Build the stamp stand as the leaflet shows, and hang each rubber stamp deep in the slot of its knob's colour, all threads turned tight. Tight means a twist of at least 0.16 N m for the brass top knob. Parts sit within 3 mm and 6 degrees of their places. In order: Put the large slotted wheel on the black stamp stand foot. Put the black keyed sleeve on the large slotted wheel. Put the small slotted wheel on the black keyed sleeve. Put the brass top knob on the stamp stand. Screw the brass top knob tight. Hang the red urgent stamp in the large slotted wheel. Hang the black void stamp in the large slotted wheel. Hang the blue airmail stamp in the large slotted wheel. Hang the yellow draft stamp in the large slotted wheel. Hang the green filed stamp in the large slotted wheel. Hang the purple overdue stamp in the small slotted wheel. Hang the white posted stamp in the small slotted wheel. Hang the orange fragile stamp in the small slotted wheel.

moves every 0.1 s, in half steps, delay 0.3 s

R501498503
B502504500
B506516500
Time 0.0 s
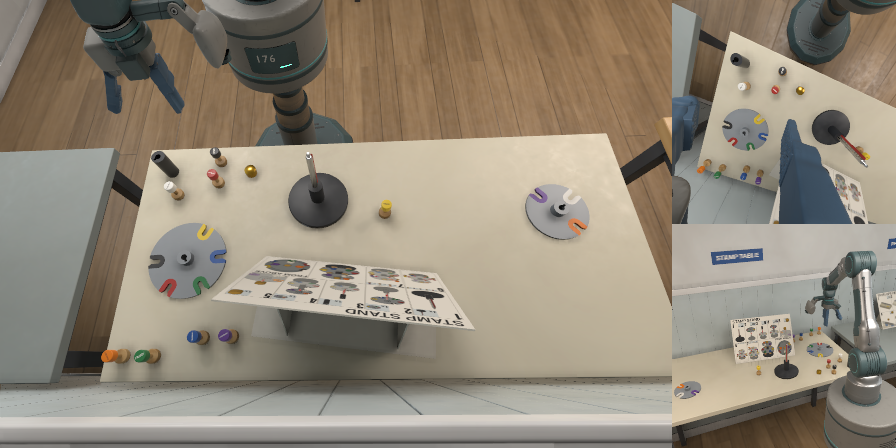C568 R418619359500600501599500512090e434507441

B512531500
B517543500
B520551500
B521553500
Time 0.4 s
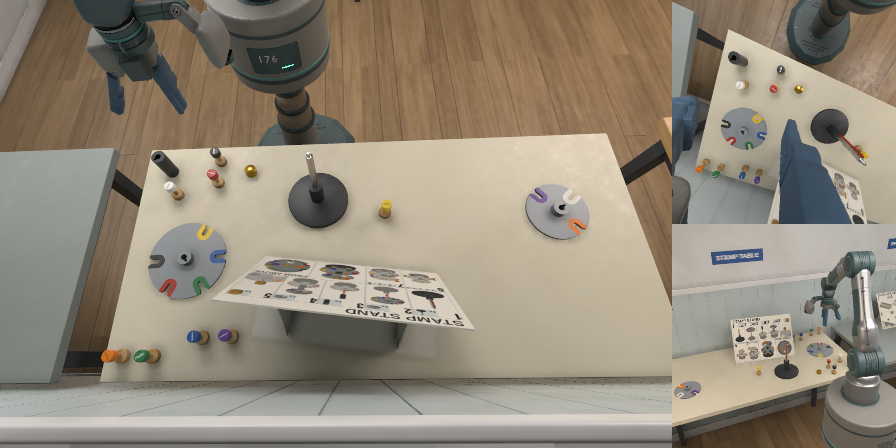C568 R424619358501600501599499512090e440508439

B519549500
B515540500
B510527500
hold
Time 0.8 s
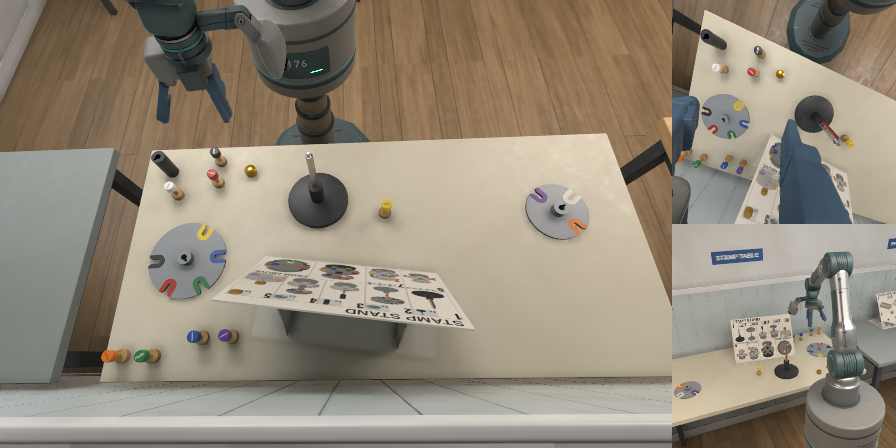C568 R447619352500600501599500512090e462508433

hold
hold
hold
hold
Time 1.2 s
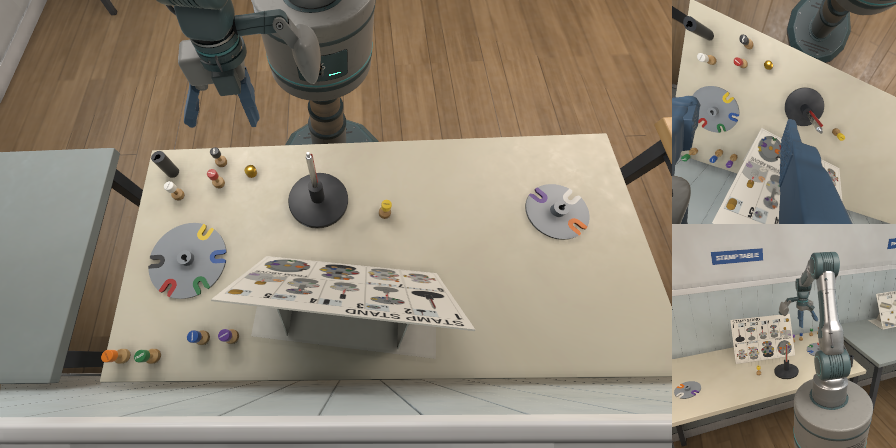C568 R454619350500600501599500512090e469507432

hold
hold
R499498502500502500464
R493506496499508502500
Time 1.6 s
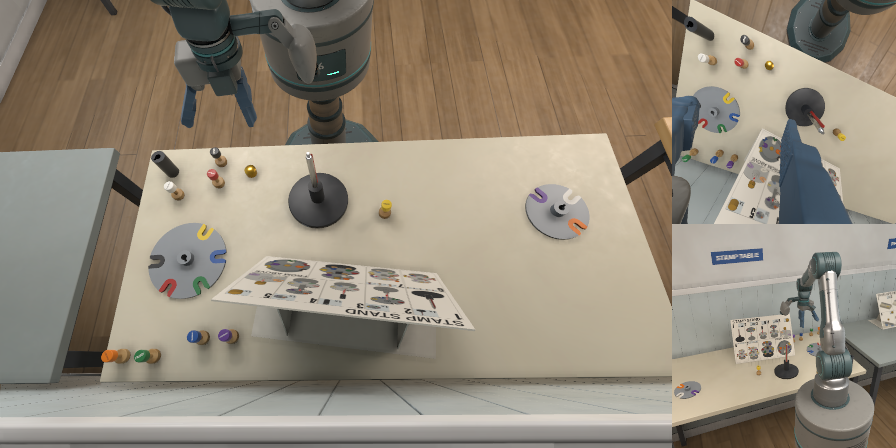C568 R454619350500600501599500512090e469508432

R483516485496516502500
R466530470491532507500
R452542459488546509500
R442552453485554510500
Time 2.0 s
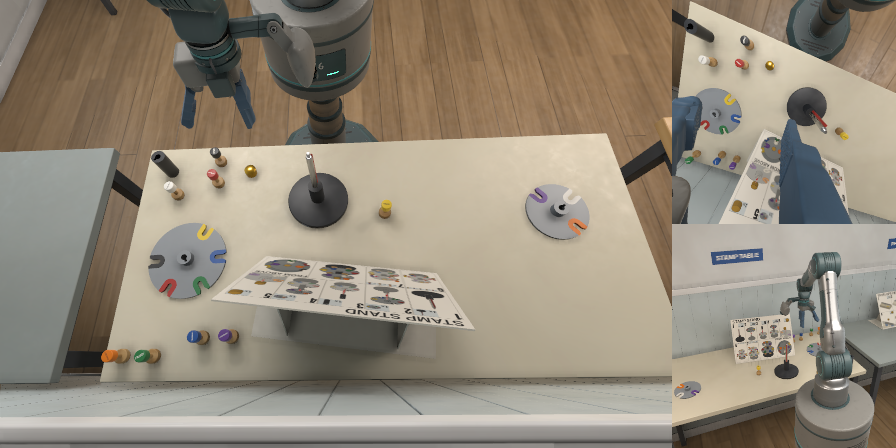C568 R452621349499600500600501506069e468508430

R438556451484556511500
R437556450483556513500
R438554448481556512500
R438556448480556514500
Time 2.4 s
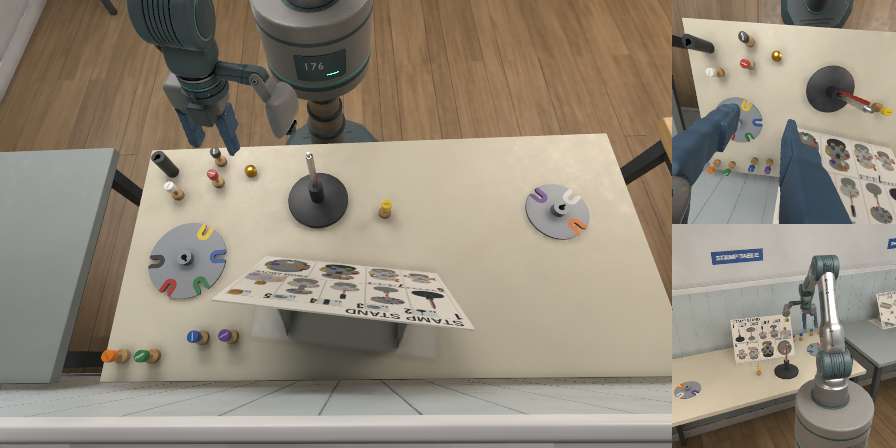C568 R440632339492599494595506469054e464514421

R435558449482556515500
R433560448484556516500
R432560450484556516500
R431560452484556519500
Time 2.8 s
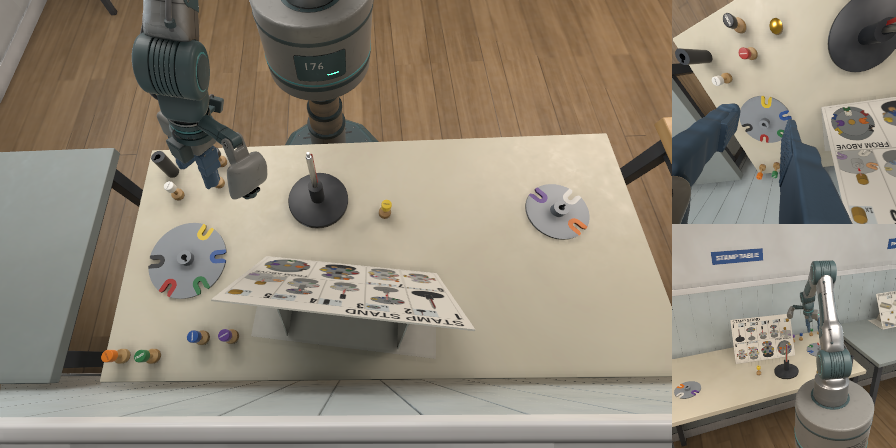C568 R427644328479597488574508434054e460523410

R433560453486556520500
R436564452487554522500
R439566450487554525500
R448570447488552528500
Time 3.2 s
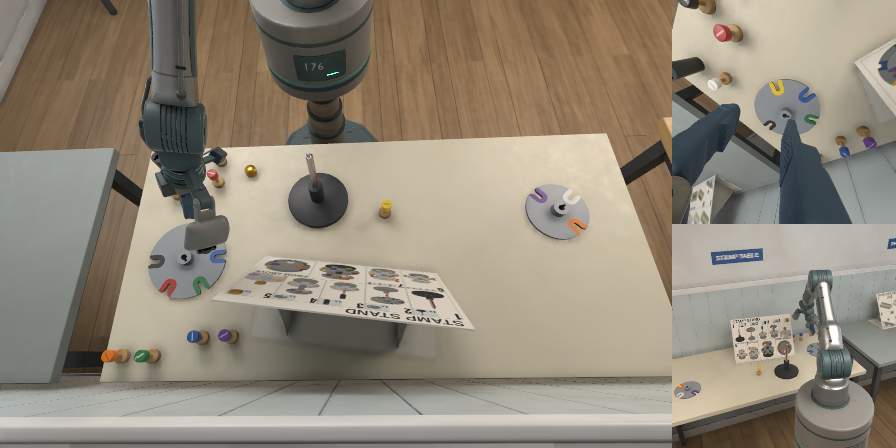C568 R412658317463593492540508409054e456539396

R458570446490548529500
R470562454492540528500
R480548463493532524500
R490530478494520517500
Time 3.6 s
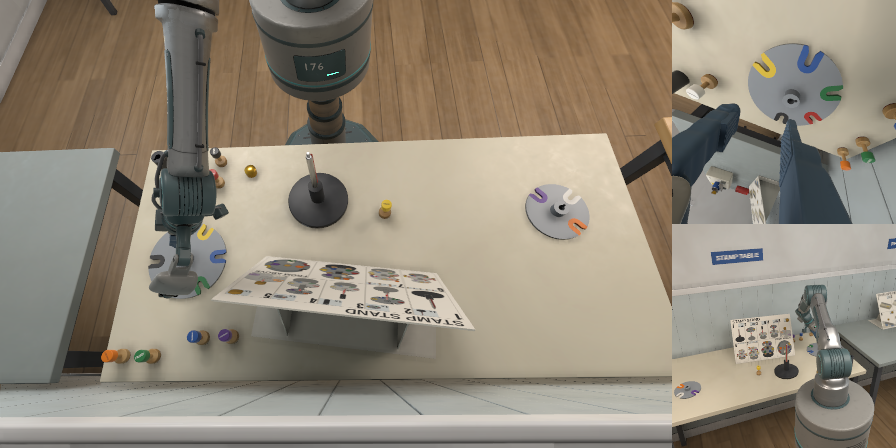C568 R401673306447584503503505400054e454564382

R496514491497510512500
R499502497
hold
R501498503499500502500
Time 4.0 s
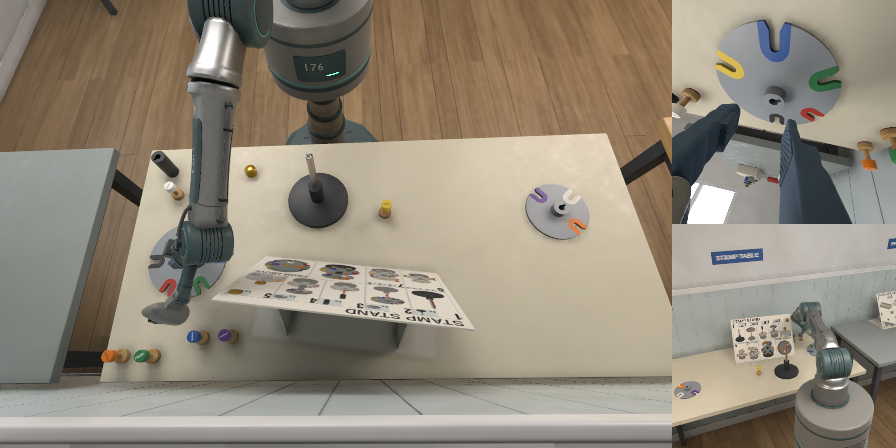C568 R398681301438577511485502401054e456585377

hold
hold
hold
hold
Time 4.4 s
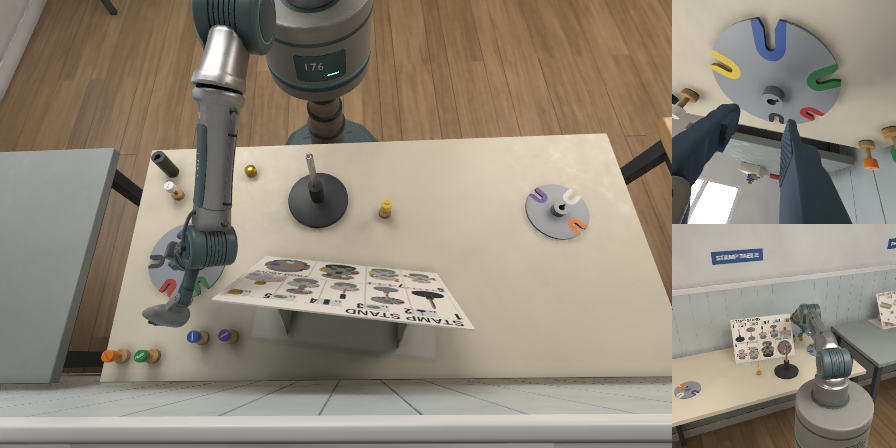C568 R398681301437577511485501401054e456586376

R502494504
R504492505
hold
R504496505
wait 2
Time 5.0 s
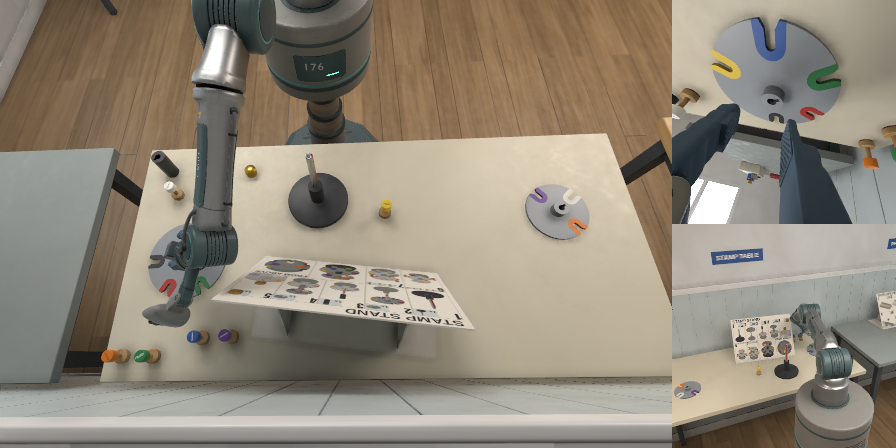C568 R398681301437577510485501401054e456585377

R494508506
R488522509
R480536509
R479540508
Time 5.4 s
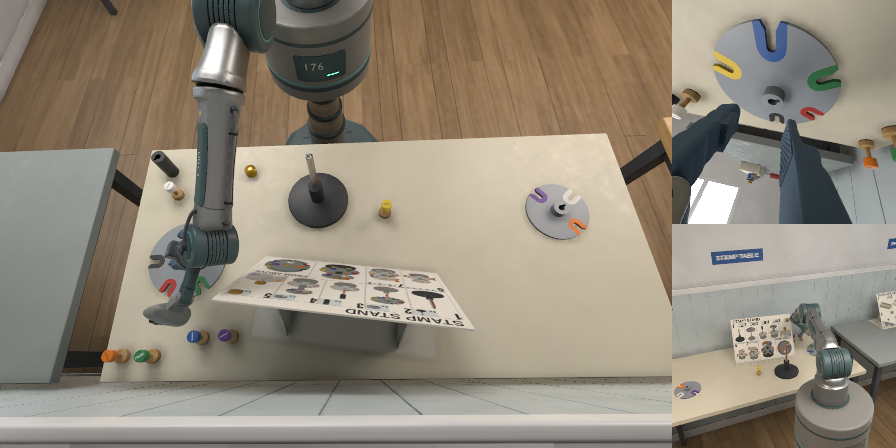C568 R398681301437577510485501401054e456585377

R479538511
R484528511
R489518510
R493512508
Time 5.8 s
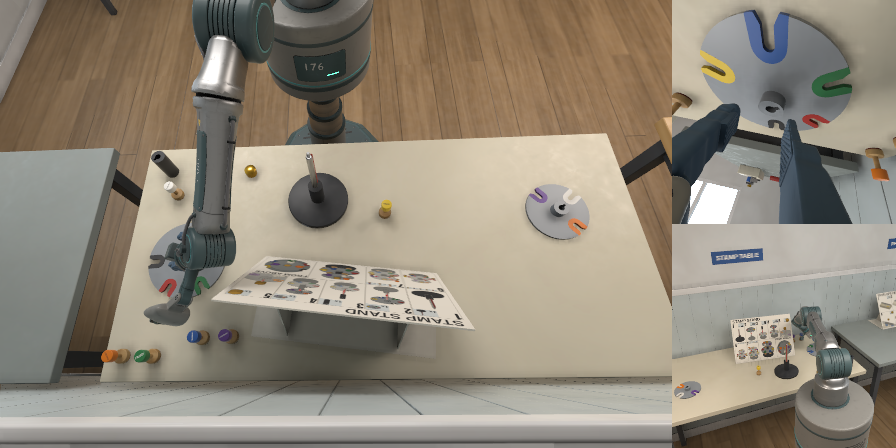C568 R394689302437577511485501401054e453592376

hold
hold
hold
hold
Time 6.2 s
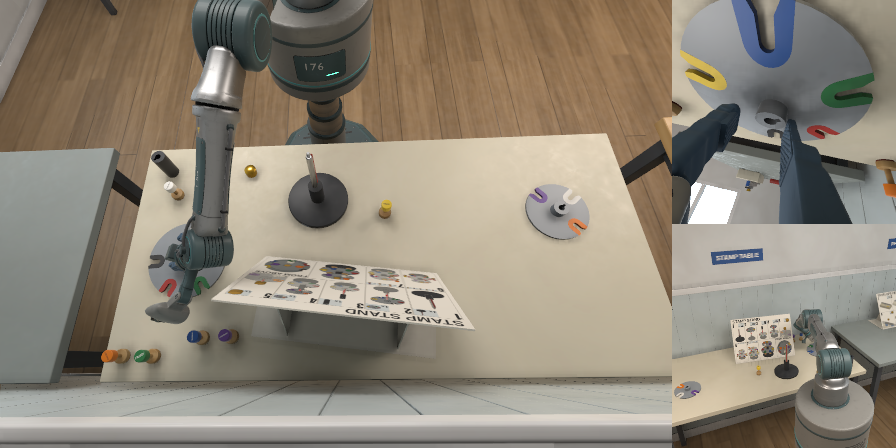C568 R391693303437577511485501401054e452595377

R502496504498500499460
R502496504498500499460
R500496504500500500460
R501496503500500500460
R502496504500500500490
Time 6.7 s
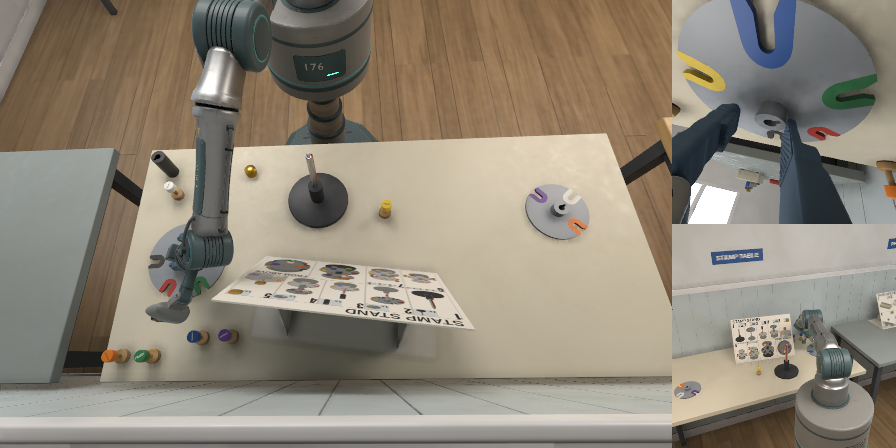C568 R391693303437577510485500401053e452594377

R502496504500500500490
R502486504500500500490
R502470504
R506448506500492500500
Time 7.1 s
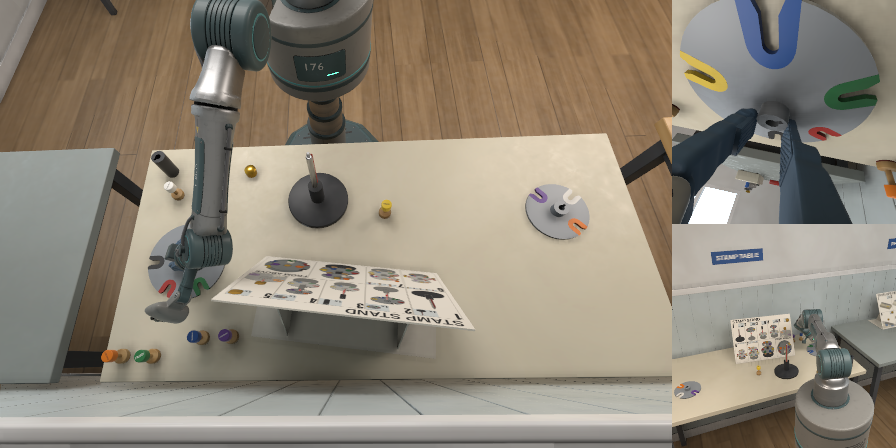C568 R391693303437577510485500401034e452594377

R513436513500480496500
R529428522499466490500
R540424534500458488500
R557420541500452488500
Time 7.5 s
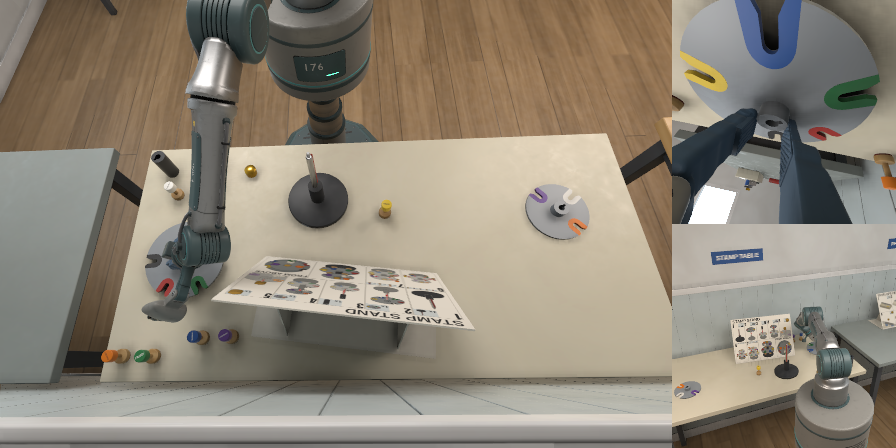C568 R392687304437577507489500401034e452581378

R569420544502446489500
R581420544503442490500
R587422541504440493500
R592424537502440497500
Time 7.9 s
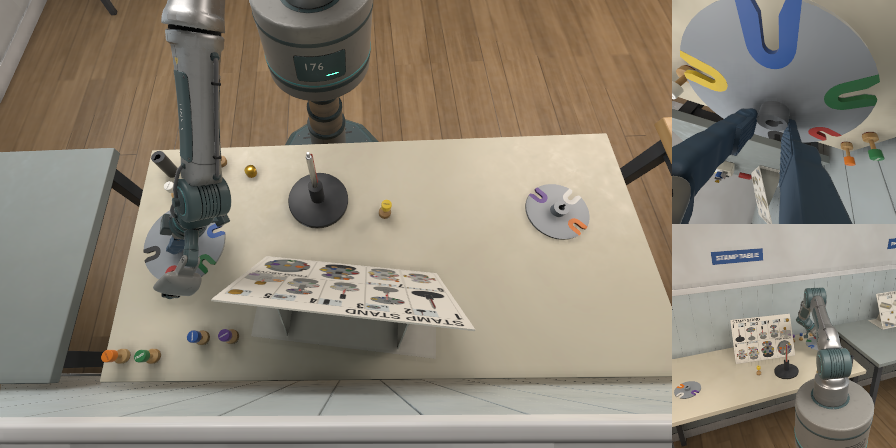C568 R401672310444582486522499402034e455550389

R595426536501438498500
R597426537501438498500
R597426537499440497500
R599426536498440499500
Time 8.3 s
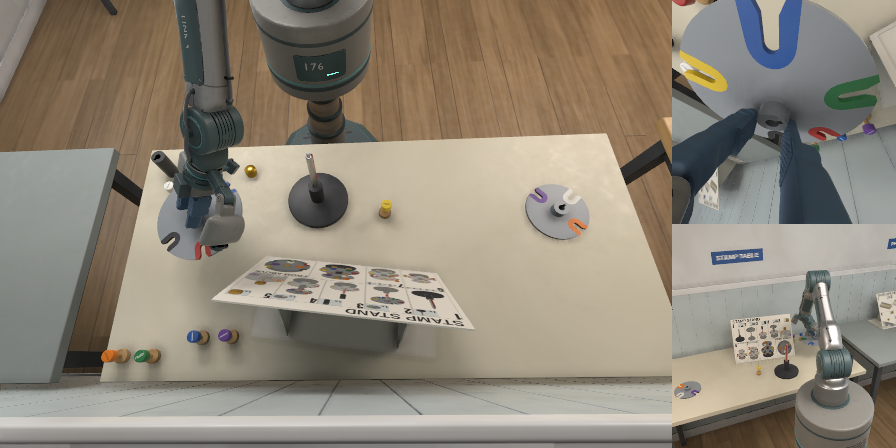C568 R419656318458584465562499421034e461528405

R601428537496438500500
R603436539493438500500
R603446543493438500500
R603460546492438502500
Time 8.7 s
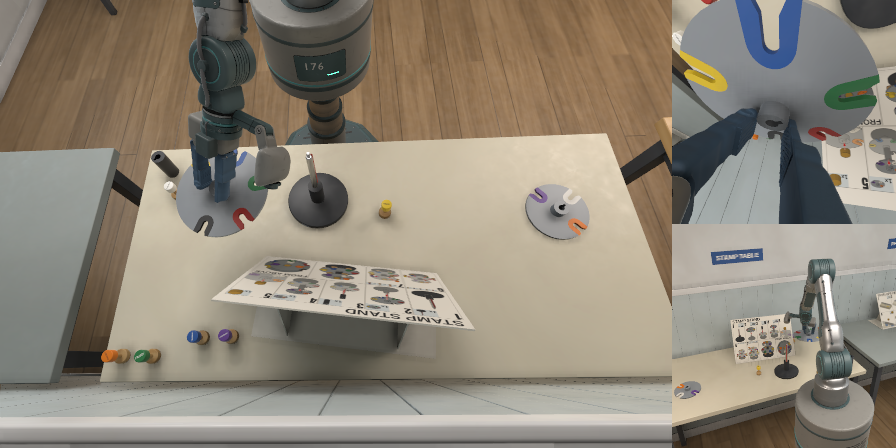C568 R436643325475584451587497451034e465516418

R604474548492438502500
R602488547492438502500
R600502546495438501500
R589510542495442501500
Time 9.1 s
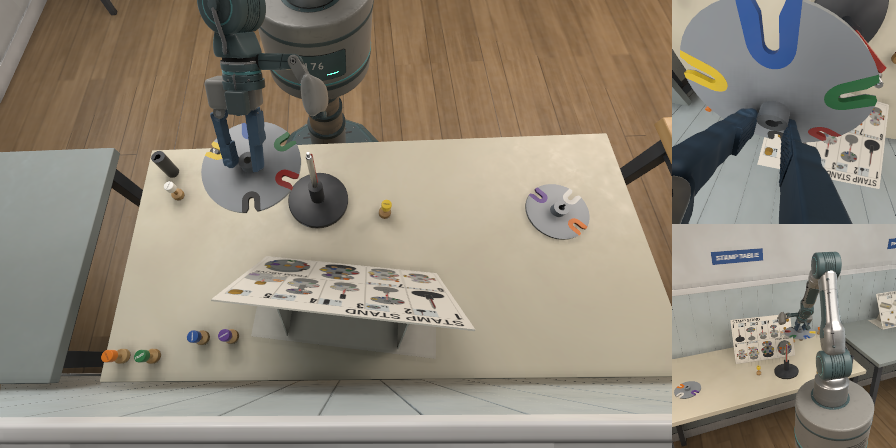C568 R460630334502580440600497499034e470505436

R571516533495448501500
R547518523496460500500
R522520511497478501500
R505516503500490500500
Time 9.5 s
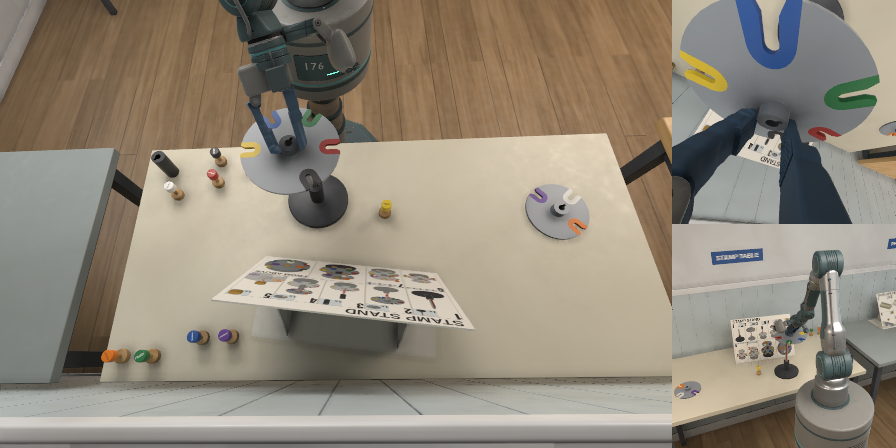C568 R478631343524578442593499536034e471504438

hold
hold
hold
hold
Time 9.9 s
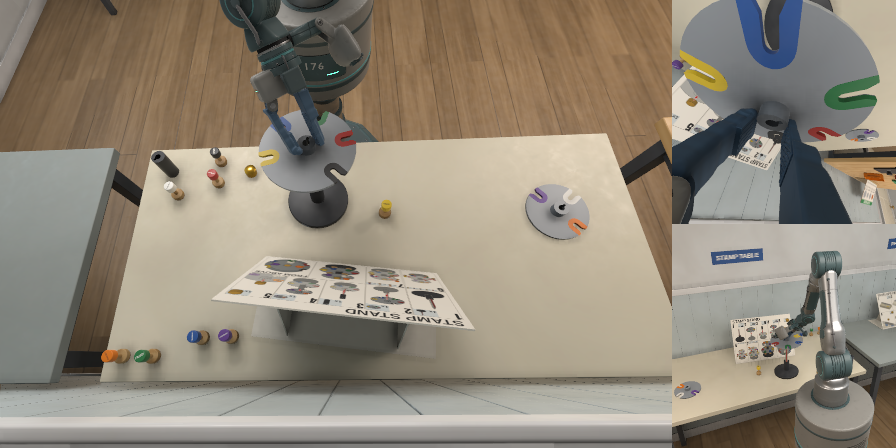C568 R484635346535577447584499554034e470506434

hold
R500498500
R500500500
hold
hold
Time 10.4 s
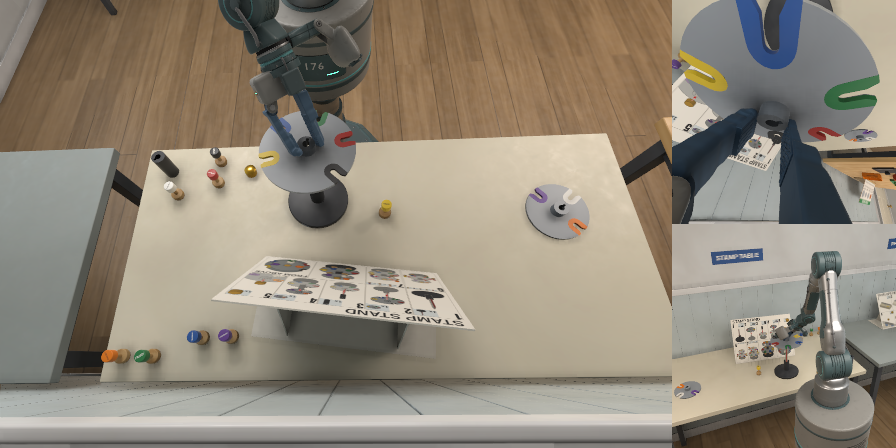C568 R484635346535577447584499554034e470506434

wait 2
R501500503
R501506503
R502510504
R501510503
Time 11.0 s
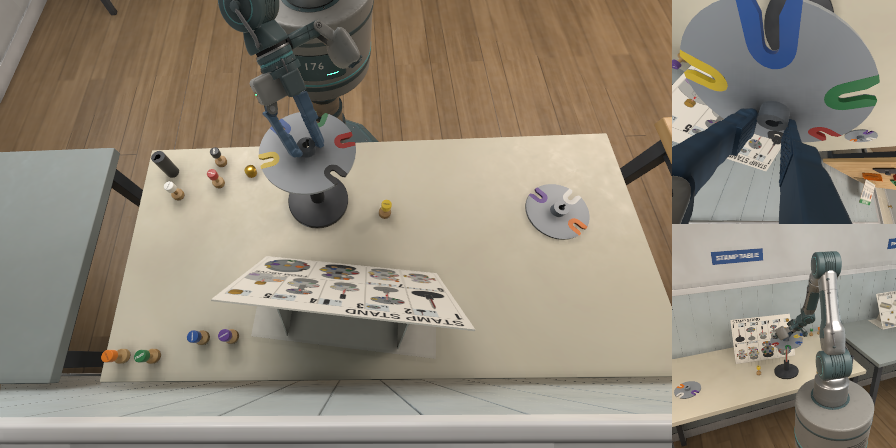C568 R484635346535577447584499554034e470507433

R501508503
R501508503
R501508503
R501508503
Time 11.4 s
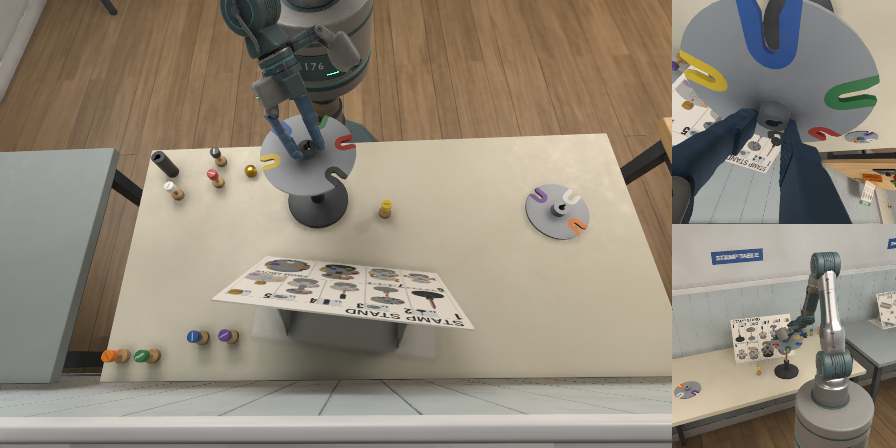C568 R484638346535577447584499554034e469508431

R501508503
R501508503
R501510503
R501510503501500503500
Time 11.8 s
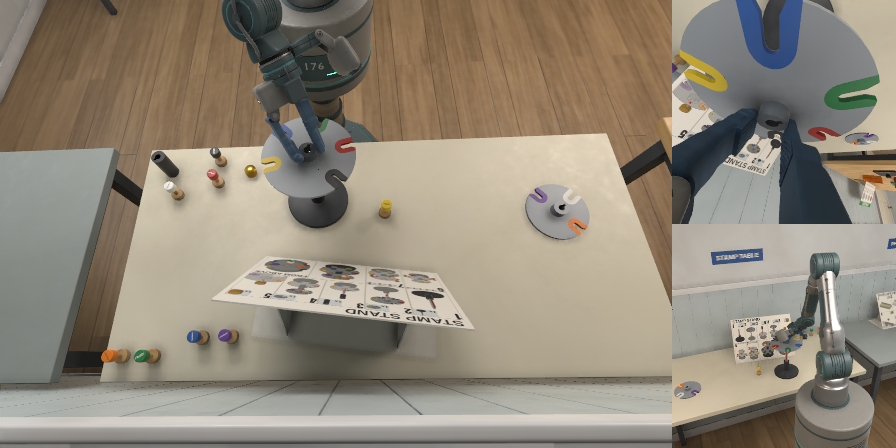C568 R484640346535577447584499554034e469509429

R501508503
R501504503
hold
hold
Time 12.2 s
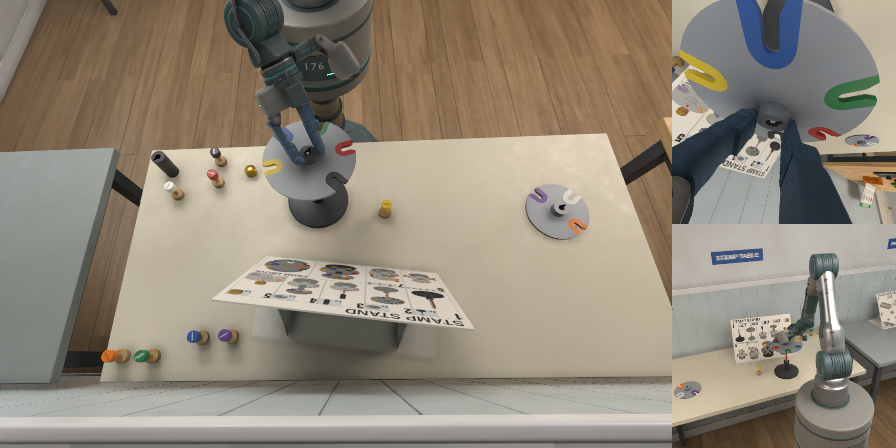C568 R484643346534578447584500554034e469510427

hold
hold
R501514503
R501534503
R499556502
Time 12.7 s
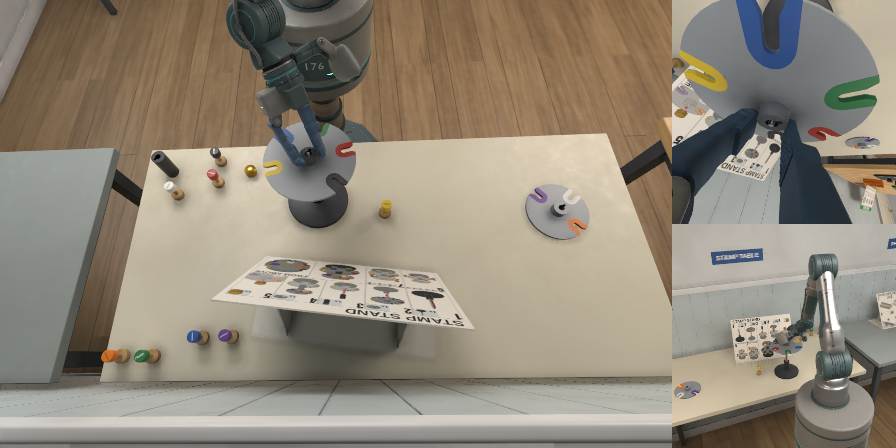C568 R484644346534578447584500554034e469510426

R499566502
R501572503
R501572503500500500500
R501564503
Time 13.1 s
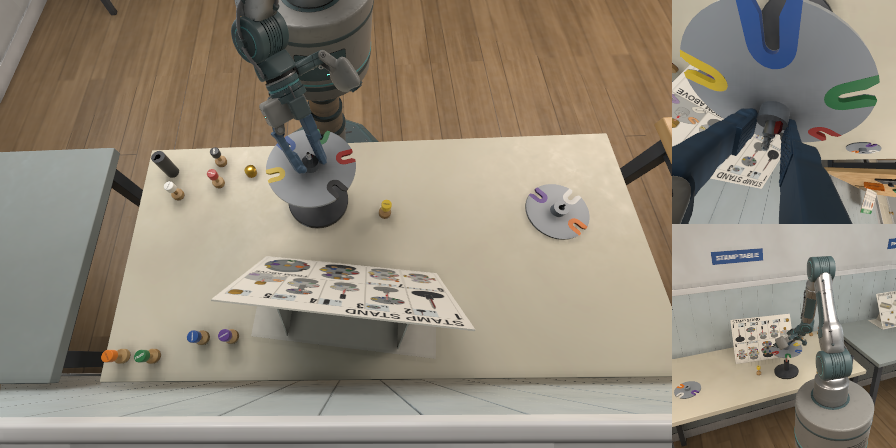C568 R484654346534577447584500554034e467516417

R501552503
R501534503
R501520503
R501508503
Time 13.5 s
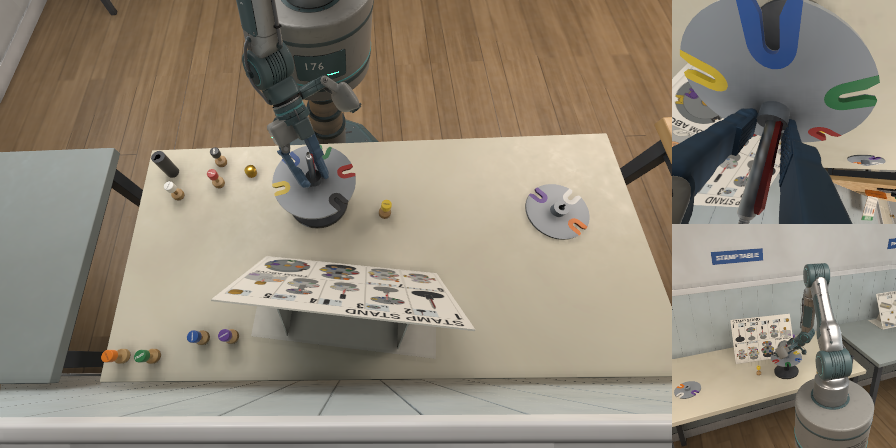C568 R484669346535577447584500554034e465526405

hold
hold
hold
R499498502500504500500
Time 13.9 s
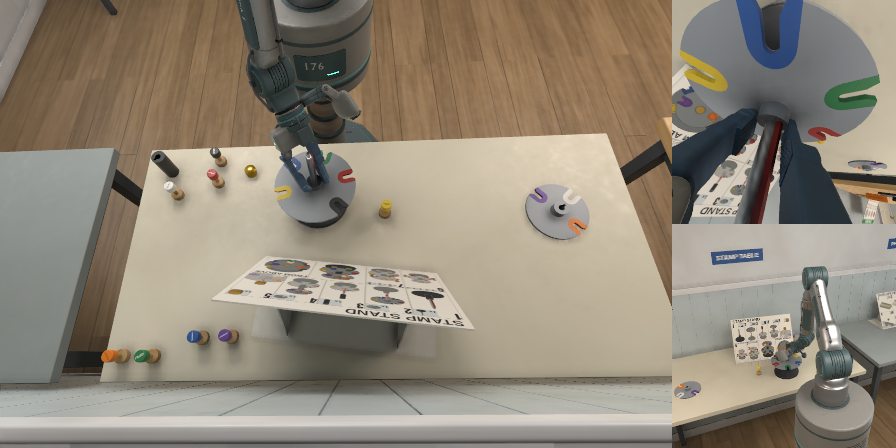C568 R484672346535577447584500554034e465529402

R499498502500508500500
R499498502500510500500
R499498502500508500500
hold
hold
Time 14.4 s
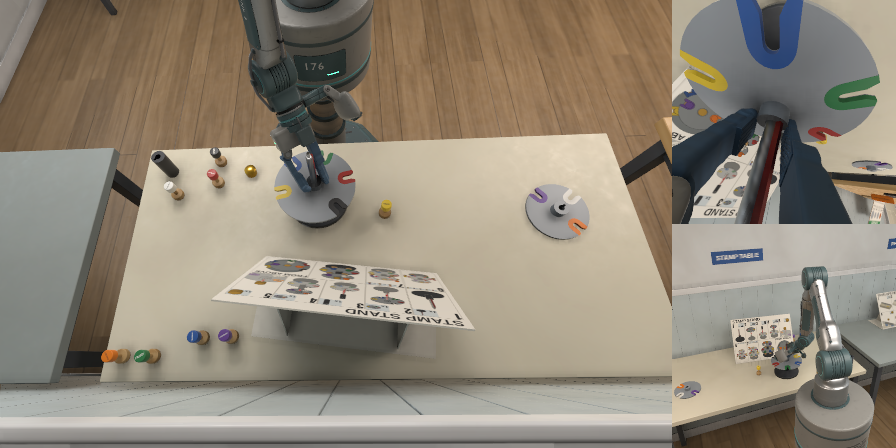C568 R484672346532578446586499550034e466529402

R501498503500500500520
hold
hold
hold
R502498501
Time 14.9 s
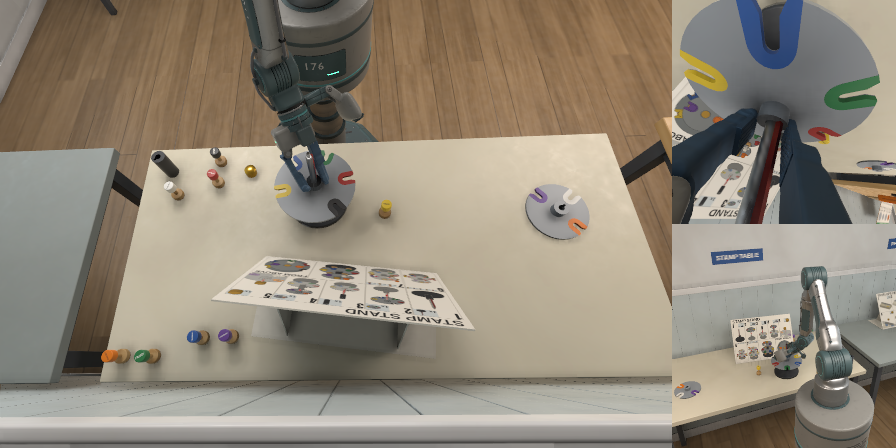C568 R484672346531578445587499549034e466529402

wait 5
R500496504
R499484513
R494472525500502500500
R484460539507510500500
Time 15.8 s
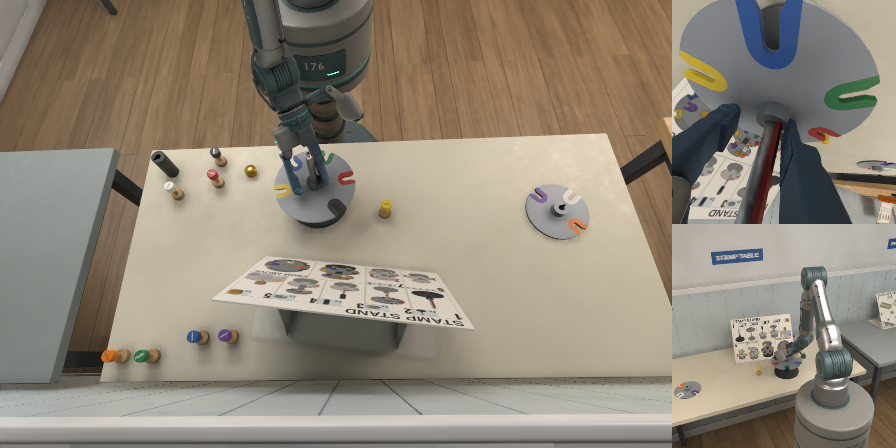C568 R484672346531578445587499549054e466529402

R468456549514520499500
R448464548521534501500
R430476539525546501500
R417484522526552499500
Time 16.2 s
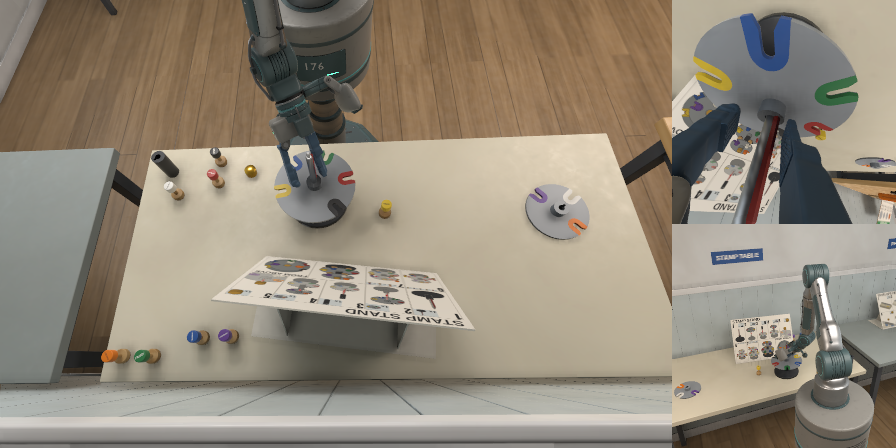C568 R481666351529579446590498545054e466521411

R410490514526556499500
R408492505521558501500
R407492500518560501500
R408494498515560502500
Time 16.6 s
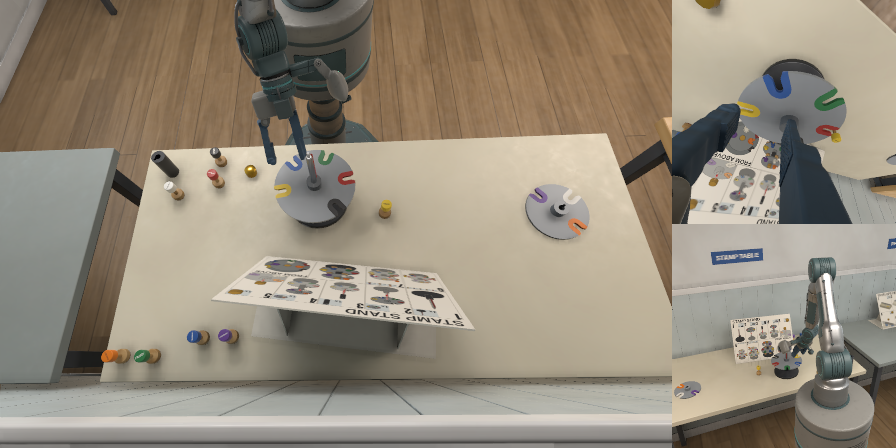C568 R466662358513588454599492512054e464515420

R408496498513562501500
R412496499512562503500
R412494499510562503500
R414496500507562504500
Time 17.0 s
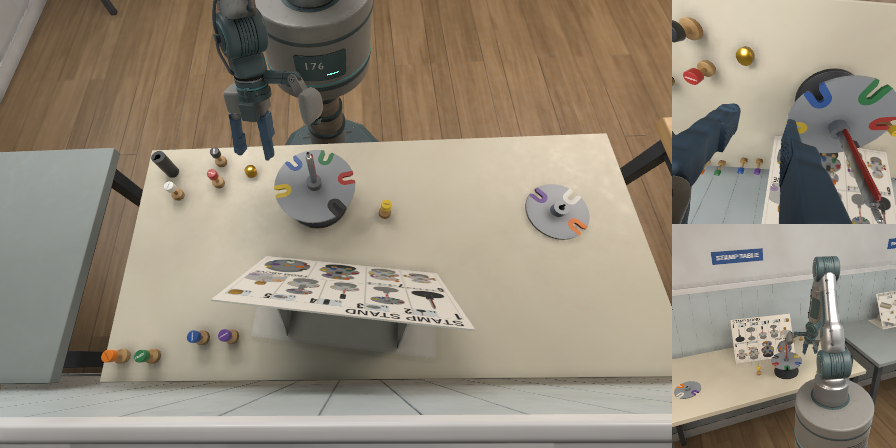C568 R447661358495593464595493470054e461515421

R413498501506562506500
R415500502505562508500
R416502503504562509500
R417504506502560513500
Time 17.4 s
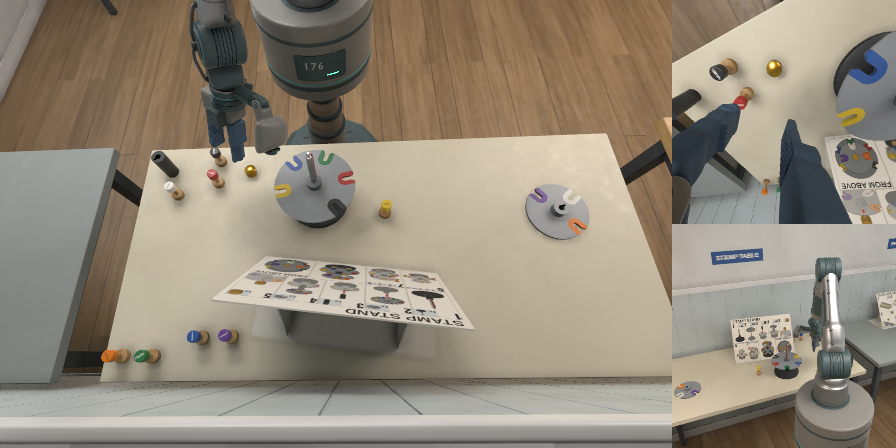C568 R429661358480595476572498431054e457517418

R416504508501560514500
R418506509500560516500
R417508511500560519500
R418510512499560521500
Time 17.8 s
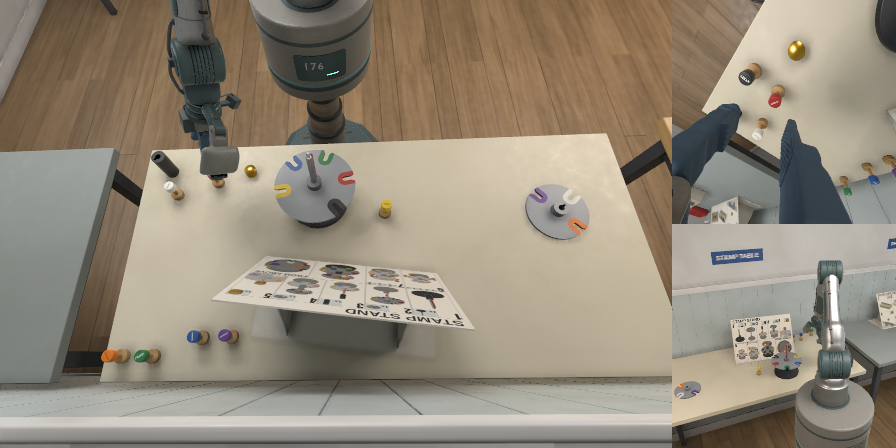C568 R412663359466594490537503407054e452522413

R419510514501558522500
R419510514502558524500
R421510515502556524500
R428508515502550524500
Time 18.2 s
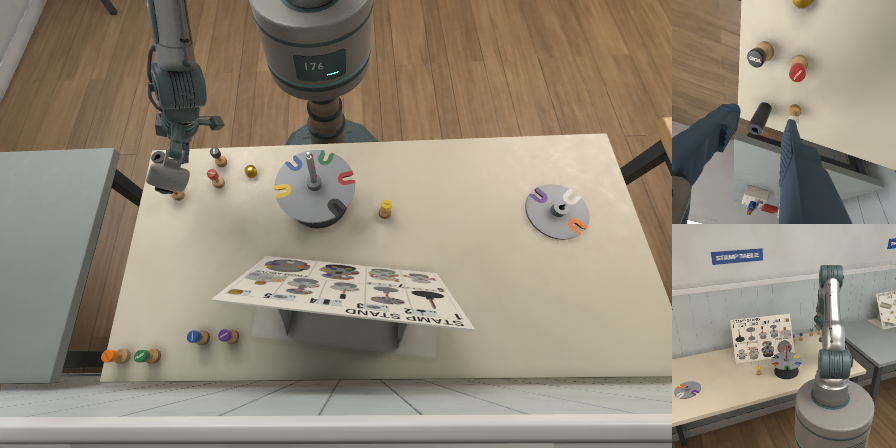C568 R395665361455589508493505400054e446531407

R440506515503544523500
R458504512503532518500
R474504508503520511500
R488500504
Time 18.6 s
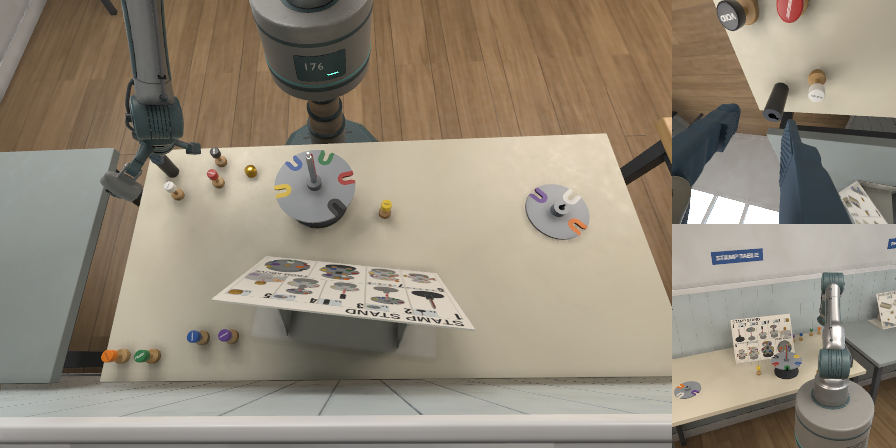C568 R379667364448581528456503410054e439542400

R496498502501502503500
hold
hold
R496508507499498502500
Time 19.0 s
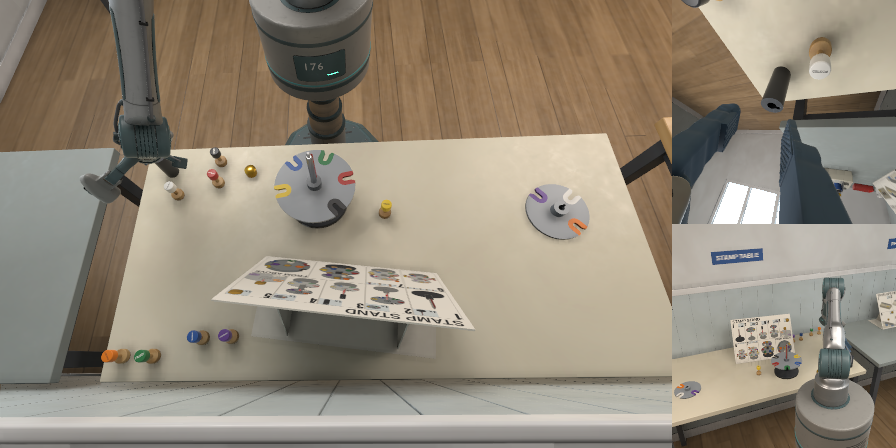C568 R374668365448577536445501417054e437546398

R491522511
R485536517
R482540517
R484536519499500502500
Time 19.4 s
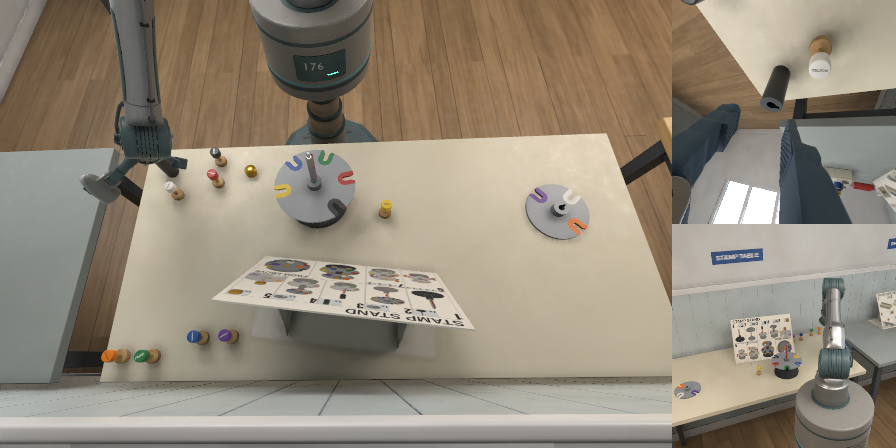C568 R373669366446577536445501416054e436547398

R490526517
R495518513
R498512511
R499504506
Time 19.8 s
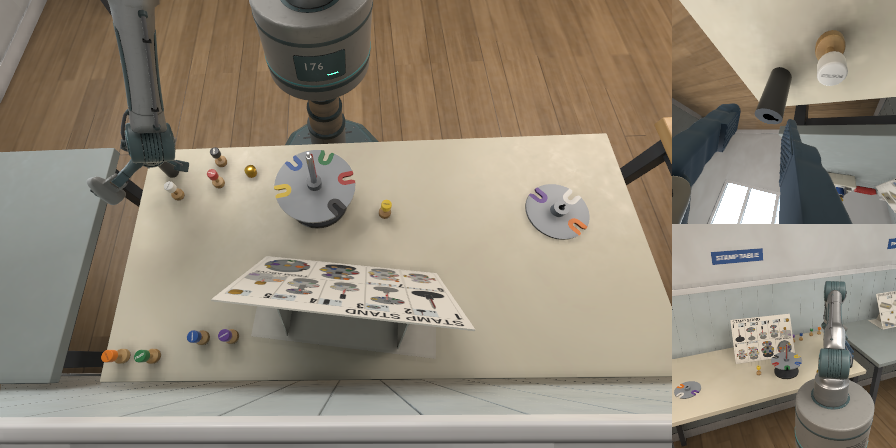C568 R369677369446576536445500417054e432552397

hold
hold
hold
hold
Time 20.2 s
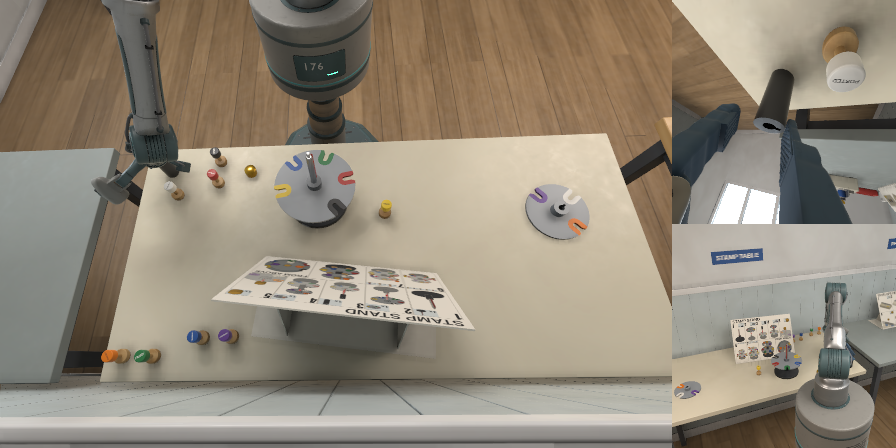C568 R368680370446576536445500416054e432553396

hold
hold
R502496504
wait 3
R502498501500500500460
R502498501500500500460
R502496501500500500460
R501496503500500500460
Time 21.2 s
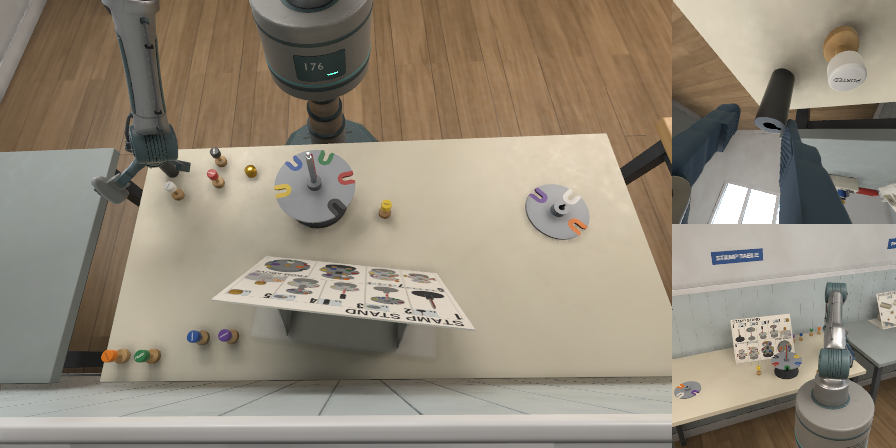C568 R369680370446576536445500416054e432553397

R501496503500500500490
R502496504500500500490
R503488502500500500490
R502470501
R508456498499490495500
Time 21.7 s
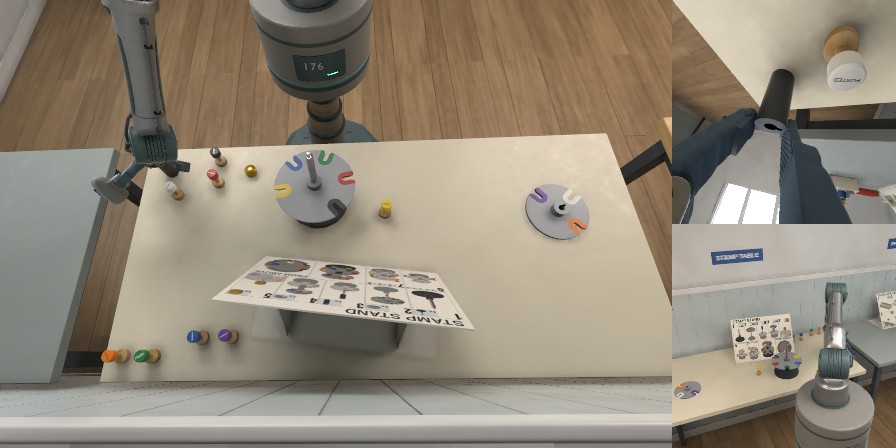C568 R368680370446576536445500417034e432553397

R522450495499474486500
R537450489499458478500
R550452483499450474500
R558456481500448472500
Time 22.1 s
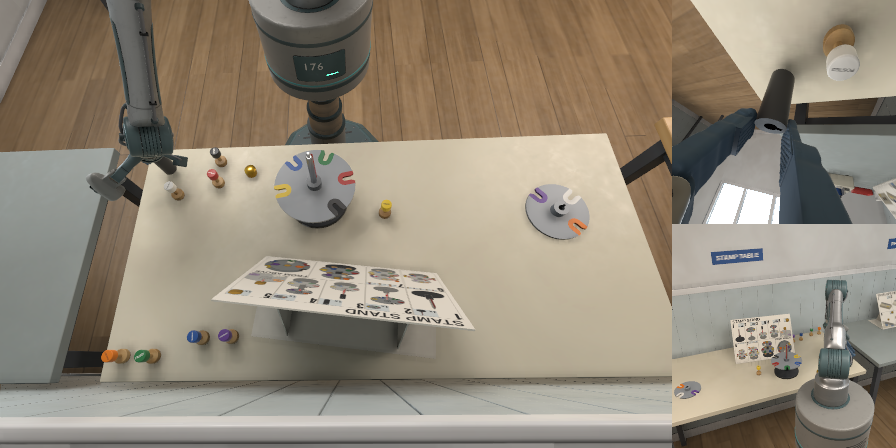C568 R370673369447579531453503412034e434546400

R563458480502446473500
R565458481503444476500
R567458482502444478500
R569460483502444480500
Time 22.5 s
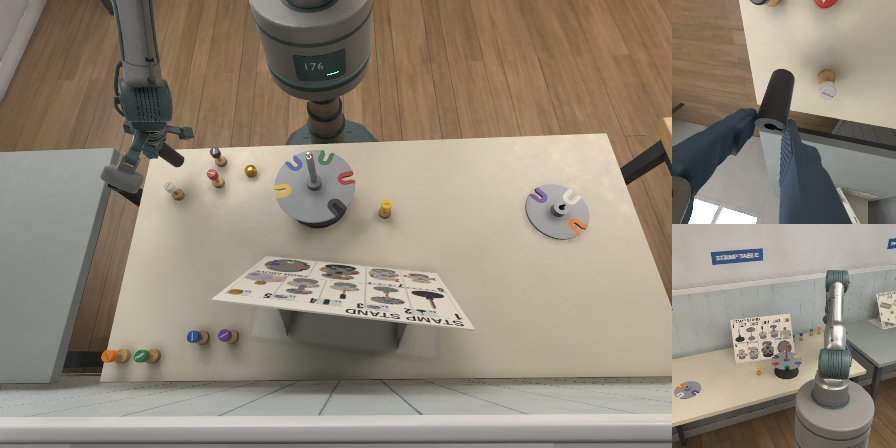C568 R381664365454588513489509401034e440531409

R569462483503442483500
R570462484502440485500
R570462484502440485500
R572462485503442488500
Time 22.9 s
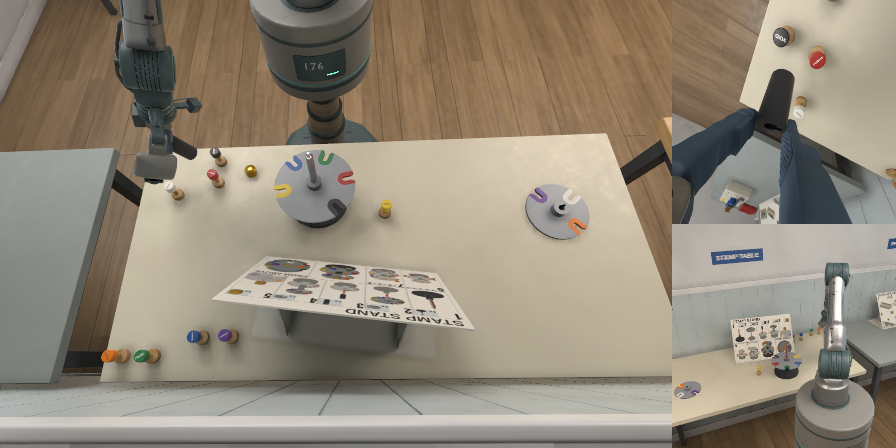C568 R395656361464593497532510406034e446521417

R572462485502442489500
R574462486501440491500
R574464489501440491500
R574466489500440493500
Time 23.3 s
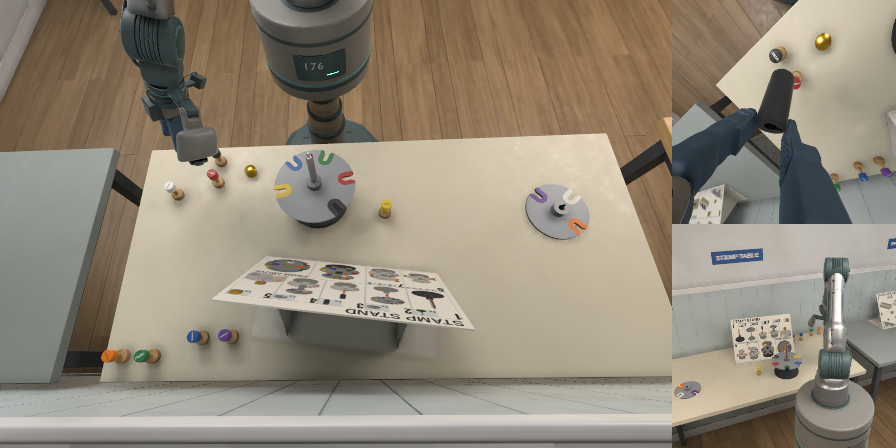C568 R408649358474596487565507424034e451516423

R574466489498440492500
R574466489497438493500
R573466490497438493500
R575466491497440493500
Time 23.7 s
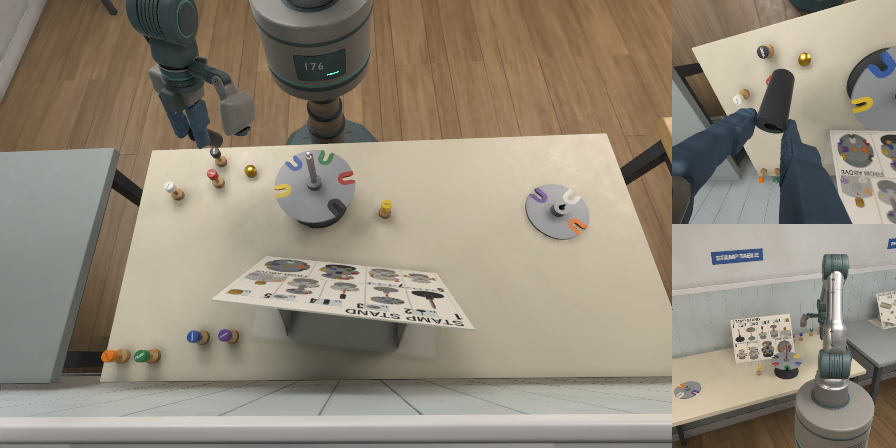C568 R425642355489597478593503464034e458510431

R576466490495440492500
R575466491493440491500
R574466493492440490500
R574466493492440490500
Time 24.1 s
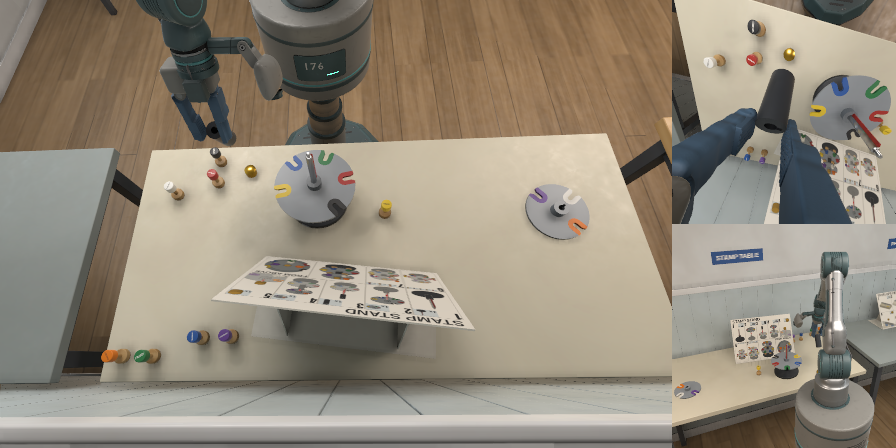C568 R440635353503596473600498507034e462507435

R572468492490440489500
R571468494488440488500
R572470497487442487500
R574470498486442485500
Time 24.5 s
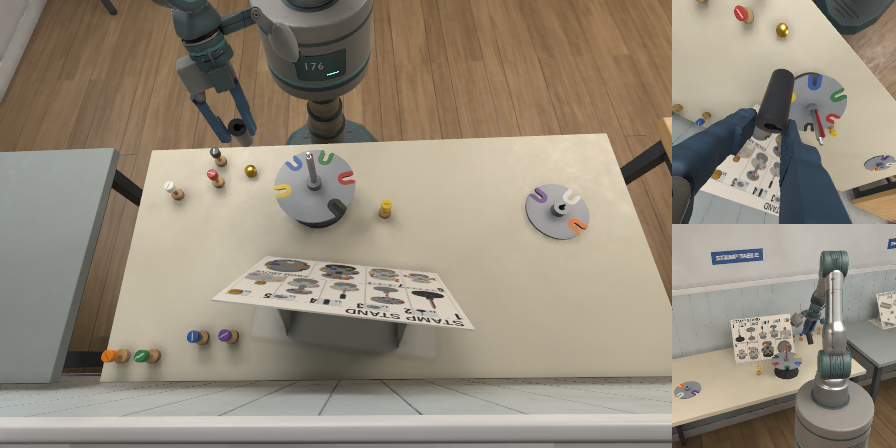C568 R455629351521594473587494548034e464505438

R572472497486442485500
R570476496485444482500
R569478497485444479500
R561482499485448479500
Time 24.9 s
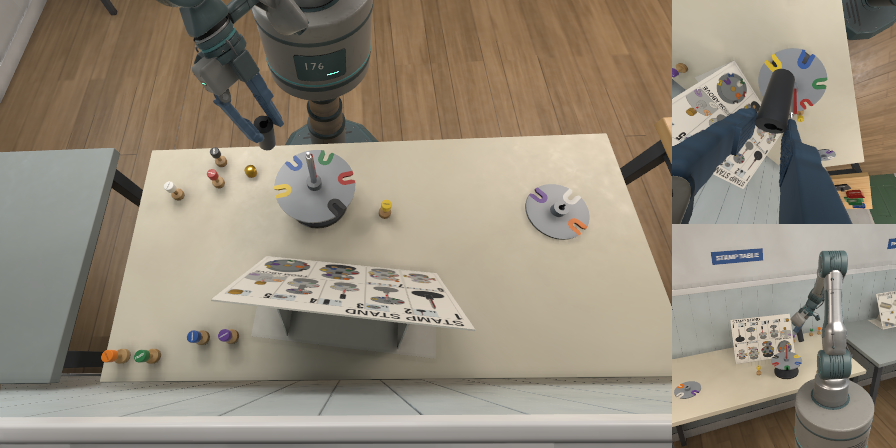C568 R469623350541588477559494580034e465506437

R547488500486456480500
R531498502489468484500
R515508502495482490500
R507510504498492496500
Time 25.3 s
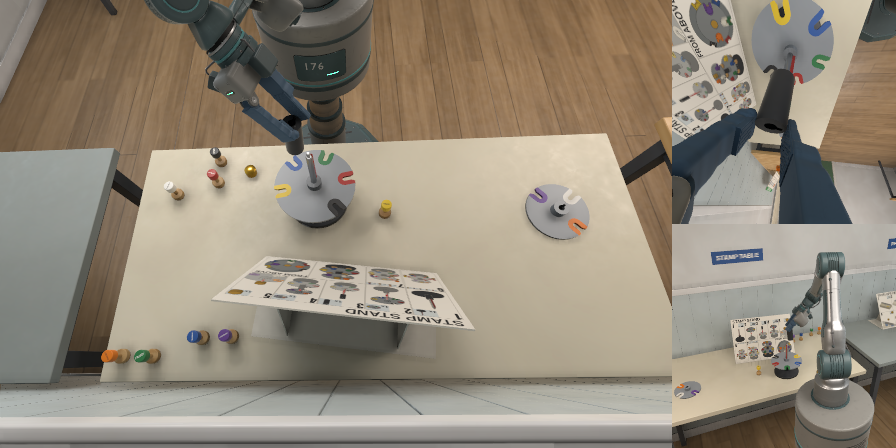C568 R481620350559580487526497597034e464509430

hold
hold
hold
hold
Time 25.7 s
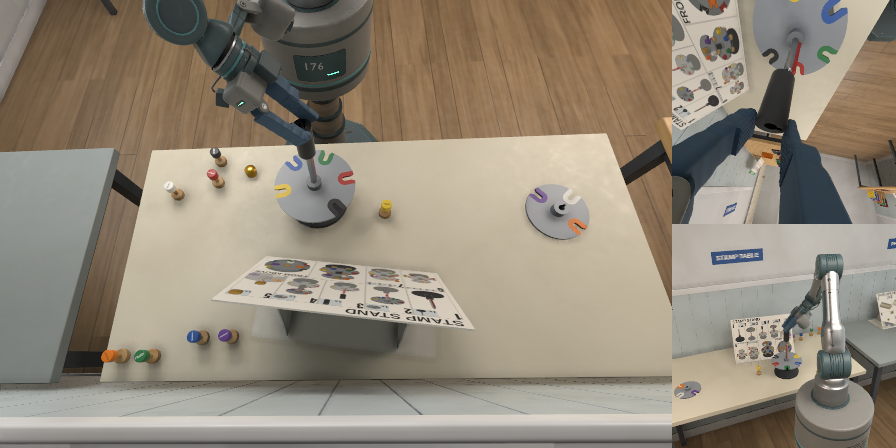C568 R483622350564576490517499599034e462511427

R502500501500502500500
R502502501503506499500
R503506502503508499500
R502508504
R502508504501502498500
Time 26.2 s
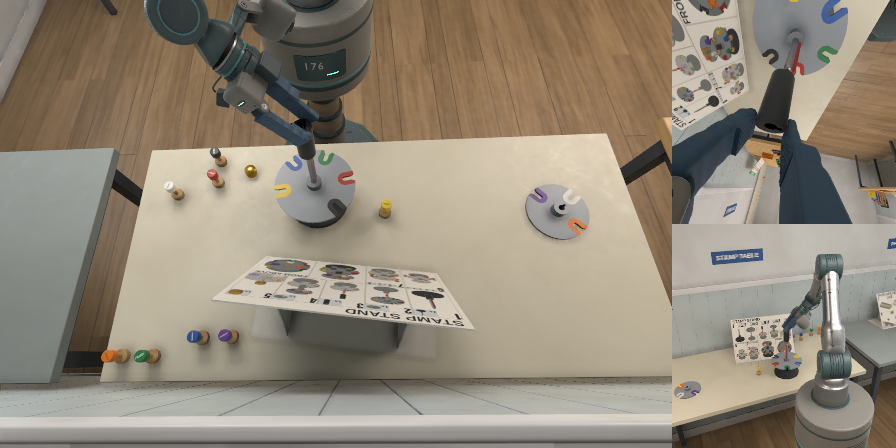C568 R483622350564576489519498598034e462511427

R501508503
R502510501
R502508501
R501508503
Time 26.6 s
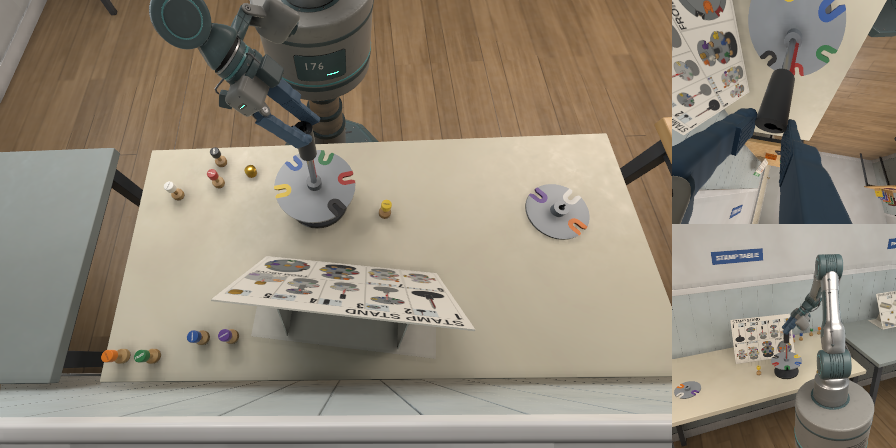C568 R483625350564576488521497598034e462511426

R501508503
R501510503
R501510503
R502510504
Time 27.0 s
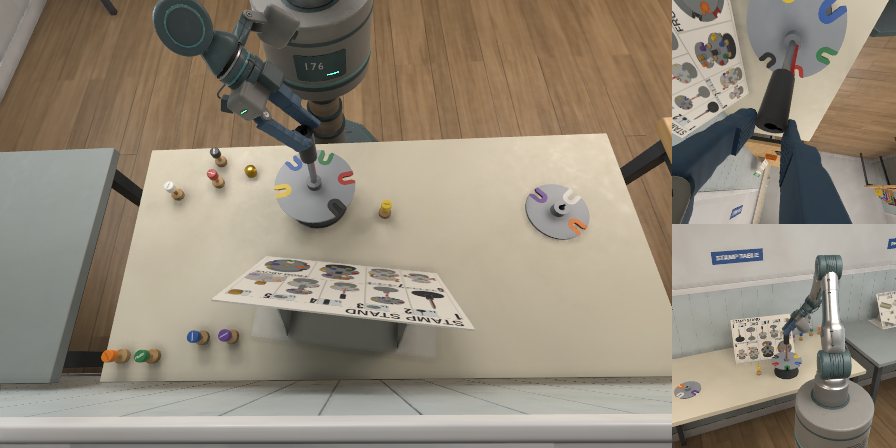C568 R483627350564576488521497598034e462512424

R503508502
R503508502
R501504503
R501500503
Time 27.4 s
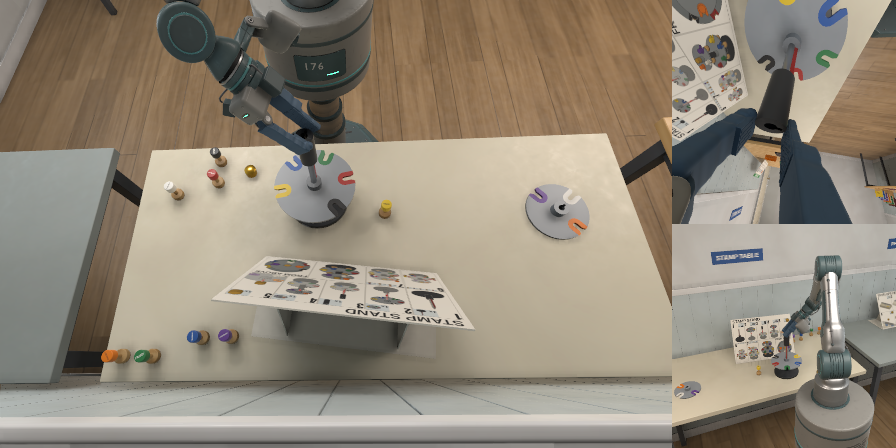C568 R483629350564576488521497598034e461513423

hold
hold
R501518503
R501540503
R502562501
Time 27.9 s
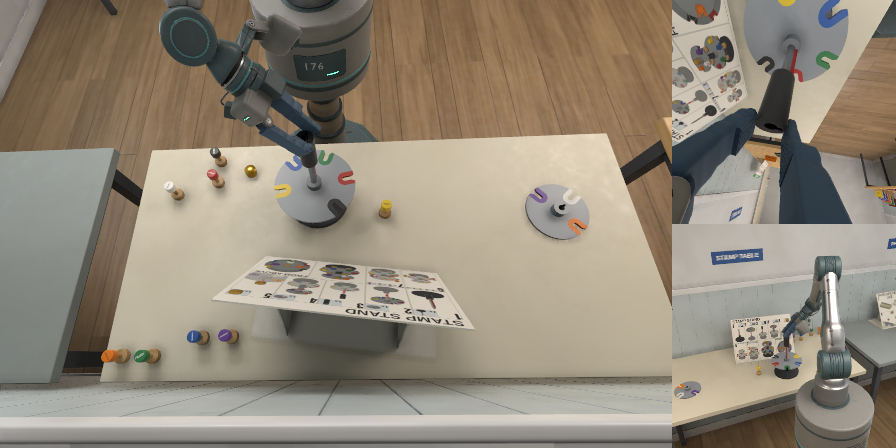C568 R483630350564576488521497598034e461514422

R502570501
R501570503
R501560503
R501542503
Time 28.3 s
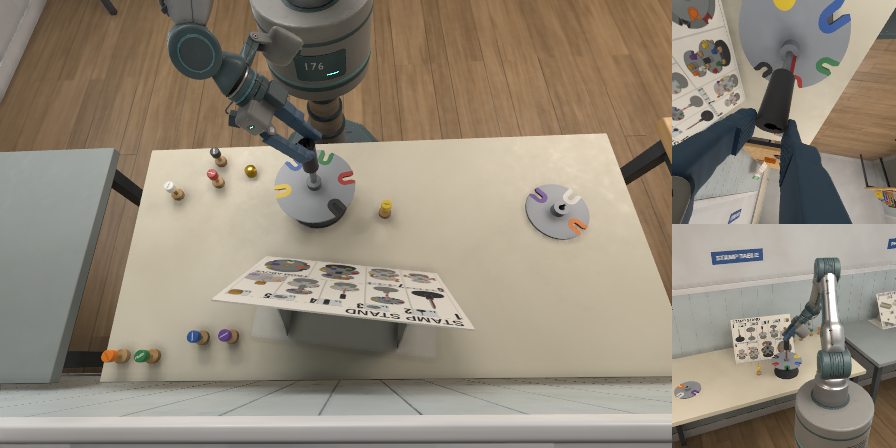C568 R483640350564576489521497598034e459519415

R501524503
R501508503
hold
R502498501
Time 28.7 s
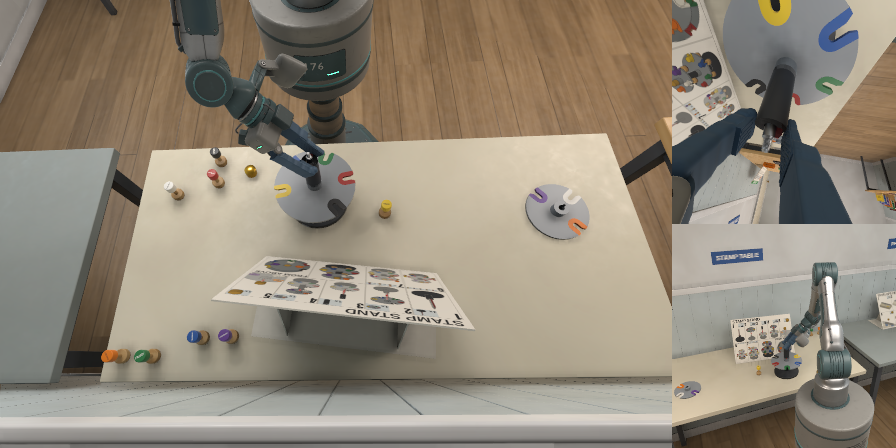C568 R483652350564576488521497598034e457524409

hold
R502498501499500502519
hold
hold
R502498501500500500500
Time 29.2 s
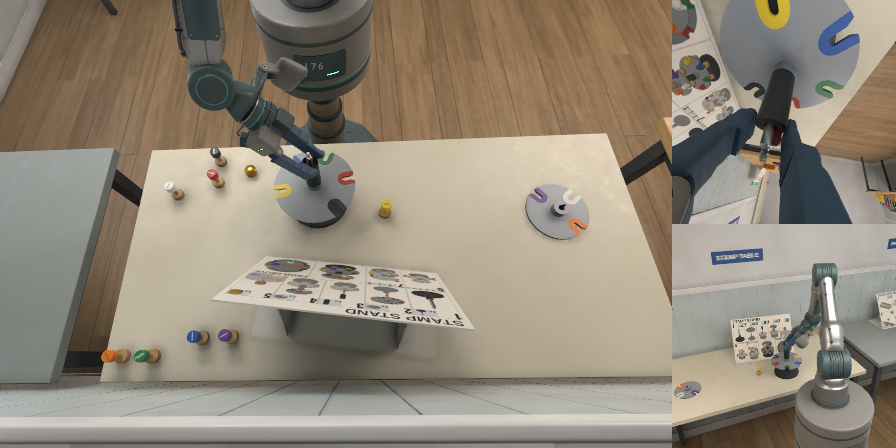C568 R483653350564576488521497598035e457524409

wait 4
R501496503
R493486508
R484474511
R483468513500502500500
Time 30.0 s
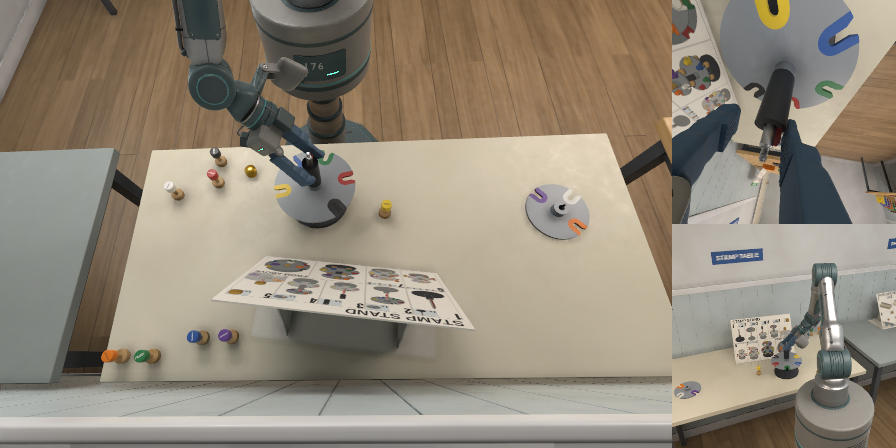C568 R483653350564576488521497598053e457524409

R496466511502504501500
R538472499501510503500
R583478487500516507500
R617488477500520507500
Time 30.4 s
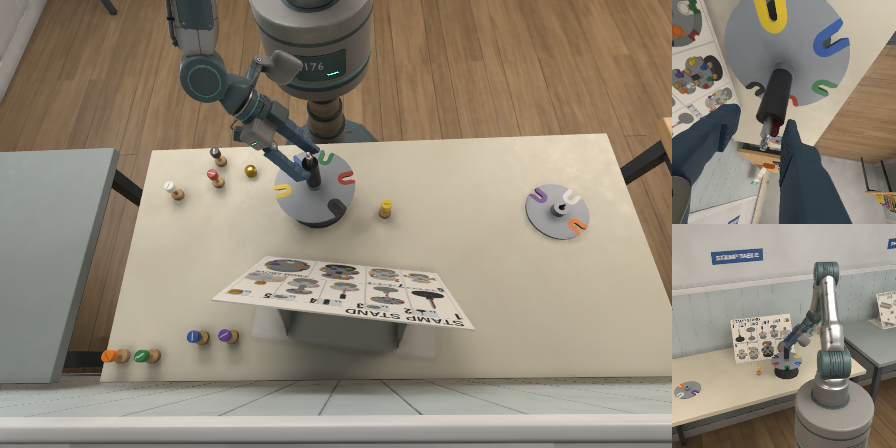C568 R480648352564576488522497597053e457520414

R628496474501522505500
R629506475501524505500
R628514477501524505500
R631518481501524503500
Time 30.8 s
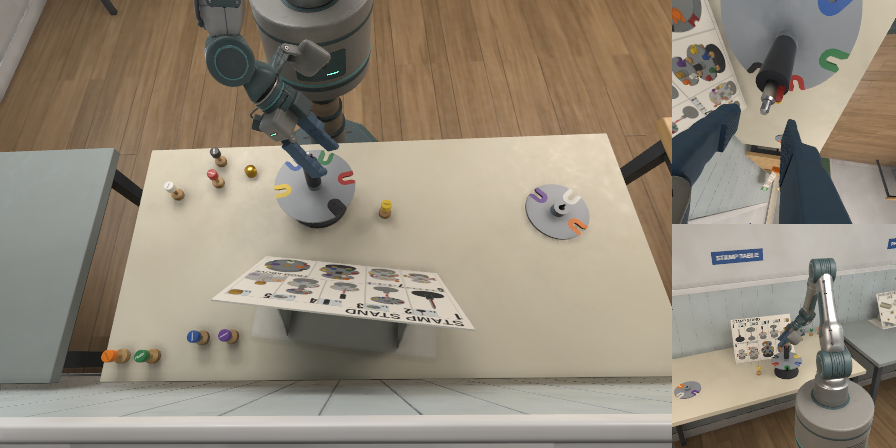C568 R498645348558579481534497594053e470516416

R630520482501526503500
R629520484502526504500
R628522486502526504500
R628524488502526504500
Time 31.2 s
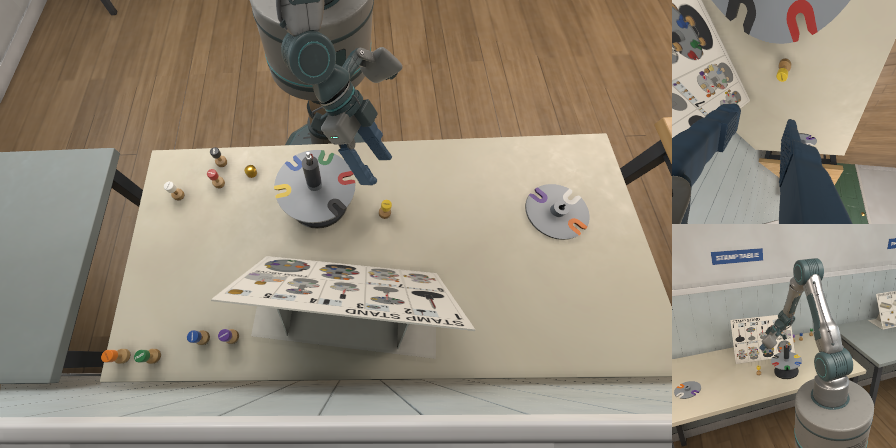C568 R525648343551582473550497587053e487517415

R628524488501526503500
R627526490501526503500
R625528491499526502500
R612524493496524500500
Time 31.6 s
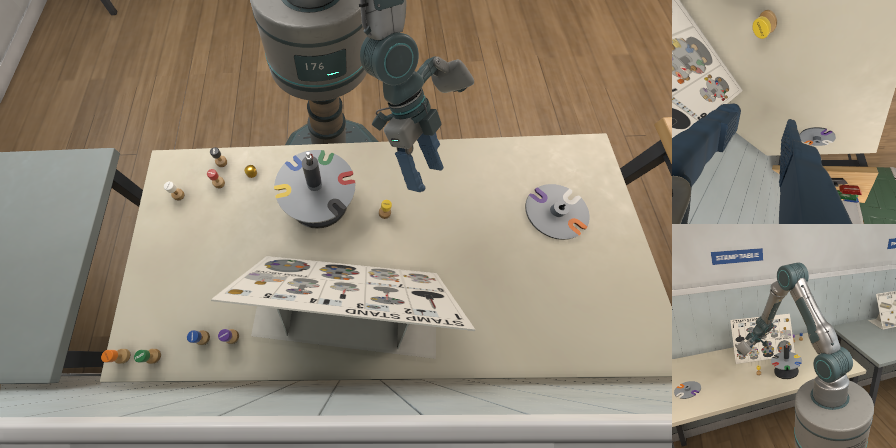C568 R552654340542584466566498575053e505522414

R594522496496520500500
R584520497497518498500
R585520495495518497500
R588522497492520498500
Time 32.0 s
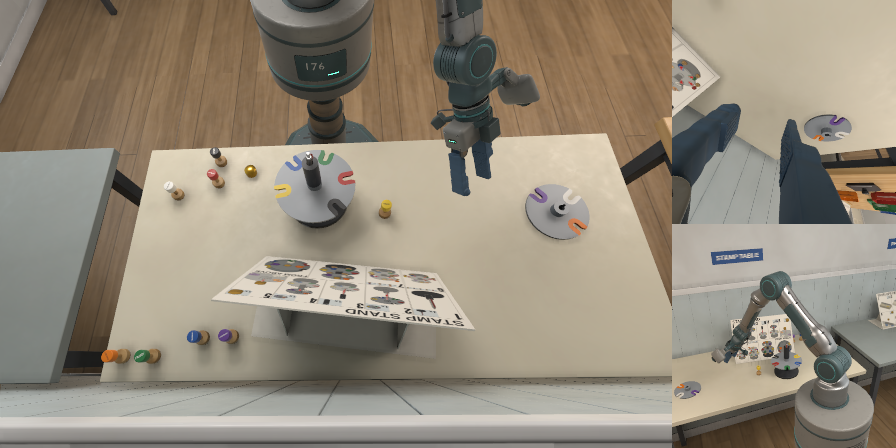C568 R576660339533585459578500562053e522531414

R594524498490520497500
R607530501487524495500
R617536503485526493500
R625540505484526492500
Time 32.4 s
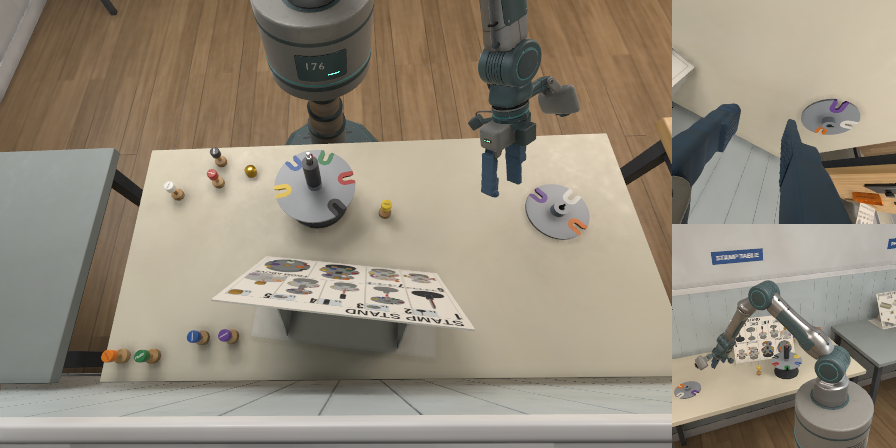C568 R594666338527583451586502551053e535541416

R620540507482526491500
R609536509482524491500
R591530508484520492500
R562520505487512495500
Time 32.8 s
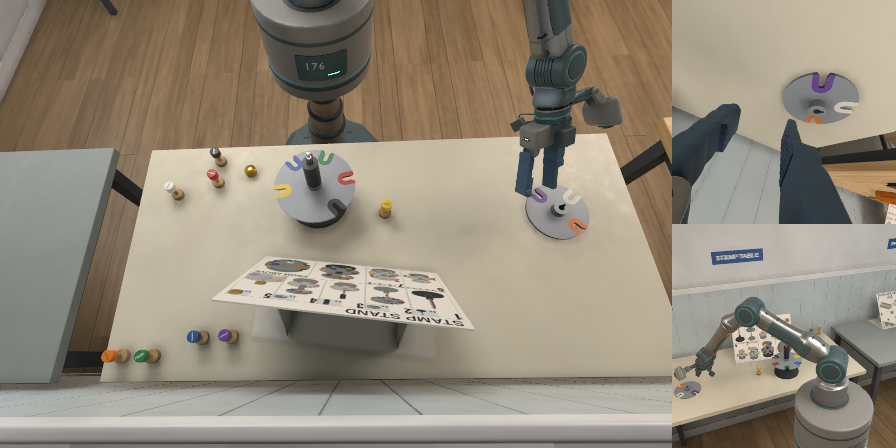C568 R619674339520577439594502533053e553560420

R533510503491506495500
R513500501
hold
hold
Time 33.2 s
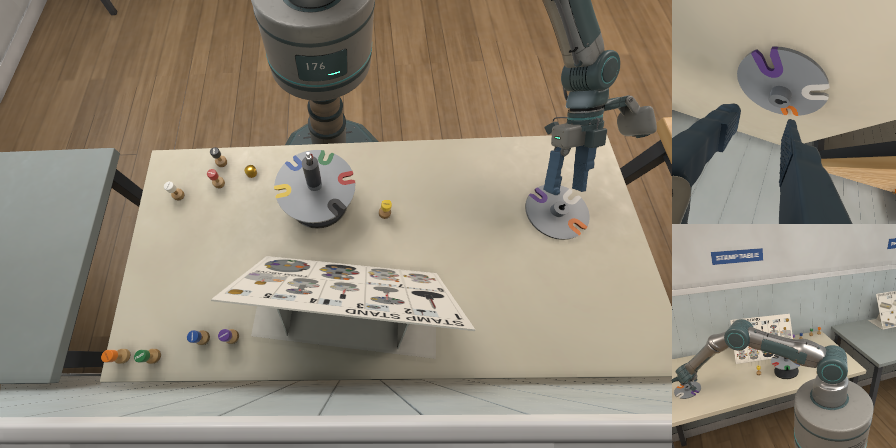C568 R635681340514570430598501521053e562576424

hold
hold
hold
R495496501
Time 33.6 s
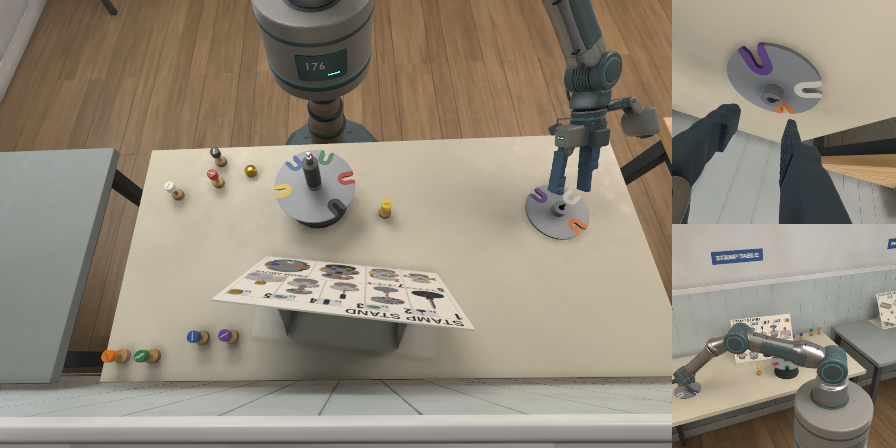C568 R637681340514569429598501520053e562576425

R493496500
hold
hold
hold
R498508496
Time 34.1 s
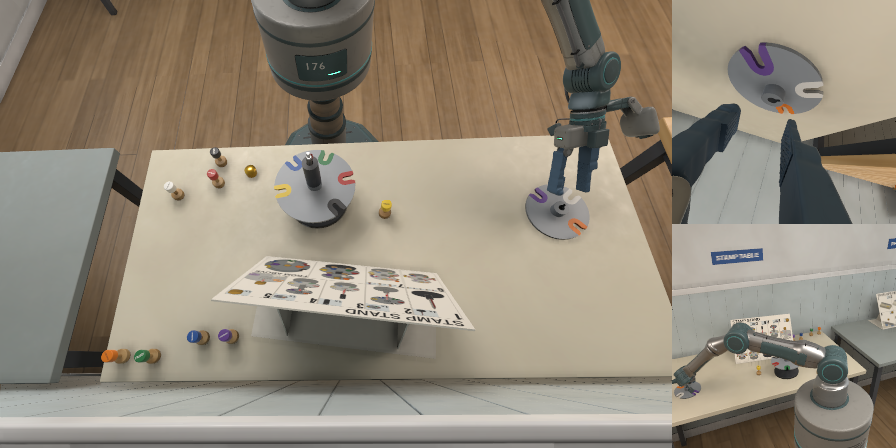C568 R636681340515569429598500520053e562576424

R498522487
R497536477
R499540474498502499500
R497534477
R497526482
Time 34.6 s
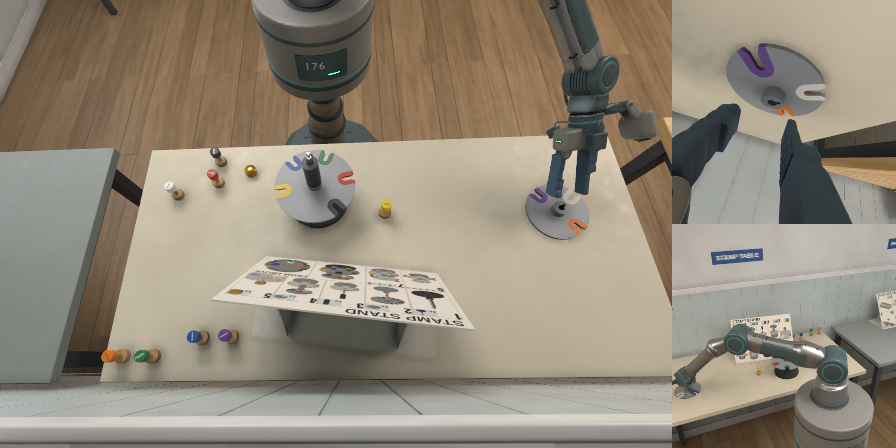C568 R636684338514569429598501520053e562581423

R496516488
R495512492
R498502496
R496500500
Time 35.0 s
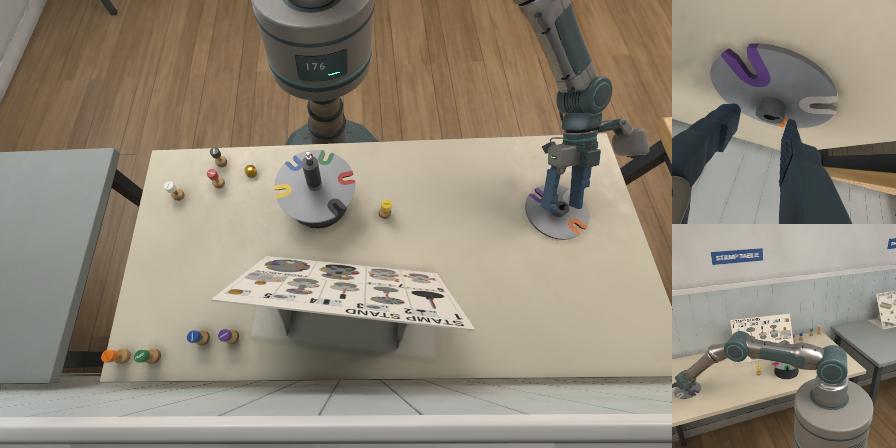C568 R636692333514569429598501519053e562590420

hold
hold
hold
hold
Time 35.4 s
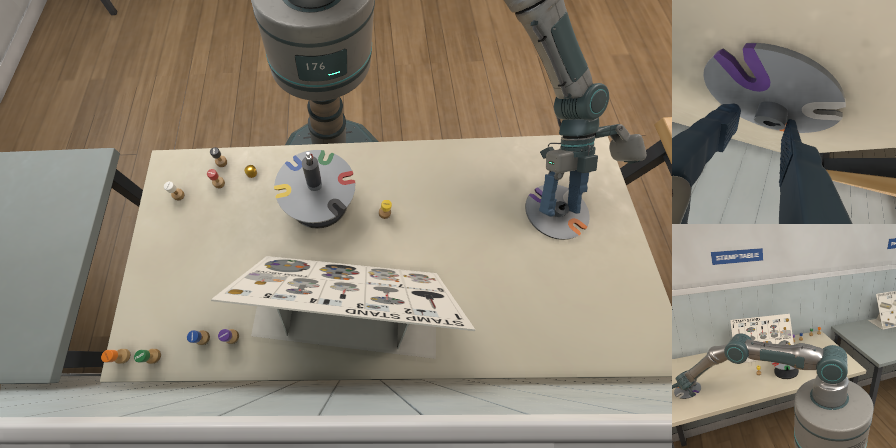C568 R636693332514569429598500520053e562591420

R498496503
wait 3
R496496502500500500460
R496496502500500500460
R496494502500500500460
hold
hold
R496498502500500500460
R498498503500500500490
R498498503500500500490
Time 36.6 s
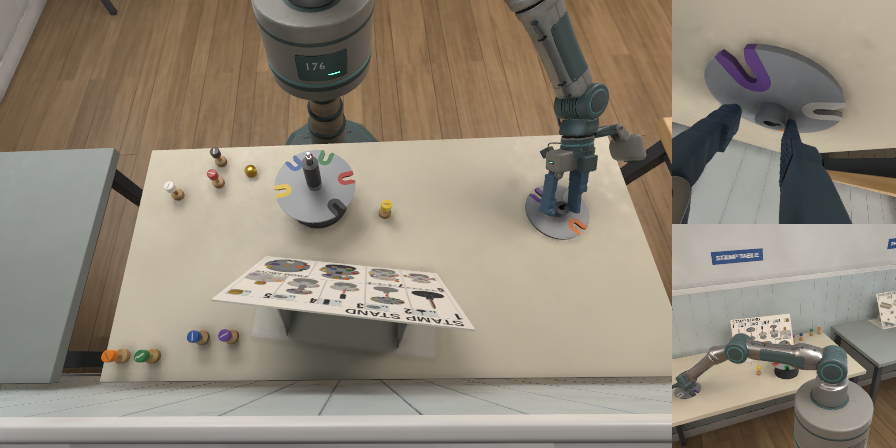C568 R636693332514569429598501520036e562591420

R498488503500500500490
R496472502
R482450503498498499500
R456438504497494498500
R424434506498490499500
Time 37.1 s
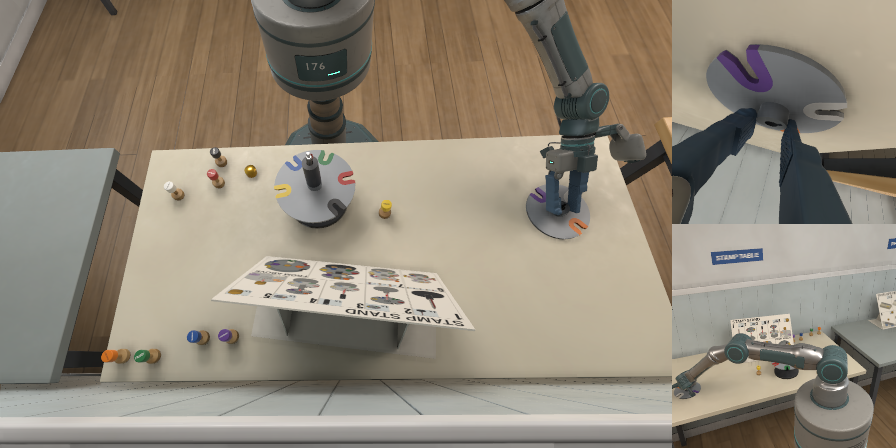C568 R636693332514569429598501520034e562589420

R399436509500490500500
R384438510502490501500
R380442510501490503500
R380444510501492503500
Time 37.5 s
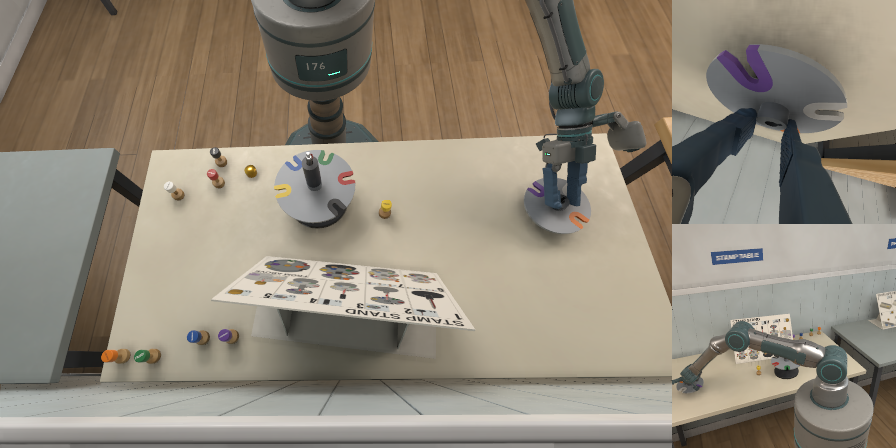C568 R626681333519567429597500525034e555567419

R379446511501492503500
R377446510501490503500
R378446508499490502500
R378446508500490500500
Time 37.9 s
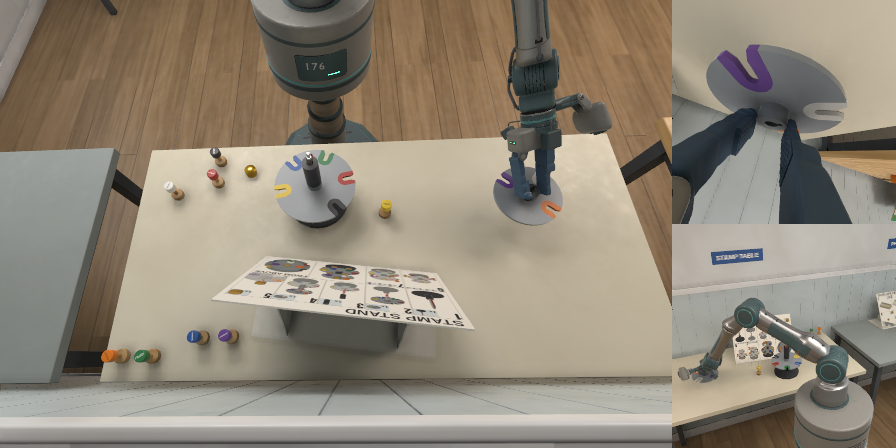C568 R602669335524568431594500533034e541545417

R379446511500490500500
R379446511500490500500
R379448511499492502500
R380448510499492502500
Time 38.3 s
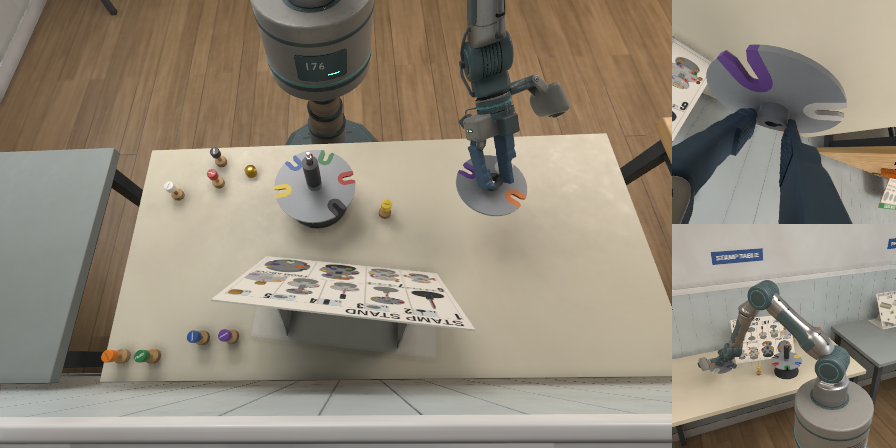C568 R577658337530568433591500541034e524530417

R380448510499490502500
R379448511500490500500
R378448513500490500500
R378448513499490502500
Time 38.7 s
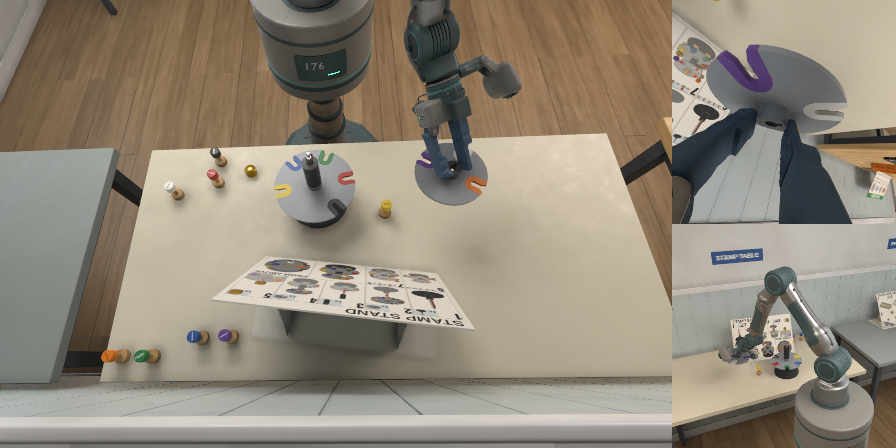C568 R553648340534568435588501547034e506518421

R378450513498490503500
R378452513498492503500
R378454513497492501500
R376462512499490502500
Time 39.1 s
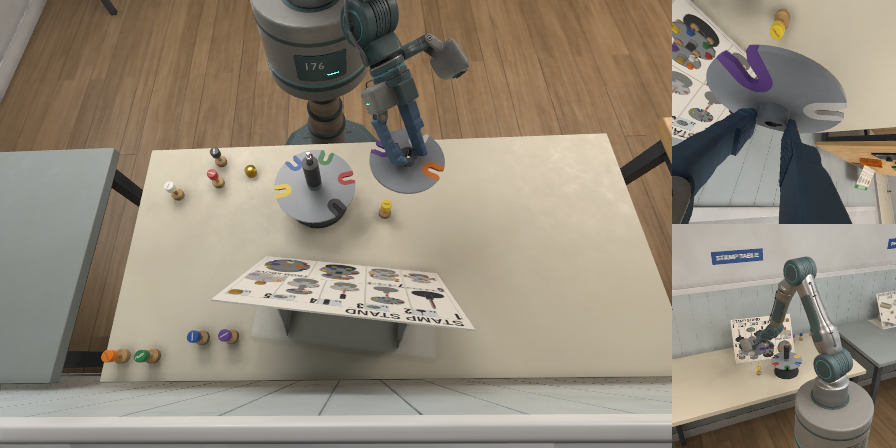C568 R528638343540568438584501555034e488509428

R374472511499490502500
R381490508502490501500
R395508507503490499500
R425522504503492499500
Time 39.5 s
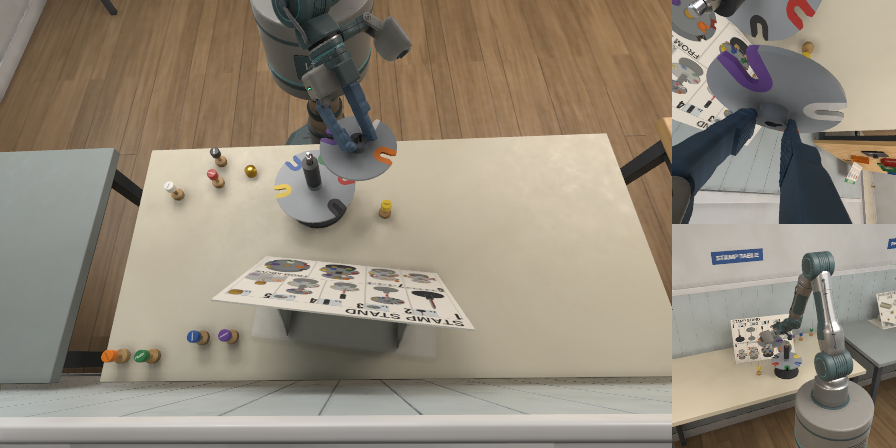C568 R503630346544568441579502561034e474505435

R461526500503496499500
R488520500
hold
hold
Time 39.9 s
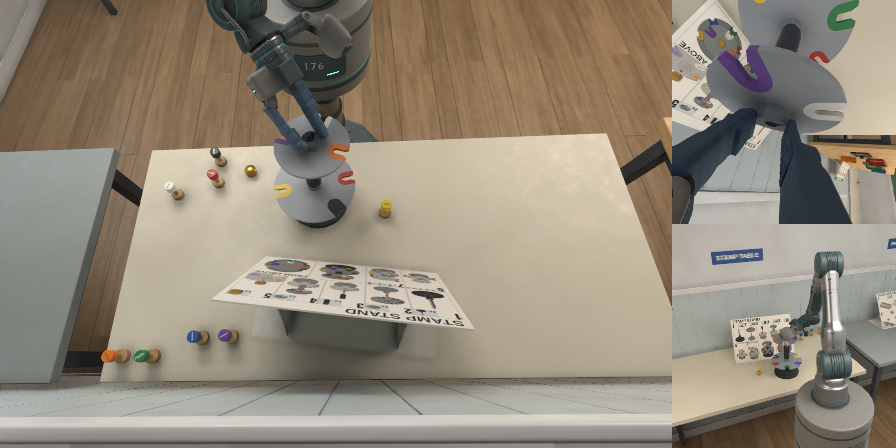C568 R484633347549568445575499566034e465508431

hold
hold
hold
hold
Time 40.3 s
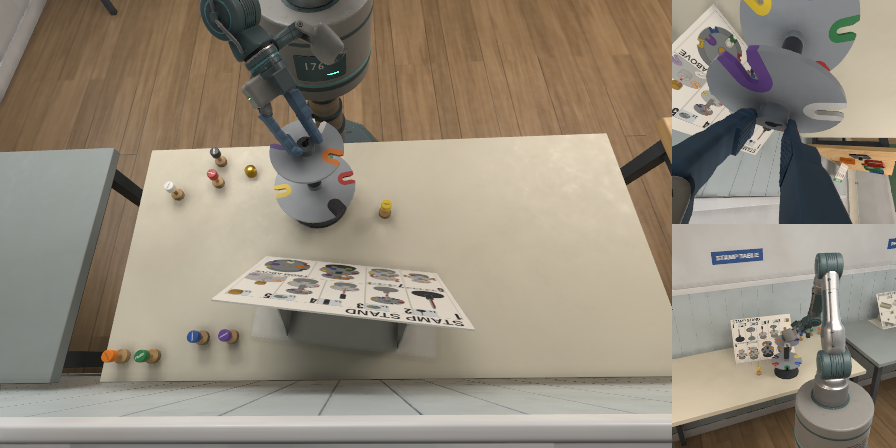C568 R484635347549569446575499566034e465509430

R503498502
R504498500
hold
hold
hold
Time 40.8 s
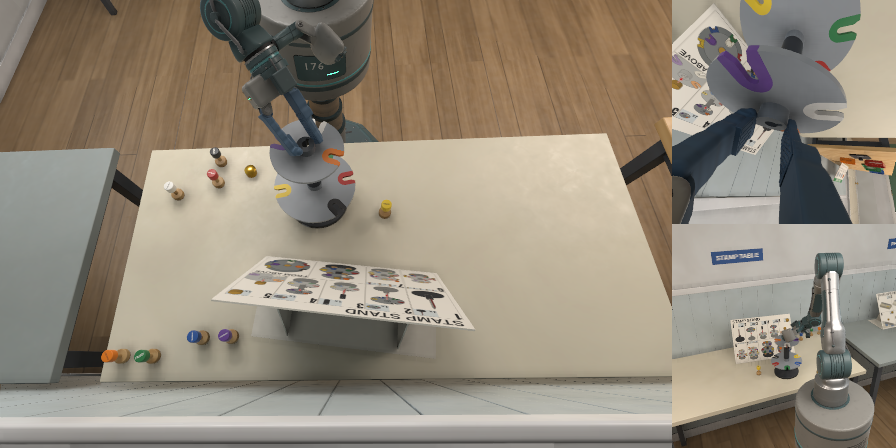C568 R484635347549569446575499566034e465509430

R501500503
R501504503
R501508503
R499508502499502502500
R501510503
R501508503
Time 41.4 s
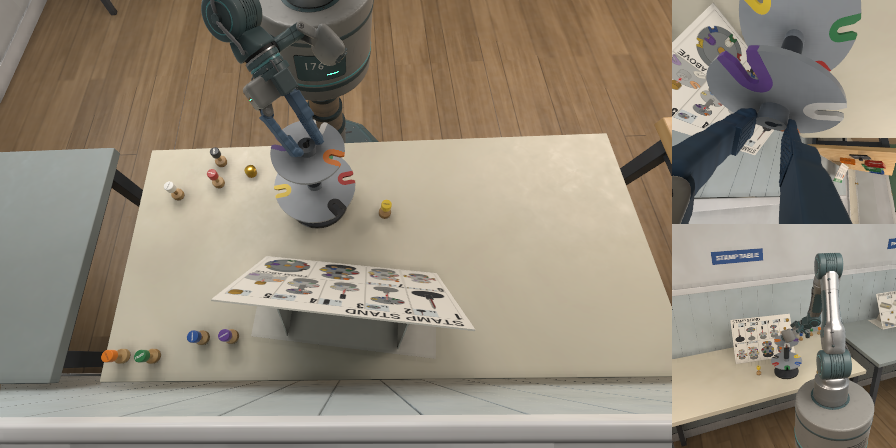C568 R484636347549569446575499566034e465509429

R501508503
R501508503
R501510503
R501510503
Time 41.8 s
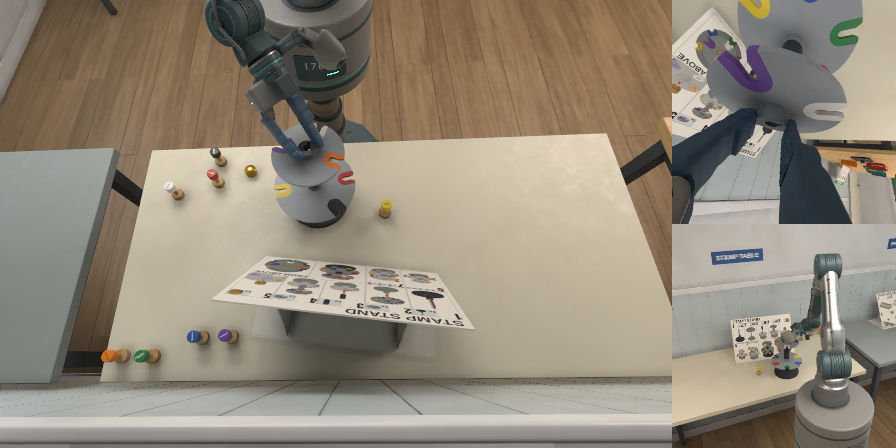C568 R484638347548569445576500566034e464510427

R501510503
R501508503
R501508503
R501510503
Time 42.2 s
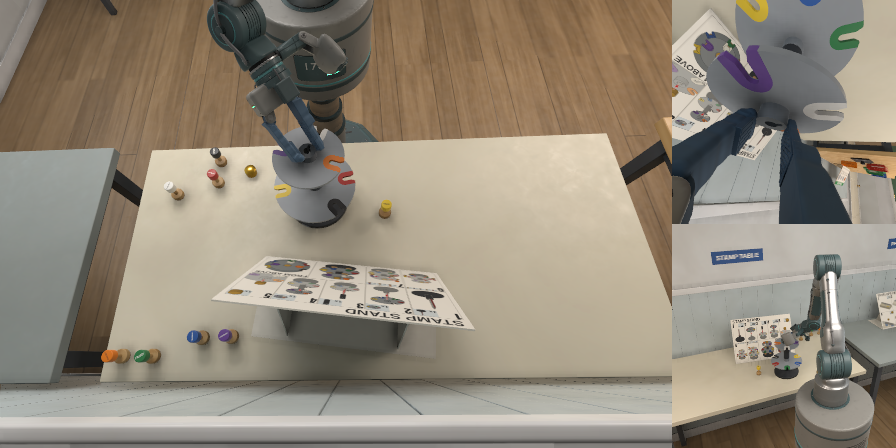C568 R484641347548569445576500566034e464512425

R501510503
R502508501
R501508503
R501508503
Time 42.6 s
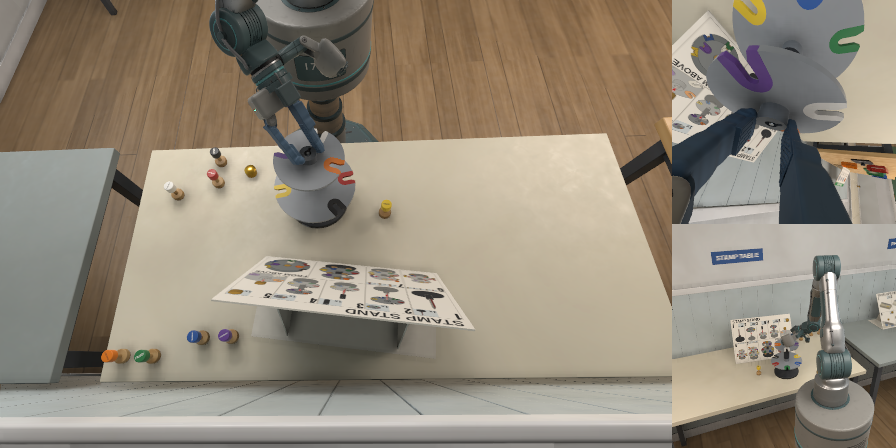C568 R484643347548569445576500566034e463513422

hold
hold
R501496503500500500519
R502498501
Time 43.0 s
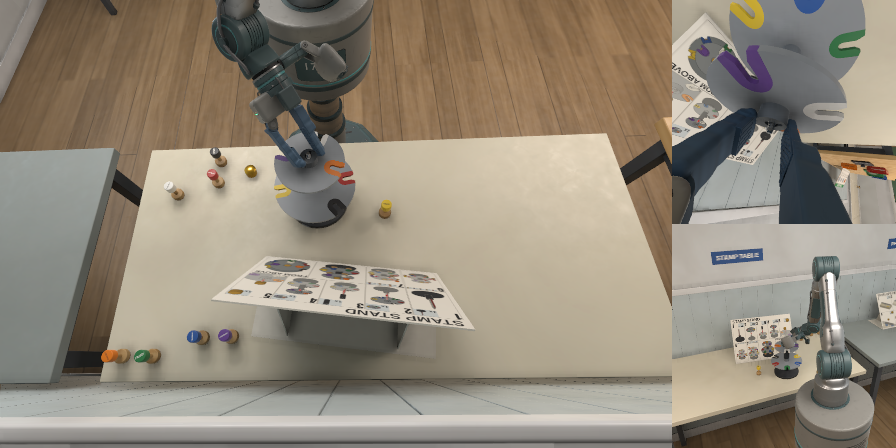C568 R484646347548569445576500566034e463514421

hold
hold
hold
hold
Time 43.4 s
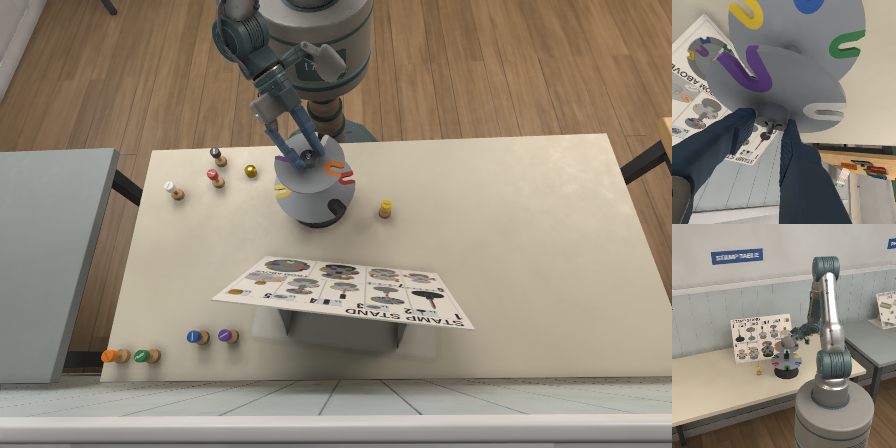C568 R484646347548569445576499566052e463514421

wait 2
R501496503
R497490510
R493482519
R488474528500504504500
R482470529500512512500
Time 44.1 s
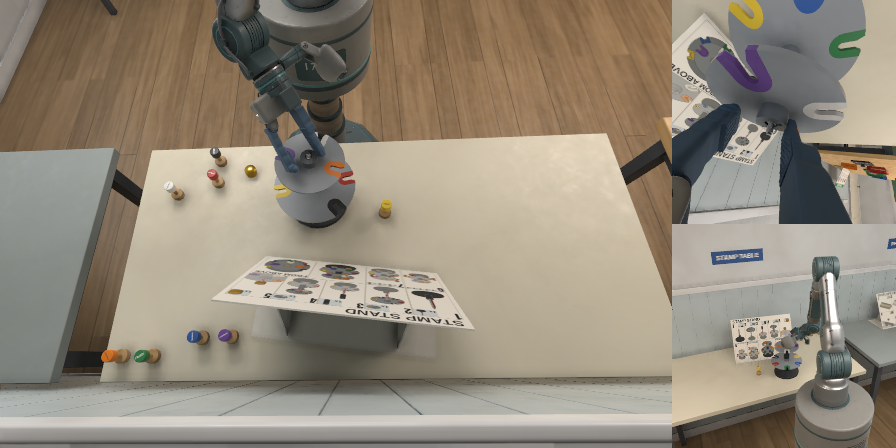C568 R484645347548569445576499565053e463514421

R482476529501522522500
R484486527504530528500
R478494533511532532500
R464496544519530535500
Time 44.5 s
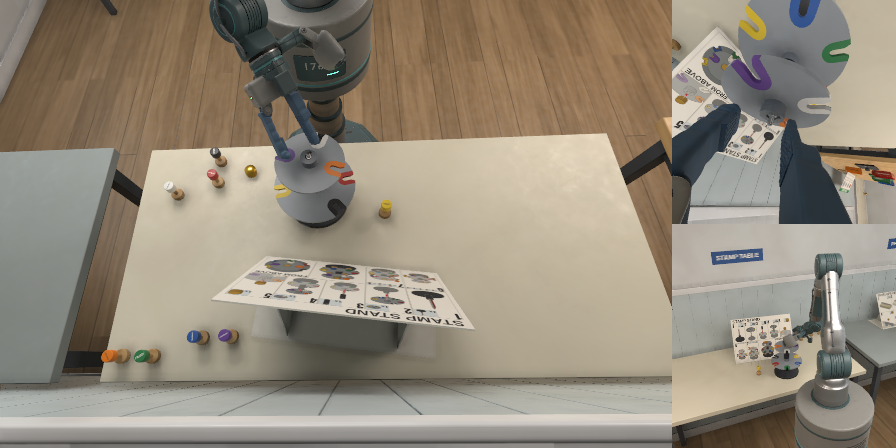C568 R480641352541571443579504561053e464510428

R450508561529526534500
R432528578537518532500
R420554575542508527500
R416574559543500521500
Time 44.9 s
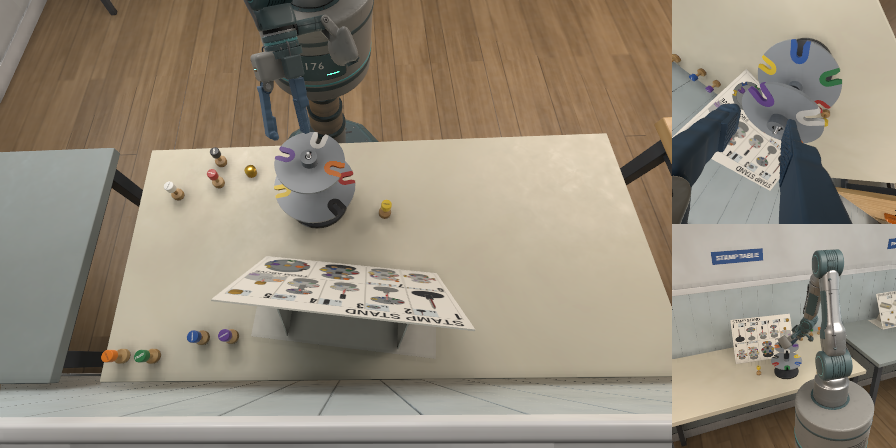C568 R473640361507584447588520543053e473503443

R419592538542492516500
R425602520540488510500
R427604510537484504500
R426604502533482499500
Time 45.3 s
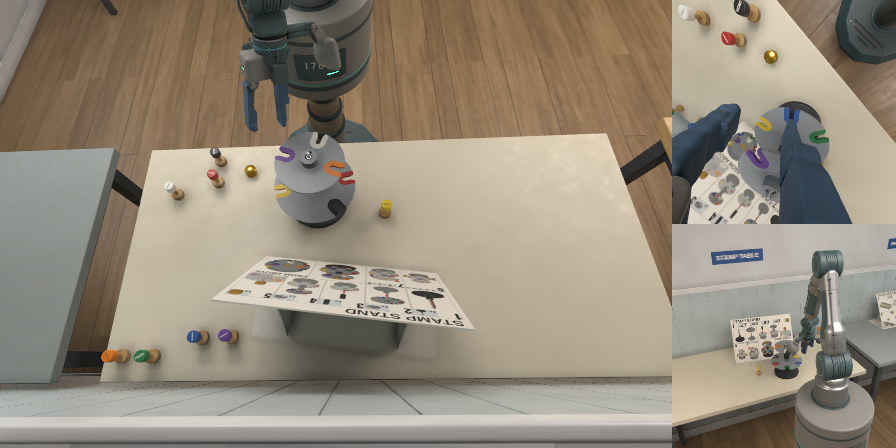C568 R457655374492596473585521548053e469507432

R431592498526482495500
R442576495519484492500
R458552496510488492500
R475532499504492493500
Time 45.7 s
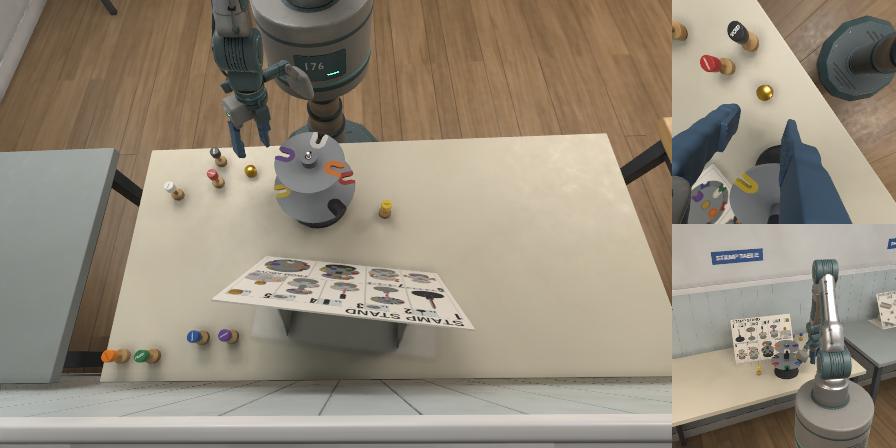C568 R442676374495600496579507561053e456523411

R488514500
hold
hold
R501500503500500500496
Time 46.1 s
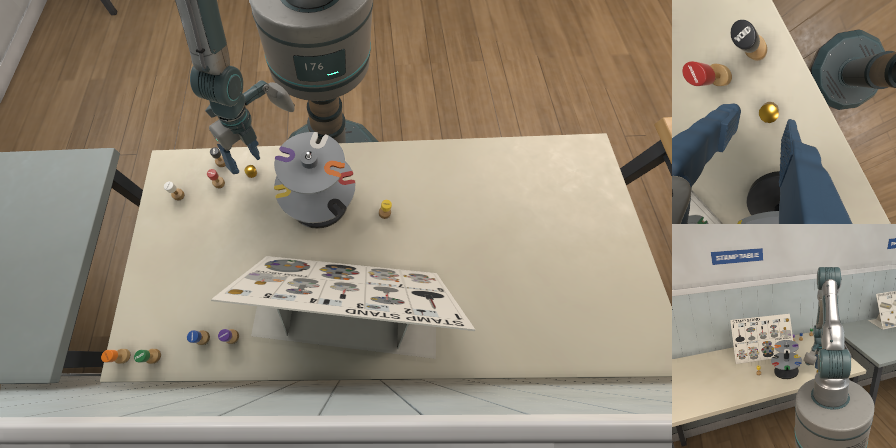C568 R436685374501600501575499566053e448531405

R499516502
R499534502
R498546499
R498546499
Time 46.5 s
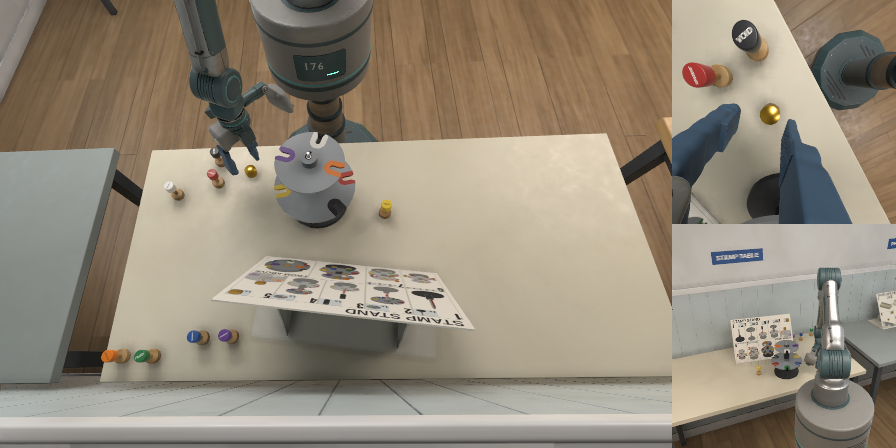C568 R436686374501600501575499566052e448532404

R497536498499500502500
R498524499
R498510499
hold
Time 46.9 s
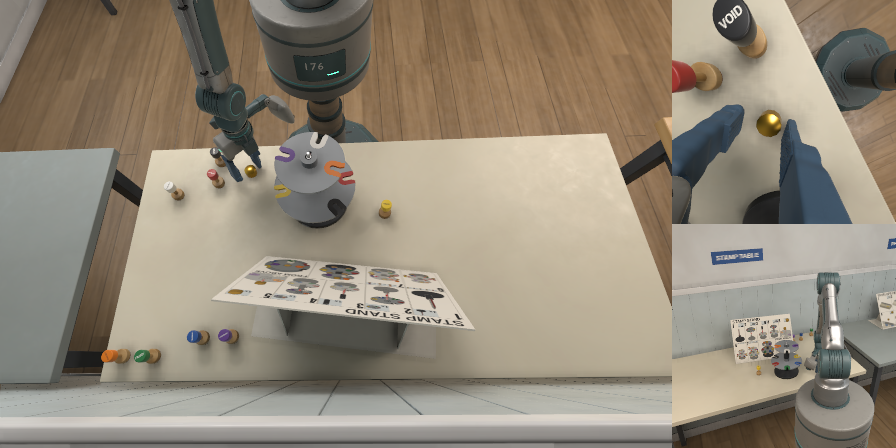C568 R435696373500600501575499566049e445540399

hold
hold
R501496503500500500460
R502498501500500500460
R502498501500500500460
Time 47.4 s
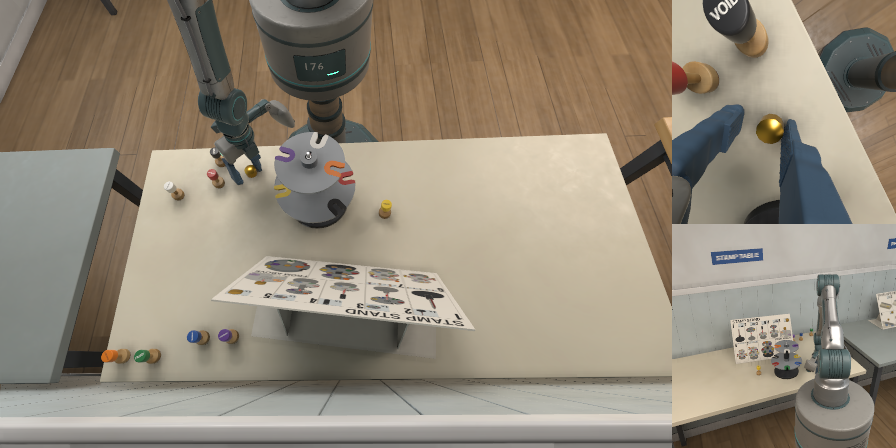C568 R434697373500600501575500566049e445541398

hold
R502496504500500500469
hold
R501486503
R502468501
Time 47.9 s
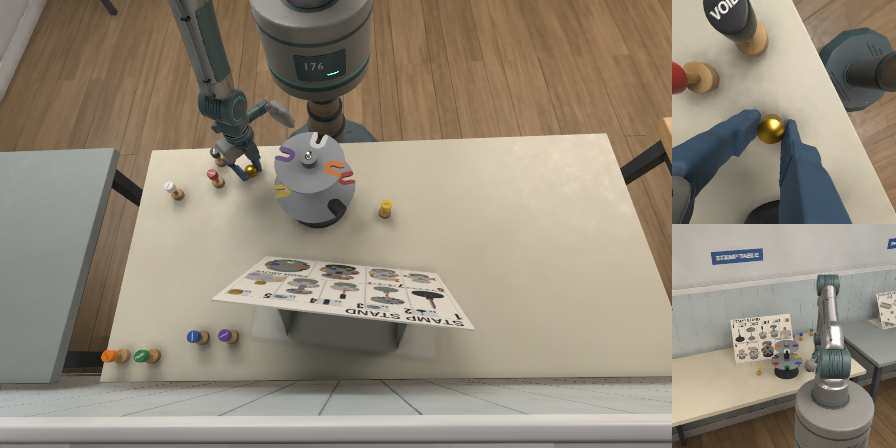C568 R434697373500600501575499566030e445541398

R508438498500494500500
R520406491501480503500
R534384483501468503500
R546376478502460504500
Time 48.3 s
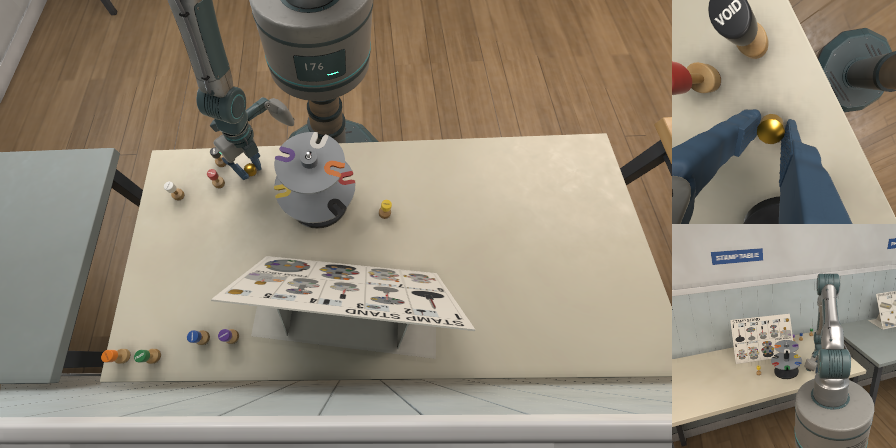C568 R435693373500600501575499567030e447536401

R550376474503458502500
R551376473502458501500
R557378471500456500500
R566382467500454500500
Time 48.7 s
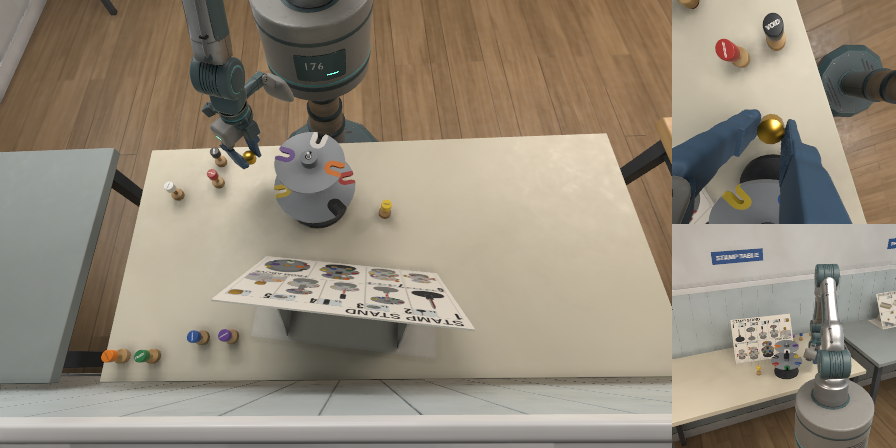C568 R442670369498600502556500583030e459520414

R581398462501454498500
R598420454501452498500
R607450450500452496500
R603476452500456496500
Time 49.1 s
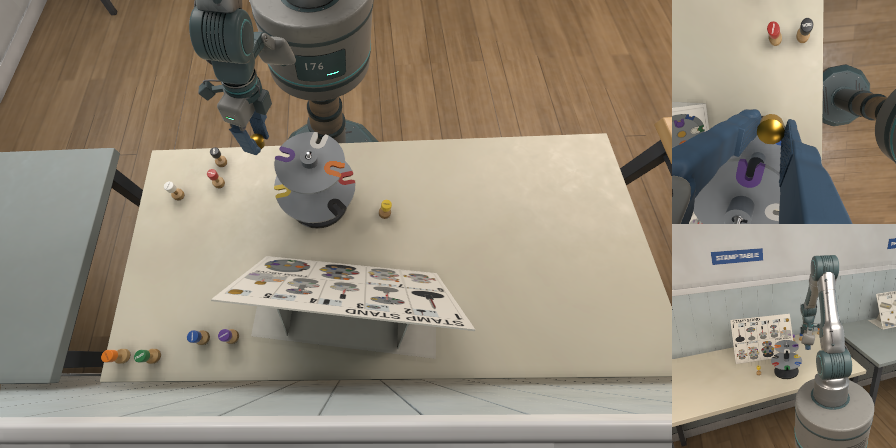C568 R454645362497600501528500596030e469510426

R579498466500466496500
R544512482500480496500
R516514496
R503506499499498497500
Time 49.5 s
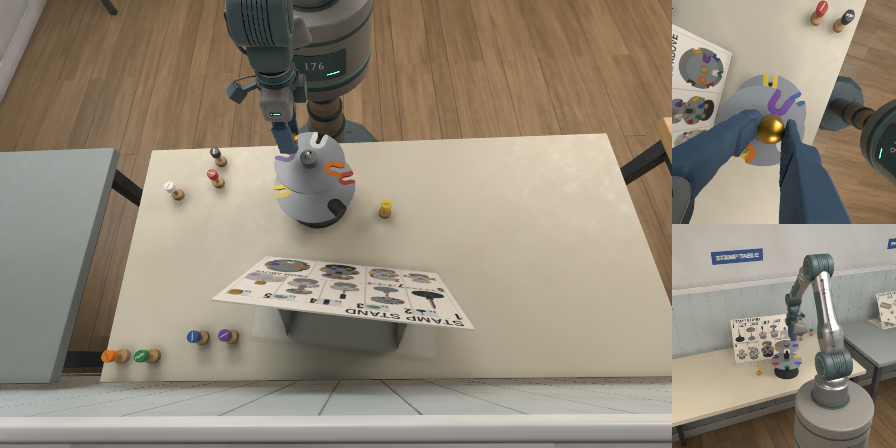C568 R475637352498600501495498600030e477511424

hold
hold
R501498503
R499500502
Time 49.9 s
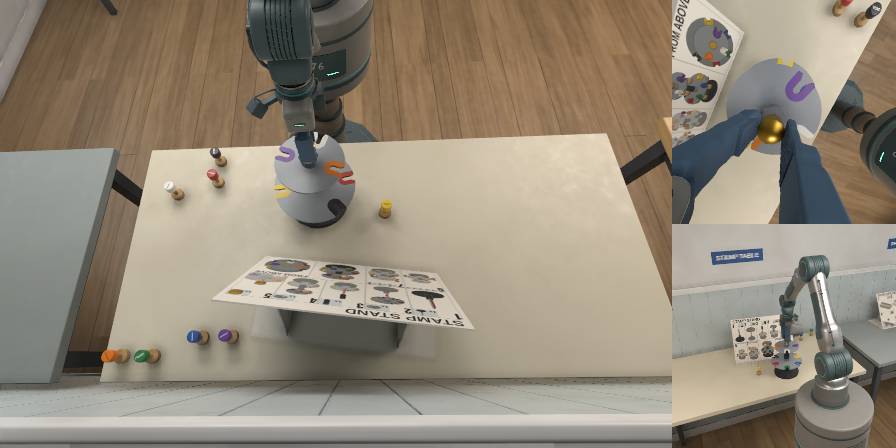C568 R478639351500600502489498599030e477512423

R498504503497500501500
R496506502
R498506503
R499508502
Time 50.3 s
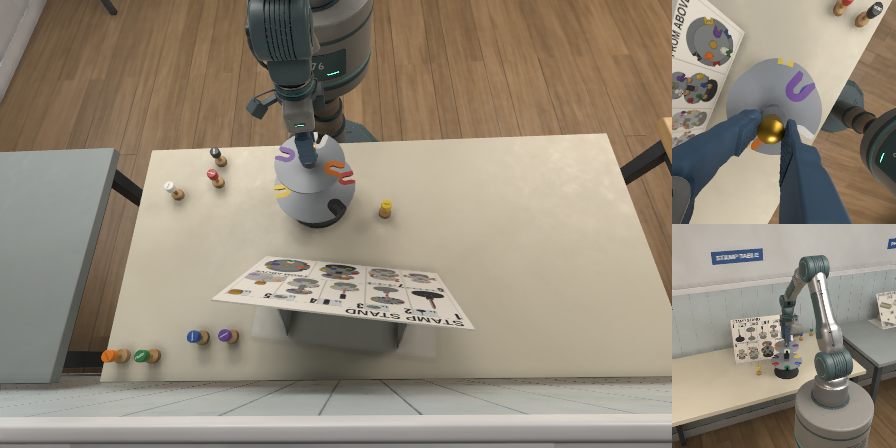C568 R478640351500600501489499599030e477512422

R501510503
R501508503
R501506503
R501504503
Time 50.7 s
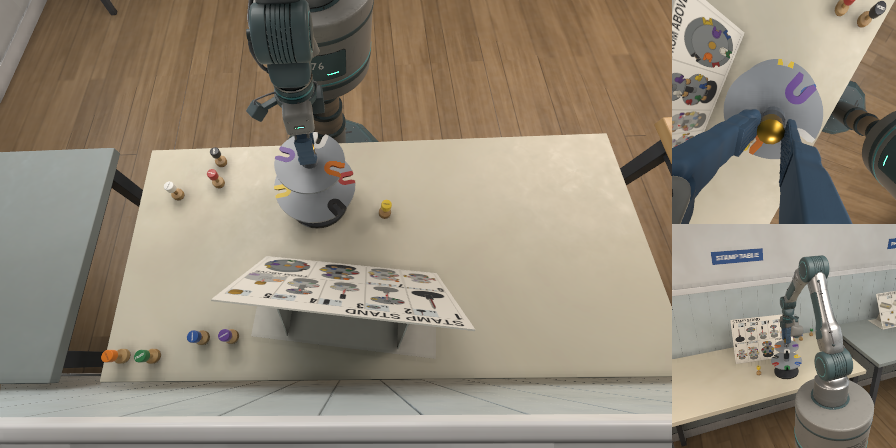C568 R478642351500600501489499599030e477513421

R501496503
hold
hold
hold
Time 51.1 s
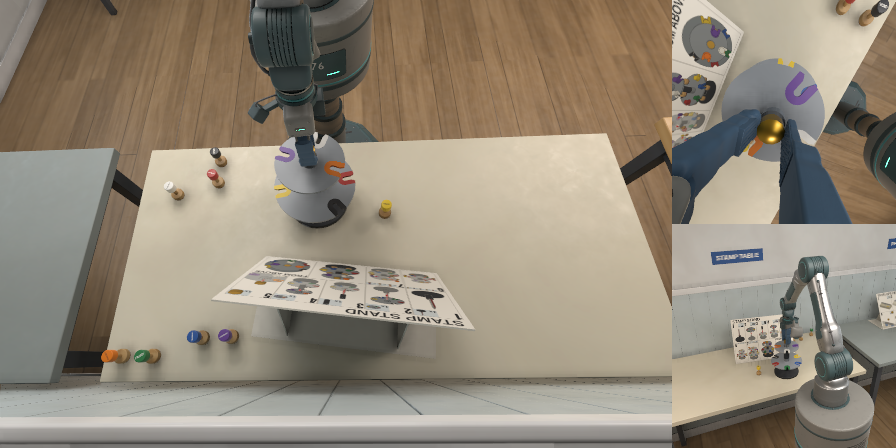C568 R478643351500600500489499599030e477513421

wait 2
R507498500498546499500
R514500497499592497500
R516498493498612499500
R514500492500614500500
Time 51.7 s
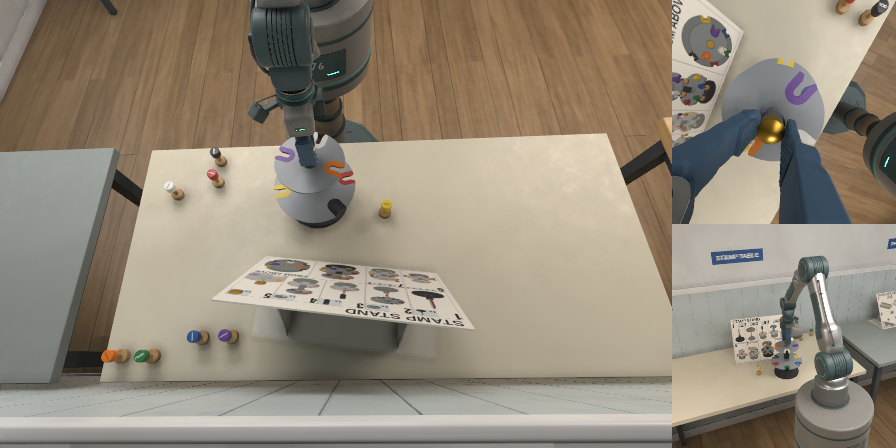C568 R478643351500600501501499600030e477513421

R512500488498614499500
R510500487498614499500
R507500485497614498500
R502500485498614499500
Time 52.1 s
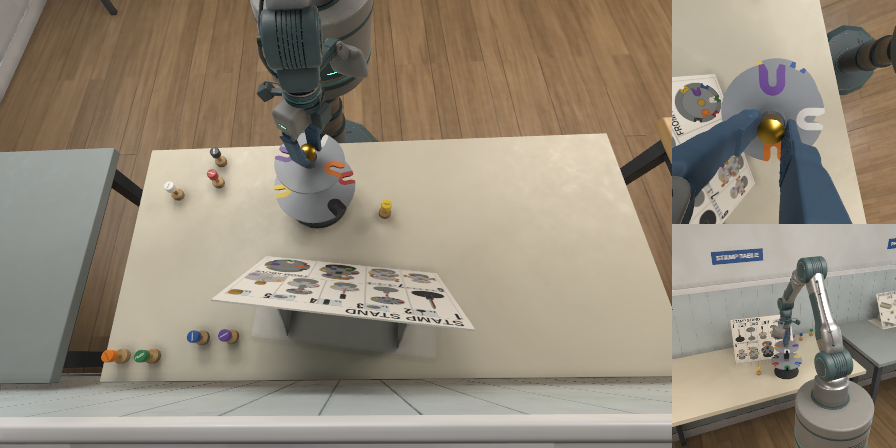C568 R481643350499600501574500568030e479514420

R500500484498614499500
R498500485497614501500
R494500487497614501500
R491500488497614501500
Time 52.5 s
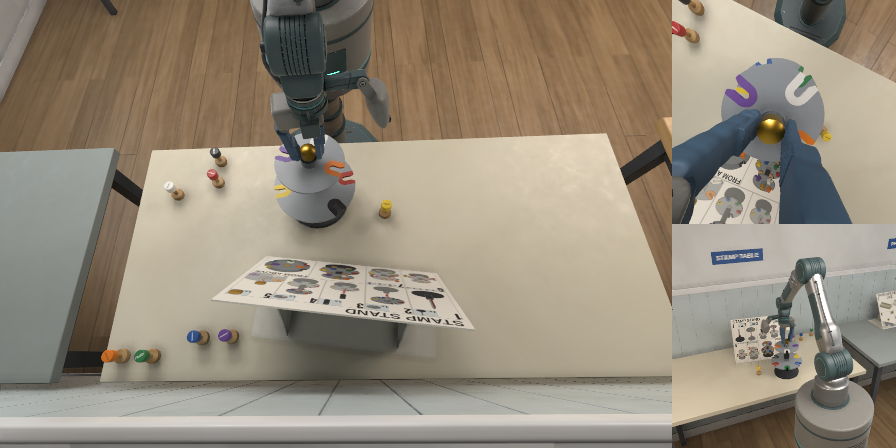C568 R482643346500600501600500491030e479515418

R487500490498614499500
R486500492498614499500
R486500496499614502500
R485500498499614502500
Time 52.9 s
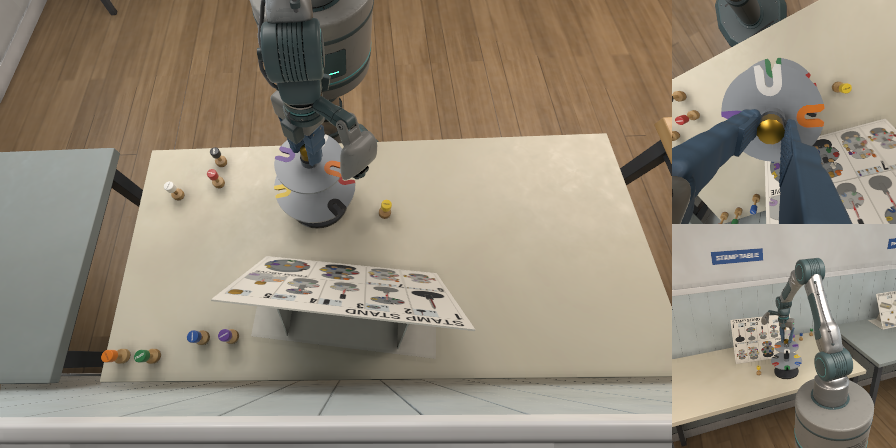C568 R481643344500600501561501421030e479516416

R485500502499614502500
R485500505500616500500
R486500508500614500500
R488500512500614500500
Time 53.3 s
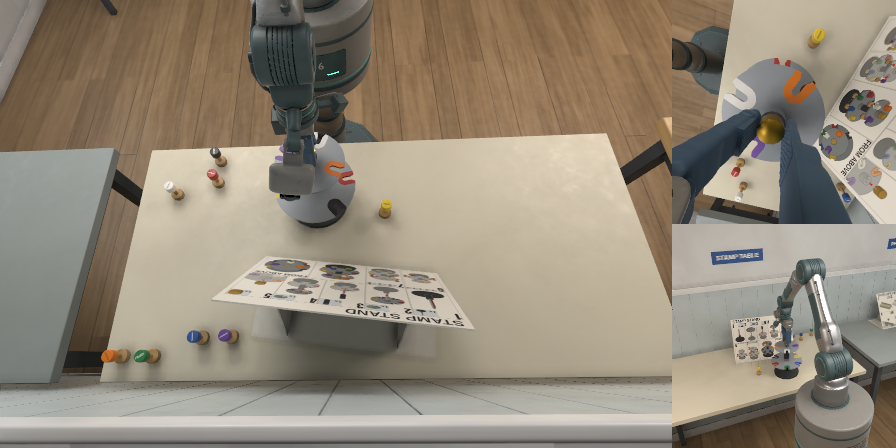C568 R478643343500600501483501401030e477517416

R492500514499614502500
R495500513500608500500
R498500511502568501500
R501500505502526501500
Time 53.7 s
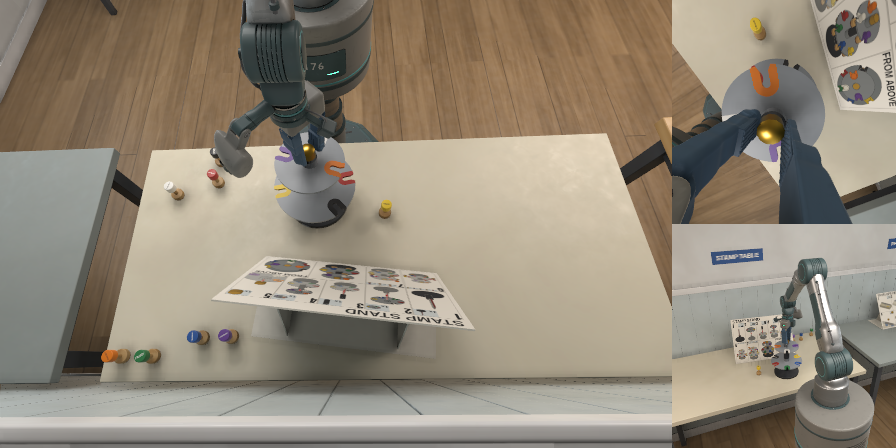C568 R475643345500600500416500446030e476516417

hold
hold
R501496503500500500500
hold
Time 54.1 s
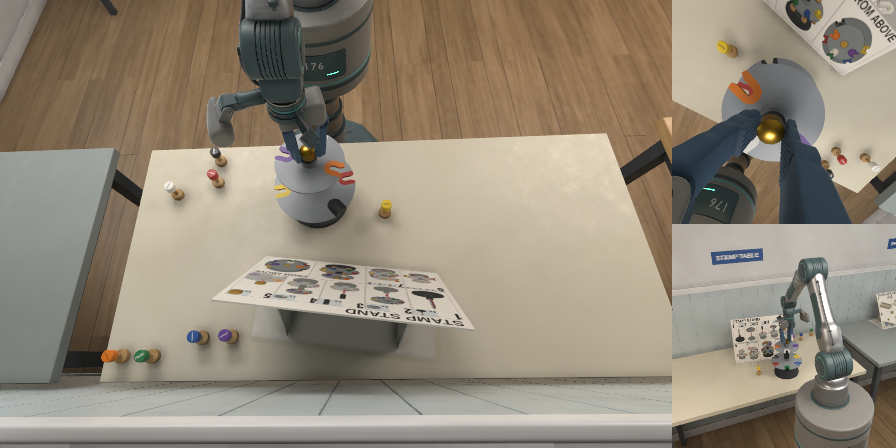C568 R474643346499600501403499475030e476515417

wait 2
R501498503500500500511
R502500501
hold
R502500501498498499500
hold
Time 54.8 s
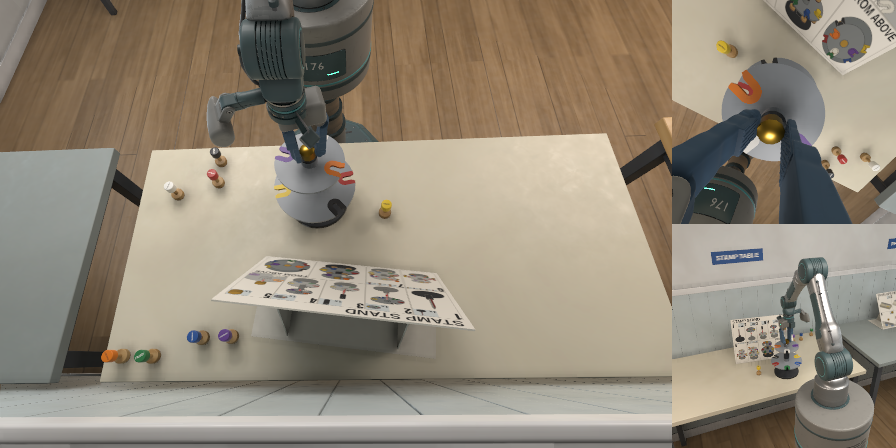C568 R474643346499600501403499475040e476515417

hold
hold
R497498501500496500500
R497498498500488500500
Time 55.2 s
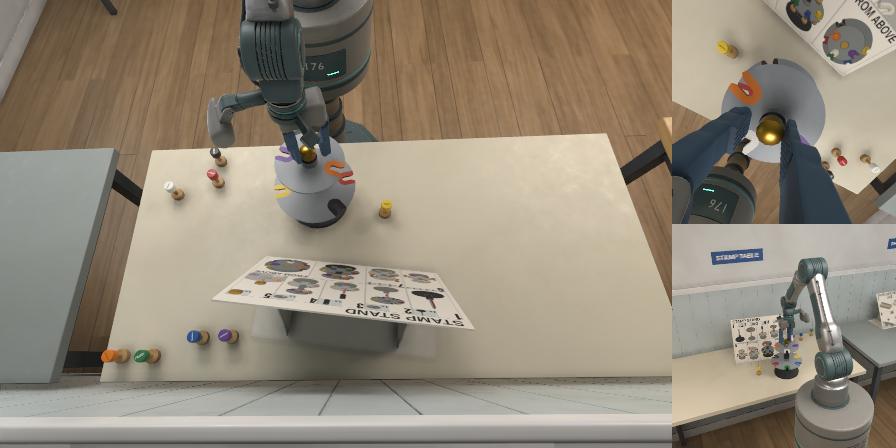C568 R475643346500600501403500474041e476515417

R499498495500452500500
R506498490500412500500
R512498488500388500500
R515498490500382500500
R517496494500382500500
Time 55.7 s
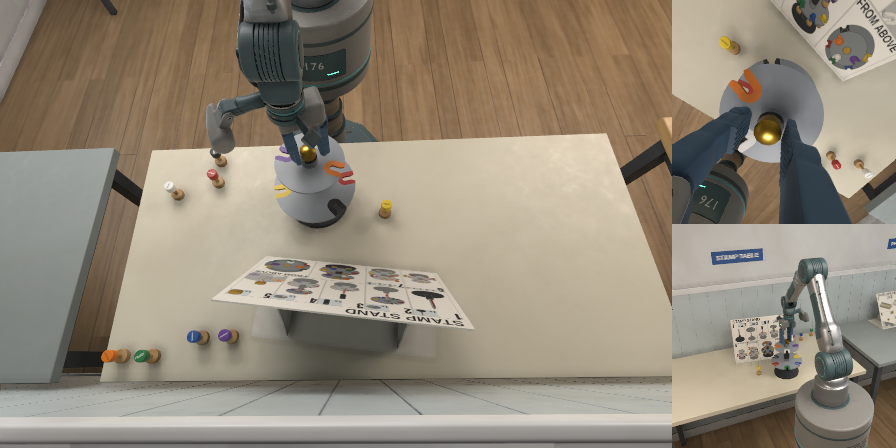C568 R474643344500600501412500452041e476516416

R518496497499382502500
R519498500500382500500
R519498504500382500500
R518498509500382500500
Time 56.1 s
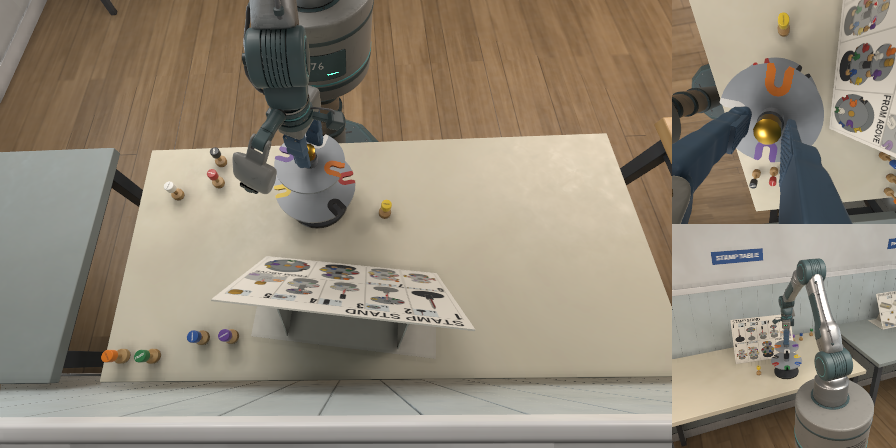C568 R477643342499600501478501402041e478517415

R516496512500382500500
R514496515501382498500
R510498518501384498500
R506500520500384500500
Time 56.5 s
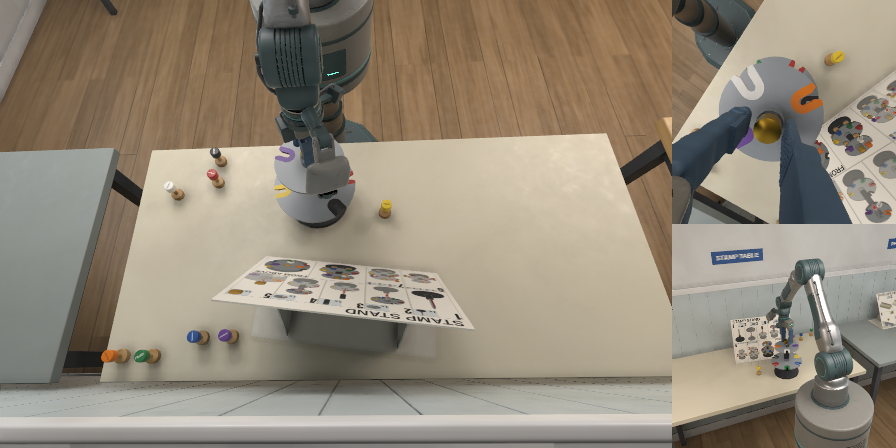C568 R481643343499600500560501420041e479516416

R504498521500382500500
R498496522500382500500
R495498520502382501500
R489498519502382501500
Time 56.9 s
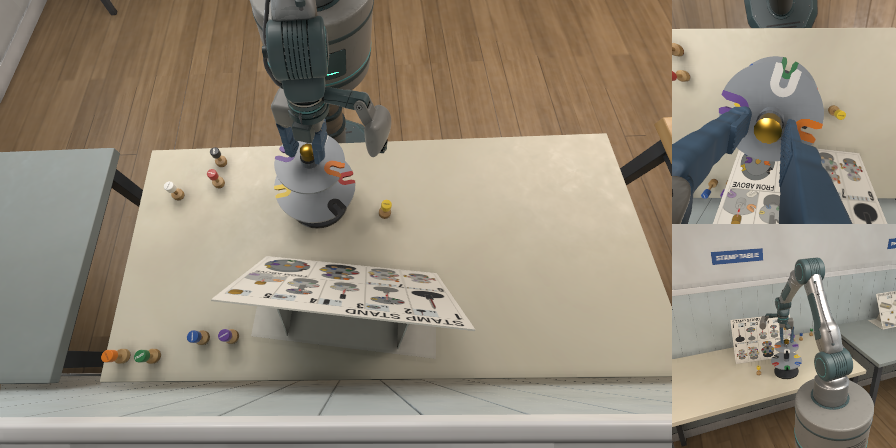C568 R483644346499600500600501493041e480515418

R488498516502382501500
R485498514502384501500
R482498510502384501500
R481498505500382500500
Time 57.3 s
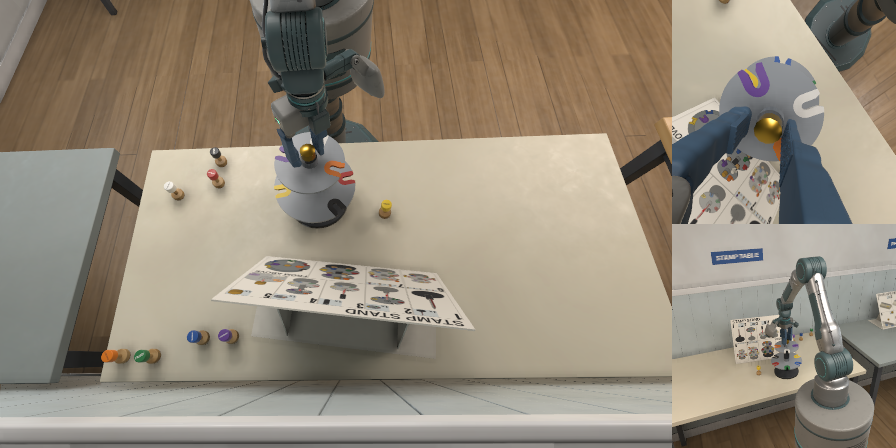C568 R482643350500600500570500571041e479513420

R481498500500382500500
R482498499502382501500
R483498494501382503500
R486496492499382502500
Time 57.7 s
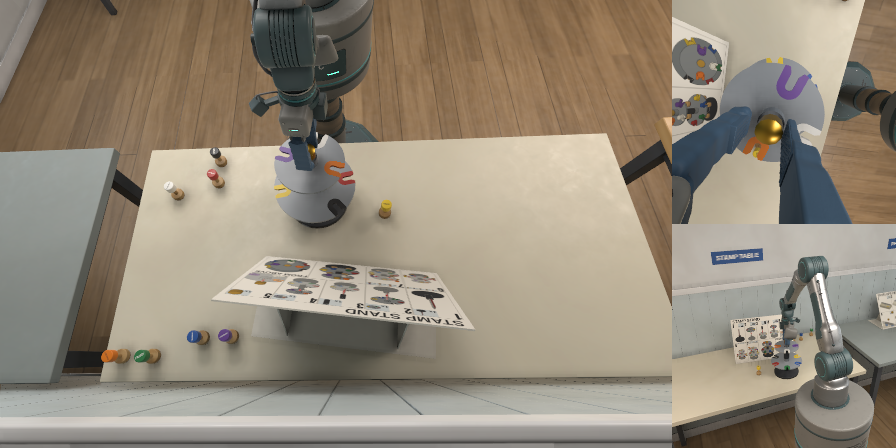C568 R478643351501600500492500600041e477513421

R488496488499384502500
R495498490500410500500
R500500493500444500500
R504498498499474502500
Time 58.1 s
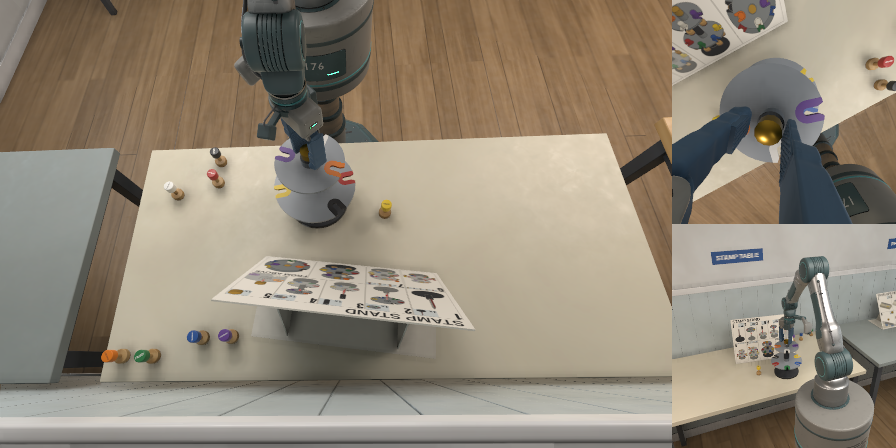C568 R475643349500600501420500559041e476514419

hold
hold
R502496501500500500500
hold
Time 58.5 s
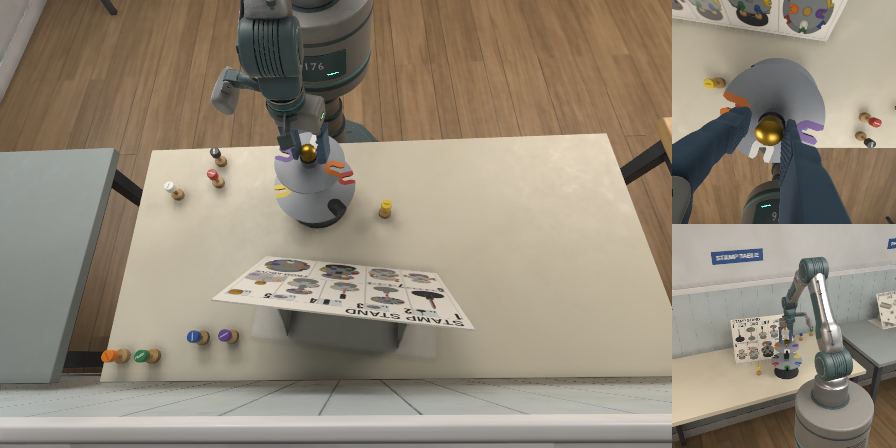C568 R474644348500600501403499526041e476515418

hold
R501498503498500499460
hold
hold
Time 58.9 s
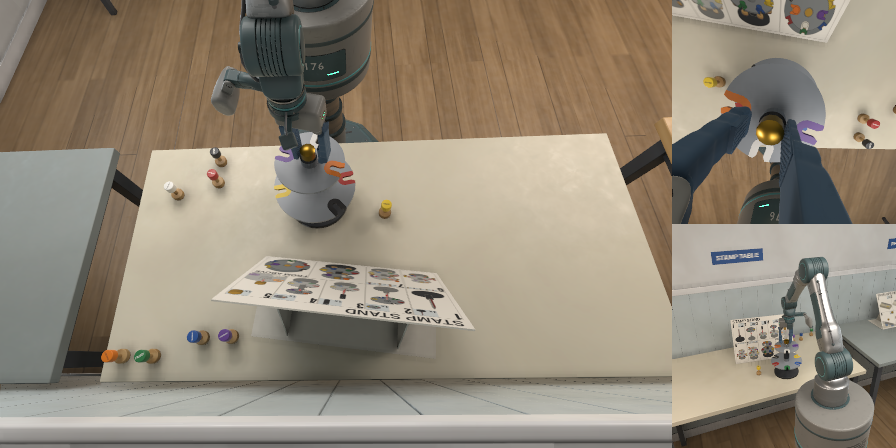C568 R474643348500600501403499526041e476515418

hold
R501498503500504500500
R503498507500540500500
R507498511500586500500
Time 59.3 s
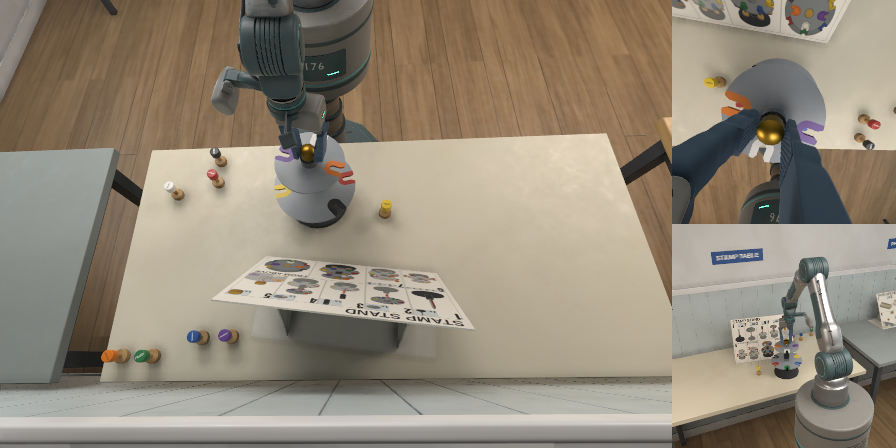C568 R475643348500600501403500526031e476515419

R511498513500614500500
R513498513501622498500
R515498509499622497500
R517498506499622497500
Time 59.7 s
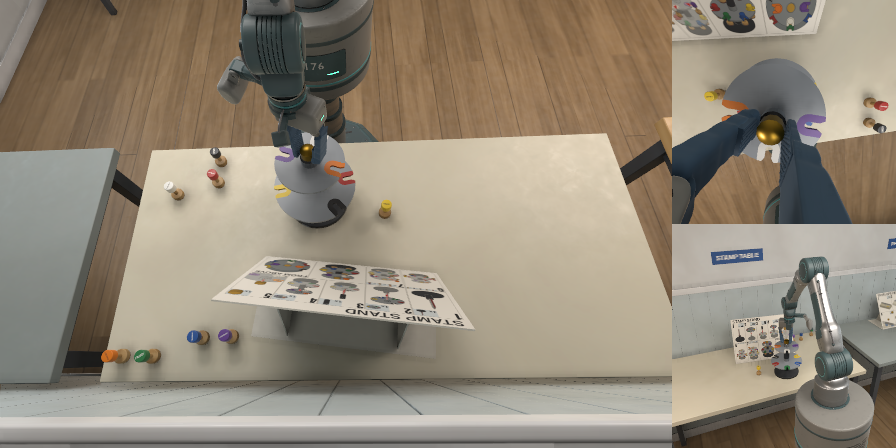C568 R475643349499600501421499562031e476514420

R518498501499622497500
R517498499499622497500
R516498493499620497500
R515498490498620499500
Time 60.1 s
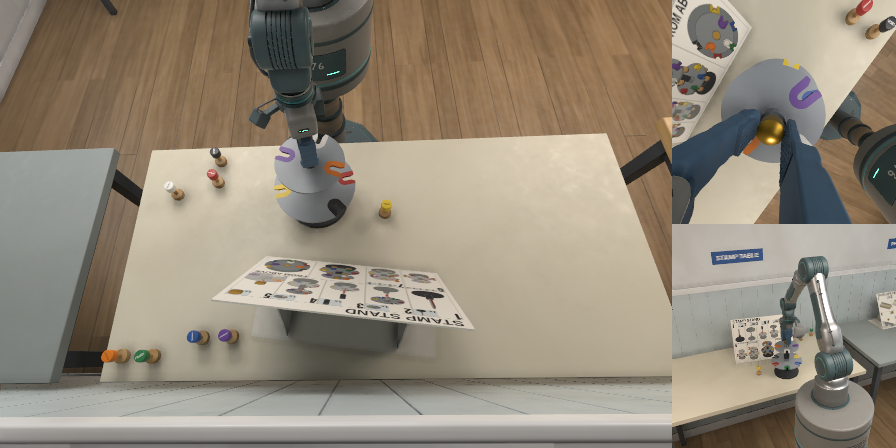C568 R478643351499600501499499600031e478514420

R512498488497622498500
R509498485497622498500
R505498484497620498500
R500498484498620499500
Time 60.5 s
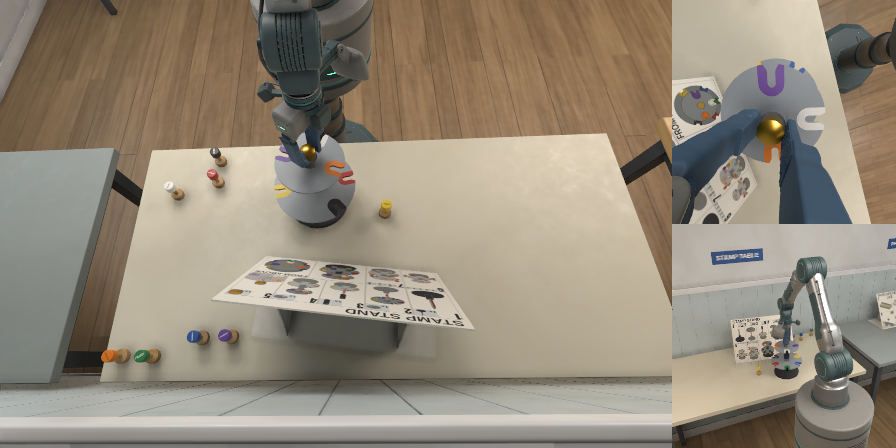C568 R481644349499600502577500564031e479514419

R498498485497622501500
R493498484497622501500
R489498487497620501500
R488498488497620501500
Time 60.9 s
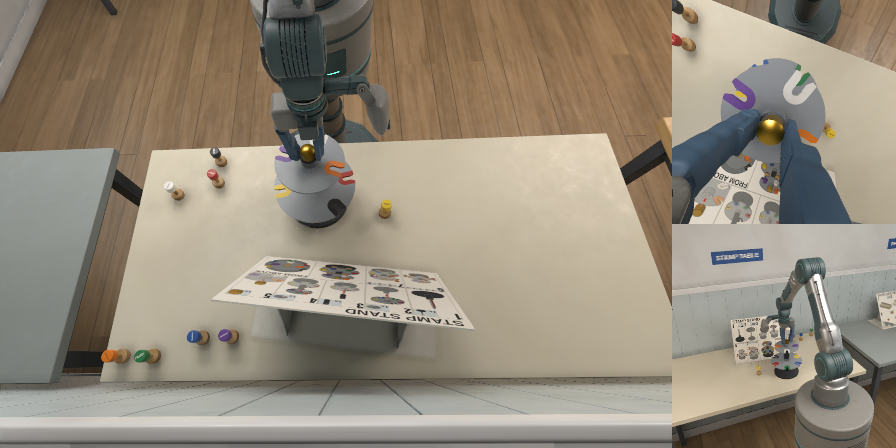C568 R482644346500600501598500481031e479516417

R486498492497622501500
R484498495497622501500
R484498500499622502500
R483498501499620502500
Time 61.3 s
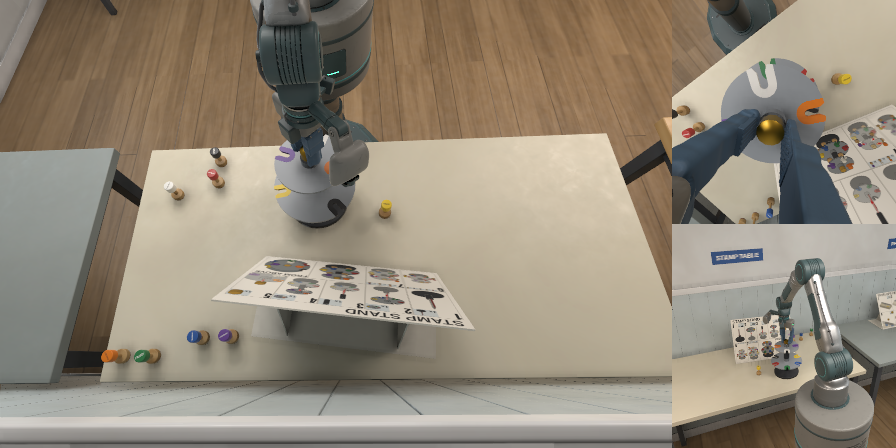C568 R480644343500600501548501412031e478517415

R484498507499620502500
R485498510499622502500
R487498513499622502500
R491498515499618502500
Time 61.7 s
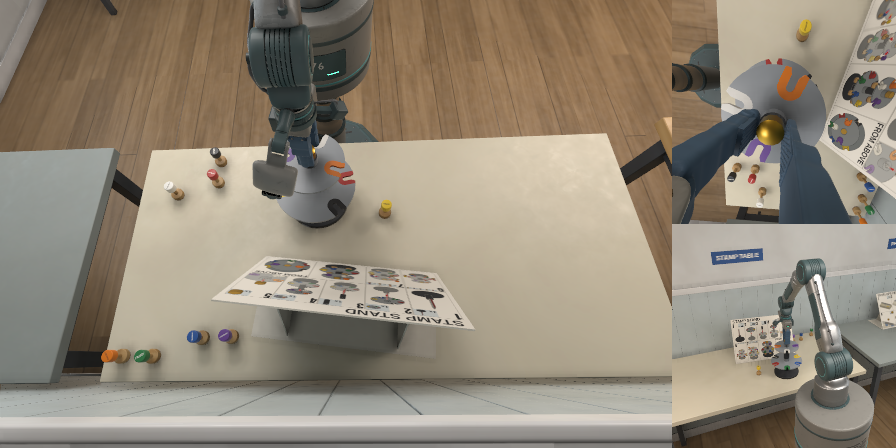C568 R477644343500600501462501407031e477517415

R496498511500582500500
R499498506502536501500
hold
hold
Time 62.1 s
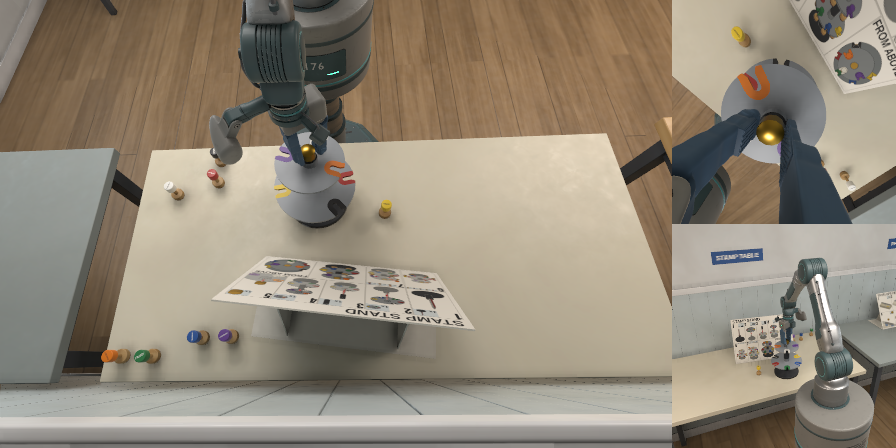C568 R475644345500600501405500468031e476516417

R502498501500498500510
hold
R501498503
hold
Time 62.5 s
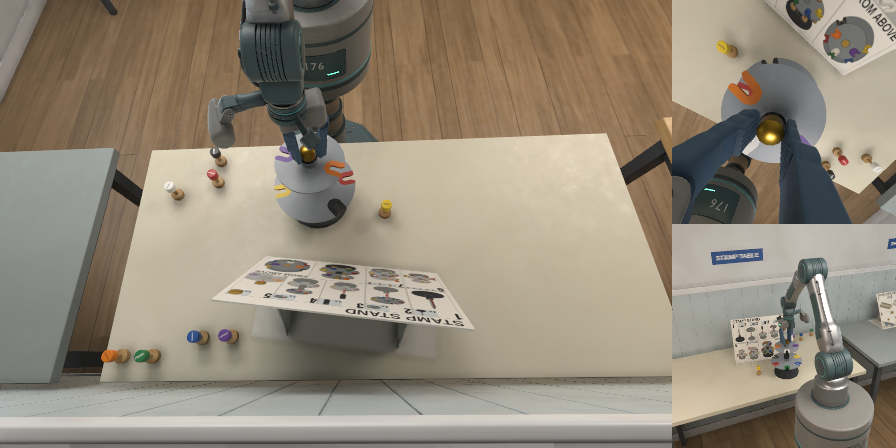C568 R475644346500600501403500475031e476516417

hold
hold
hold
R497496501500496500500
R496496500500488500500
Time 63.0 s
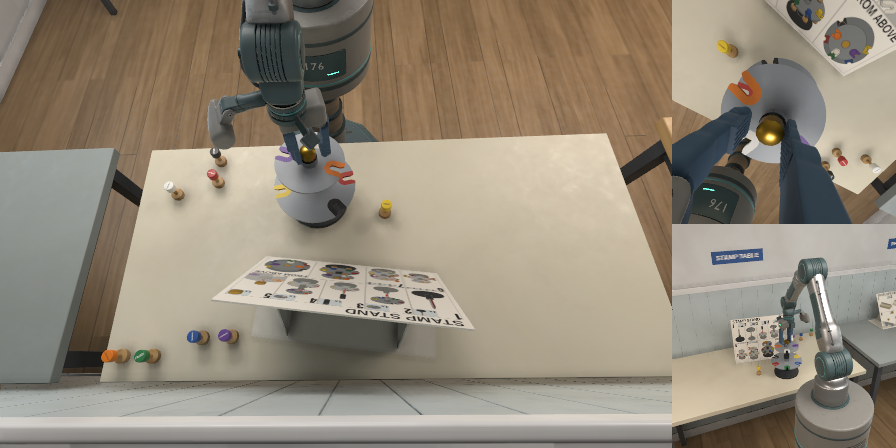C568 R475644346500600502403500474041e476516417

R499498495498452499500
R506498490500412500500
R513498487499388502500
R516498489499382502500
R516498493500382500500
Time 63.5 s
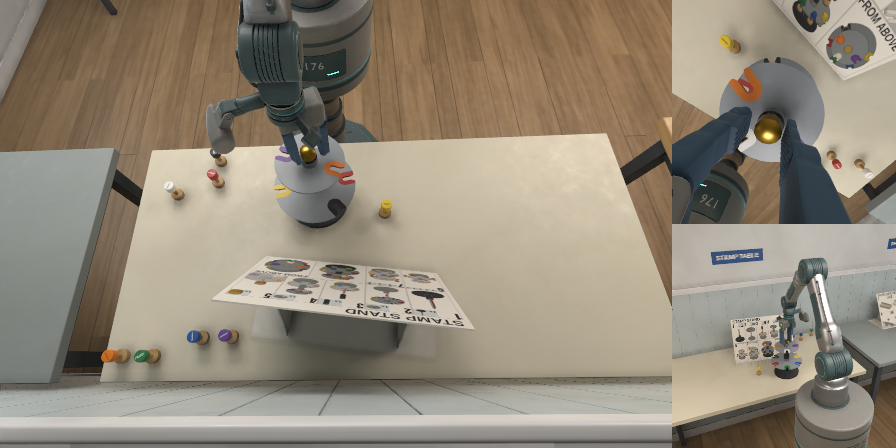C568 R474644345500600501412500452041e476516416

R518496497500382500500
R518496501498382499500
R520498505500382500500
R518498509500382500500
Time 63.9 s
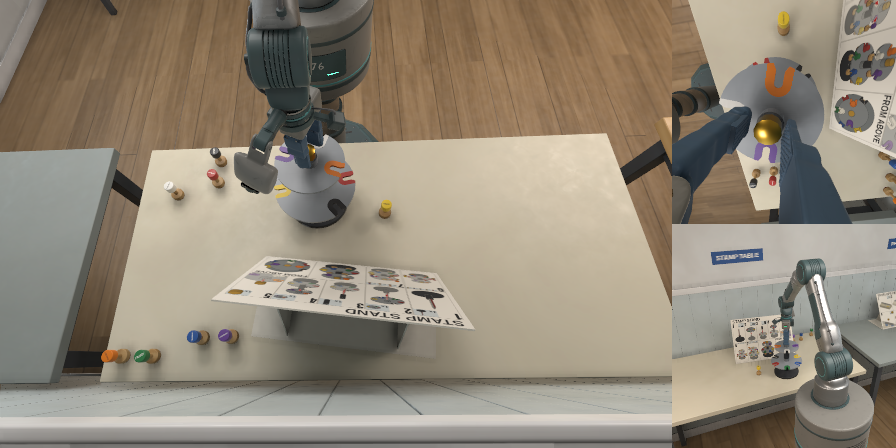C568 R477644342499600501478501402041e478517415

R516498512500382500500
R511496516501384498500
R509498520501384498500
R506498520500382500500
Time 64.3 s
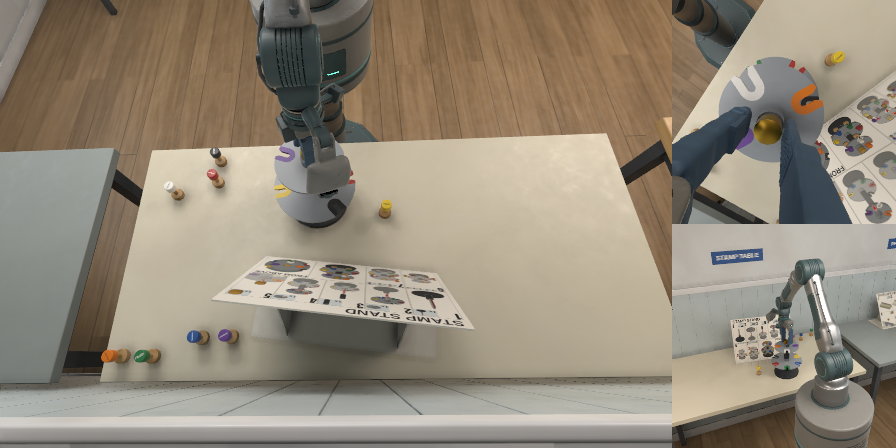C568 R481644343499600500560501420041e479516416

R504498521500382500500
R499498521502382501500
R496498519502382501500
R491498518502382501500
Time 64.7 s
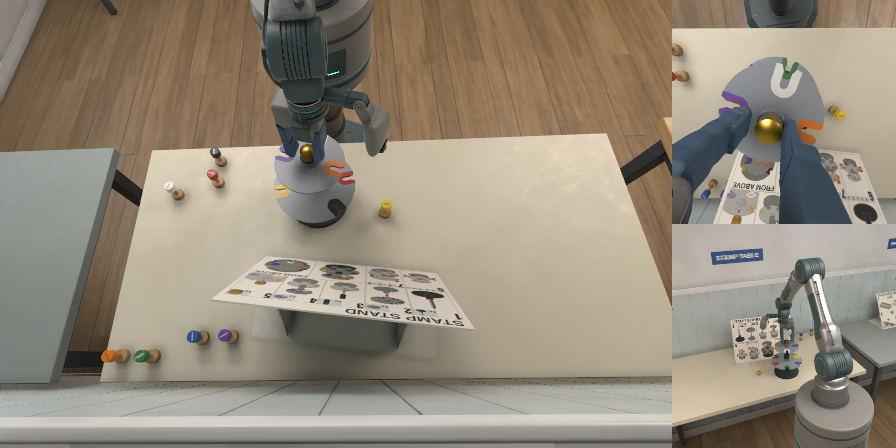C568 R483644346500600499600500493041e479515418

R487498518502382501500
R485498514500382500500
R482498510500384500500
R481496505502384501500
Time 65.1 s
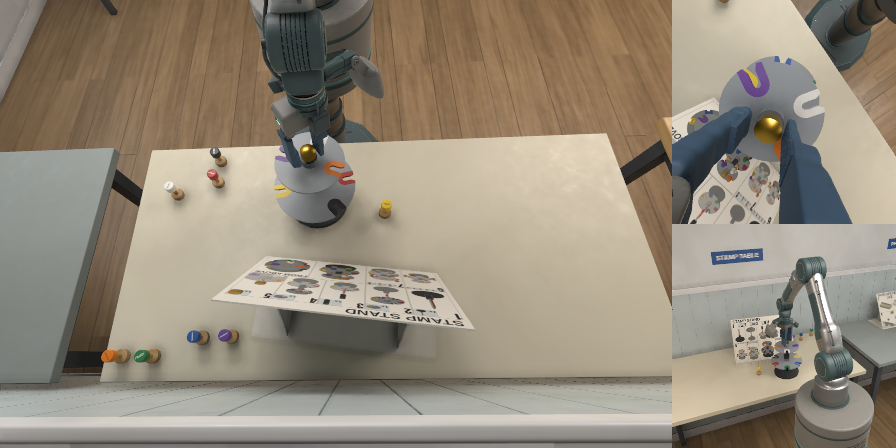C568 R482644350500600500570500571041e479514420

R481496500501382503500
R483498497499382502500
R483498497500382500500
R485498491502382501500
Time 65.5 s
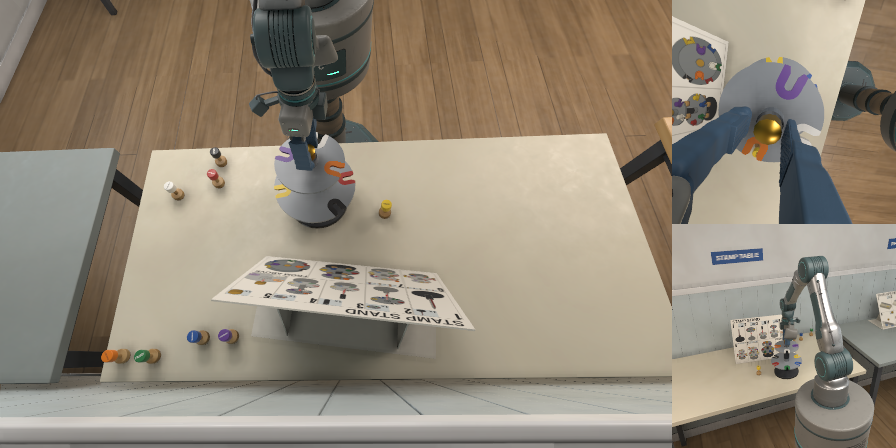C568 R478644351500600501492499600041e477513420

R488498488501384503500
R495498490499410502500
R501498494499444502500
R502498497500474500500
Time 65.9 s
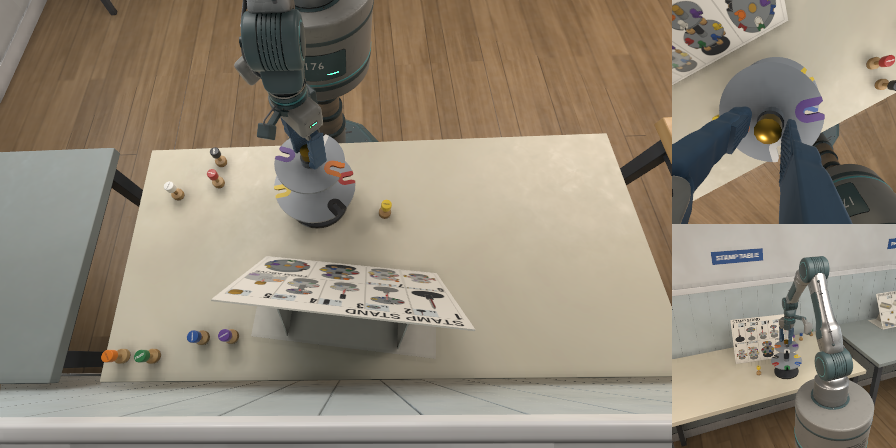C568 R475644349500600502419499559041e476514419

hold
hold
R501496503
R501496503497500501500
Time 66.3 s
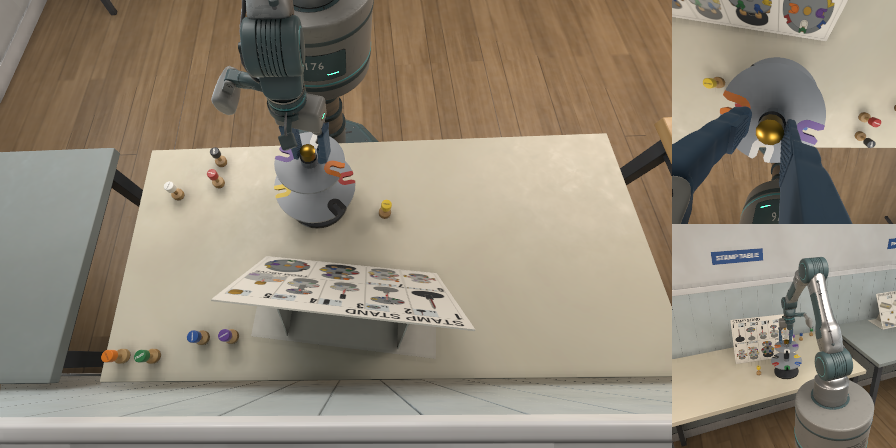C568 R474644348500600502403499526041e476515418

hold
R501498503500500500460
hold
hold
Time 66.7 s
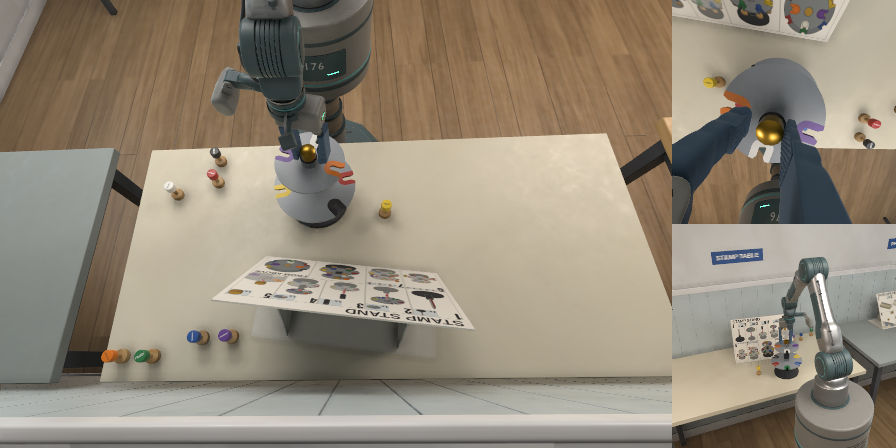C568 R474644348500600501403499526041e476515418

hold
R502498504500518500500
R504498509500564500500
R508498514498604499500
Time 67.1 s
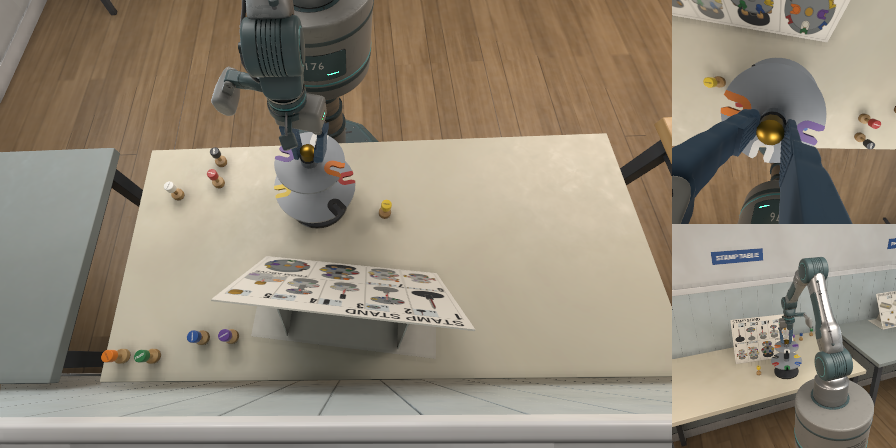C568 R475644348500600501403499526031e476515418

R511498513498620499500
R514498511501620498500
R516498508501620498500
R517498503499622497500
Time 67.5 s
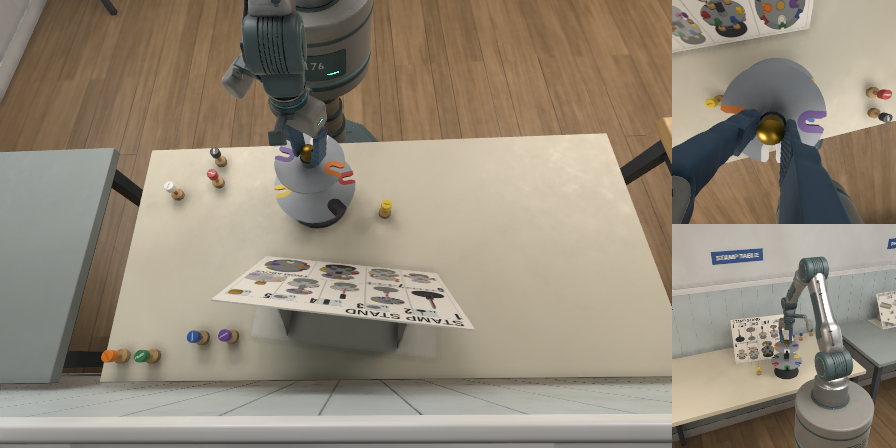C568 R476644350499600501429499571031e477514420

R516498500499622497500
R516498496499622497500
R514498492497622498500
R512498491497622498500
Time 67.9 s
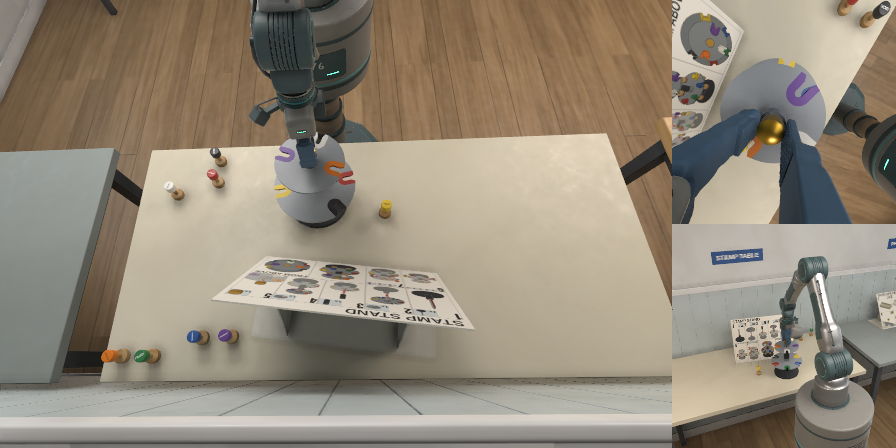C568 R479644351499600501510499600031e478514420

R510498487497620498500
R505498487498620499500
R502498485498622499500
R499498486498622499500
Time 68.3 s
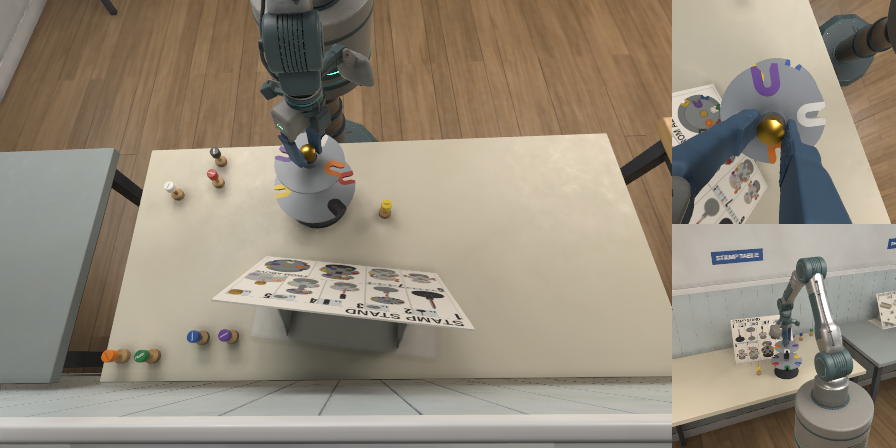C568 R482644349500600501583500555031e479515419

R495498485497622501500
R492498486497620501500
R488498488497620501500
R486498492497622501500
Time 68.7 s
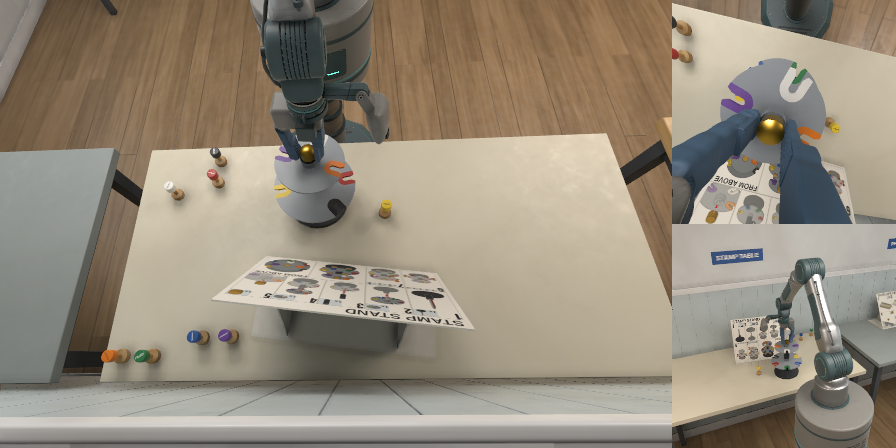C568 R482644346500600501598500481031e479516417

R484498495497622501500
R485498498497620501500
R483498501499620502500
R483498506499622502500
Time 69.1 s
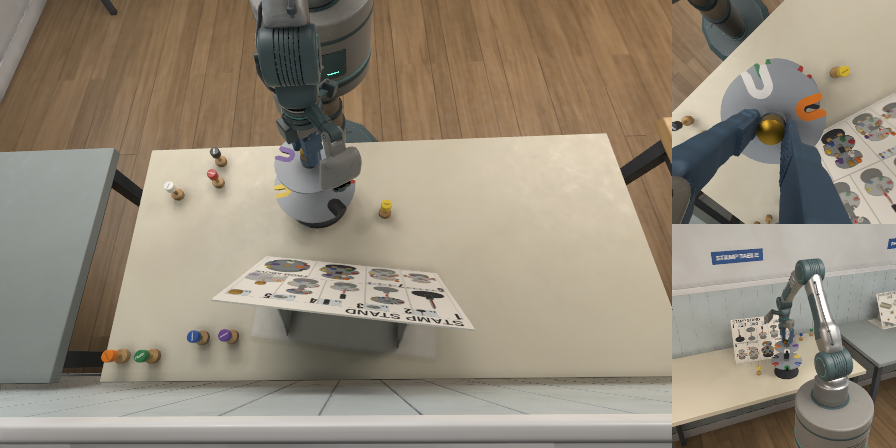C568 R480644343500600501537501407031e478517415

R485498510499622502500
R488498512499622502500
R491498515501620503500
R493498515502602501500
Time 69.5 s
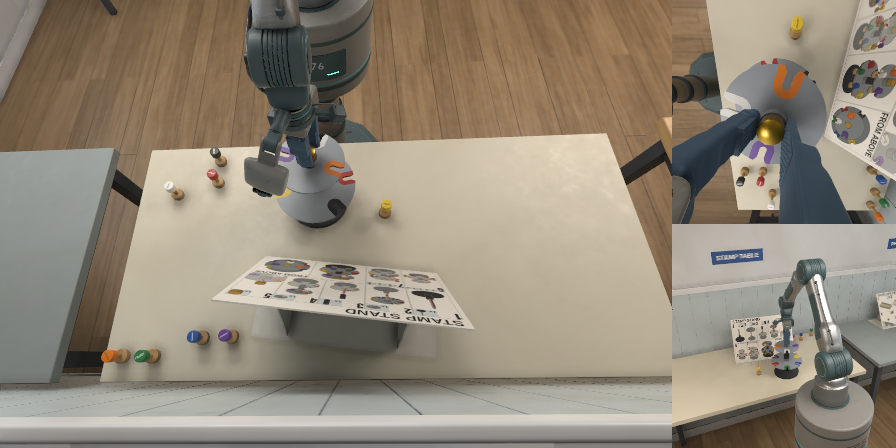C568 R476644343500600501452501412031e476517416

R497498510502558501500
hold
hold
R501498503500500500510
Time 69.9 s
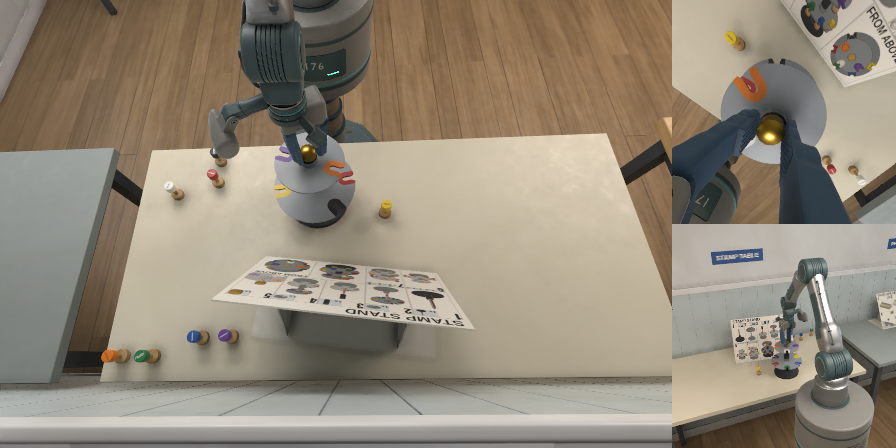C568 R475644345500600501406500466031e476516417

hold
hold
hold
hold
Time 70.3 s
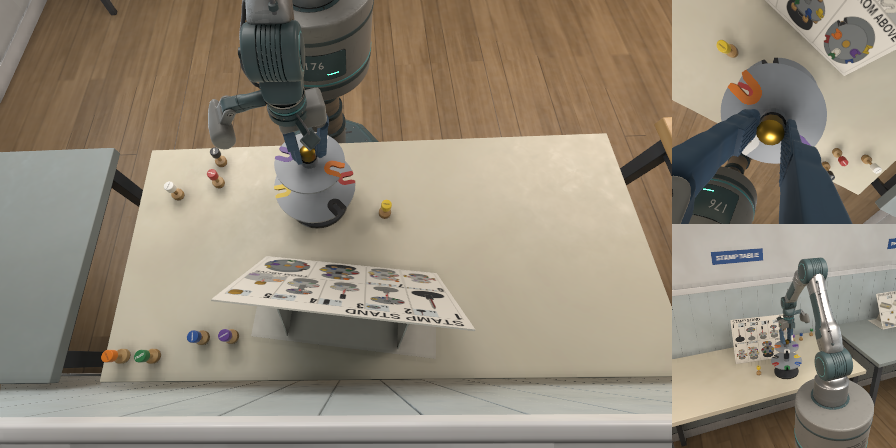C568 R475644346500600501403500474037e476516417

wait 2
R497496501500494500500
R497496498500486500500
R500498493500454500500
R504498489499412502500
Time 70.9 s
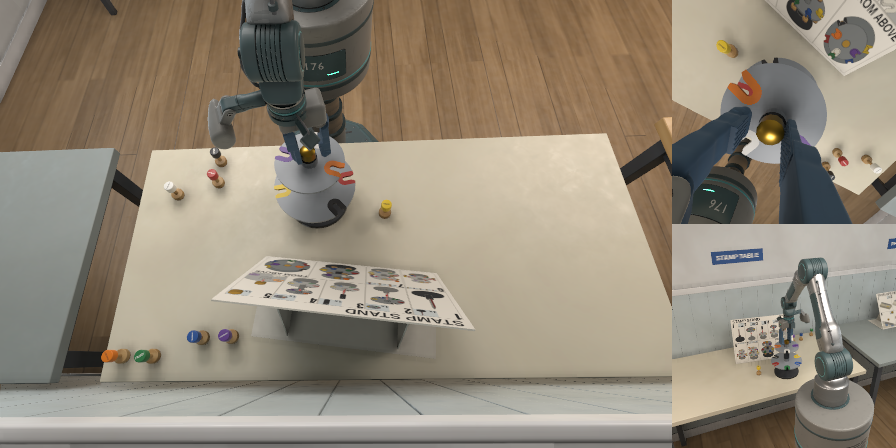C568 R474644346500600501404500473041e476516417

R512498488499388502500
R515498490500382500500
R517498494500382500500
R516496496500382500500
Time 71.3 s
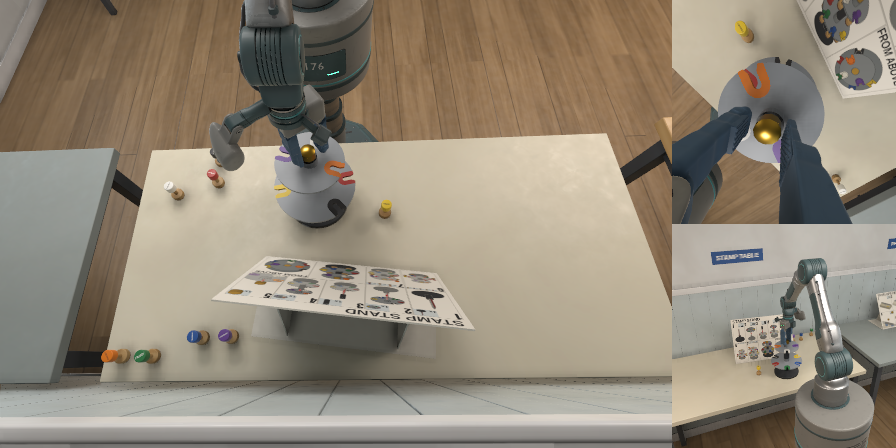C568 R475644343499600501431500427041e476517415

R518496501498382499500
R519498504498382499500
R518498509500382500500
R518496513500382500500
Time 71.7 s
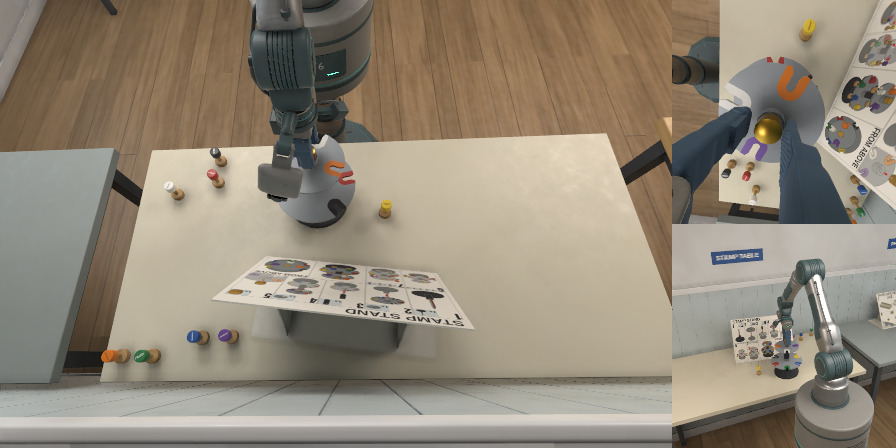C568 R479644342499600501511501401041e478517415

R514496515500384500500
R510498518500384500500
R506500520502382501500
R504498521502382501500
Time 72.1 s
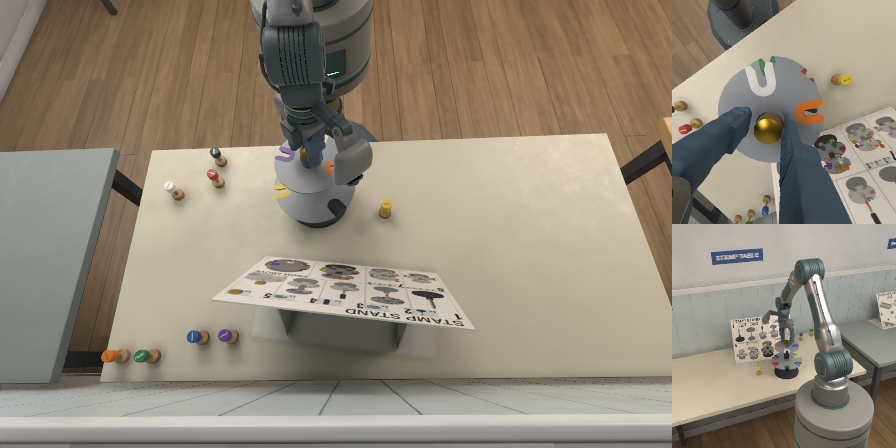C568 R482644344499600500582500443041e479516417

R499498521503382499500
R495496520501382498500
R489498519500382500500
R487498518502382501500
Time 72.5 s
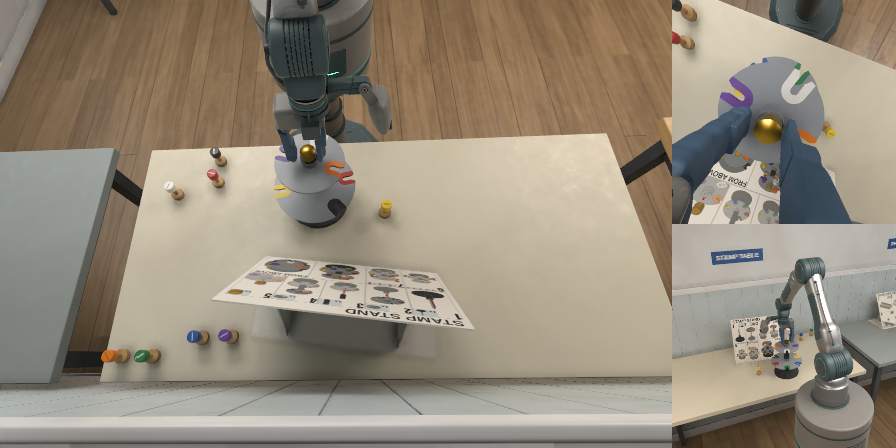C568 R483644348500600500597500525041e480515419

R486498512502382501500
R483498509502384501500
R480498506500384500500
R482498503499382502500
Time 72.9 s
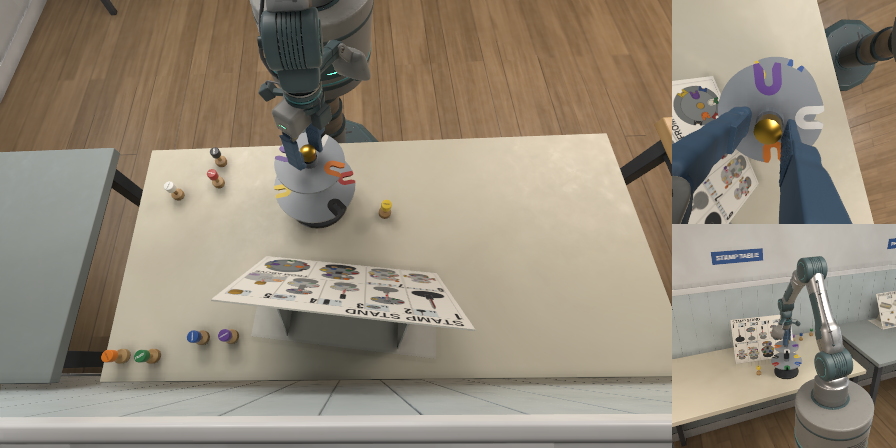C568 R481644351500600501544499590041e478513420

R482498499499382502500
R483496494501382503500
R485498491502382501500
R488498488500384500500
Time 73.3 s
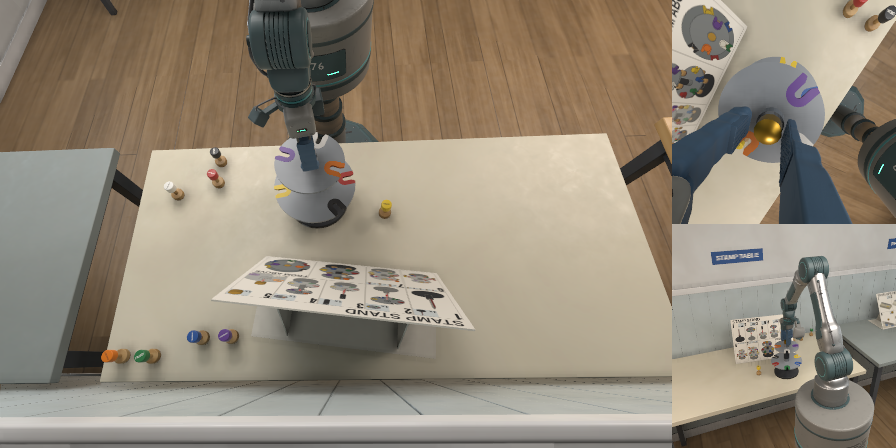C568 R477644351500600501461500592041e477513420

R495498490499410502500
R501496494499444502500
R504498498500474500500
R503498499
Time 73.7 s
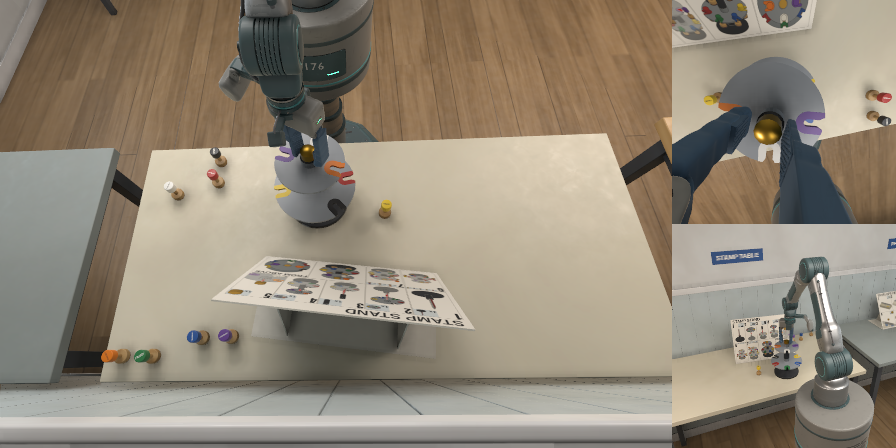C568 R474644349500600501407499537041e476515418

hold
hold
hold
hold
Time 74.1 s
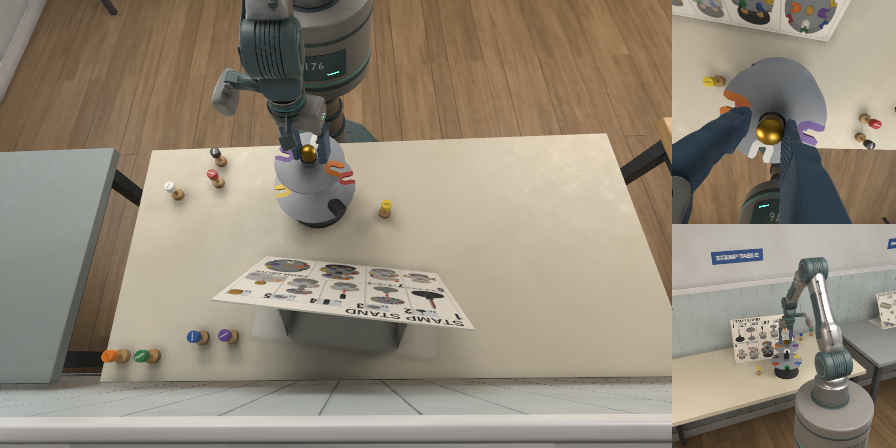C568 R474644348500600502403500526041e476515418

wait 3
R498496503499498502460
hold
R501498503500500500500
hold
R500498504498518499500
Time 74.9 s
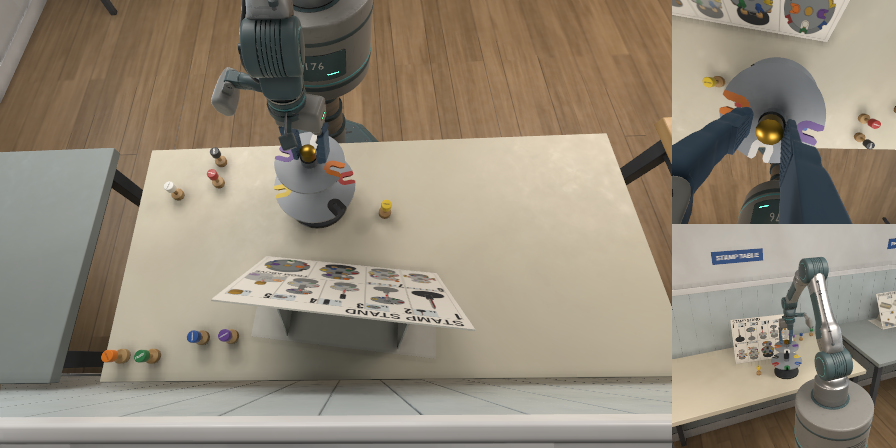C568 R475644348499600501403499526030e476515418

R503498511498564499500
R505498515500604500500
R510496515501620498500
R512496512501622498500
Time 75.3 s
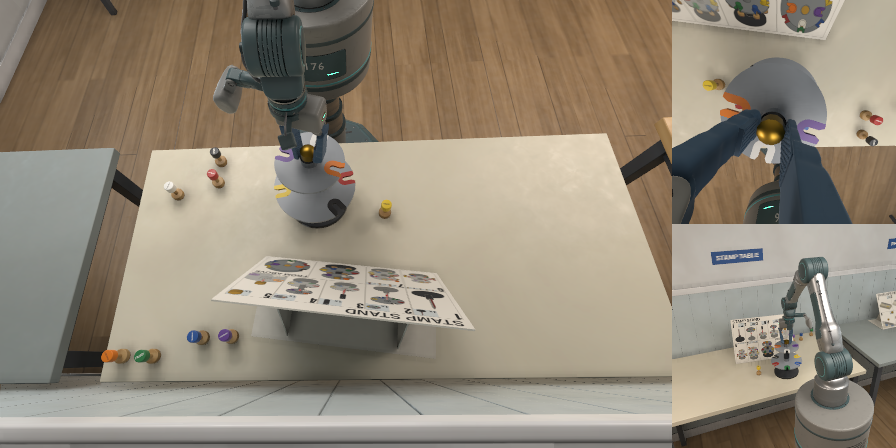C568 R475644349500600501410499544030e476514419

R514496508499622497500
R515496507499622497500
R515496502499622497500
R514496499499624497500
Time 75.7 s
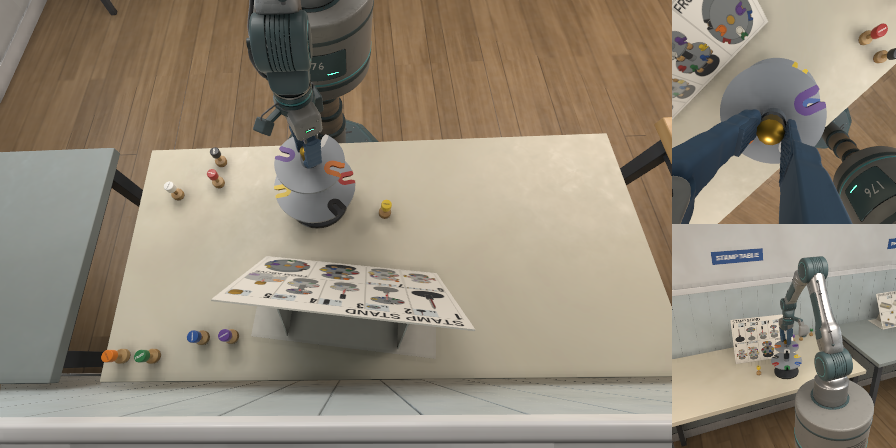C568 R477644351499600501476499597030e477514420

R512496496498624499500
R511496493498622499500
R508496491497622498500
R504496489497622498500
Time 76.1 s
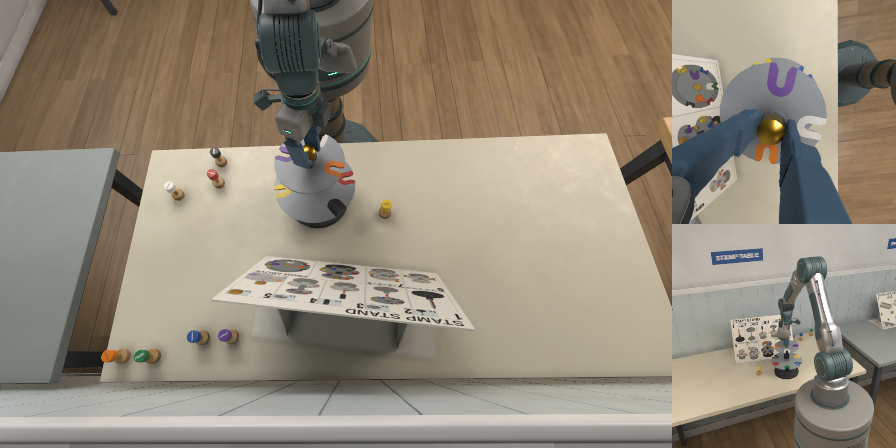C568 R481644350500600501560499580030e479514419

R501496487497624501500
R498496487500624500500
R494496487498622499500
R490496489497622501500
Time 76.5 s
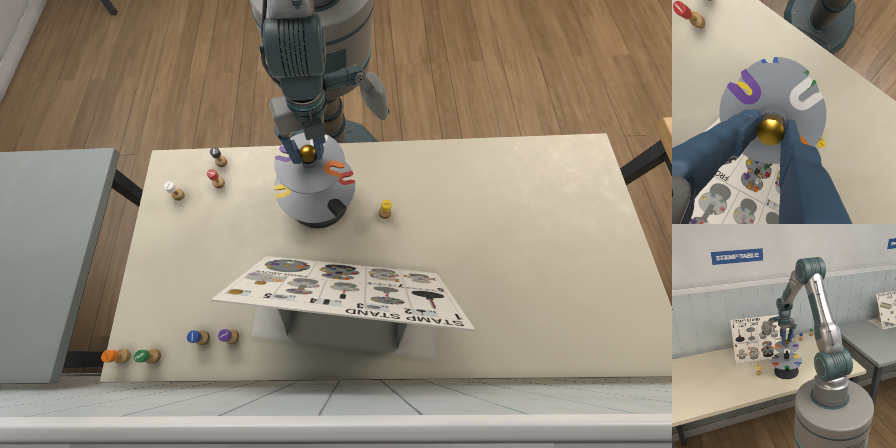C568 R482644347500600501600500504030e479515418

R489496491497624501500
R485496493499624502500
R483496497500622500500
R483496501500622500500
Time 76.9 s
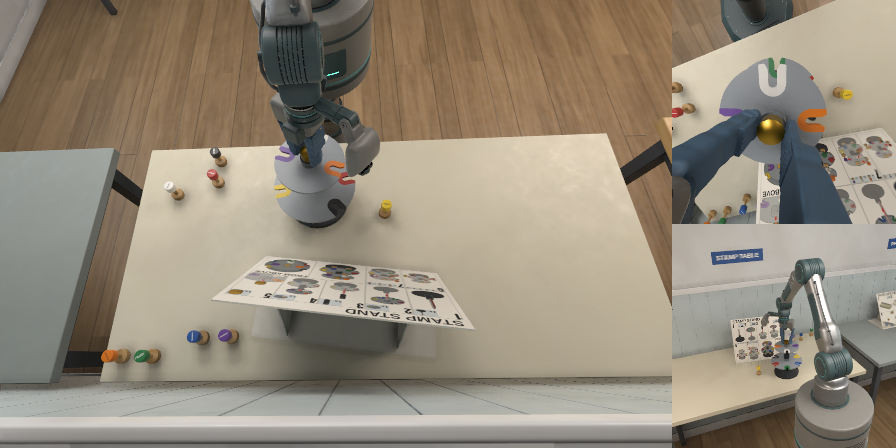C568 R481644344500600500566500425030e479516416

R484496504499622502500
R484496507499622502500
R484496511500622500500
R487496513500622500500
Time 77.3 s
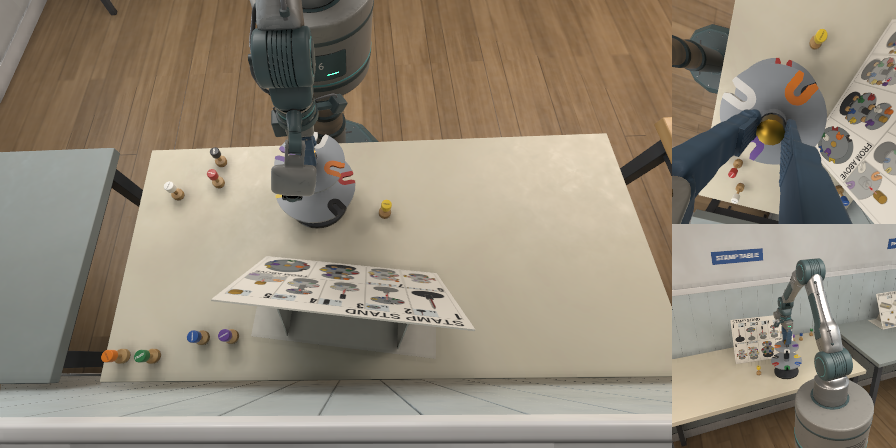C568 R478644343500600500484500401030e477517415

R490496517502622501500
R492496516502602501500
R497496510502558501500
hold
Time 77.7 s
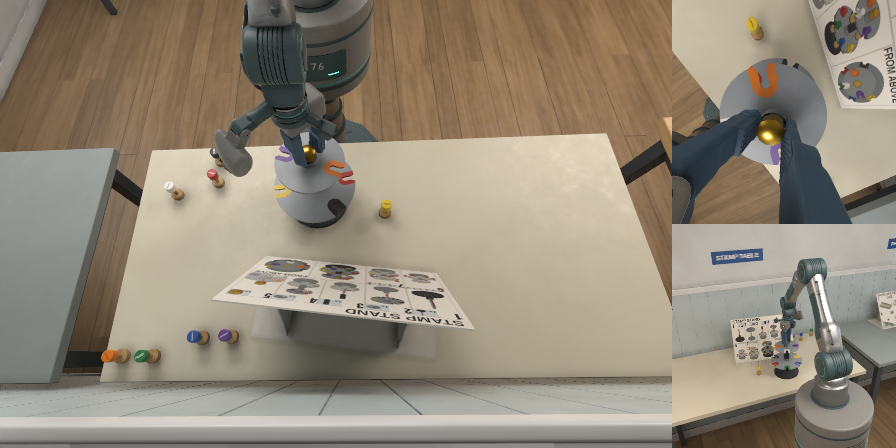C568 R475644345500600500413500451030e476516417

hold
R501496503500498500511
hold
R499496502500500500500
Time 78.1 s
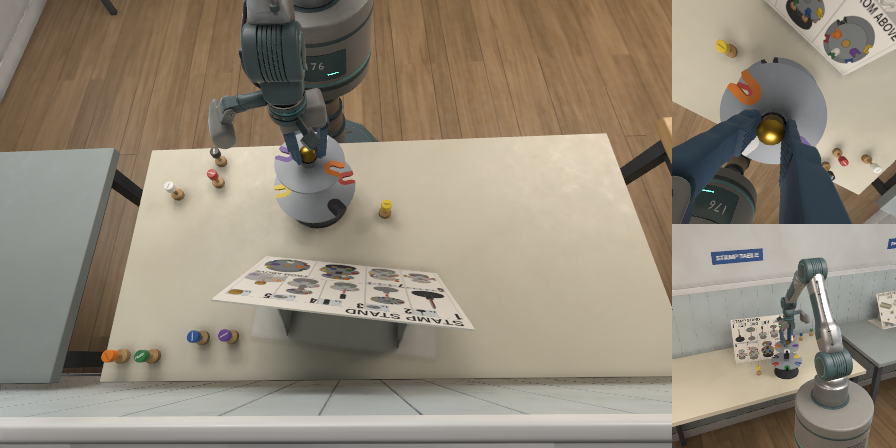C568 R475644346499600501403500474030e476516417

hold
R501498503
hold
R501498503
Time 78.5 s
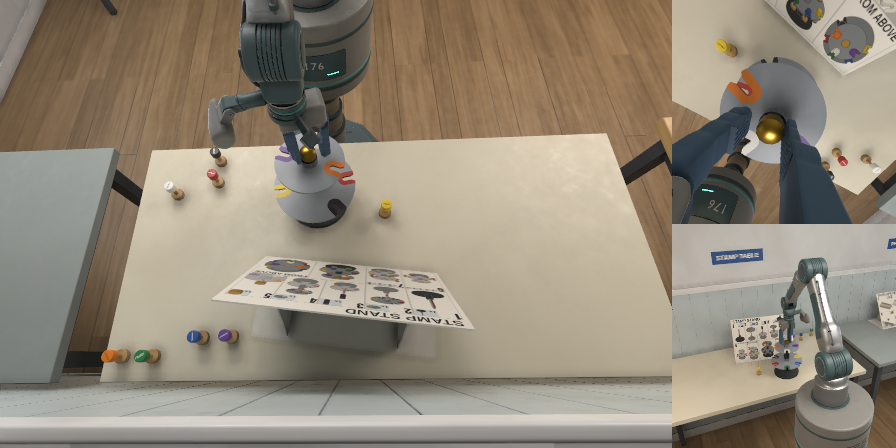C568 R474644346499600501403500474041e476516417

R497498501500496500500
R496498500500486500500
R499498495500452500500
R506498490500412500500
R513498487500388500500
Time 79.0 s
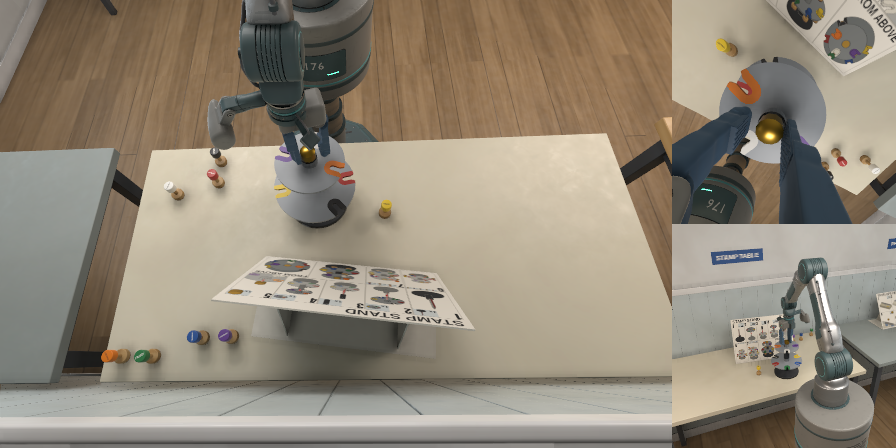C568 R474644346499600501405500470041e476516417

R516498489500382500500
R517496494500382500500
R518496497500382500500
R518496501498382499500
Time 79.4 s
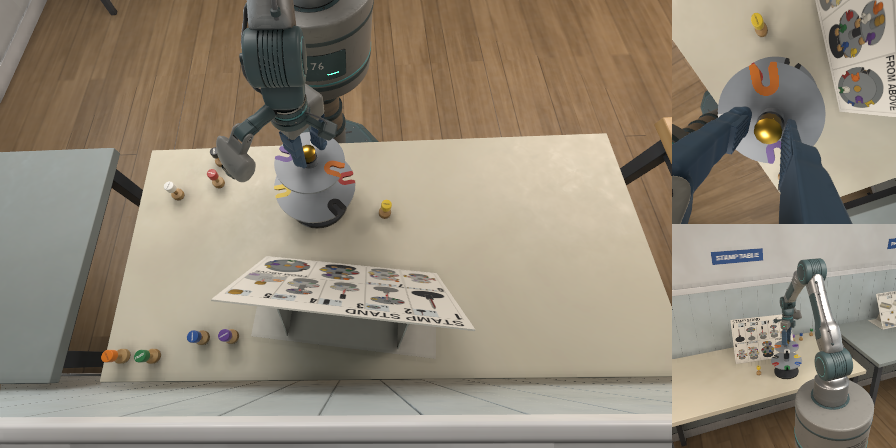C568 R476645343499600501449501414041e477517415

R519498504498382499500
R518498509500382500500
R516498512500382500500
R513498517500382500500
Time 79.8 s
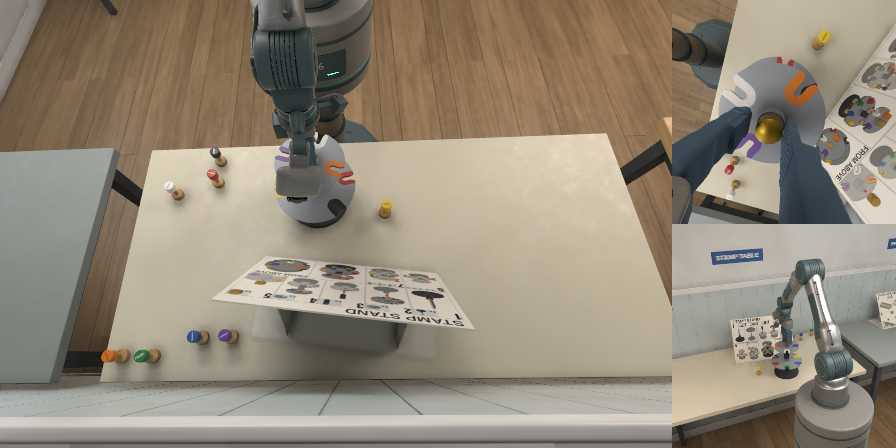C568 R480644343499600500532500405041e478517415

R509496520500384500500
R506496520500384500500
R502498520503382499500
R499498521502382501500
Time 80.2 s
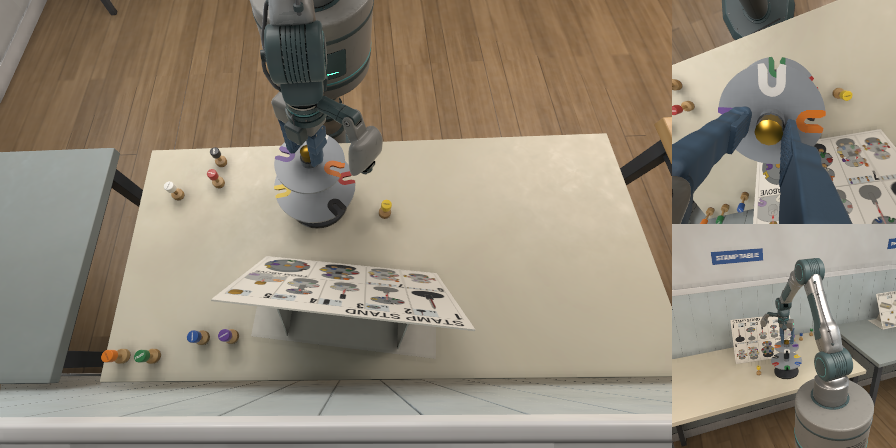C568 R482644345499600500593500462041e479516417

R496498519500382500500
R491498518500382500500
R488498516502382501500
R485498514502384501500
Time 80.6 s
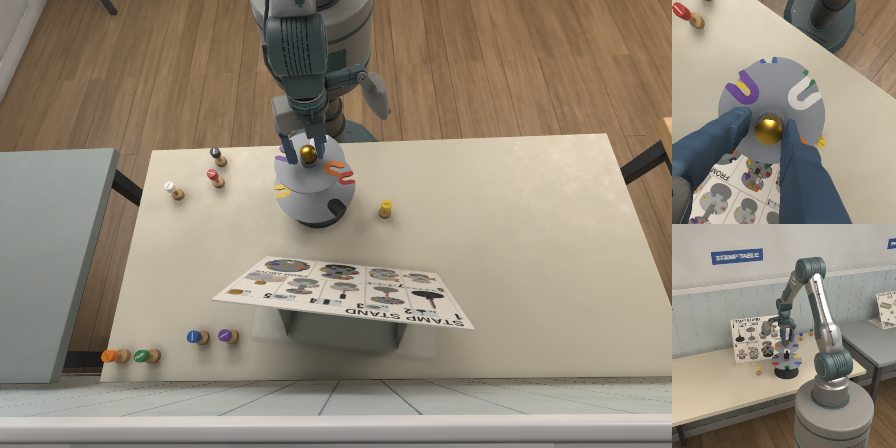C568 R482644349500600500589500545041e479514419

R482498510502384501500
R480498506502382501500
R480498502500382500500
R482498499499382502500
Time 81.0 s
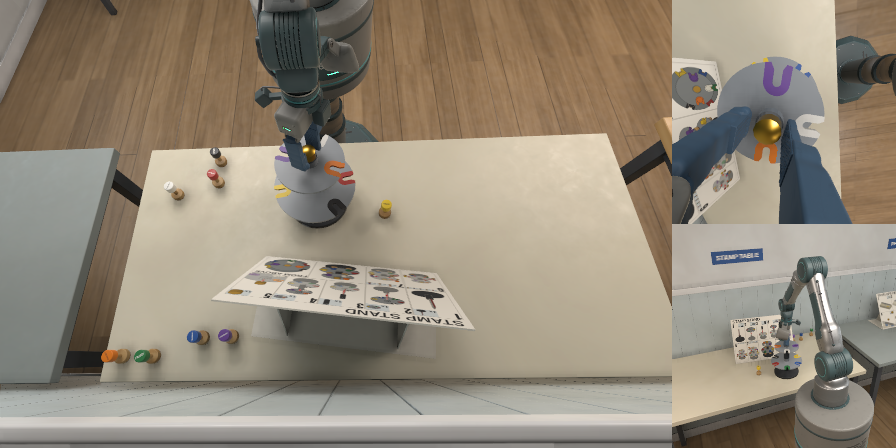C568 R479644352501600501524499597041e478513420

R483496494499382502500
R487496490501382503500
R488498488502384501500
R495498490500410500500
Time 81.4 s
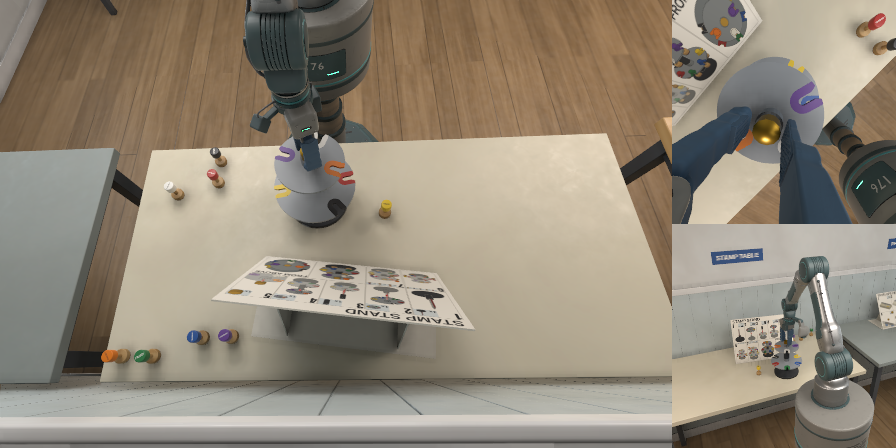C568 R475644351500600501442500582041e476514420

R500498493497444501500
R504498498497474501500
hold
hold
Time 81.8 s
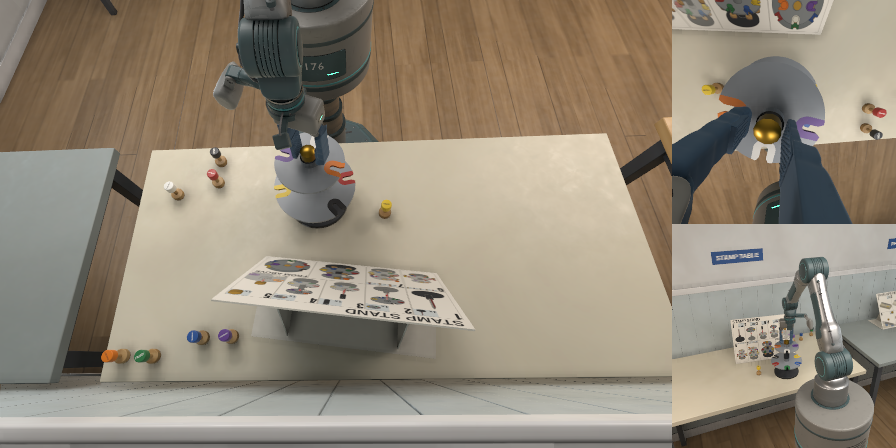C568 R474644348500600501404500530041e475515418

R501496503500500500500
R501496503
hold
R500498500500500500460
hold
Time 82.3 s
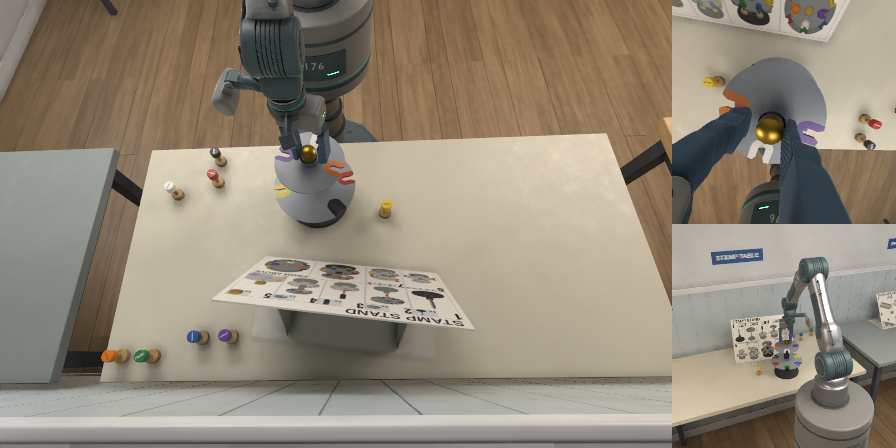C568 R474644348500600501403500525041e476515418

R501498503
hold
hold
hold
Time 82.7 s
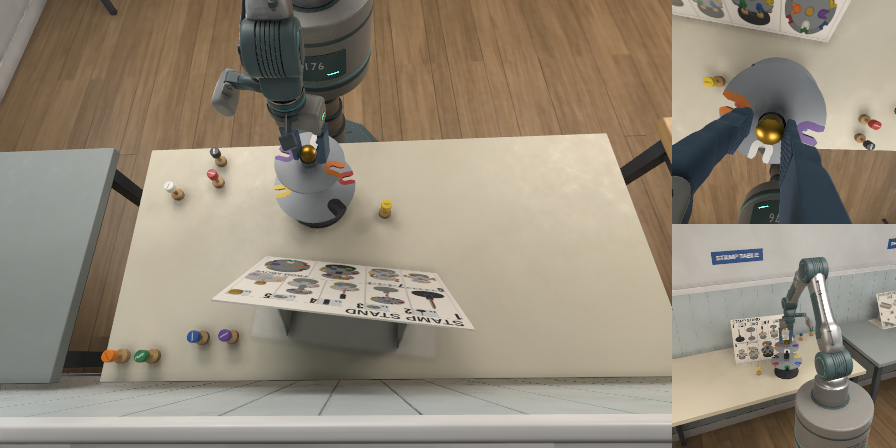C568 R475644348500600501403500525031e476515418

R500498504500504500500
R502498508500538500500
R503498514500580500500
R508498514500606500500
R511498513500612500500
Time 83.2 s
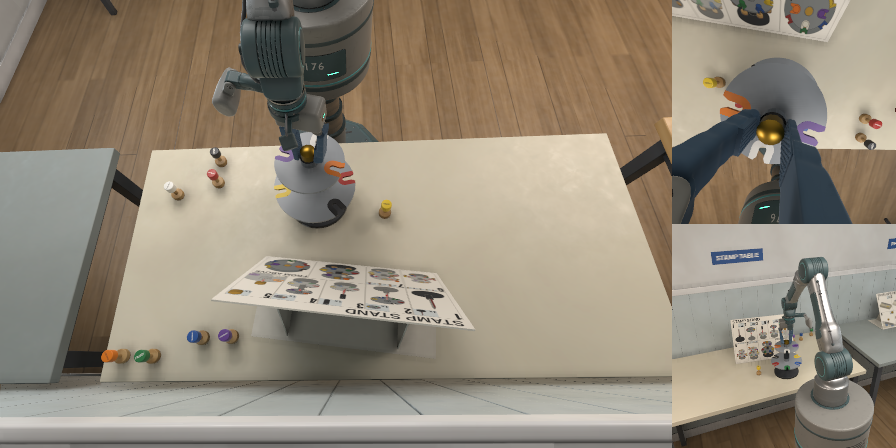C568 R475644348500600501406499535031e476515418

R512498512501612498500
R514498508501612498500
R513498505499612497500
R515498502499612497500
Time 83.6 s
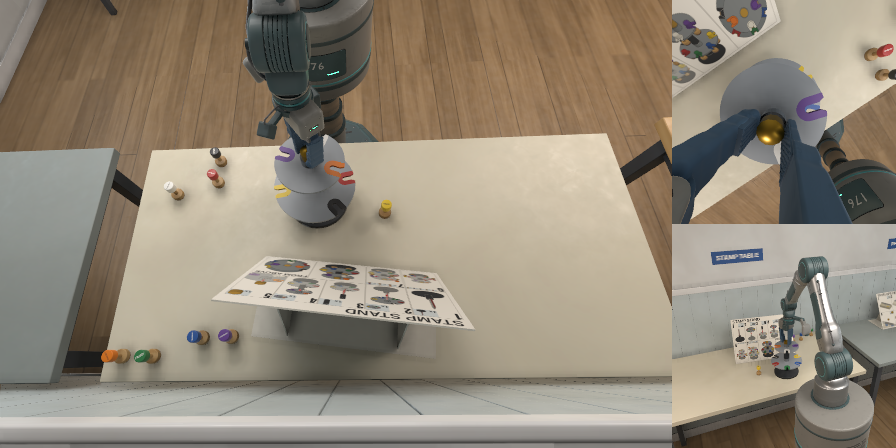C568 R477644350499600501459499591031e477514420

R514498499499612497500
R514498497499612497500
R511498493498612499500
R510498492498614499500
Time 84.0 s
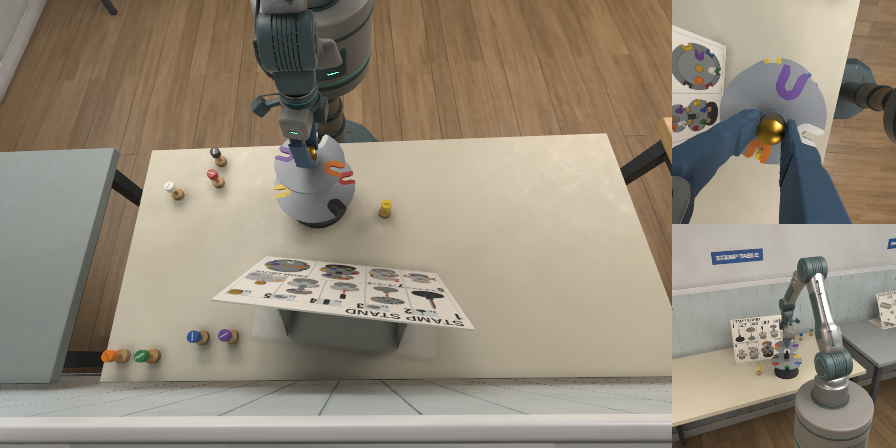C568 R480644350499600501539499592031e478514420

R506498490498614499500
R503498488498612499500
R500498488498612499500
R496498488498612499500
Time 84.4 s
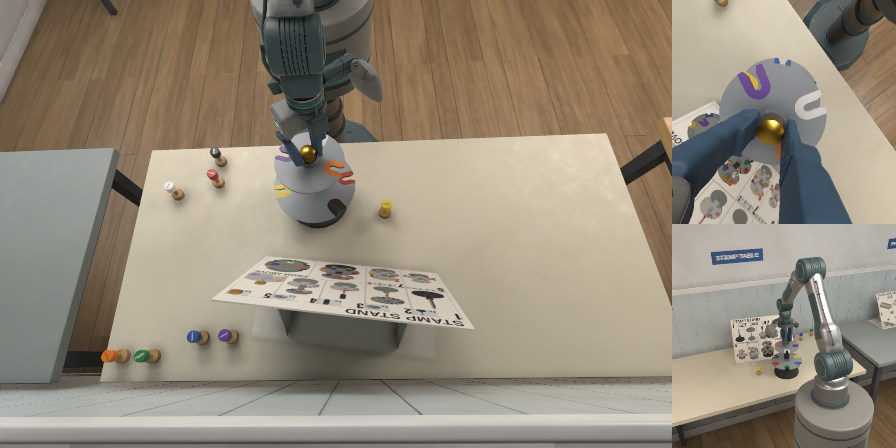C568 R482645348499600501594500534031e479515418

R495498490497596501500
R494498494497576501500
R495498497497554501500
R494498499498538499500
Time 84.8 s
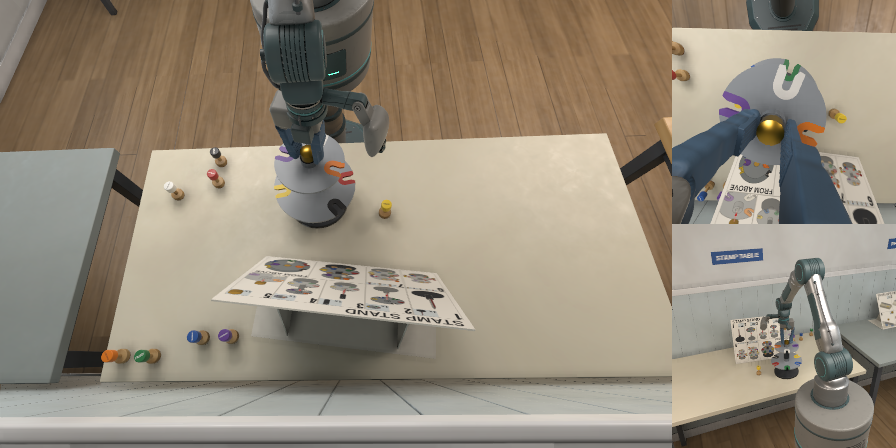C568 R482645345500600501591501459031e479516416

R496498500498524499500
R496498502500516500500
hold
hold
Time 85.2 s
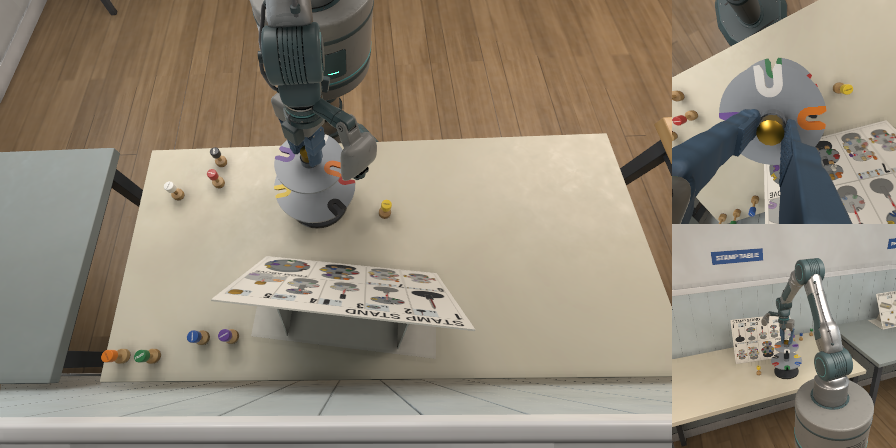C568 R481645344500600501574500433031e479516416

R496498502500520500500
R494498499500542500500
R494498499500550500500
R493498500499544502500
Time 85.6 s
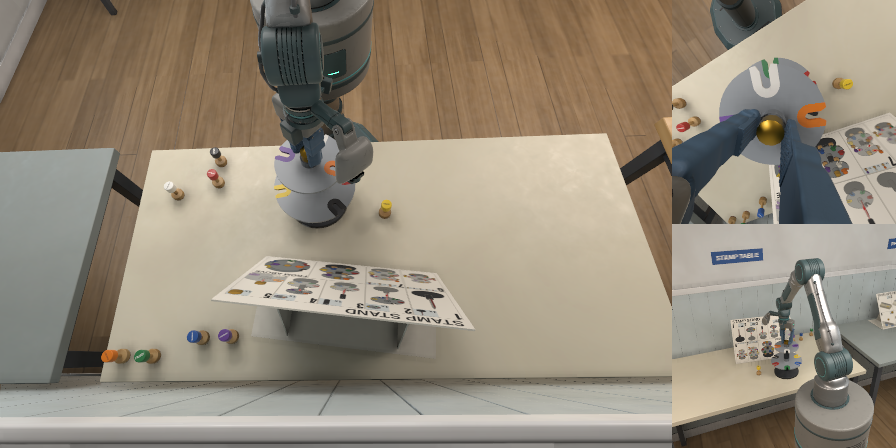C568 R481645344500600501568501426031e479516416

R495498501499534502500
R496498502500522500500
R496498502500510500500
hold
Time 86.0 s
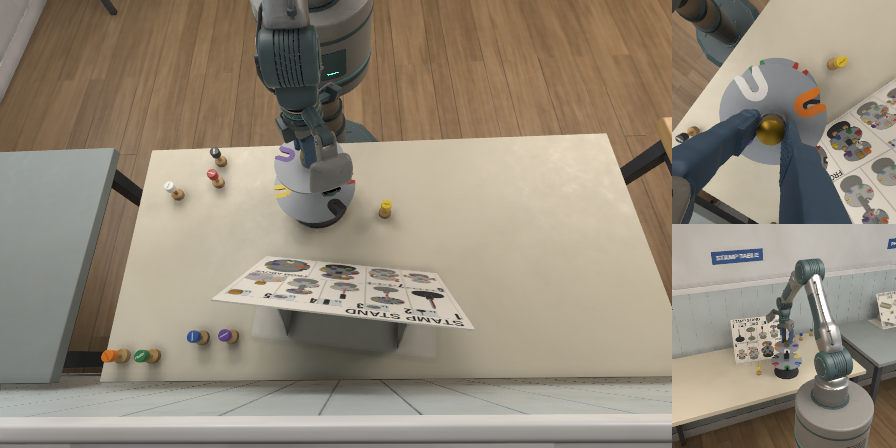C568 R480645343499600501541501409031e478517415

hold
R496498502500520500500
R495498501498540499500
R492498502500548500500
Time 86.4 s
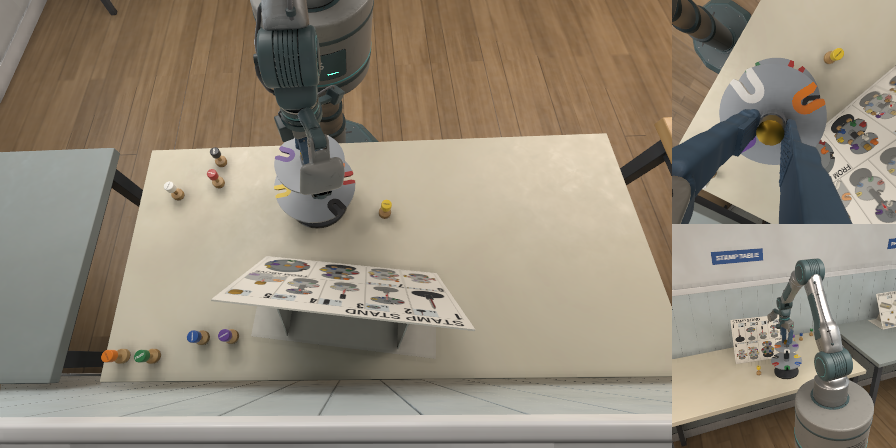C568 R480645343500600501536501407031e478517415

R492498502499544502500
R493496503499534502500
R496496502500522500500
hold
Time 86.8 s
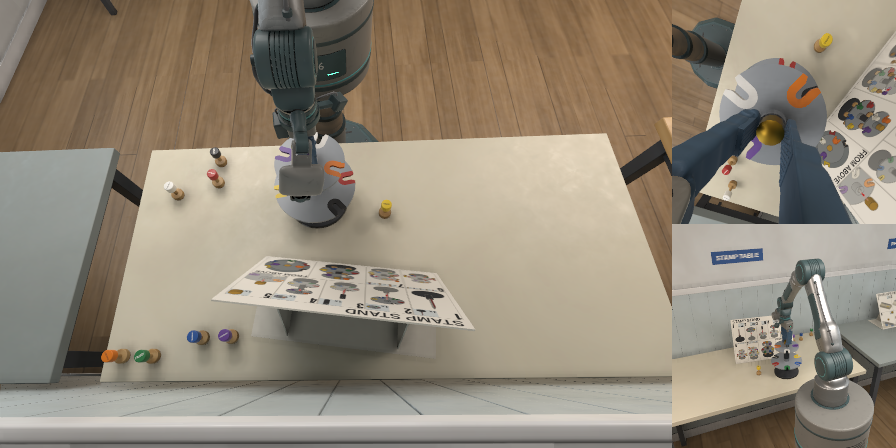C568 R479645343500600501506501400031e478517415

hold
R495498504500534500500
R491498504500570500500
R488498504500588500500
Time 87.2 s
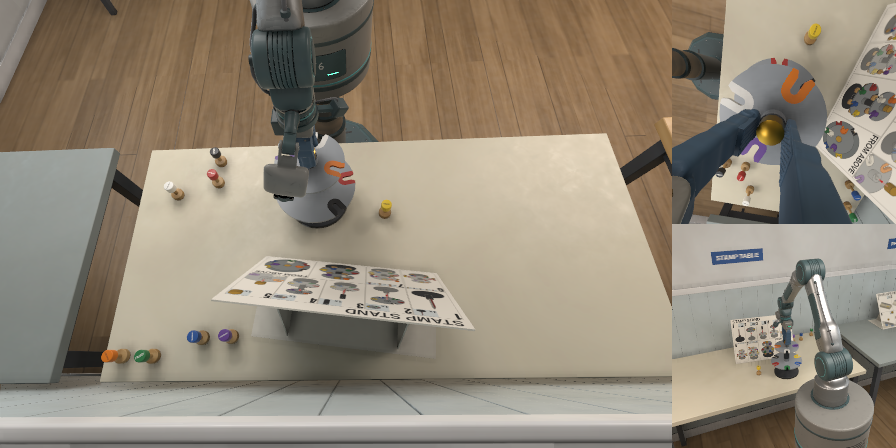C568 R478645343500600501496501400031e477517415

R489498507500588500500
R490496508500586500500
R491496511500586500500
R493496512500586500500
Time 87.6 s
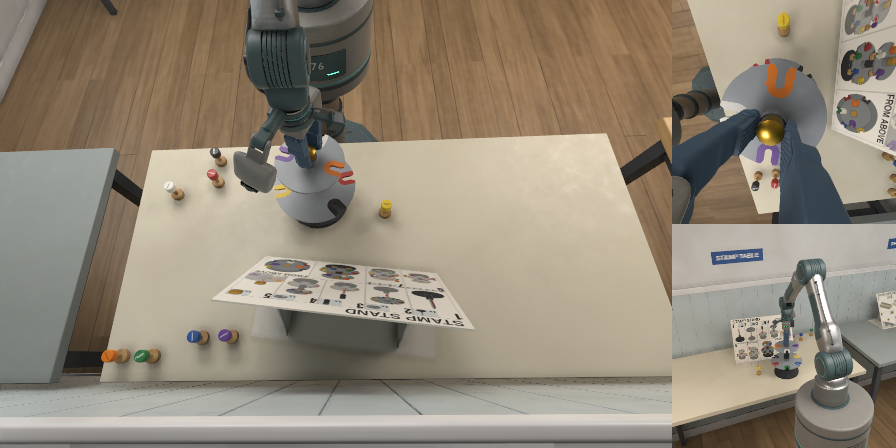C568 R476645344500600501443501418031e476517415

R496496511502580501500
R498496508502552501500
R500496504
hold
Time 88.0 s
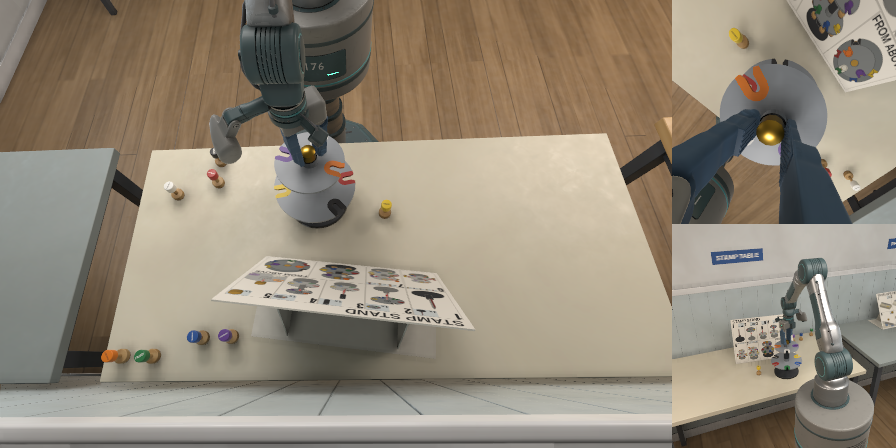C568 R475645345500600501406500466031e476516416

hold
R501496503500500500510
hold
hold
hold
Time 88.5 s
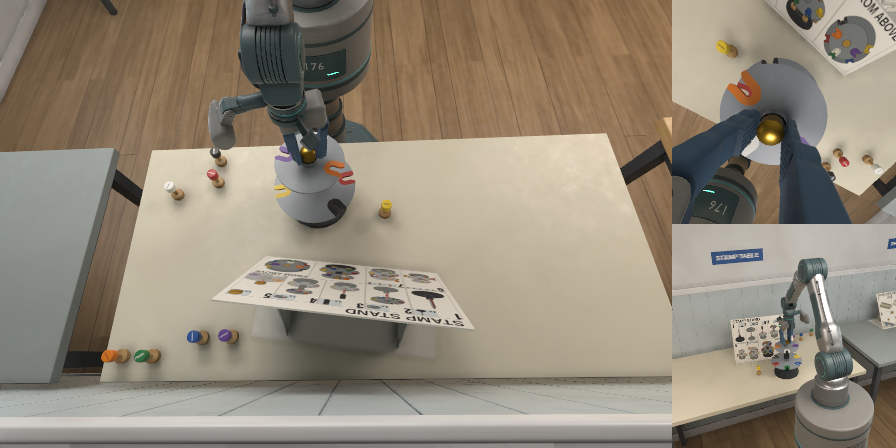C568 R475645346500600501403500475031e476516416

R501498503
hold
R499498502500496500500
R496498500500490500500
R498496496500464500500
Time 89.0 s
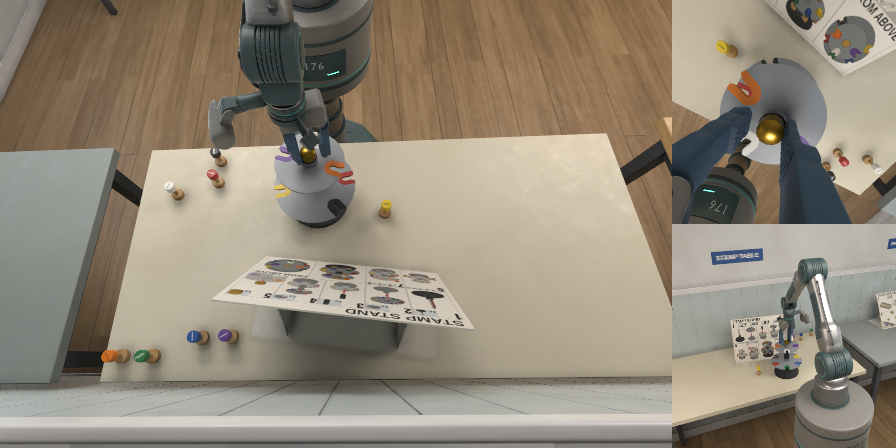C568 R475644346500600501403500475041e476516417

R503496490500424500500
R510498487500394500500
R514498488498384499500
R517496491498382499500
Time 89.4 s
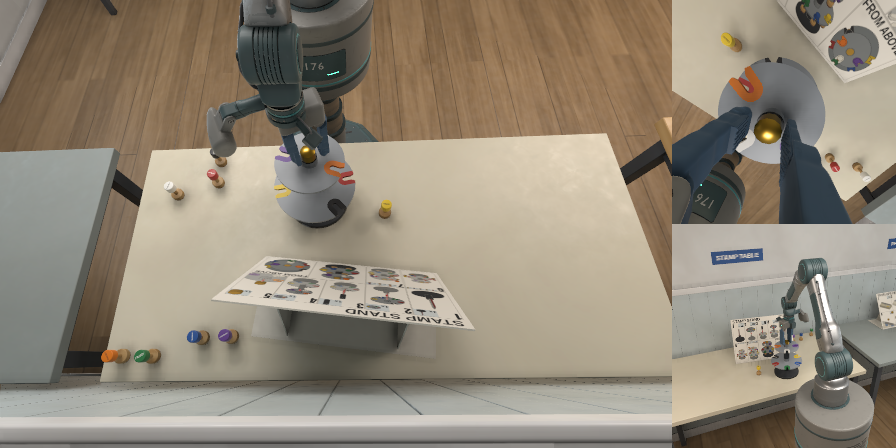C568 R474644344500600501414501449041e476516416

R518496497497382501500
R519498500497382501500
R519498504500382500500
R519498507500382500500
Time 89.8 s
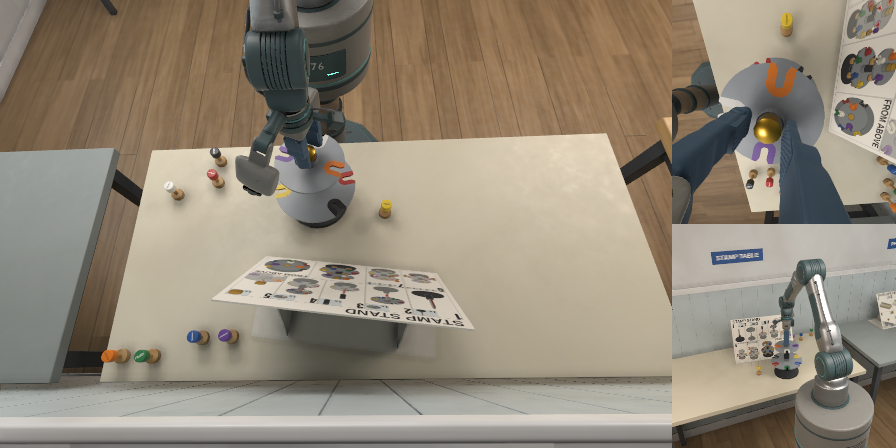C568 R477644342500600501482501402041e477517415

R517498510500382500500
R514496515500382500500
R510496518501382498500
R506498520501384498500
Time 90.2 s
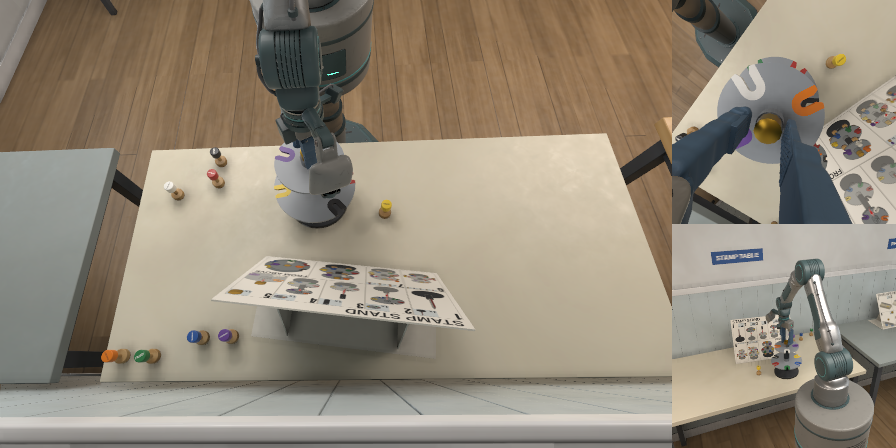C568 R481645343499600500563501422041e479517415

R504498521500384500500
R501498522500382500500
R497498521500382500500
R491498518500382500500
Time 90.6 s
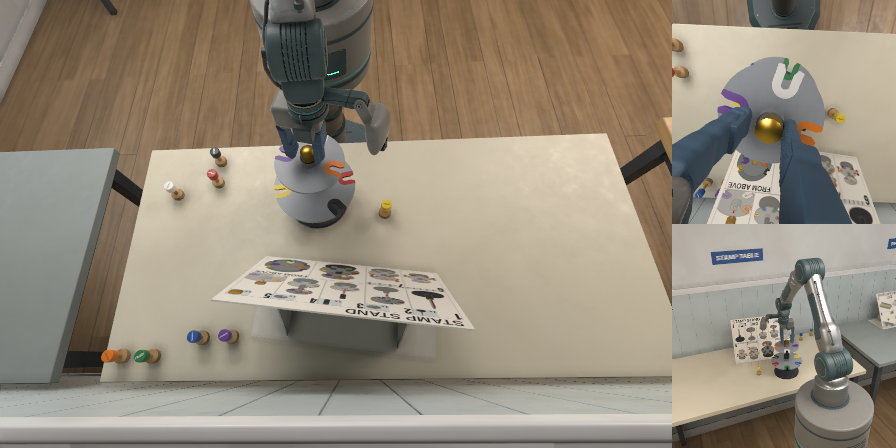C568 R483644347500600500600500497041e479515418

R488498516500382500500
R486498512500382500500
R484498511502382501500
R481498508501382503500
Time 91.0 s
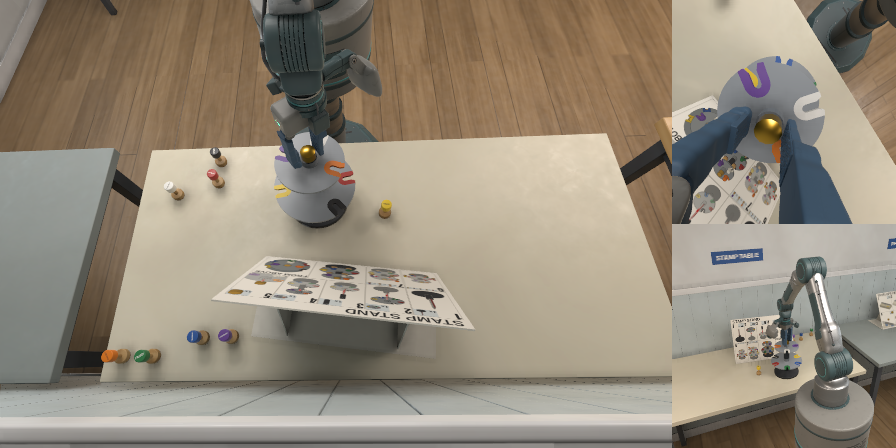C568 R481644350501600500567499574041e479514420

R482498503499382502500
R481498500500384500500
R481496496500384500500
R484498492499382502500
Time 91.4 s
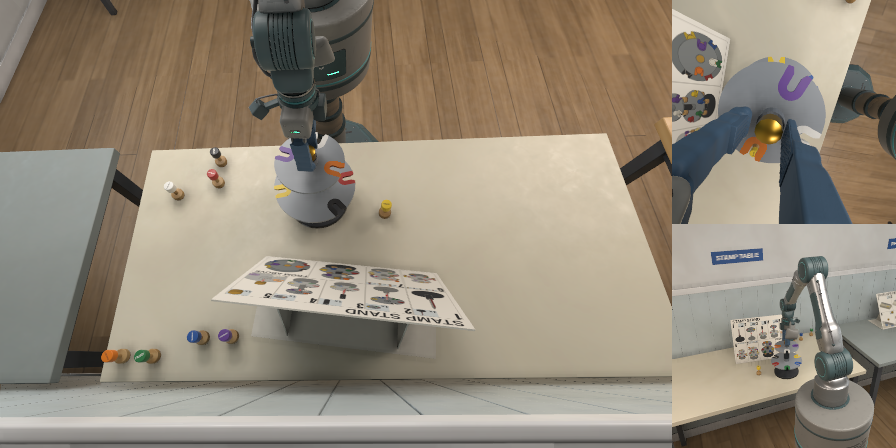C568 R478644351501600501488499599041e477513420

R488498488499382502500
R493498489499400502500
R499498490499434502500
R502498497499466502500
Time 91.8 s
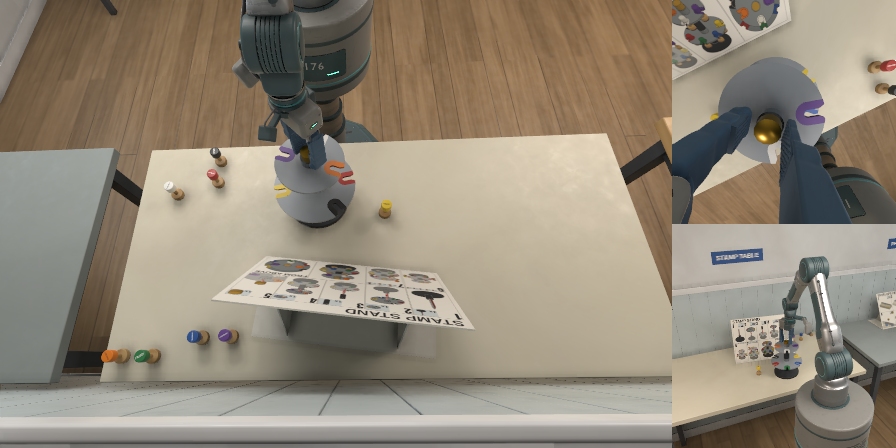C568 R475644349501600501417500556041e476514419

R503496499500486500500
hold
hold
R501498503
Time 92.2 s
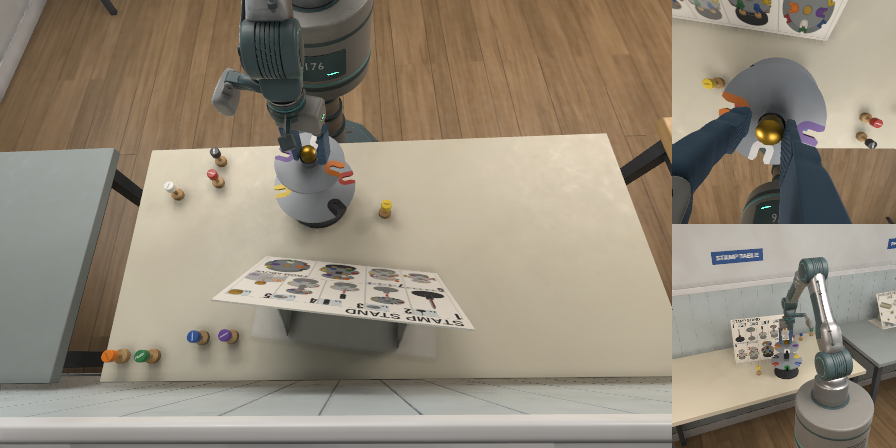C568 R474644348500600502403500526041e476515418

R501498503500502500460
hold
hold
hold
hold
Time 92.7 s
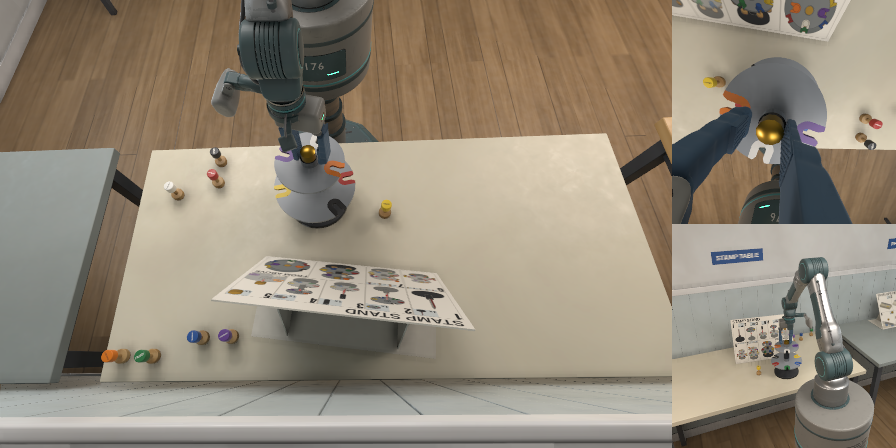C568 R474644348500600502404500527031e476515418

hold
R501498505499520502500
R504498509499556502500
R507498511500582500500
R509498512501592498500
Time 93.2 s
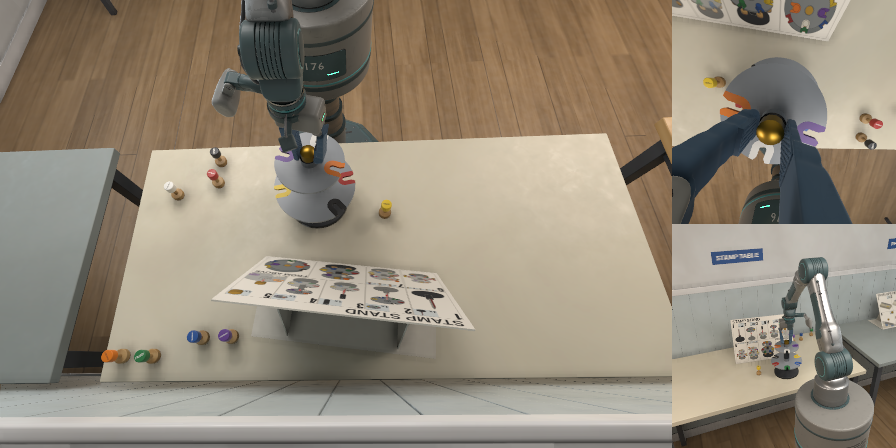C568 R475644348500600502405500531031e476515418

R510498511501592498500
R511498509501592498500
R512498507501592498500
R514498504499594497500
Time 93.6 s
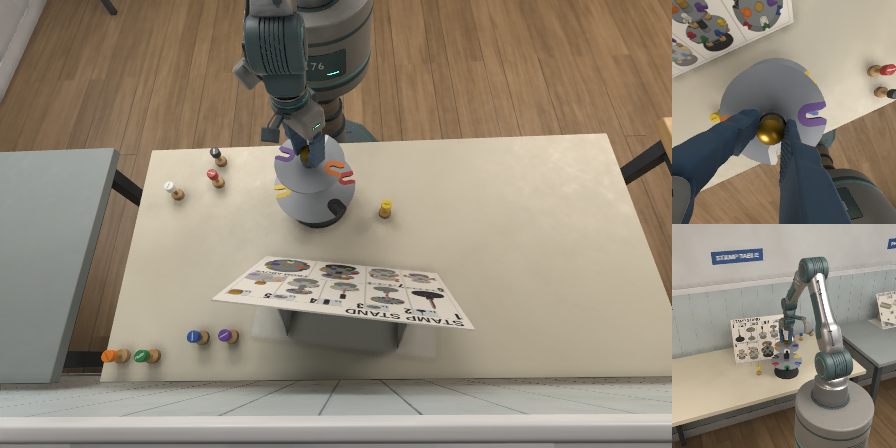C568 R476644350500600501442499581031e476514419

R513498501499594497500
R514498499499592497500
R513498498498592499500
R512498496498592499500
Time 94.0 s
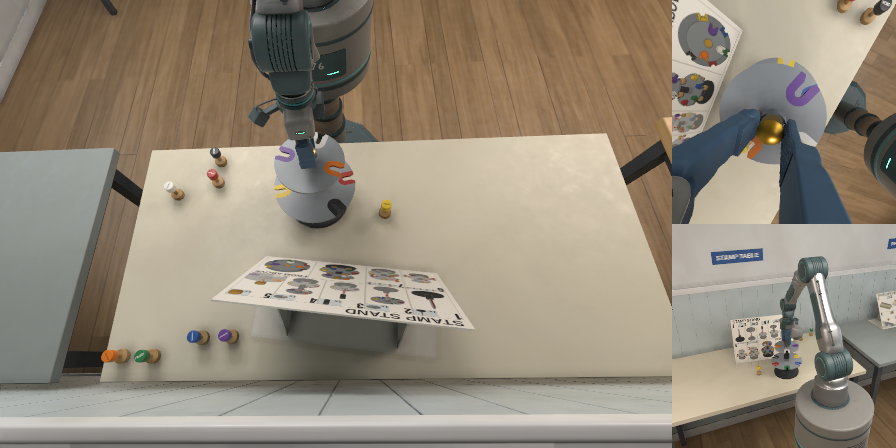C568 R478644351500600501506499600031e477514419

R511498493498592499500
R510498492498594499500
R507498492498580499500
R498498503500476500500
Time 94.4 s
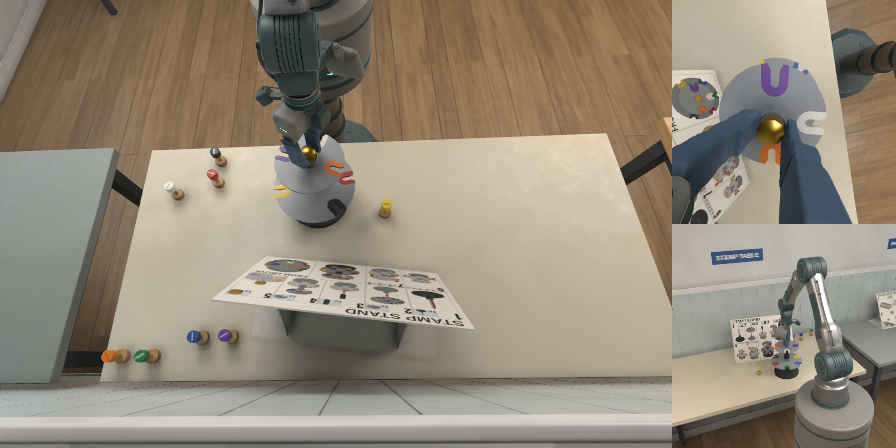C568 R481645350500600501567499575031e479514419

hold
R496498507
hold
hold
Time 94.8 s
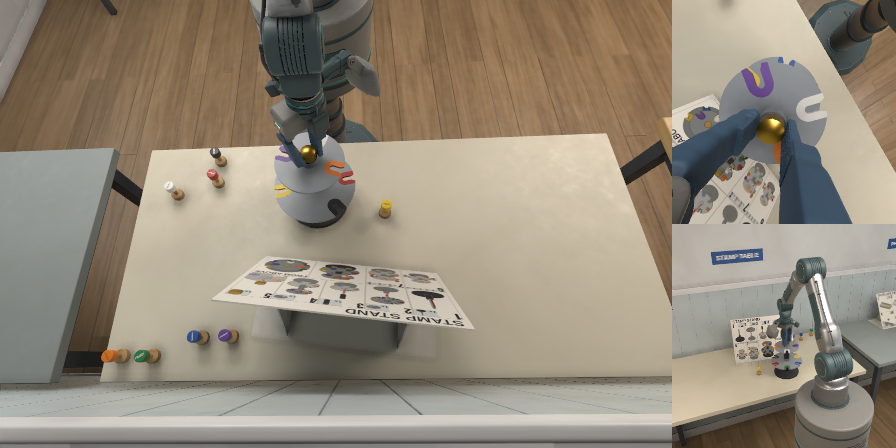C568 R481645349500600501572499569031e479514419

R499498502499516502500
R500498500501534503500
R503498499502540501500
R504498498500538500500
R502498497498530499500
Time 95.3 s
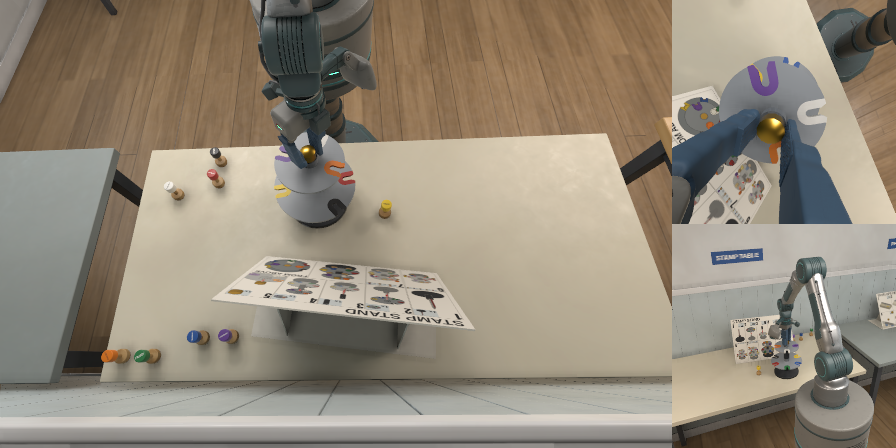C568 R481645349500600501577500564031e479515419

R501498498498520499500
hold
R500498500500504500500
hold
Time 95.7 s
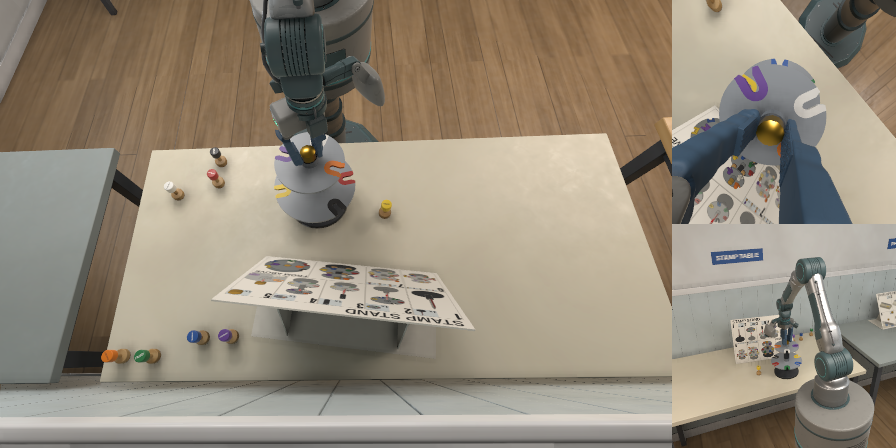C568 R482645349499600501590500544031e479515418

hold
R504498498498512499500
R506498494498524499500
R506498494498528499500
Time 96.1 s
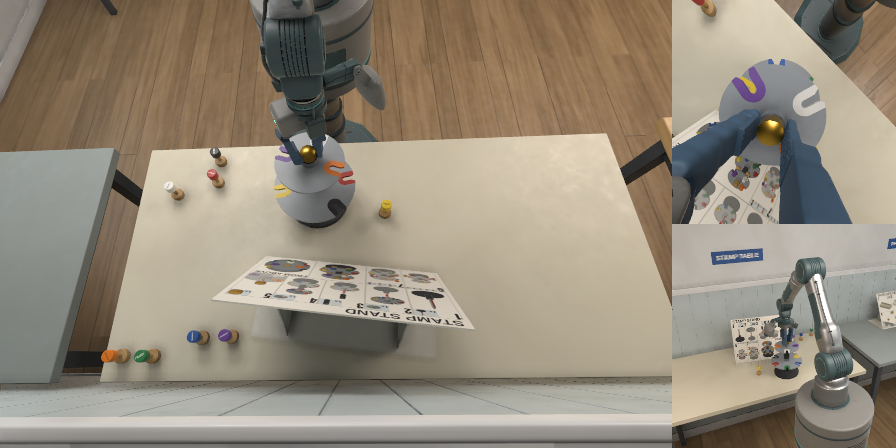C568 R482645349500600502591500541030e479515418

R503496495498526499500
R504496498498520499500
R503496499500514500500
hold
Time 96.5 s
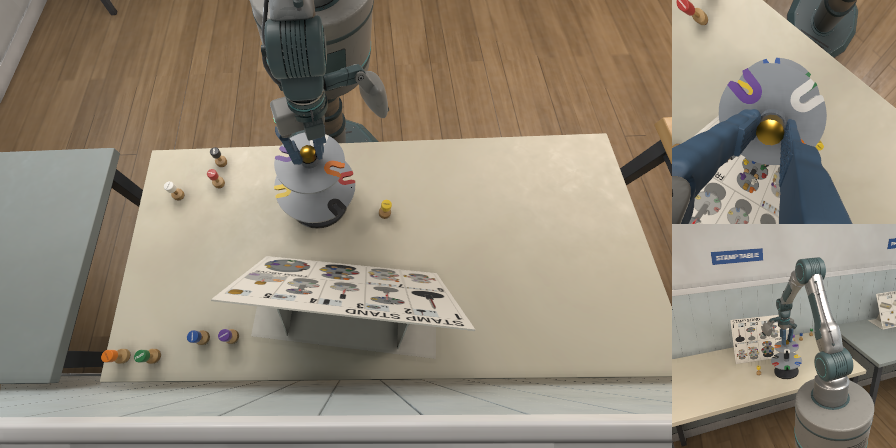C568 R482645348500600501596500526030e479515417

hold
R502496501498502499519
hold
hold
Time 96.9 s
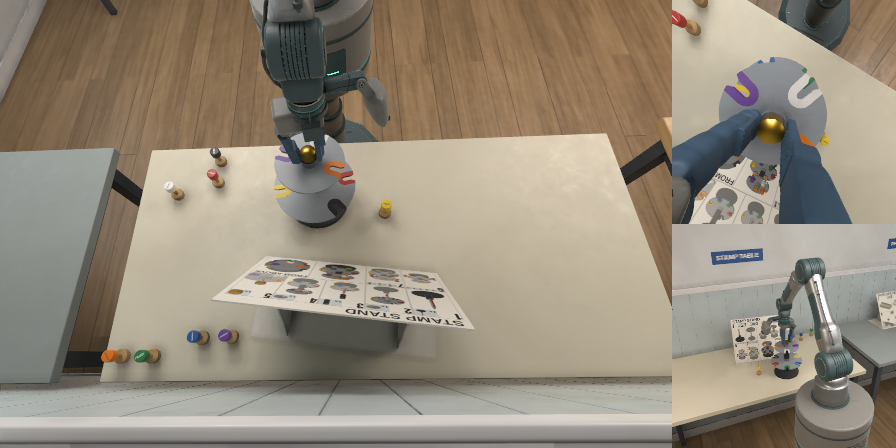C568 R482645347500600501598500519030e479515417

hold
R501498503
hold
hold
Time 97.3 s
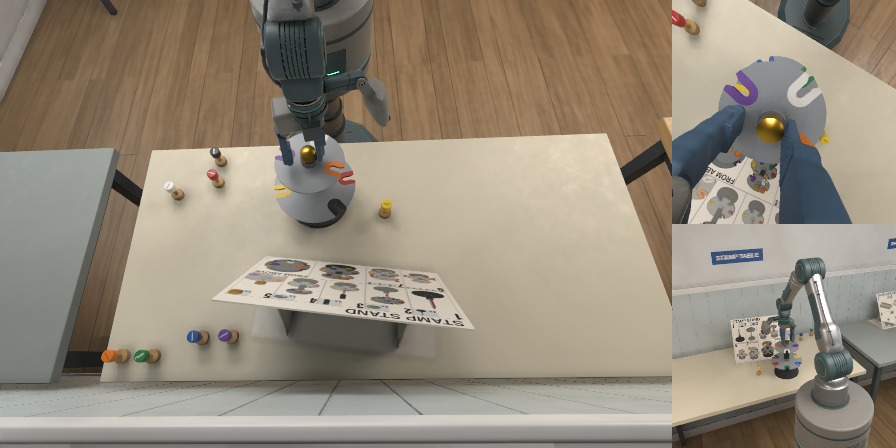C568 R483645347500600501598499518049e479515417

hold
R501496503
R503484502
R505472503
R505460503
R500456504499502502500
R479460508490508501500
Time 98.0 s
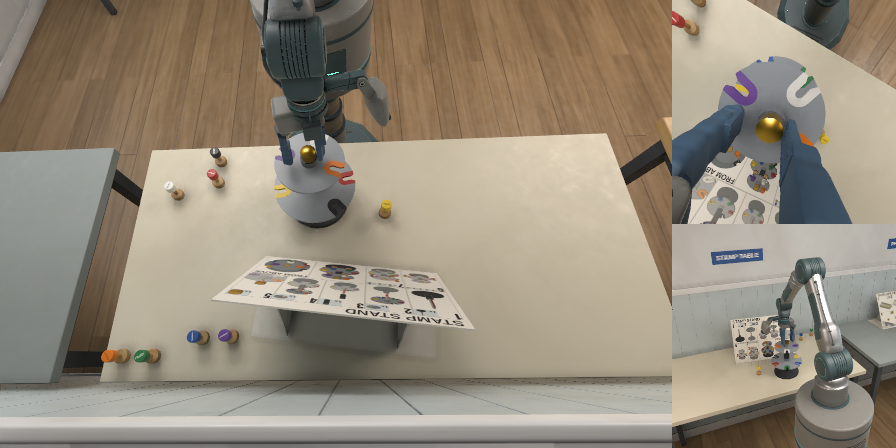C568 R483643347501600501598499518049e479514419

R456470515481518500500
R422486525472526500500
R400502531467530501500
R392528533464532502500
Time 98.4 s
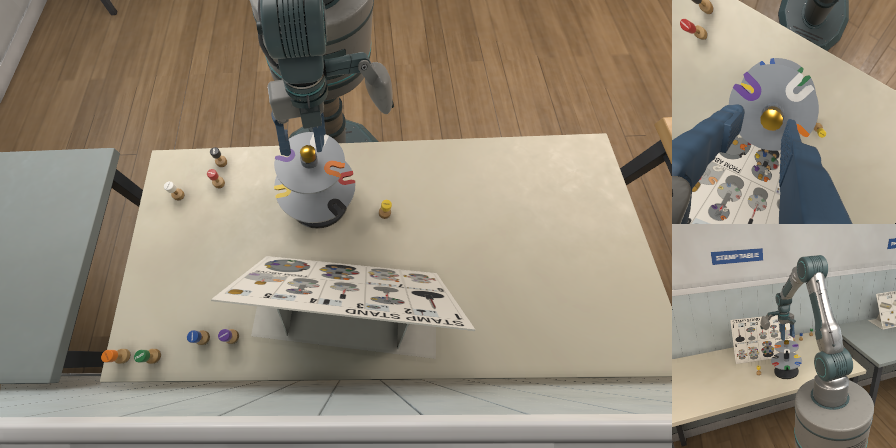C568 R481635348500600496599501514049e478509427

R395546530464532502500
R396560529466530505500
R396562529467530508500
R397564531467530508500
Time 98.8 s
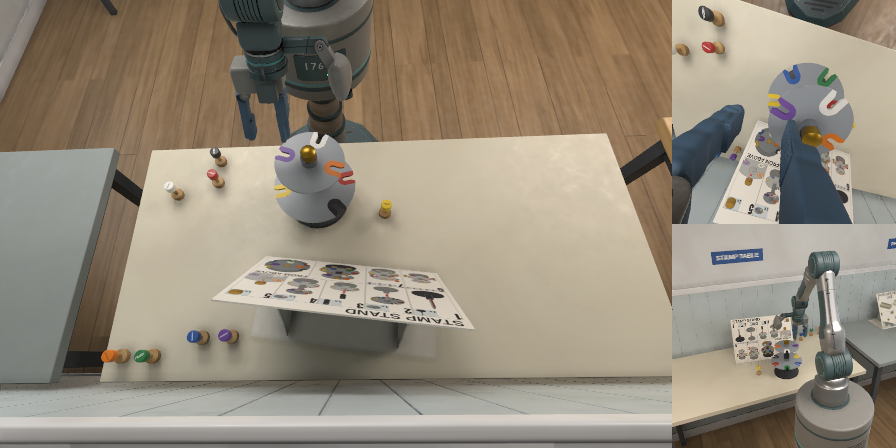C568 R463637353497597476600501495049e472506435

R393564534468528511500
R390566536468530514500
R401568529470532515500
R418568516473532514500
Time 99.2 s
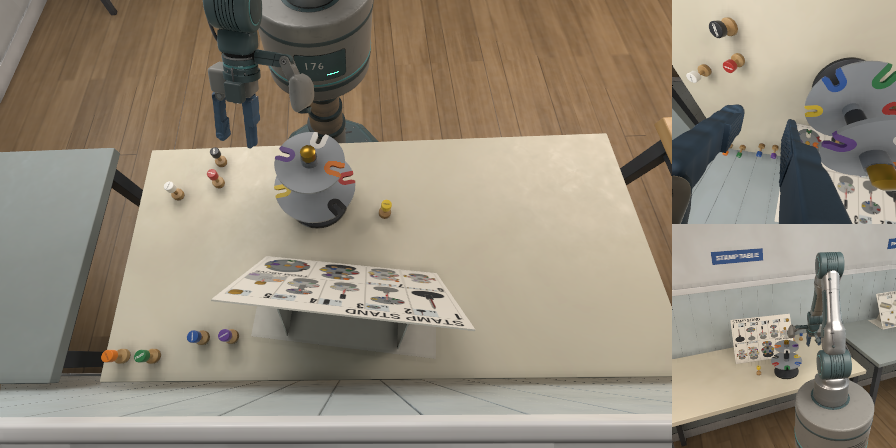C568 R440651359485587453596500471049e460510428

R437562504476528513500
R462546498482522510500
R479530497489514507500
R494514499
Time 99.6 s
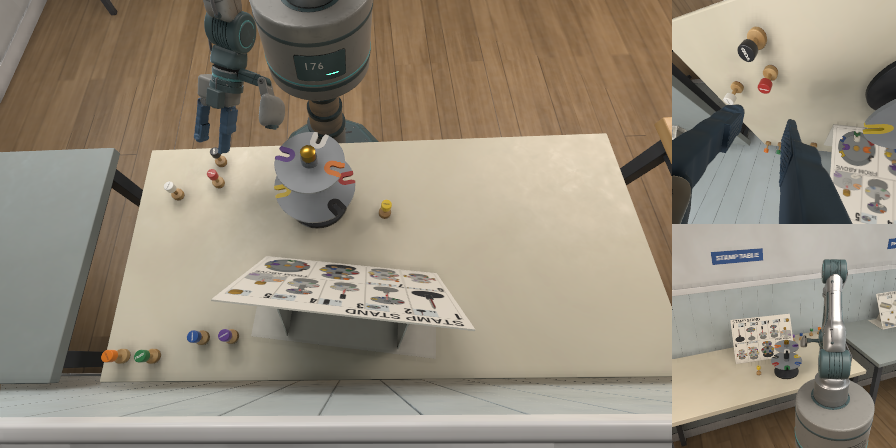C568 R421666364467575442587500451049e447525412

R499504502498502503500
hold
hold
R496512495500500500494
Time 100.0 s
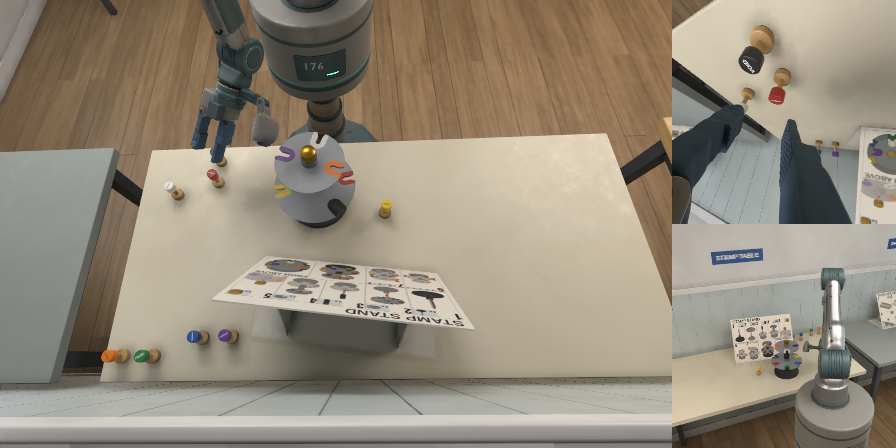C568 R416671363460569440583500444049e445532406

R490524489
R485536482
R484540481500498500500
R483538482
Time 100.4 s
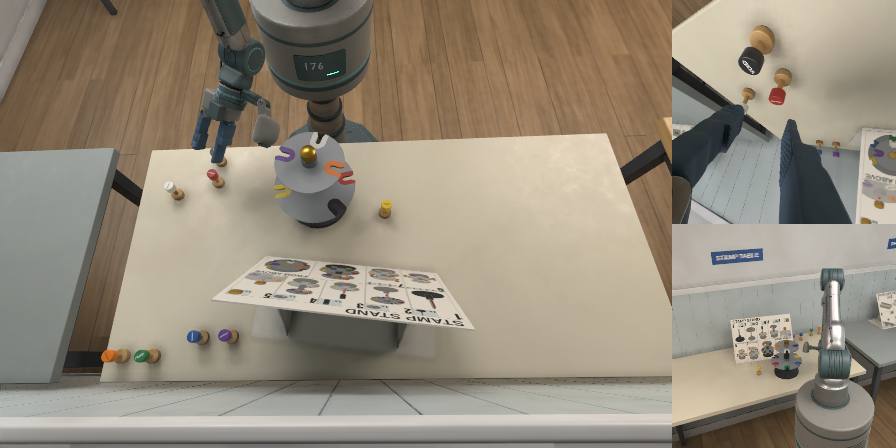C568 R416673362459569440583500444045e443534404

R484530488
R490520494
R493512496
hold
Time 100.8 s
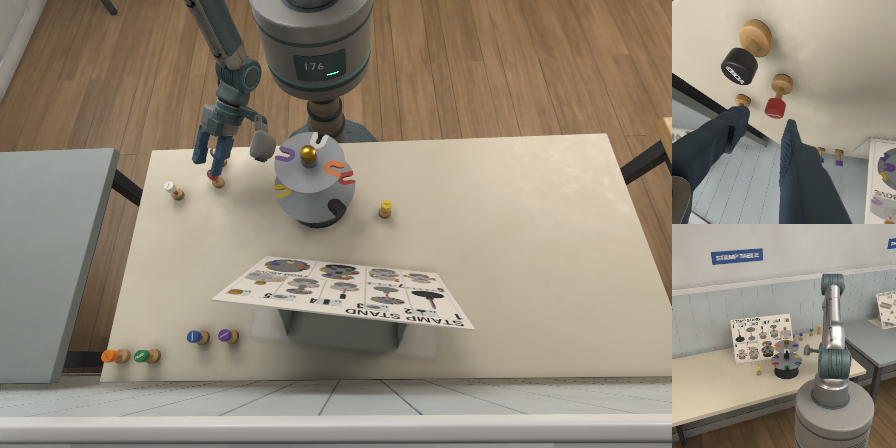C568 R412682358460569440583500444043e439542400

hold
hold
hold
R502498501500500500477
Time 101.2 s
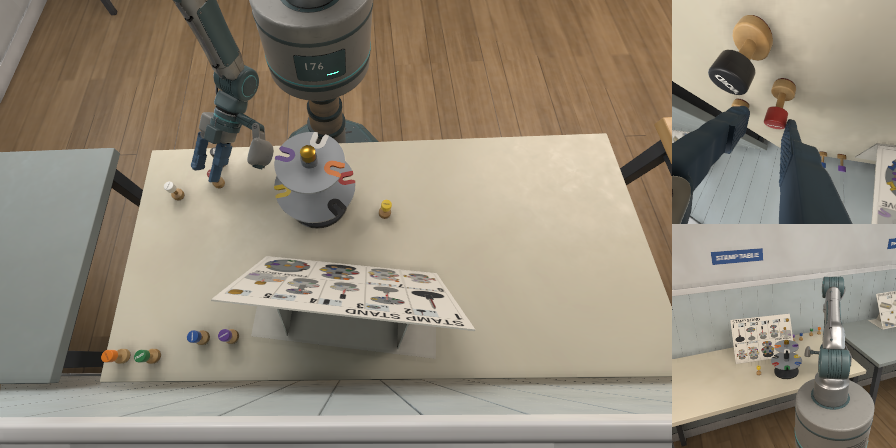C568 R410684357460569440583500444043e438544399

hold
hold
hold
R501494503
R501480503
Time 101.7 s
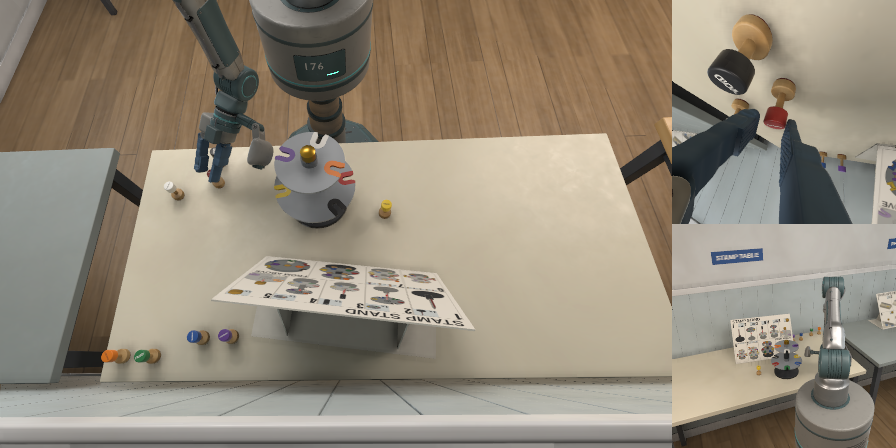C568 R410684357460569440583500444024e438544399

R502460504501500498495
R513432513506500494500
R528410524510502492500
R551402535516502489500
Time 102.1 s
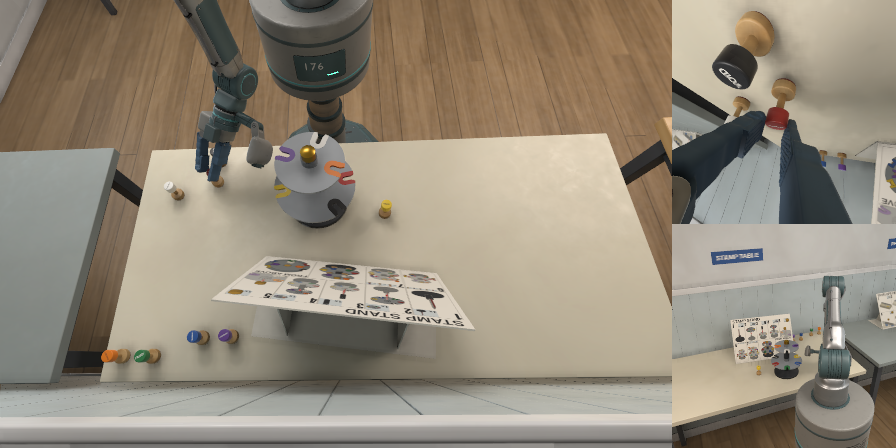C568 R410681357460569440583500444024e439541401

R575412543520504486500
R600434539521504489500
R616458532520504491500
R627482525517504491500
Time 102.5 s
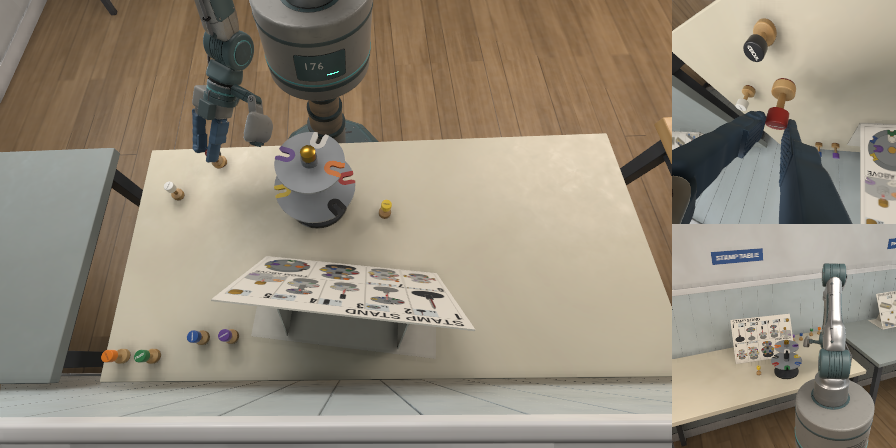C568 R420662363464578448582500443024e451519417

R631496523514504492500
R633508524510502495500
R630512524509502496500
R629516526508500498500
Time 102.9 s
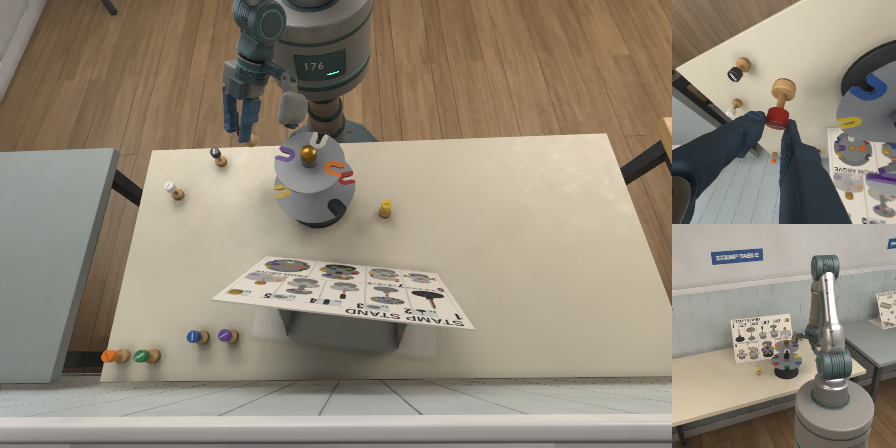C568 R444657369467585459580502440024e470511424

R629516526505500499500
R630516517499498502500
R629514503493498503500
R623512478488496504500
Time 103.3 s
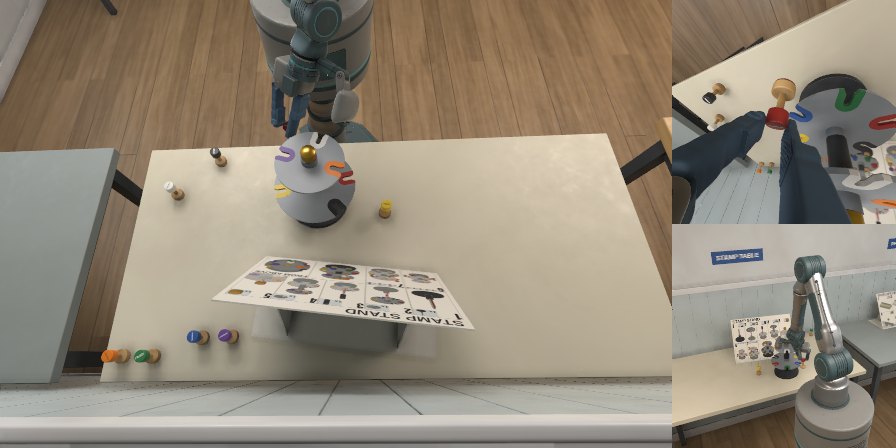C568 R471660373467587464579505439024e487512423

R614512454483494506500
R594514428480492506500
R574518412477492507500
R546518408476494509500
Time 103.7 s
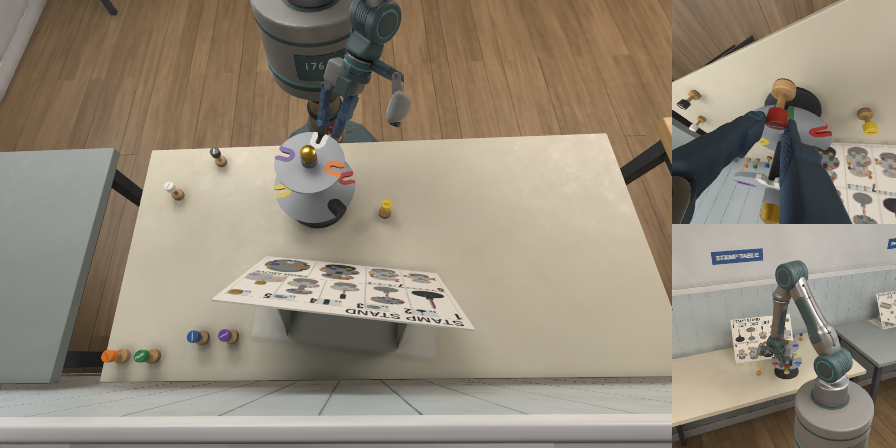C568 R493663371464583458580504440024e502516422

R526518418478494510500
R505516445484496507500
R492514470491496504500
R490508489495498501500
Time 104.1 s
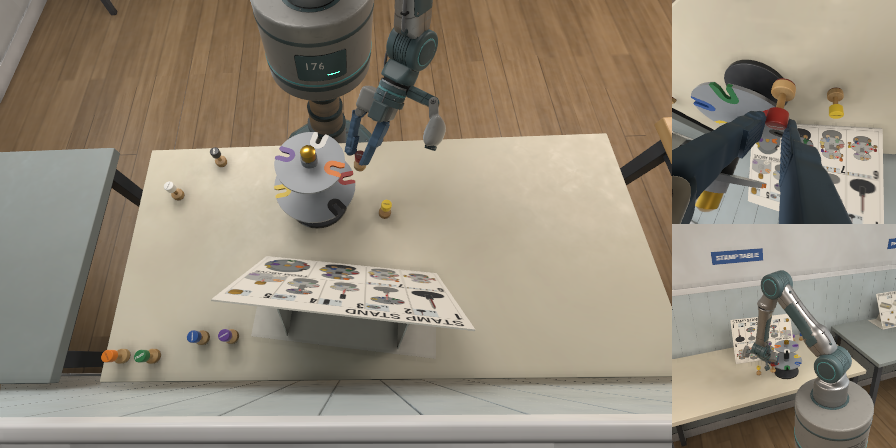C568 R507667351461572443583501444024e517530413

hold
hold
hold
hold
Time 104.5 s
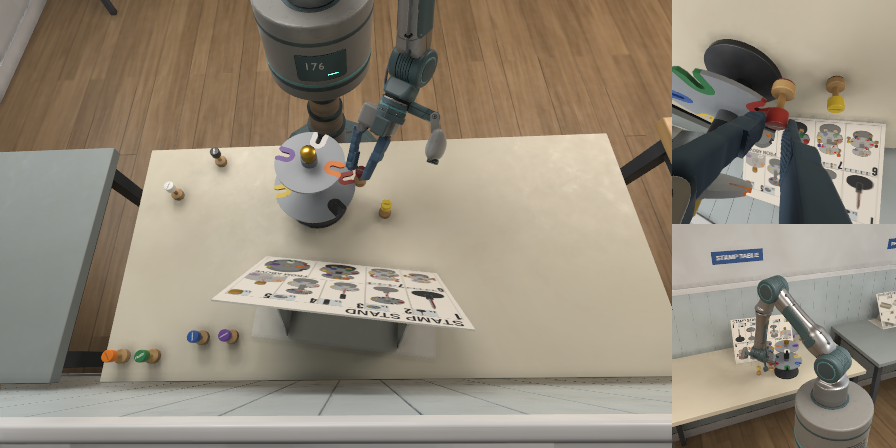C568 R507670347460569439583500445024e518534409

hold
R495498501
hold
R495498501
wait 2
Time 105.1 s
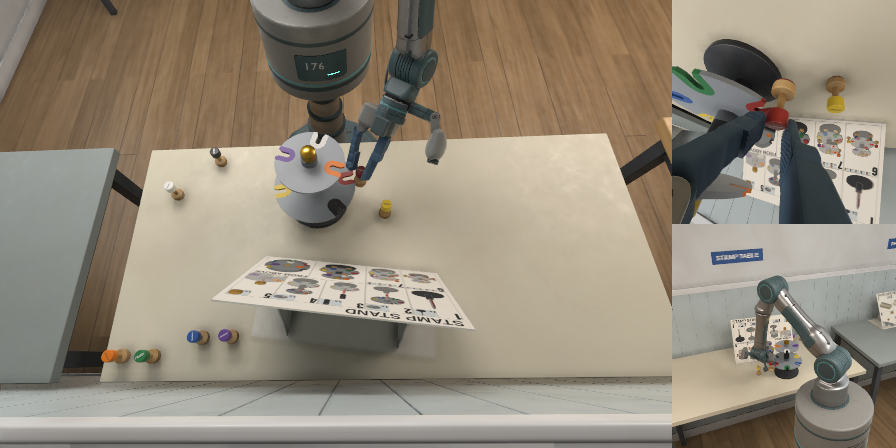C568 R506670347460569439583500445024e518534409

hold
R487498499501500498500
R473500498502500497500
R464500494501500494500
R461502495
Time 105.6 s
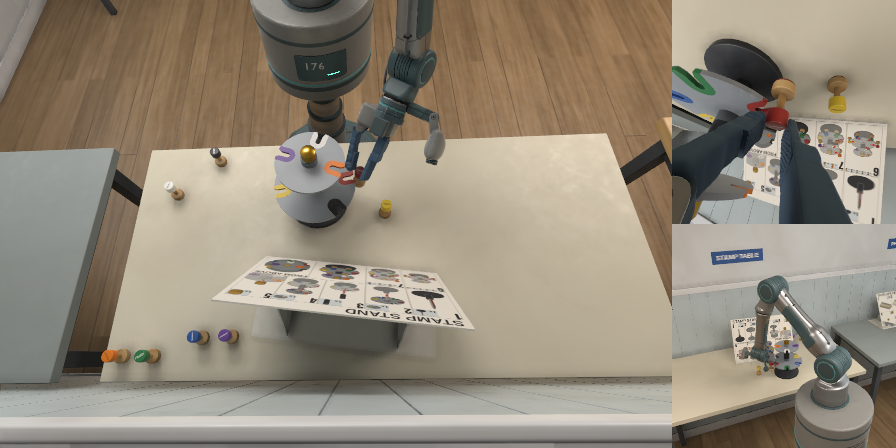C568 R505670347460569439583500445024e517534409

R467504497
R478506498
R488504500
hold
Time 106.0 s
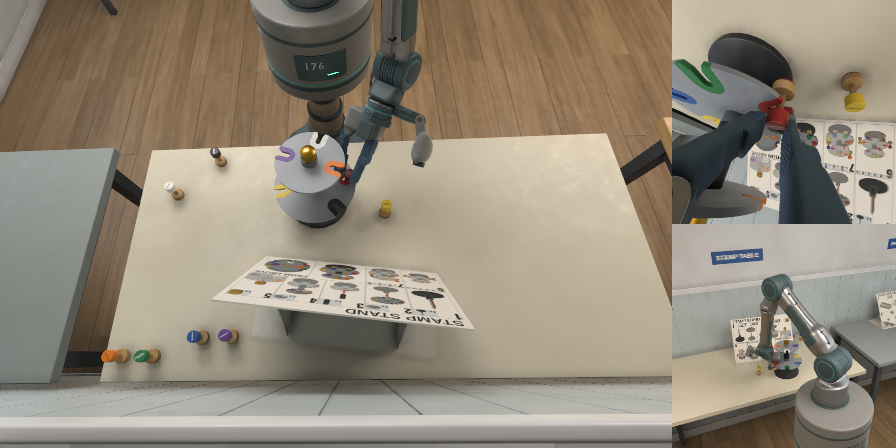C568 R498671346462571440583498445024e512533406

hold
hold
R497498501
R497498501498500499519
hold
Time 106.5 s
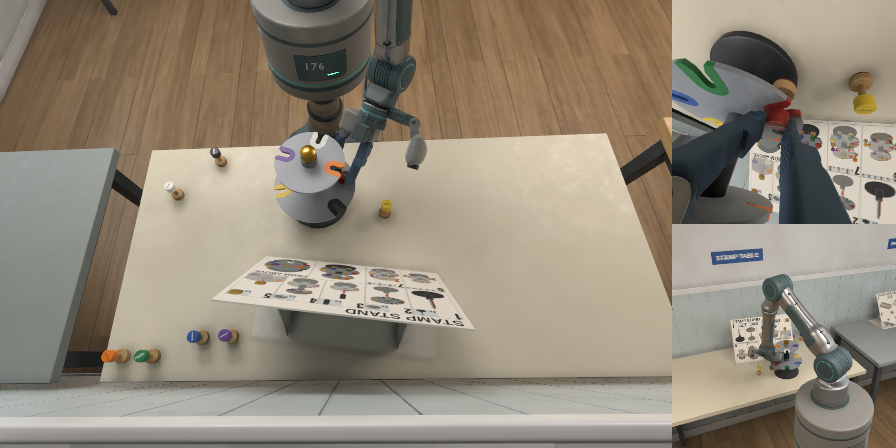C568 R497672345462570440583498445024e511534405

R499498502500500500500
hold
hold
hold
hold
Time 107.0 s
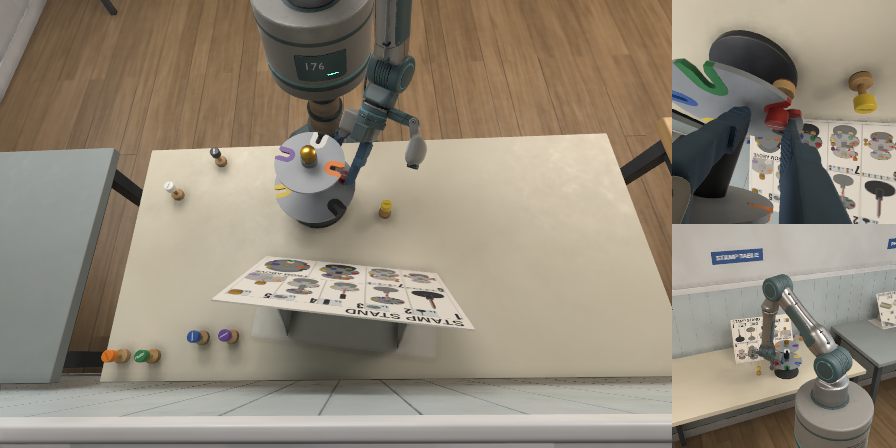C568 R497672345462570440583498445043e511534405

hold
R501496503
R507486509
R513476517
R517470526
R509470536501502498500
R489478554505508499500
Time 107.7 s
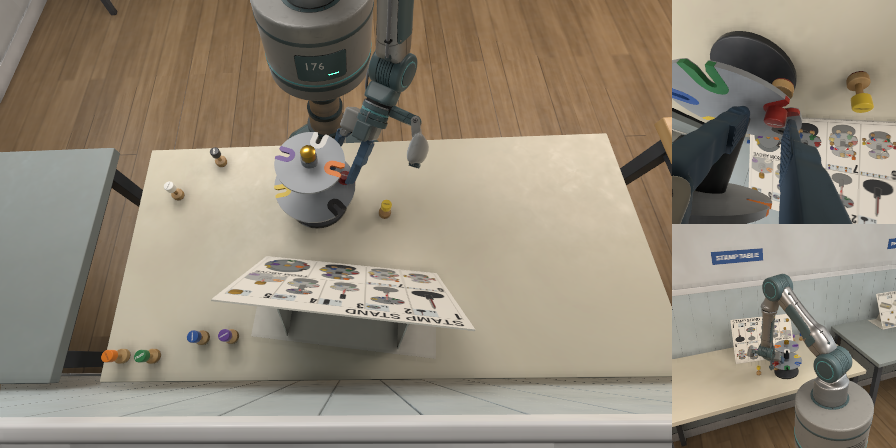C568 R499670347462570440583498445043e512532407

R461488572508514498500
R432494585512520496500
R407494589515524495500
R389486576515526495500
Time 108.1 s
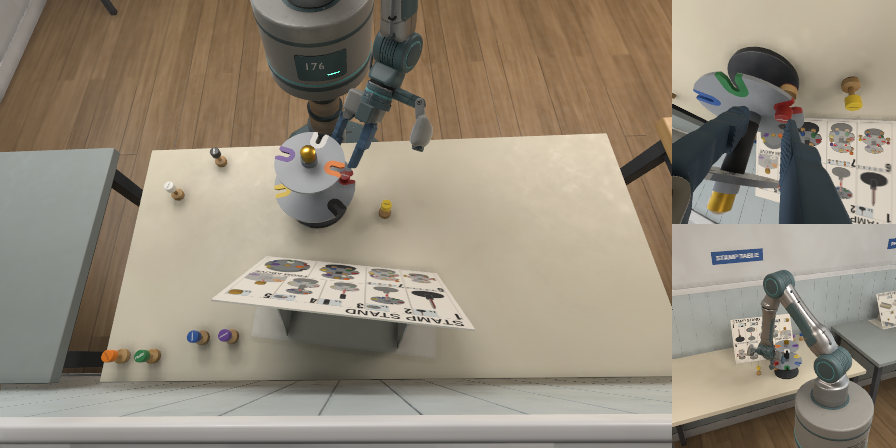C568 R497665357460572444581498441043e512526414

R379476553513524494500
R376462528509522493500
R373454510506518494500
R373454498503516495500
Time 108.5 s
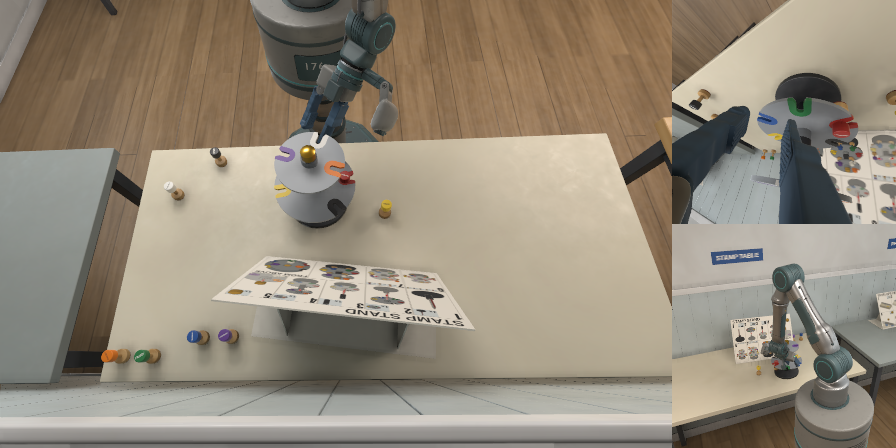C568 R476663372455579458570501428043e498518417

R371462497499514497500
R369478501496514502500
R369498505495512504500
R372524512493512508500
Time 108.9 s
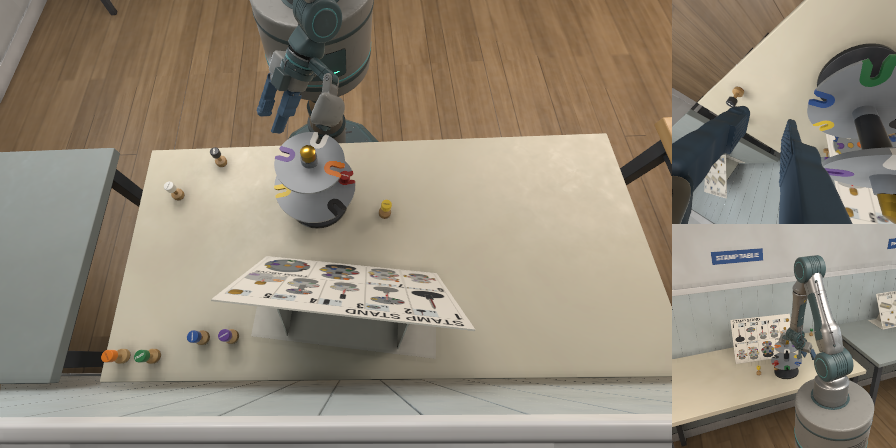C568 R450654373455582465561500421043e479511425

R381544519492512514500
R407562519489508519500
R438570514488504521500
R472558509490502517500
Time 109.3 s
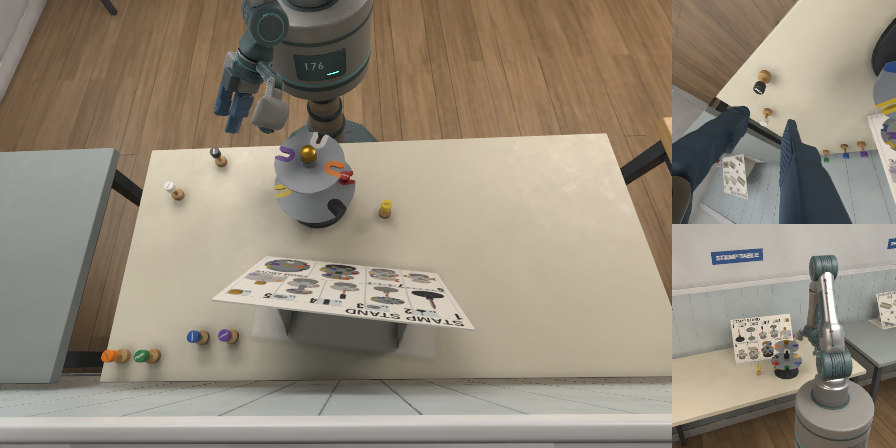C568 R424659375449579466554499416043e463515419

R492536505493502515500
R501516503
hold
hold
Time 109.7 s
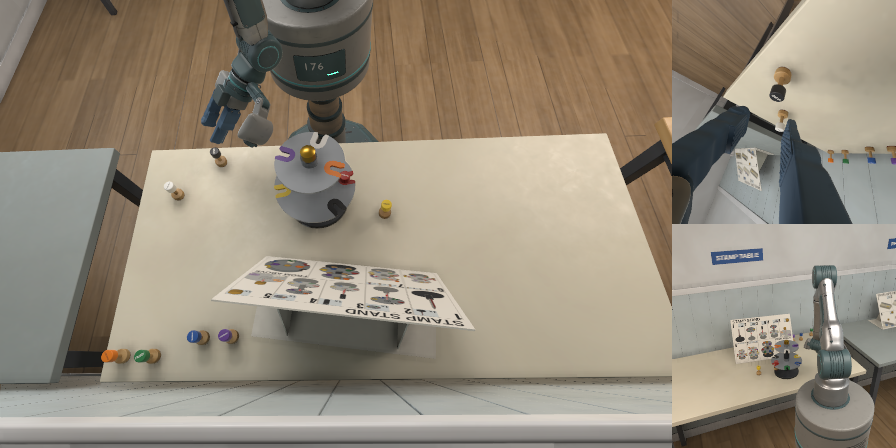C568 R415670377439570463552500415043e455530404

hold
hold
hold
R503498502
R506498501
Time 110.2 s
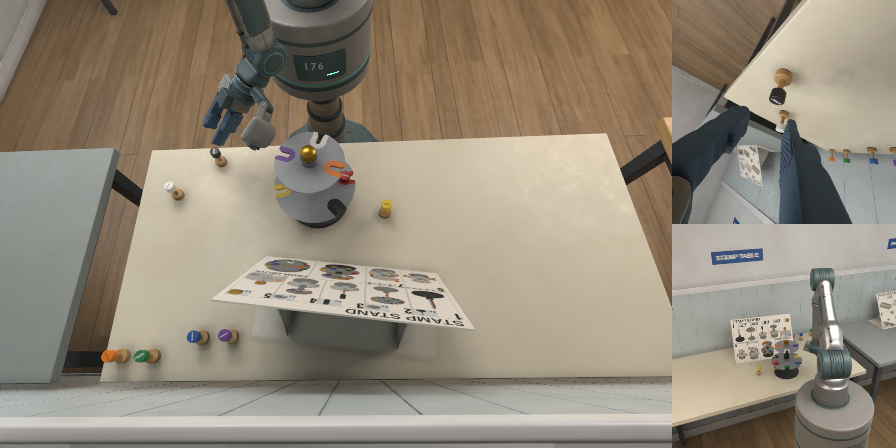C568 R415671377438569463552500415043e455532402

hold
hold
hold
R493508500
R486522496
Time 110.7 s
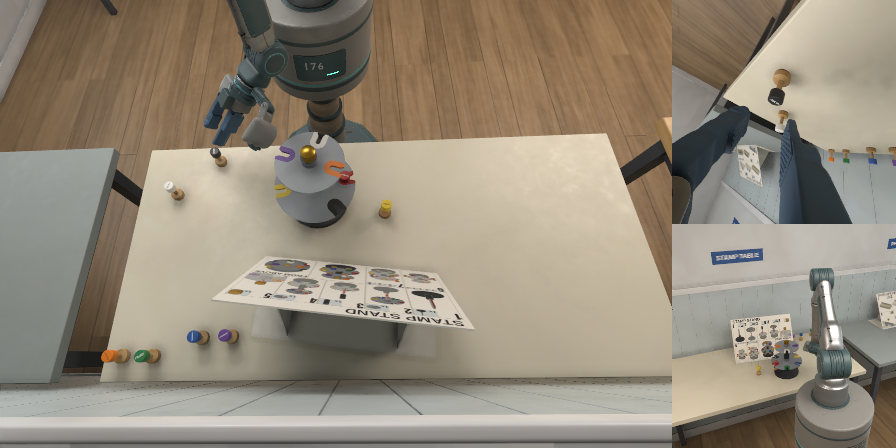C568 R416672377438569463552500415043e456532402

R477536491
R474540489499498502500
R475536494
R480528498
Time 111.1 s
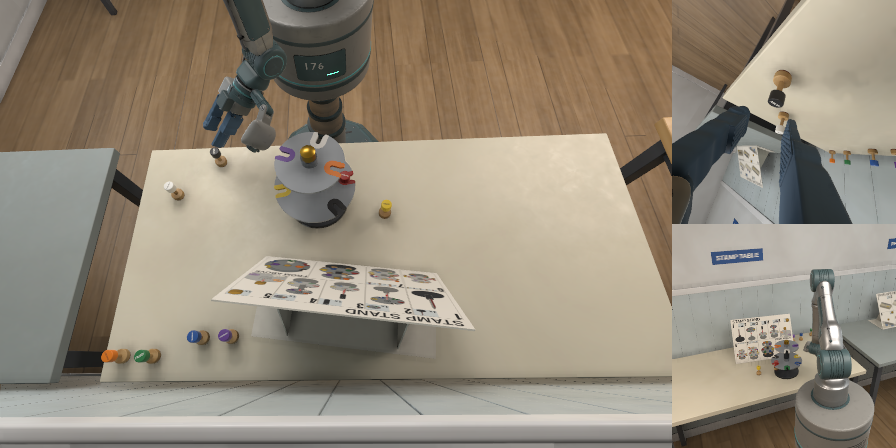C568 R414675376438569463552500415043e453536399

R487518499
R491512499
R496506502
hold
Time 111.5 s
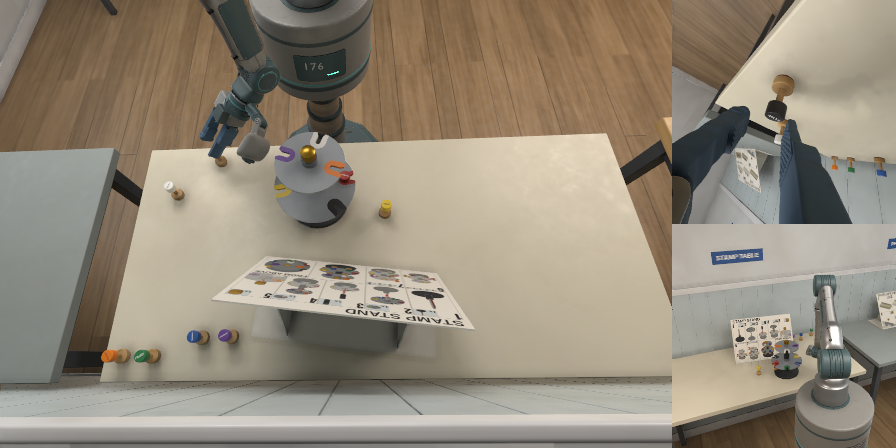C568 R409682374438569462553501415043e447543395

hold
R503496502500500500478
hold
R502498501
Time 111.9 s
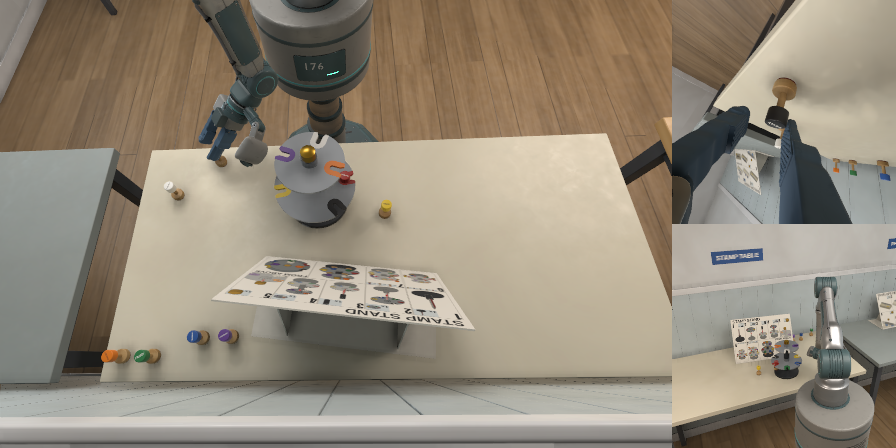C568 R408684374438569462553500415043e446544395

hold
R501496503
R501480503
R503460499498500499495
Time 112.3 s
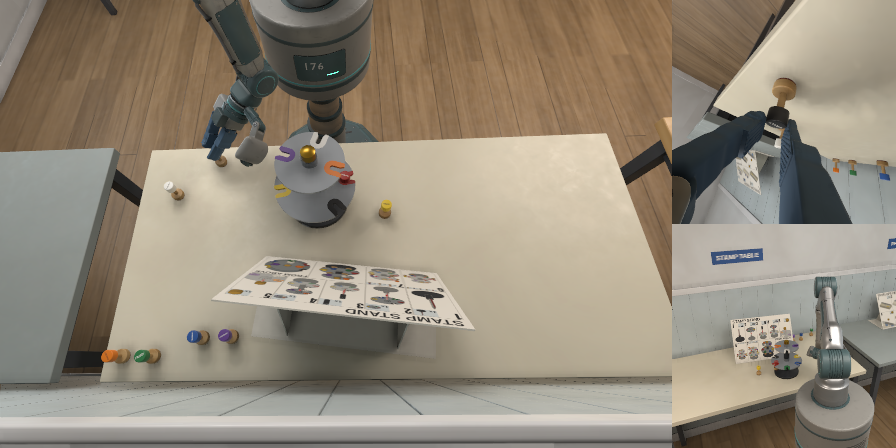C568 R408684374438569462553501415024e446544395

R508430486499504497500
R517406468500508496500
R532398447501510494500
R544404431501508494500
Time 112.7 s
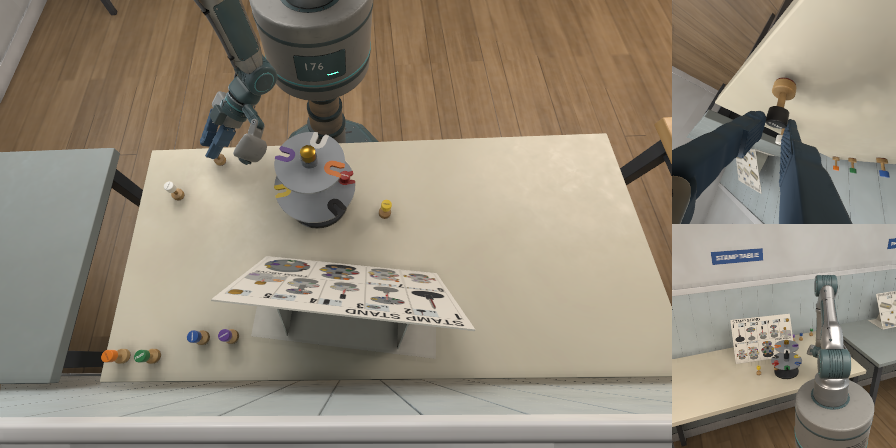C568 R408680374438569462553500415024e447540398

R557416420500506496500
R569426416500506496500
R577436415
R581442416501504498500
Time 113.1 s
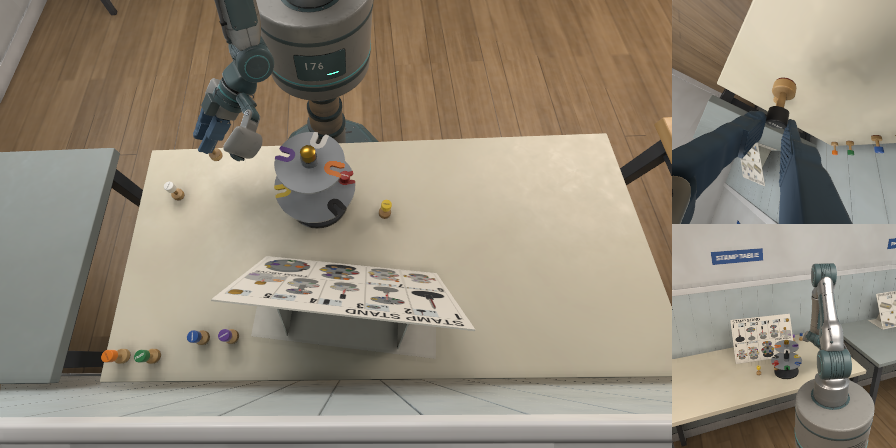C568 R415659361439572467547499412024e463521412

R584448415500506500500
R587454414501506498500
R589468414500506500500
R591478415500506500500
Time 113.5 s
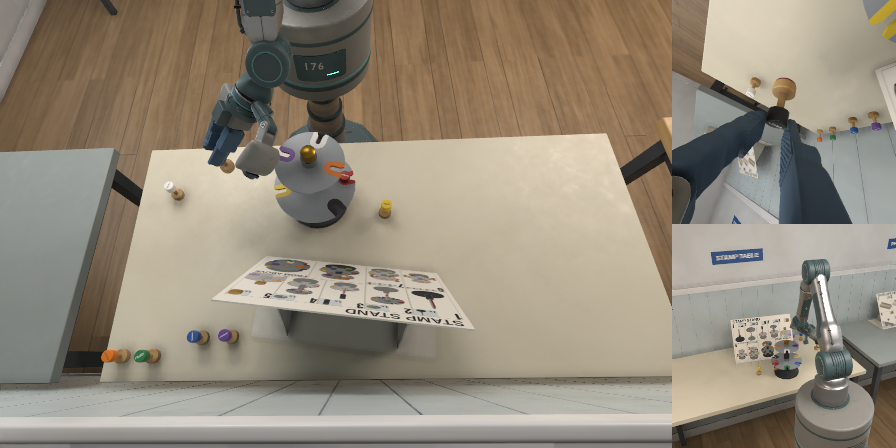C568 R431646343439573469544499410024e475518413

R593494416499508502500
R596506418498508503500
R602522428498508503500
R607532438498510503500
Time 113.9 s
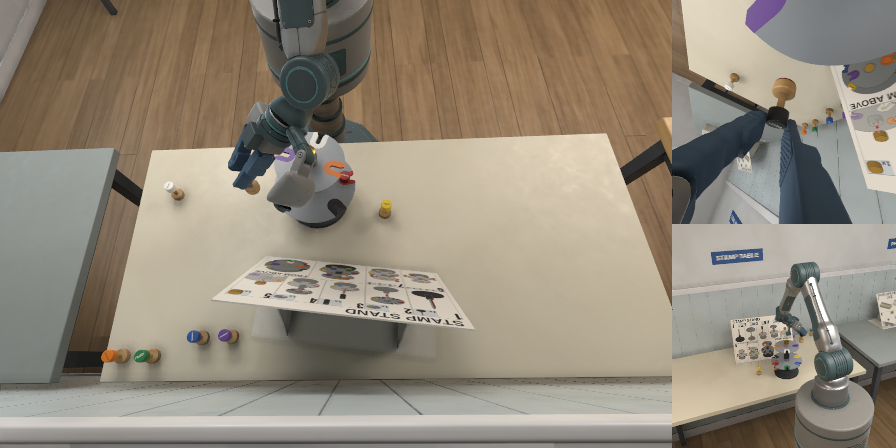C568 R450641324437573473539500408024e485525406

R607544457498510503500
R609554477498510503500
R603564508496510502500
R591570536496510502500
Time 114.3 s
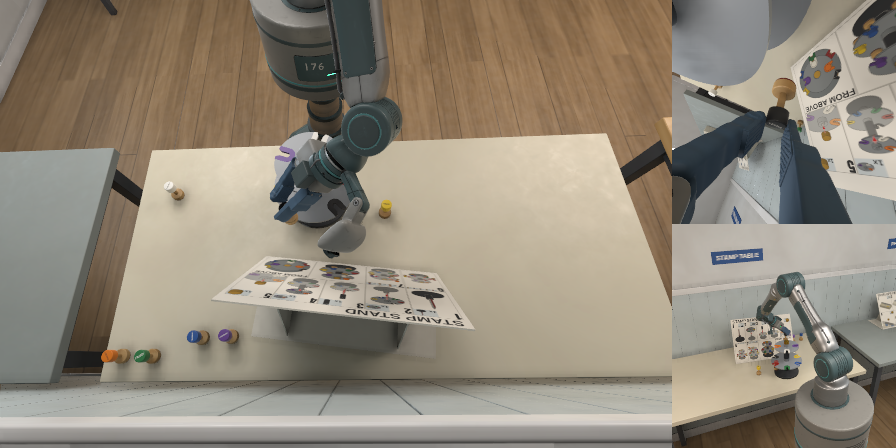C568 R471646310433571478531500405024e498541394

R562570556499510502500
R536564564500508500500
R510548550500506500500
R495528532
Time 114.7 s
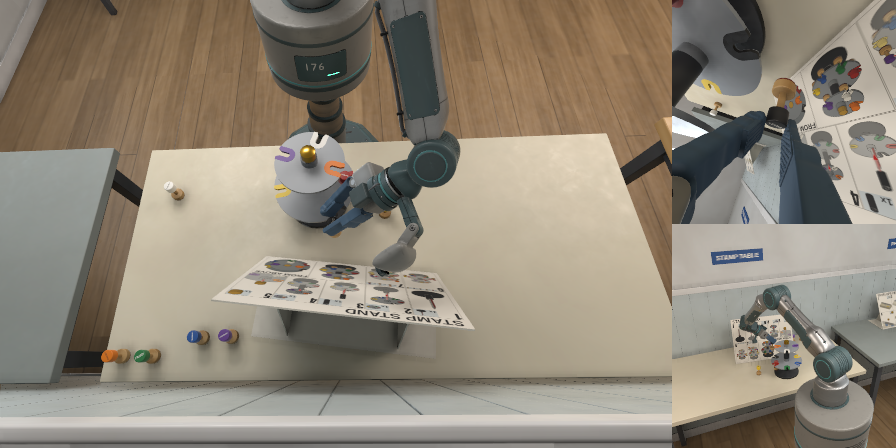C568 R492660312430569482524499403024e511553391

R491512515
hold
hold
R499498502
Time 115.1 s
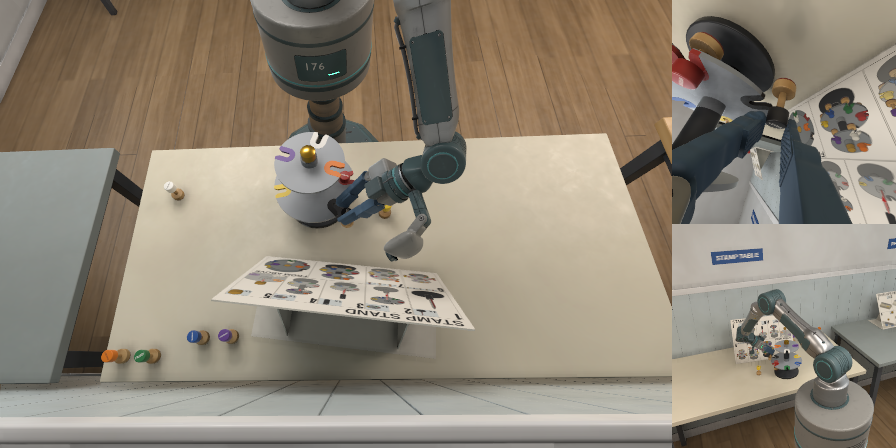C568 R494669321429568485520499402024e514555391

hold
hold
R495496501
hold
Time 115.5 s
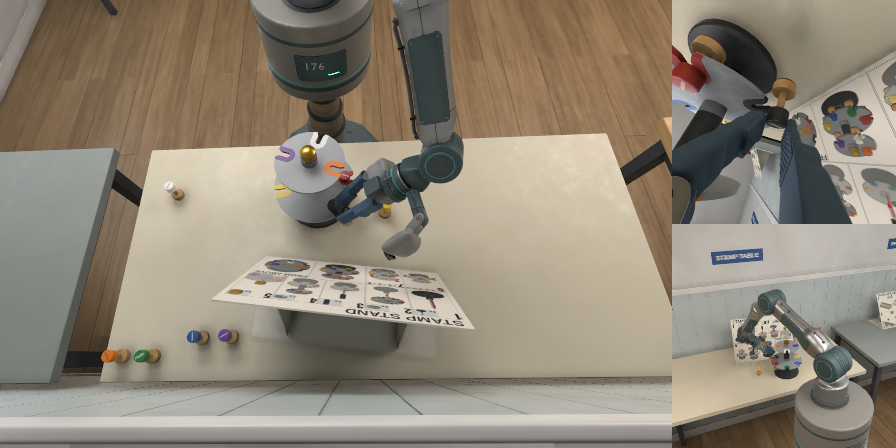C568 R494670322429569485520500402024e514555391

hold
hold
R488500512
R479500520499502497500
R474500528
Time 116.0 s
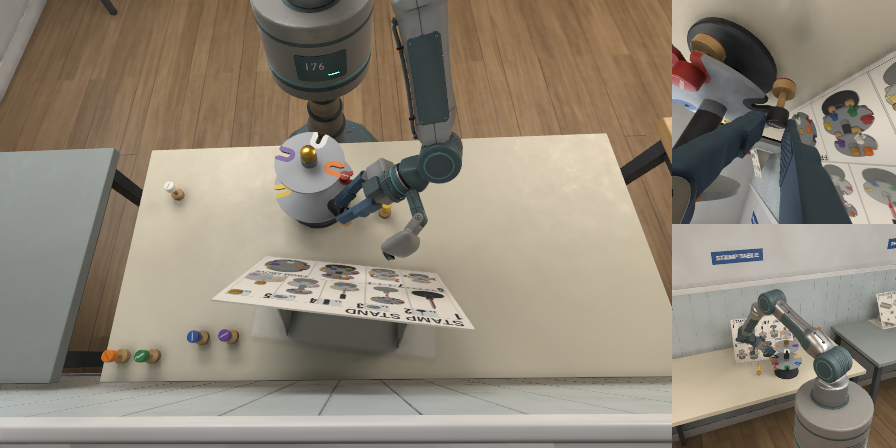C568 R494670322429569485520500402024e514555391

R474500528498500499500
R478504524
R484508519
hold
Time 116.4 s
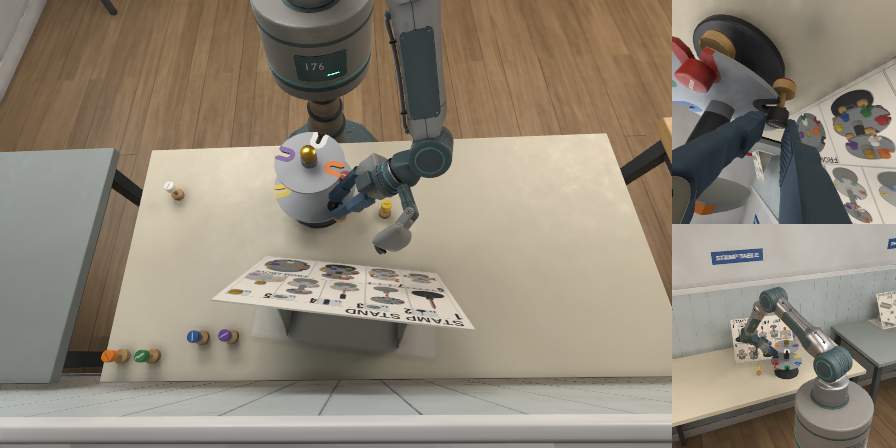C568 R489670326429569485520499402024e511551392

R497500505
hold
hold
hold
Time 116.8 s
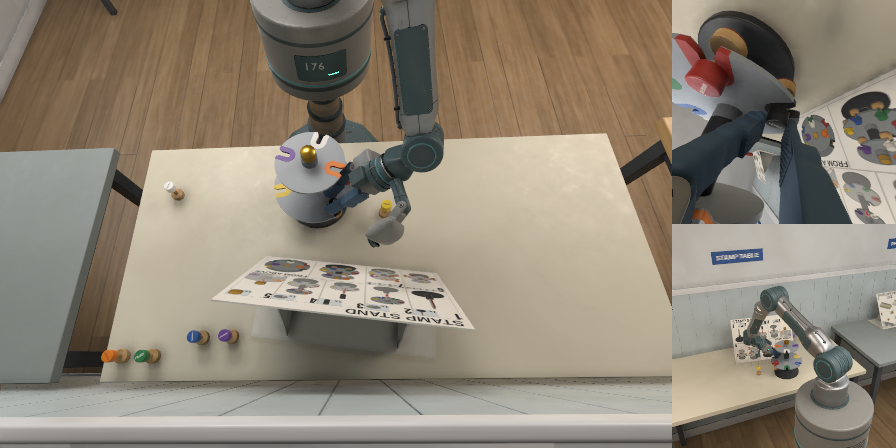C568 R487672328429569485520499402024e511551392

R498498503498500499519
hold
R497498501
hold
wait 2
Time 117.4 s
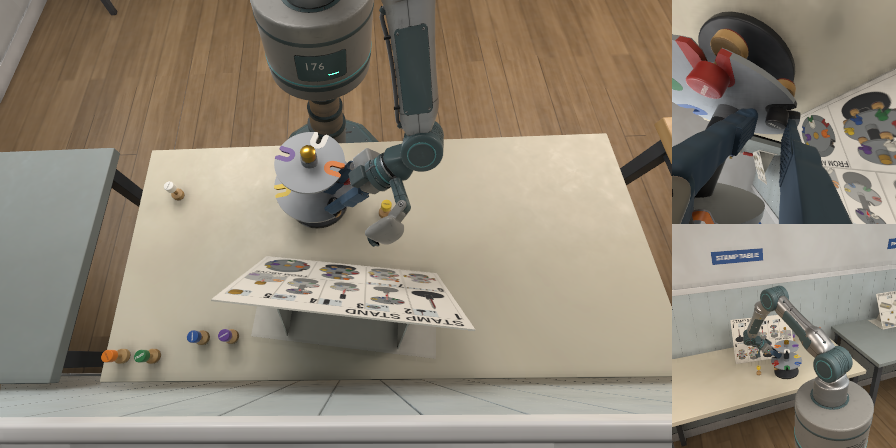C568 R487672329429569484520498402043e511550392

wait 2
R506490501
R518480501
R536468491500492500500
R552460475503478499500
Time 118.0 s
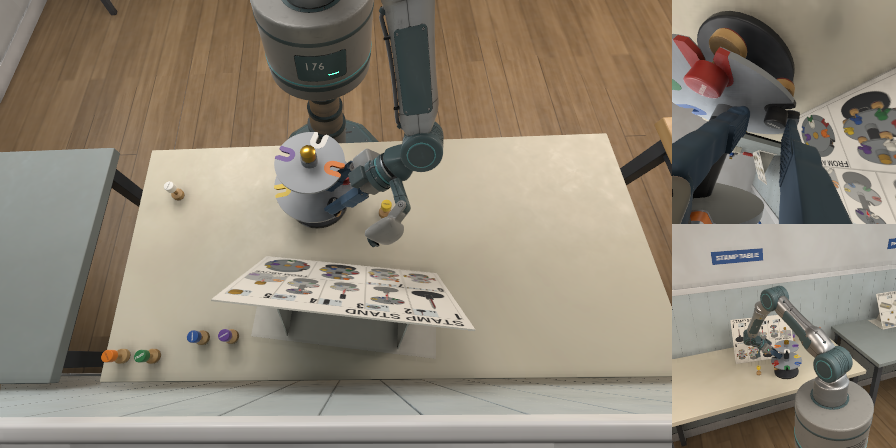C568 R488671328429569484520498402043e511550393

R557454452503462499500
R550450432502450501500
R530436427502444501500
R508416437501440503500
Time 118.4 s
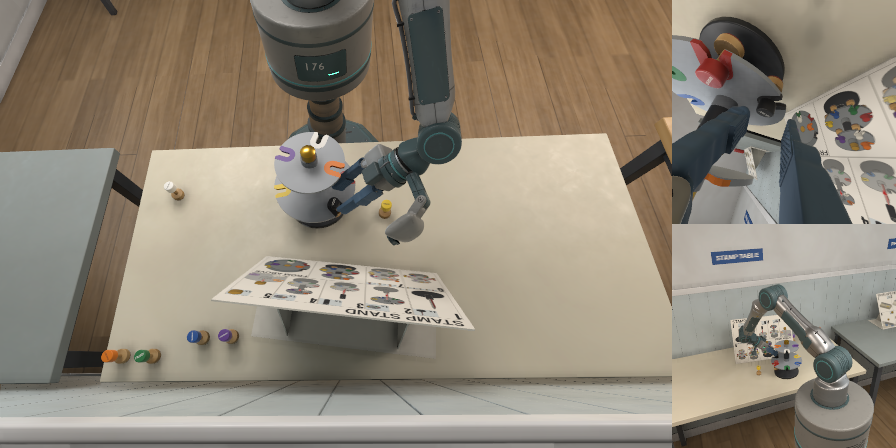C568 R498664323433569475534499406043e514547396

R490402450499440502500
R486404461496444502500
R489422472496456502500
R492448481497472501500
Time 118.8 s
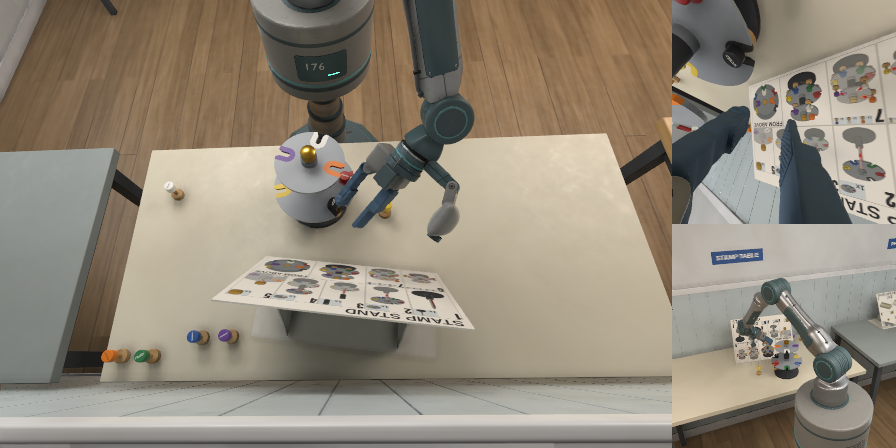C568 R501648309447569450570501428043e508535403

R495470490499486502500
R498486496500494500500
hold
hold
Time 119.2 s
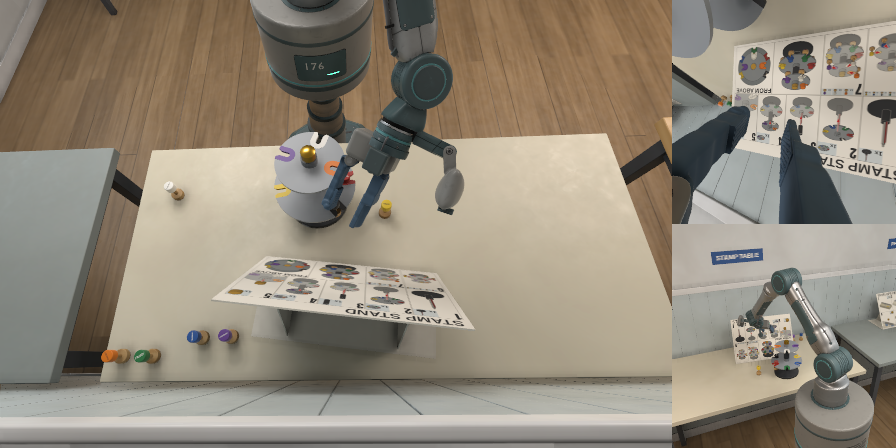C568 R500637304460567438584501446043e502526409

R498498503
B500498500
B500491500
B501482500
B501472500
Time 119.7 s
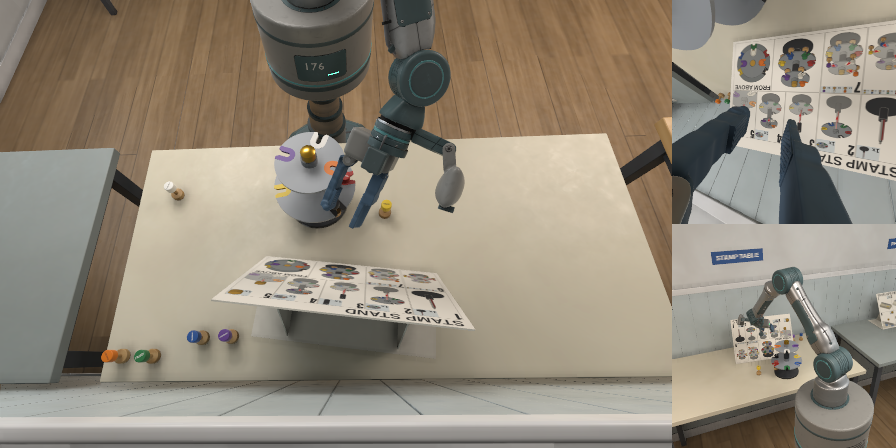C568 R500636304460567438585501447043e501526409

B501463500
B501454500
B502446499
B502440499
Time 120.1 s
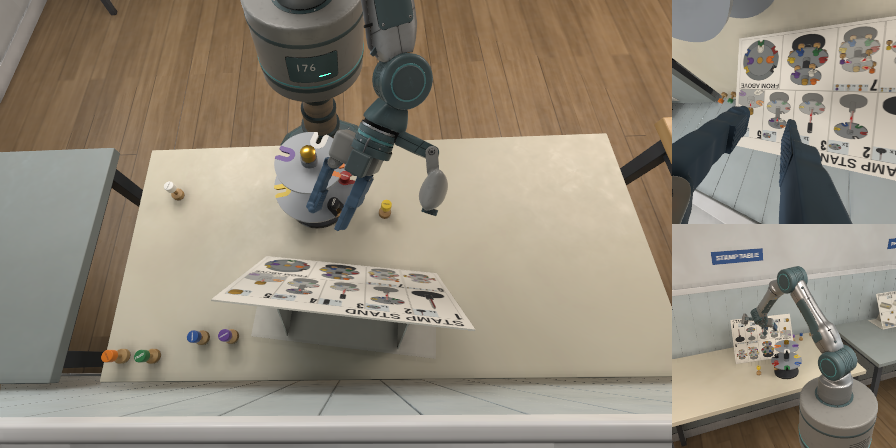C568 R489636303460567438585501447043e490526408

B502435499
B502431500
B503429500
B503428499
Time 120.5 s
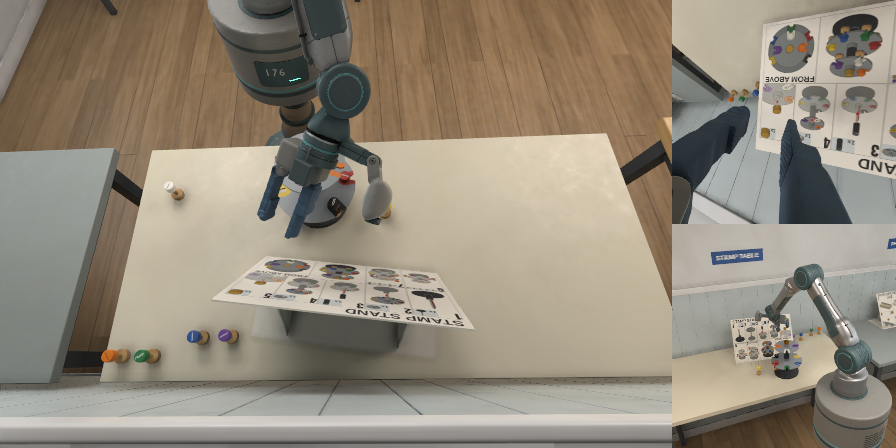C568 R465636299460567438585501447043e466526404

B502428499
B502430500
B502434500
B502438499
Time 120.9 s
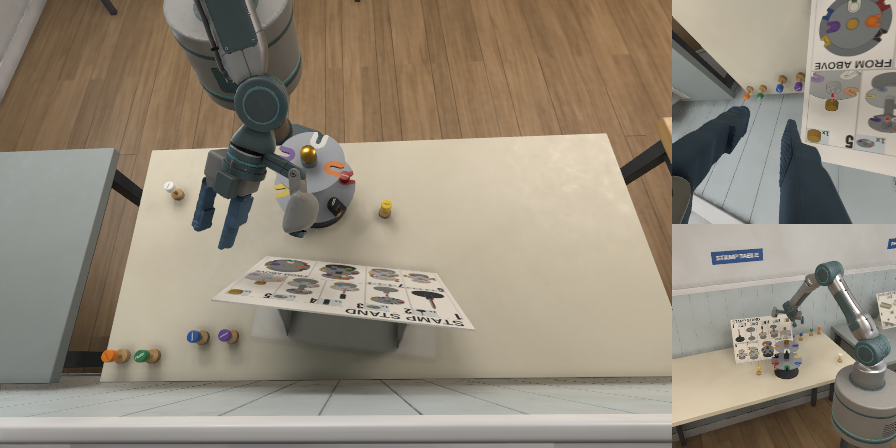C568 R435636295460567438585501447043e437526400

B502444499
B502451500
B502460500
B501469500
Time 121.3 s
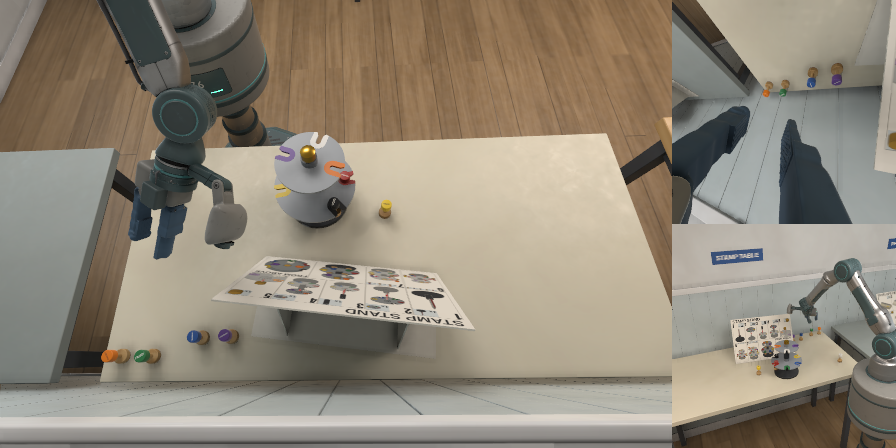C568 R408636291460568438585501447043e411526396

B500478500
B500488500
hold
hold
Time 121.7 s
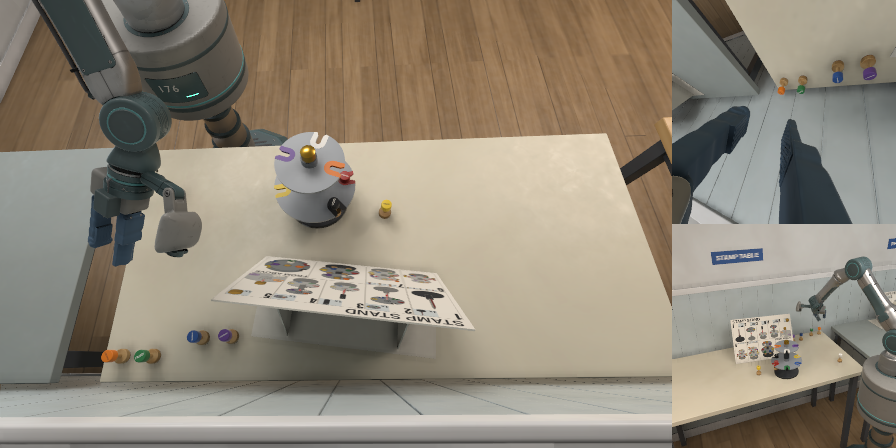C568 R395636289460568438585501447043e397526394

hold
hold
hold
R502508497500492500500
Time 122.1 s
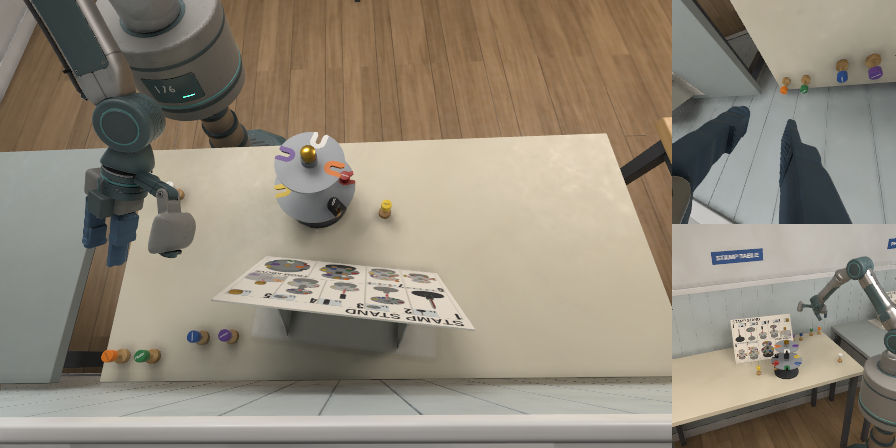C568 R394636289460567438585501447043e396526394

R508520491498482499500
R513534482498470499500
R516542477498460499500
R520546475498458499500
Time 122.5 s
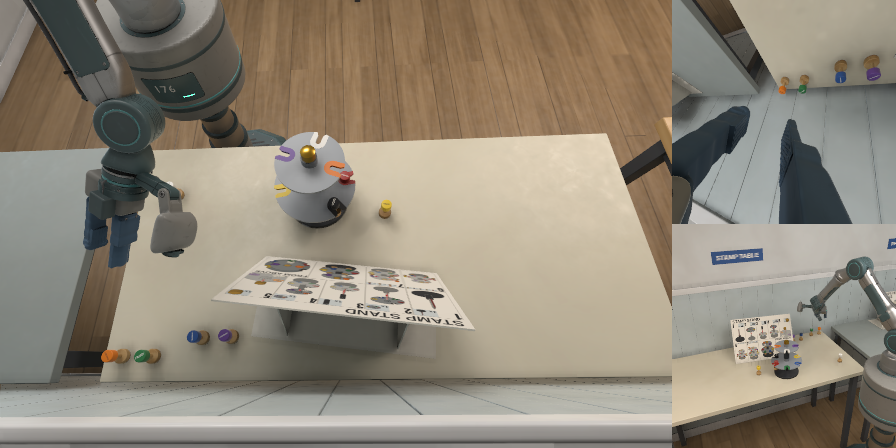C568 R395638288464567435588501452043e396526393

R522544476498460499500
R522542476500462500500
R521538477500462500500
R521536477500464500500
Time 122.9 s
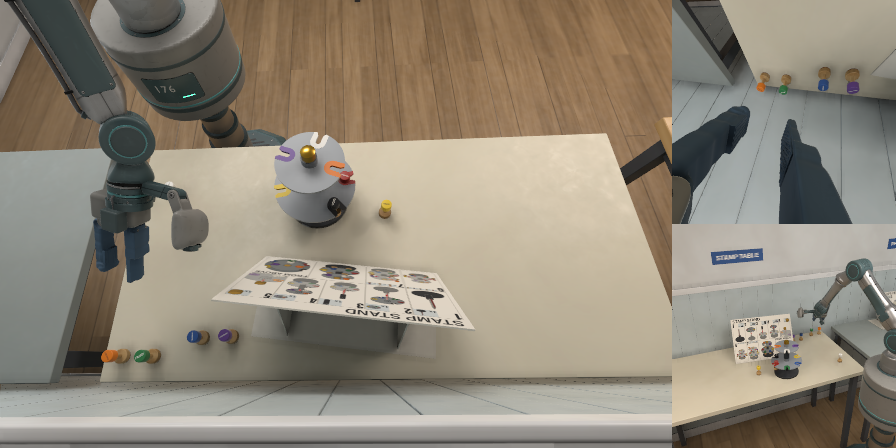C568 R399648282483567427598500478043e393530388

R522532478498466499500
R522530478498468499500
R521532480498468499500
R521530480497468501500
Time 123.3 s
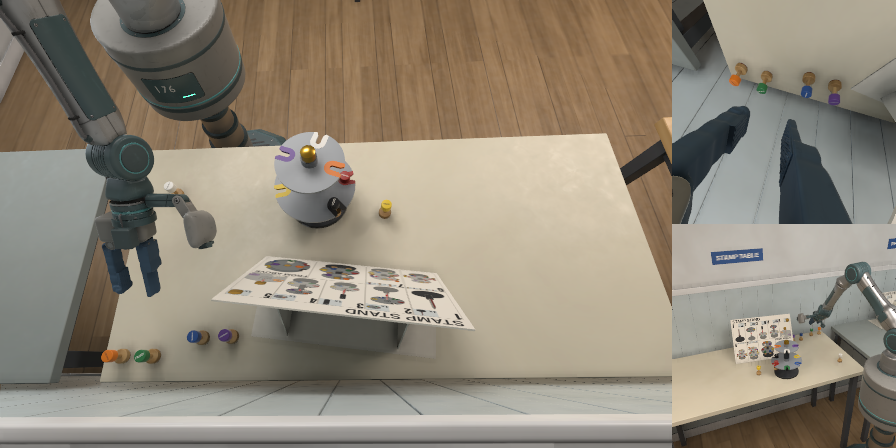C568 R404656277502567426600501503043e390536382

R521532480497468501500
R522530478498468499500
R522530478498466499500
R520528482497468498500
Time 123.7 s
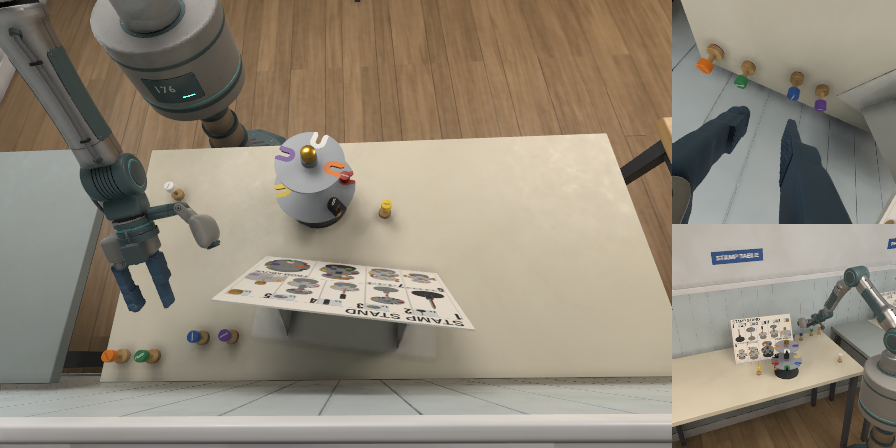C568 R408664273518566427597502526043e387543376

R516526484497472498500
R513518489499478497500
R509510493500486500500
R503502499498494499500
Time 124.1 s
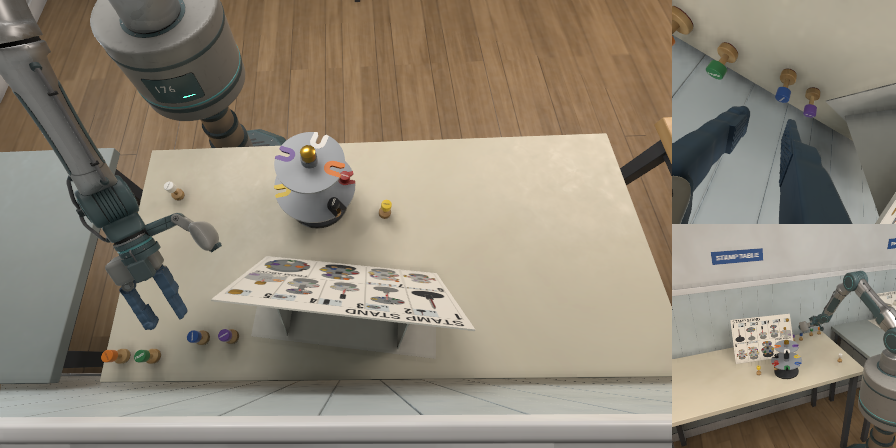C568 R413670268534565432589501546043e383552370

R502498501498498499500
hold
hold
R505510496
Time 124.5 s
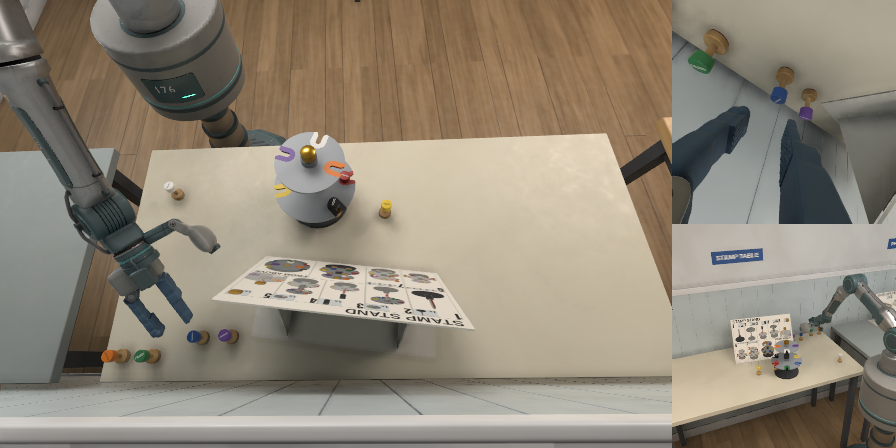C568 R413672267539564434585501552043e381555369

R509524489501500498500
R514536480503500499500
R514538476503500499500
R512536477
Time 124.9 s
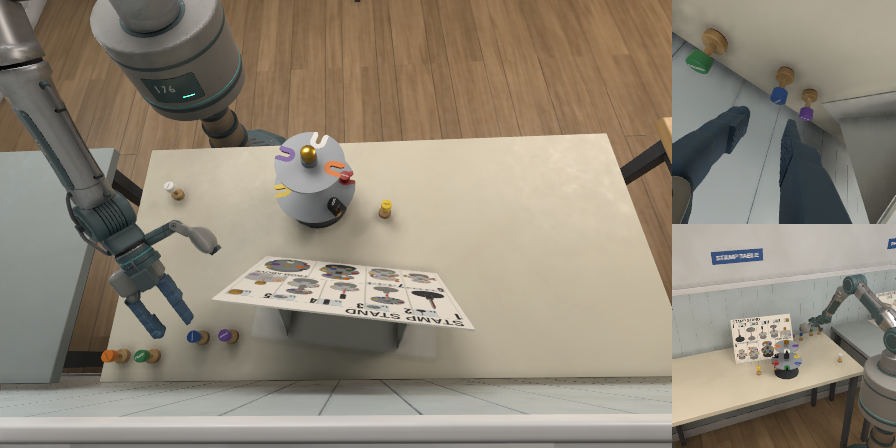C568 R414674266540564435585500552043e382558368

R506528483
R503518488
R501512491
hold
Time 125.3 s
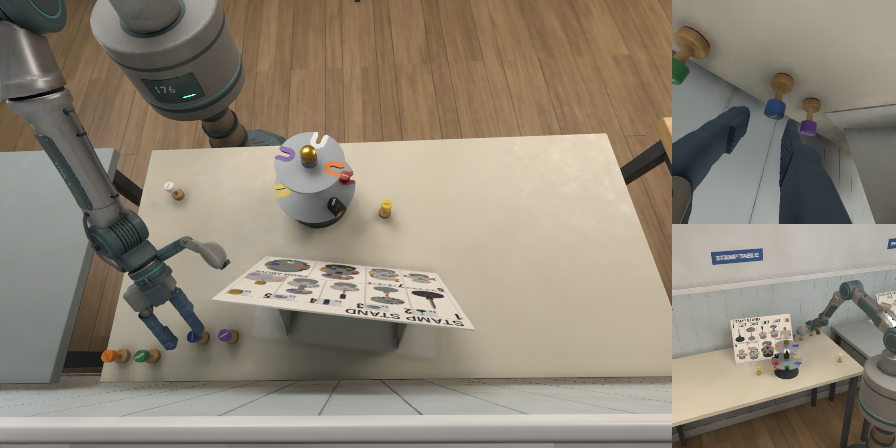C568 R417682260540565436585499552043e383567364

hold
hold
hold
hold
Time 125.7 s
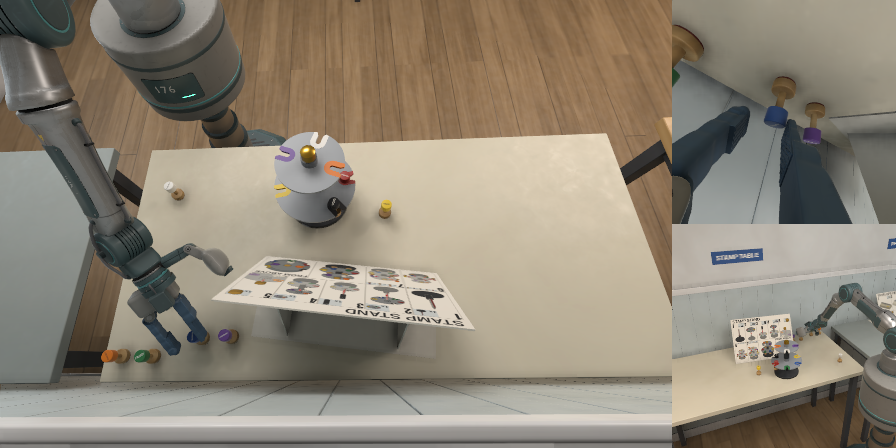C568 R417684259540565435585499552043e383569363

R501498503500500500478
hold
hold
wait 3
R498490503
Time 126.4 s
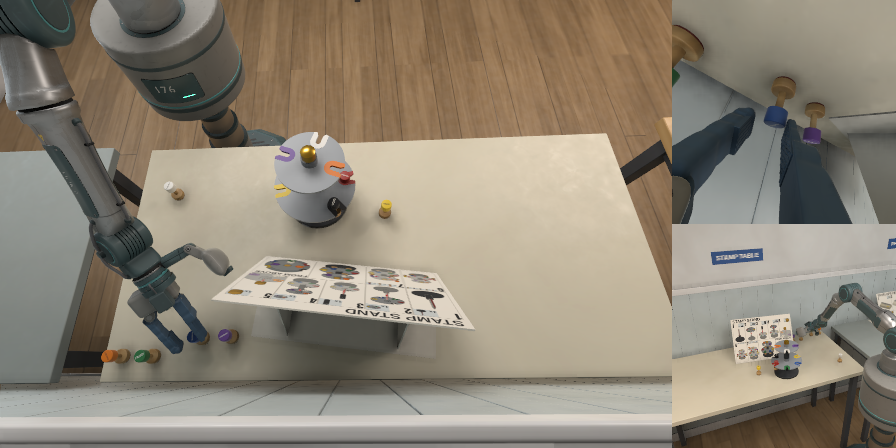C568 R417684259540565435585499552024e384569363

R498476503500500500495
R503466511
R509464528498498499500
R517470557498496499500
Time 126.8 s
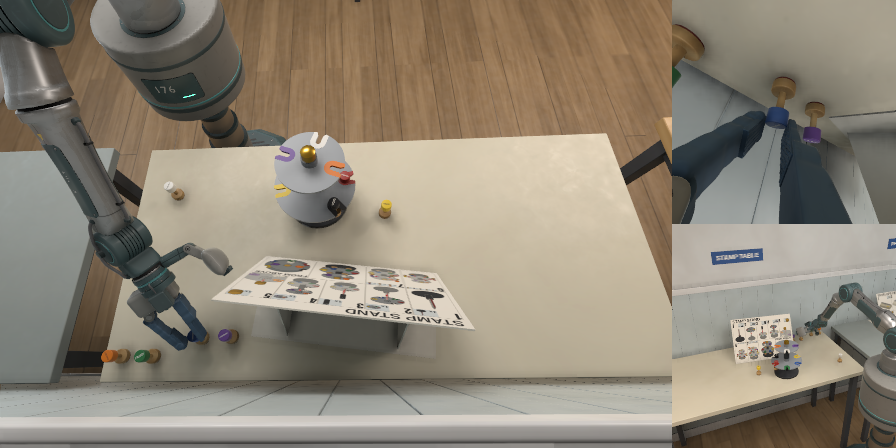C568 R417683259540565435585499552024e383568364

R525474587500492500500
R532478610502492501500
R536480622502492501500
R537486625502492501500
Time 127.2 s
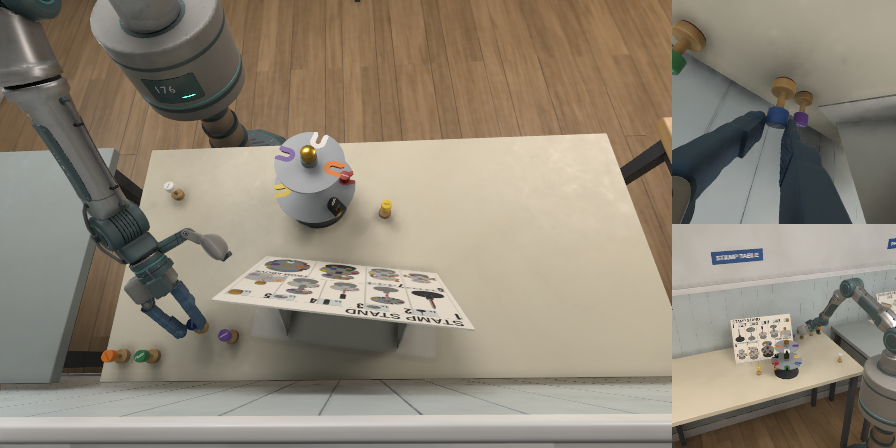C568 R420677270542565436584500554024e385558368

R537490625500492500500
R538490623500492500500
R538490623500492500500
R538492623502494501500
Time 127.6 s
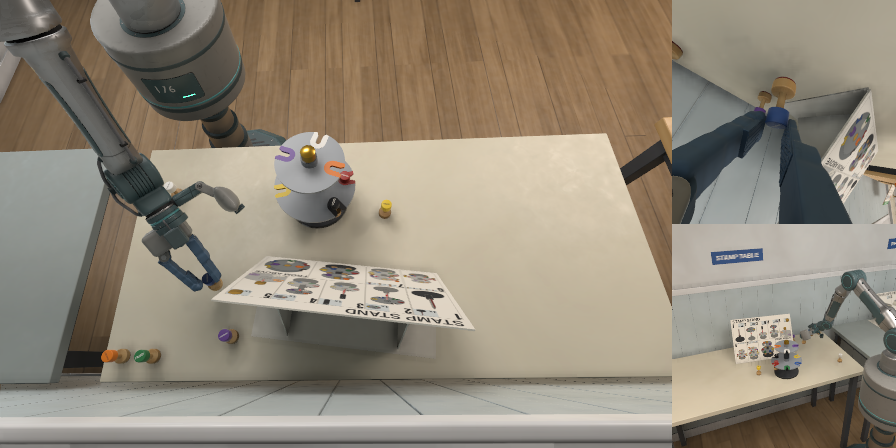C568 R427673295544565438581500558024e390545376

R541492622502494501500
R545492623
R546492621501494498500
R550494619501494498500
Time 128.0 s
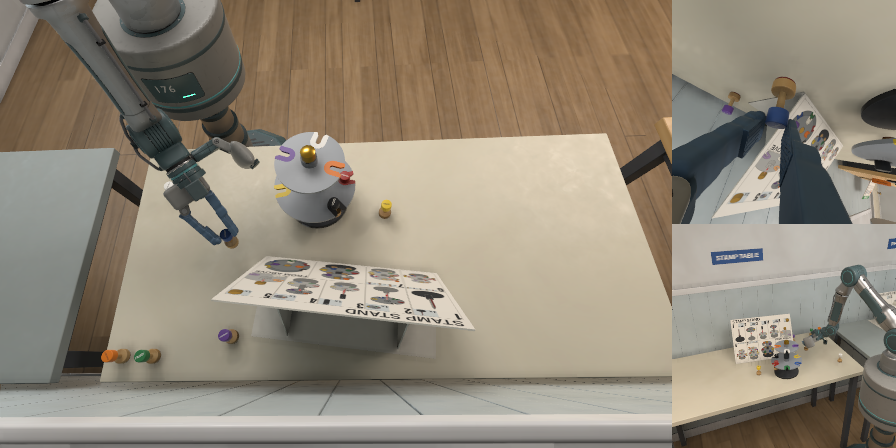C568 R435672320546566440579501562024e397537383

R554494616
R560496613502496501500
R568494608502496501500
R571492596501494498500
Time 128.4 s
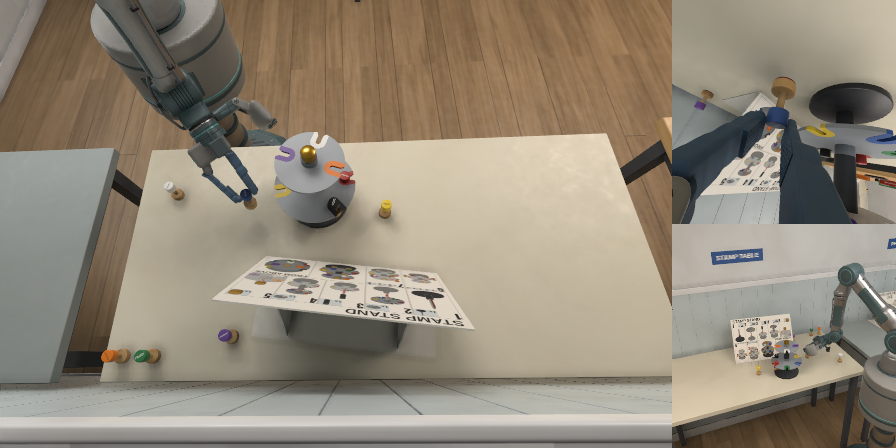C568 R445671344548566442577500564024e409533392

R568488581498496496500
R553490555498496496500
R535496528
R516500508
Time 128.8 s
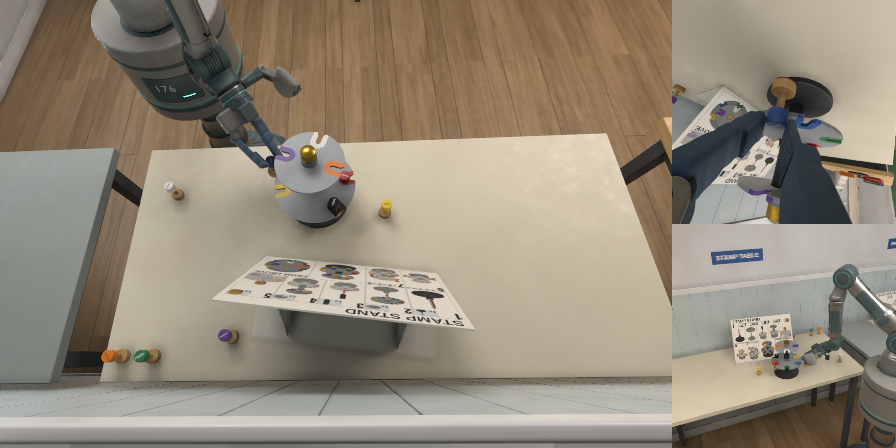C568 R459669364549566443576501566024e424532404

R504500500
hold
hold
R505498496503500499500
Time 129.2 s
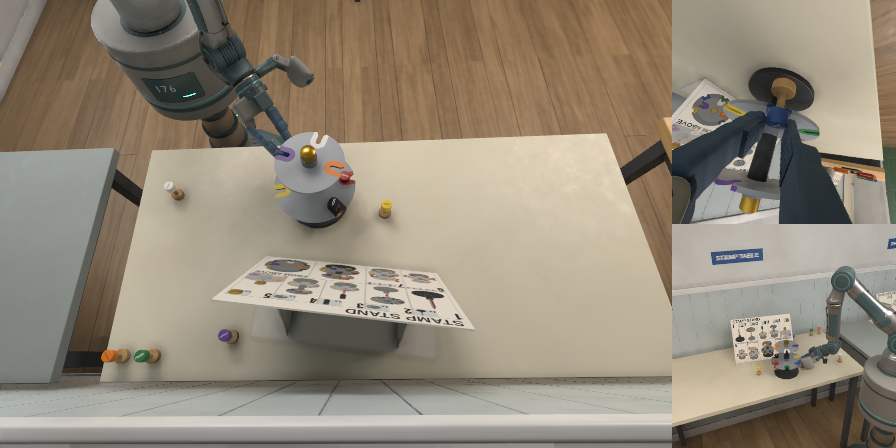C568 R464669368550565443575500566024e428532408

R510500487507500500500
R514500480507500500500
R514500480
R516500481501500498500
R516502484
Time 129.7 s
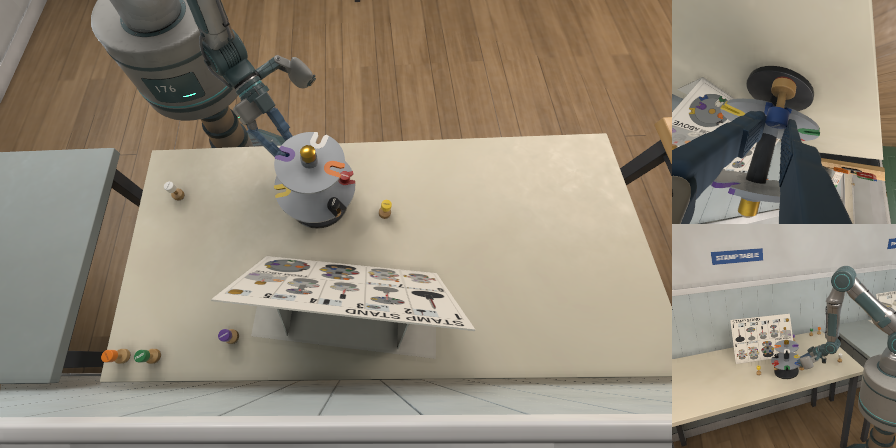C568 R466670366550567445575498566024e427532407

R513504487
R508504491
R503502495
hold
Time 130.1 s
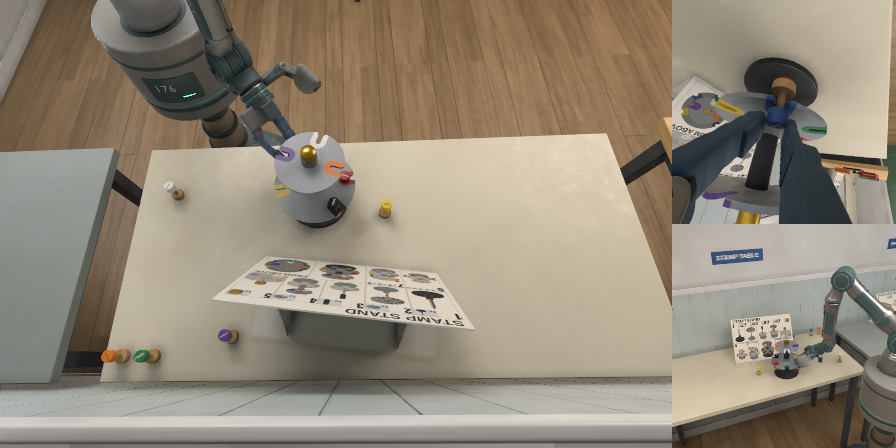C568 R470671362551567446575497566024e428533406

hold
hold
R499498502500500500519
hold
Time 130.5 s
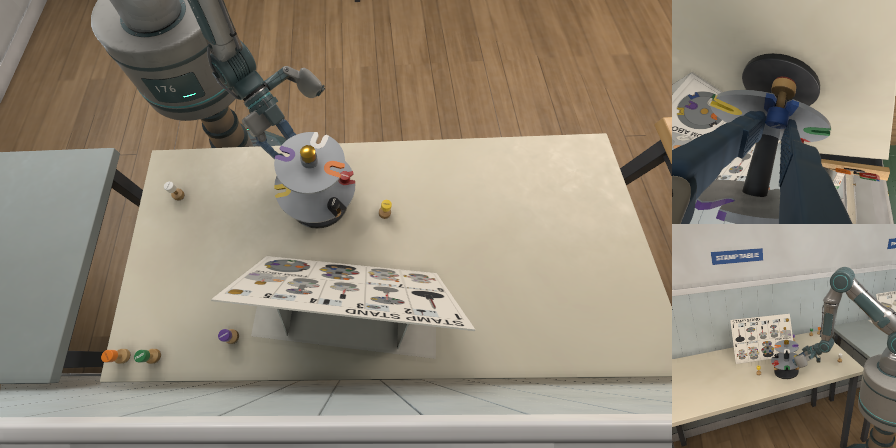C568 R471672360551567446575497566024e428534405

hold
hold
hold
hold
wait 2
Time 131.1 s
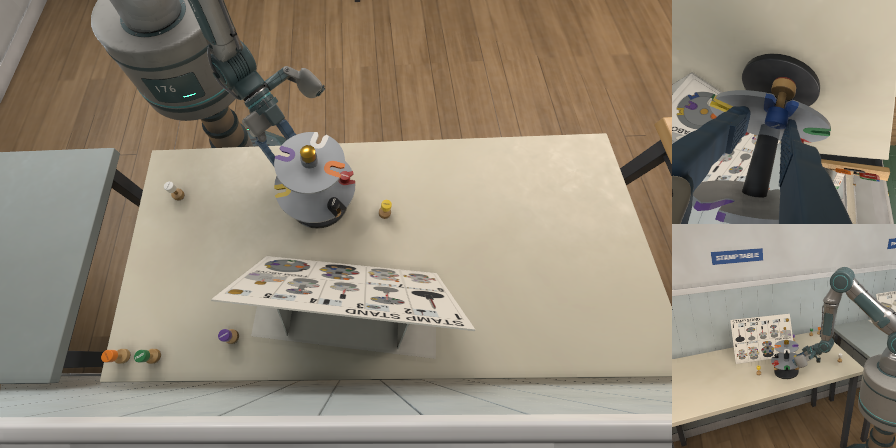C568 R471672360551567446575497566043e428534405

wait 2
R495492509
R491482518
R490472532500502500500
R496462546499506502500
R520464556498510503500
R556474562498514503500
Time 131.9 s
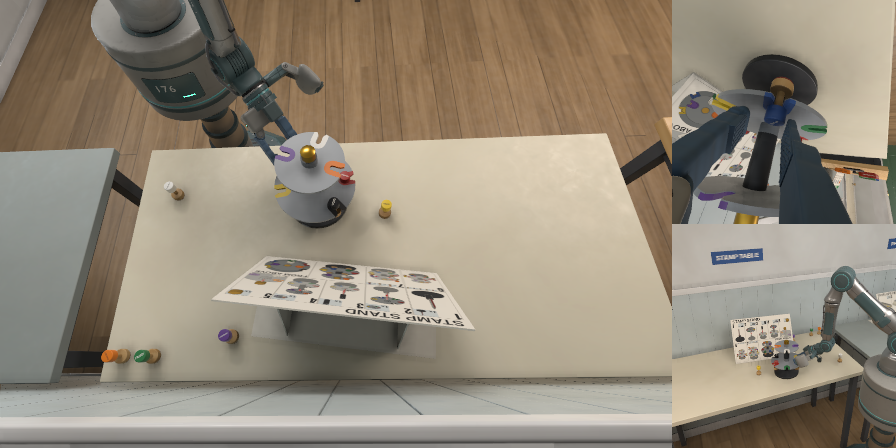C568 R470669364550567446575497566043e427531408

R588492551499518502500
R608506530499518502500
R616510502499516502500
R616506478500514500500
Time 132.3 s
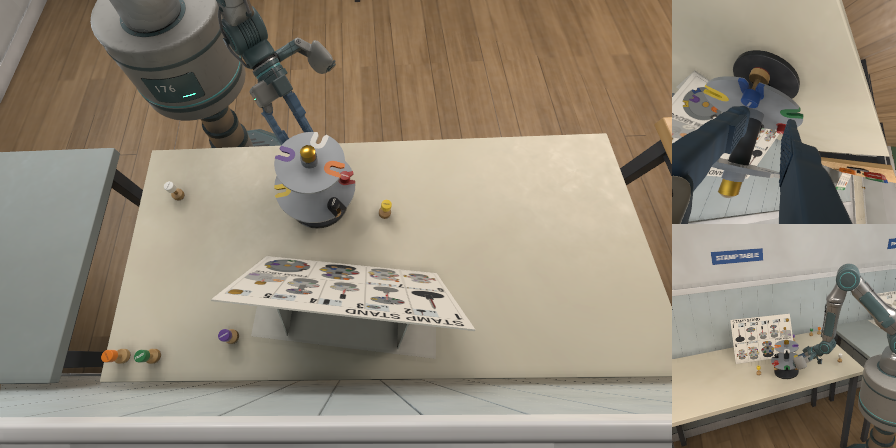C568 R480664375543568440581499558043e434527424

R609500458500512500500
R603496441500510500500
R594496426499510497500
R580502410501512498500
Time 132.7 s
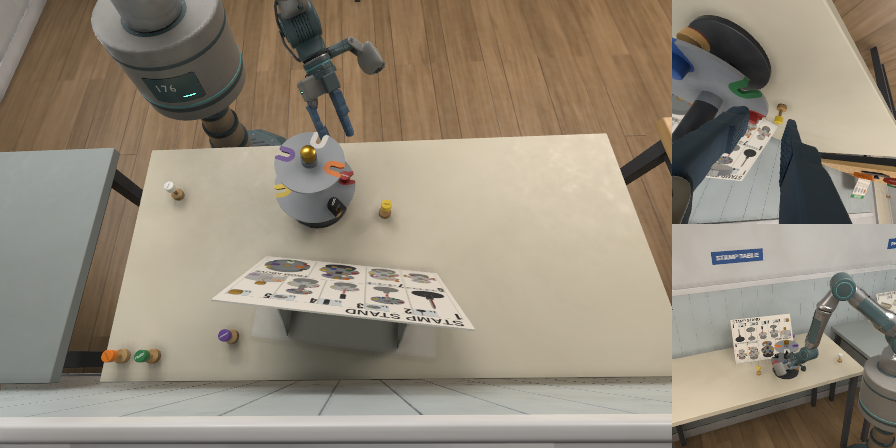C568 R505666372536568436587501549043e445535429

R558510404501512498500
R534518408501510498500
R515520425501508498500
R503514448501506498500
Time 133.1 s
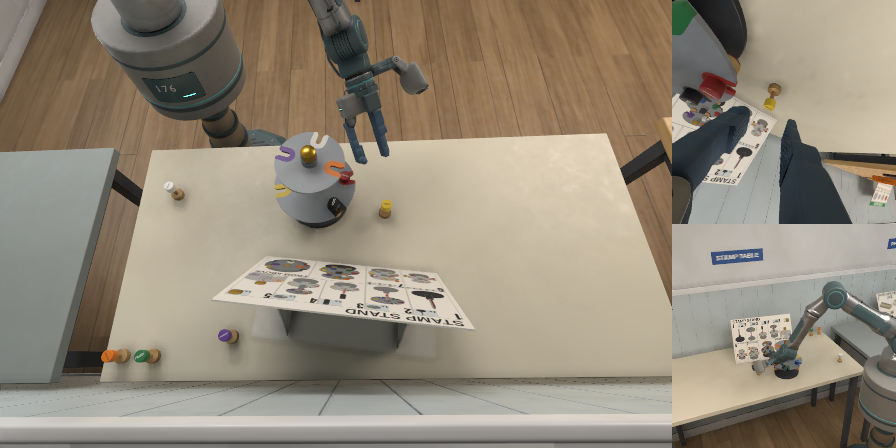C568 R523668355530568434591500541043e451547422

R496506472
R495500490
R495498497
hold
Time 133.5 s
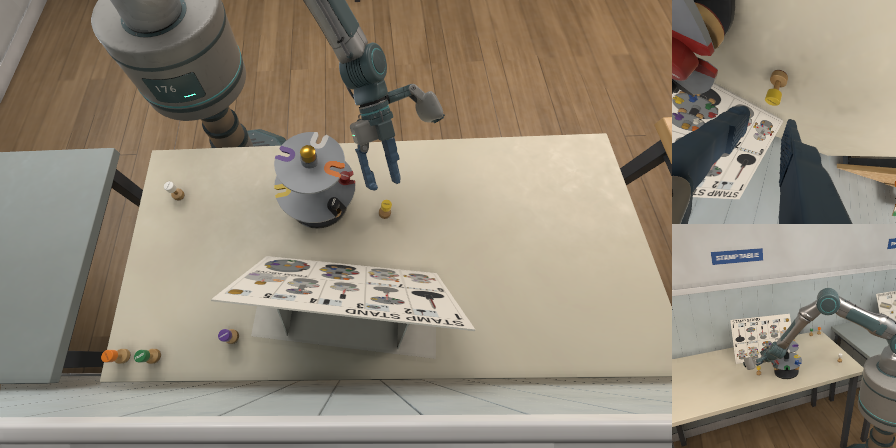C568 R525672343527569433593499537043e452554416

hold
hold
hold
R495496501
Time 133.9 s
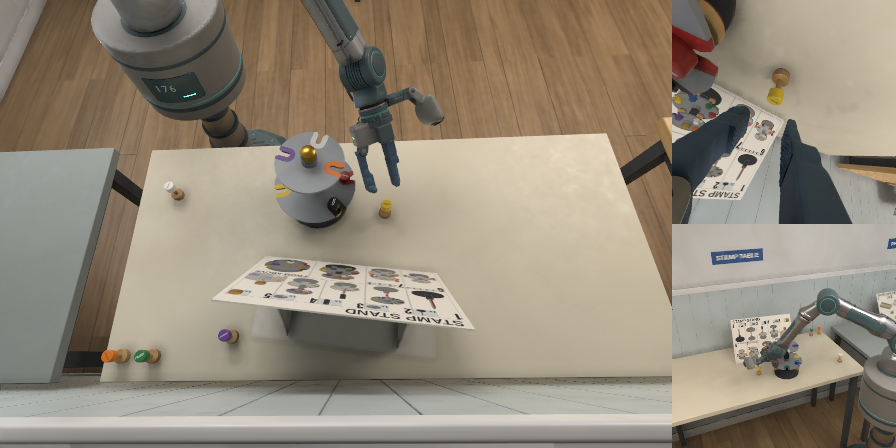C568 R525672343527569433593499537043e452554416

hold
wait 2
R500508493
R502522485
R503536476499502502500
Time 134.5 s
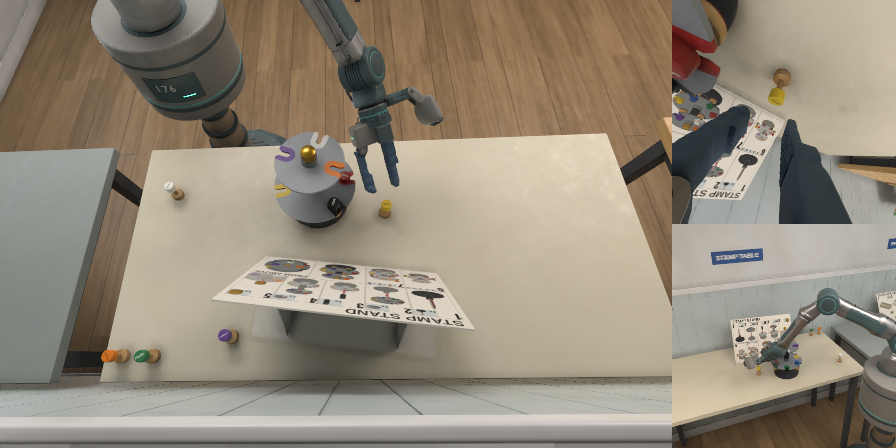C568 R525672342527569433593499537043e452554416

R506538475
R503534479
R500526481
R497518486
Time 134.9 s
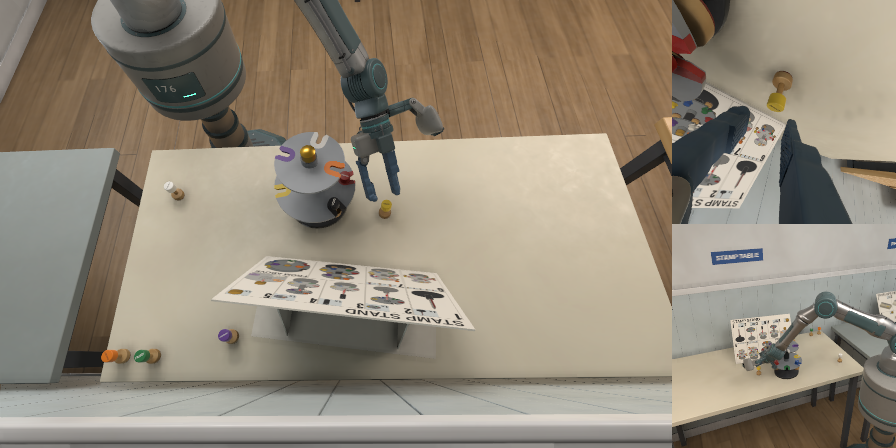C568 R526679338526569432593500536043e454562413

R498512492
R498504496
hold
hold
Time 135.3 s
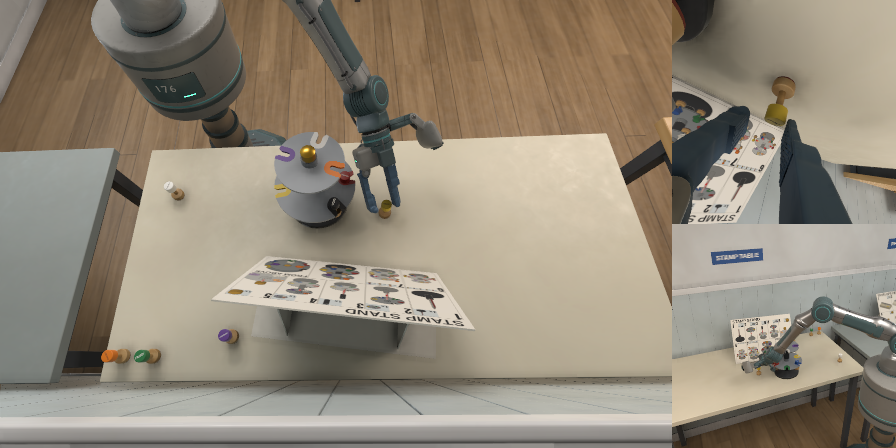C568 R526684334526569432593500536043e455567410

hold
R499496502500500500478
hold
hold
hold
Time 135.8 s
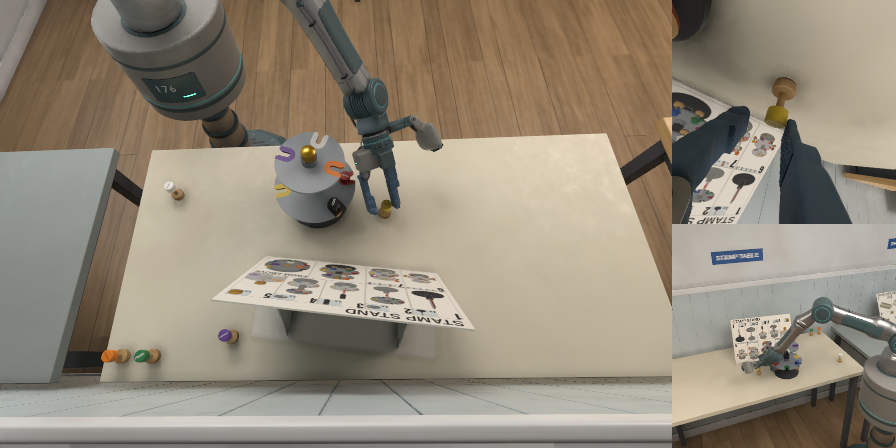C568 R526684334526569432593500536043e455567410

hold
hold
R496488502500500500495
R496470502
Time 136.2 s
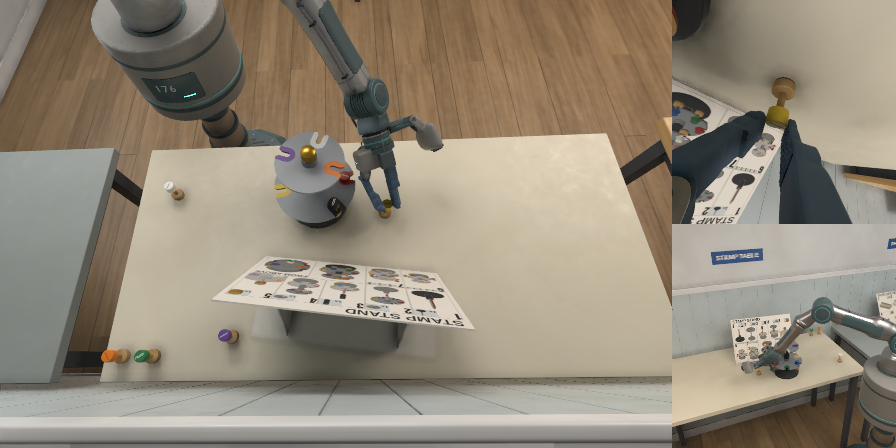C568 R526684334526569432593500536024e455567410

R499442502498498499500
R502410504496498500500
R495386501496496500500
R479376497496494500500
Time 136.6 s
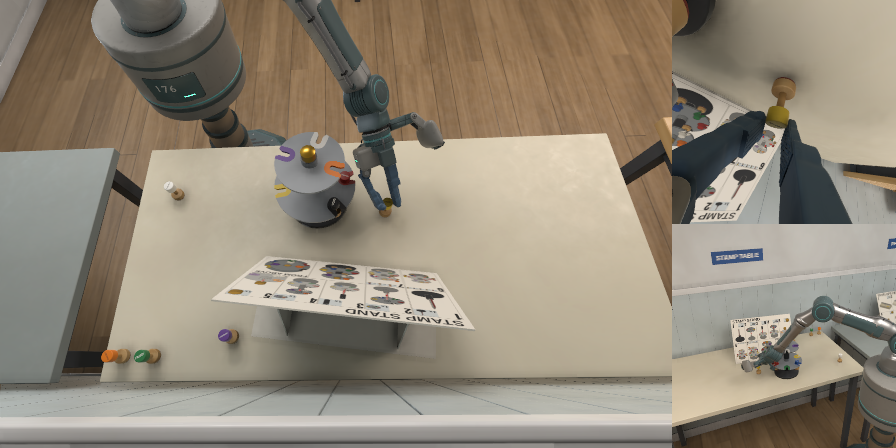C568 R526679334527568432593500537024e454563411

R456380483497492498500
R438388472497490498500
R422402463497490498500
R410416455496488500500
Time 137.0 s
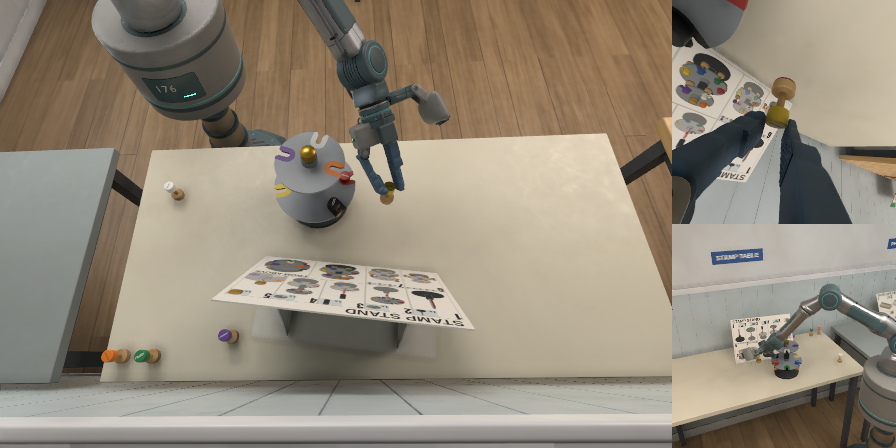C568 R523655333531566431591501541024e445545414

R402434453495488501500
R399452455495490501500
R401470464495492501500
R407486472496492502500
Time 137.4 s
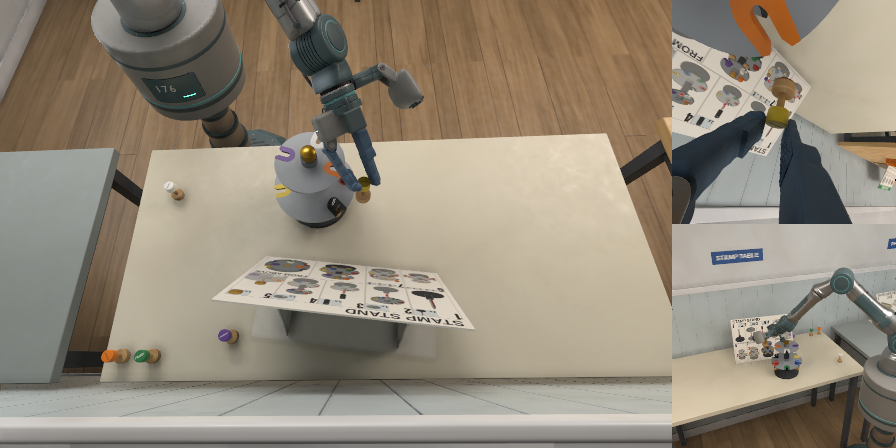C568 R506637324537564432587501549024e429529412

R410500483498490503500
R410512490501490503500
R403524502501490503500
R396538514502488504500
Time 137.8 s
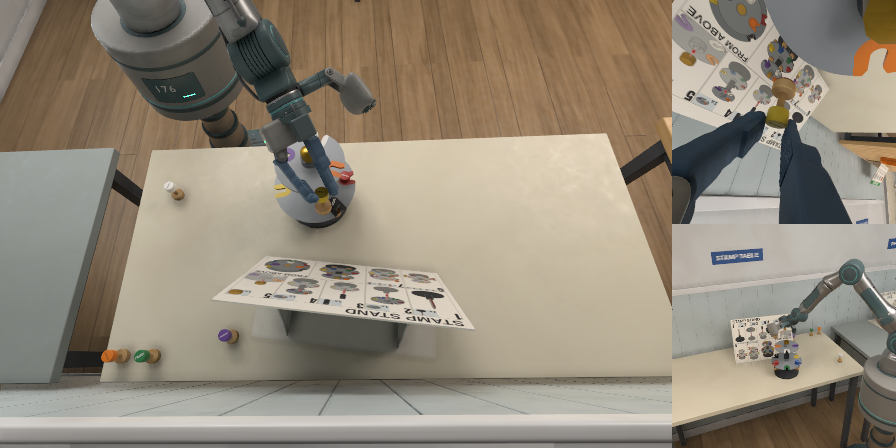C568 R486634317541562434583504555024e417523409

R394552532504486505500
R401564548507486504500
R420574564507482504500
R443584575508478502500
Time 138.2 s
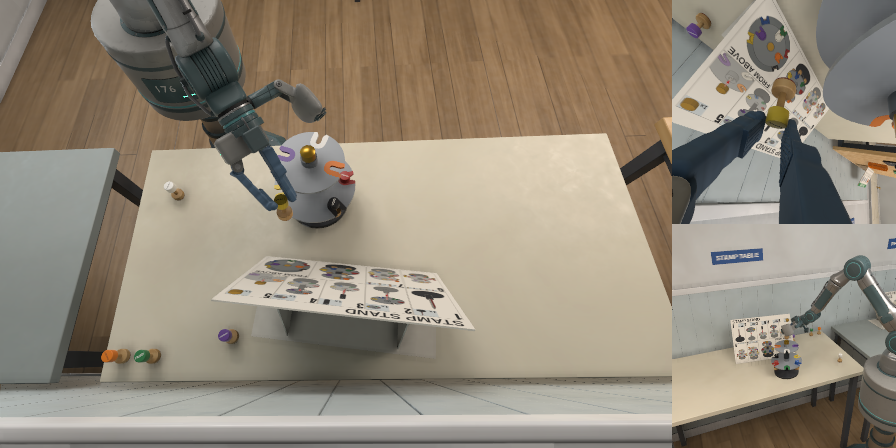C568 R465642320545565438578504562024e407521405

R467586578507478500500
R491580574505480499500
R507564558505484499500
R515542537503490499500
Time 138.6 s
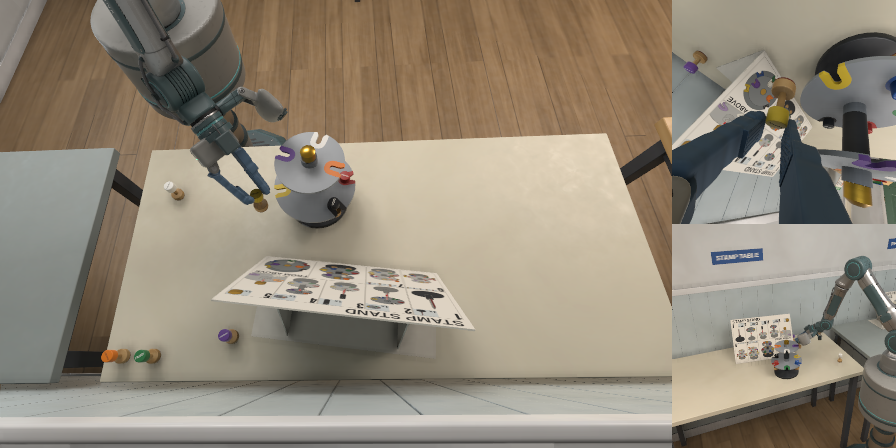C568 R453659334553568449568502573024e404526397

R511520516501494498500
R504506505500498500500
hold
R499496502
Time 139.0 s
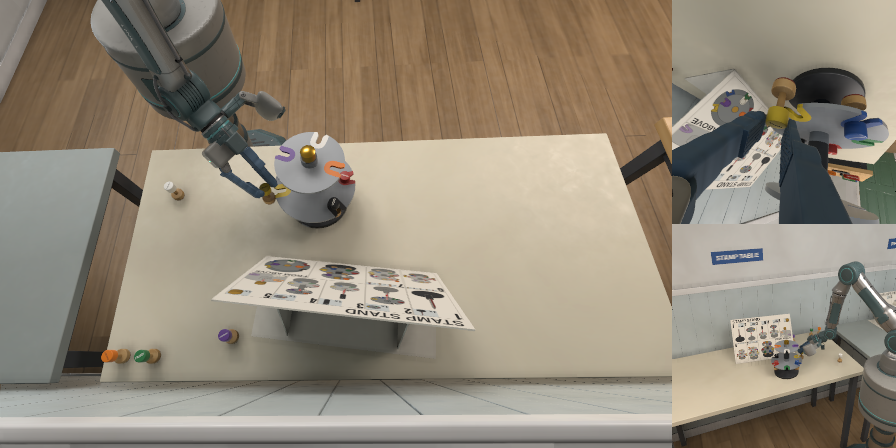C568 R455669342557569455562500578024e407532392

hold
R503498502502500501500
R512500503504500500500
R520500505506500501500
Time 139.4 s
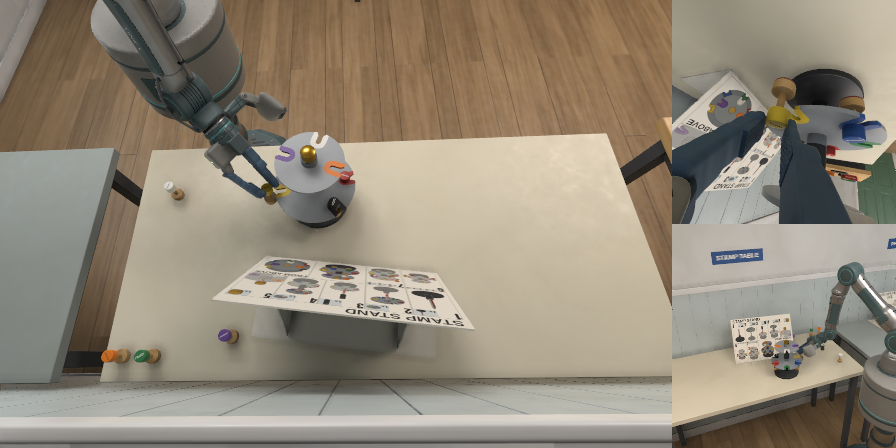C568 R455669342557569455562500578024e407532392

R524500507505500499500
R525500508
R526502507501498498500
R522502506
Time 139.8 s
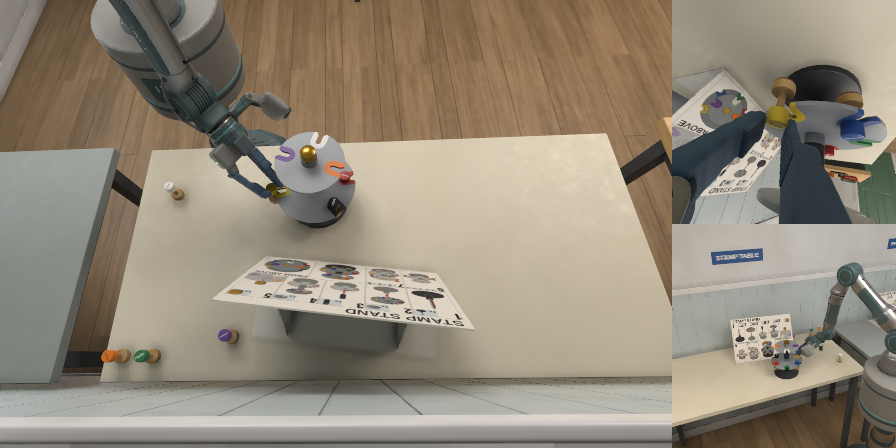C568 R459670343556571457562497578024e410532393

R516504505
R507504504
hold
R499496502
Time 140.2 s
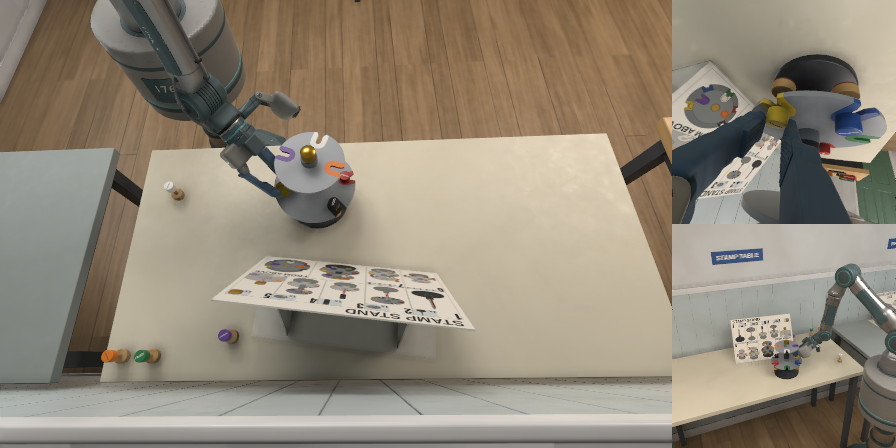C568 R464671344557570458562497579024e413534393

hold
hold
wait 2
R499496502
hold
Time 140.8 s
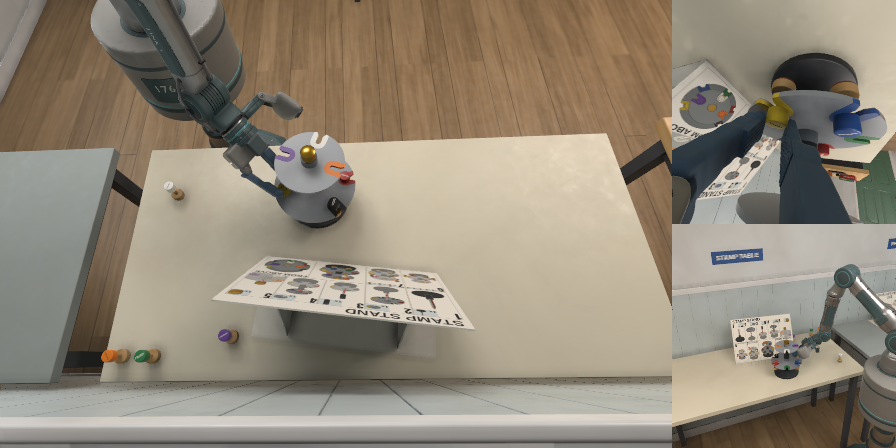C568 R465672344557570458562497579024e413534393

hold
R499498502500500500519
hold
hold
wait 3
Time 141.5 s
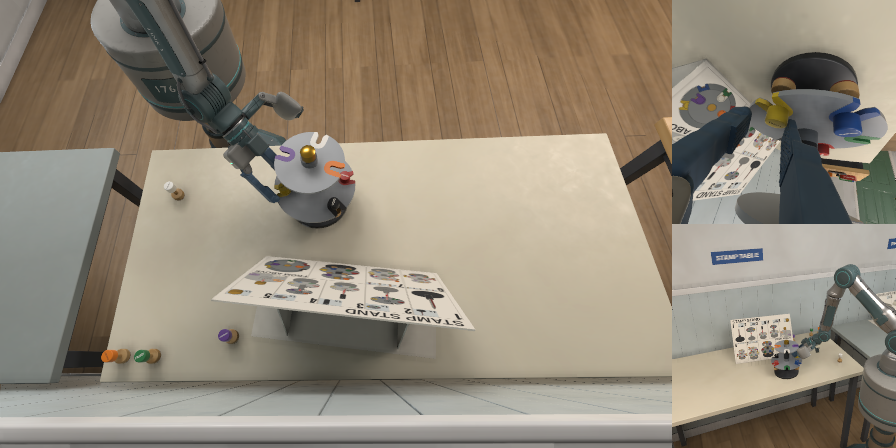C568 R465672344557571458562497579043e413534393

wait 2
R498494503
R493486512
R486476520
R478470522
R468466514500502500500
R453470488500504500500
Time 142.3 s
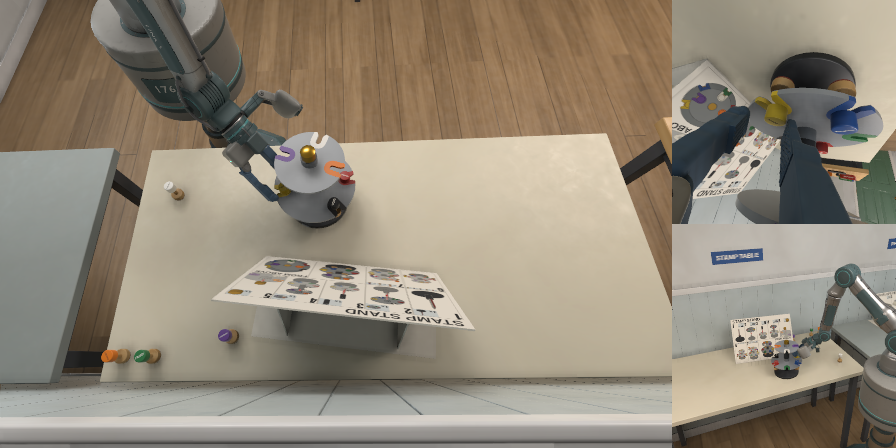C568 R464669346557571458562497579043e412532395

R440476459499506502500
R427486428499508502500
R421492410497508501500
R417500401497510501500
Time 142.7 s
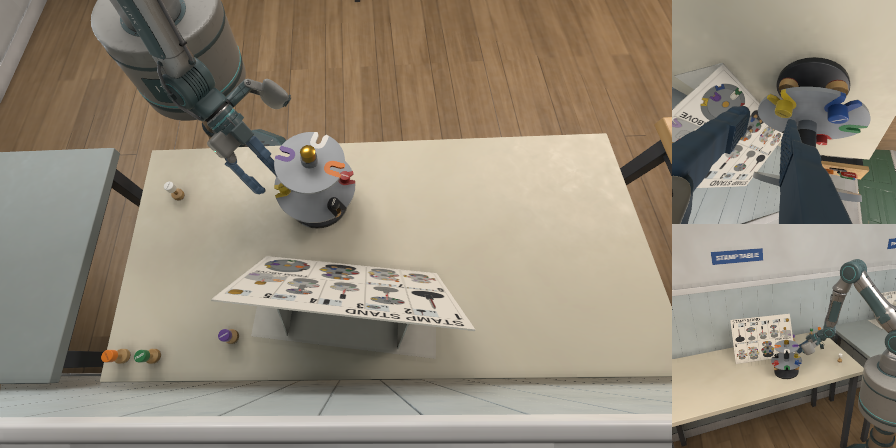C568 R455664343556571456564497577043e405527396

R418506399498510503500
R421508399499510502500
R421506399497512501500
R420506400497512501500
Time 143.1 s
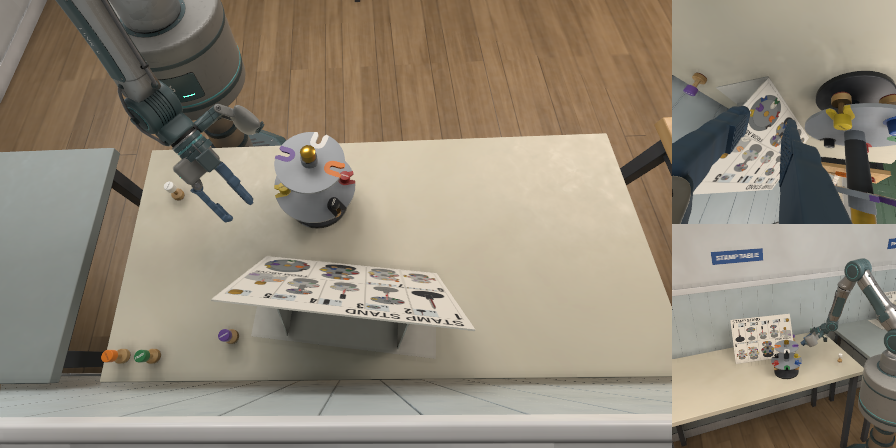C568 R439664323552571452568499573043e394530389

R420506400497512501500
R420508400499512502500
R422510401500512500500
R422508401500512500500
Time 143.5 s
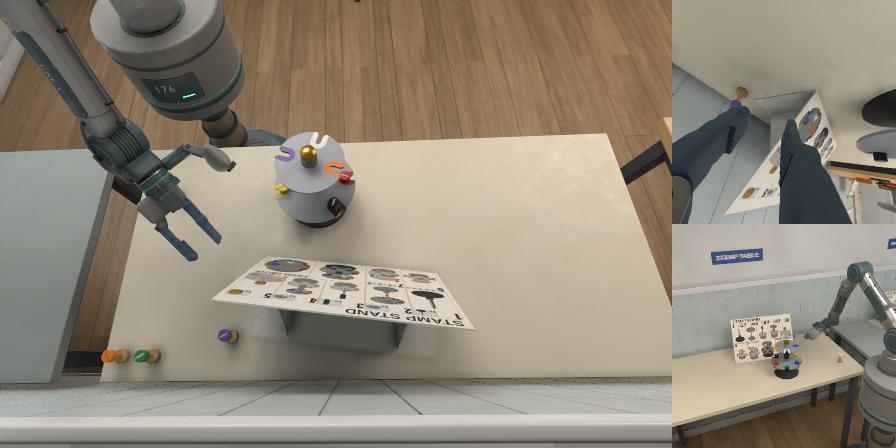C568 R422666302549570448574499568043e384537381

R420508400497514501500
R420508400497514501500
R423508403498514499500
R430506411498512499500
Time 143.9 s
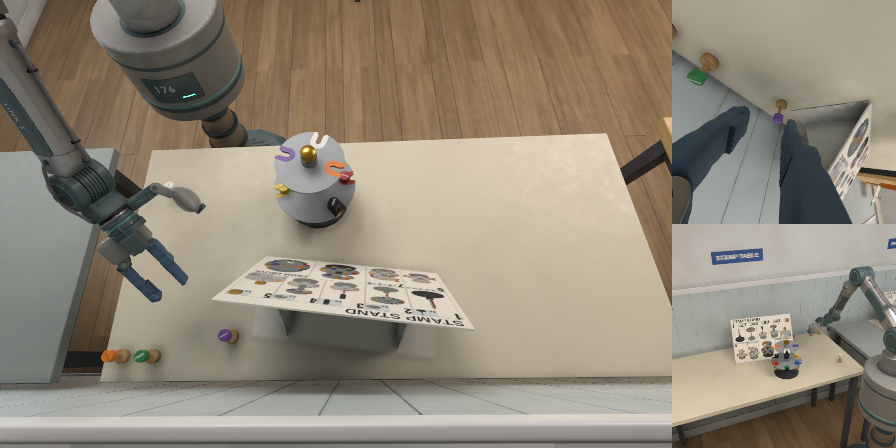C568 R406669280544570444579499561043e375546373

R439506426497512501500
R456504448497510501500
R476500467
R492498486498502499500
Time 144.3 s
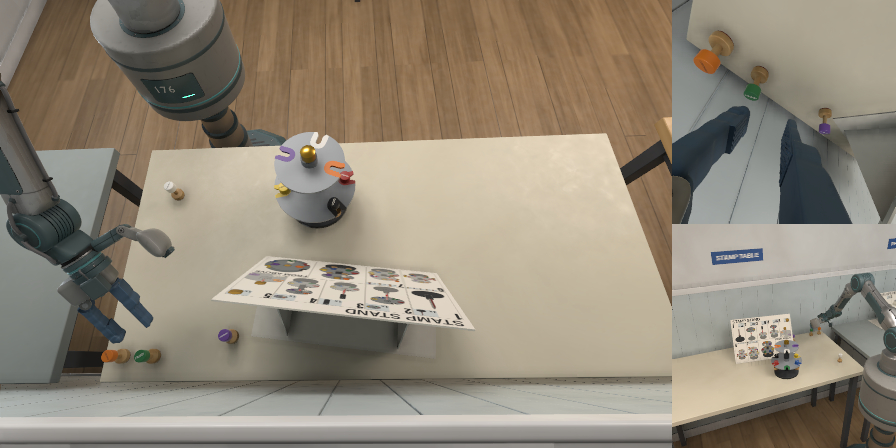C568 R390671262540570441584499555043e367557367

hold
hold
hold
hold
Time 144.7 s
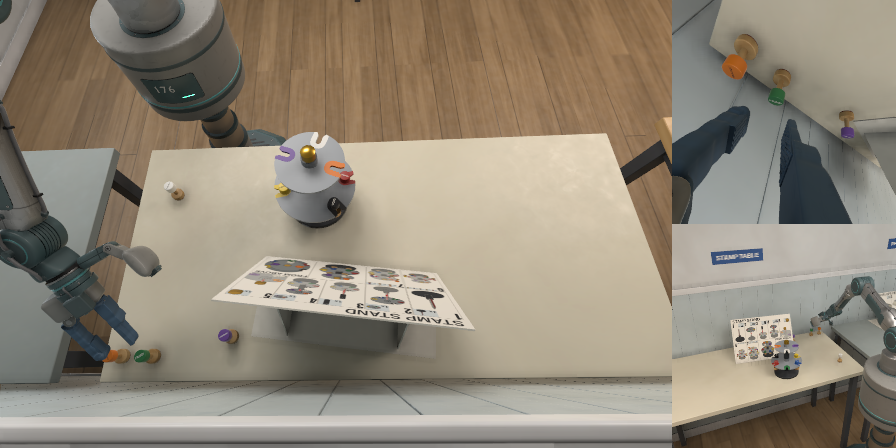C568 R387672257539569439585499553043e366561366

hold
R504498505
hold
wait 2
R505510496
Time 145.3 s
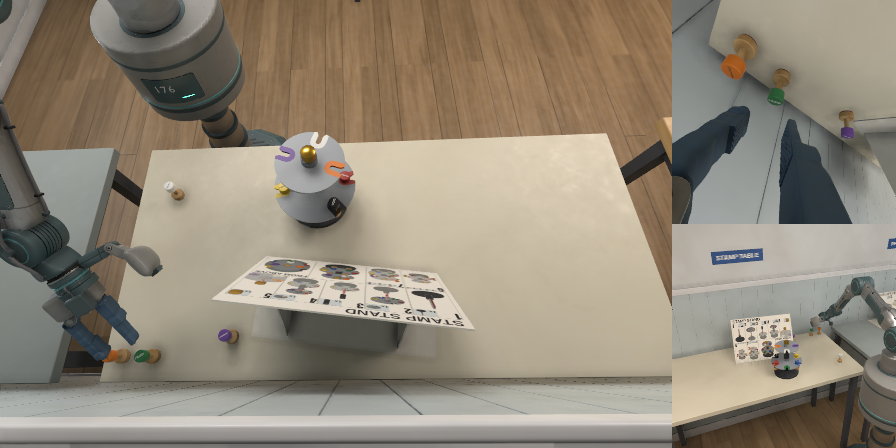C568 R387672257539569439585499553043e366561366

R508522486497502501500
R511536478
R512538477
R509536477
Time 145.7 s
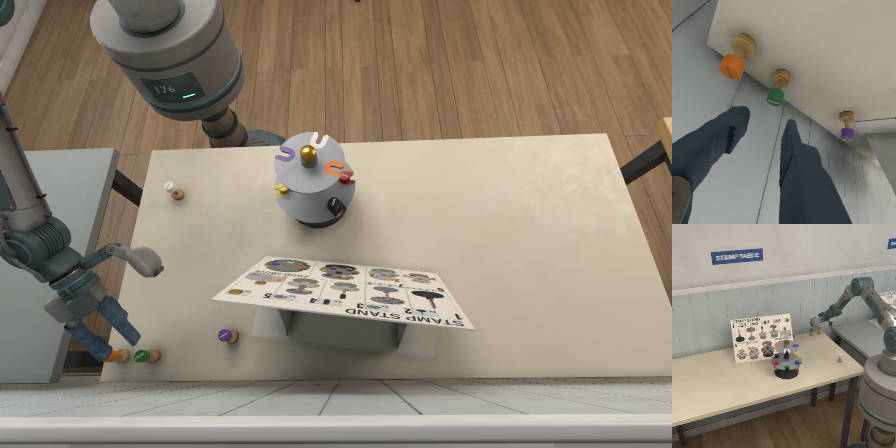C568 R388675256538569439585499552043e367563365

R506528483
R503518488
R502512492
hold
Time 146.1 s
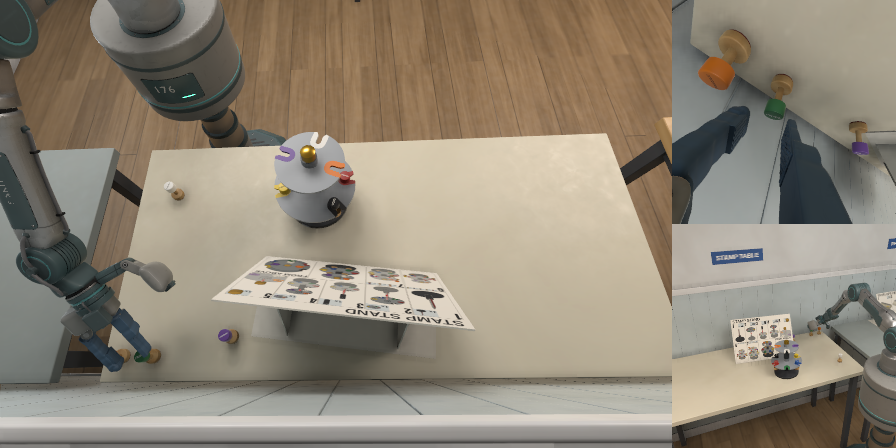C568 R390682250538569438585499552043e368573362

hold
hold
hold
hold
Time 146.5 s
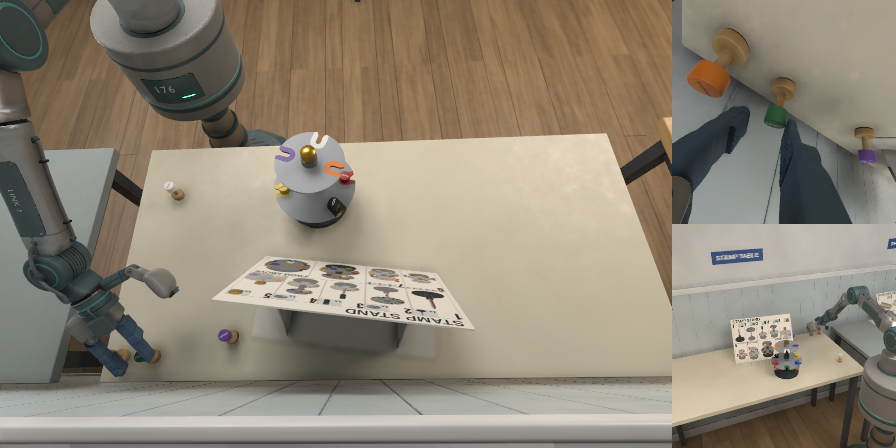C568 R390684249538569438585500552043e368576361

hold
R501498503500500500478
hold
hold
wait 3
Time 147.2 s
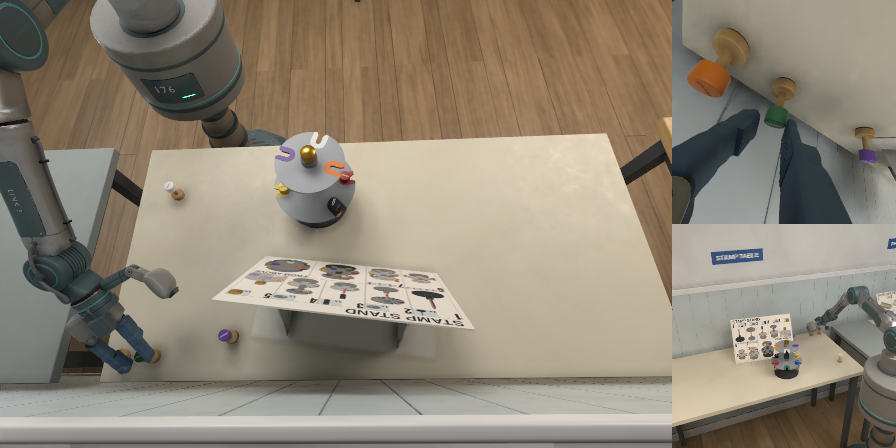C568 R390684249538569438586500552024e368576361

R500488504498500499495
R500470504
R511458521
R528460550
R545466581
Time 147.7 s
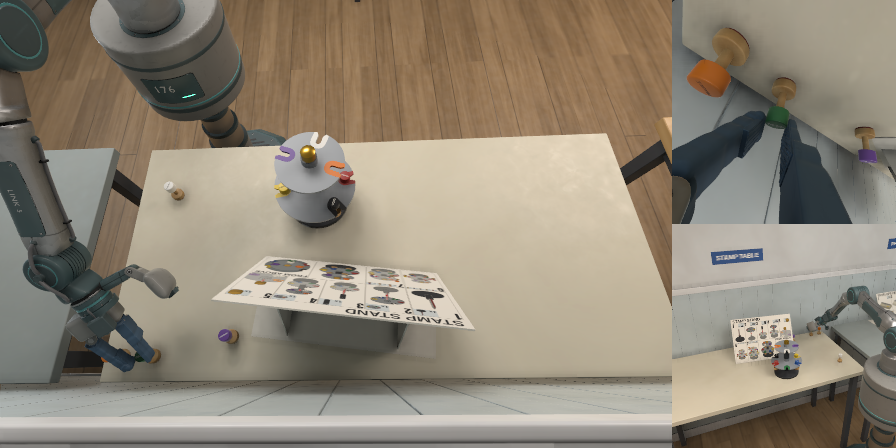C568 R390683249538568438586499552024e368574361

R556470601502498501500
R564472615503496502500
R566476619
R566478619504498500500
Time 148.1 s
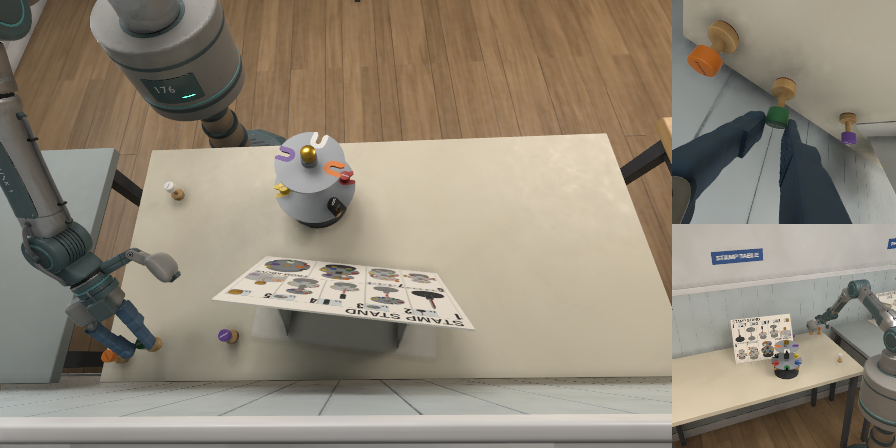C568 R396676260538568437586500552024e372558367

R567478617504498500500
R565476616
R564478618503498499500
R564480618503498499500
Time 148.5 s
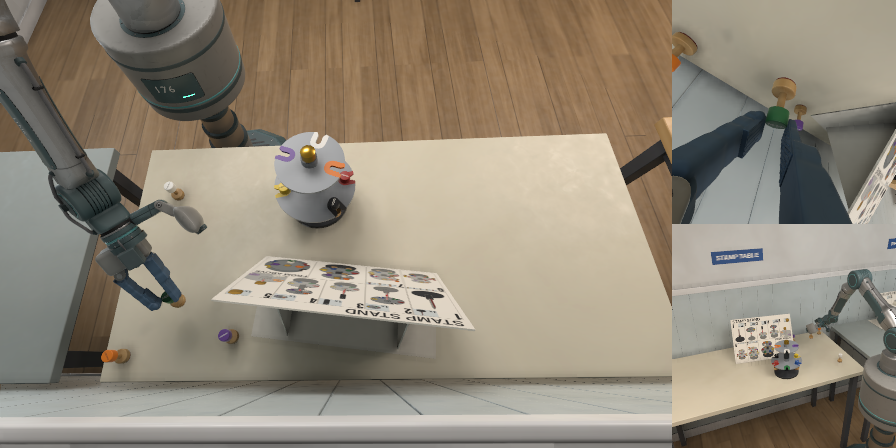C568 R409671284538570439585500552024e381543376

R564480618
R564480618503498502500
R564480618
R565480616
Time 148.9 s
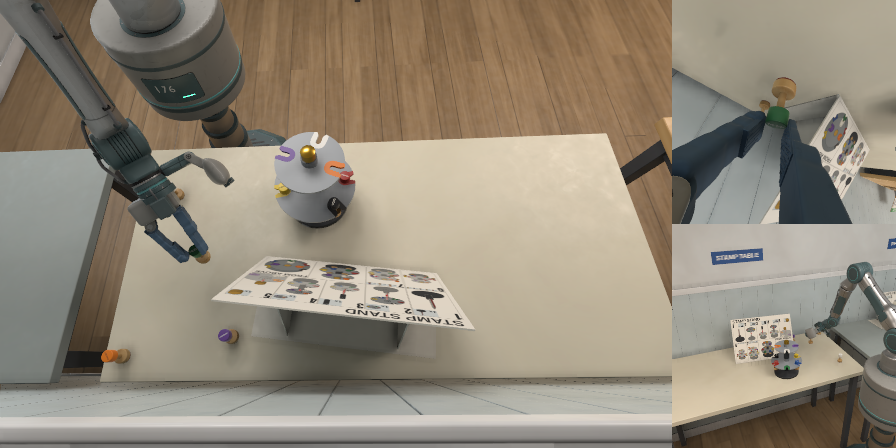C568 R422666308538571440585499553024e390532386

R564480615503500499500
R564478615
R565478616503500502500
R566480615
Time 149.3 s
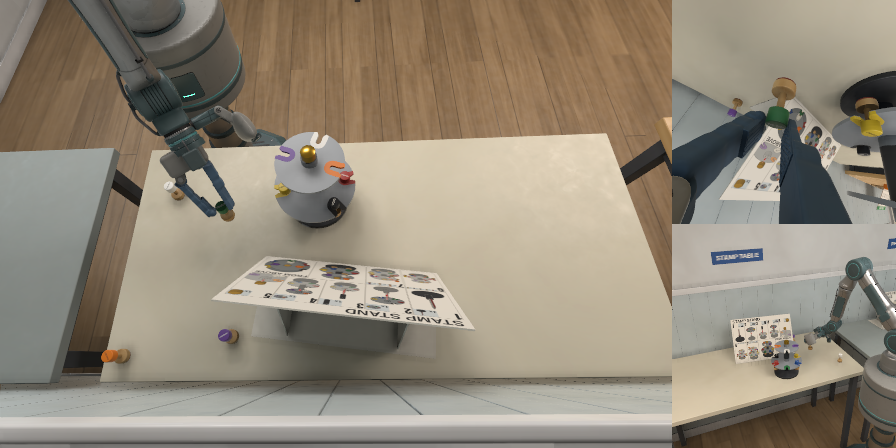C568 R435662332537572441585500553024e401524398

R570482612504498500500
R579488606
R589494596
R601504580499500497500
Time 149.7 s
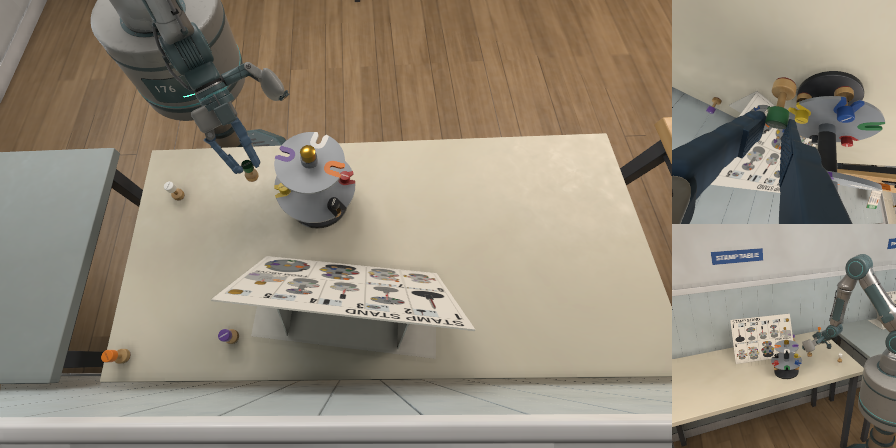C568 R449659356535574442585500552024e412518414

R612514558498500496500
R610524534496498495500
R602530510496498495500
R581530493496500495500
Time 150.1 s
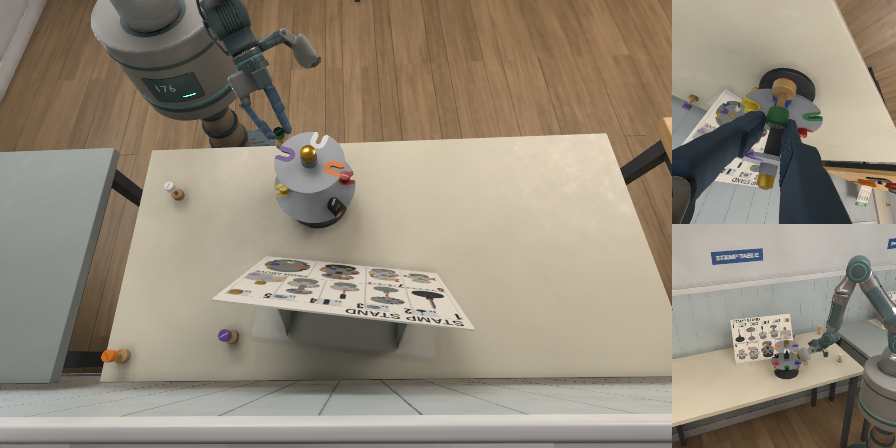C568 R468659374536574442585500552024e427520426

R560528482493500496500
R536524479
R517520480497500498500
R505512484497500498500
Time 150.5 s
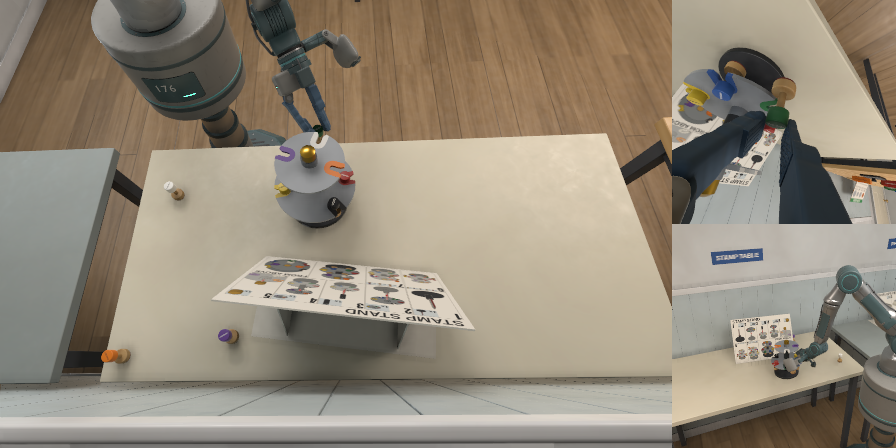C568 R488665376537571440585499552024e439530427

R500504493
hold
hold
hold
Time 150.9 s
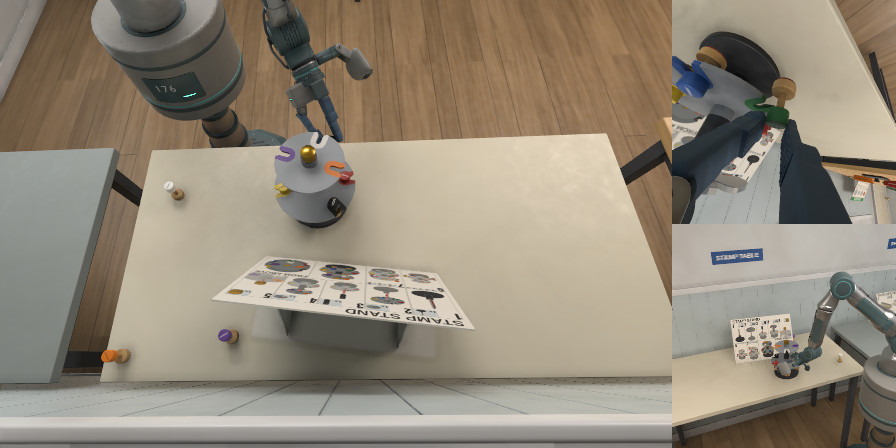C568 R492670372538569438585500552024e442534425

R497498501
R495498497502500501500
R493498489504500500500
R491498480505500499500
R487500476504500498500
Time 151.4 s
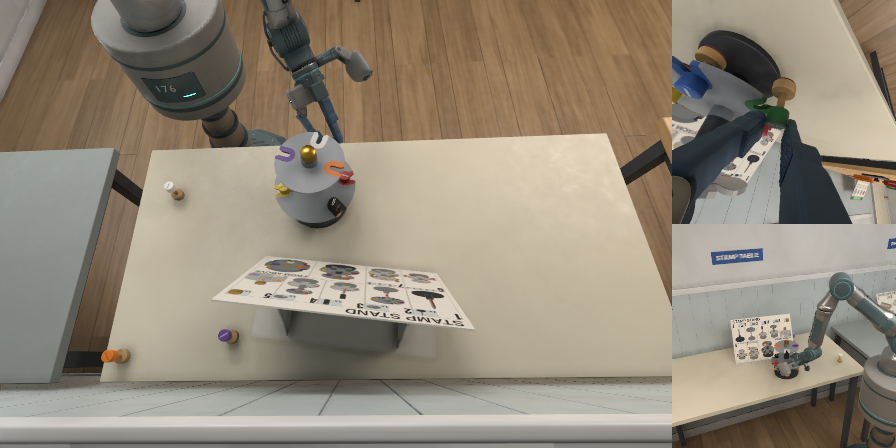C568 R492670372538569438585500552024e442534424

R487502476
R488502474501500498500
R490502478
R491504483
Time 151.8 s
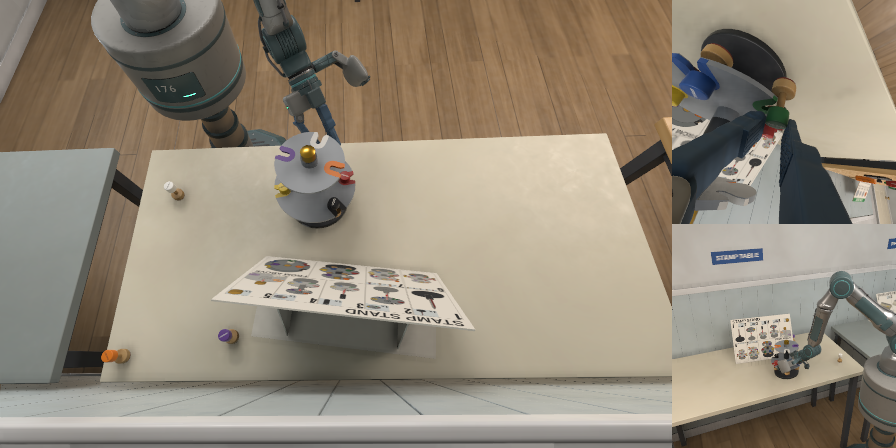C568 R490670367538570440585498552024e440534421

R495502492
R497500498
hold
hold
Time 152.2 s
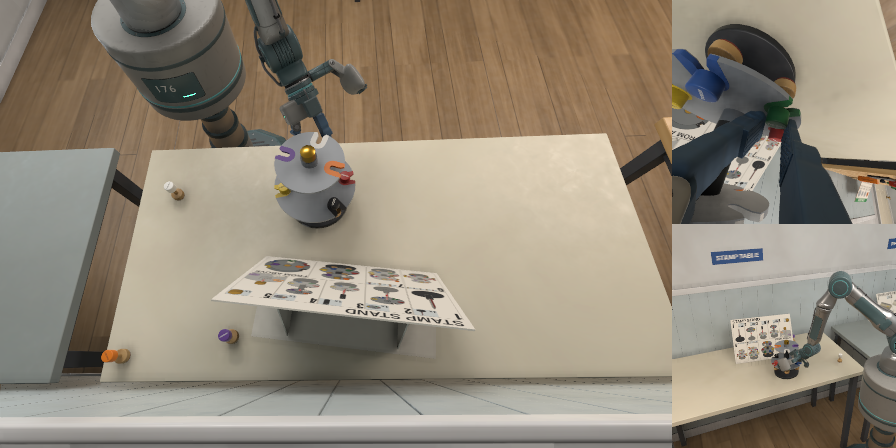C568 R489672363539570440585497552024e439535417

hold
hold
R495498501
R493498500
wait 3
R497498501500500500519
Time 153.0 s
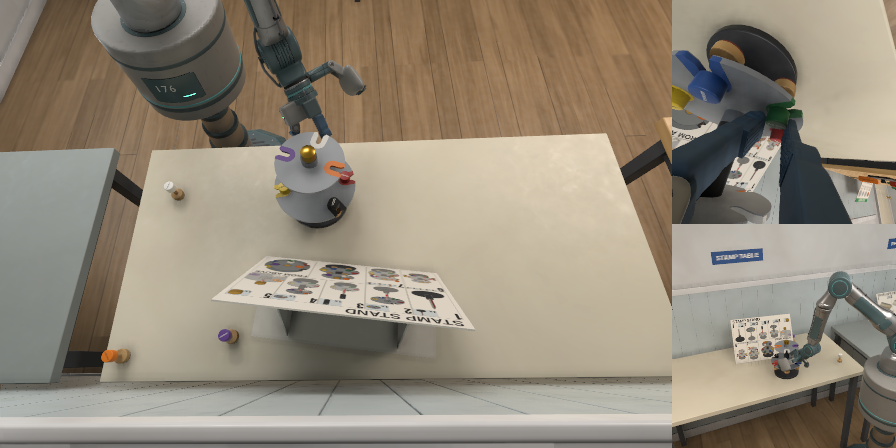C568 R488672363539570440585497552024e439535417

hold
hold
hold
hold
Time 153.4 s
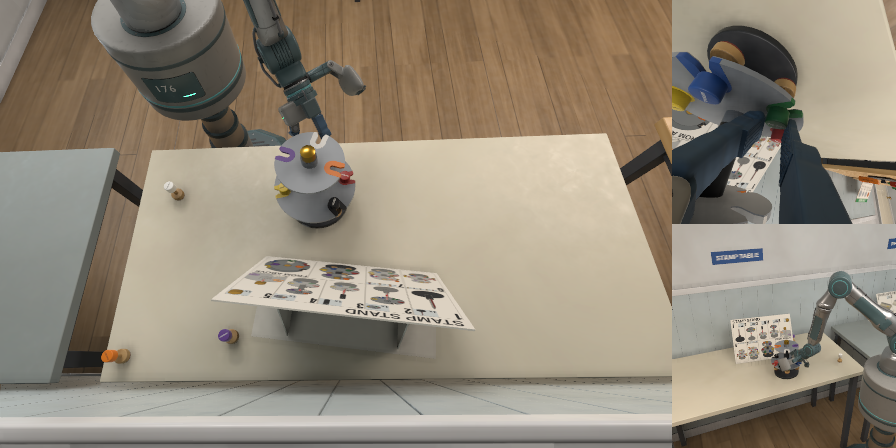C568 R488672363539570440585497552041e439535417

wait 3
R499494506
R496486514
R490474524
R475462534498498499500
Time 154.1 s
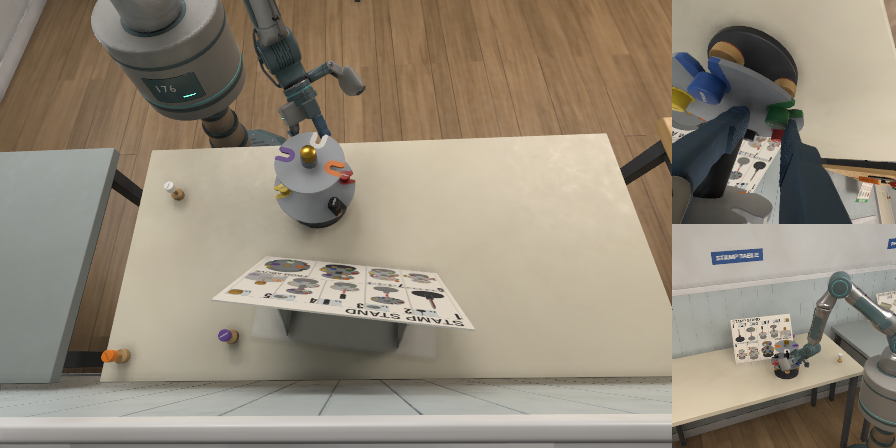C568 R488672363539570440585497552043e439535417

R455460536498496499500
R426468526499492502500
R402478504499490502500
R389490475498488503500
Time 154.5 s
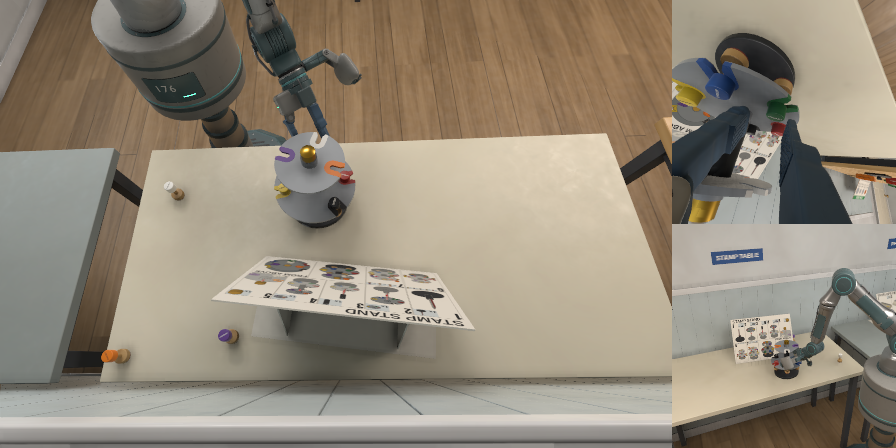C568 R483666369540570441584497553043e435529421

R394498448499486502500
R406502423499486502500
R420504408497488501500
R436506396497488501500
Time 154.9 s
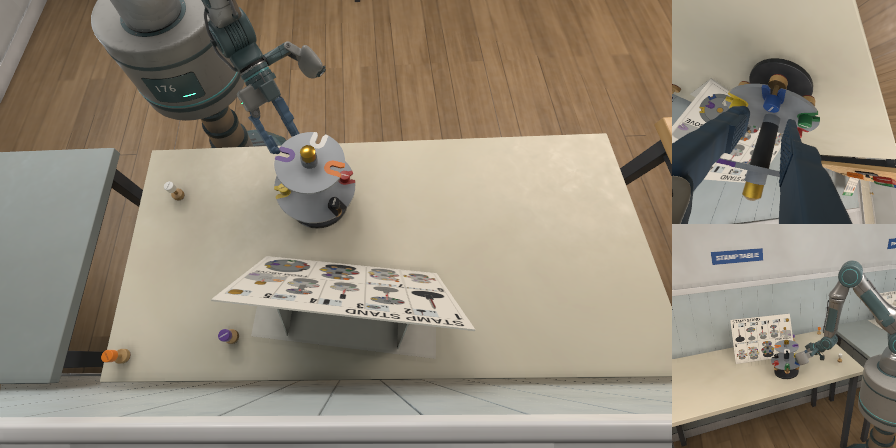C568 R463663365544570444579499561043e422524412

R448506389498488499500
R452506385498490499500
R454506386497490498500
R457506385497490498500
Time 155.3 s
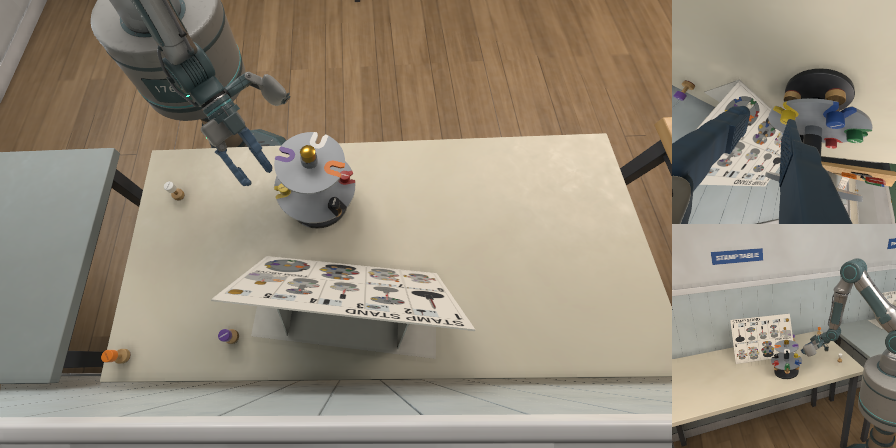C568 R449665343550569448573499568043e406527397

R457506385498490499500
R458506384498490499500
R460506385497490498500
R461508383497490498500
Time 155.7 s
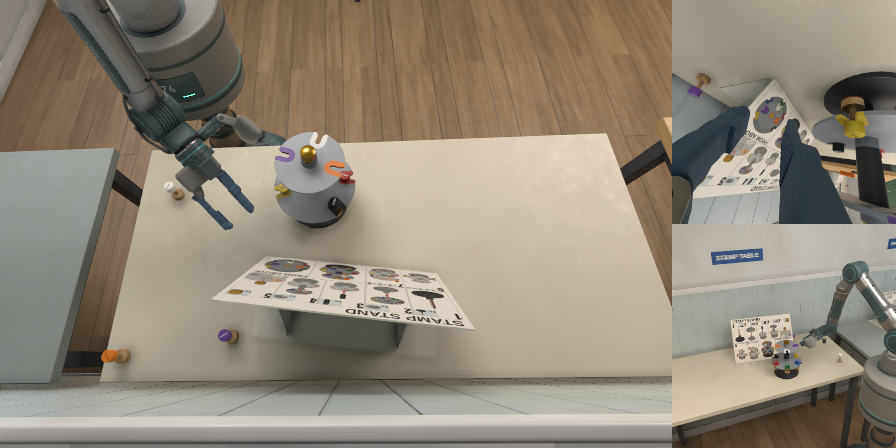C568 R440667319555568451567499574043e394534385

R465508383497490498500
R470508384497490498500
R475506387497490498500
R480506397498492499500
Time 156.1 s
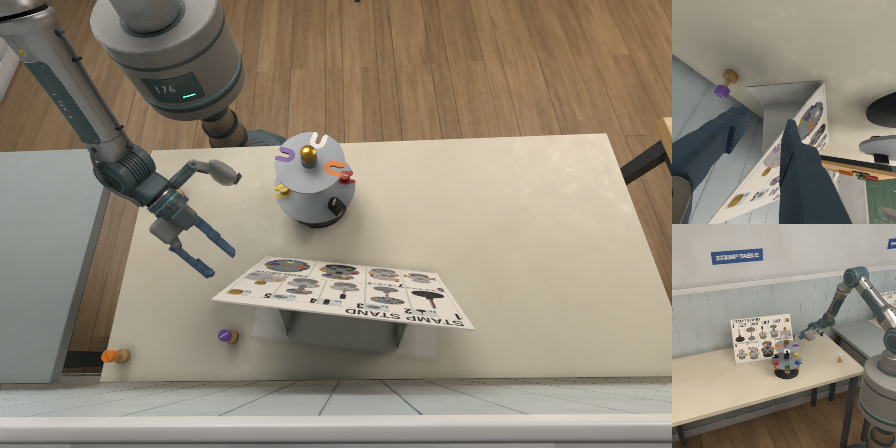C568 R432669293560566455561499579043e385546374

R485504416498494499500
R492502444
R496500467
R500496488497500501500
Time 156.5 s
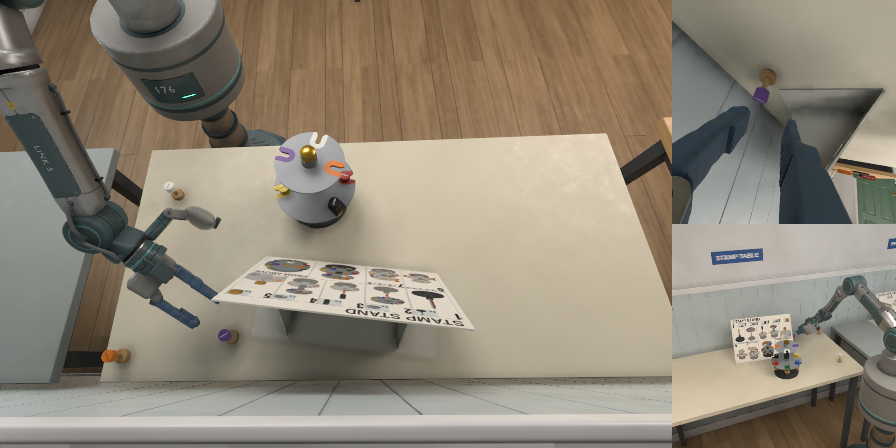C568 R428672272563565458556499583043e380561366

hold
R502496504498500499500
hold
hold
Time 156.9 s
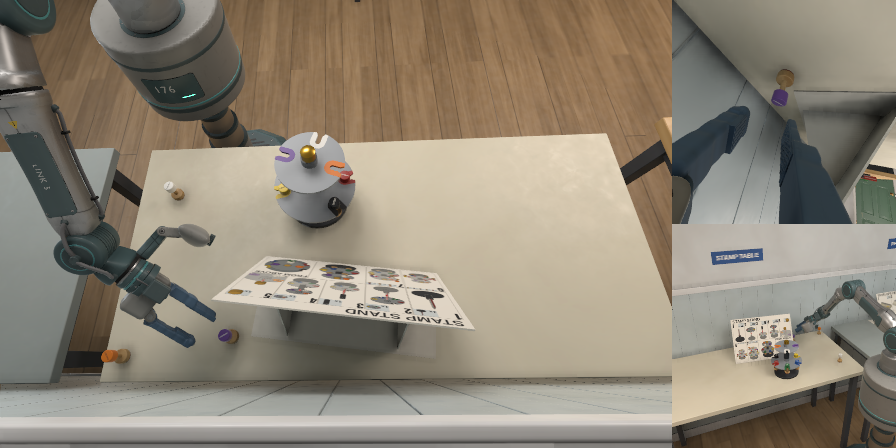C568 R427672267563565458555500583043e380564365

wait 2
R502496504
hold
R502496504
hold
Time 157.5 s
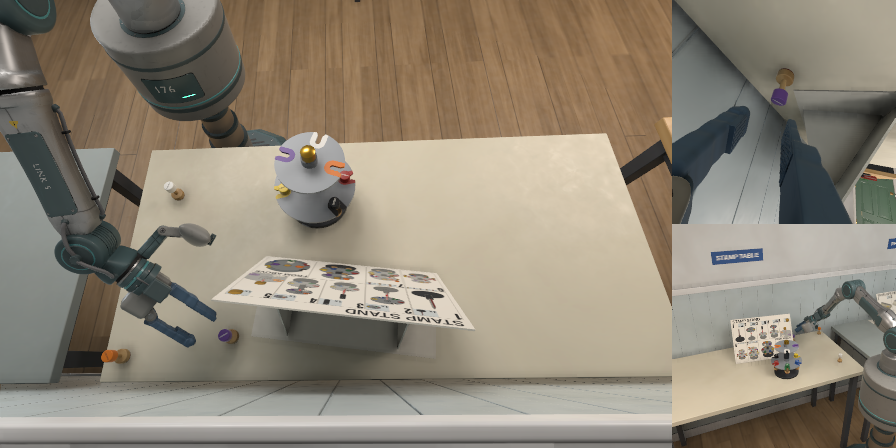C568 R427672267564565458555500583043e380564365

hold
R507510497
R514522492
R522536487
R525540485
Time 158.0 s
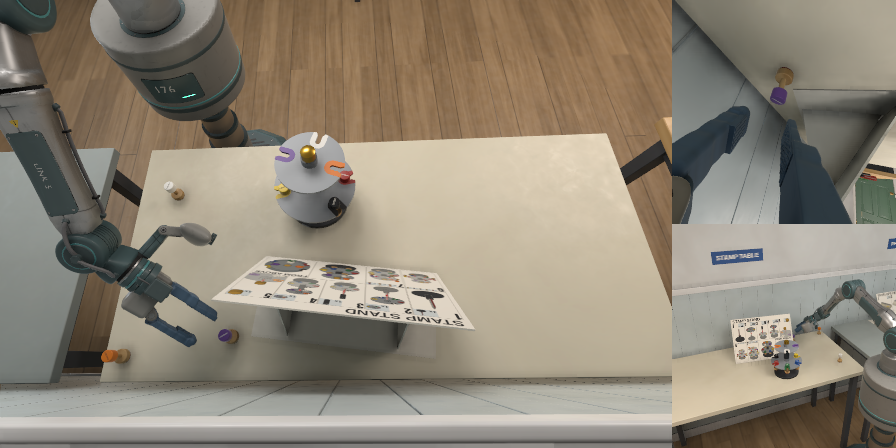C568 R428672267564565458555500583043e380565364

R521536485
R515528486
R511518490
R506514494
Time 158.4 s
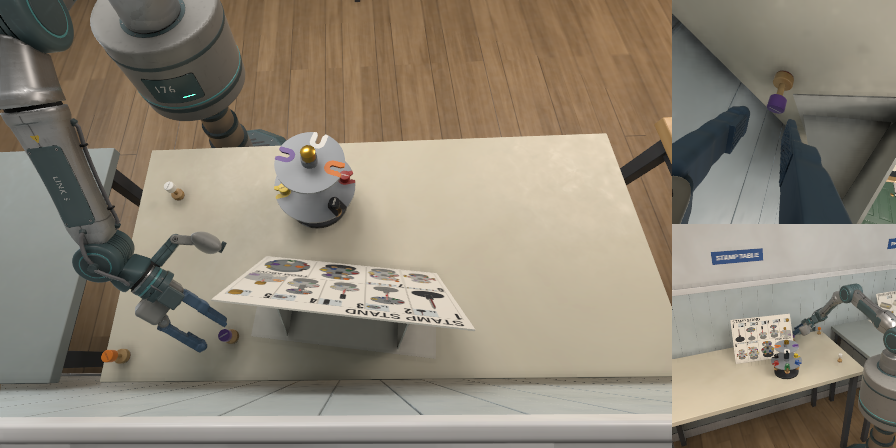C568 R432680264564565458555500584043e383575362

R502504497
hold
hold
hold
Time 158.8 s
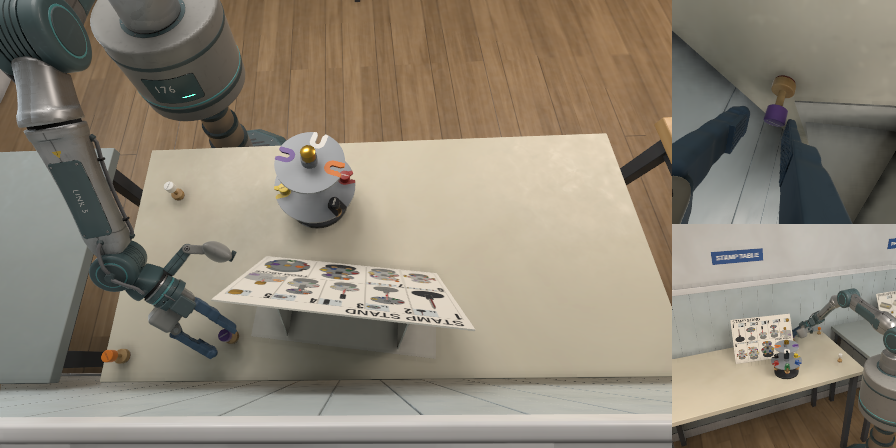C568 R434684262564565458555500583043e384580361

hold
R501498503500500500478
hold
hold
R498496503
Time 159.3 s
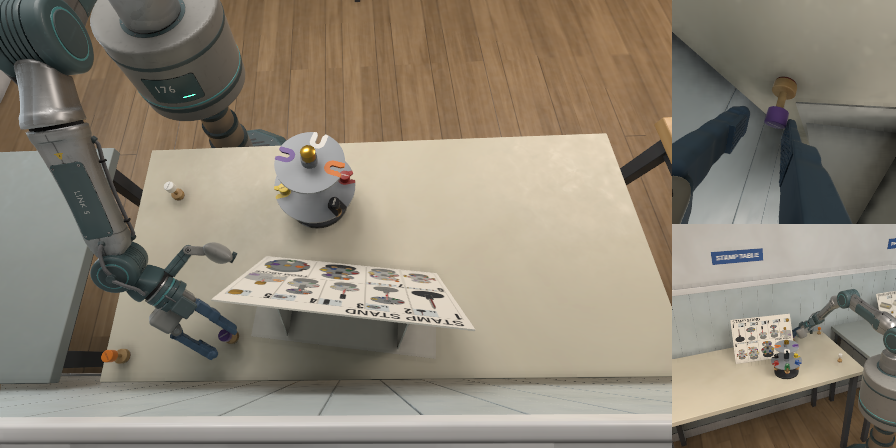C568 R434684261564565458555500583043e384580361

R498494503500500500495
R499478502
R498462508
R490446540
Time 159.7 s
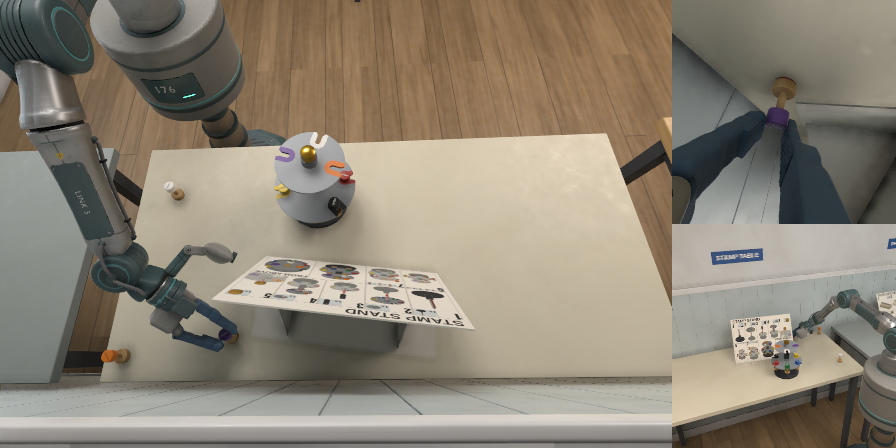C568 R434684261564565458555500583024e384579361

R481442578500498500500
R484442607499496502500
R494448622502494501500
R513452627502494501500
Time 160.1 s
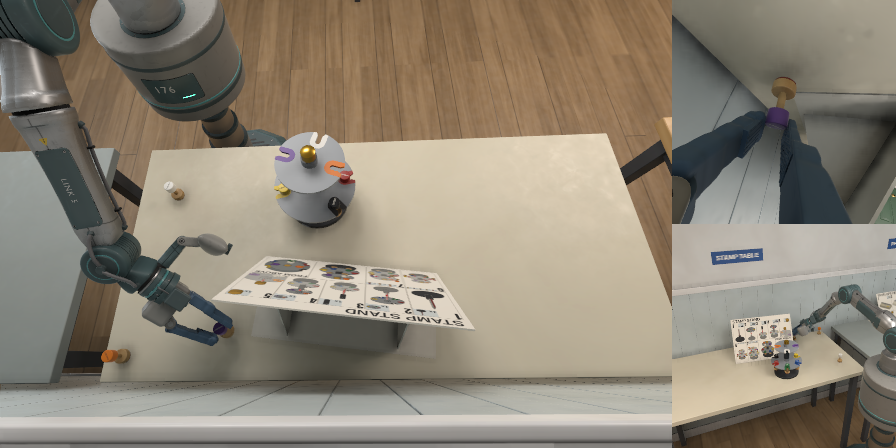C568 R432675269563565458555500583024e383566364

R526454623502494501500
R539454621502494501500
R549454620
R552456620501494498500
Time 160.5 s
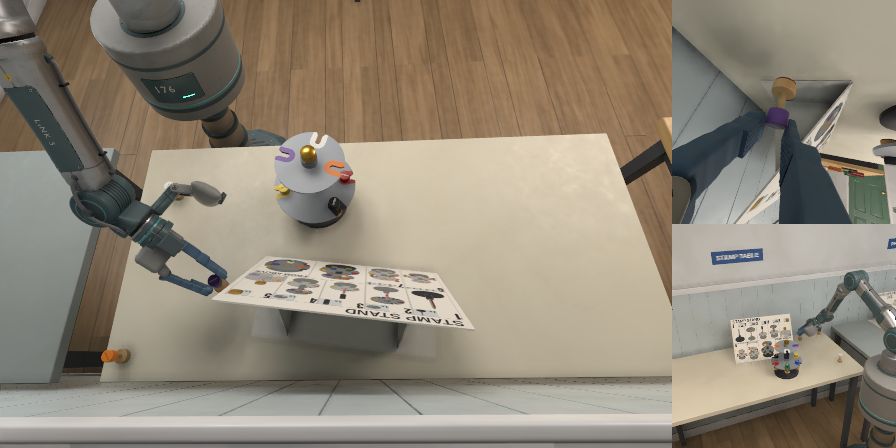C568 R433665294564565459553501585024e384544375

R554456619
R553456618
R554456619503496499500
R554458619501494498500
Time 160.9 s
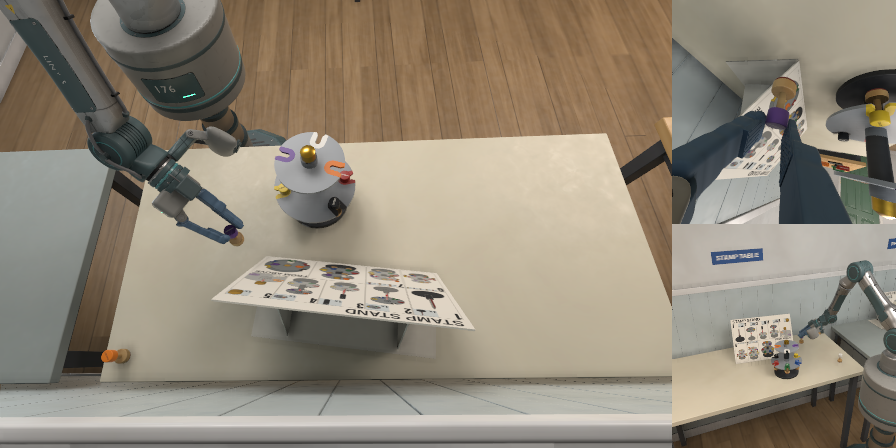C568 R443656318565565461551501586024e390530388

R554460616501494498500
R548462606
R543466591
R531480561501498498500
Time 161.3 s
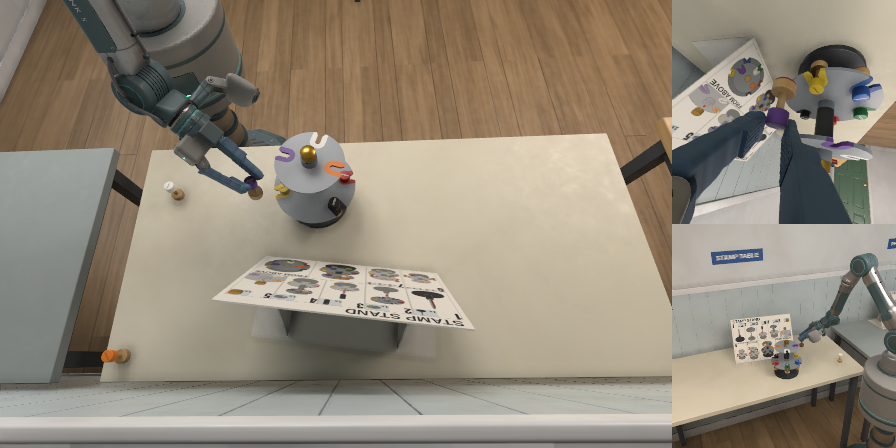C568 R454647342566565462549500587024e396518403

R519494530
R507500509
R501500503501498498500
hold
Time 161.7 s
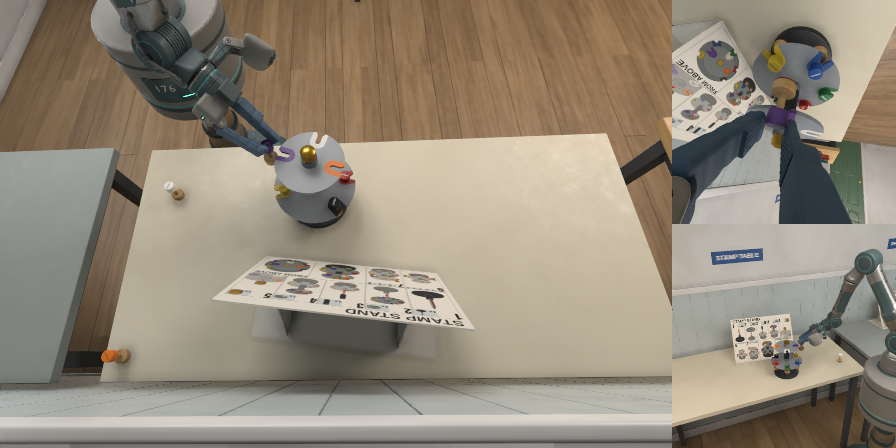C568 R461643355566565463549500587024e399514412

hold
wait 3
R497498501
hold
hold
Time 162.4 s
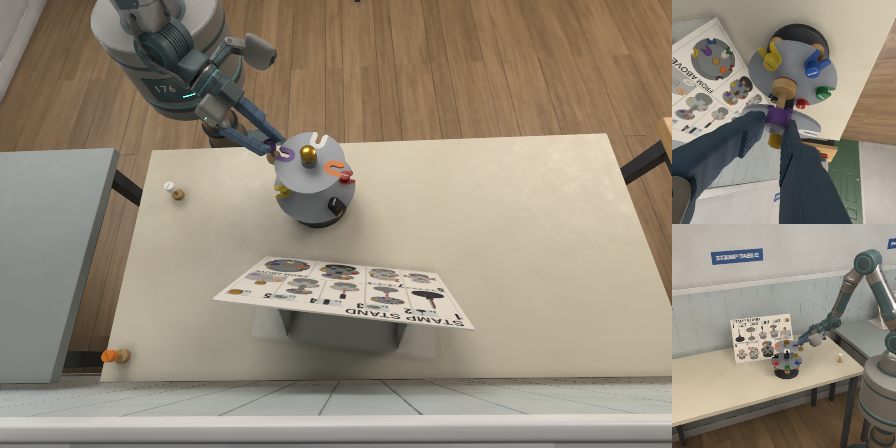C568 R462644355567565464548499588024e399514411

R496496502
hold
R502498501
R509498496503500502500
R519500492505500503500
R523500493505500503500
R525502494
R525500494501500498500
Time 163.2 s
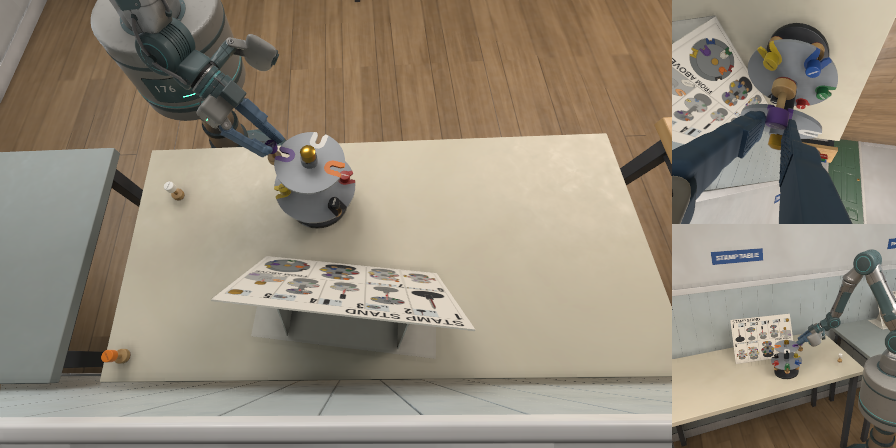C568 R463644354566566465548498588024e400514411

R521502496
R514502497
R507502500
R502500501
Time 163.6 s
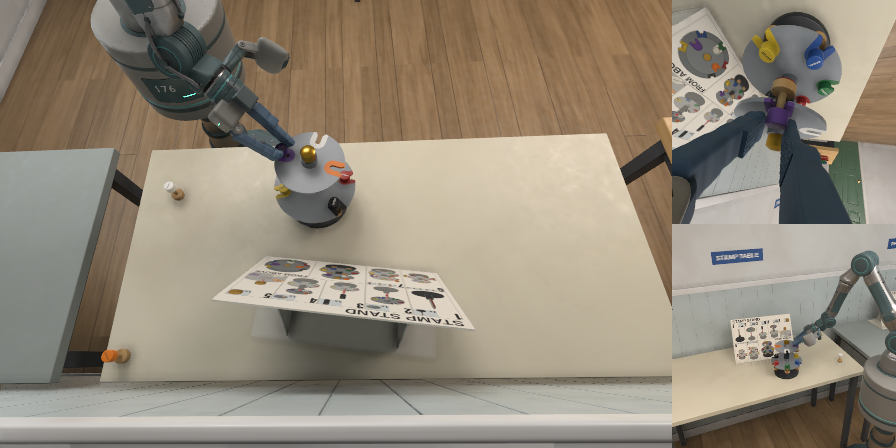C568 R469645353566567467548496588024e403516410

hold
hold
R497496501500500500519
hold
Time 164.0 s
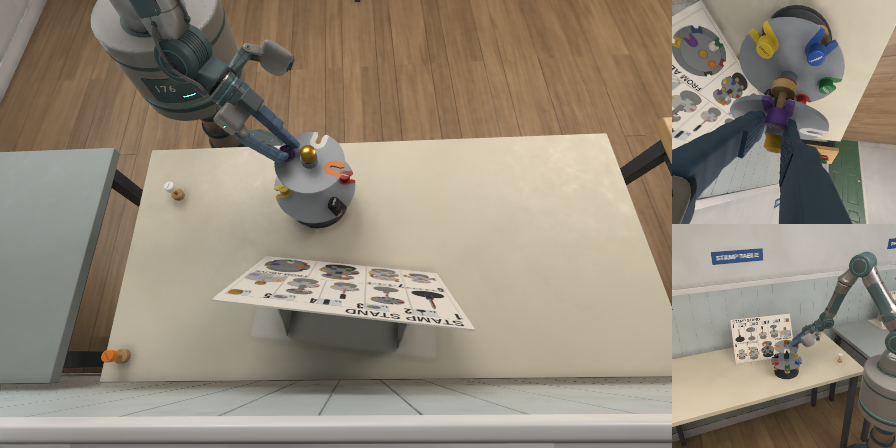C568 R470646352566567467548497588024e404517410

hold
hold
hold
hold
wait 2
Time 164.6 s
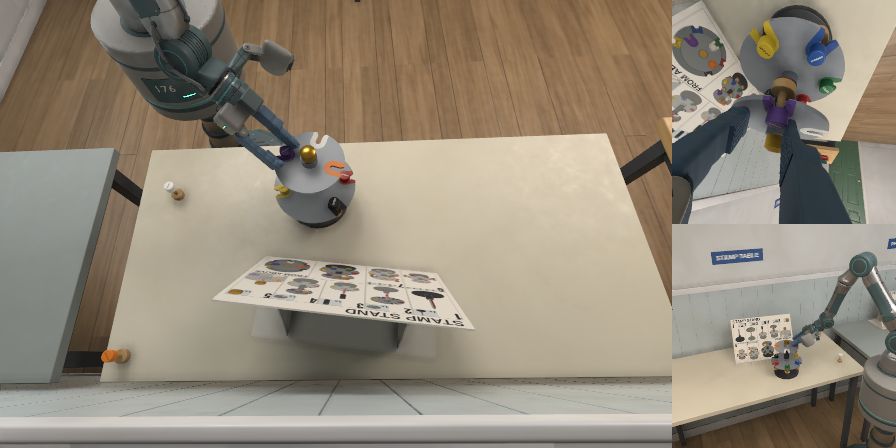C568 R470646352566567467548497588043e404517410

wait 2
R497496505
R488486512
R477476519500502500500
R453472521501514503500
R432478515501526505500
R416498508505540508500
R407522495508550510500
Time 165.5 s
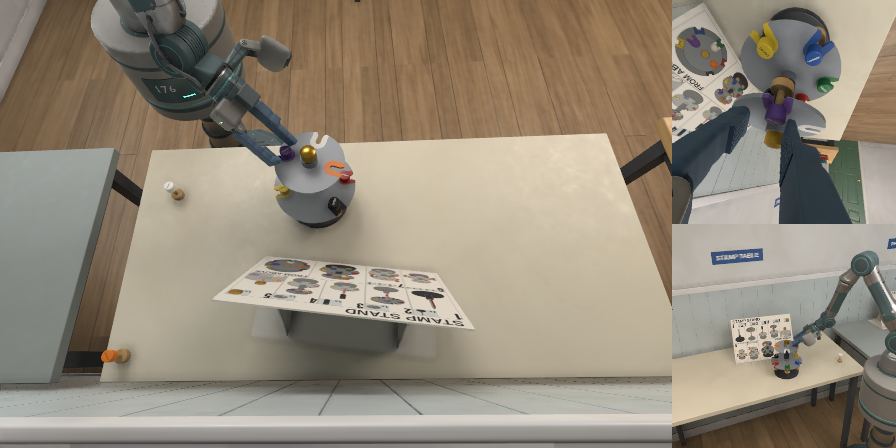C568 R467643354565567466549497587043e401513414

R404538489508554510500
R403544486508556510500
R401548487508560507500
R400550489508562507500
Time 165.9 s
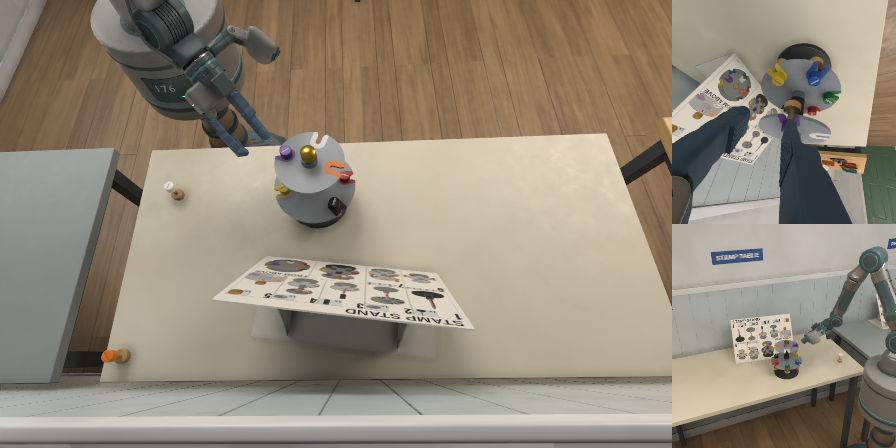C568 R450644355549572451573497569043e398510418

R398550490506564506500
R400548496504564505500
R400544500502564504500
R397542504500564504500
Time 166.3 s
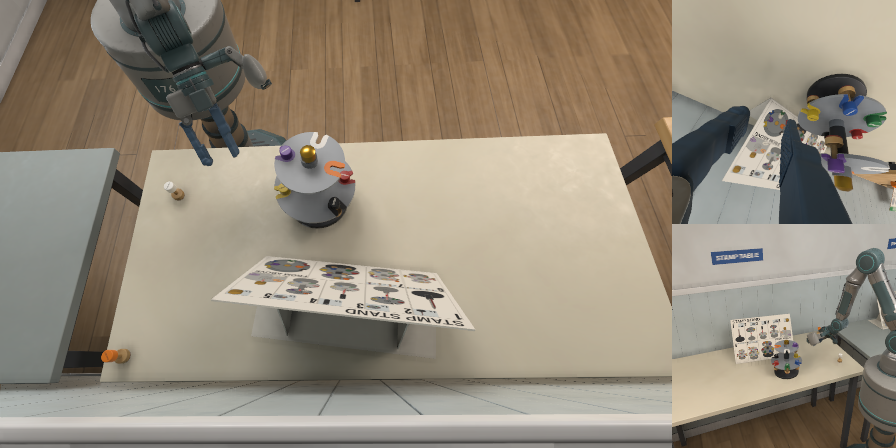C568 R430654352523577441595497533043e401514413

R395540507497564505500
R398538511495564504500
R406534513493558503500
R417528513492550505500
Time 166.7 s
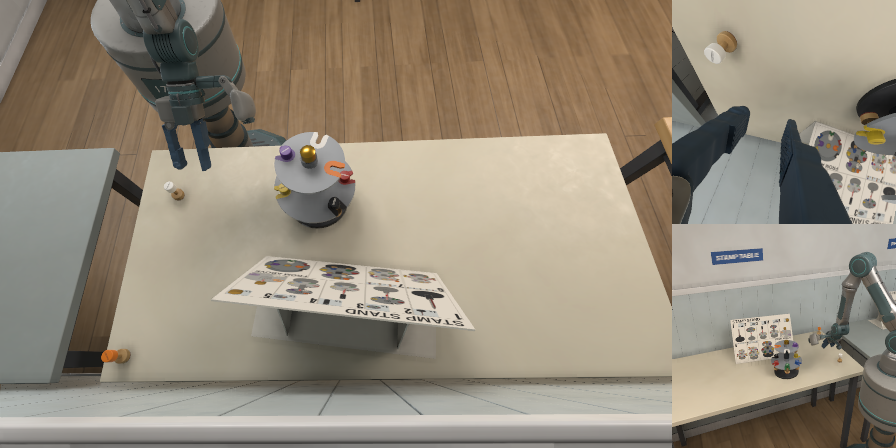C568 R410664352493578438599499488043e406520405

R437520511492538505500
R461512507495524504500
R481504505496512502500
hold
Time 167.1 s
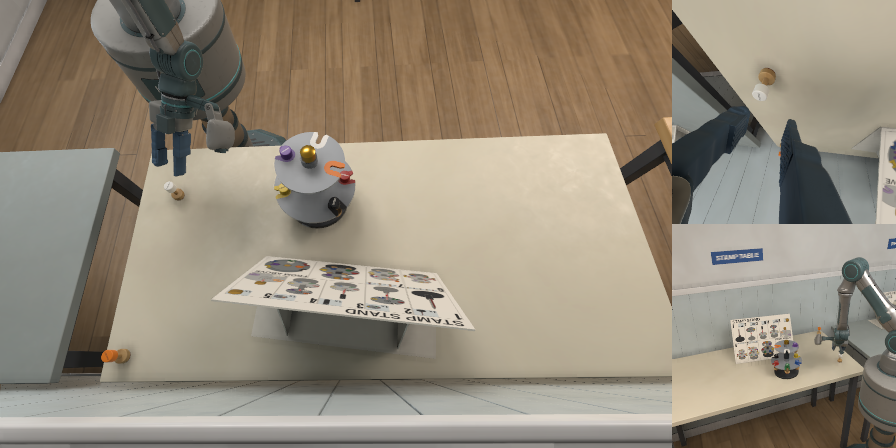C568 R391670354468575443587500451043e408527398

hold
hold
hold
hold
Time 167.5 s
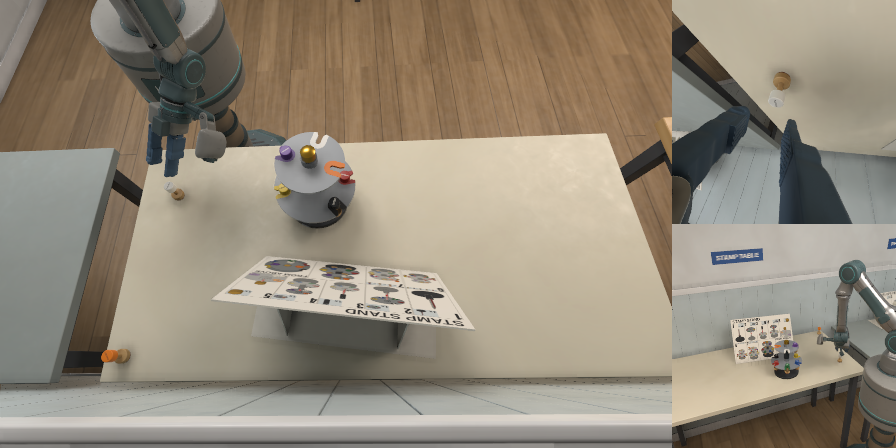C568 R388671355463574444583500445043e409529397

R493512496
R487524487499500502500
R482536480
R482540480
R481538484497498501500
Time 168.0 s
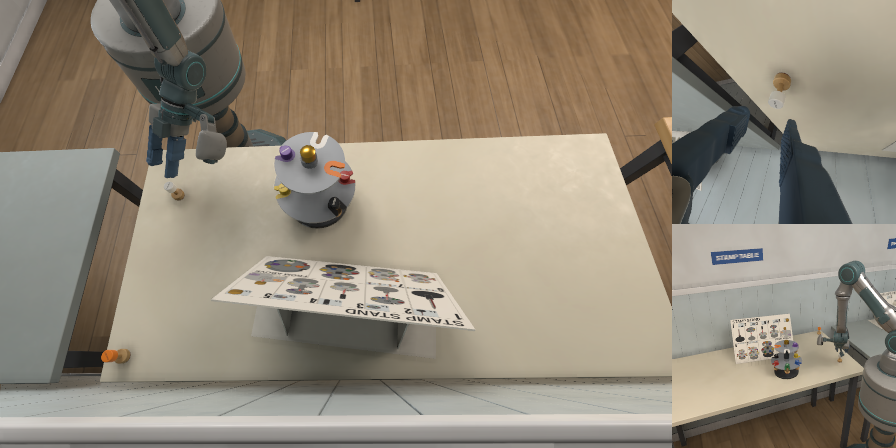C568 R387674353462573444583500445043e409531394

R484530488
R486520492
R489512496
R494506499
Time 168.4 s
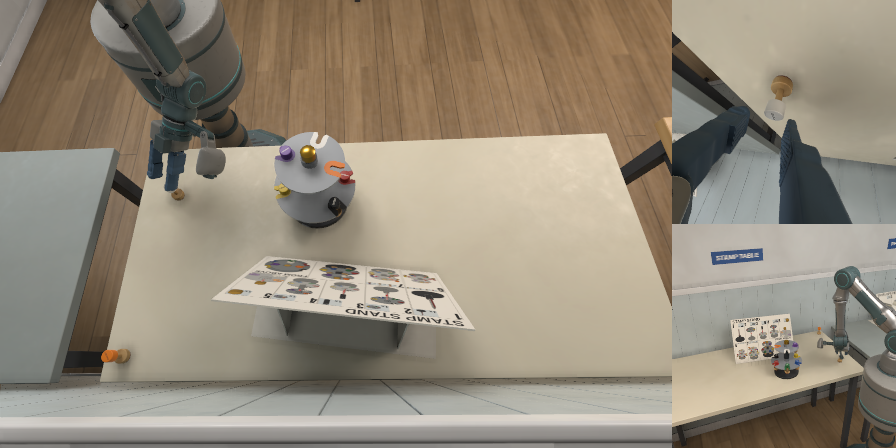C568 R384682349462573443584501445043e409540386

hold
R499498502
hold
R498498503500500500478
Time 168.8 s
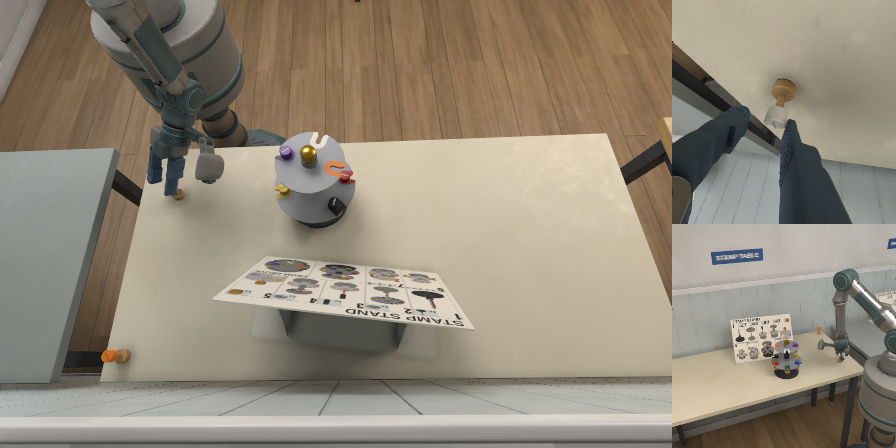C568 R382684348462572442584500445043e408542383

hold
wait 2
R499494502
R499482502
R503464502500500500495
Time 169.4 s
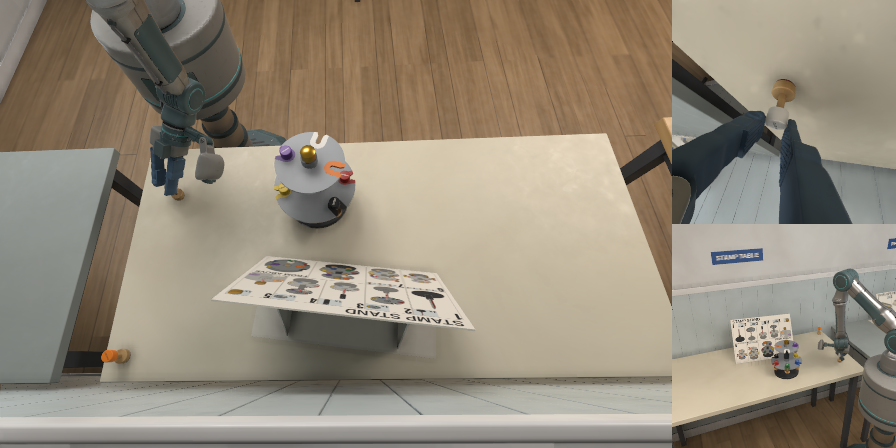C568 R382684349462572442584500445024e408542383

R532448510500492500500
R566440519502484501500
R594442526502478501500
R609446528500476500500
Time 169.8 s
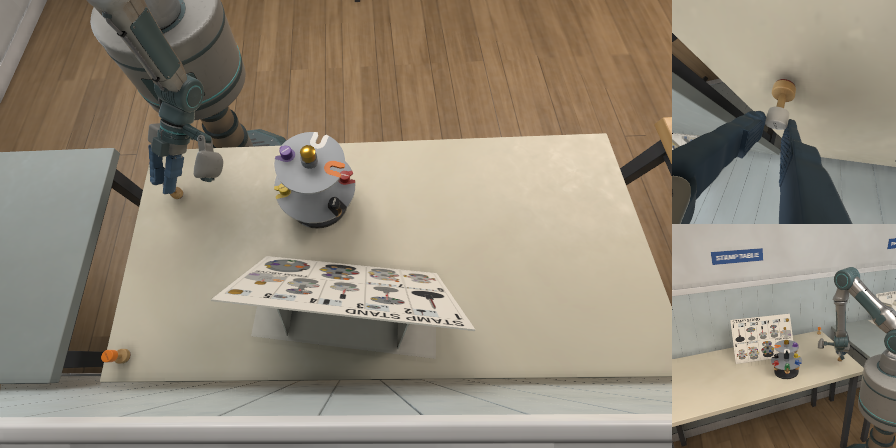C568 R383680349462572442584500446024e408536389

R614452531500476500500
R615452534500476500500
R615452534501476498500
R614452531501476498500
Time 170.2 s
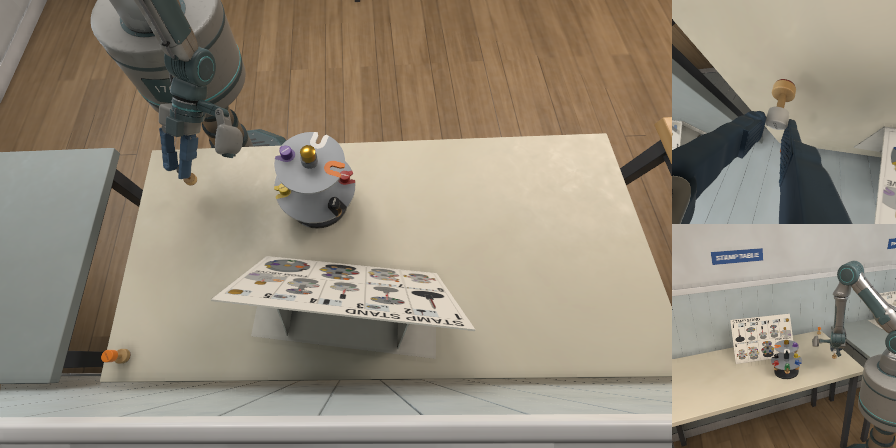C568 R400669353470573438591501458024e414528401

R614452531501476498500
R616452532499476497500
R616452532498476499500
R616456532498476499500
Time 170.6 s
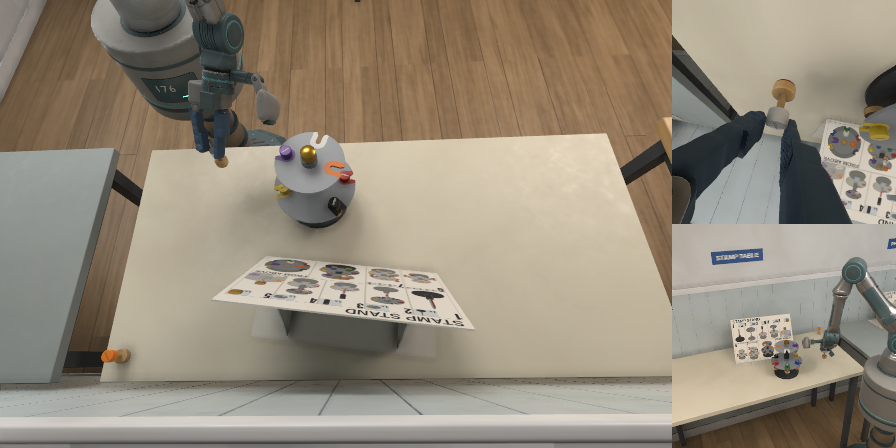C568 R427659361482573434597502476024e421519421

R620460525501474498500
R622466518501474498500
R623474504501476498500
R623480497501476498500
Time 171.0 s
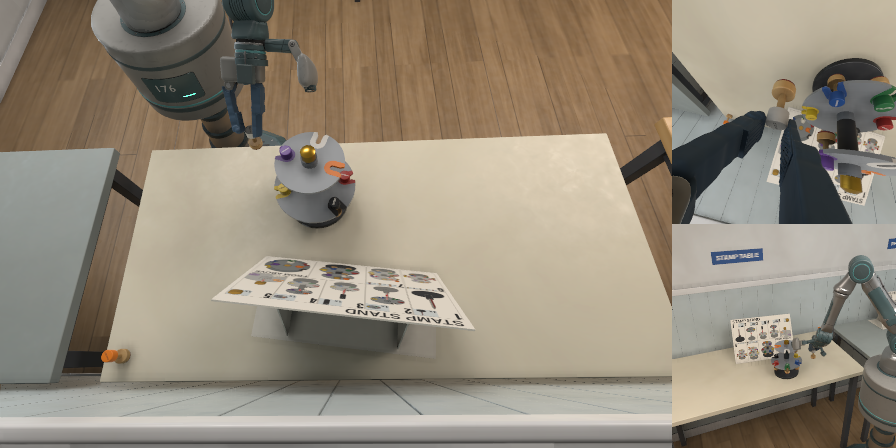C568 R452650367494572431600501492024e423515432

R612482488501476498500
R592482483498478499500
R555490482498484499500
R524498487498490499500
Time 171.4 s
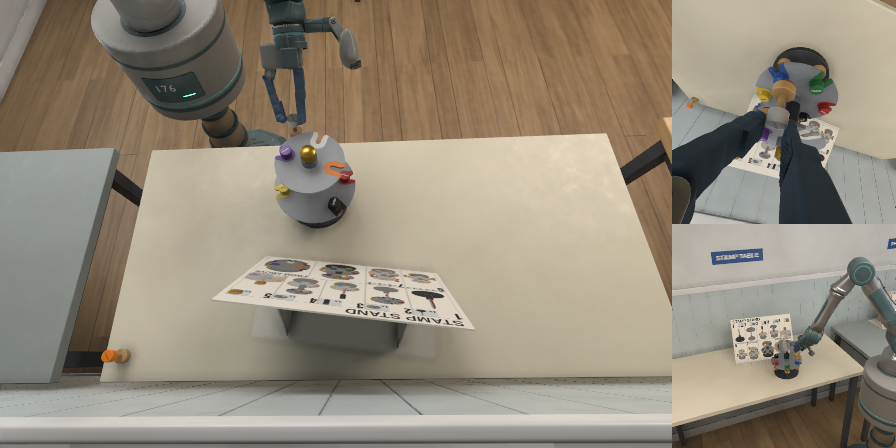C568 R478645368506573432600501510024e428518434

R505500491
hold
hold
hold
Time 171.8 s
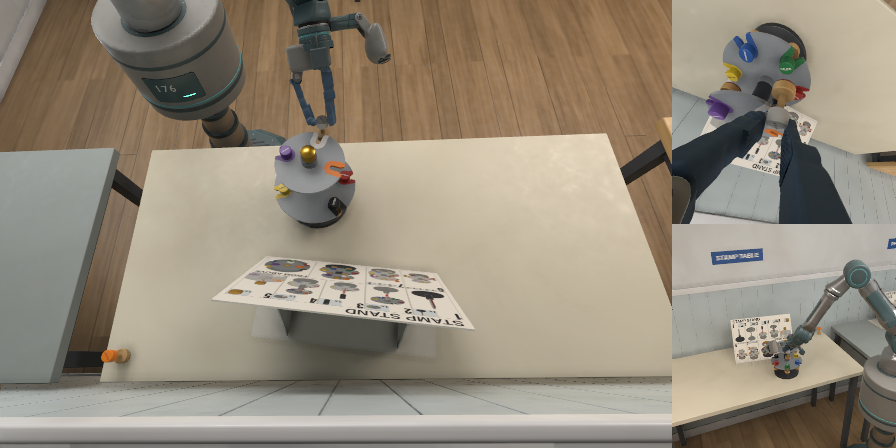C568 R489644365512572432598502520024e430520433

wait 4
R493498489503500499500
R488500477504500498500
R486502468505500496500
R486504468503500495500
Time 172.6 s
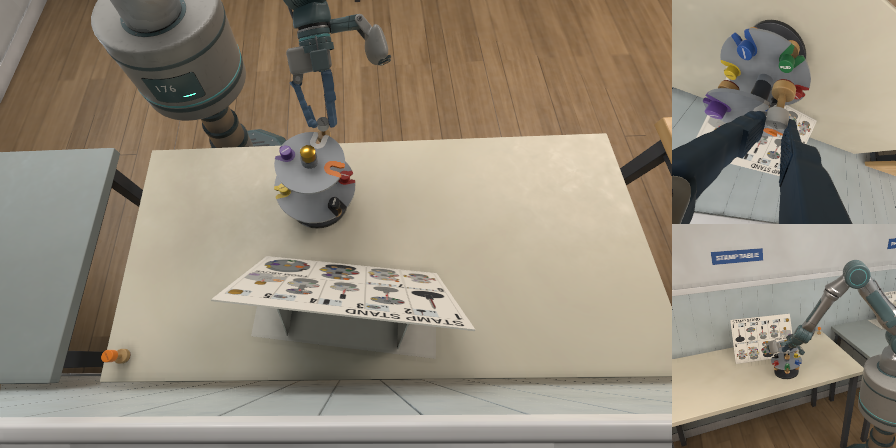C568 R489644364513572432598501520024e430520432

R488504474
R490506482
R495502492
R497498498
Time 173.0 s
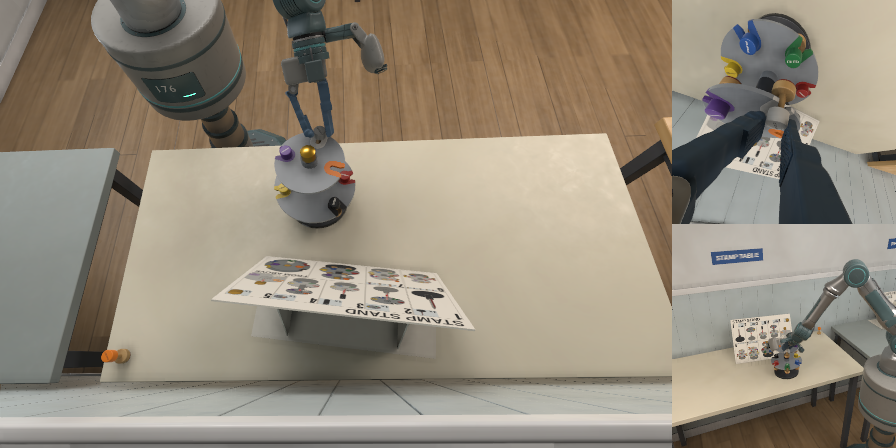C568 R487645357514574434598498520024e428520428

hold
hold
R497498501500500500519
hold
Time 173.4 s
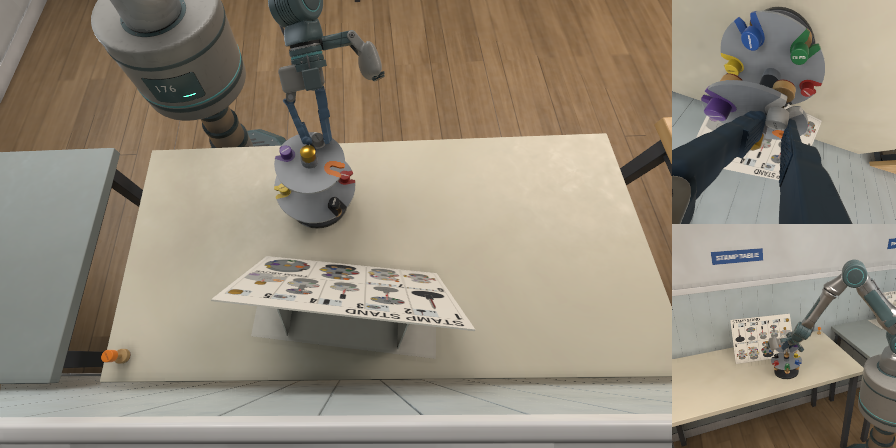C568 R486646356515574434598498520024e428521427

hold
hold
hold
hold
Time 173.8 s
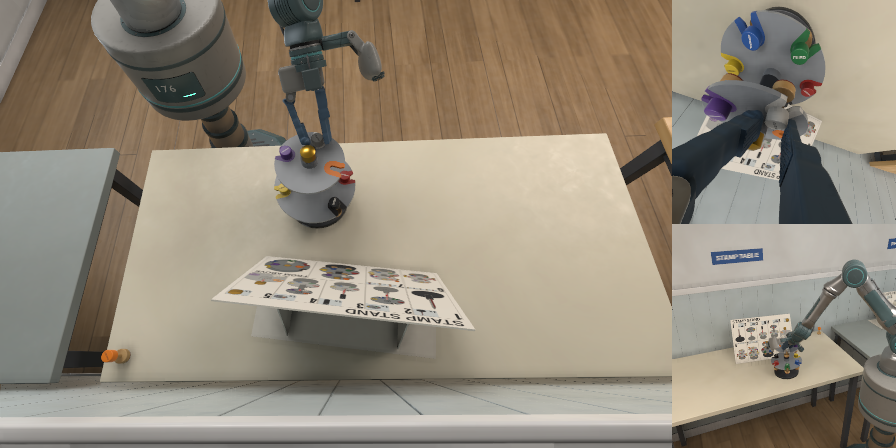C568 R486646355514574434598498520042e428521427

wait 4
R499490509
R499480518
R496470526498500499500
R492466528
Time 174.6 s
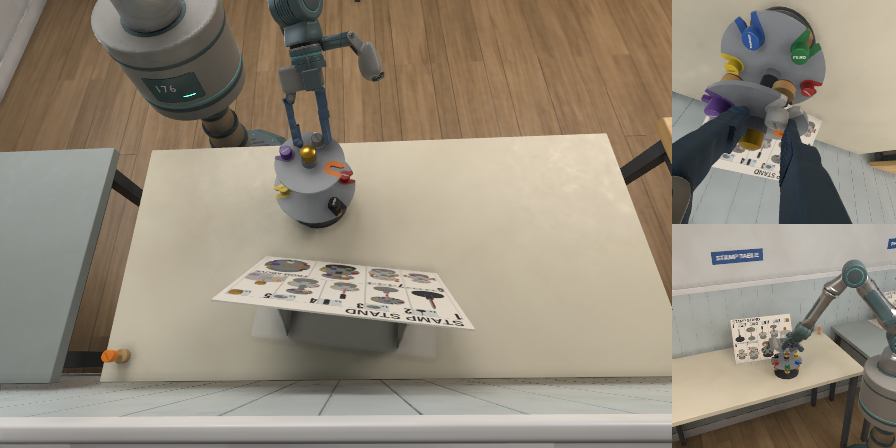C568 R486646356514574434598498520043e428521427

R475464515498498499500
R446464493496496500500
R416468466494496499500
R399476444494498499500
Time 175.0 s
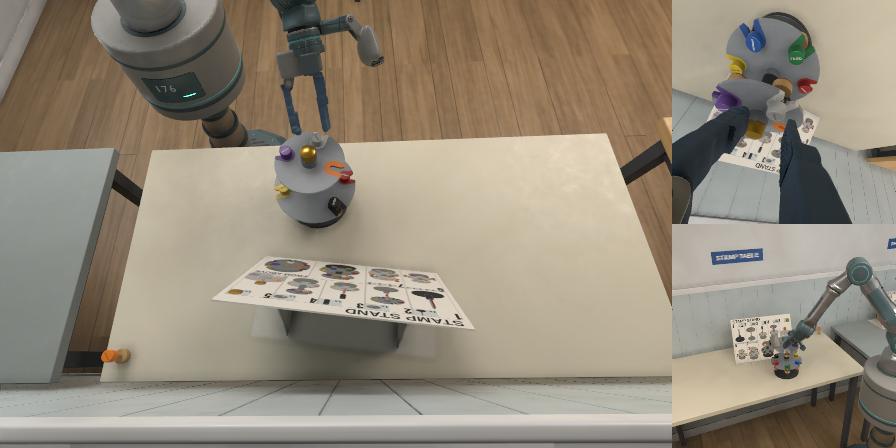C568 R484640360515573434598498520043e424516431

R393488429495498501500
R397502419
R402514415496498502500
R405522410
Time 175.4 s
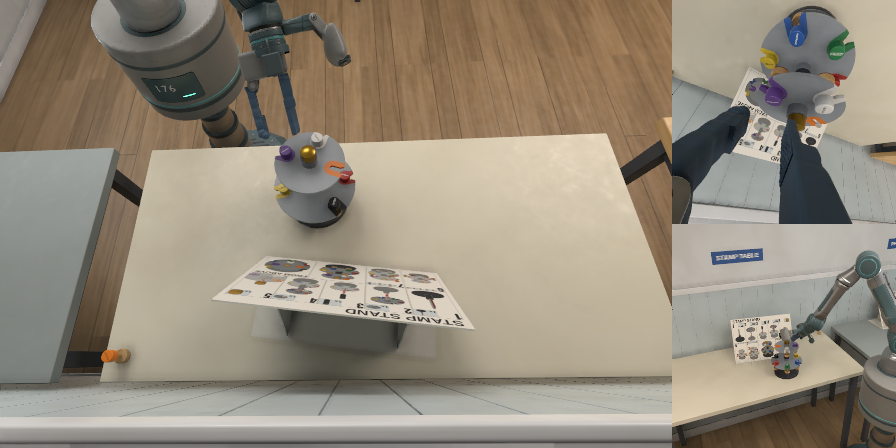C568 R465635349518570431597498523043e412511428

R406528411
R407530409497500501500
R408532412499498502500
R408534412499498502500
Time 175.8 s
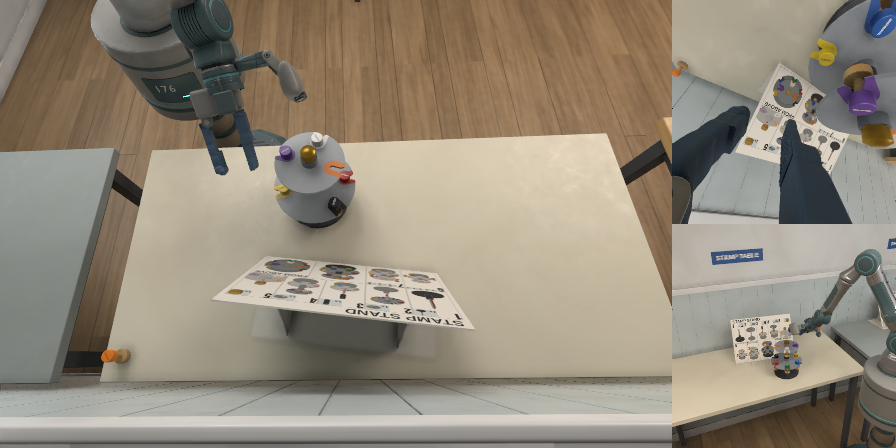C568 R446640331518570431597499524043e404513416

R408534412
R408534412497498501500
R410532413498498499500
R410534413
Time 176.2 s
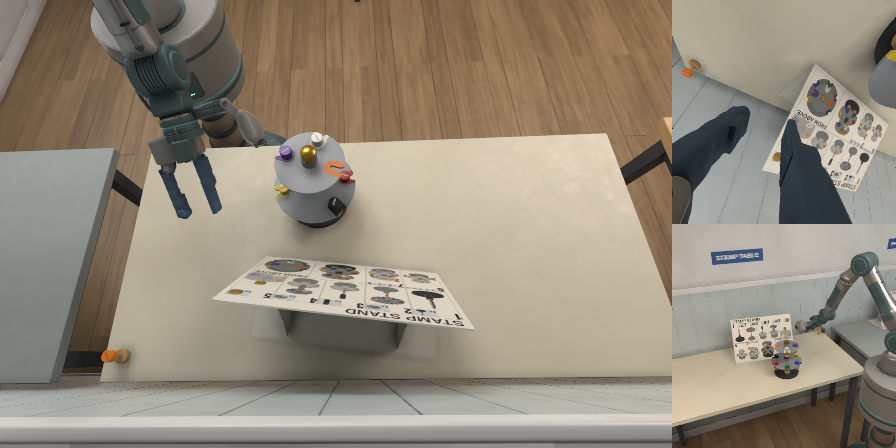C568 R427648312518570431597500526043e396520401

R408534412500498500500
R408534412
R407534414
R409536415
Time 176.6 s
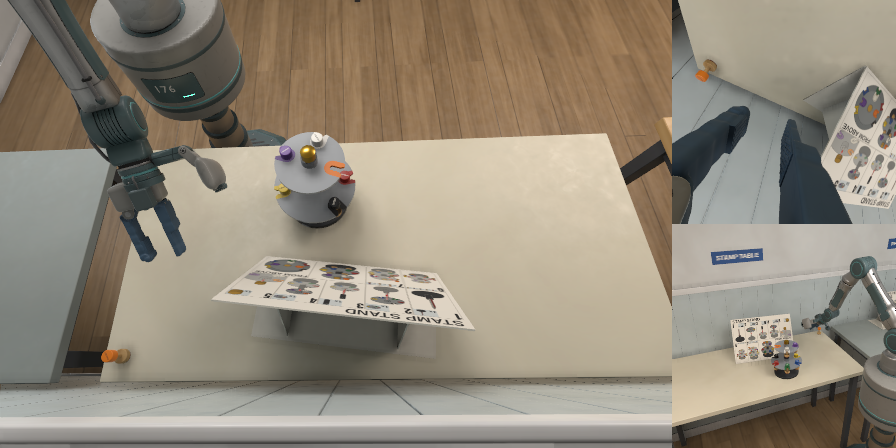C568 R408655293520570431596499527043e386529387

R409534415498500499500
R411534416
R413534420497500501500
R423530426
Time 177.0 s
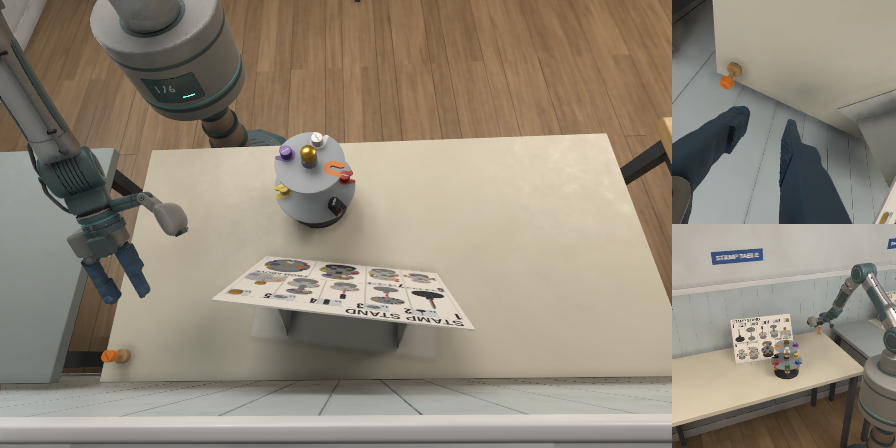C568 R389664275521570432596499528043e374541376

R442522442497500501500
R463512461
R482504480
R494498494497500501500
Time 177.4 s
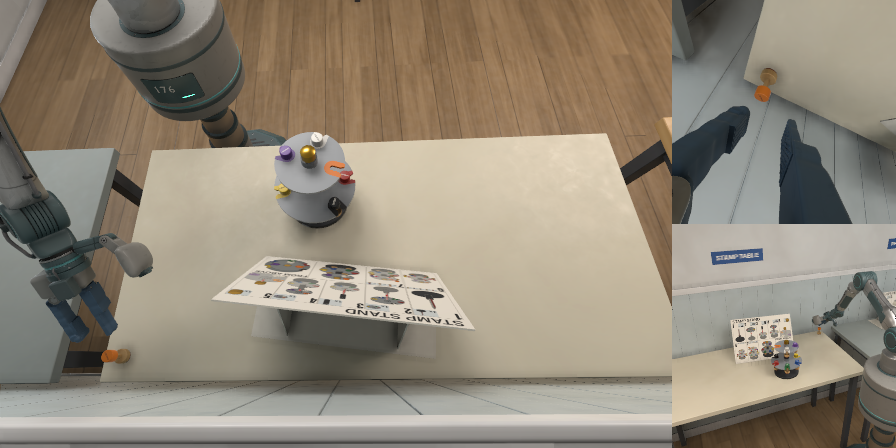C568 R373671259521570431596499528043e364555369

hold
hold
hold
hold
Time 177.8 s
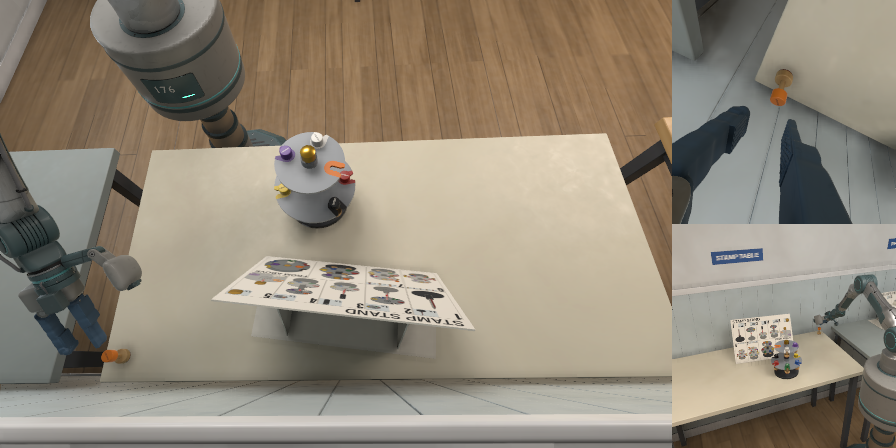C568 R370672256521569431596500529043e362558367

hold
R505498503
R507498504
hold
hold
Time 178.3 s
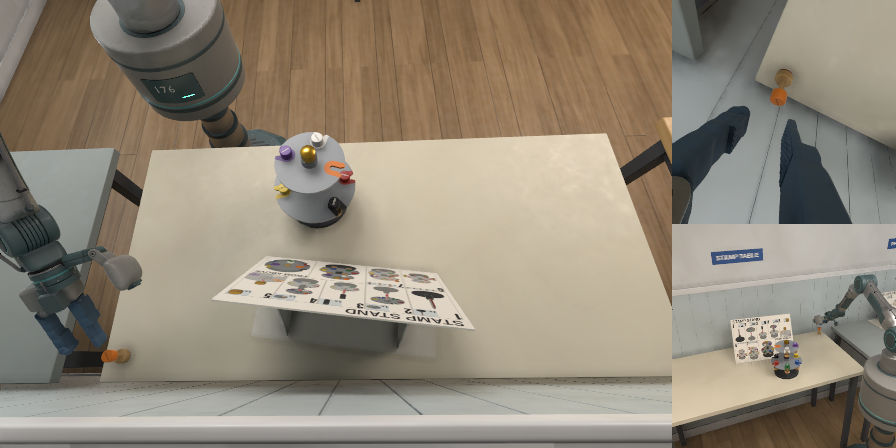C568 R370672256521569430596500528043e363558367

hold
R503508495
R505522487
R505536480
R506540475
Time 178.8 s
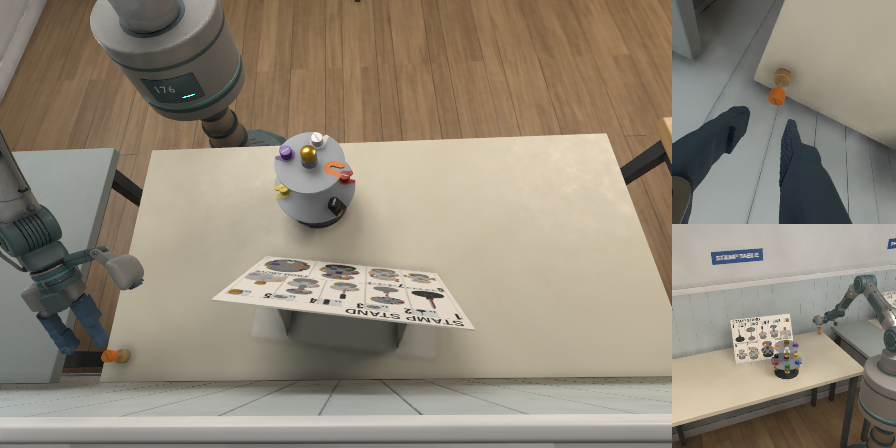C568 R371672256521569430596500529043e363559367

R504536477498502499500
R501526482
R500516488
R500512493
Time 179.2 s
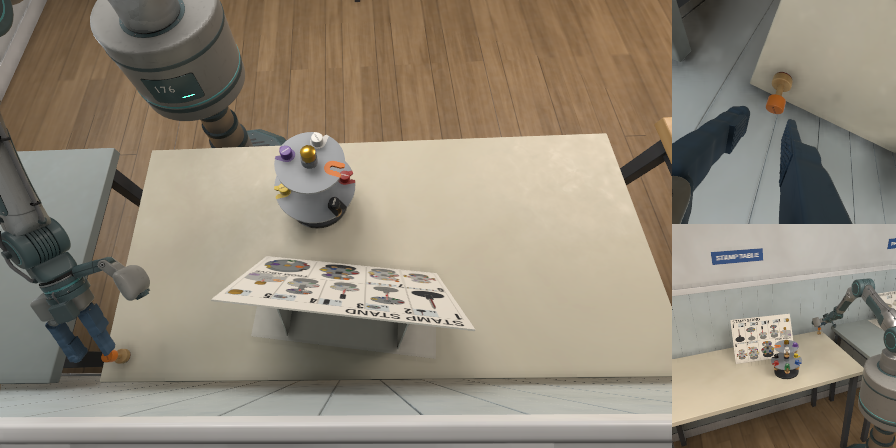C568 R372680251521569431596499529043e364568363

hold
R502500501
hold
hold
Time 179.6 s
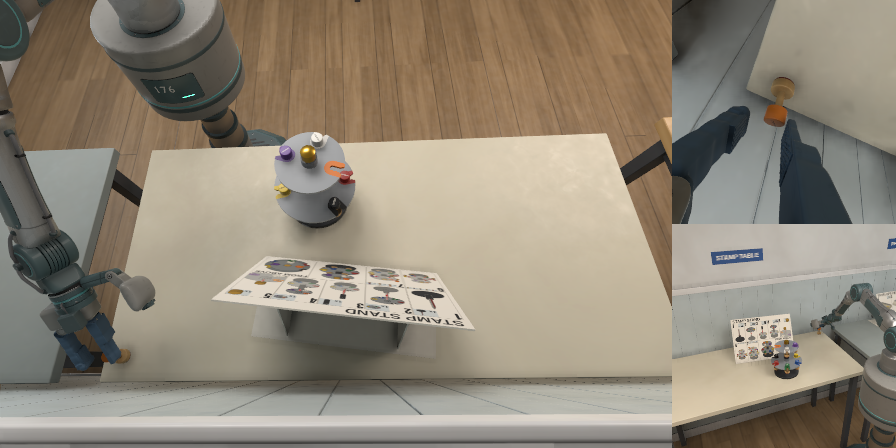C568 R371684248521568430596499528043e363573362

R501498503500500500478
hold
hold
R501496505
R501494505499500502495
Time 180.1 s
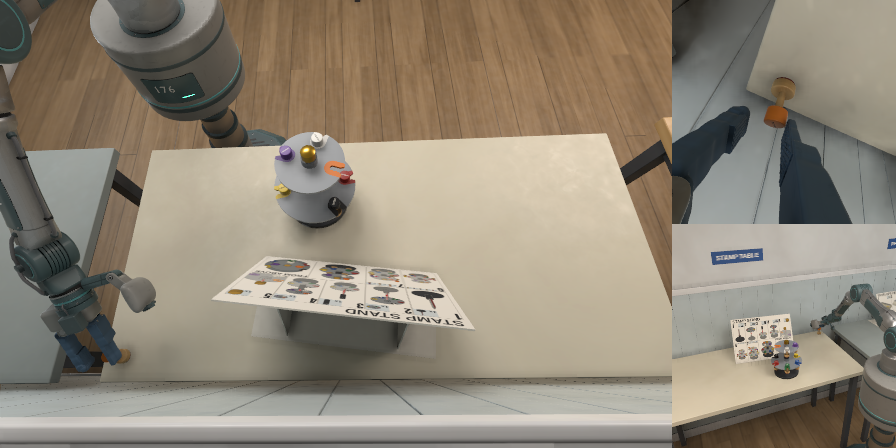C568 R371684248521569430596499528033e363573362

R502478504
R508462507500498500500
R533446527502492501500
R563440550502486501500
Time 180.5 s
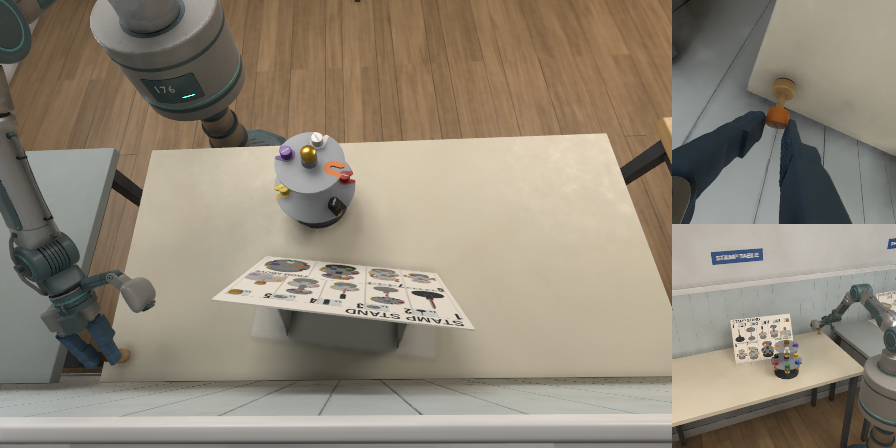C568 R371684248520568430596500528024e364572362

R589440565502484501500
R600448574503482502500
R605452577503480502500
R606454580503480502500
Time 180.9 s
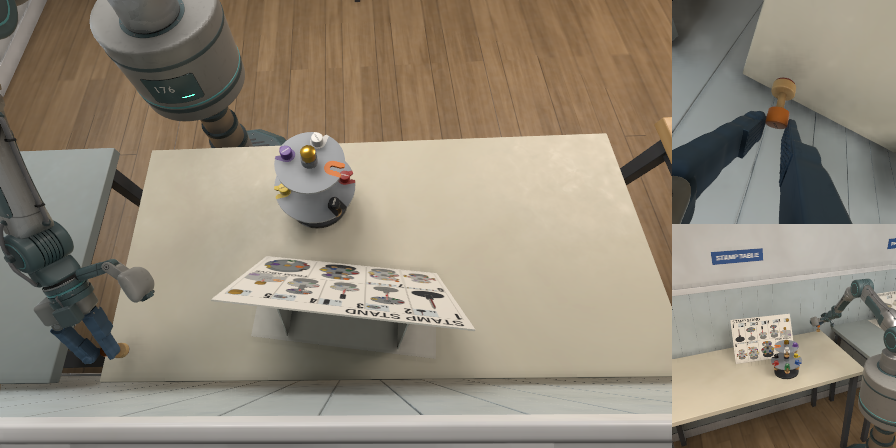C568 R380673254524569432594500534024e368558367

R606456580504482500500
R606456580504482500500
R604458579503482499500
R604458579502482501500
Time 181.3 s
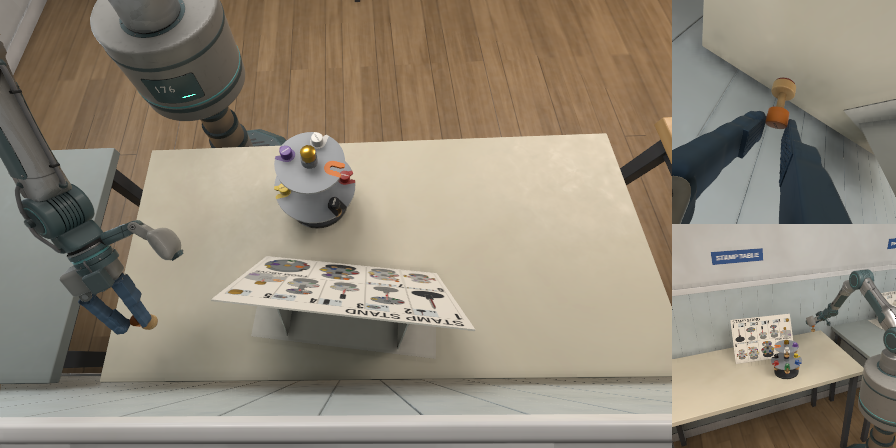C568 R398665267531570436590501544024e375547373

R605460577500482500500
R609460575500482500500
R611462571501482498500
R614464566500482500500
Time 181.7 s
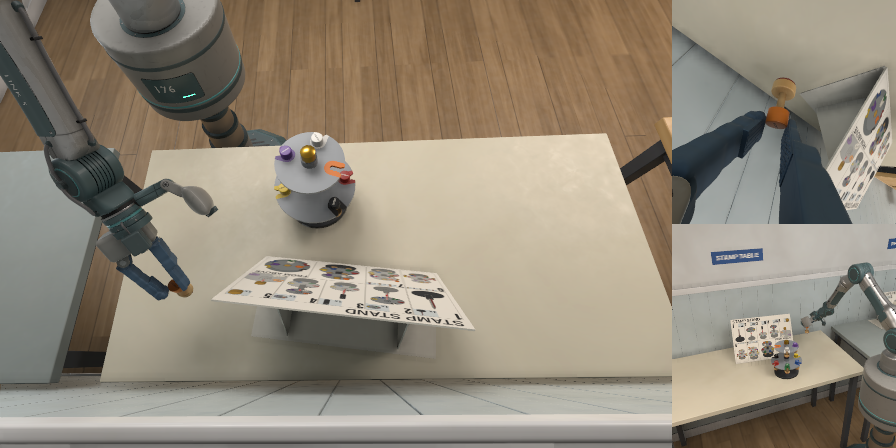C568 R422655285538572442583501556024e387533384

R616468563498480499500
R619470558498482496500
R620474553498482496500
R621476552498482496500
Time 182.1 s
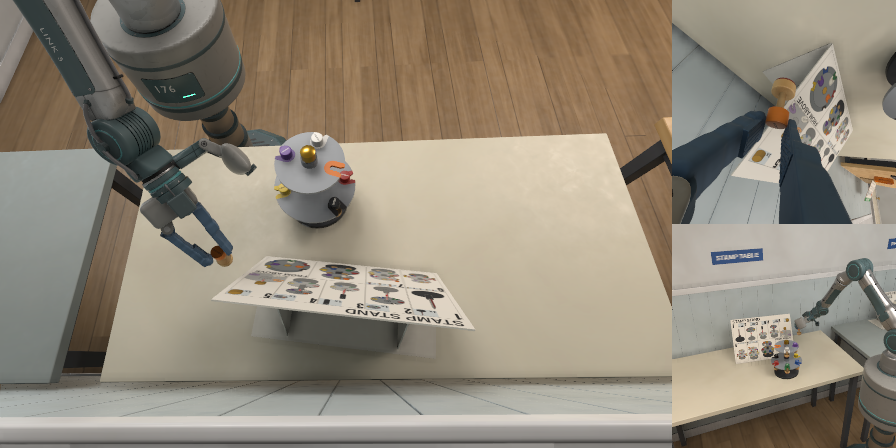C568 R445647299545572447575501566024e397527392

R621480552495482497500
R620482553495482497500
R616486560496482495500
R610486569498482496500
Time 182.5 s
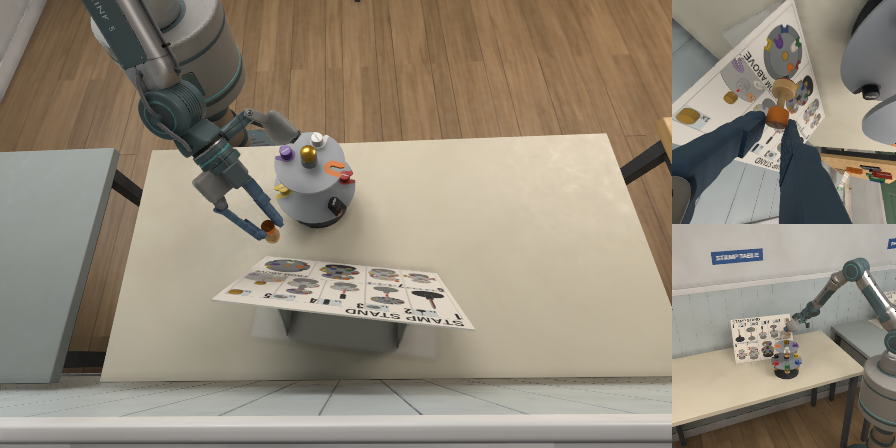C568 R471642309553570452567501575024e407526398

R594490577499482497500
R575496585500484500500
R548504583501486498500
R526510574503488499500
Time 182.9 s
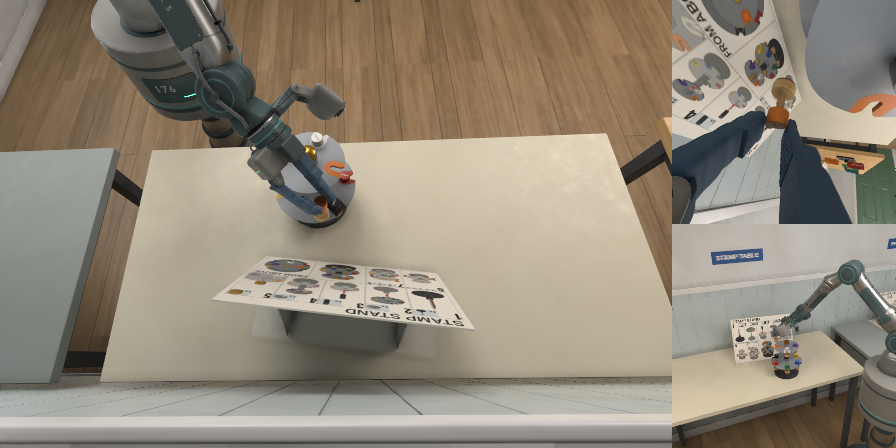C568 R495640322559568457557502582024e417527404

R506514552503492499500
R495516532503494499500
R492510514
hold
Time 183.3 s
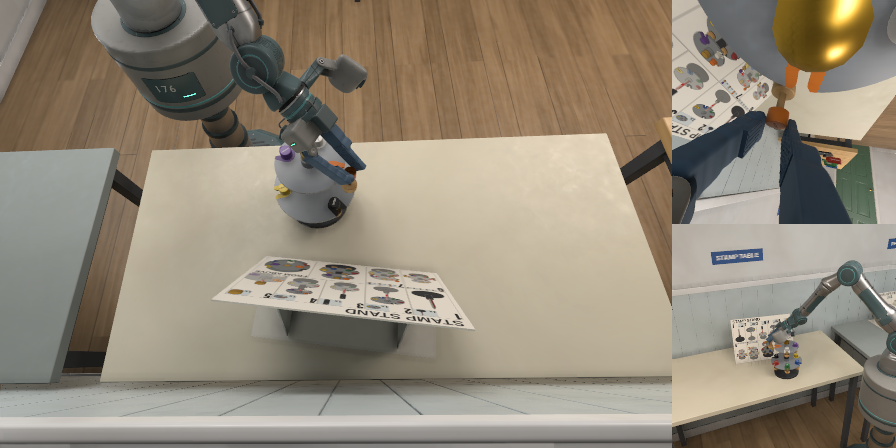C568 R505642338563568463549502587024e420526408

hold
hold
hold
hold
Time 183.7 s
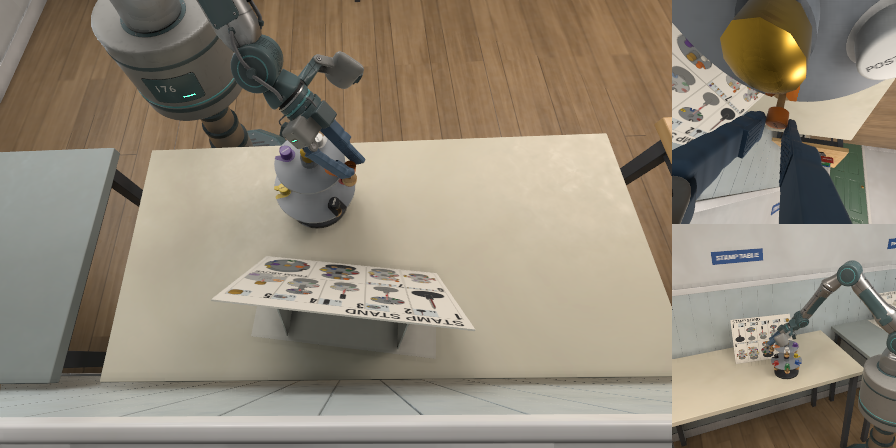C568 R504644340564568465548501588024e420526408

R495496501
R493496503
hold
R496498502
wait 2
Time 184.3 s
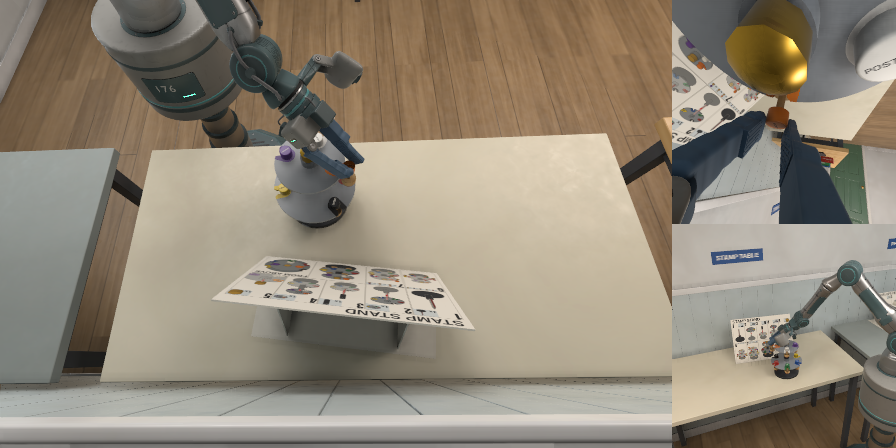C568 R503644340564568465548501588024e420526408

R488498504502500501500
R476500509504500500500
R468502514
R465502516504500498500
R470504515
R475506511
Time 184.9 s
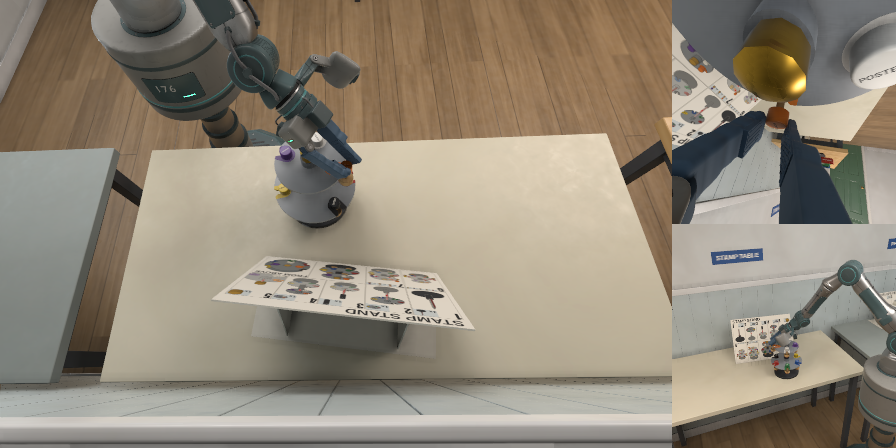C568 R500644341564569466548499588024e418525408

R486506508
hold
hold
R498498503500500500519
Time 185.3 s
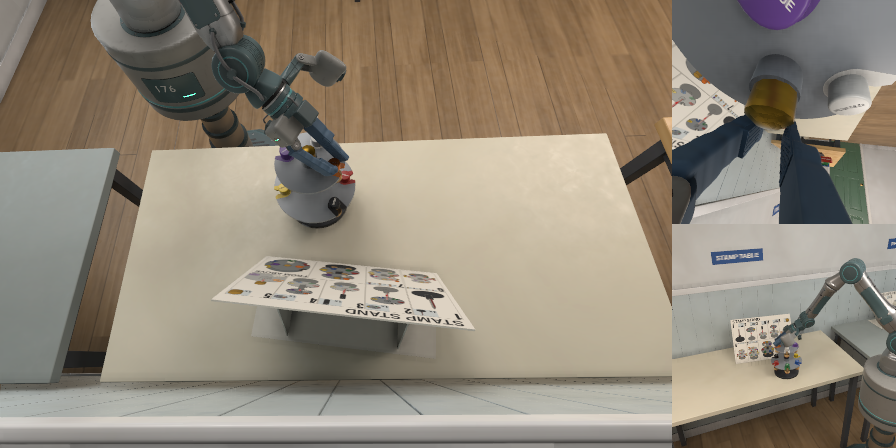C568 R495646343565569467548497588024e416524408

hold
hold
hold
hold
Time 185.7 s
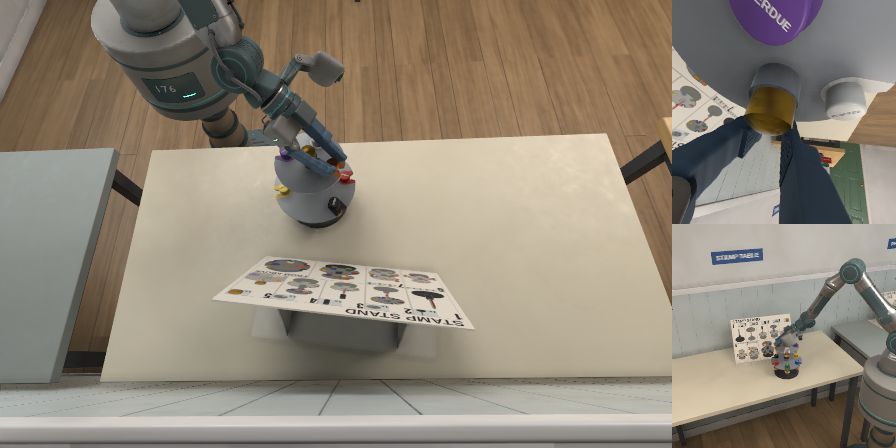C568 R495646343564569467548497588024e416524408

hold
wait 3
R493488508
R484476516
R464454525
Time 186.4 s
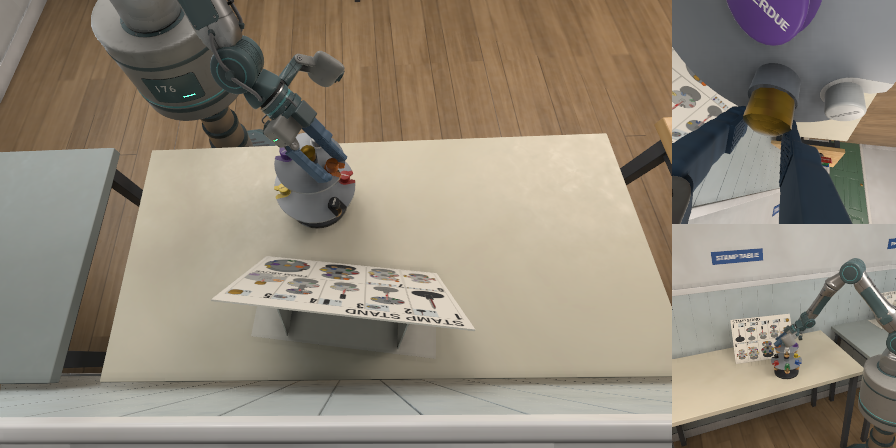C568 R495646343564569467548497588043e416524408

R444436532497500501500
R424432545495500501500
R413442560495500501500
R414454562497502501500
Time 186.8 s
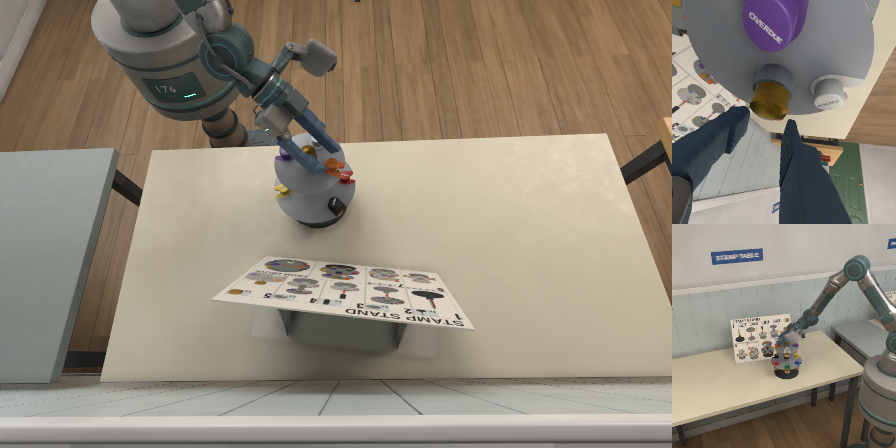C568 R488638348564569466548498588043e410517414

R424462557
R442474542501502498500
R462484528501502498500
R482492515
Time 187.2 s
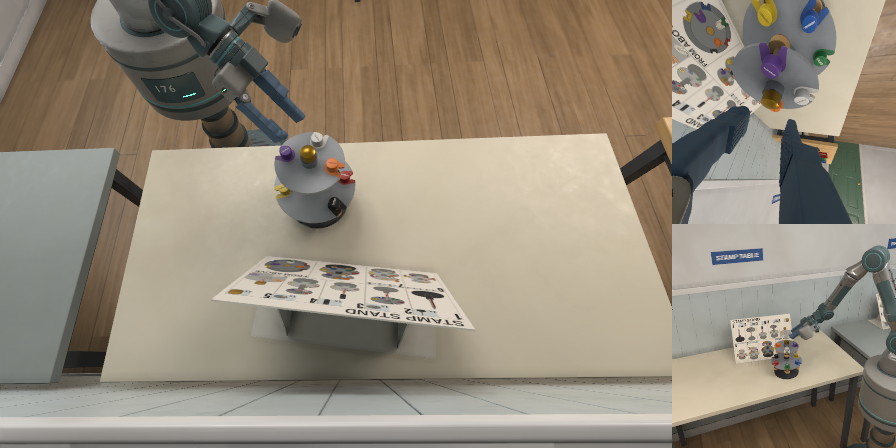C568 R471628359564568464549501587043e397506427

R493496508
hold
hold
hold
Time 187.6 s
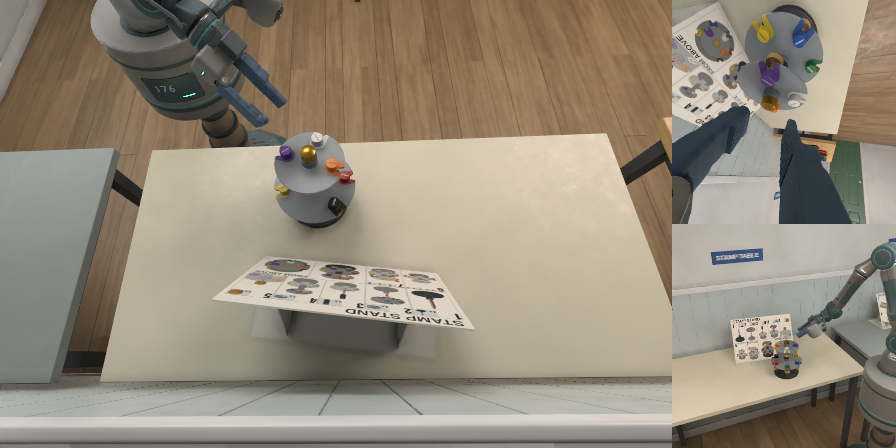C568 R467626363564568464549500587043e393504431

hold
hold
hold
hold
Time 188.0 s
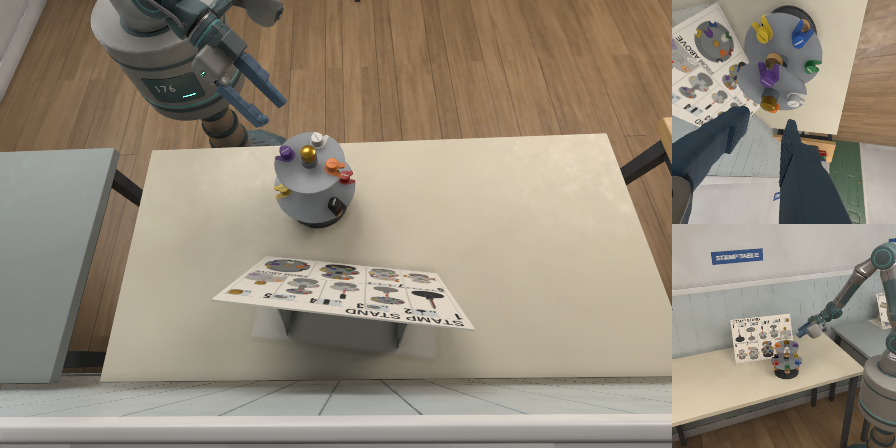C568 R467626363564568464549500587043e393504431

hold
hold
hold
hold
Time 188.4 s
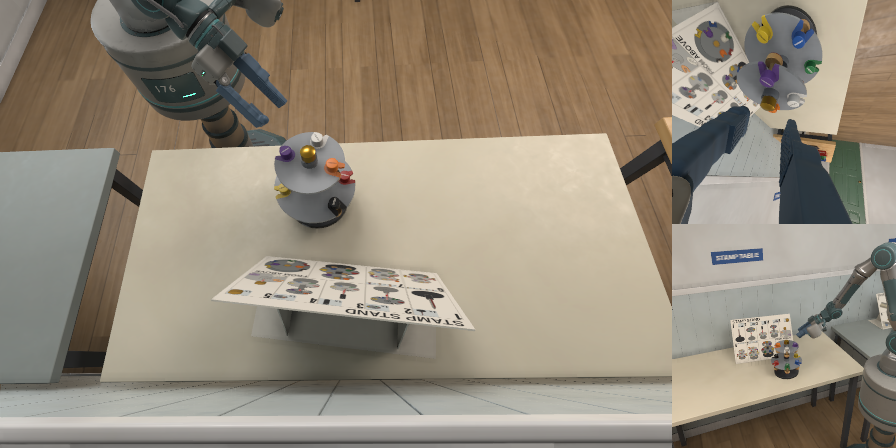C568 R467626363564568464549500587043e393504431

done
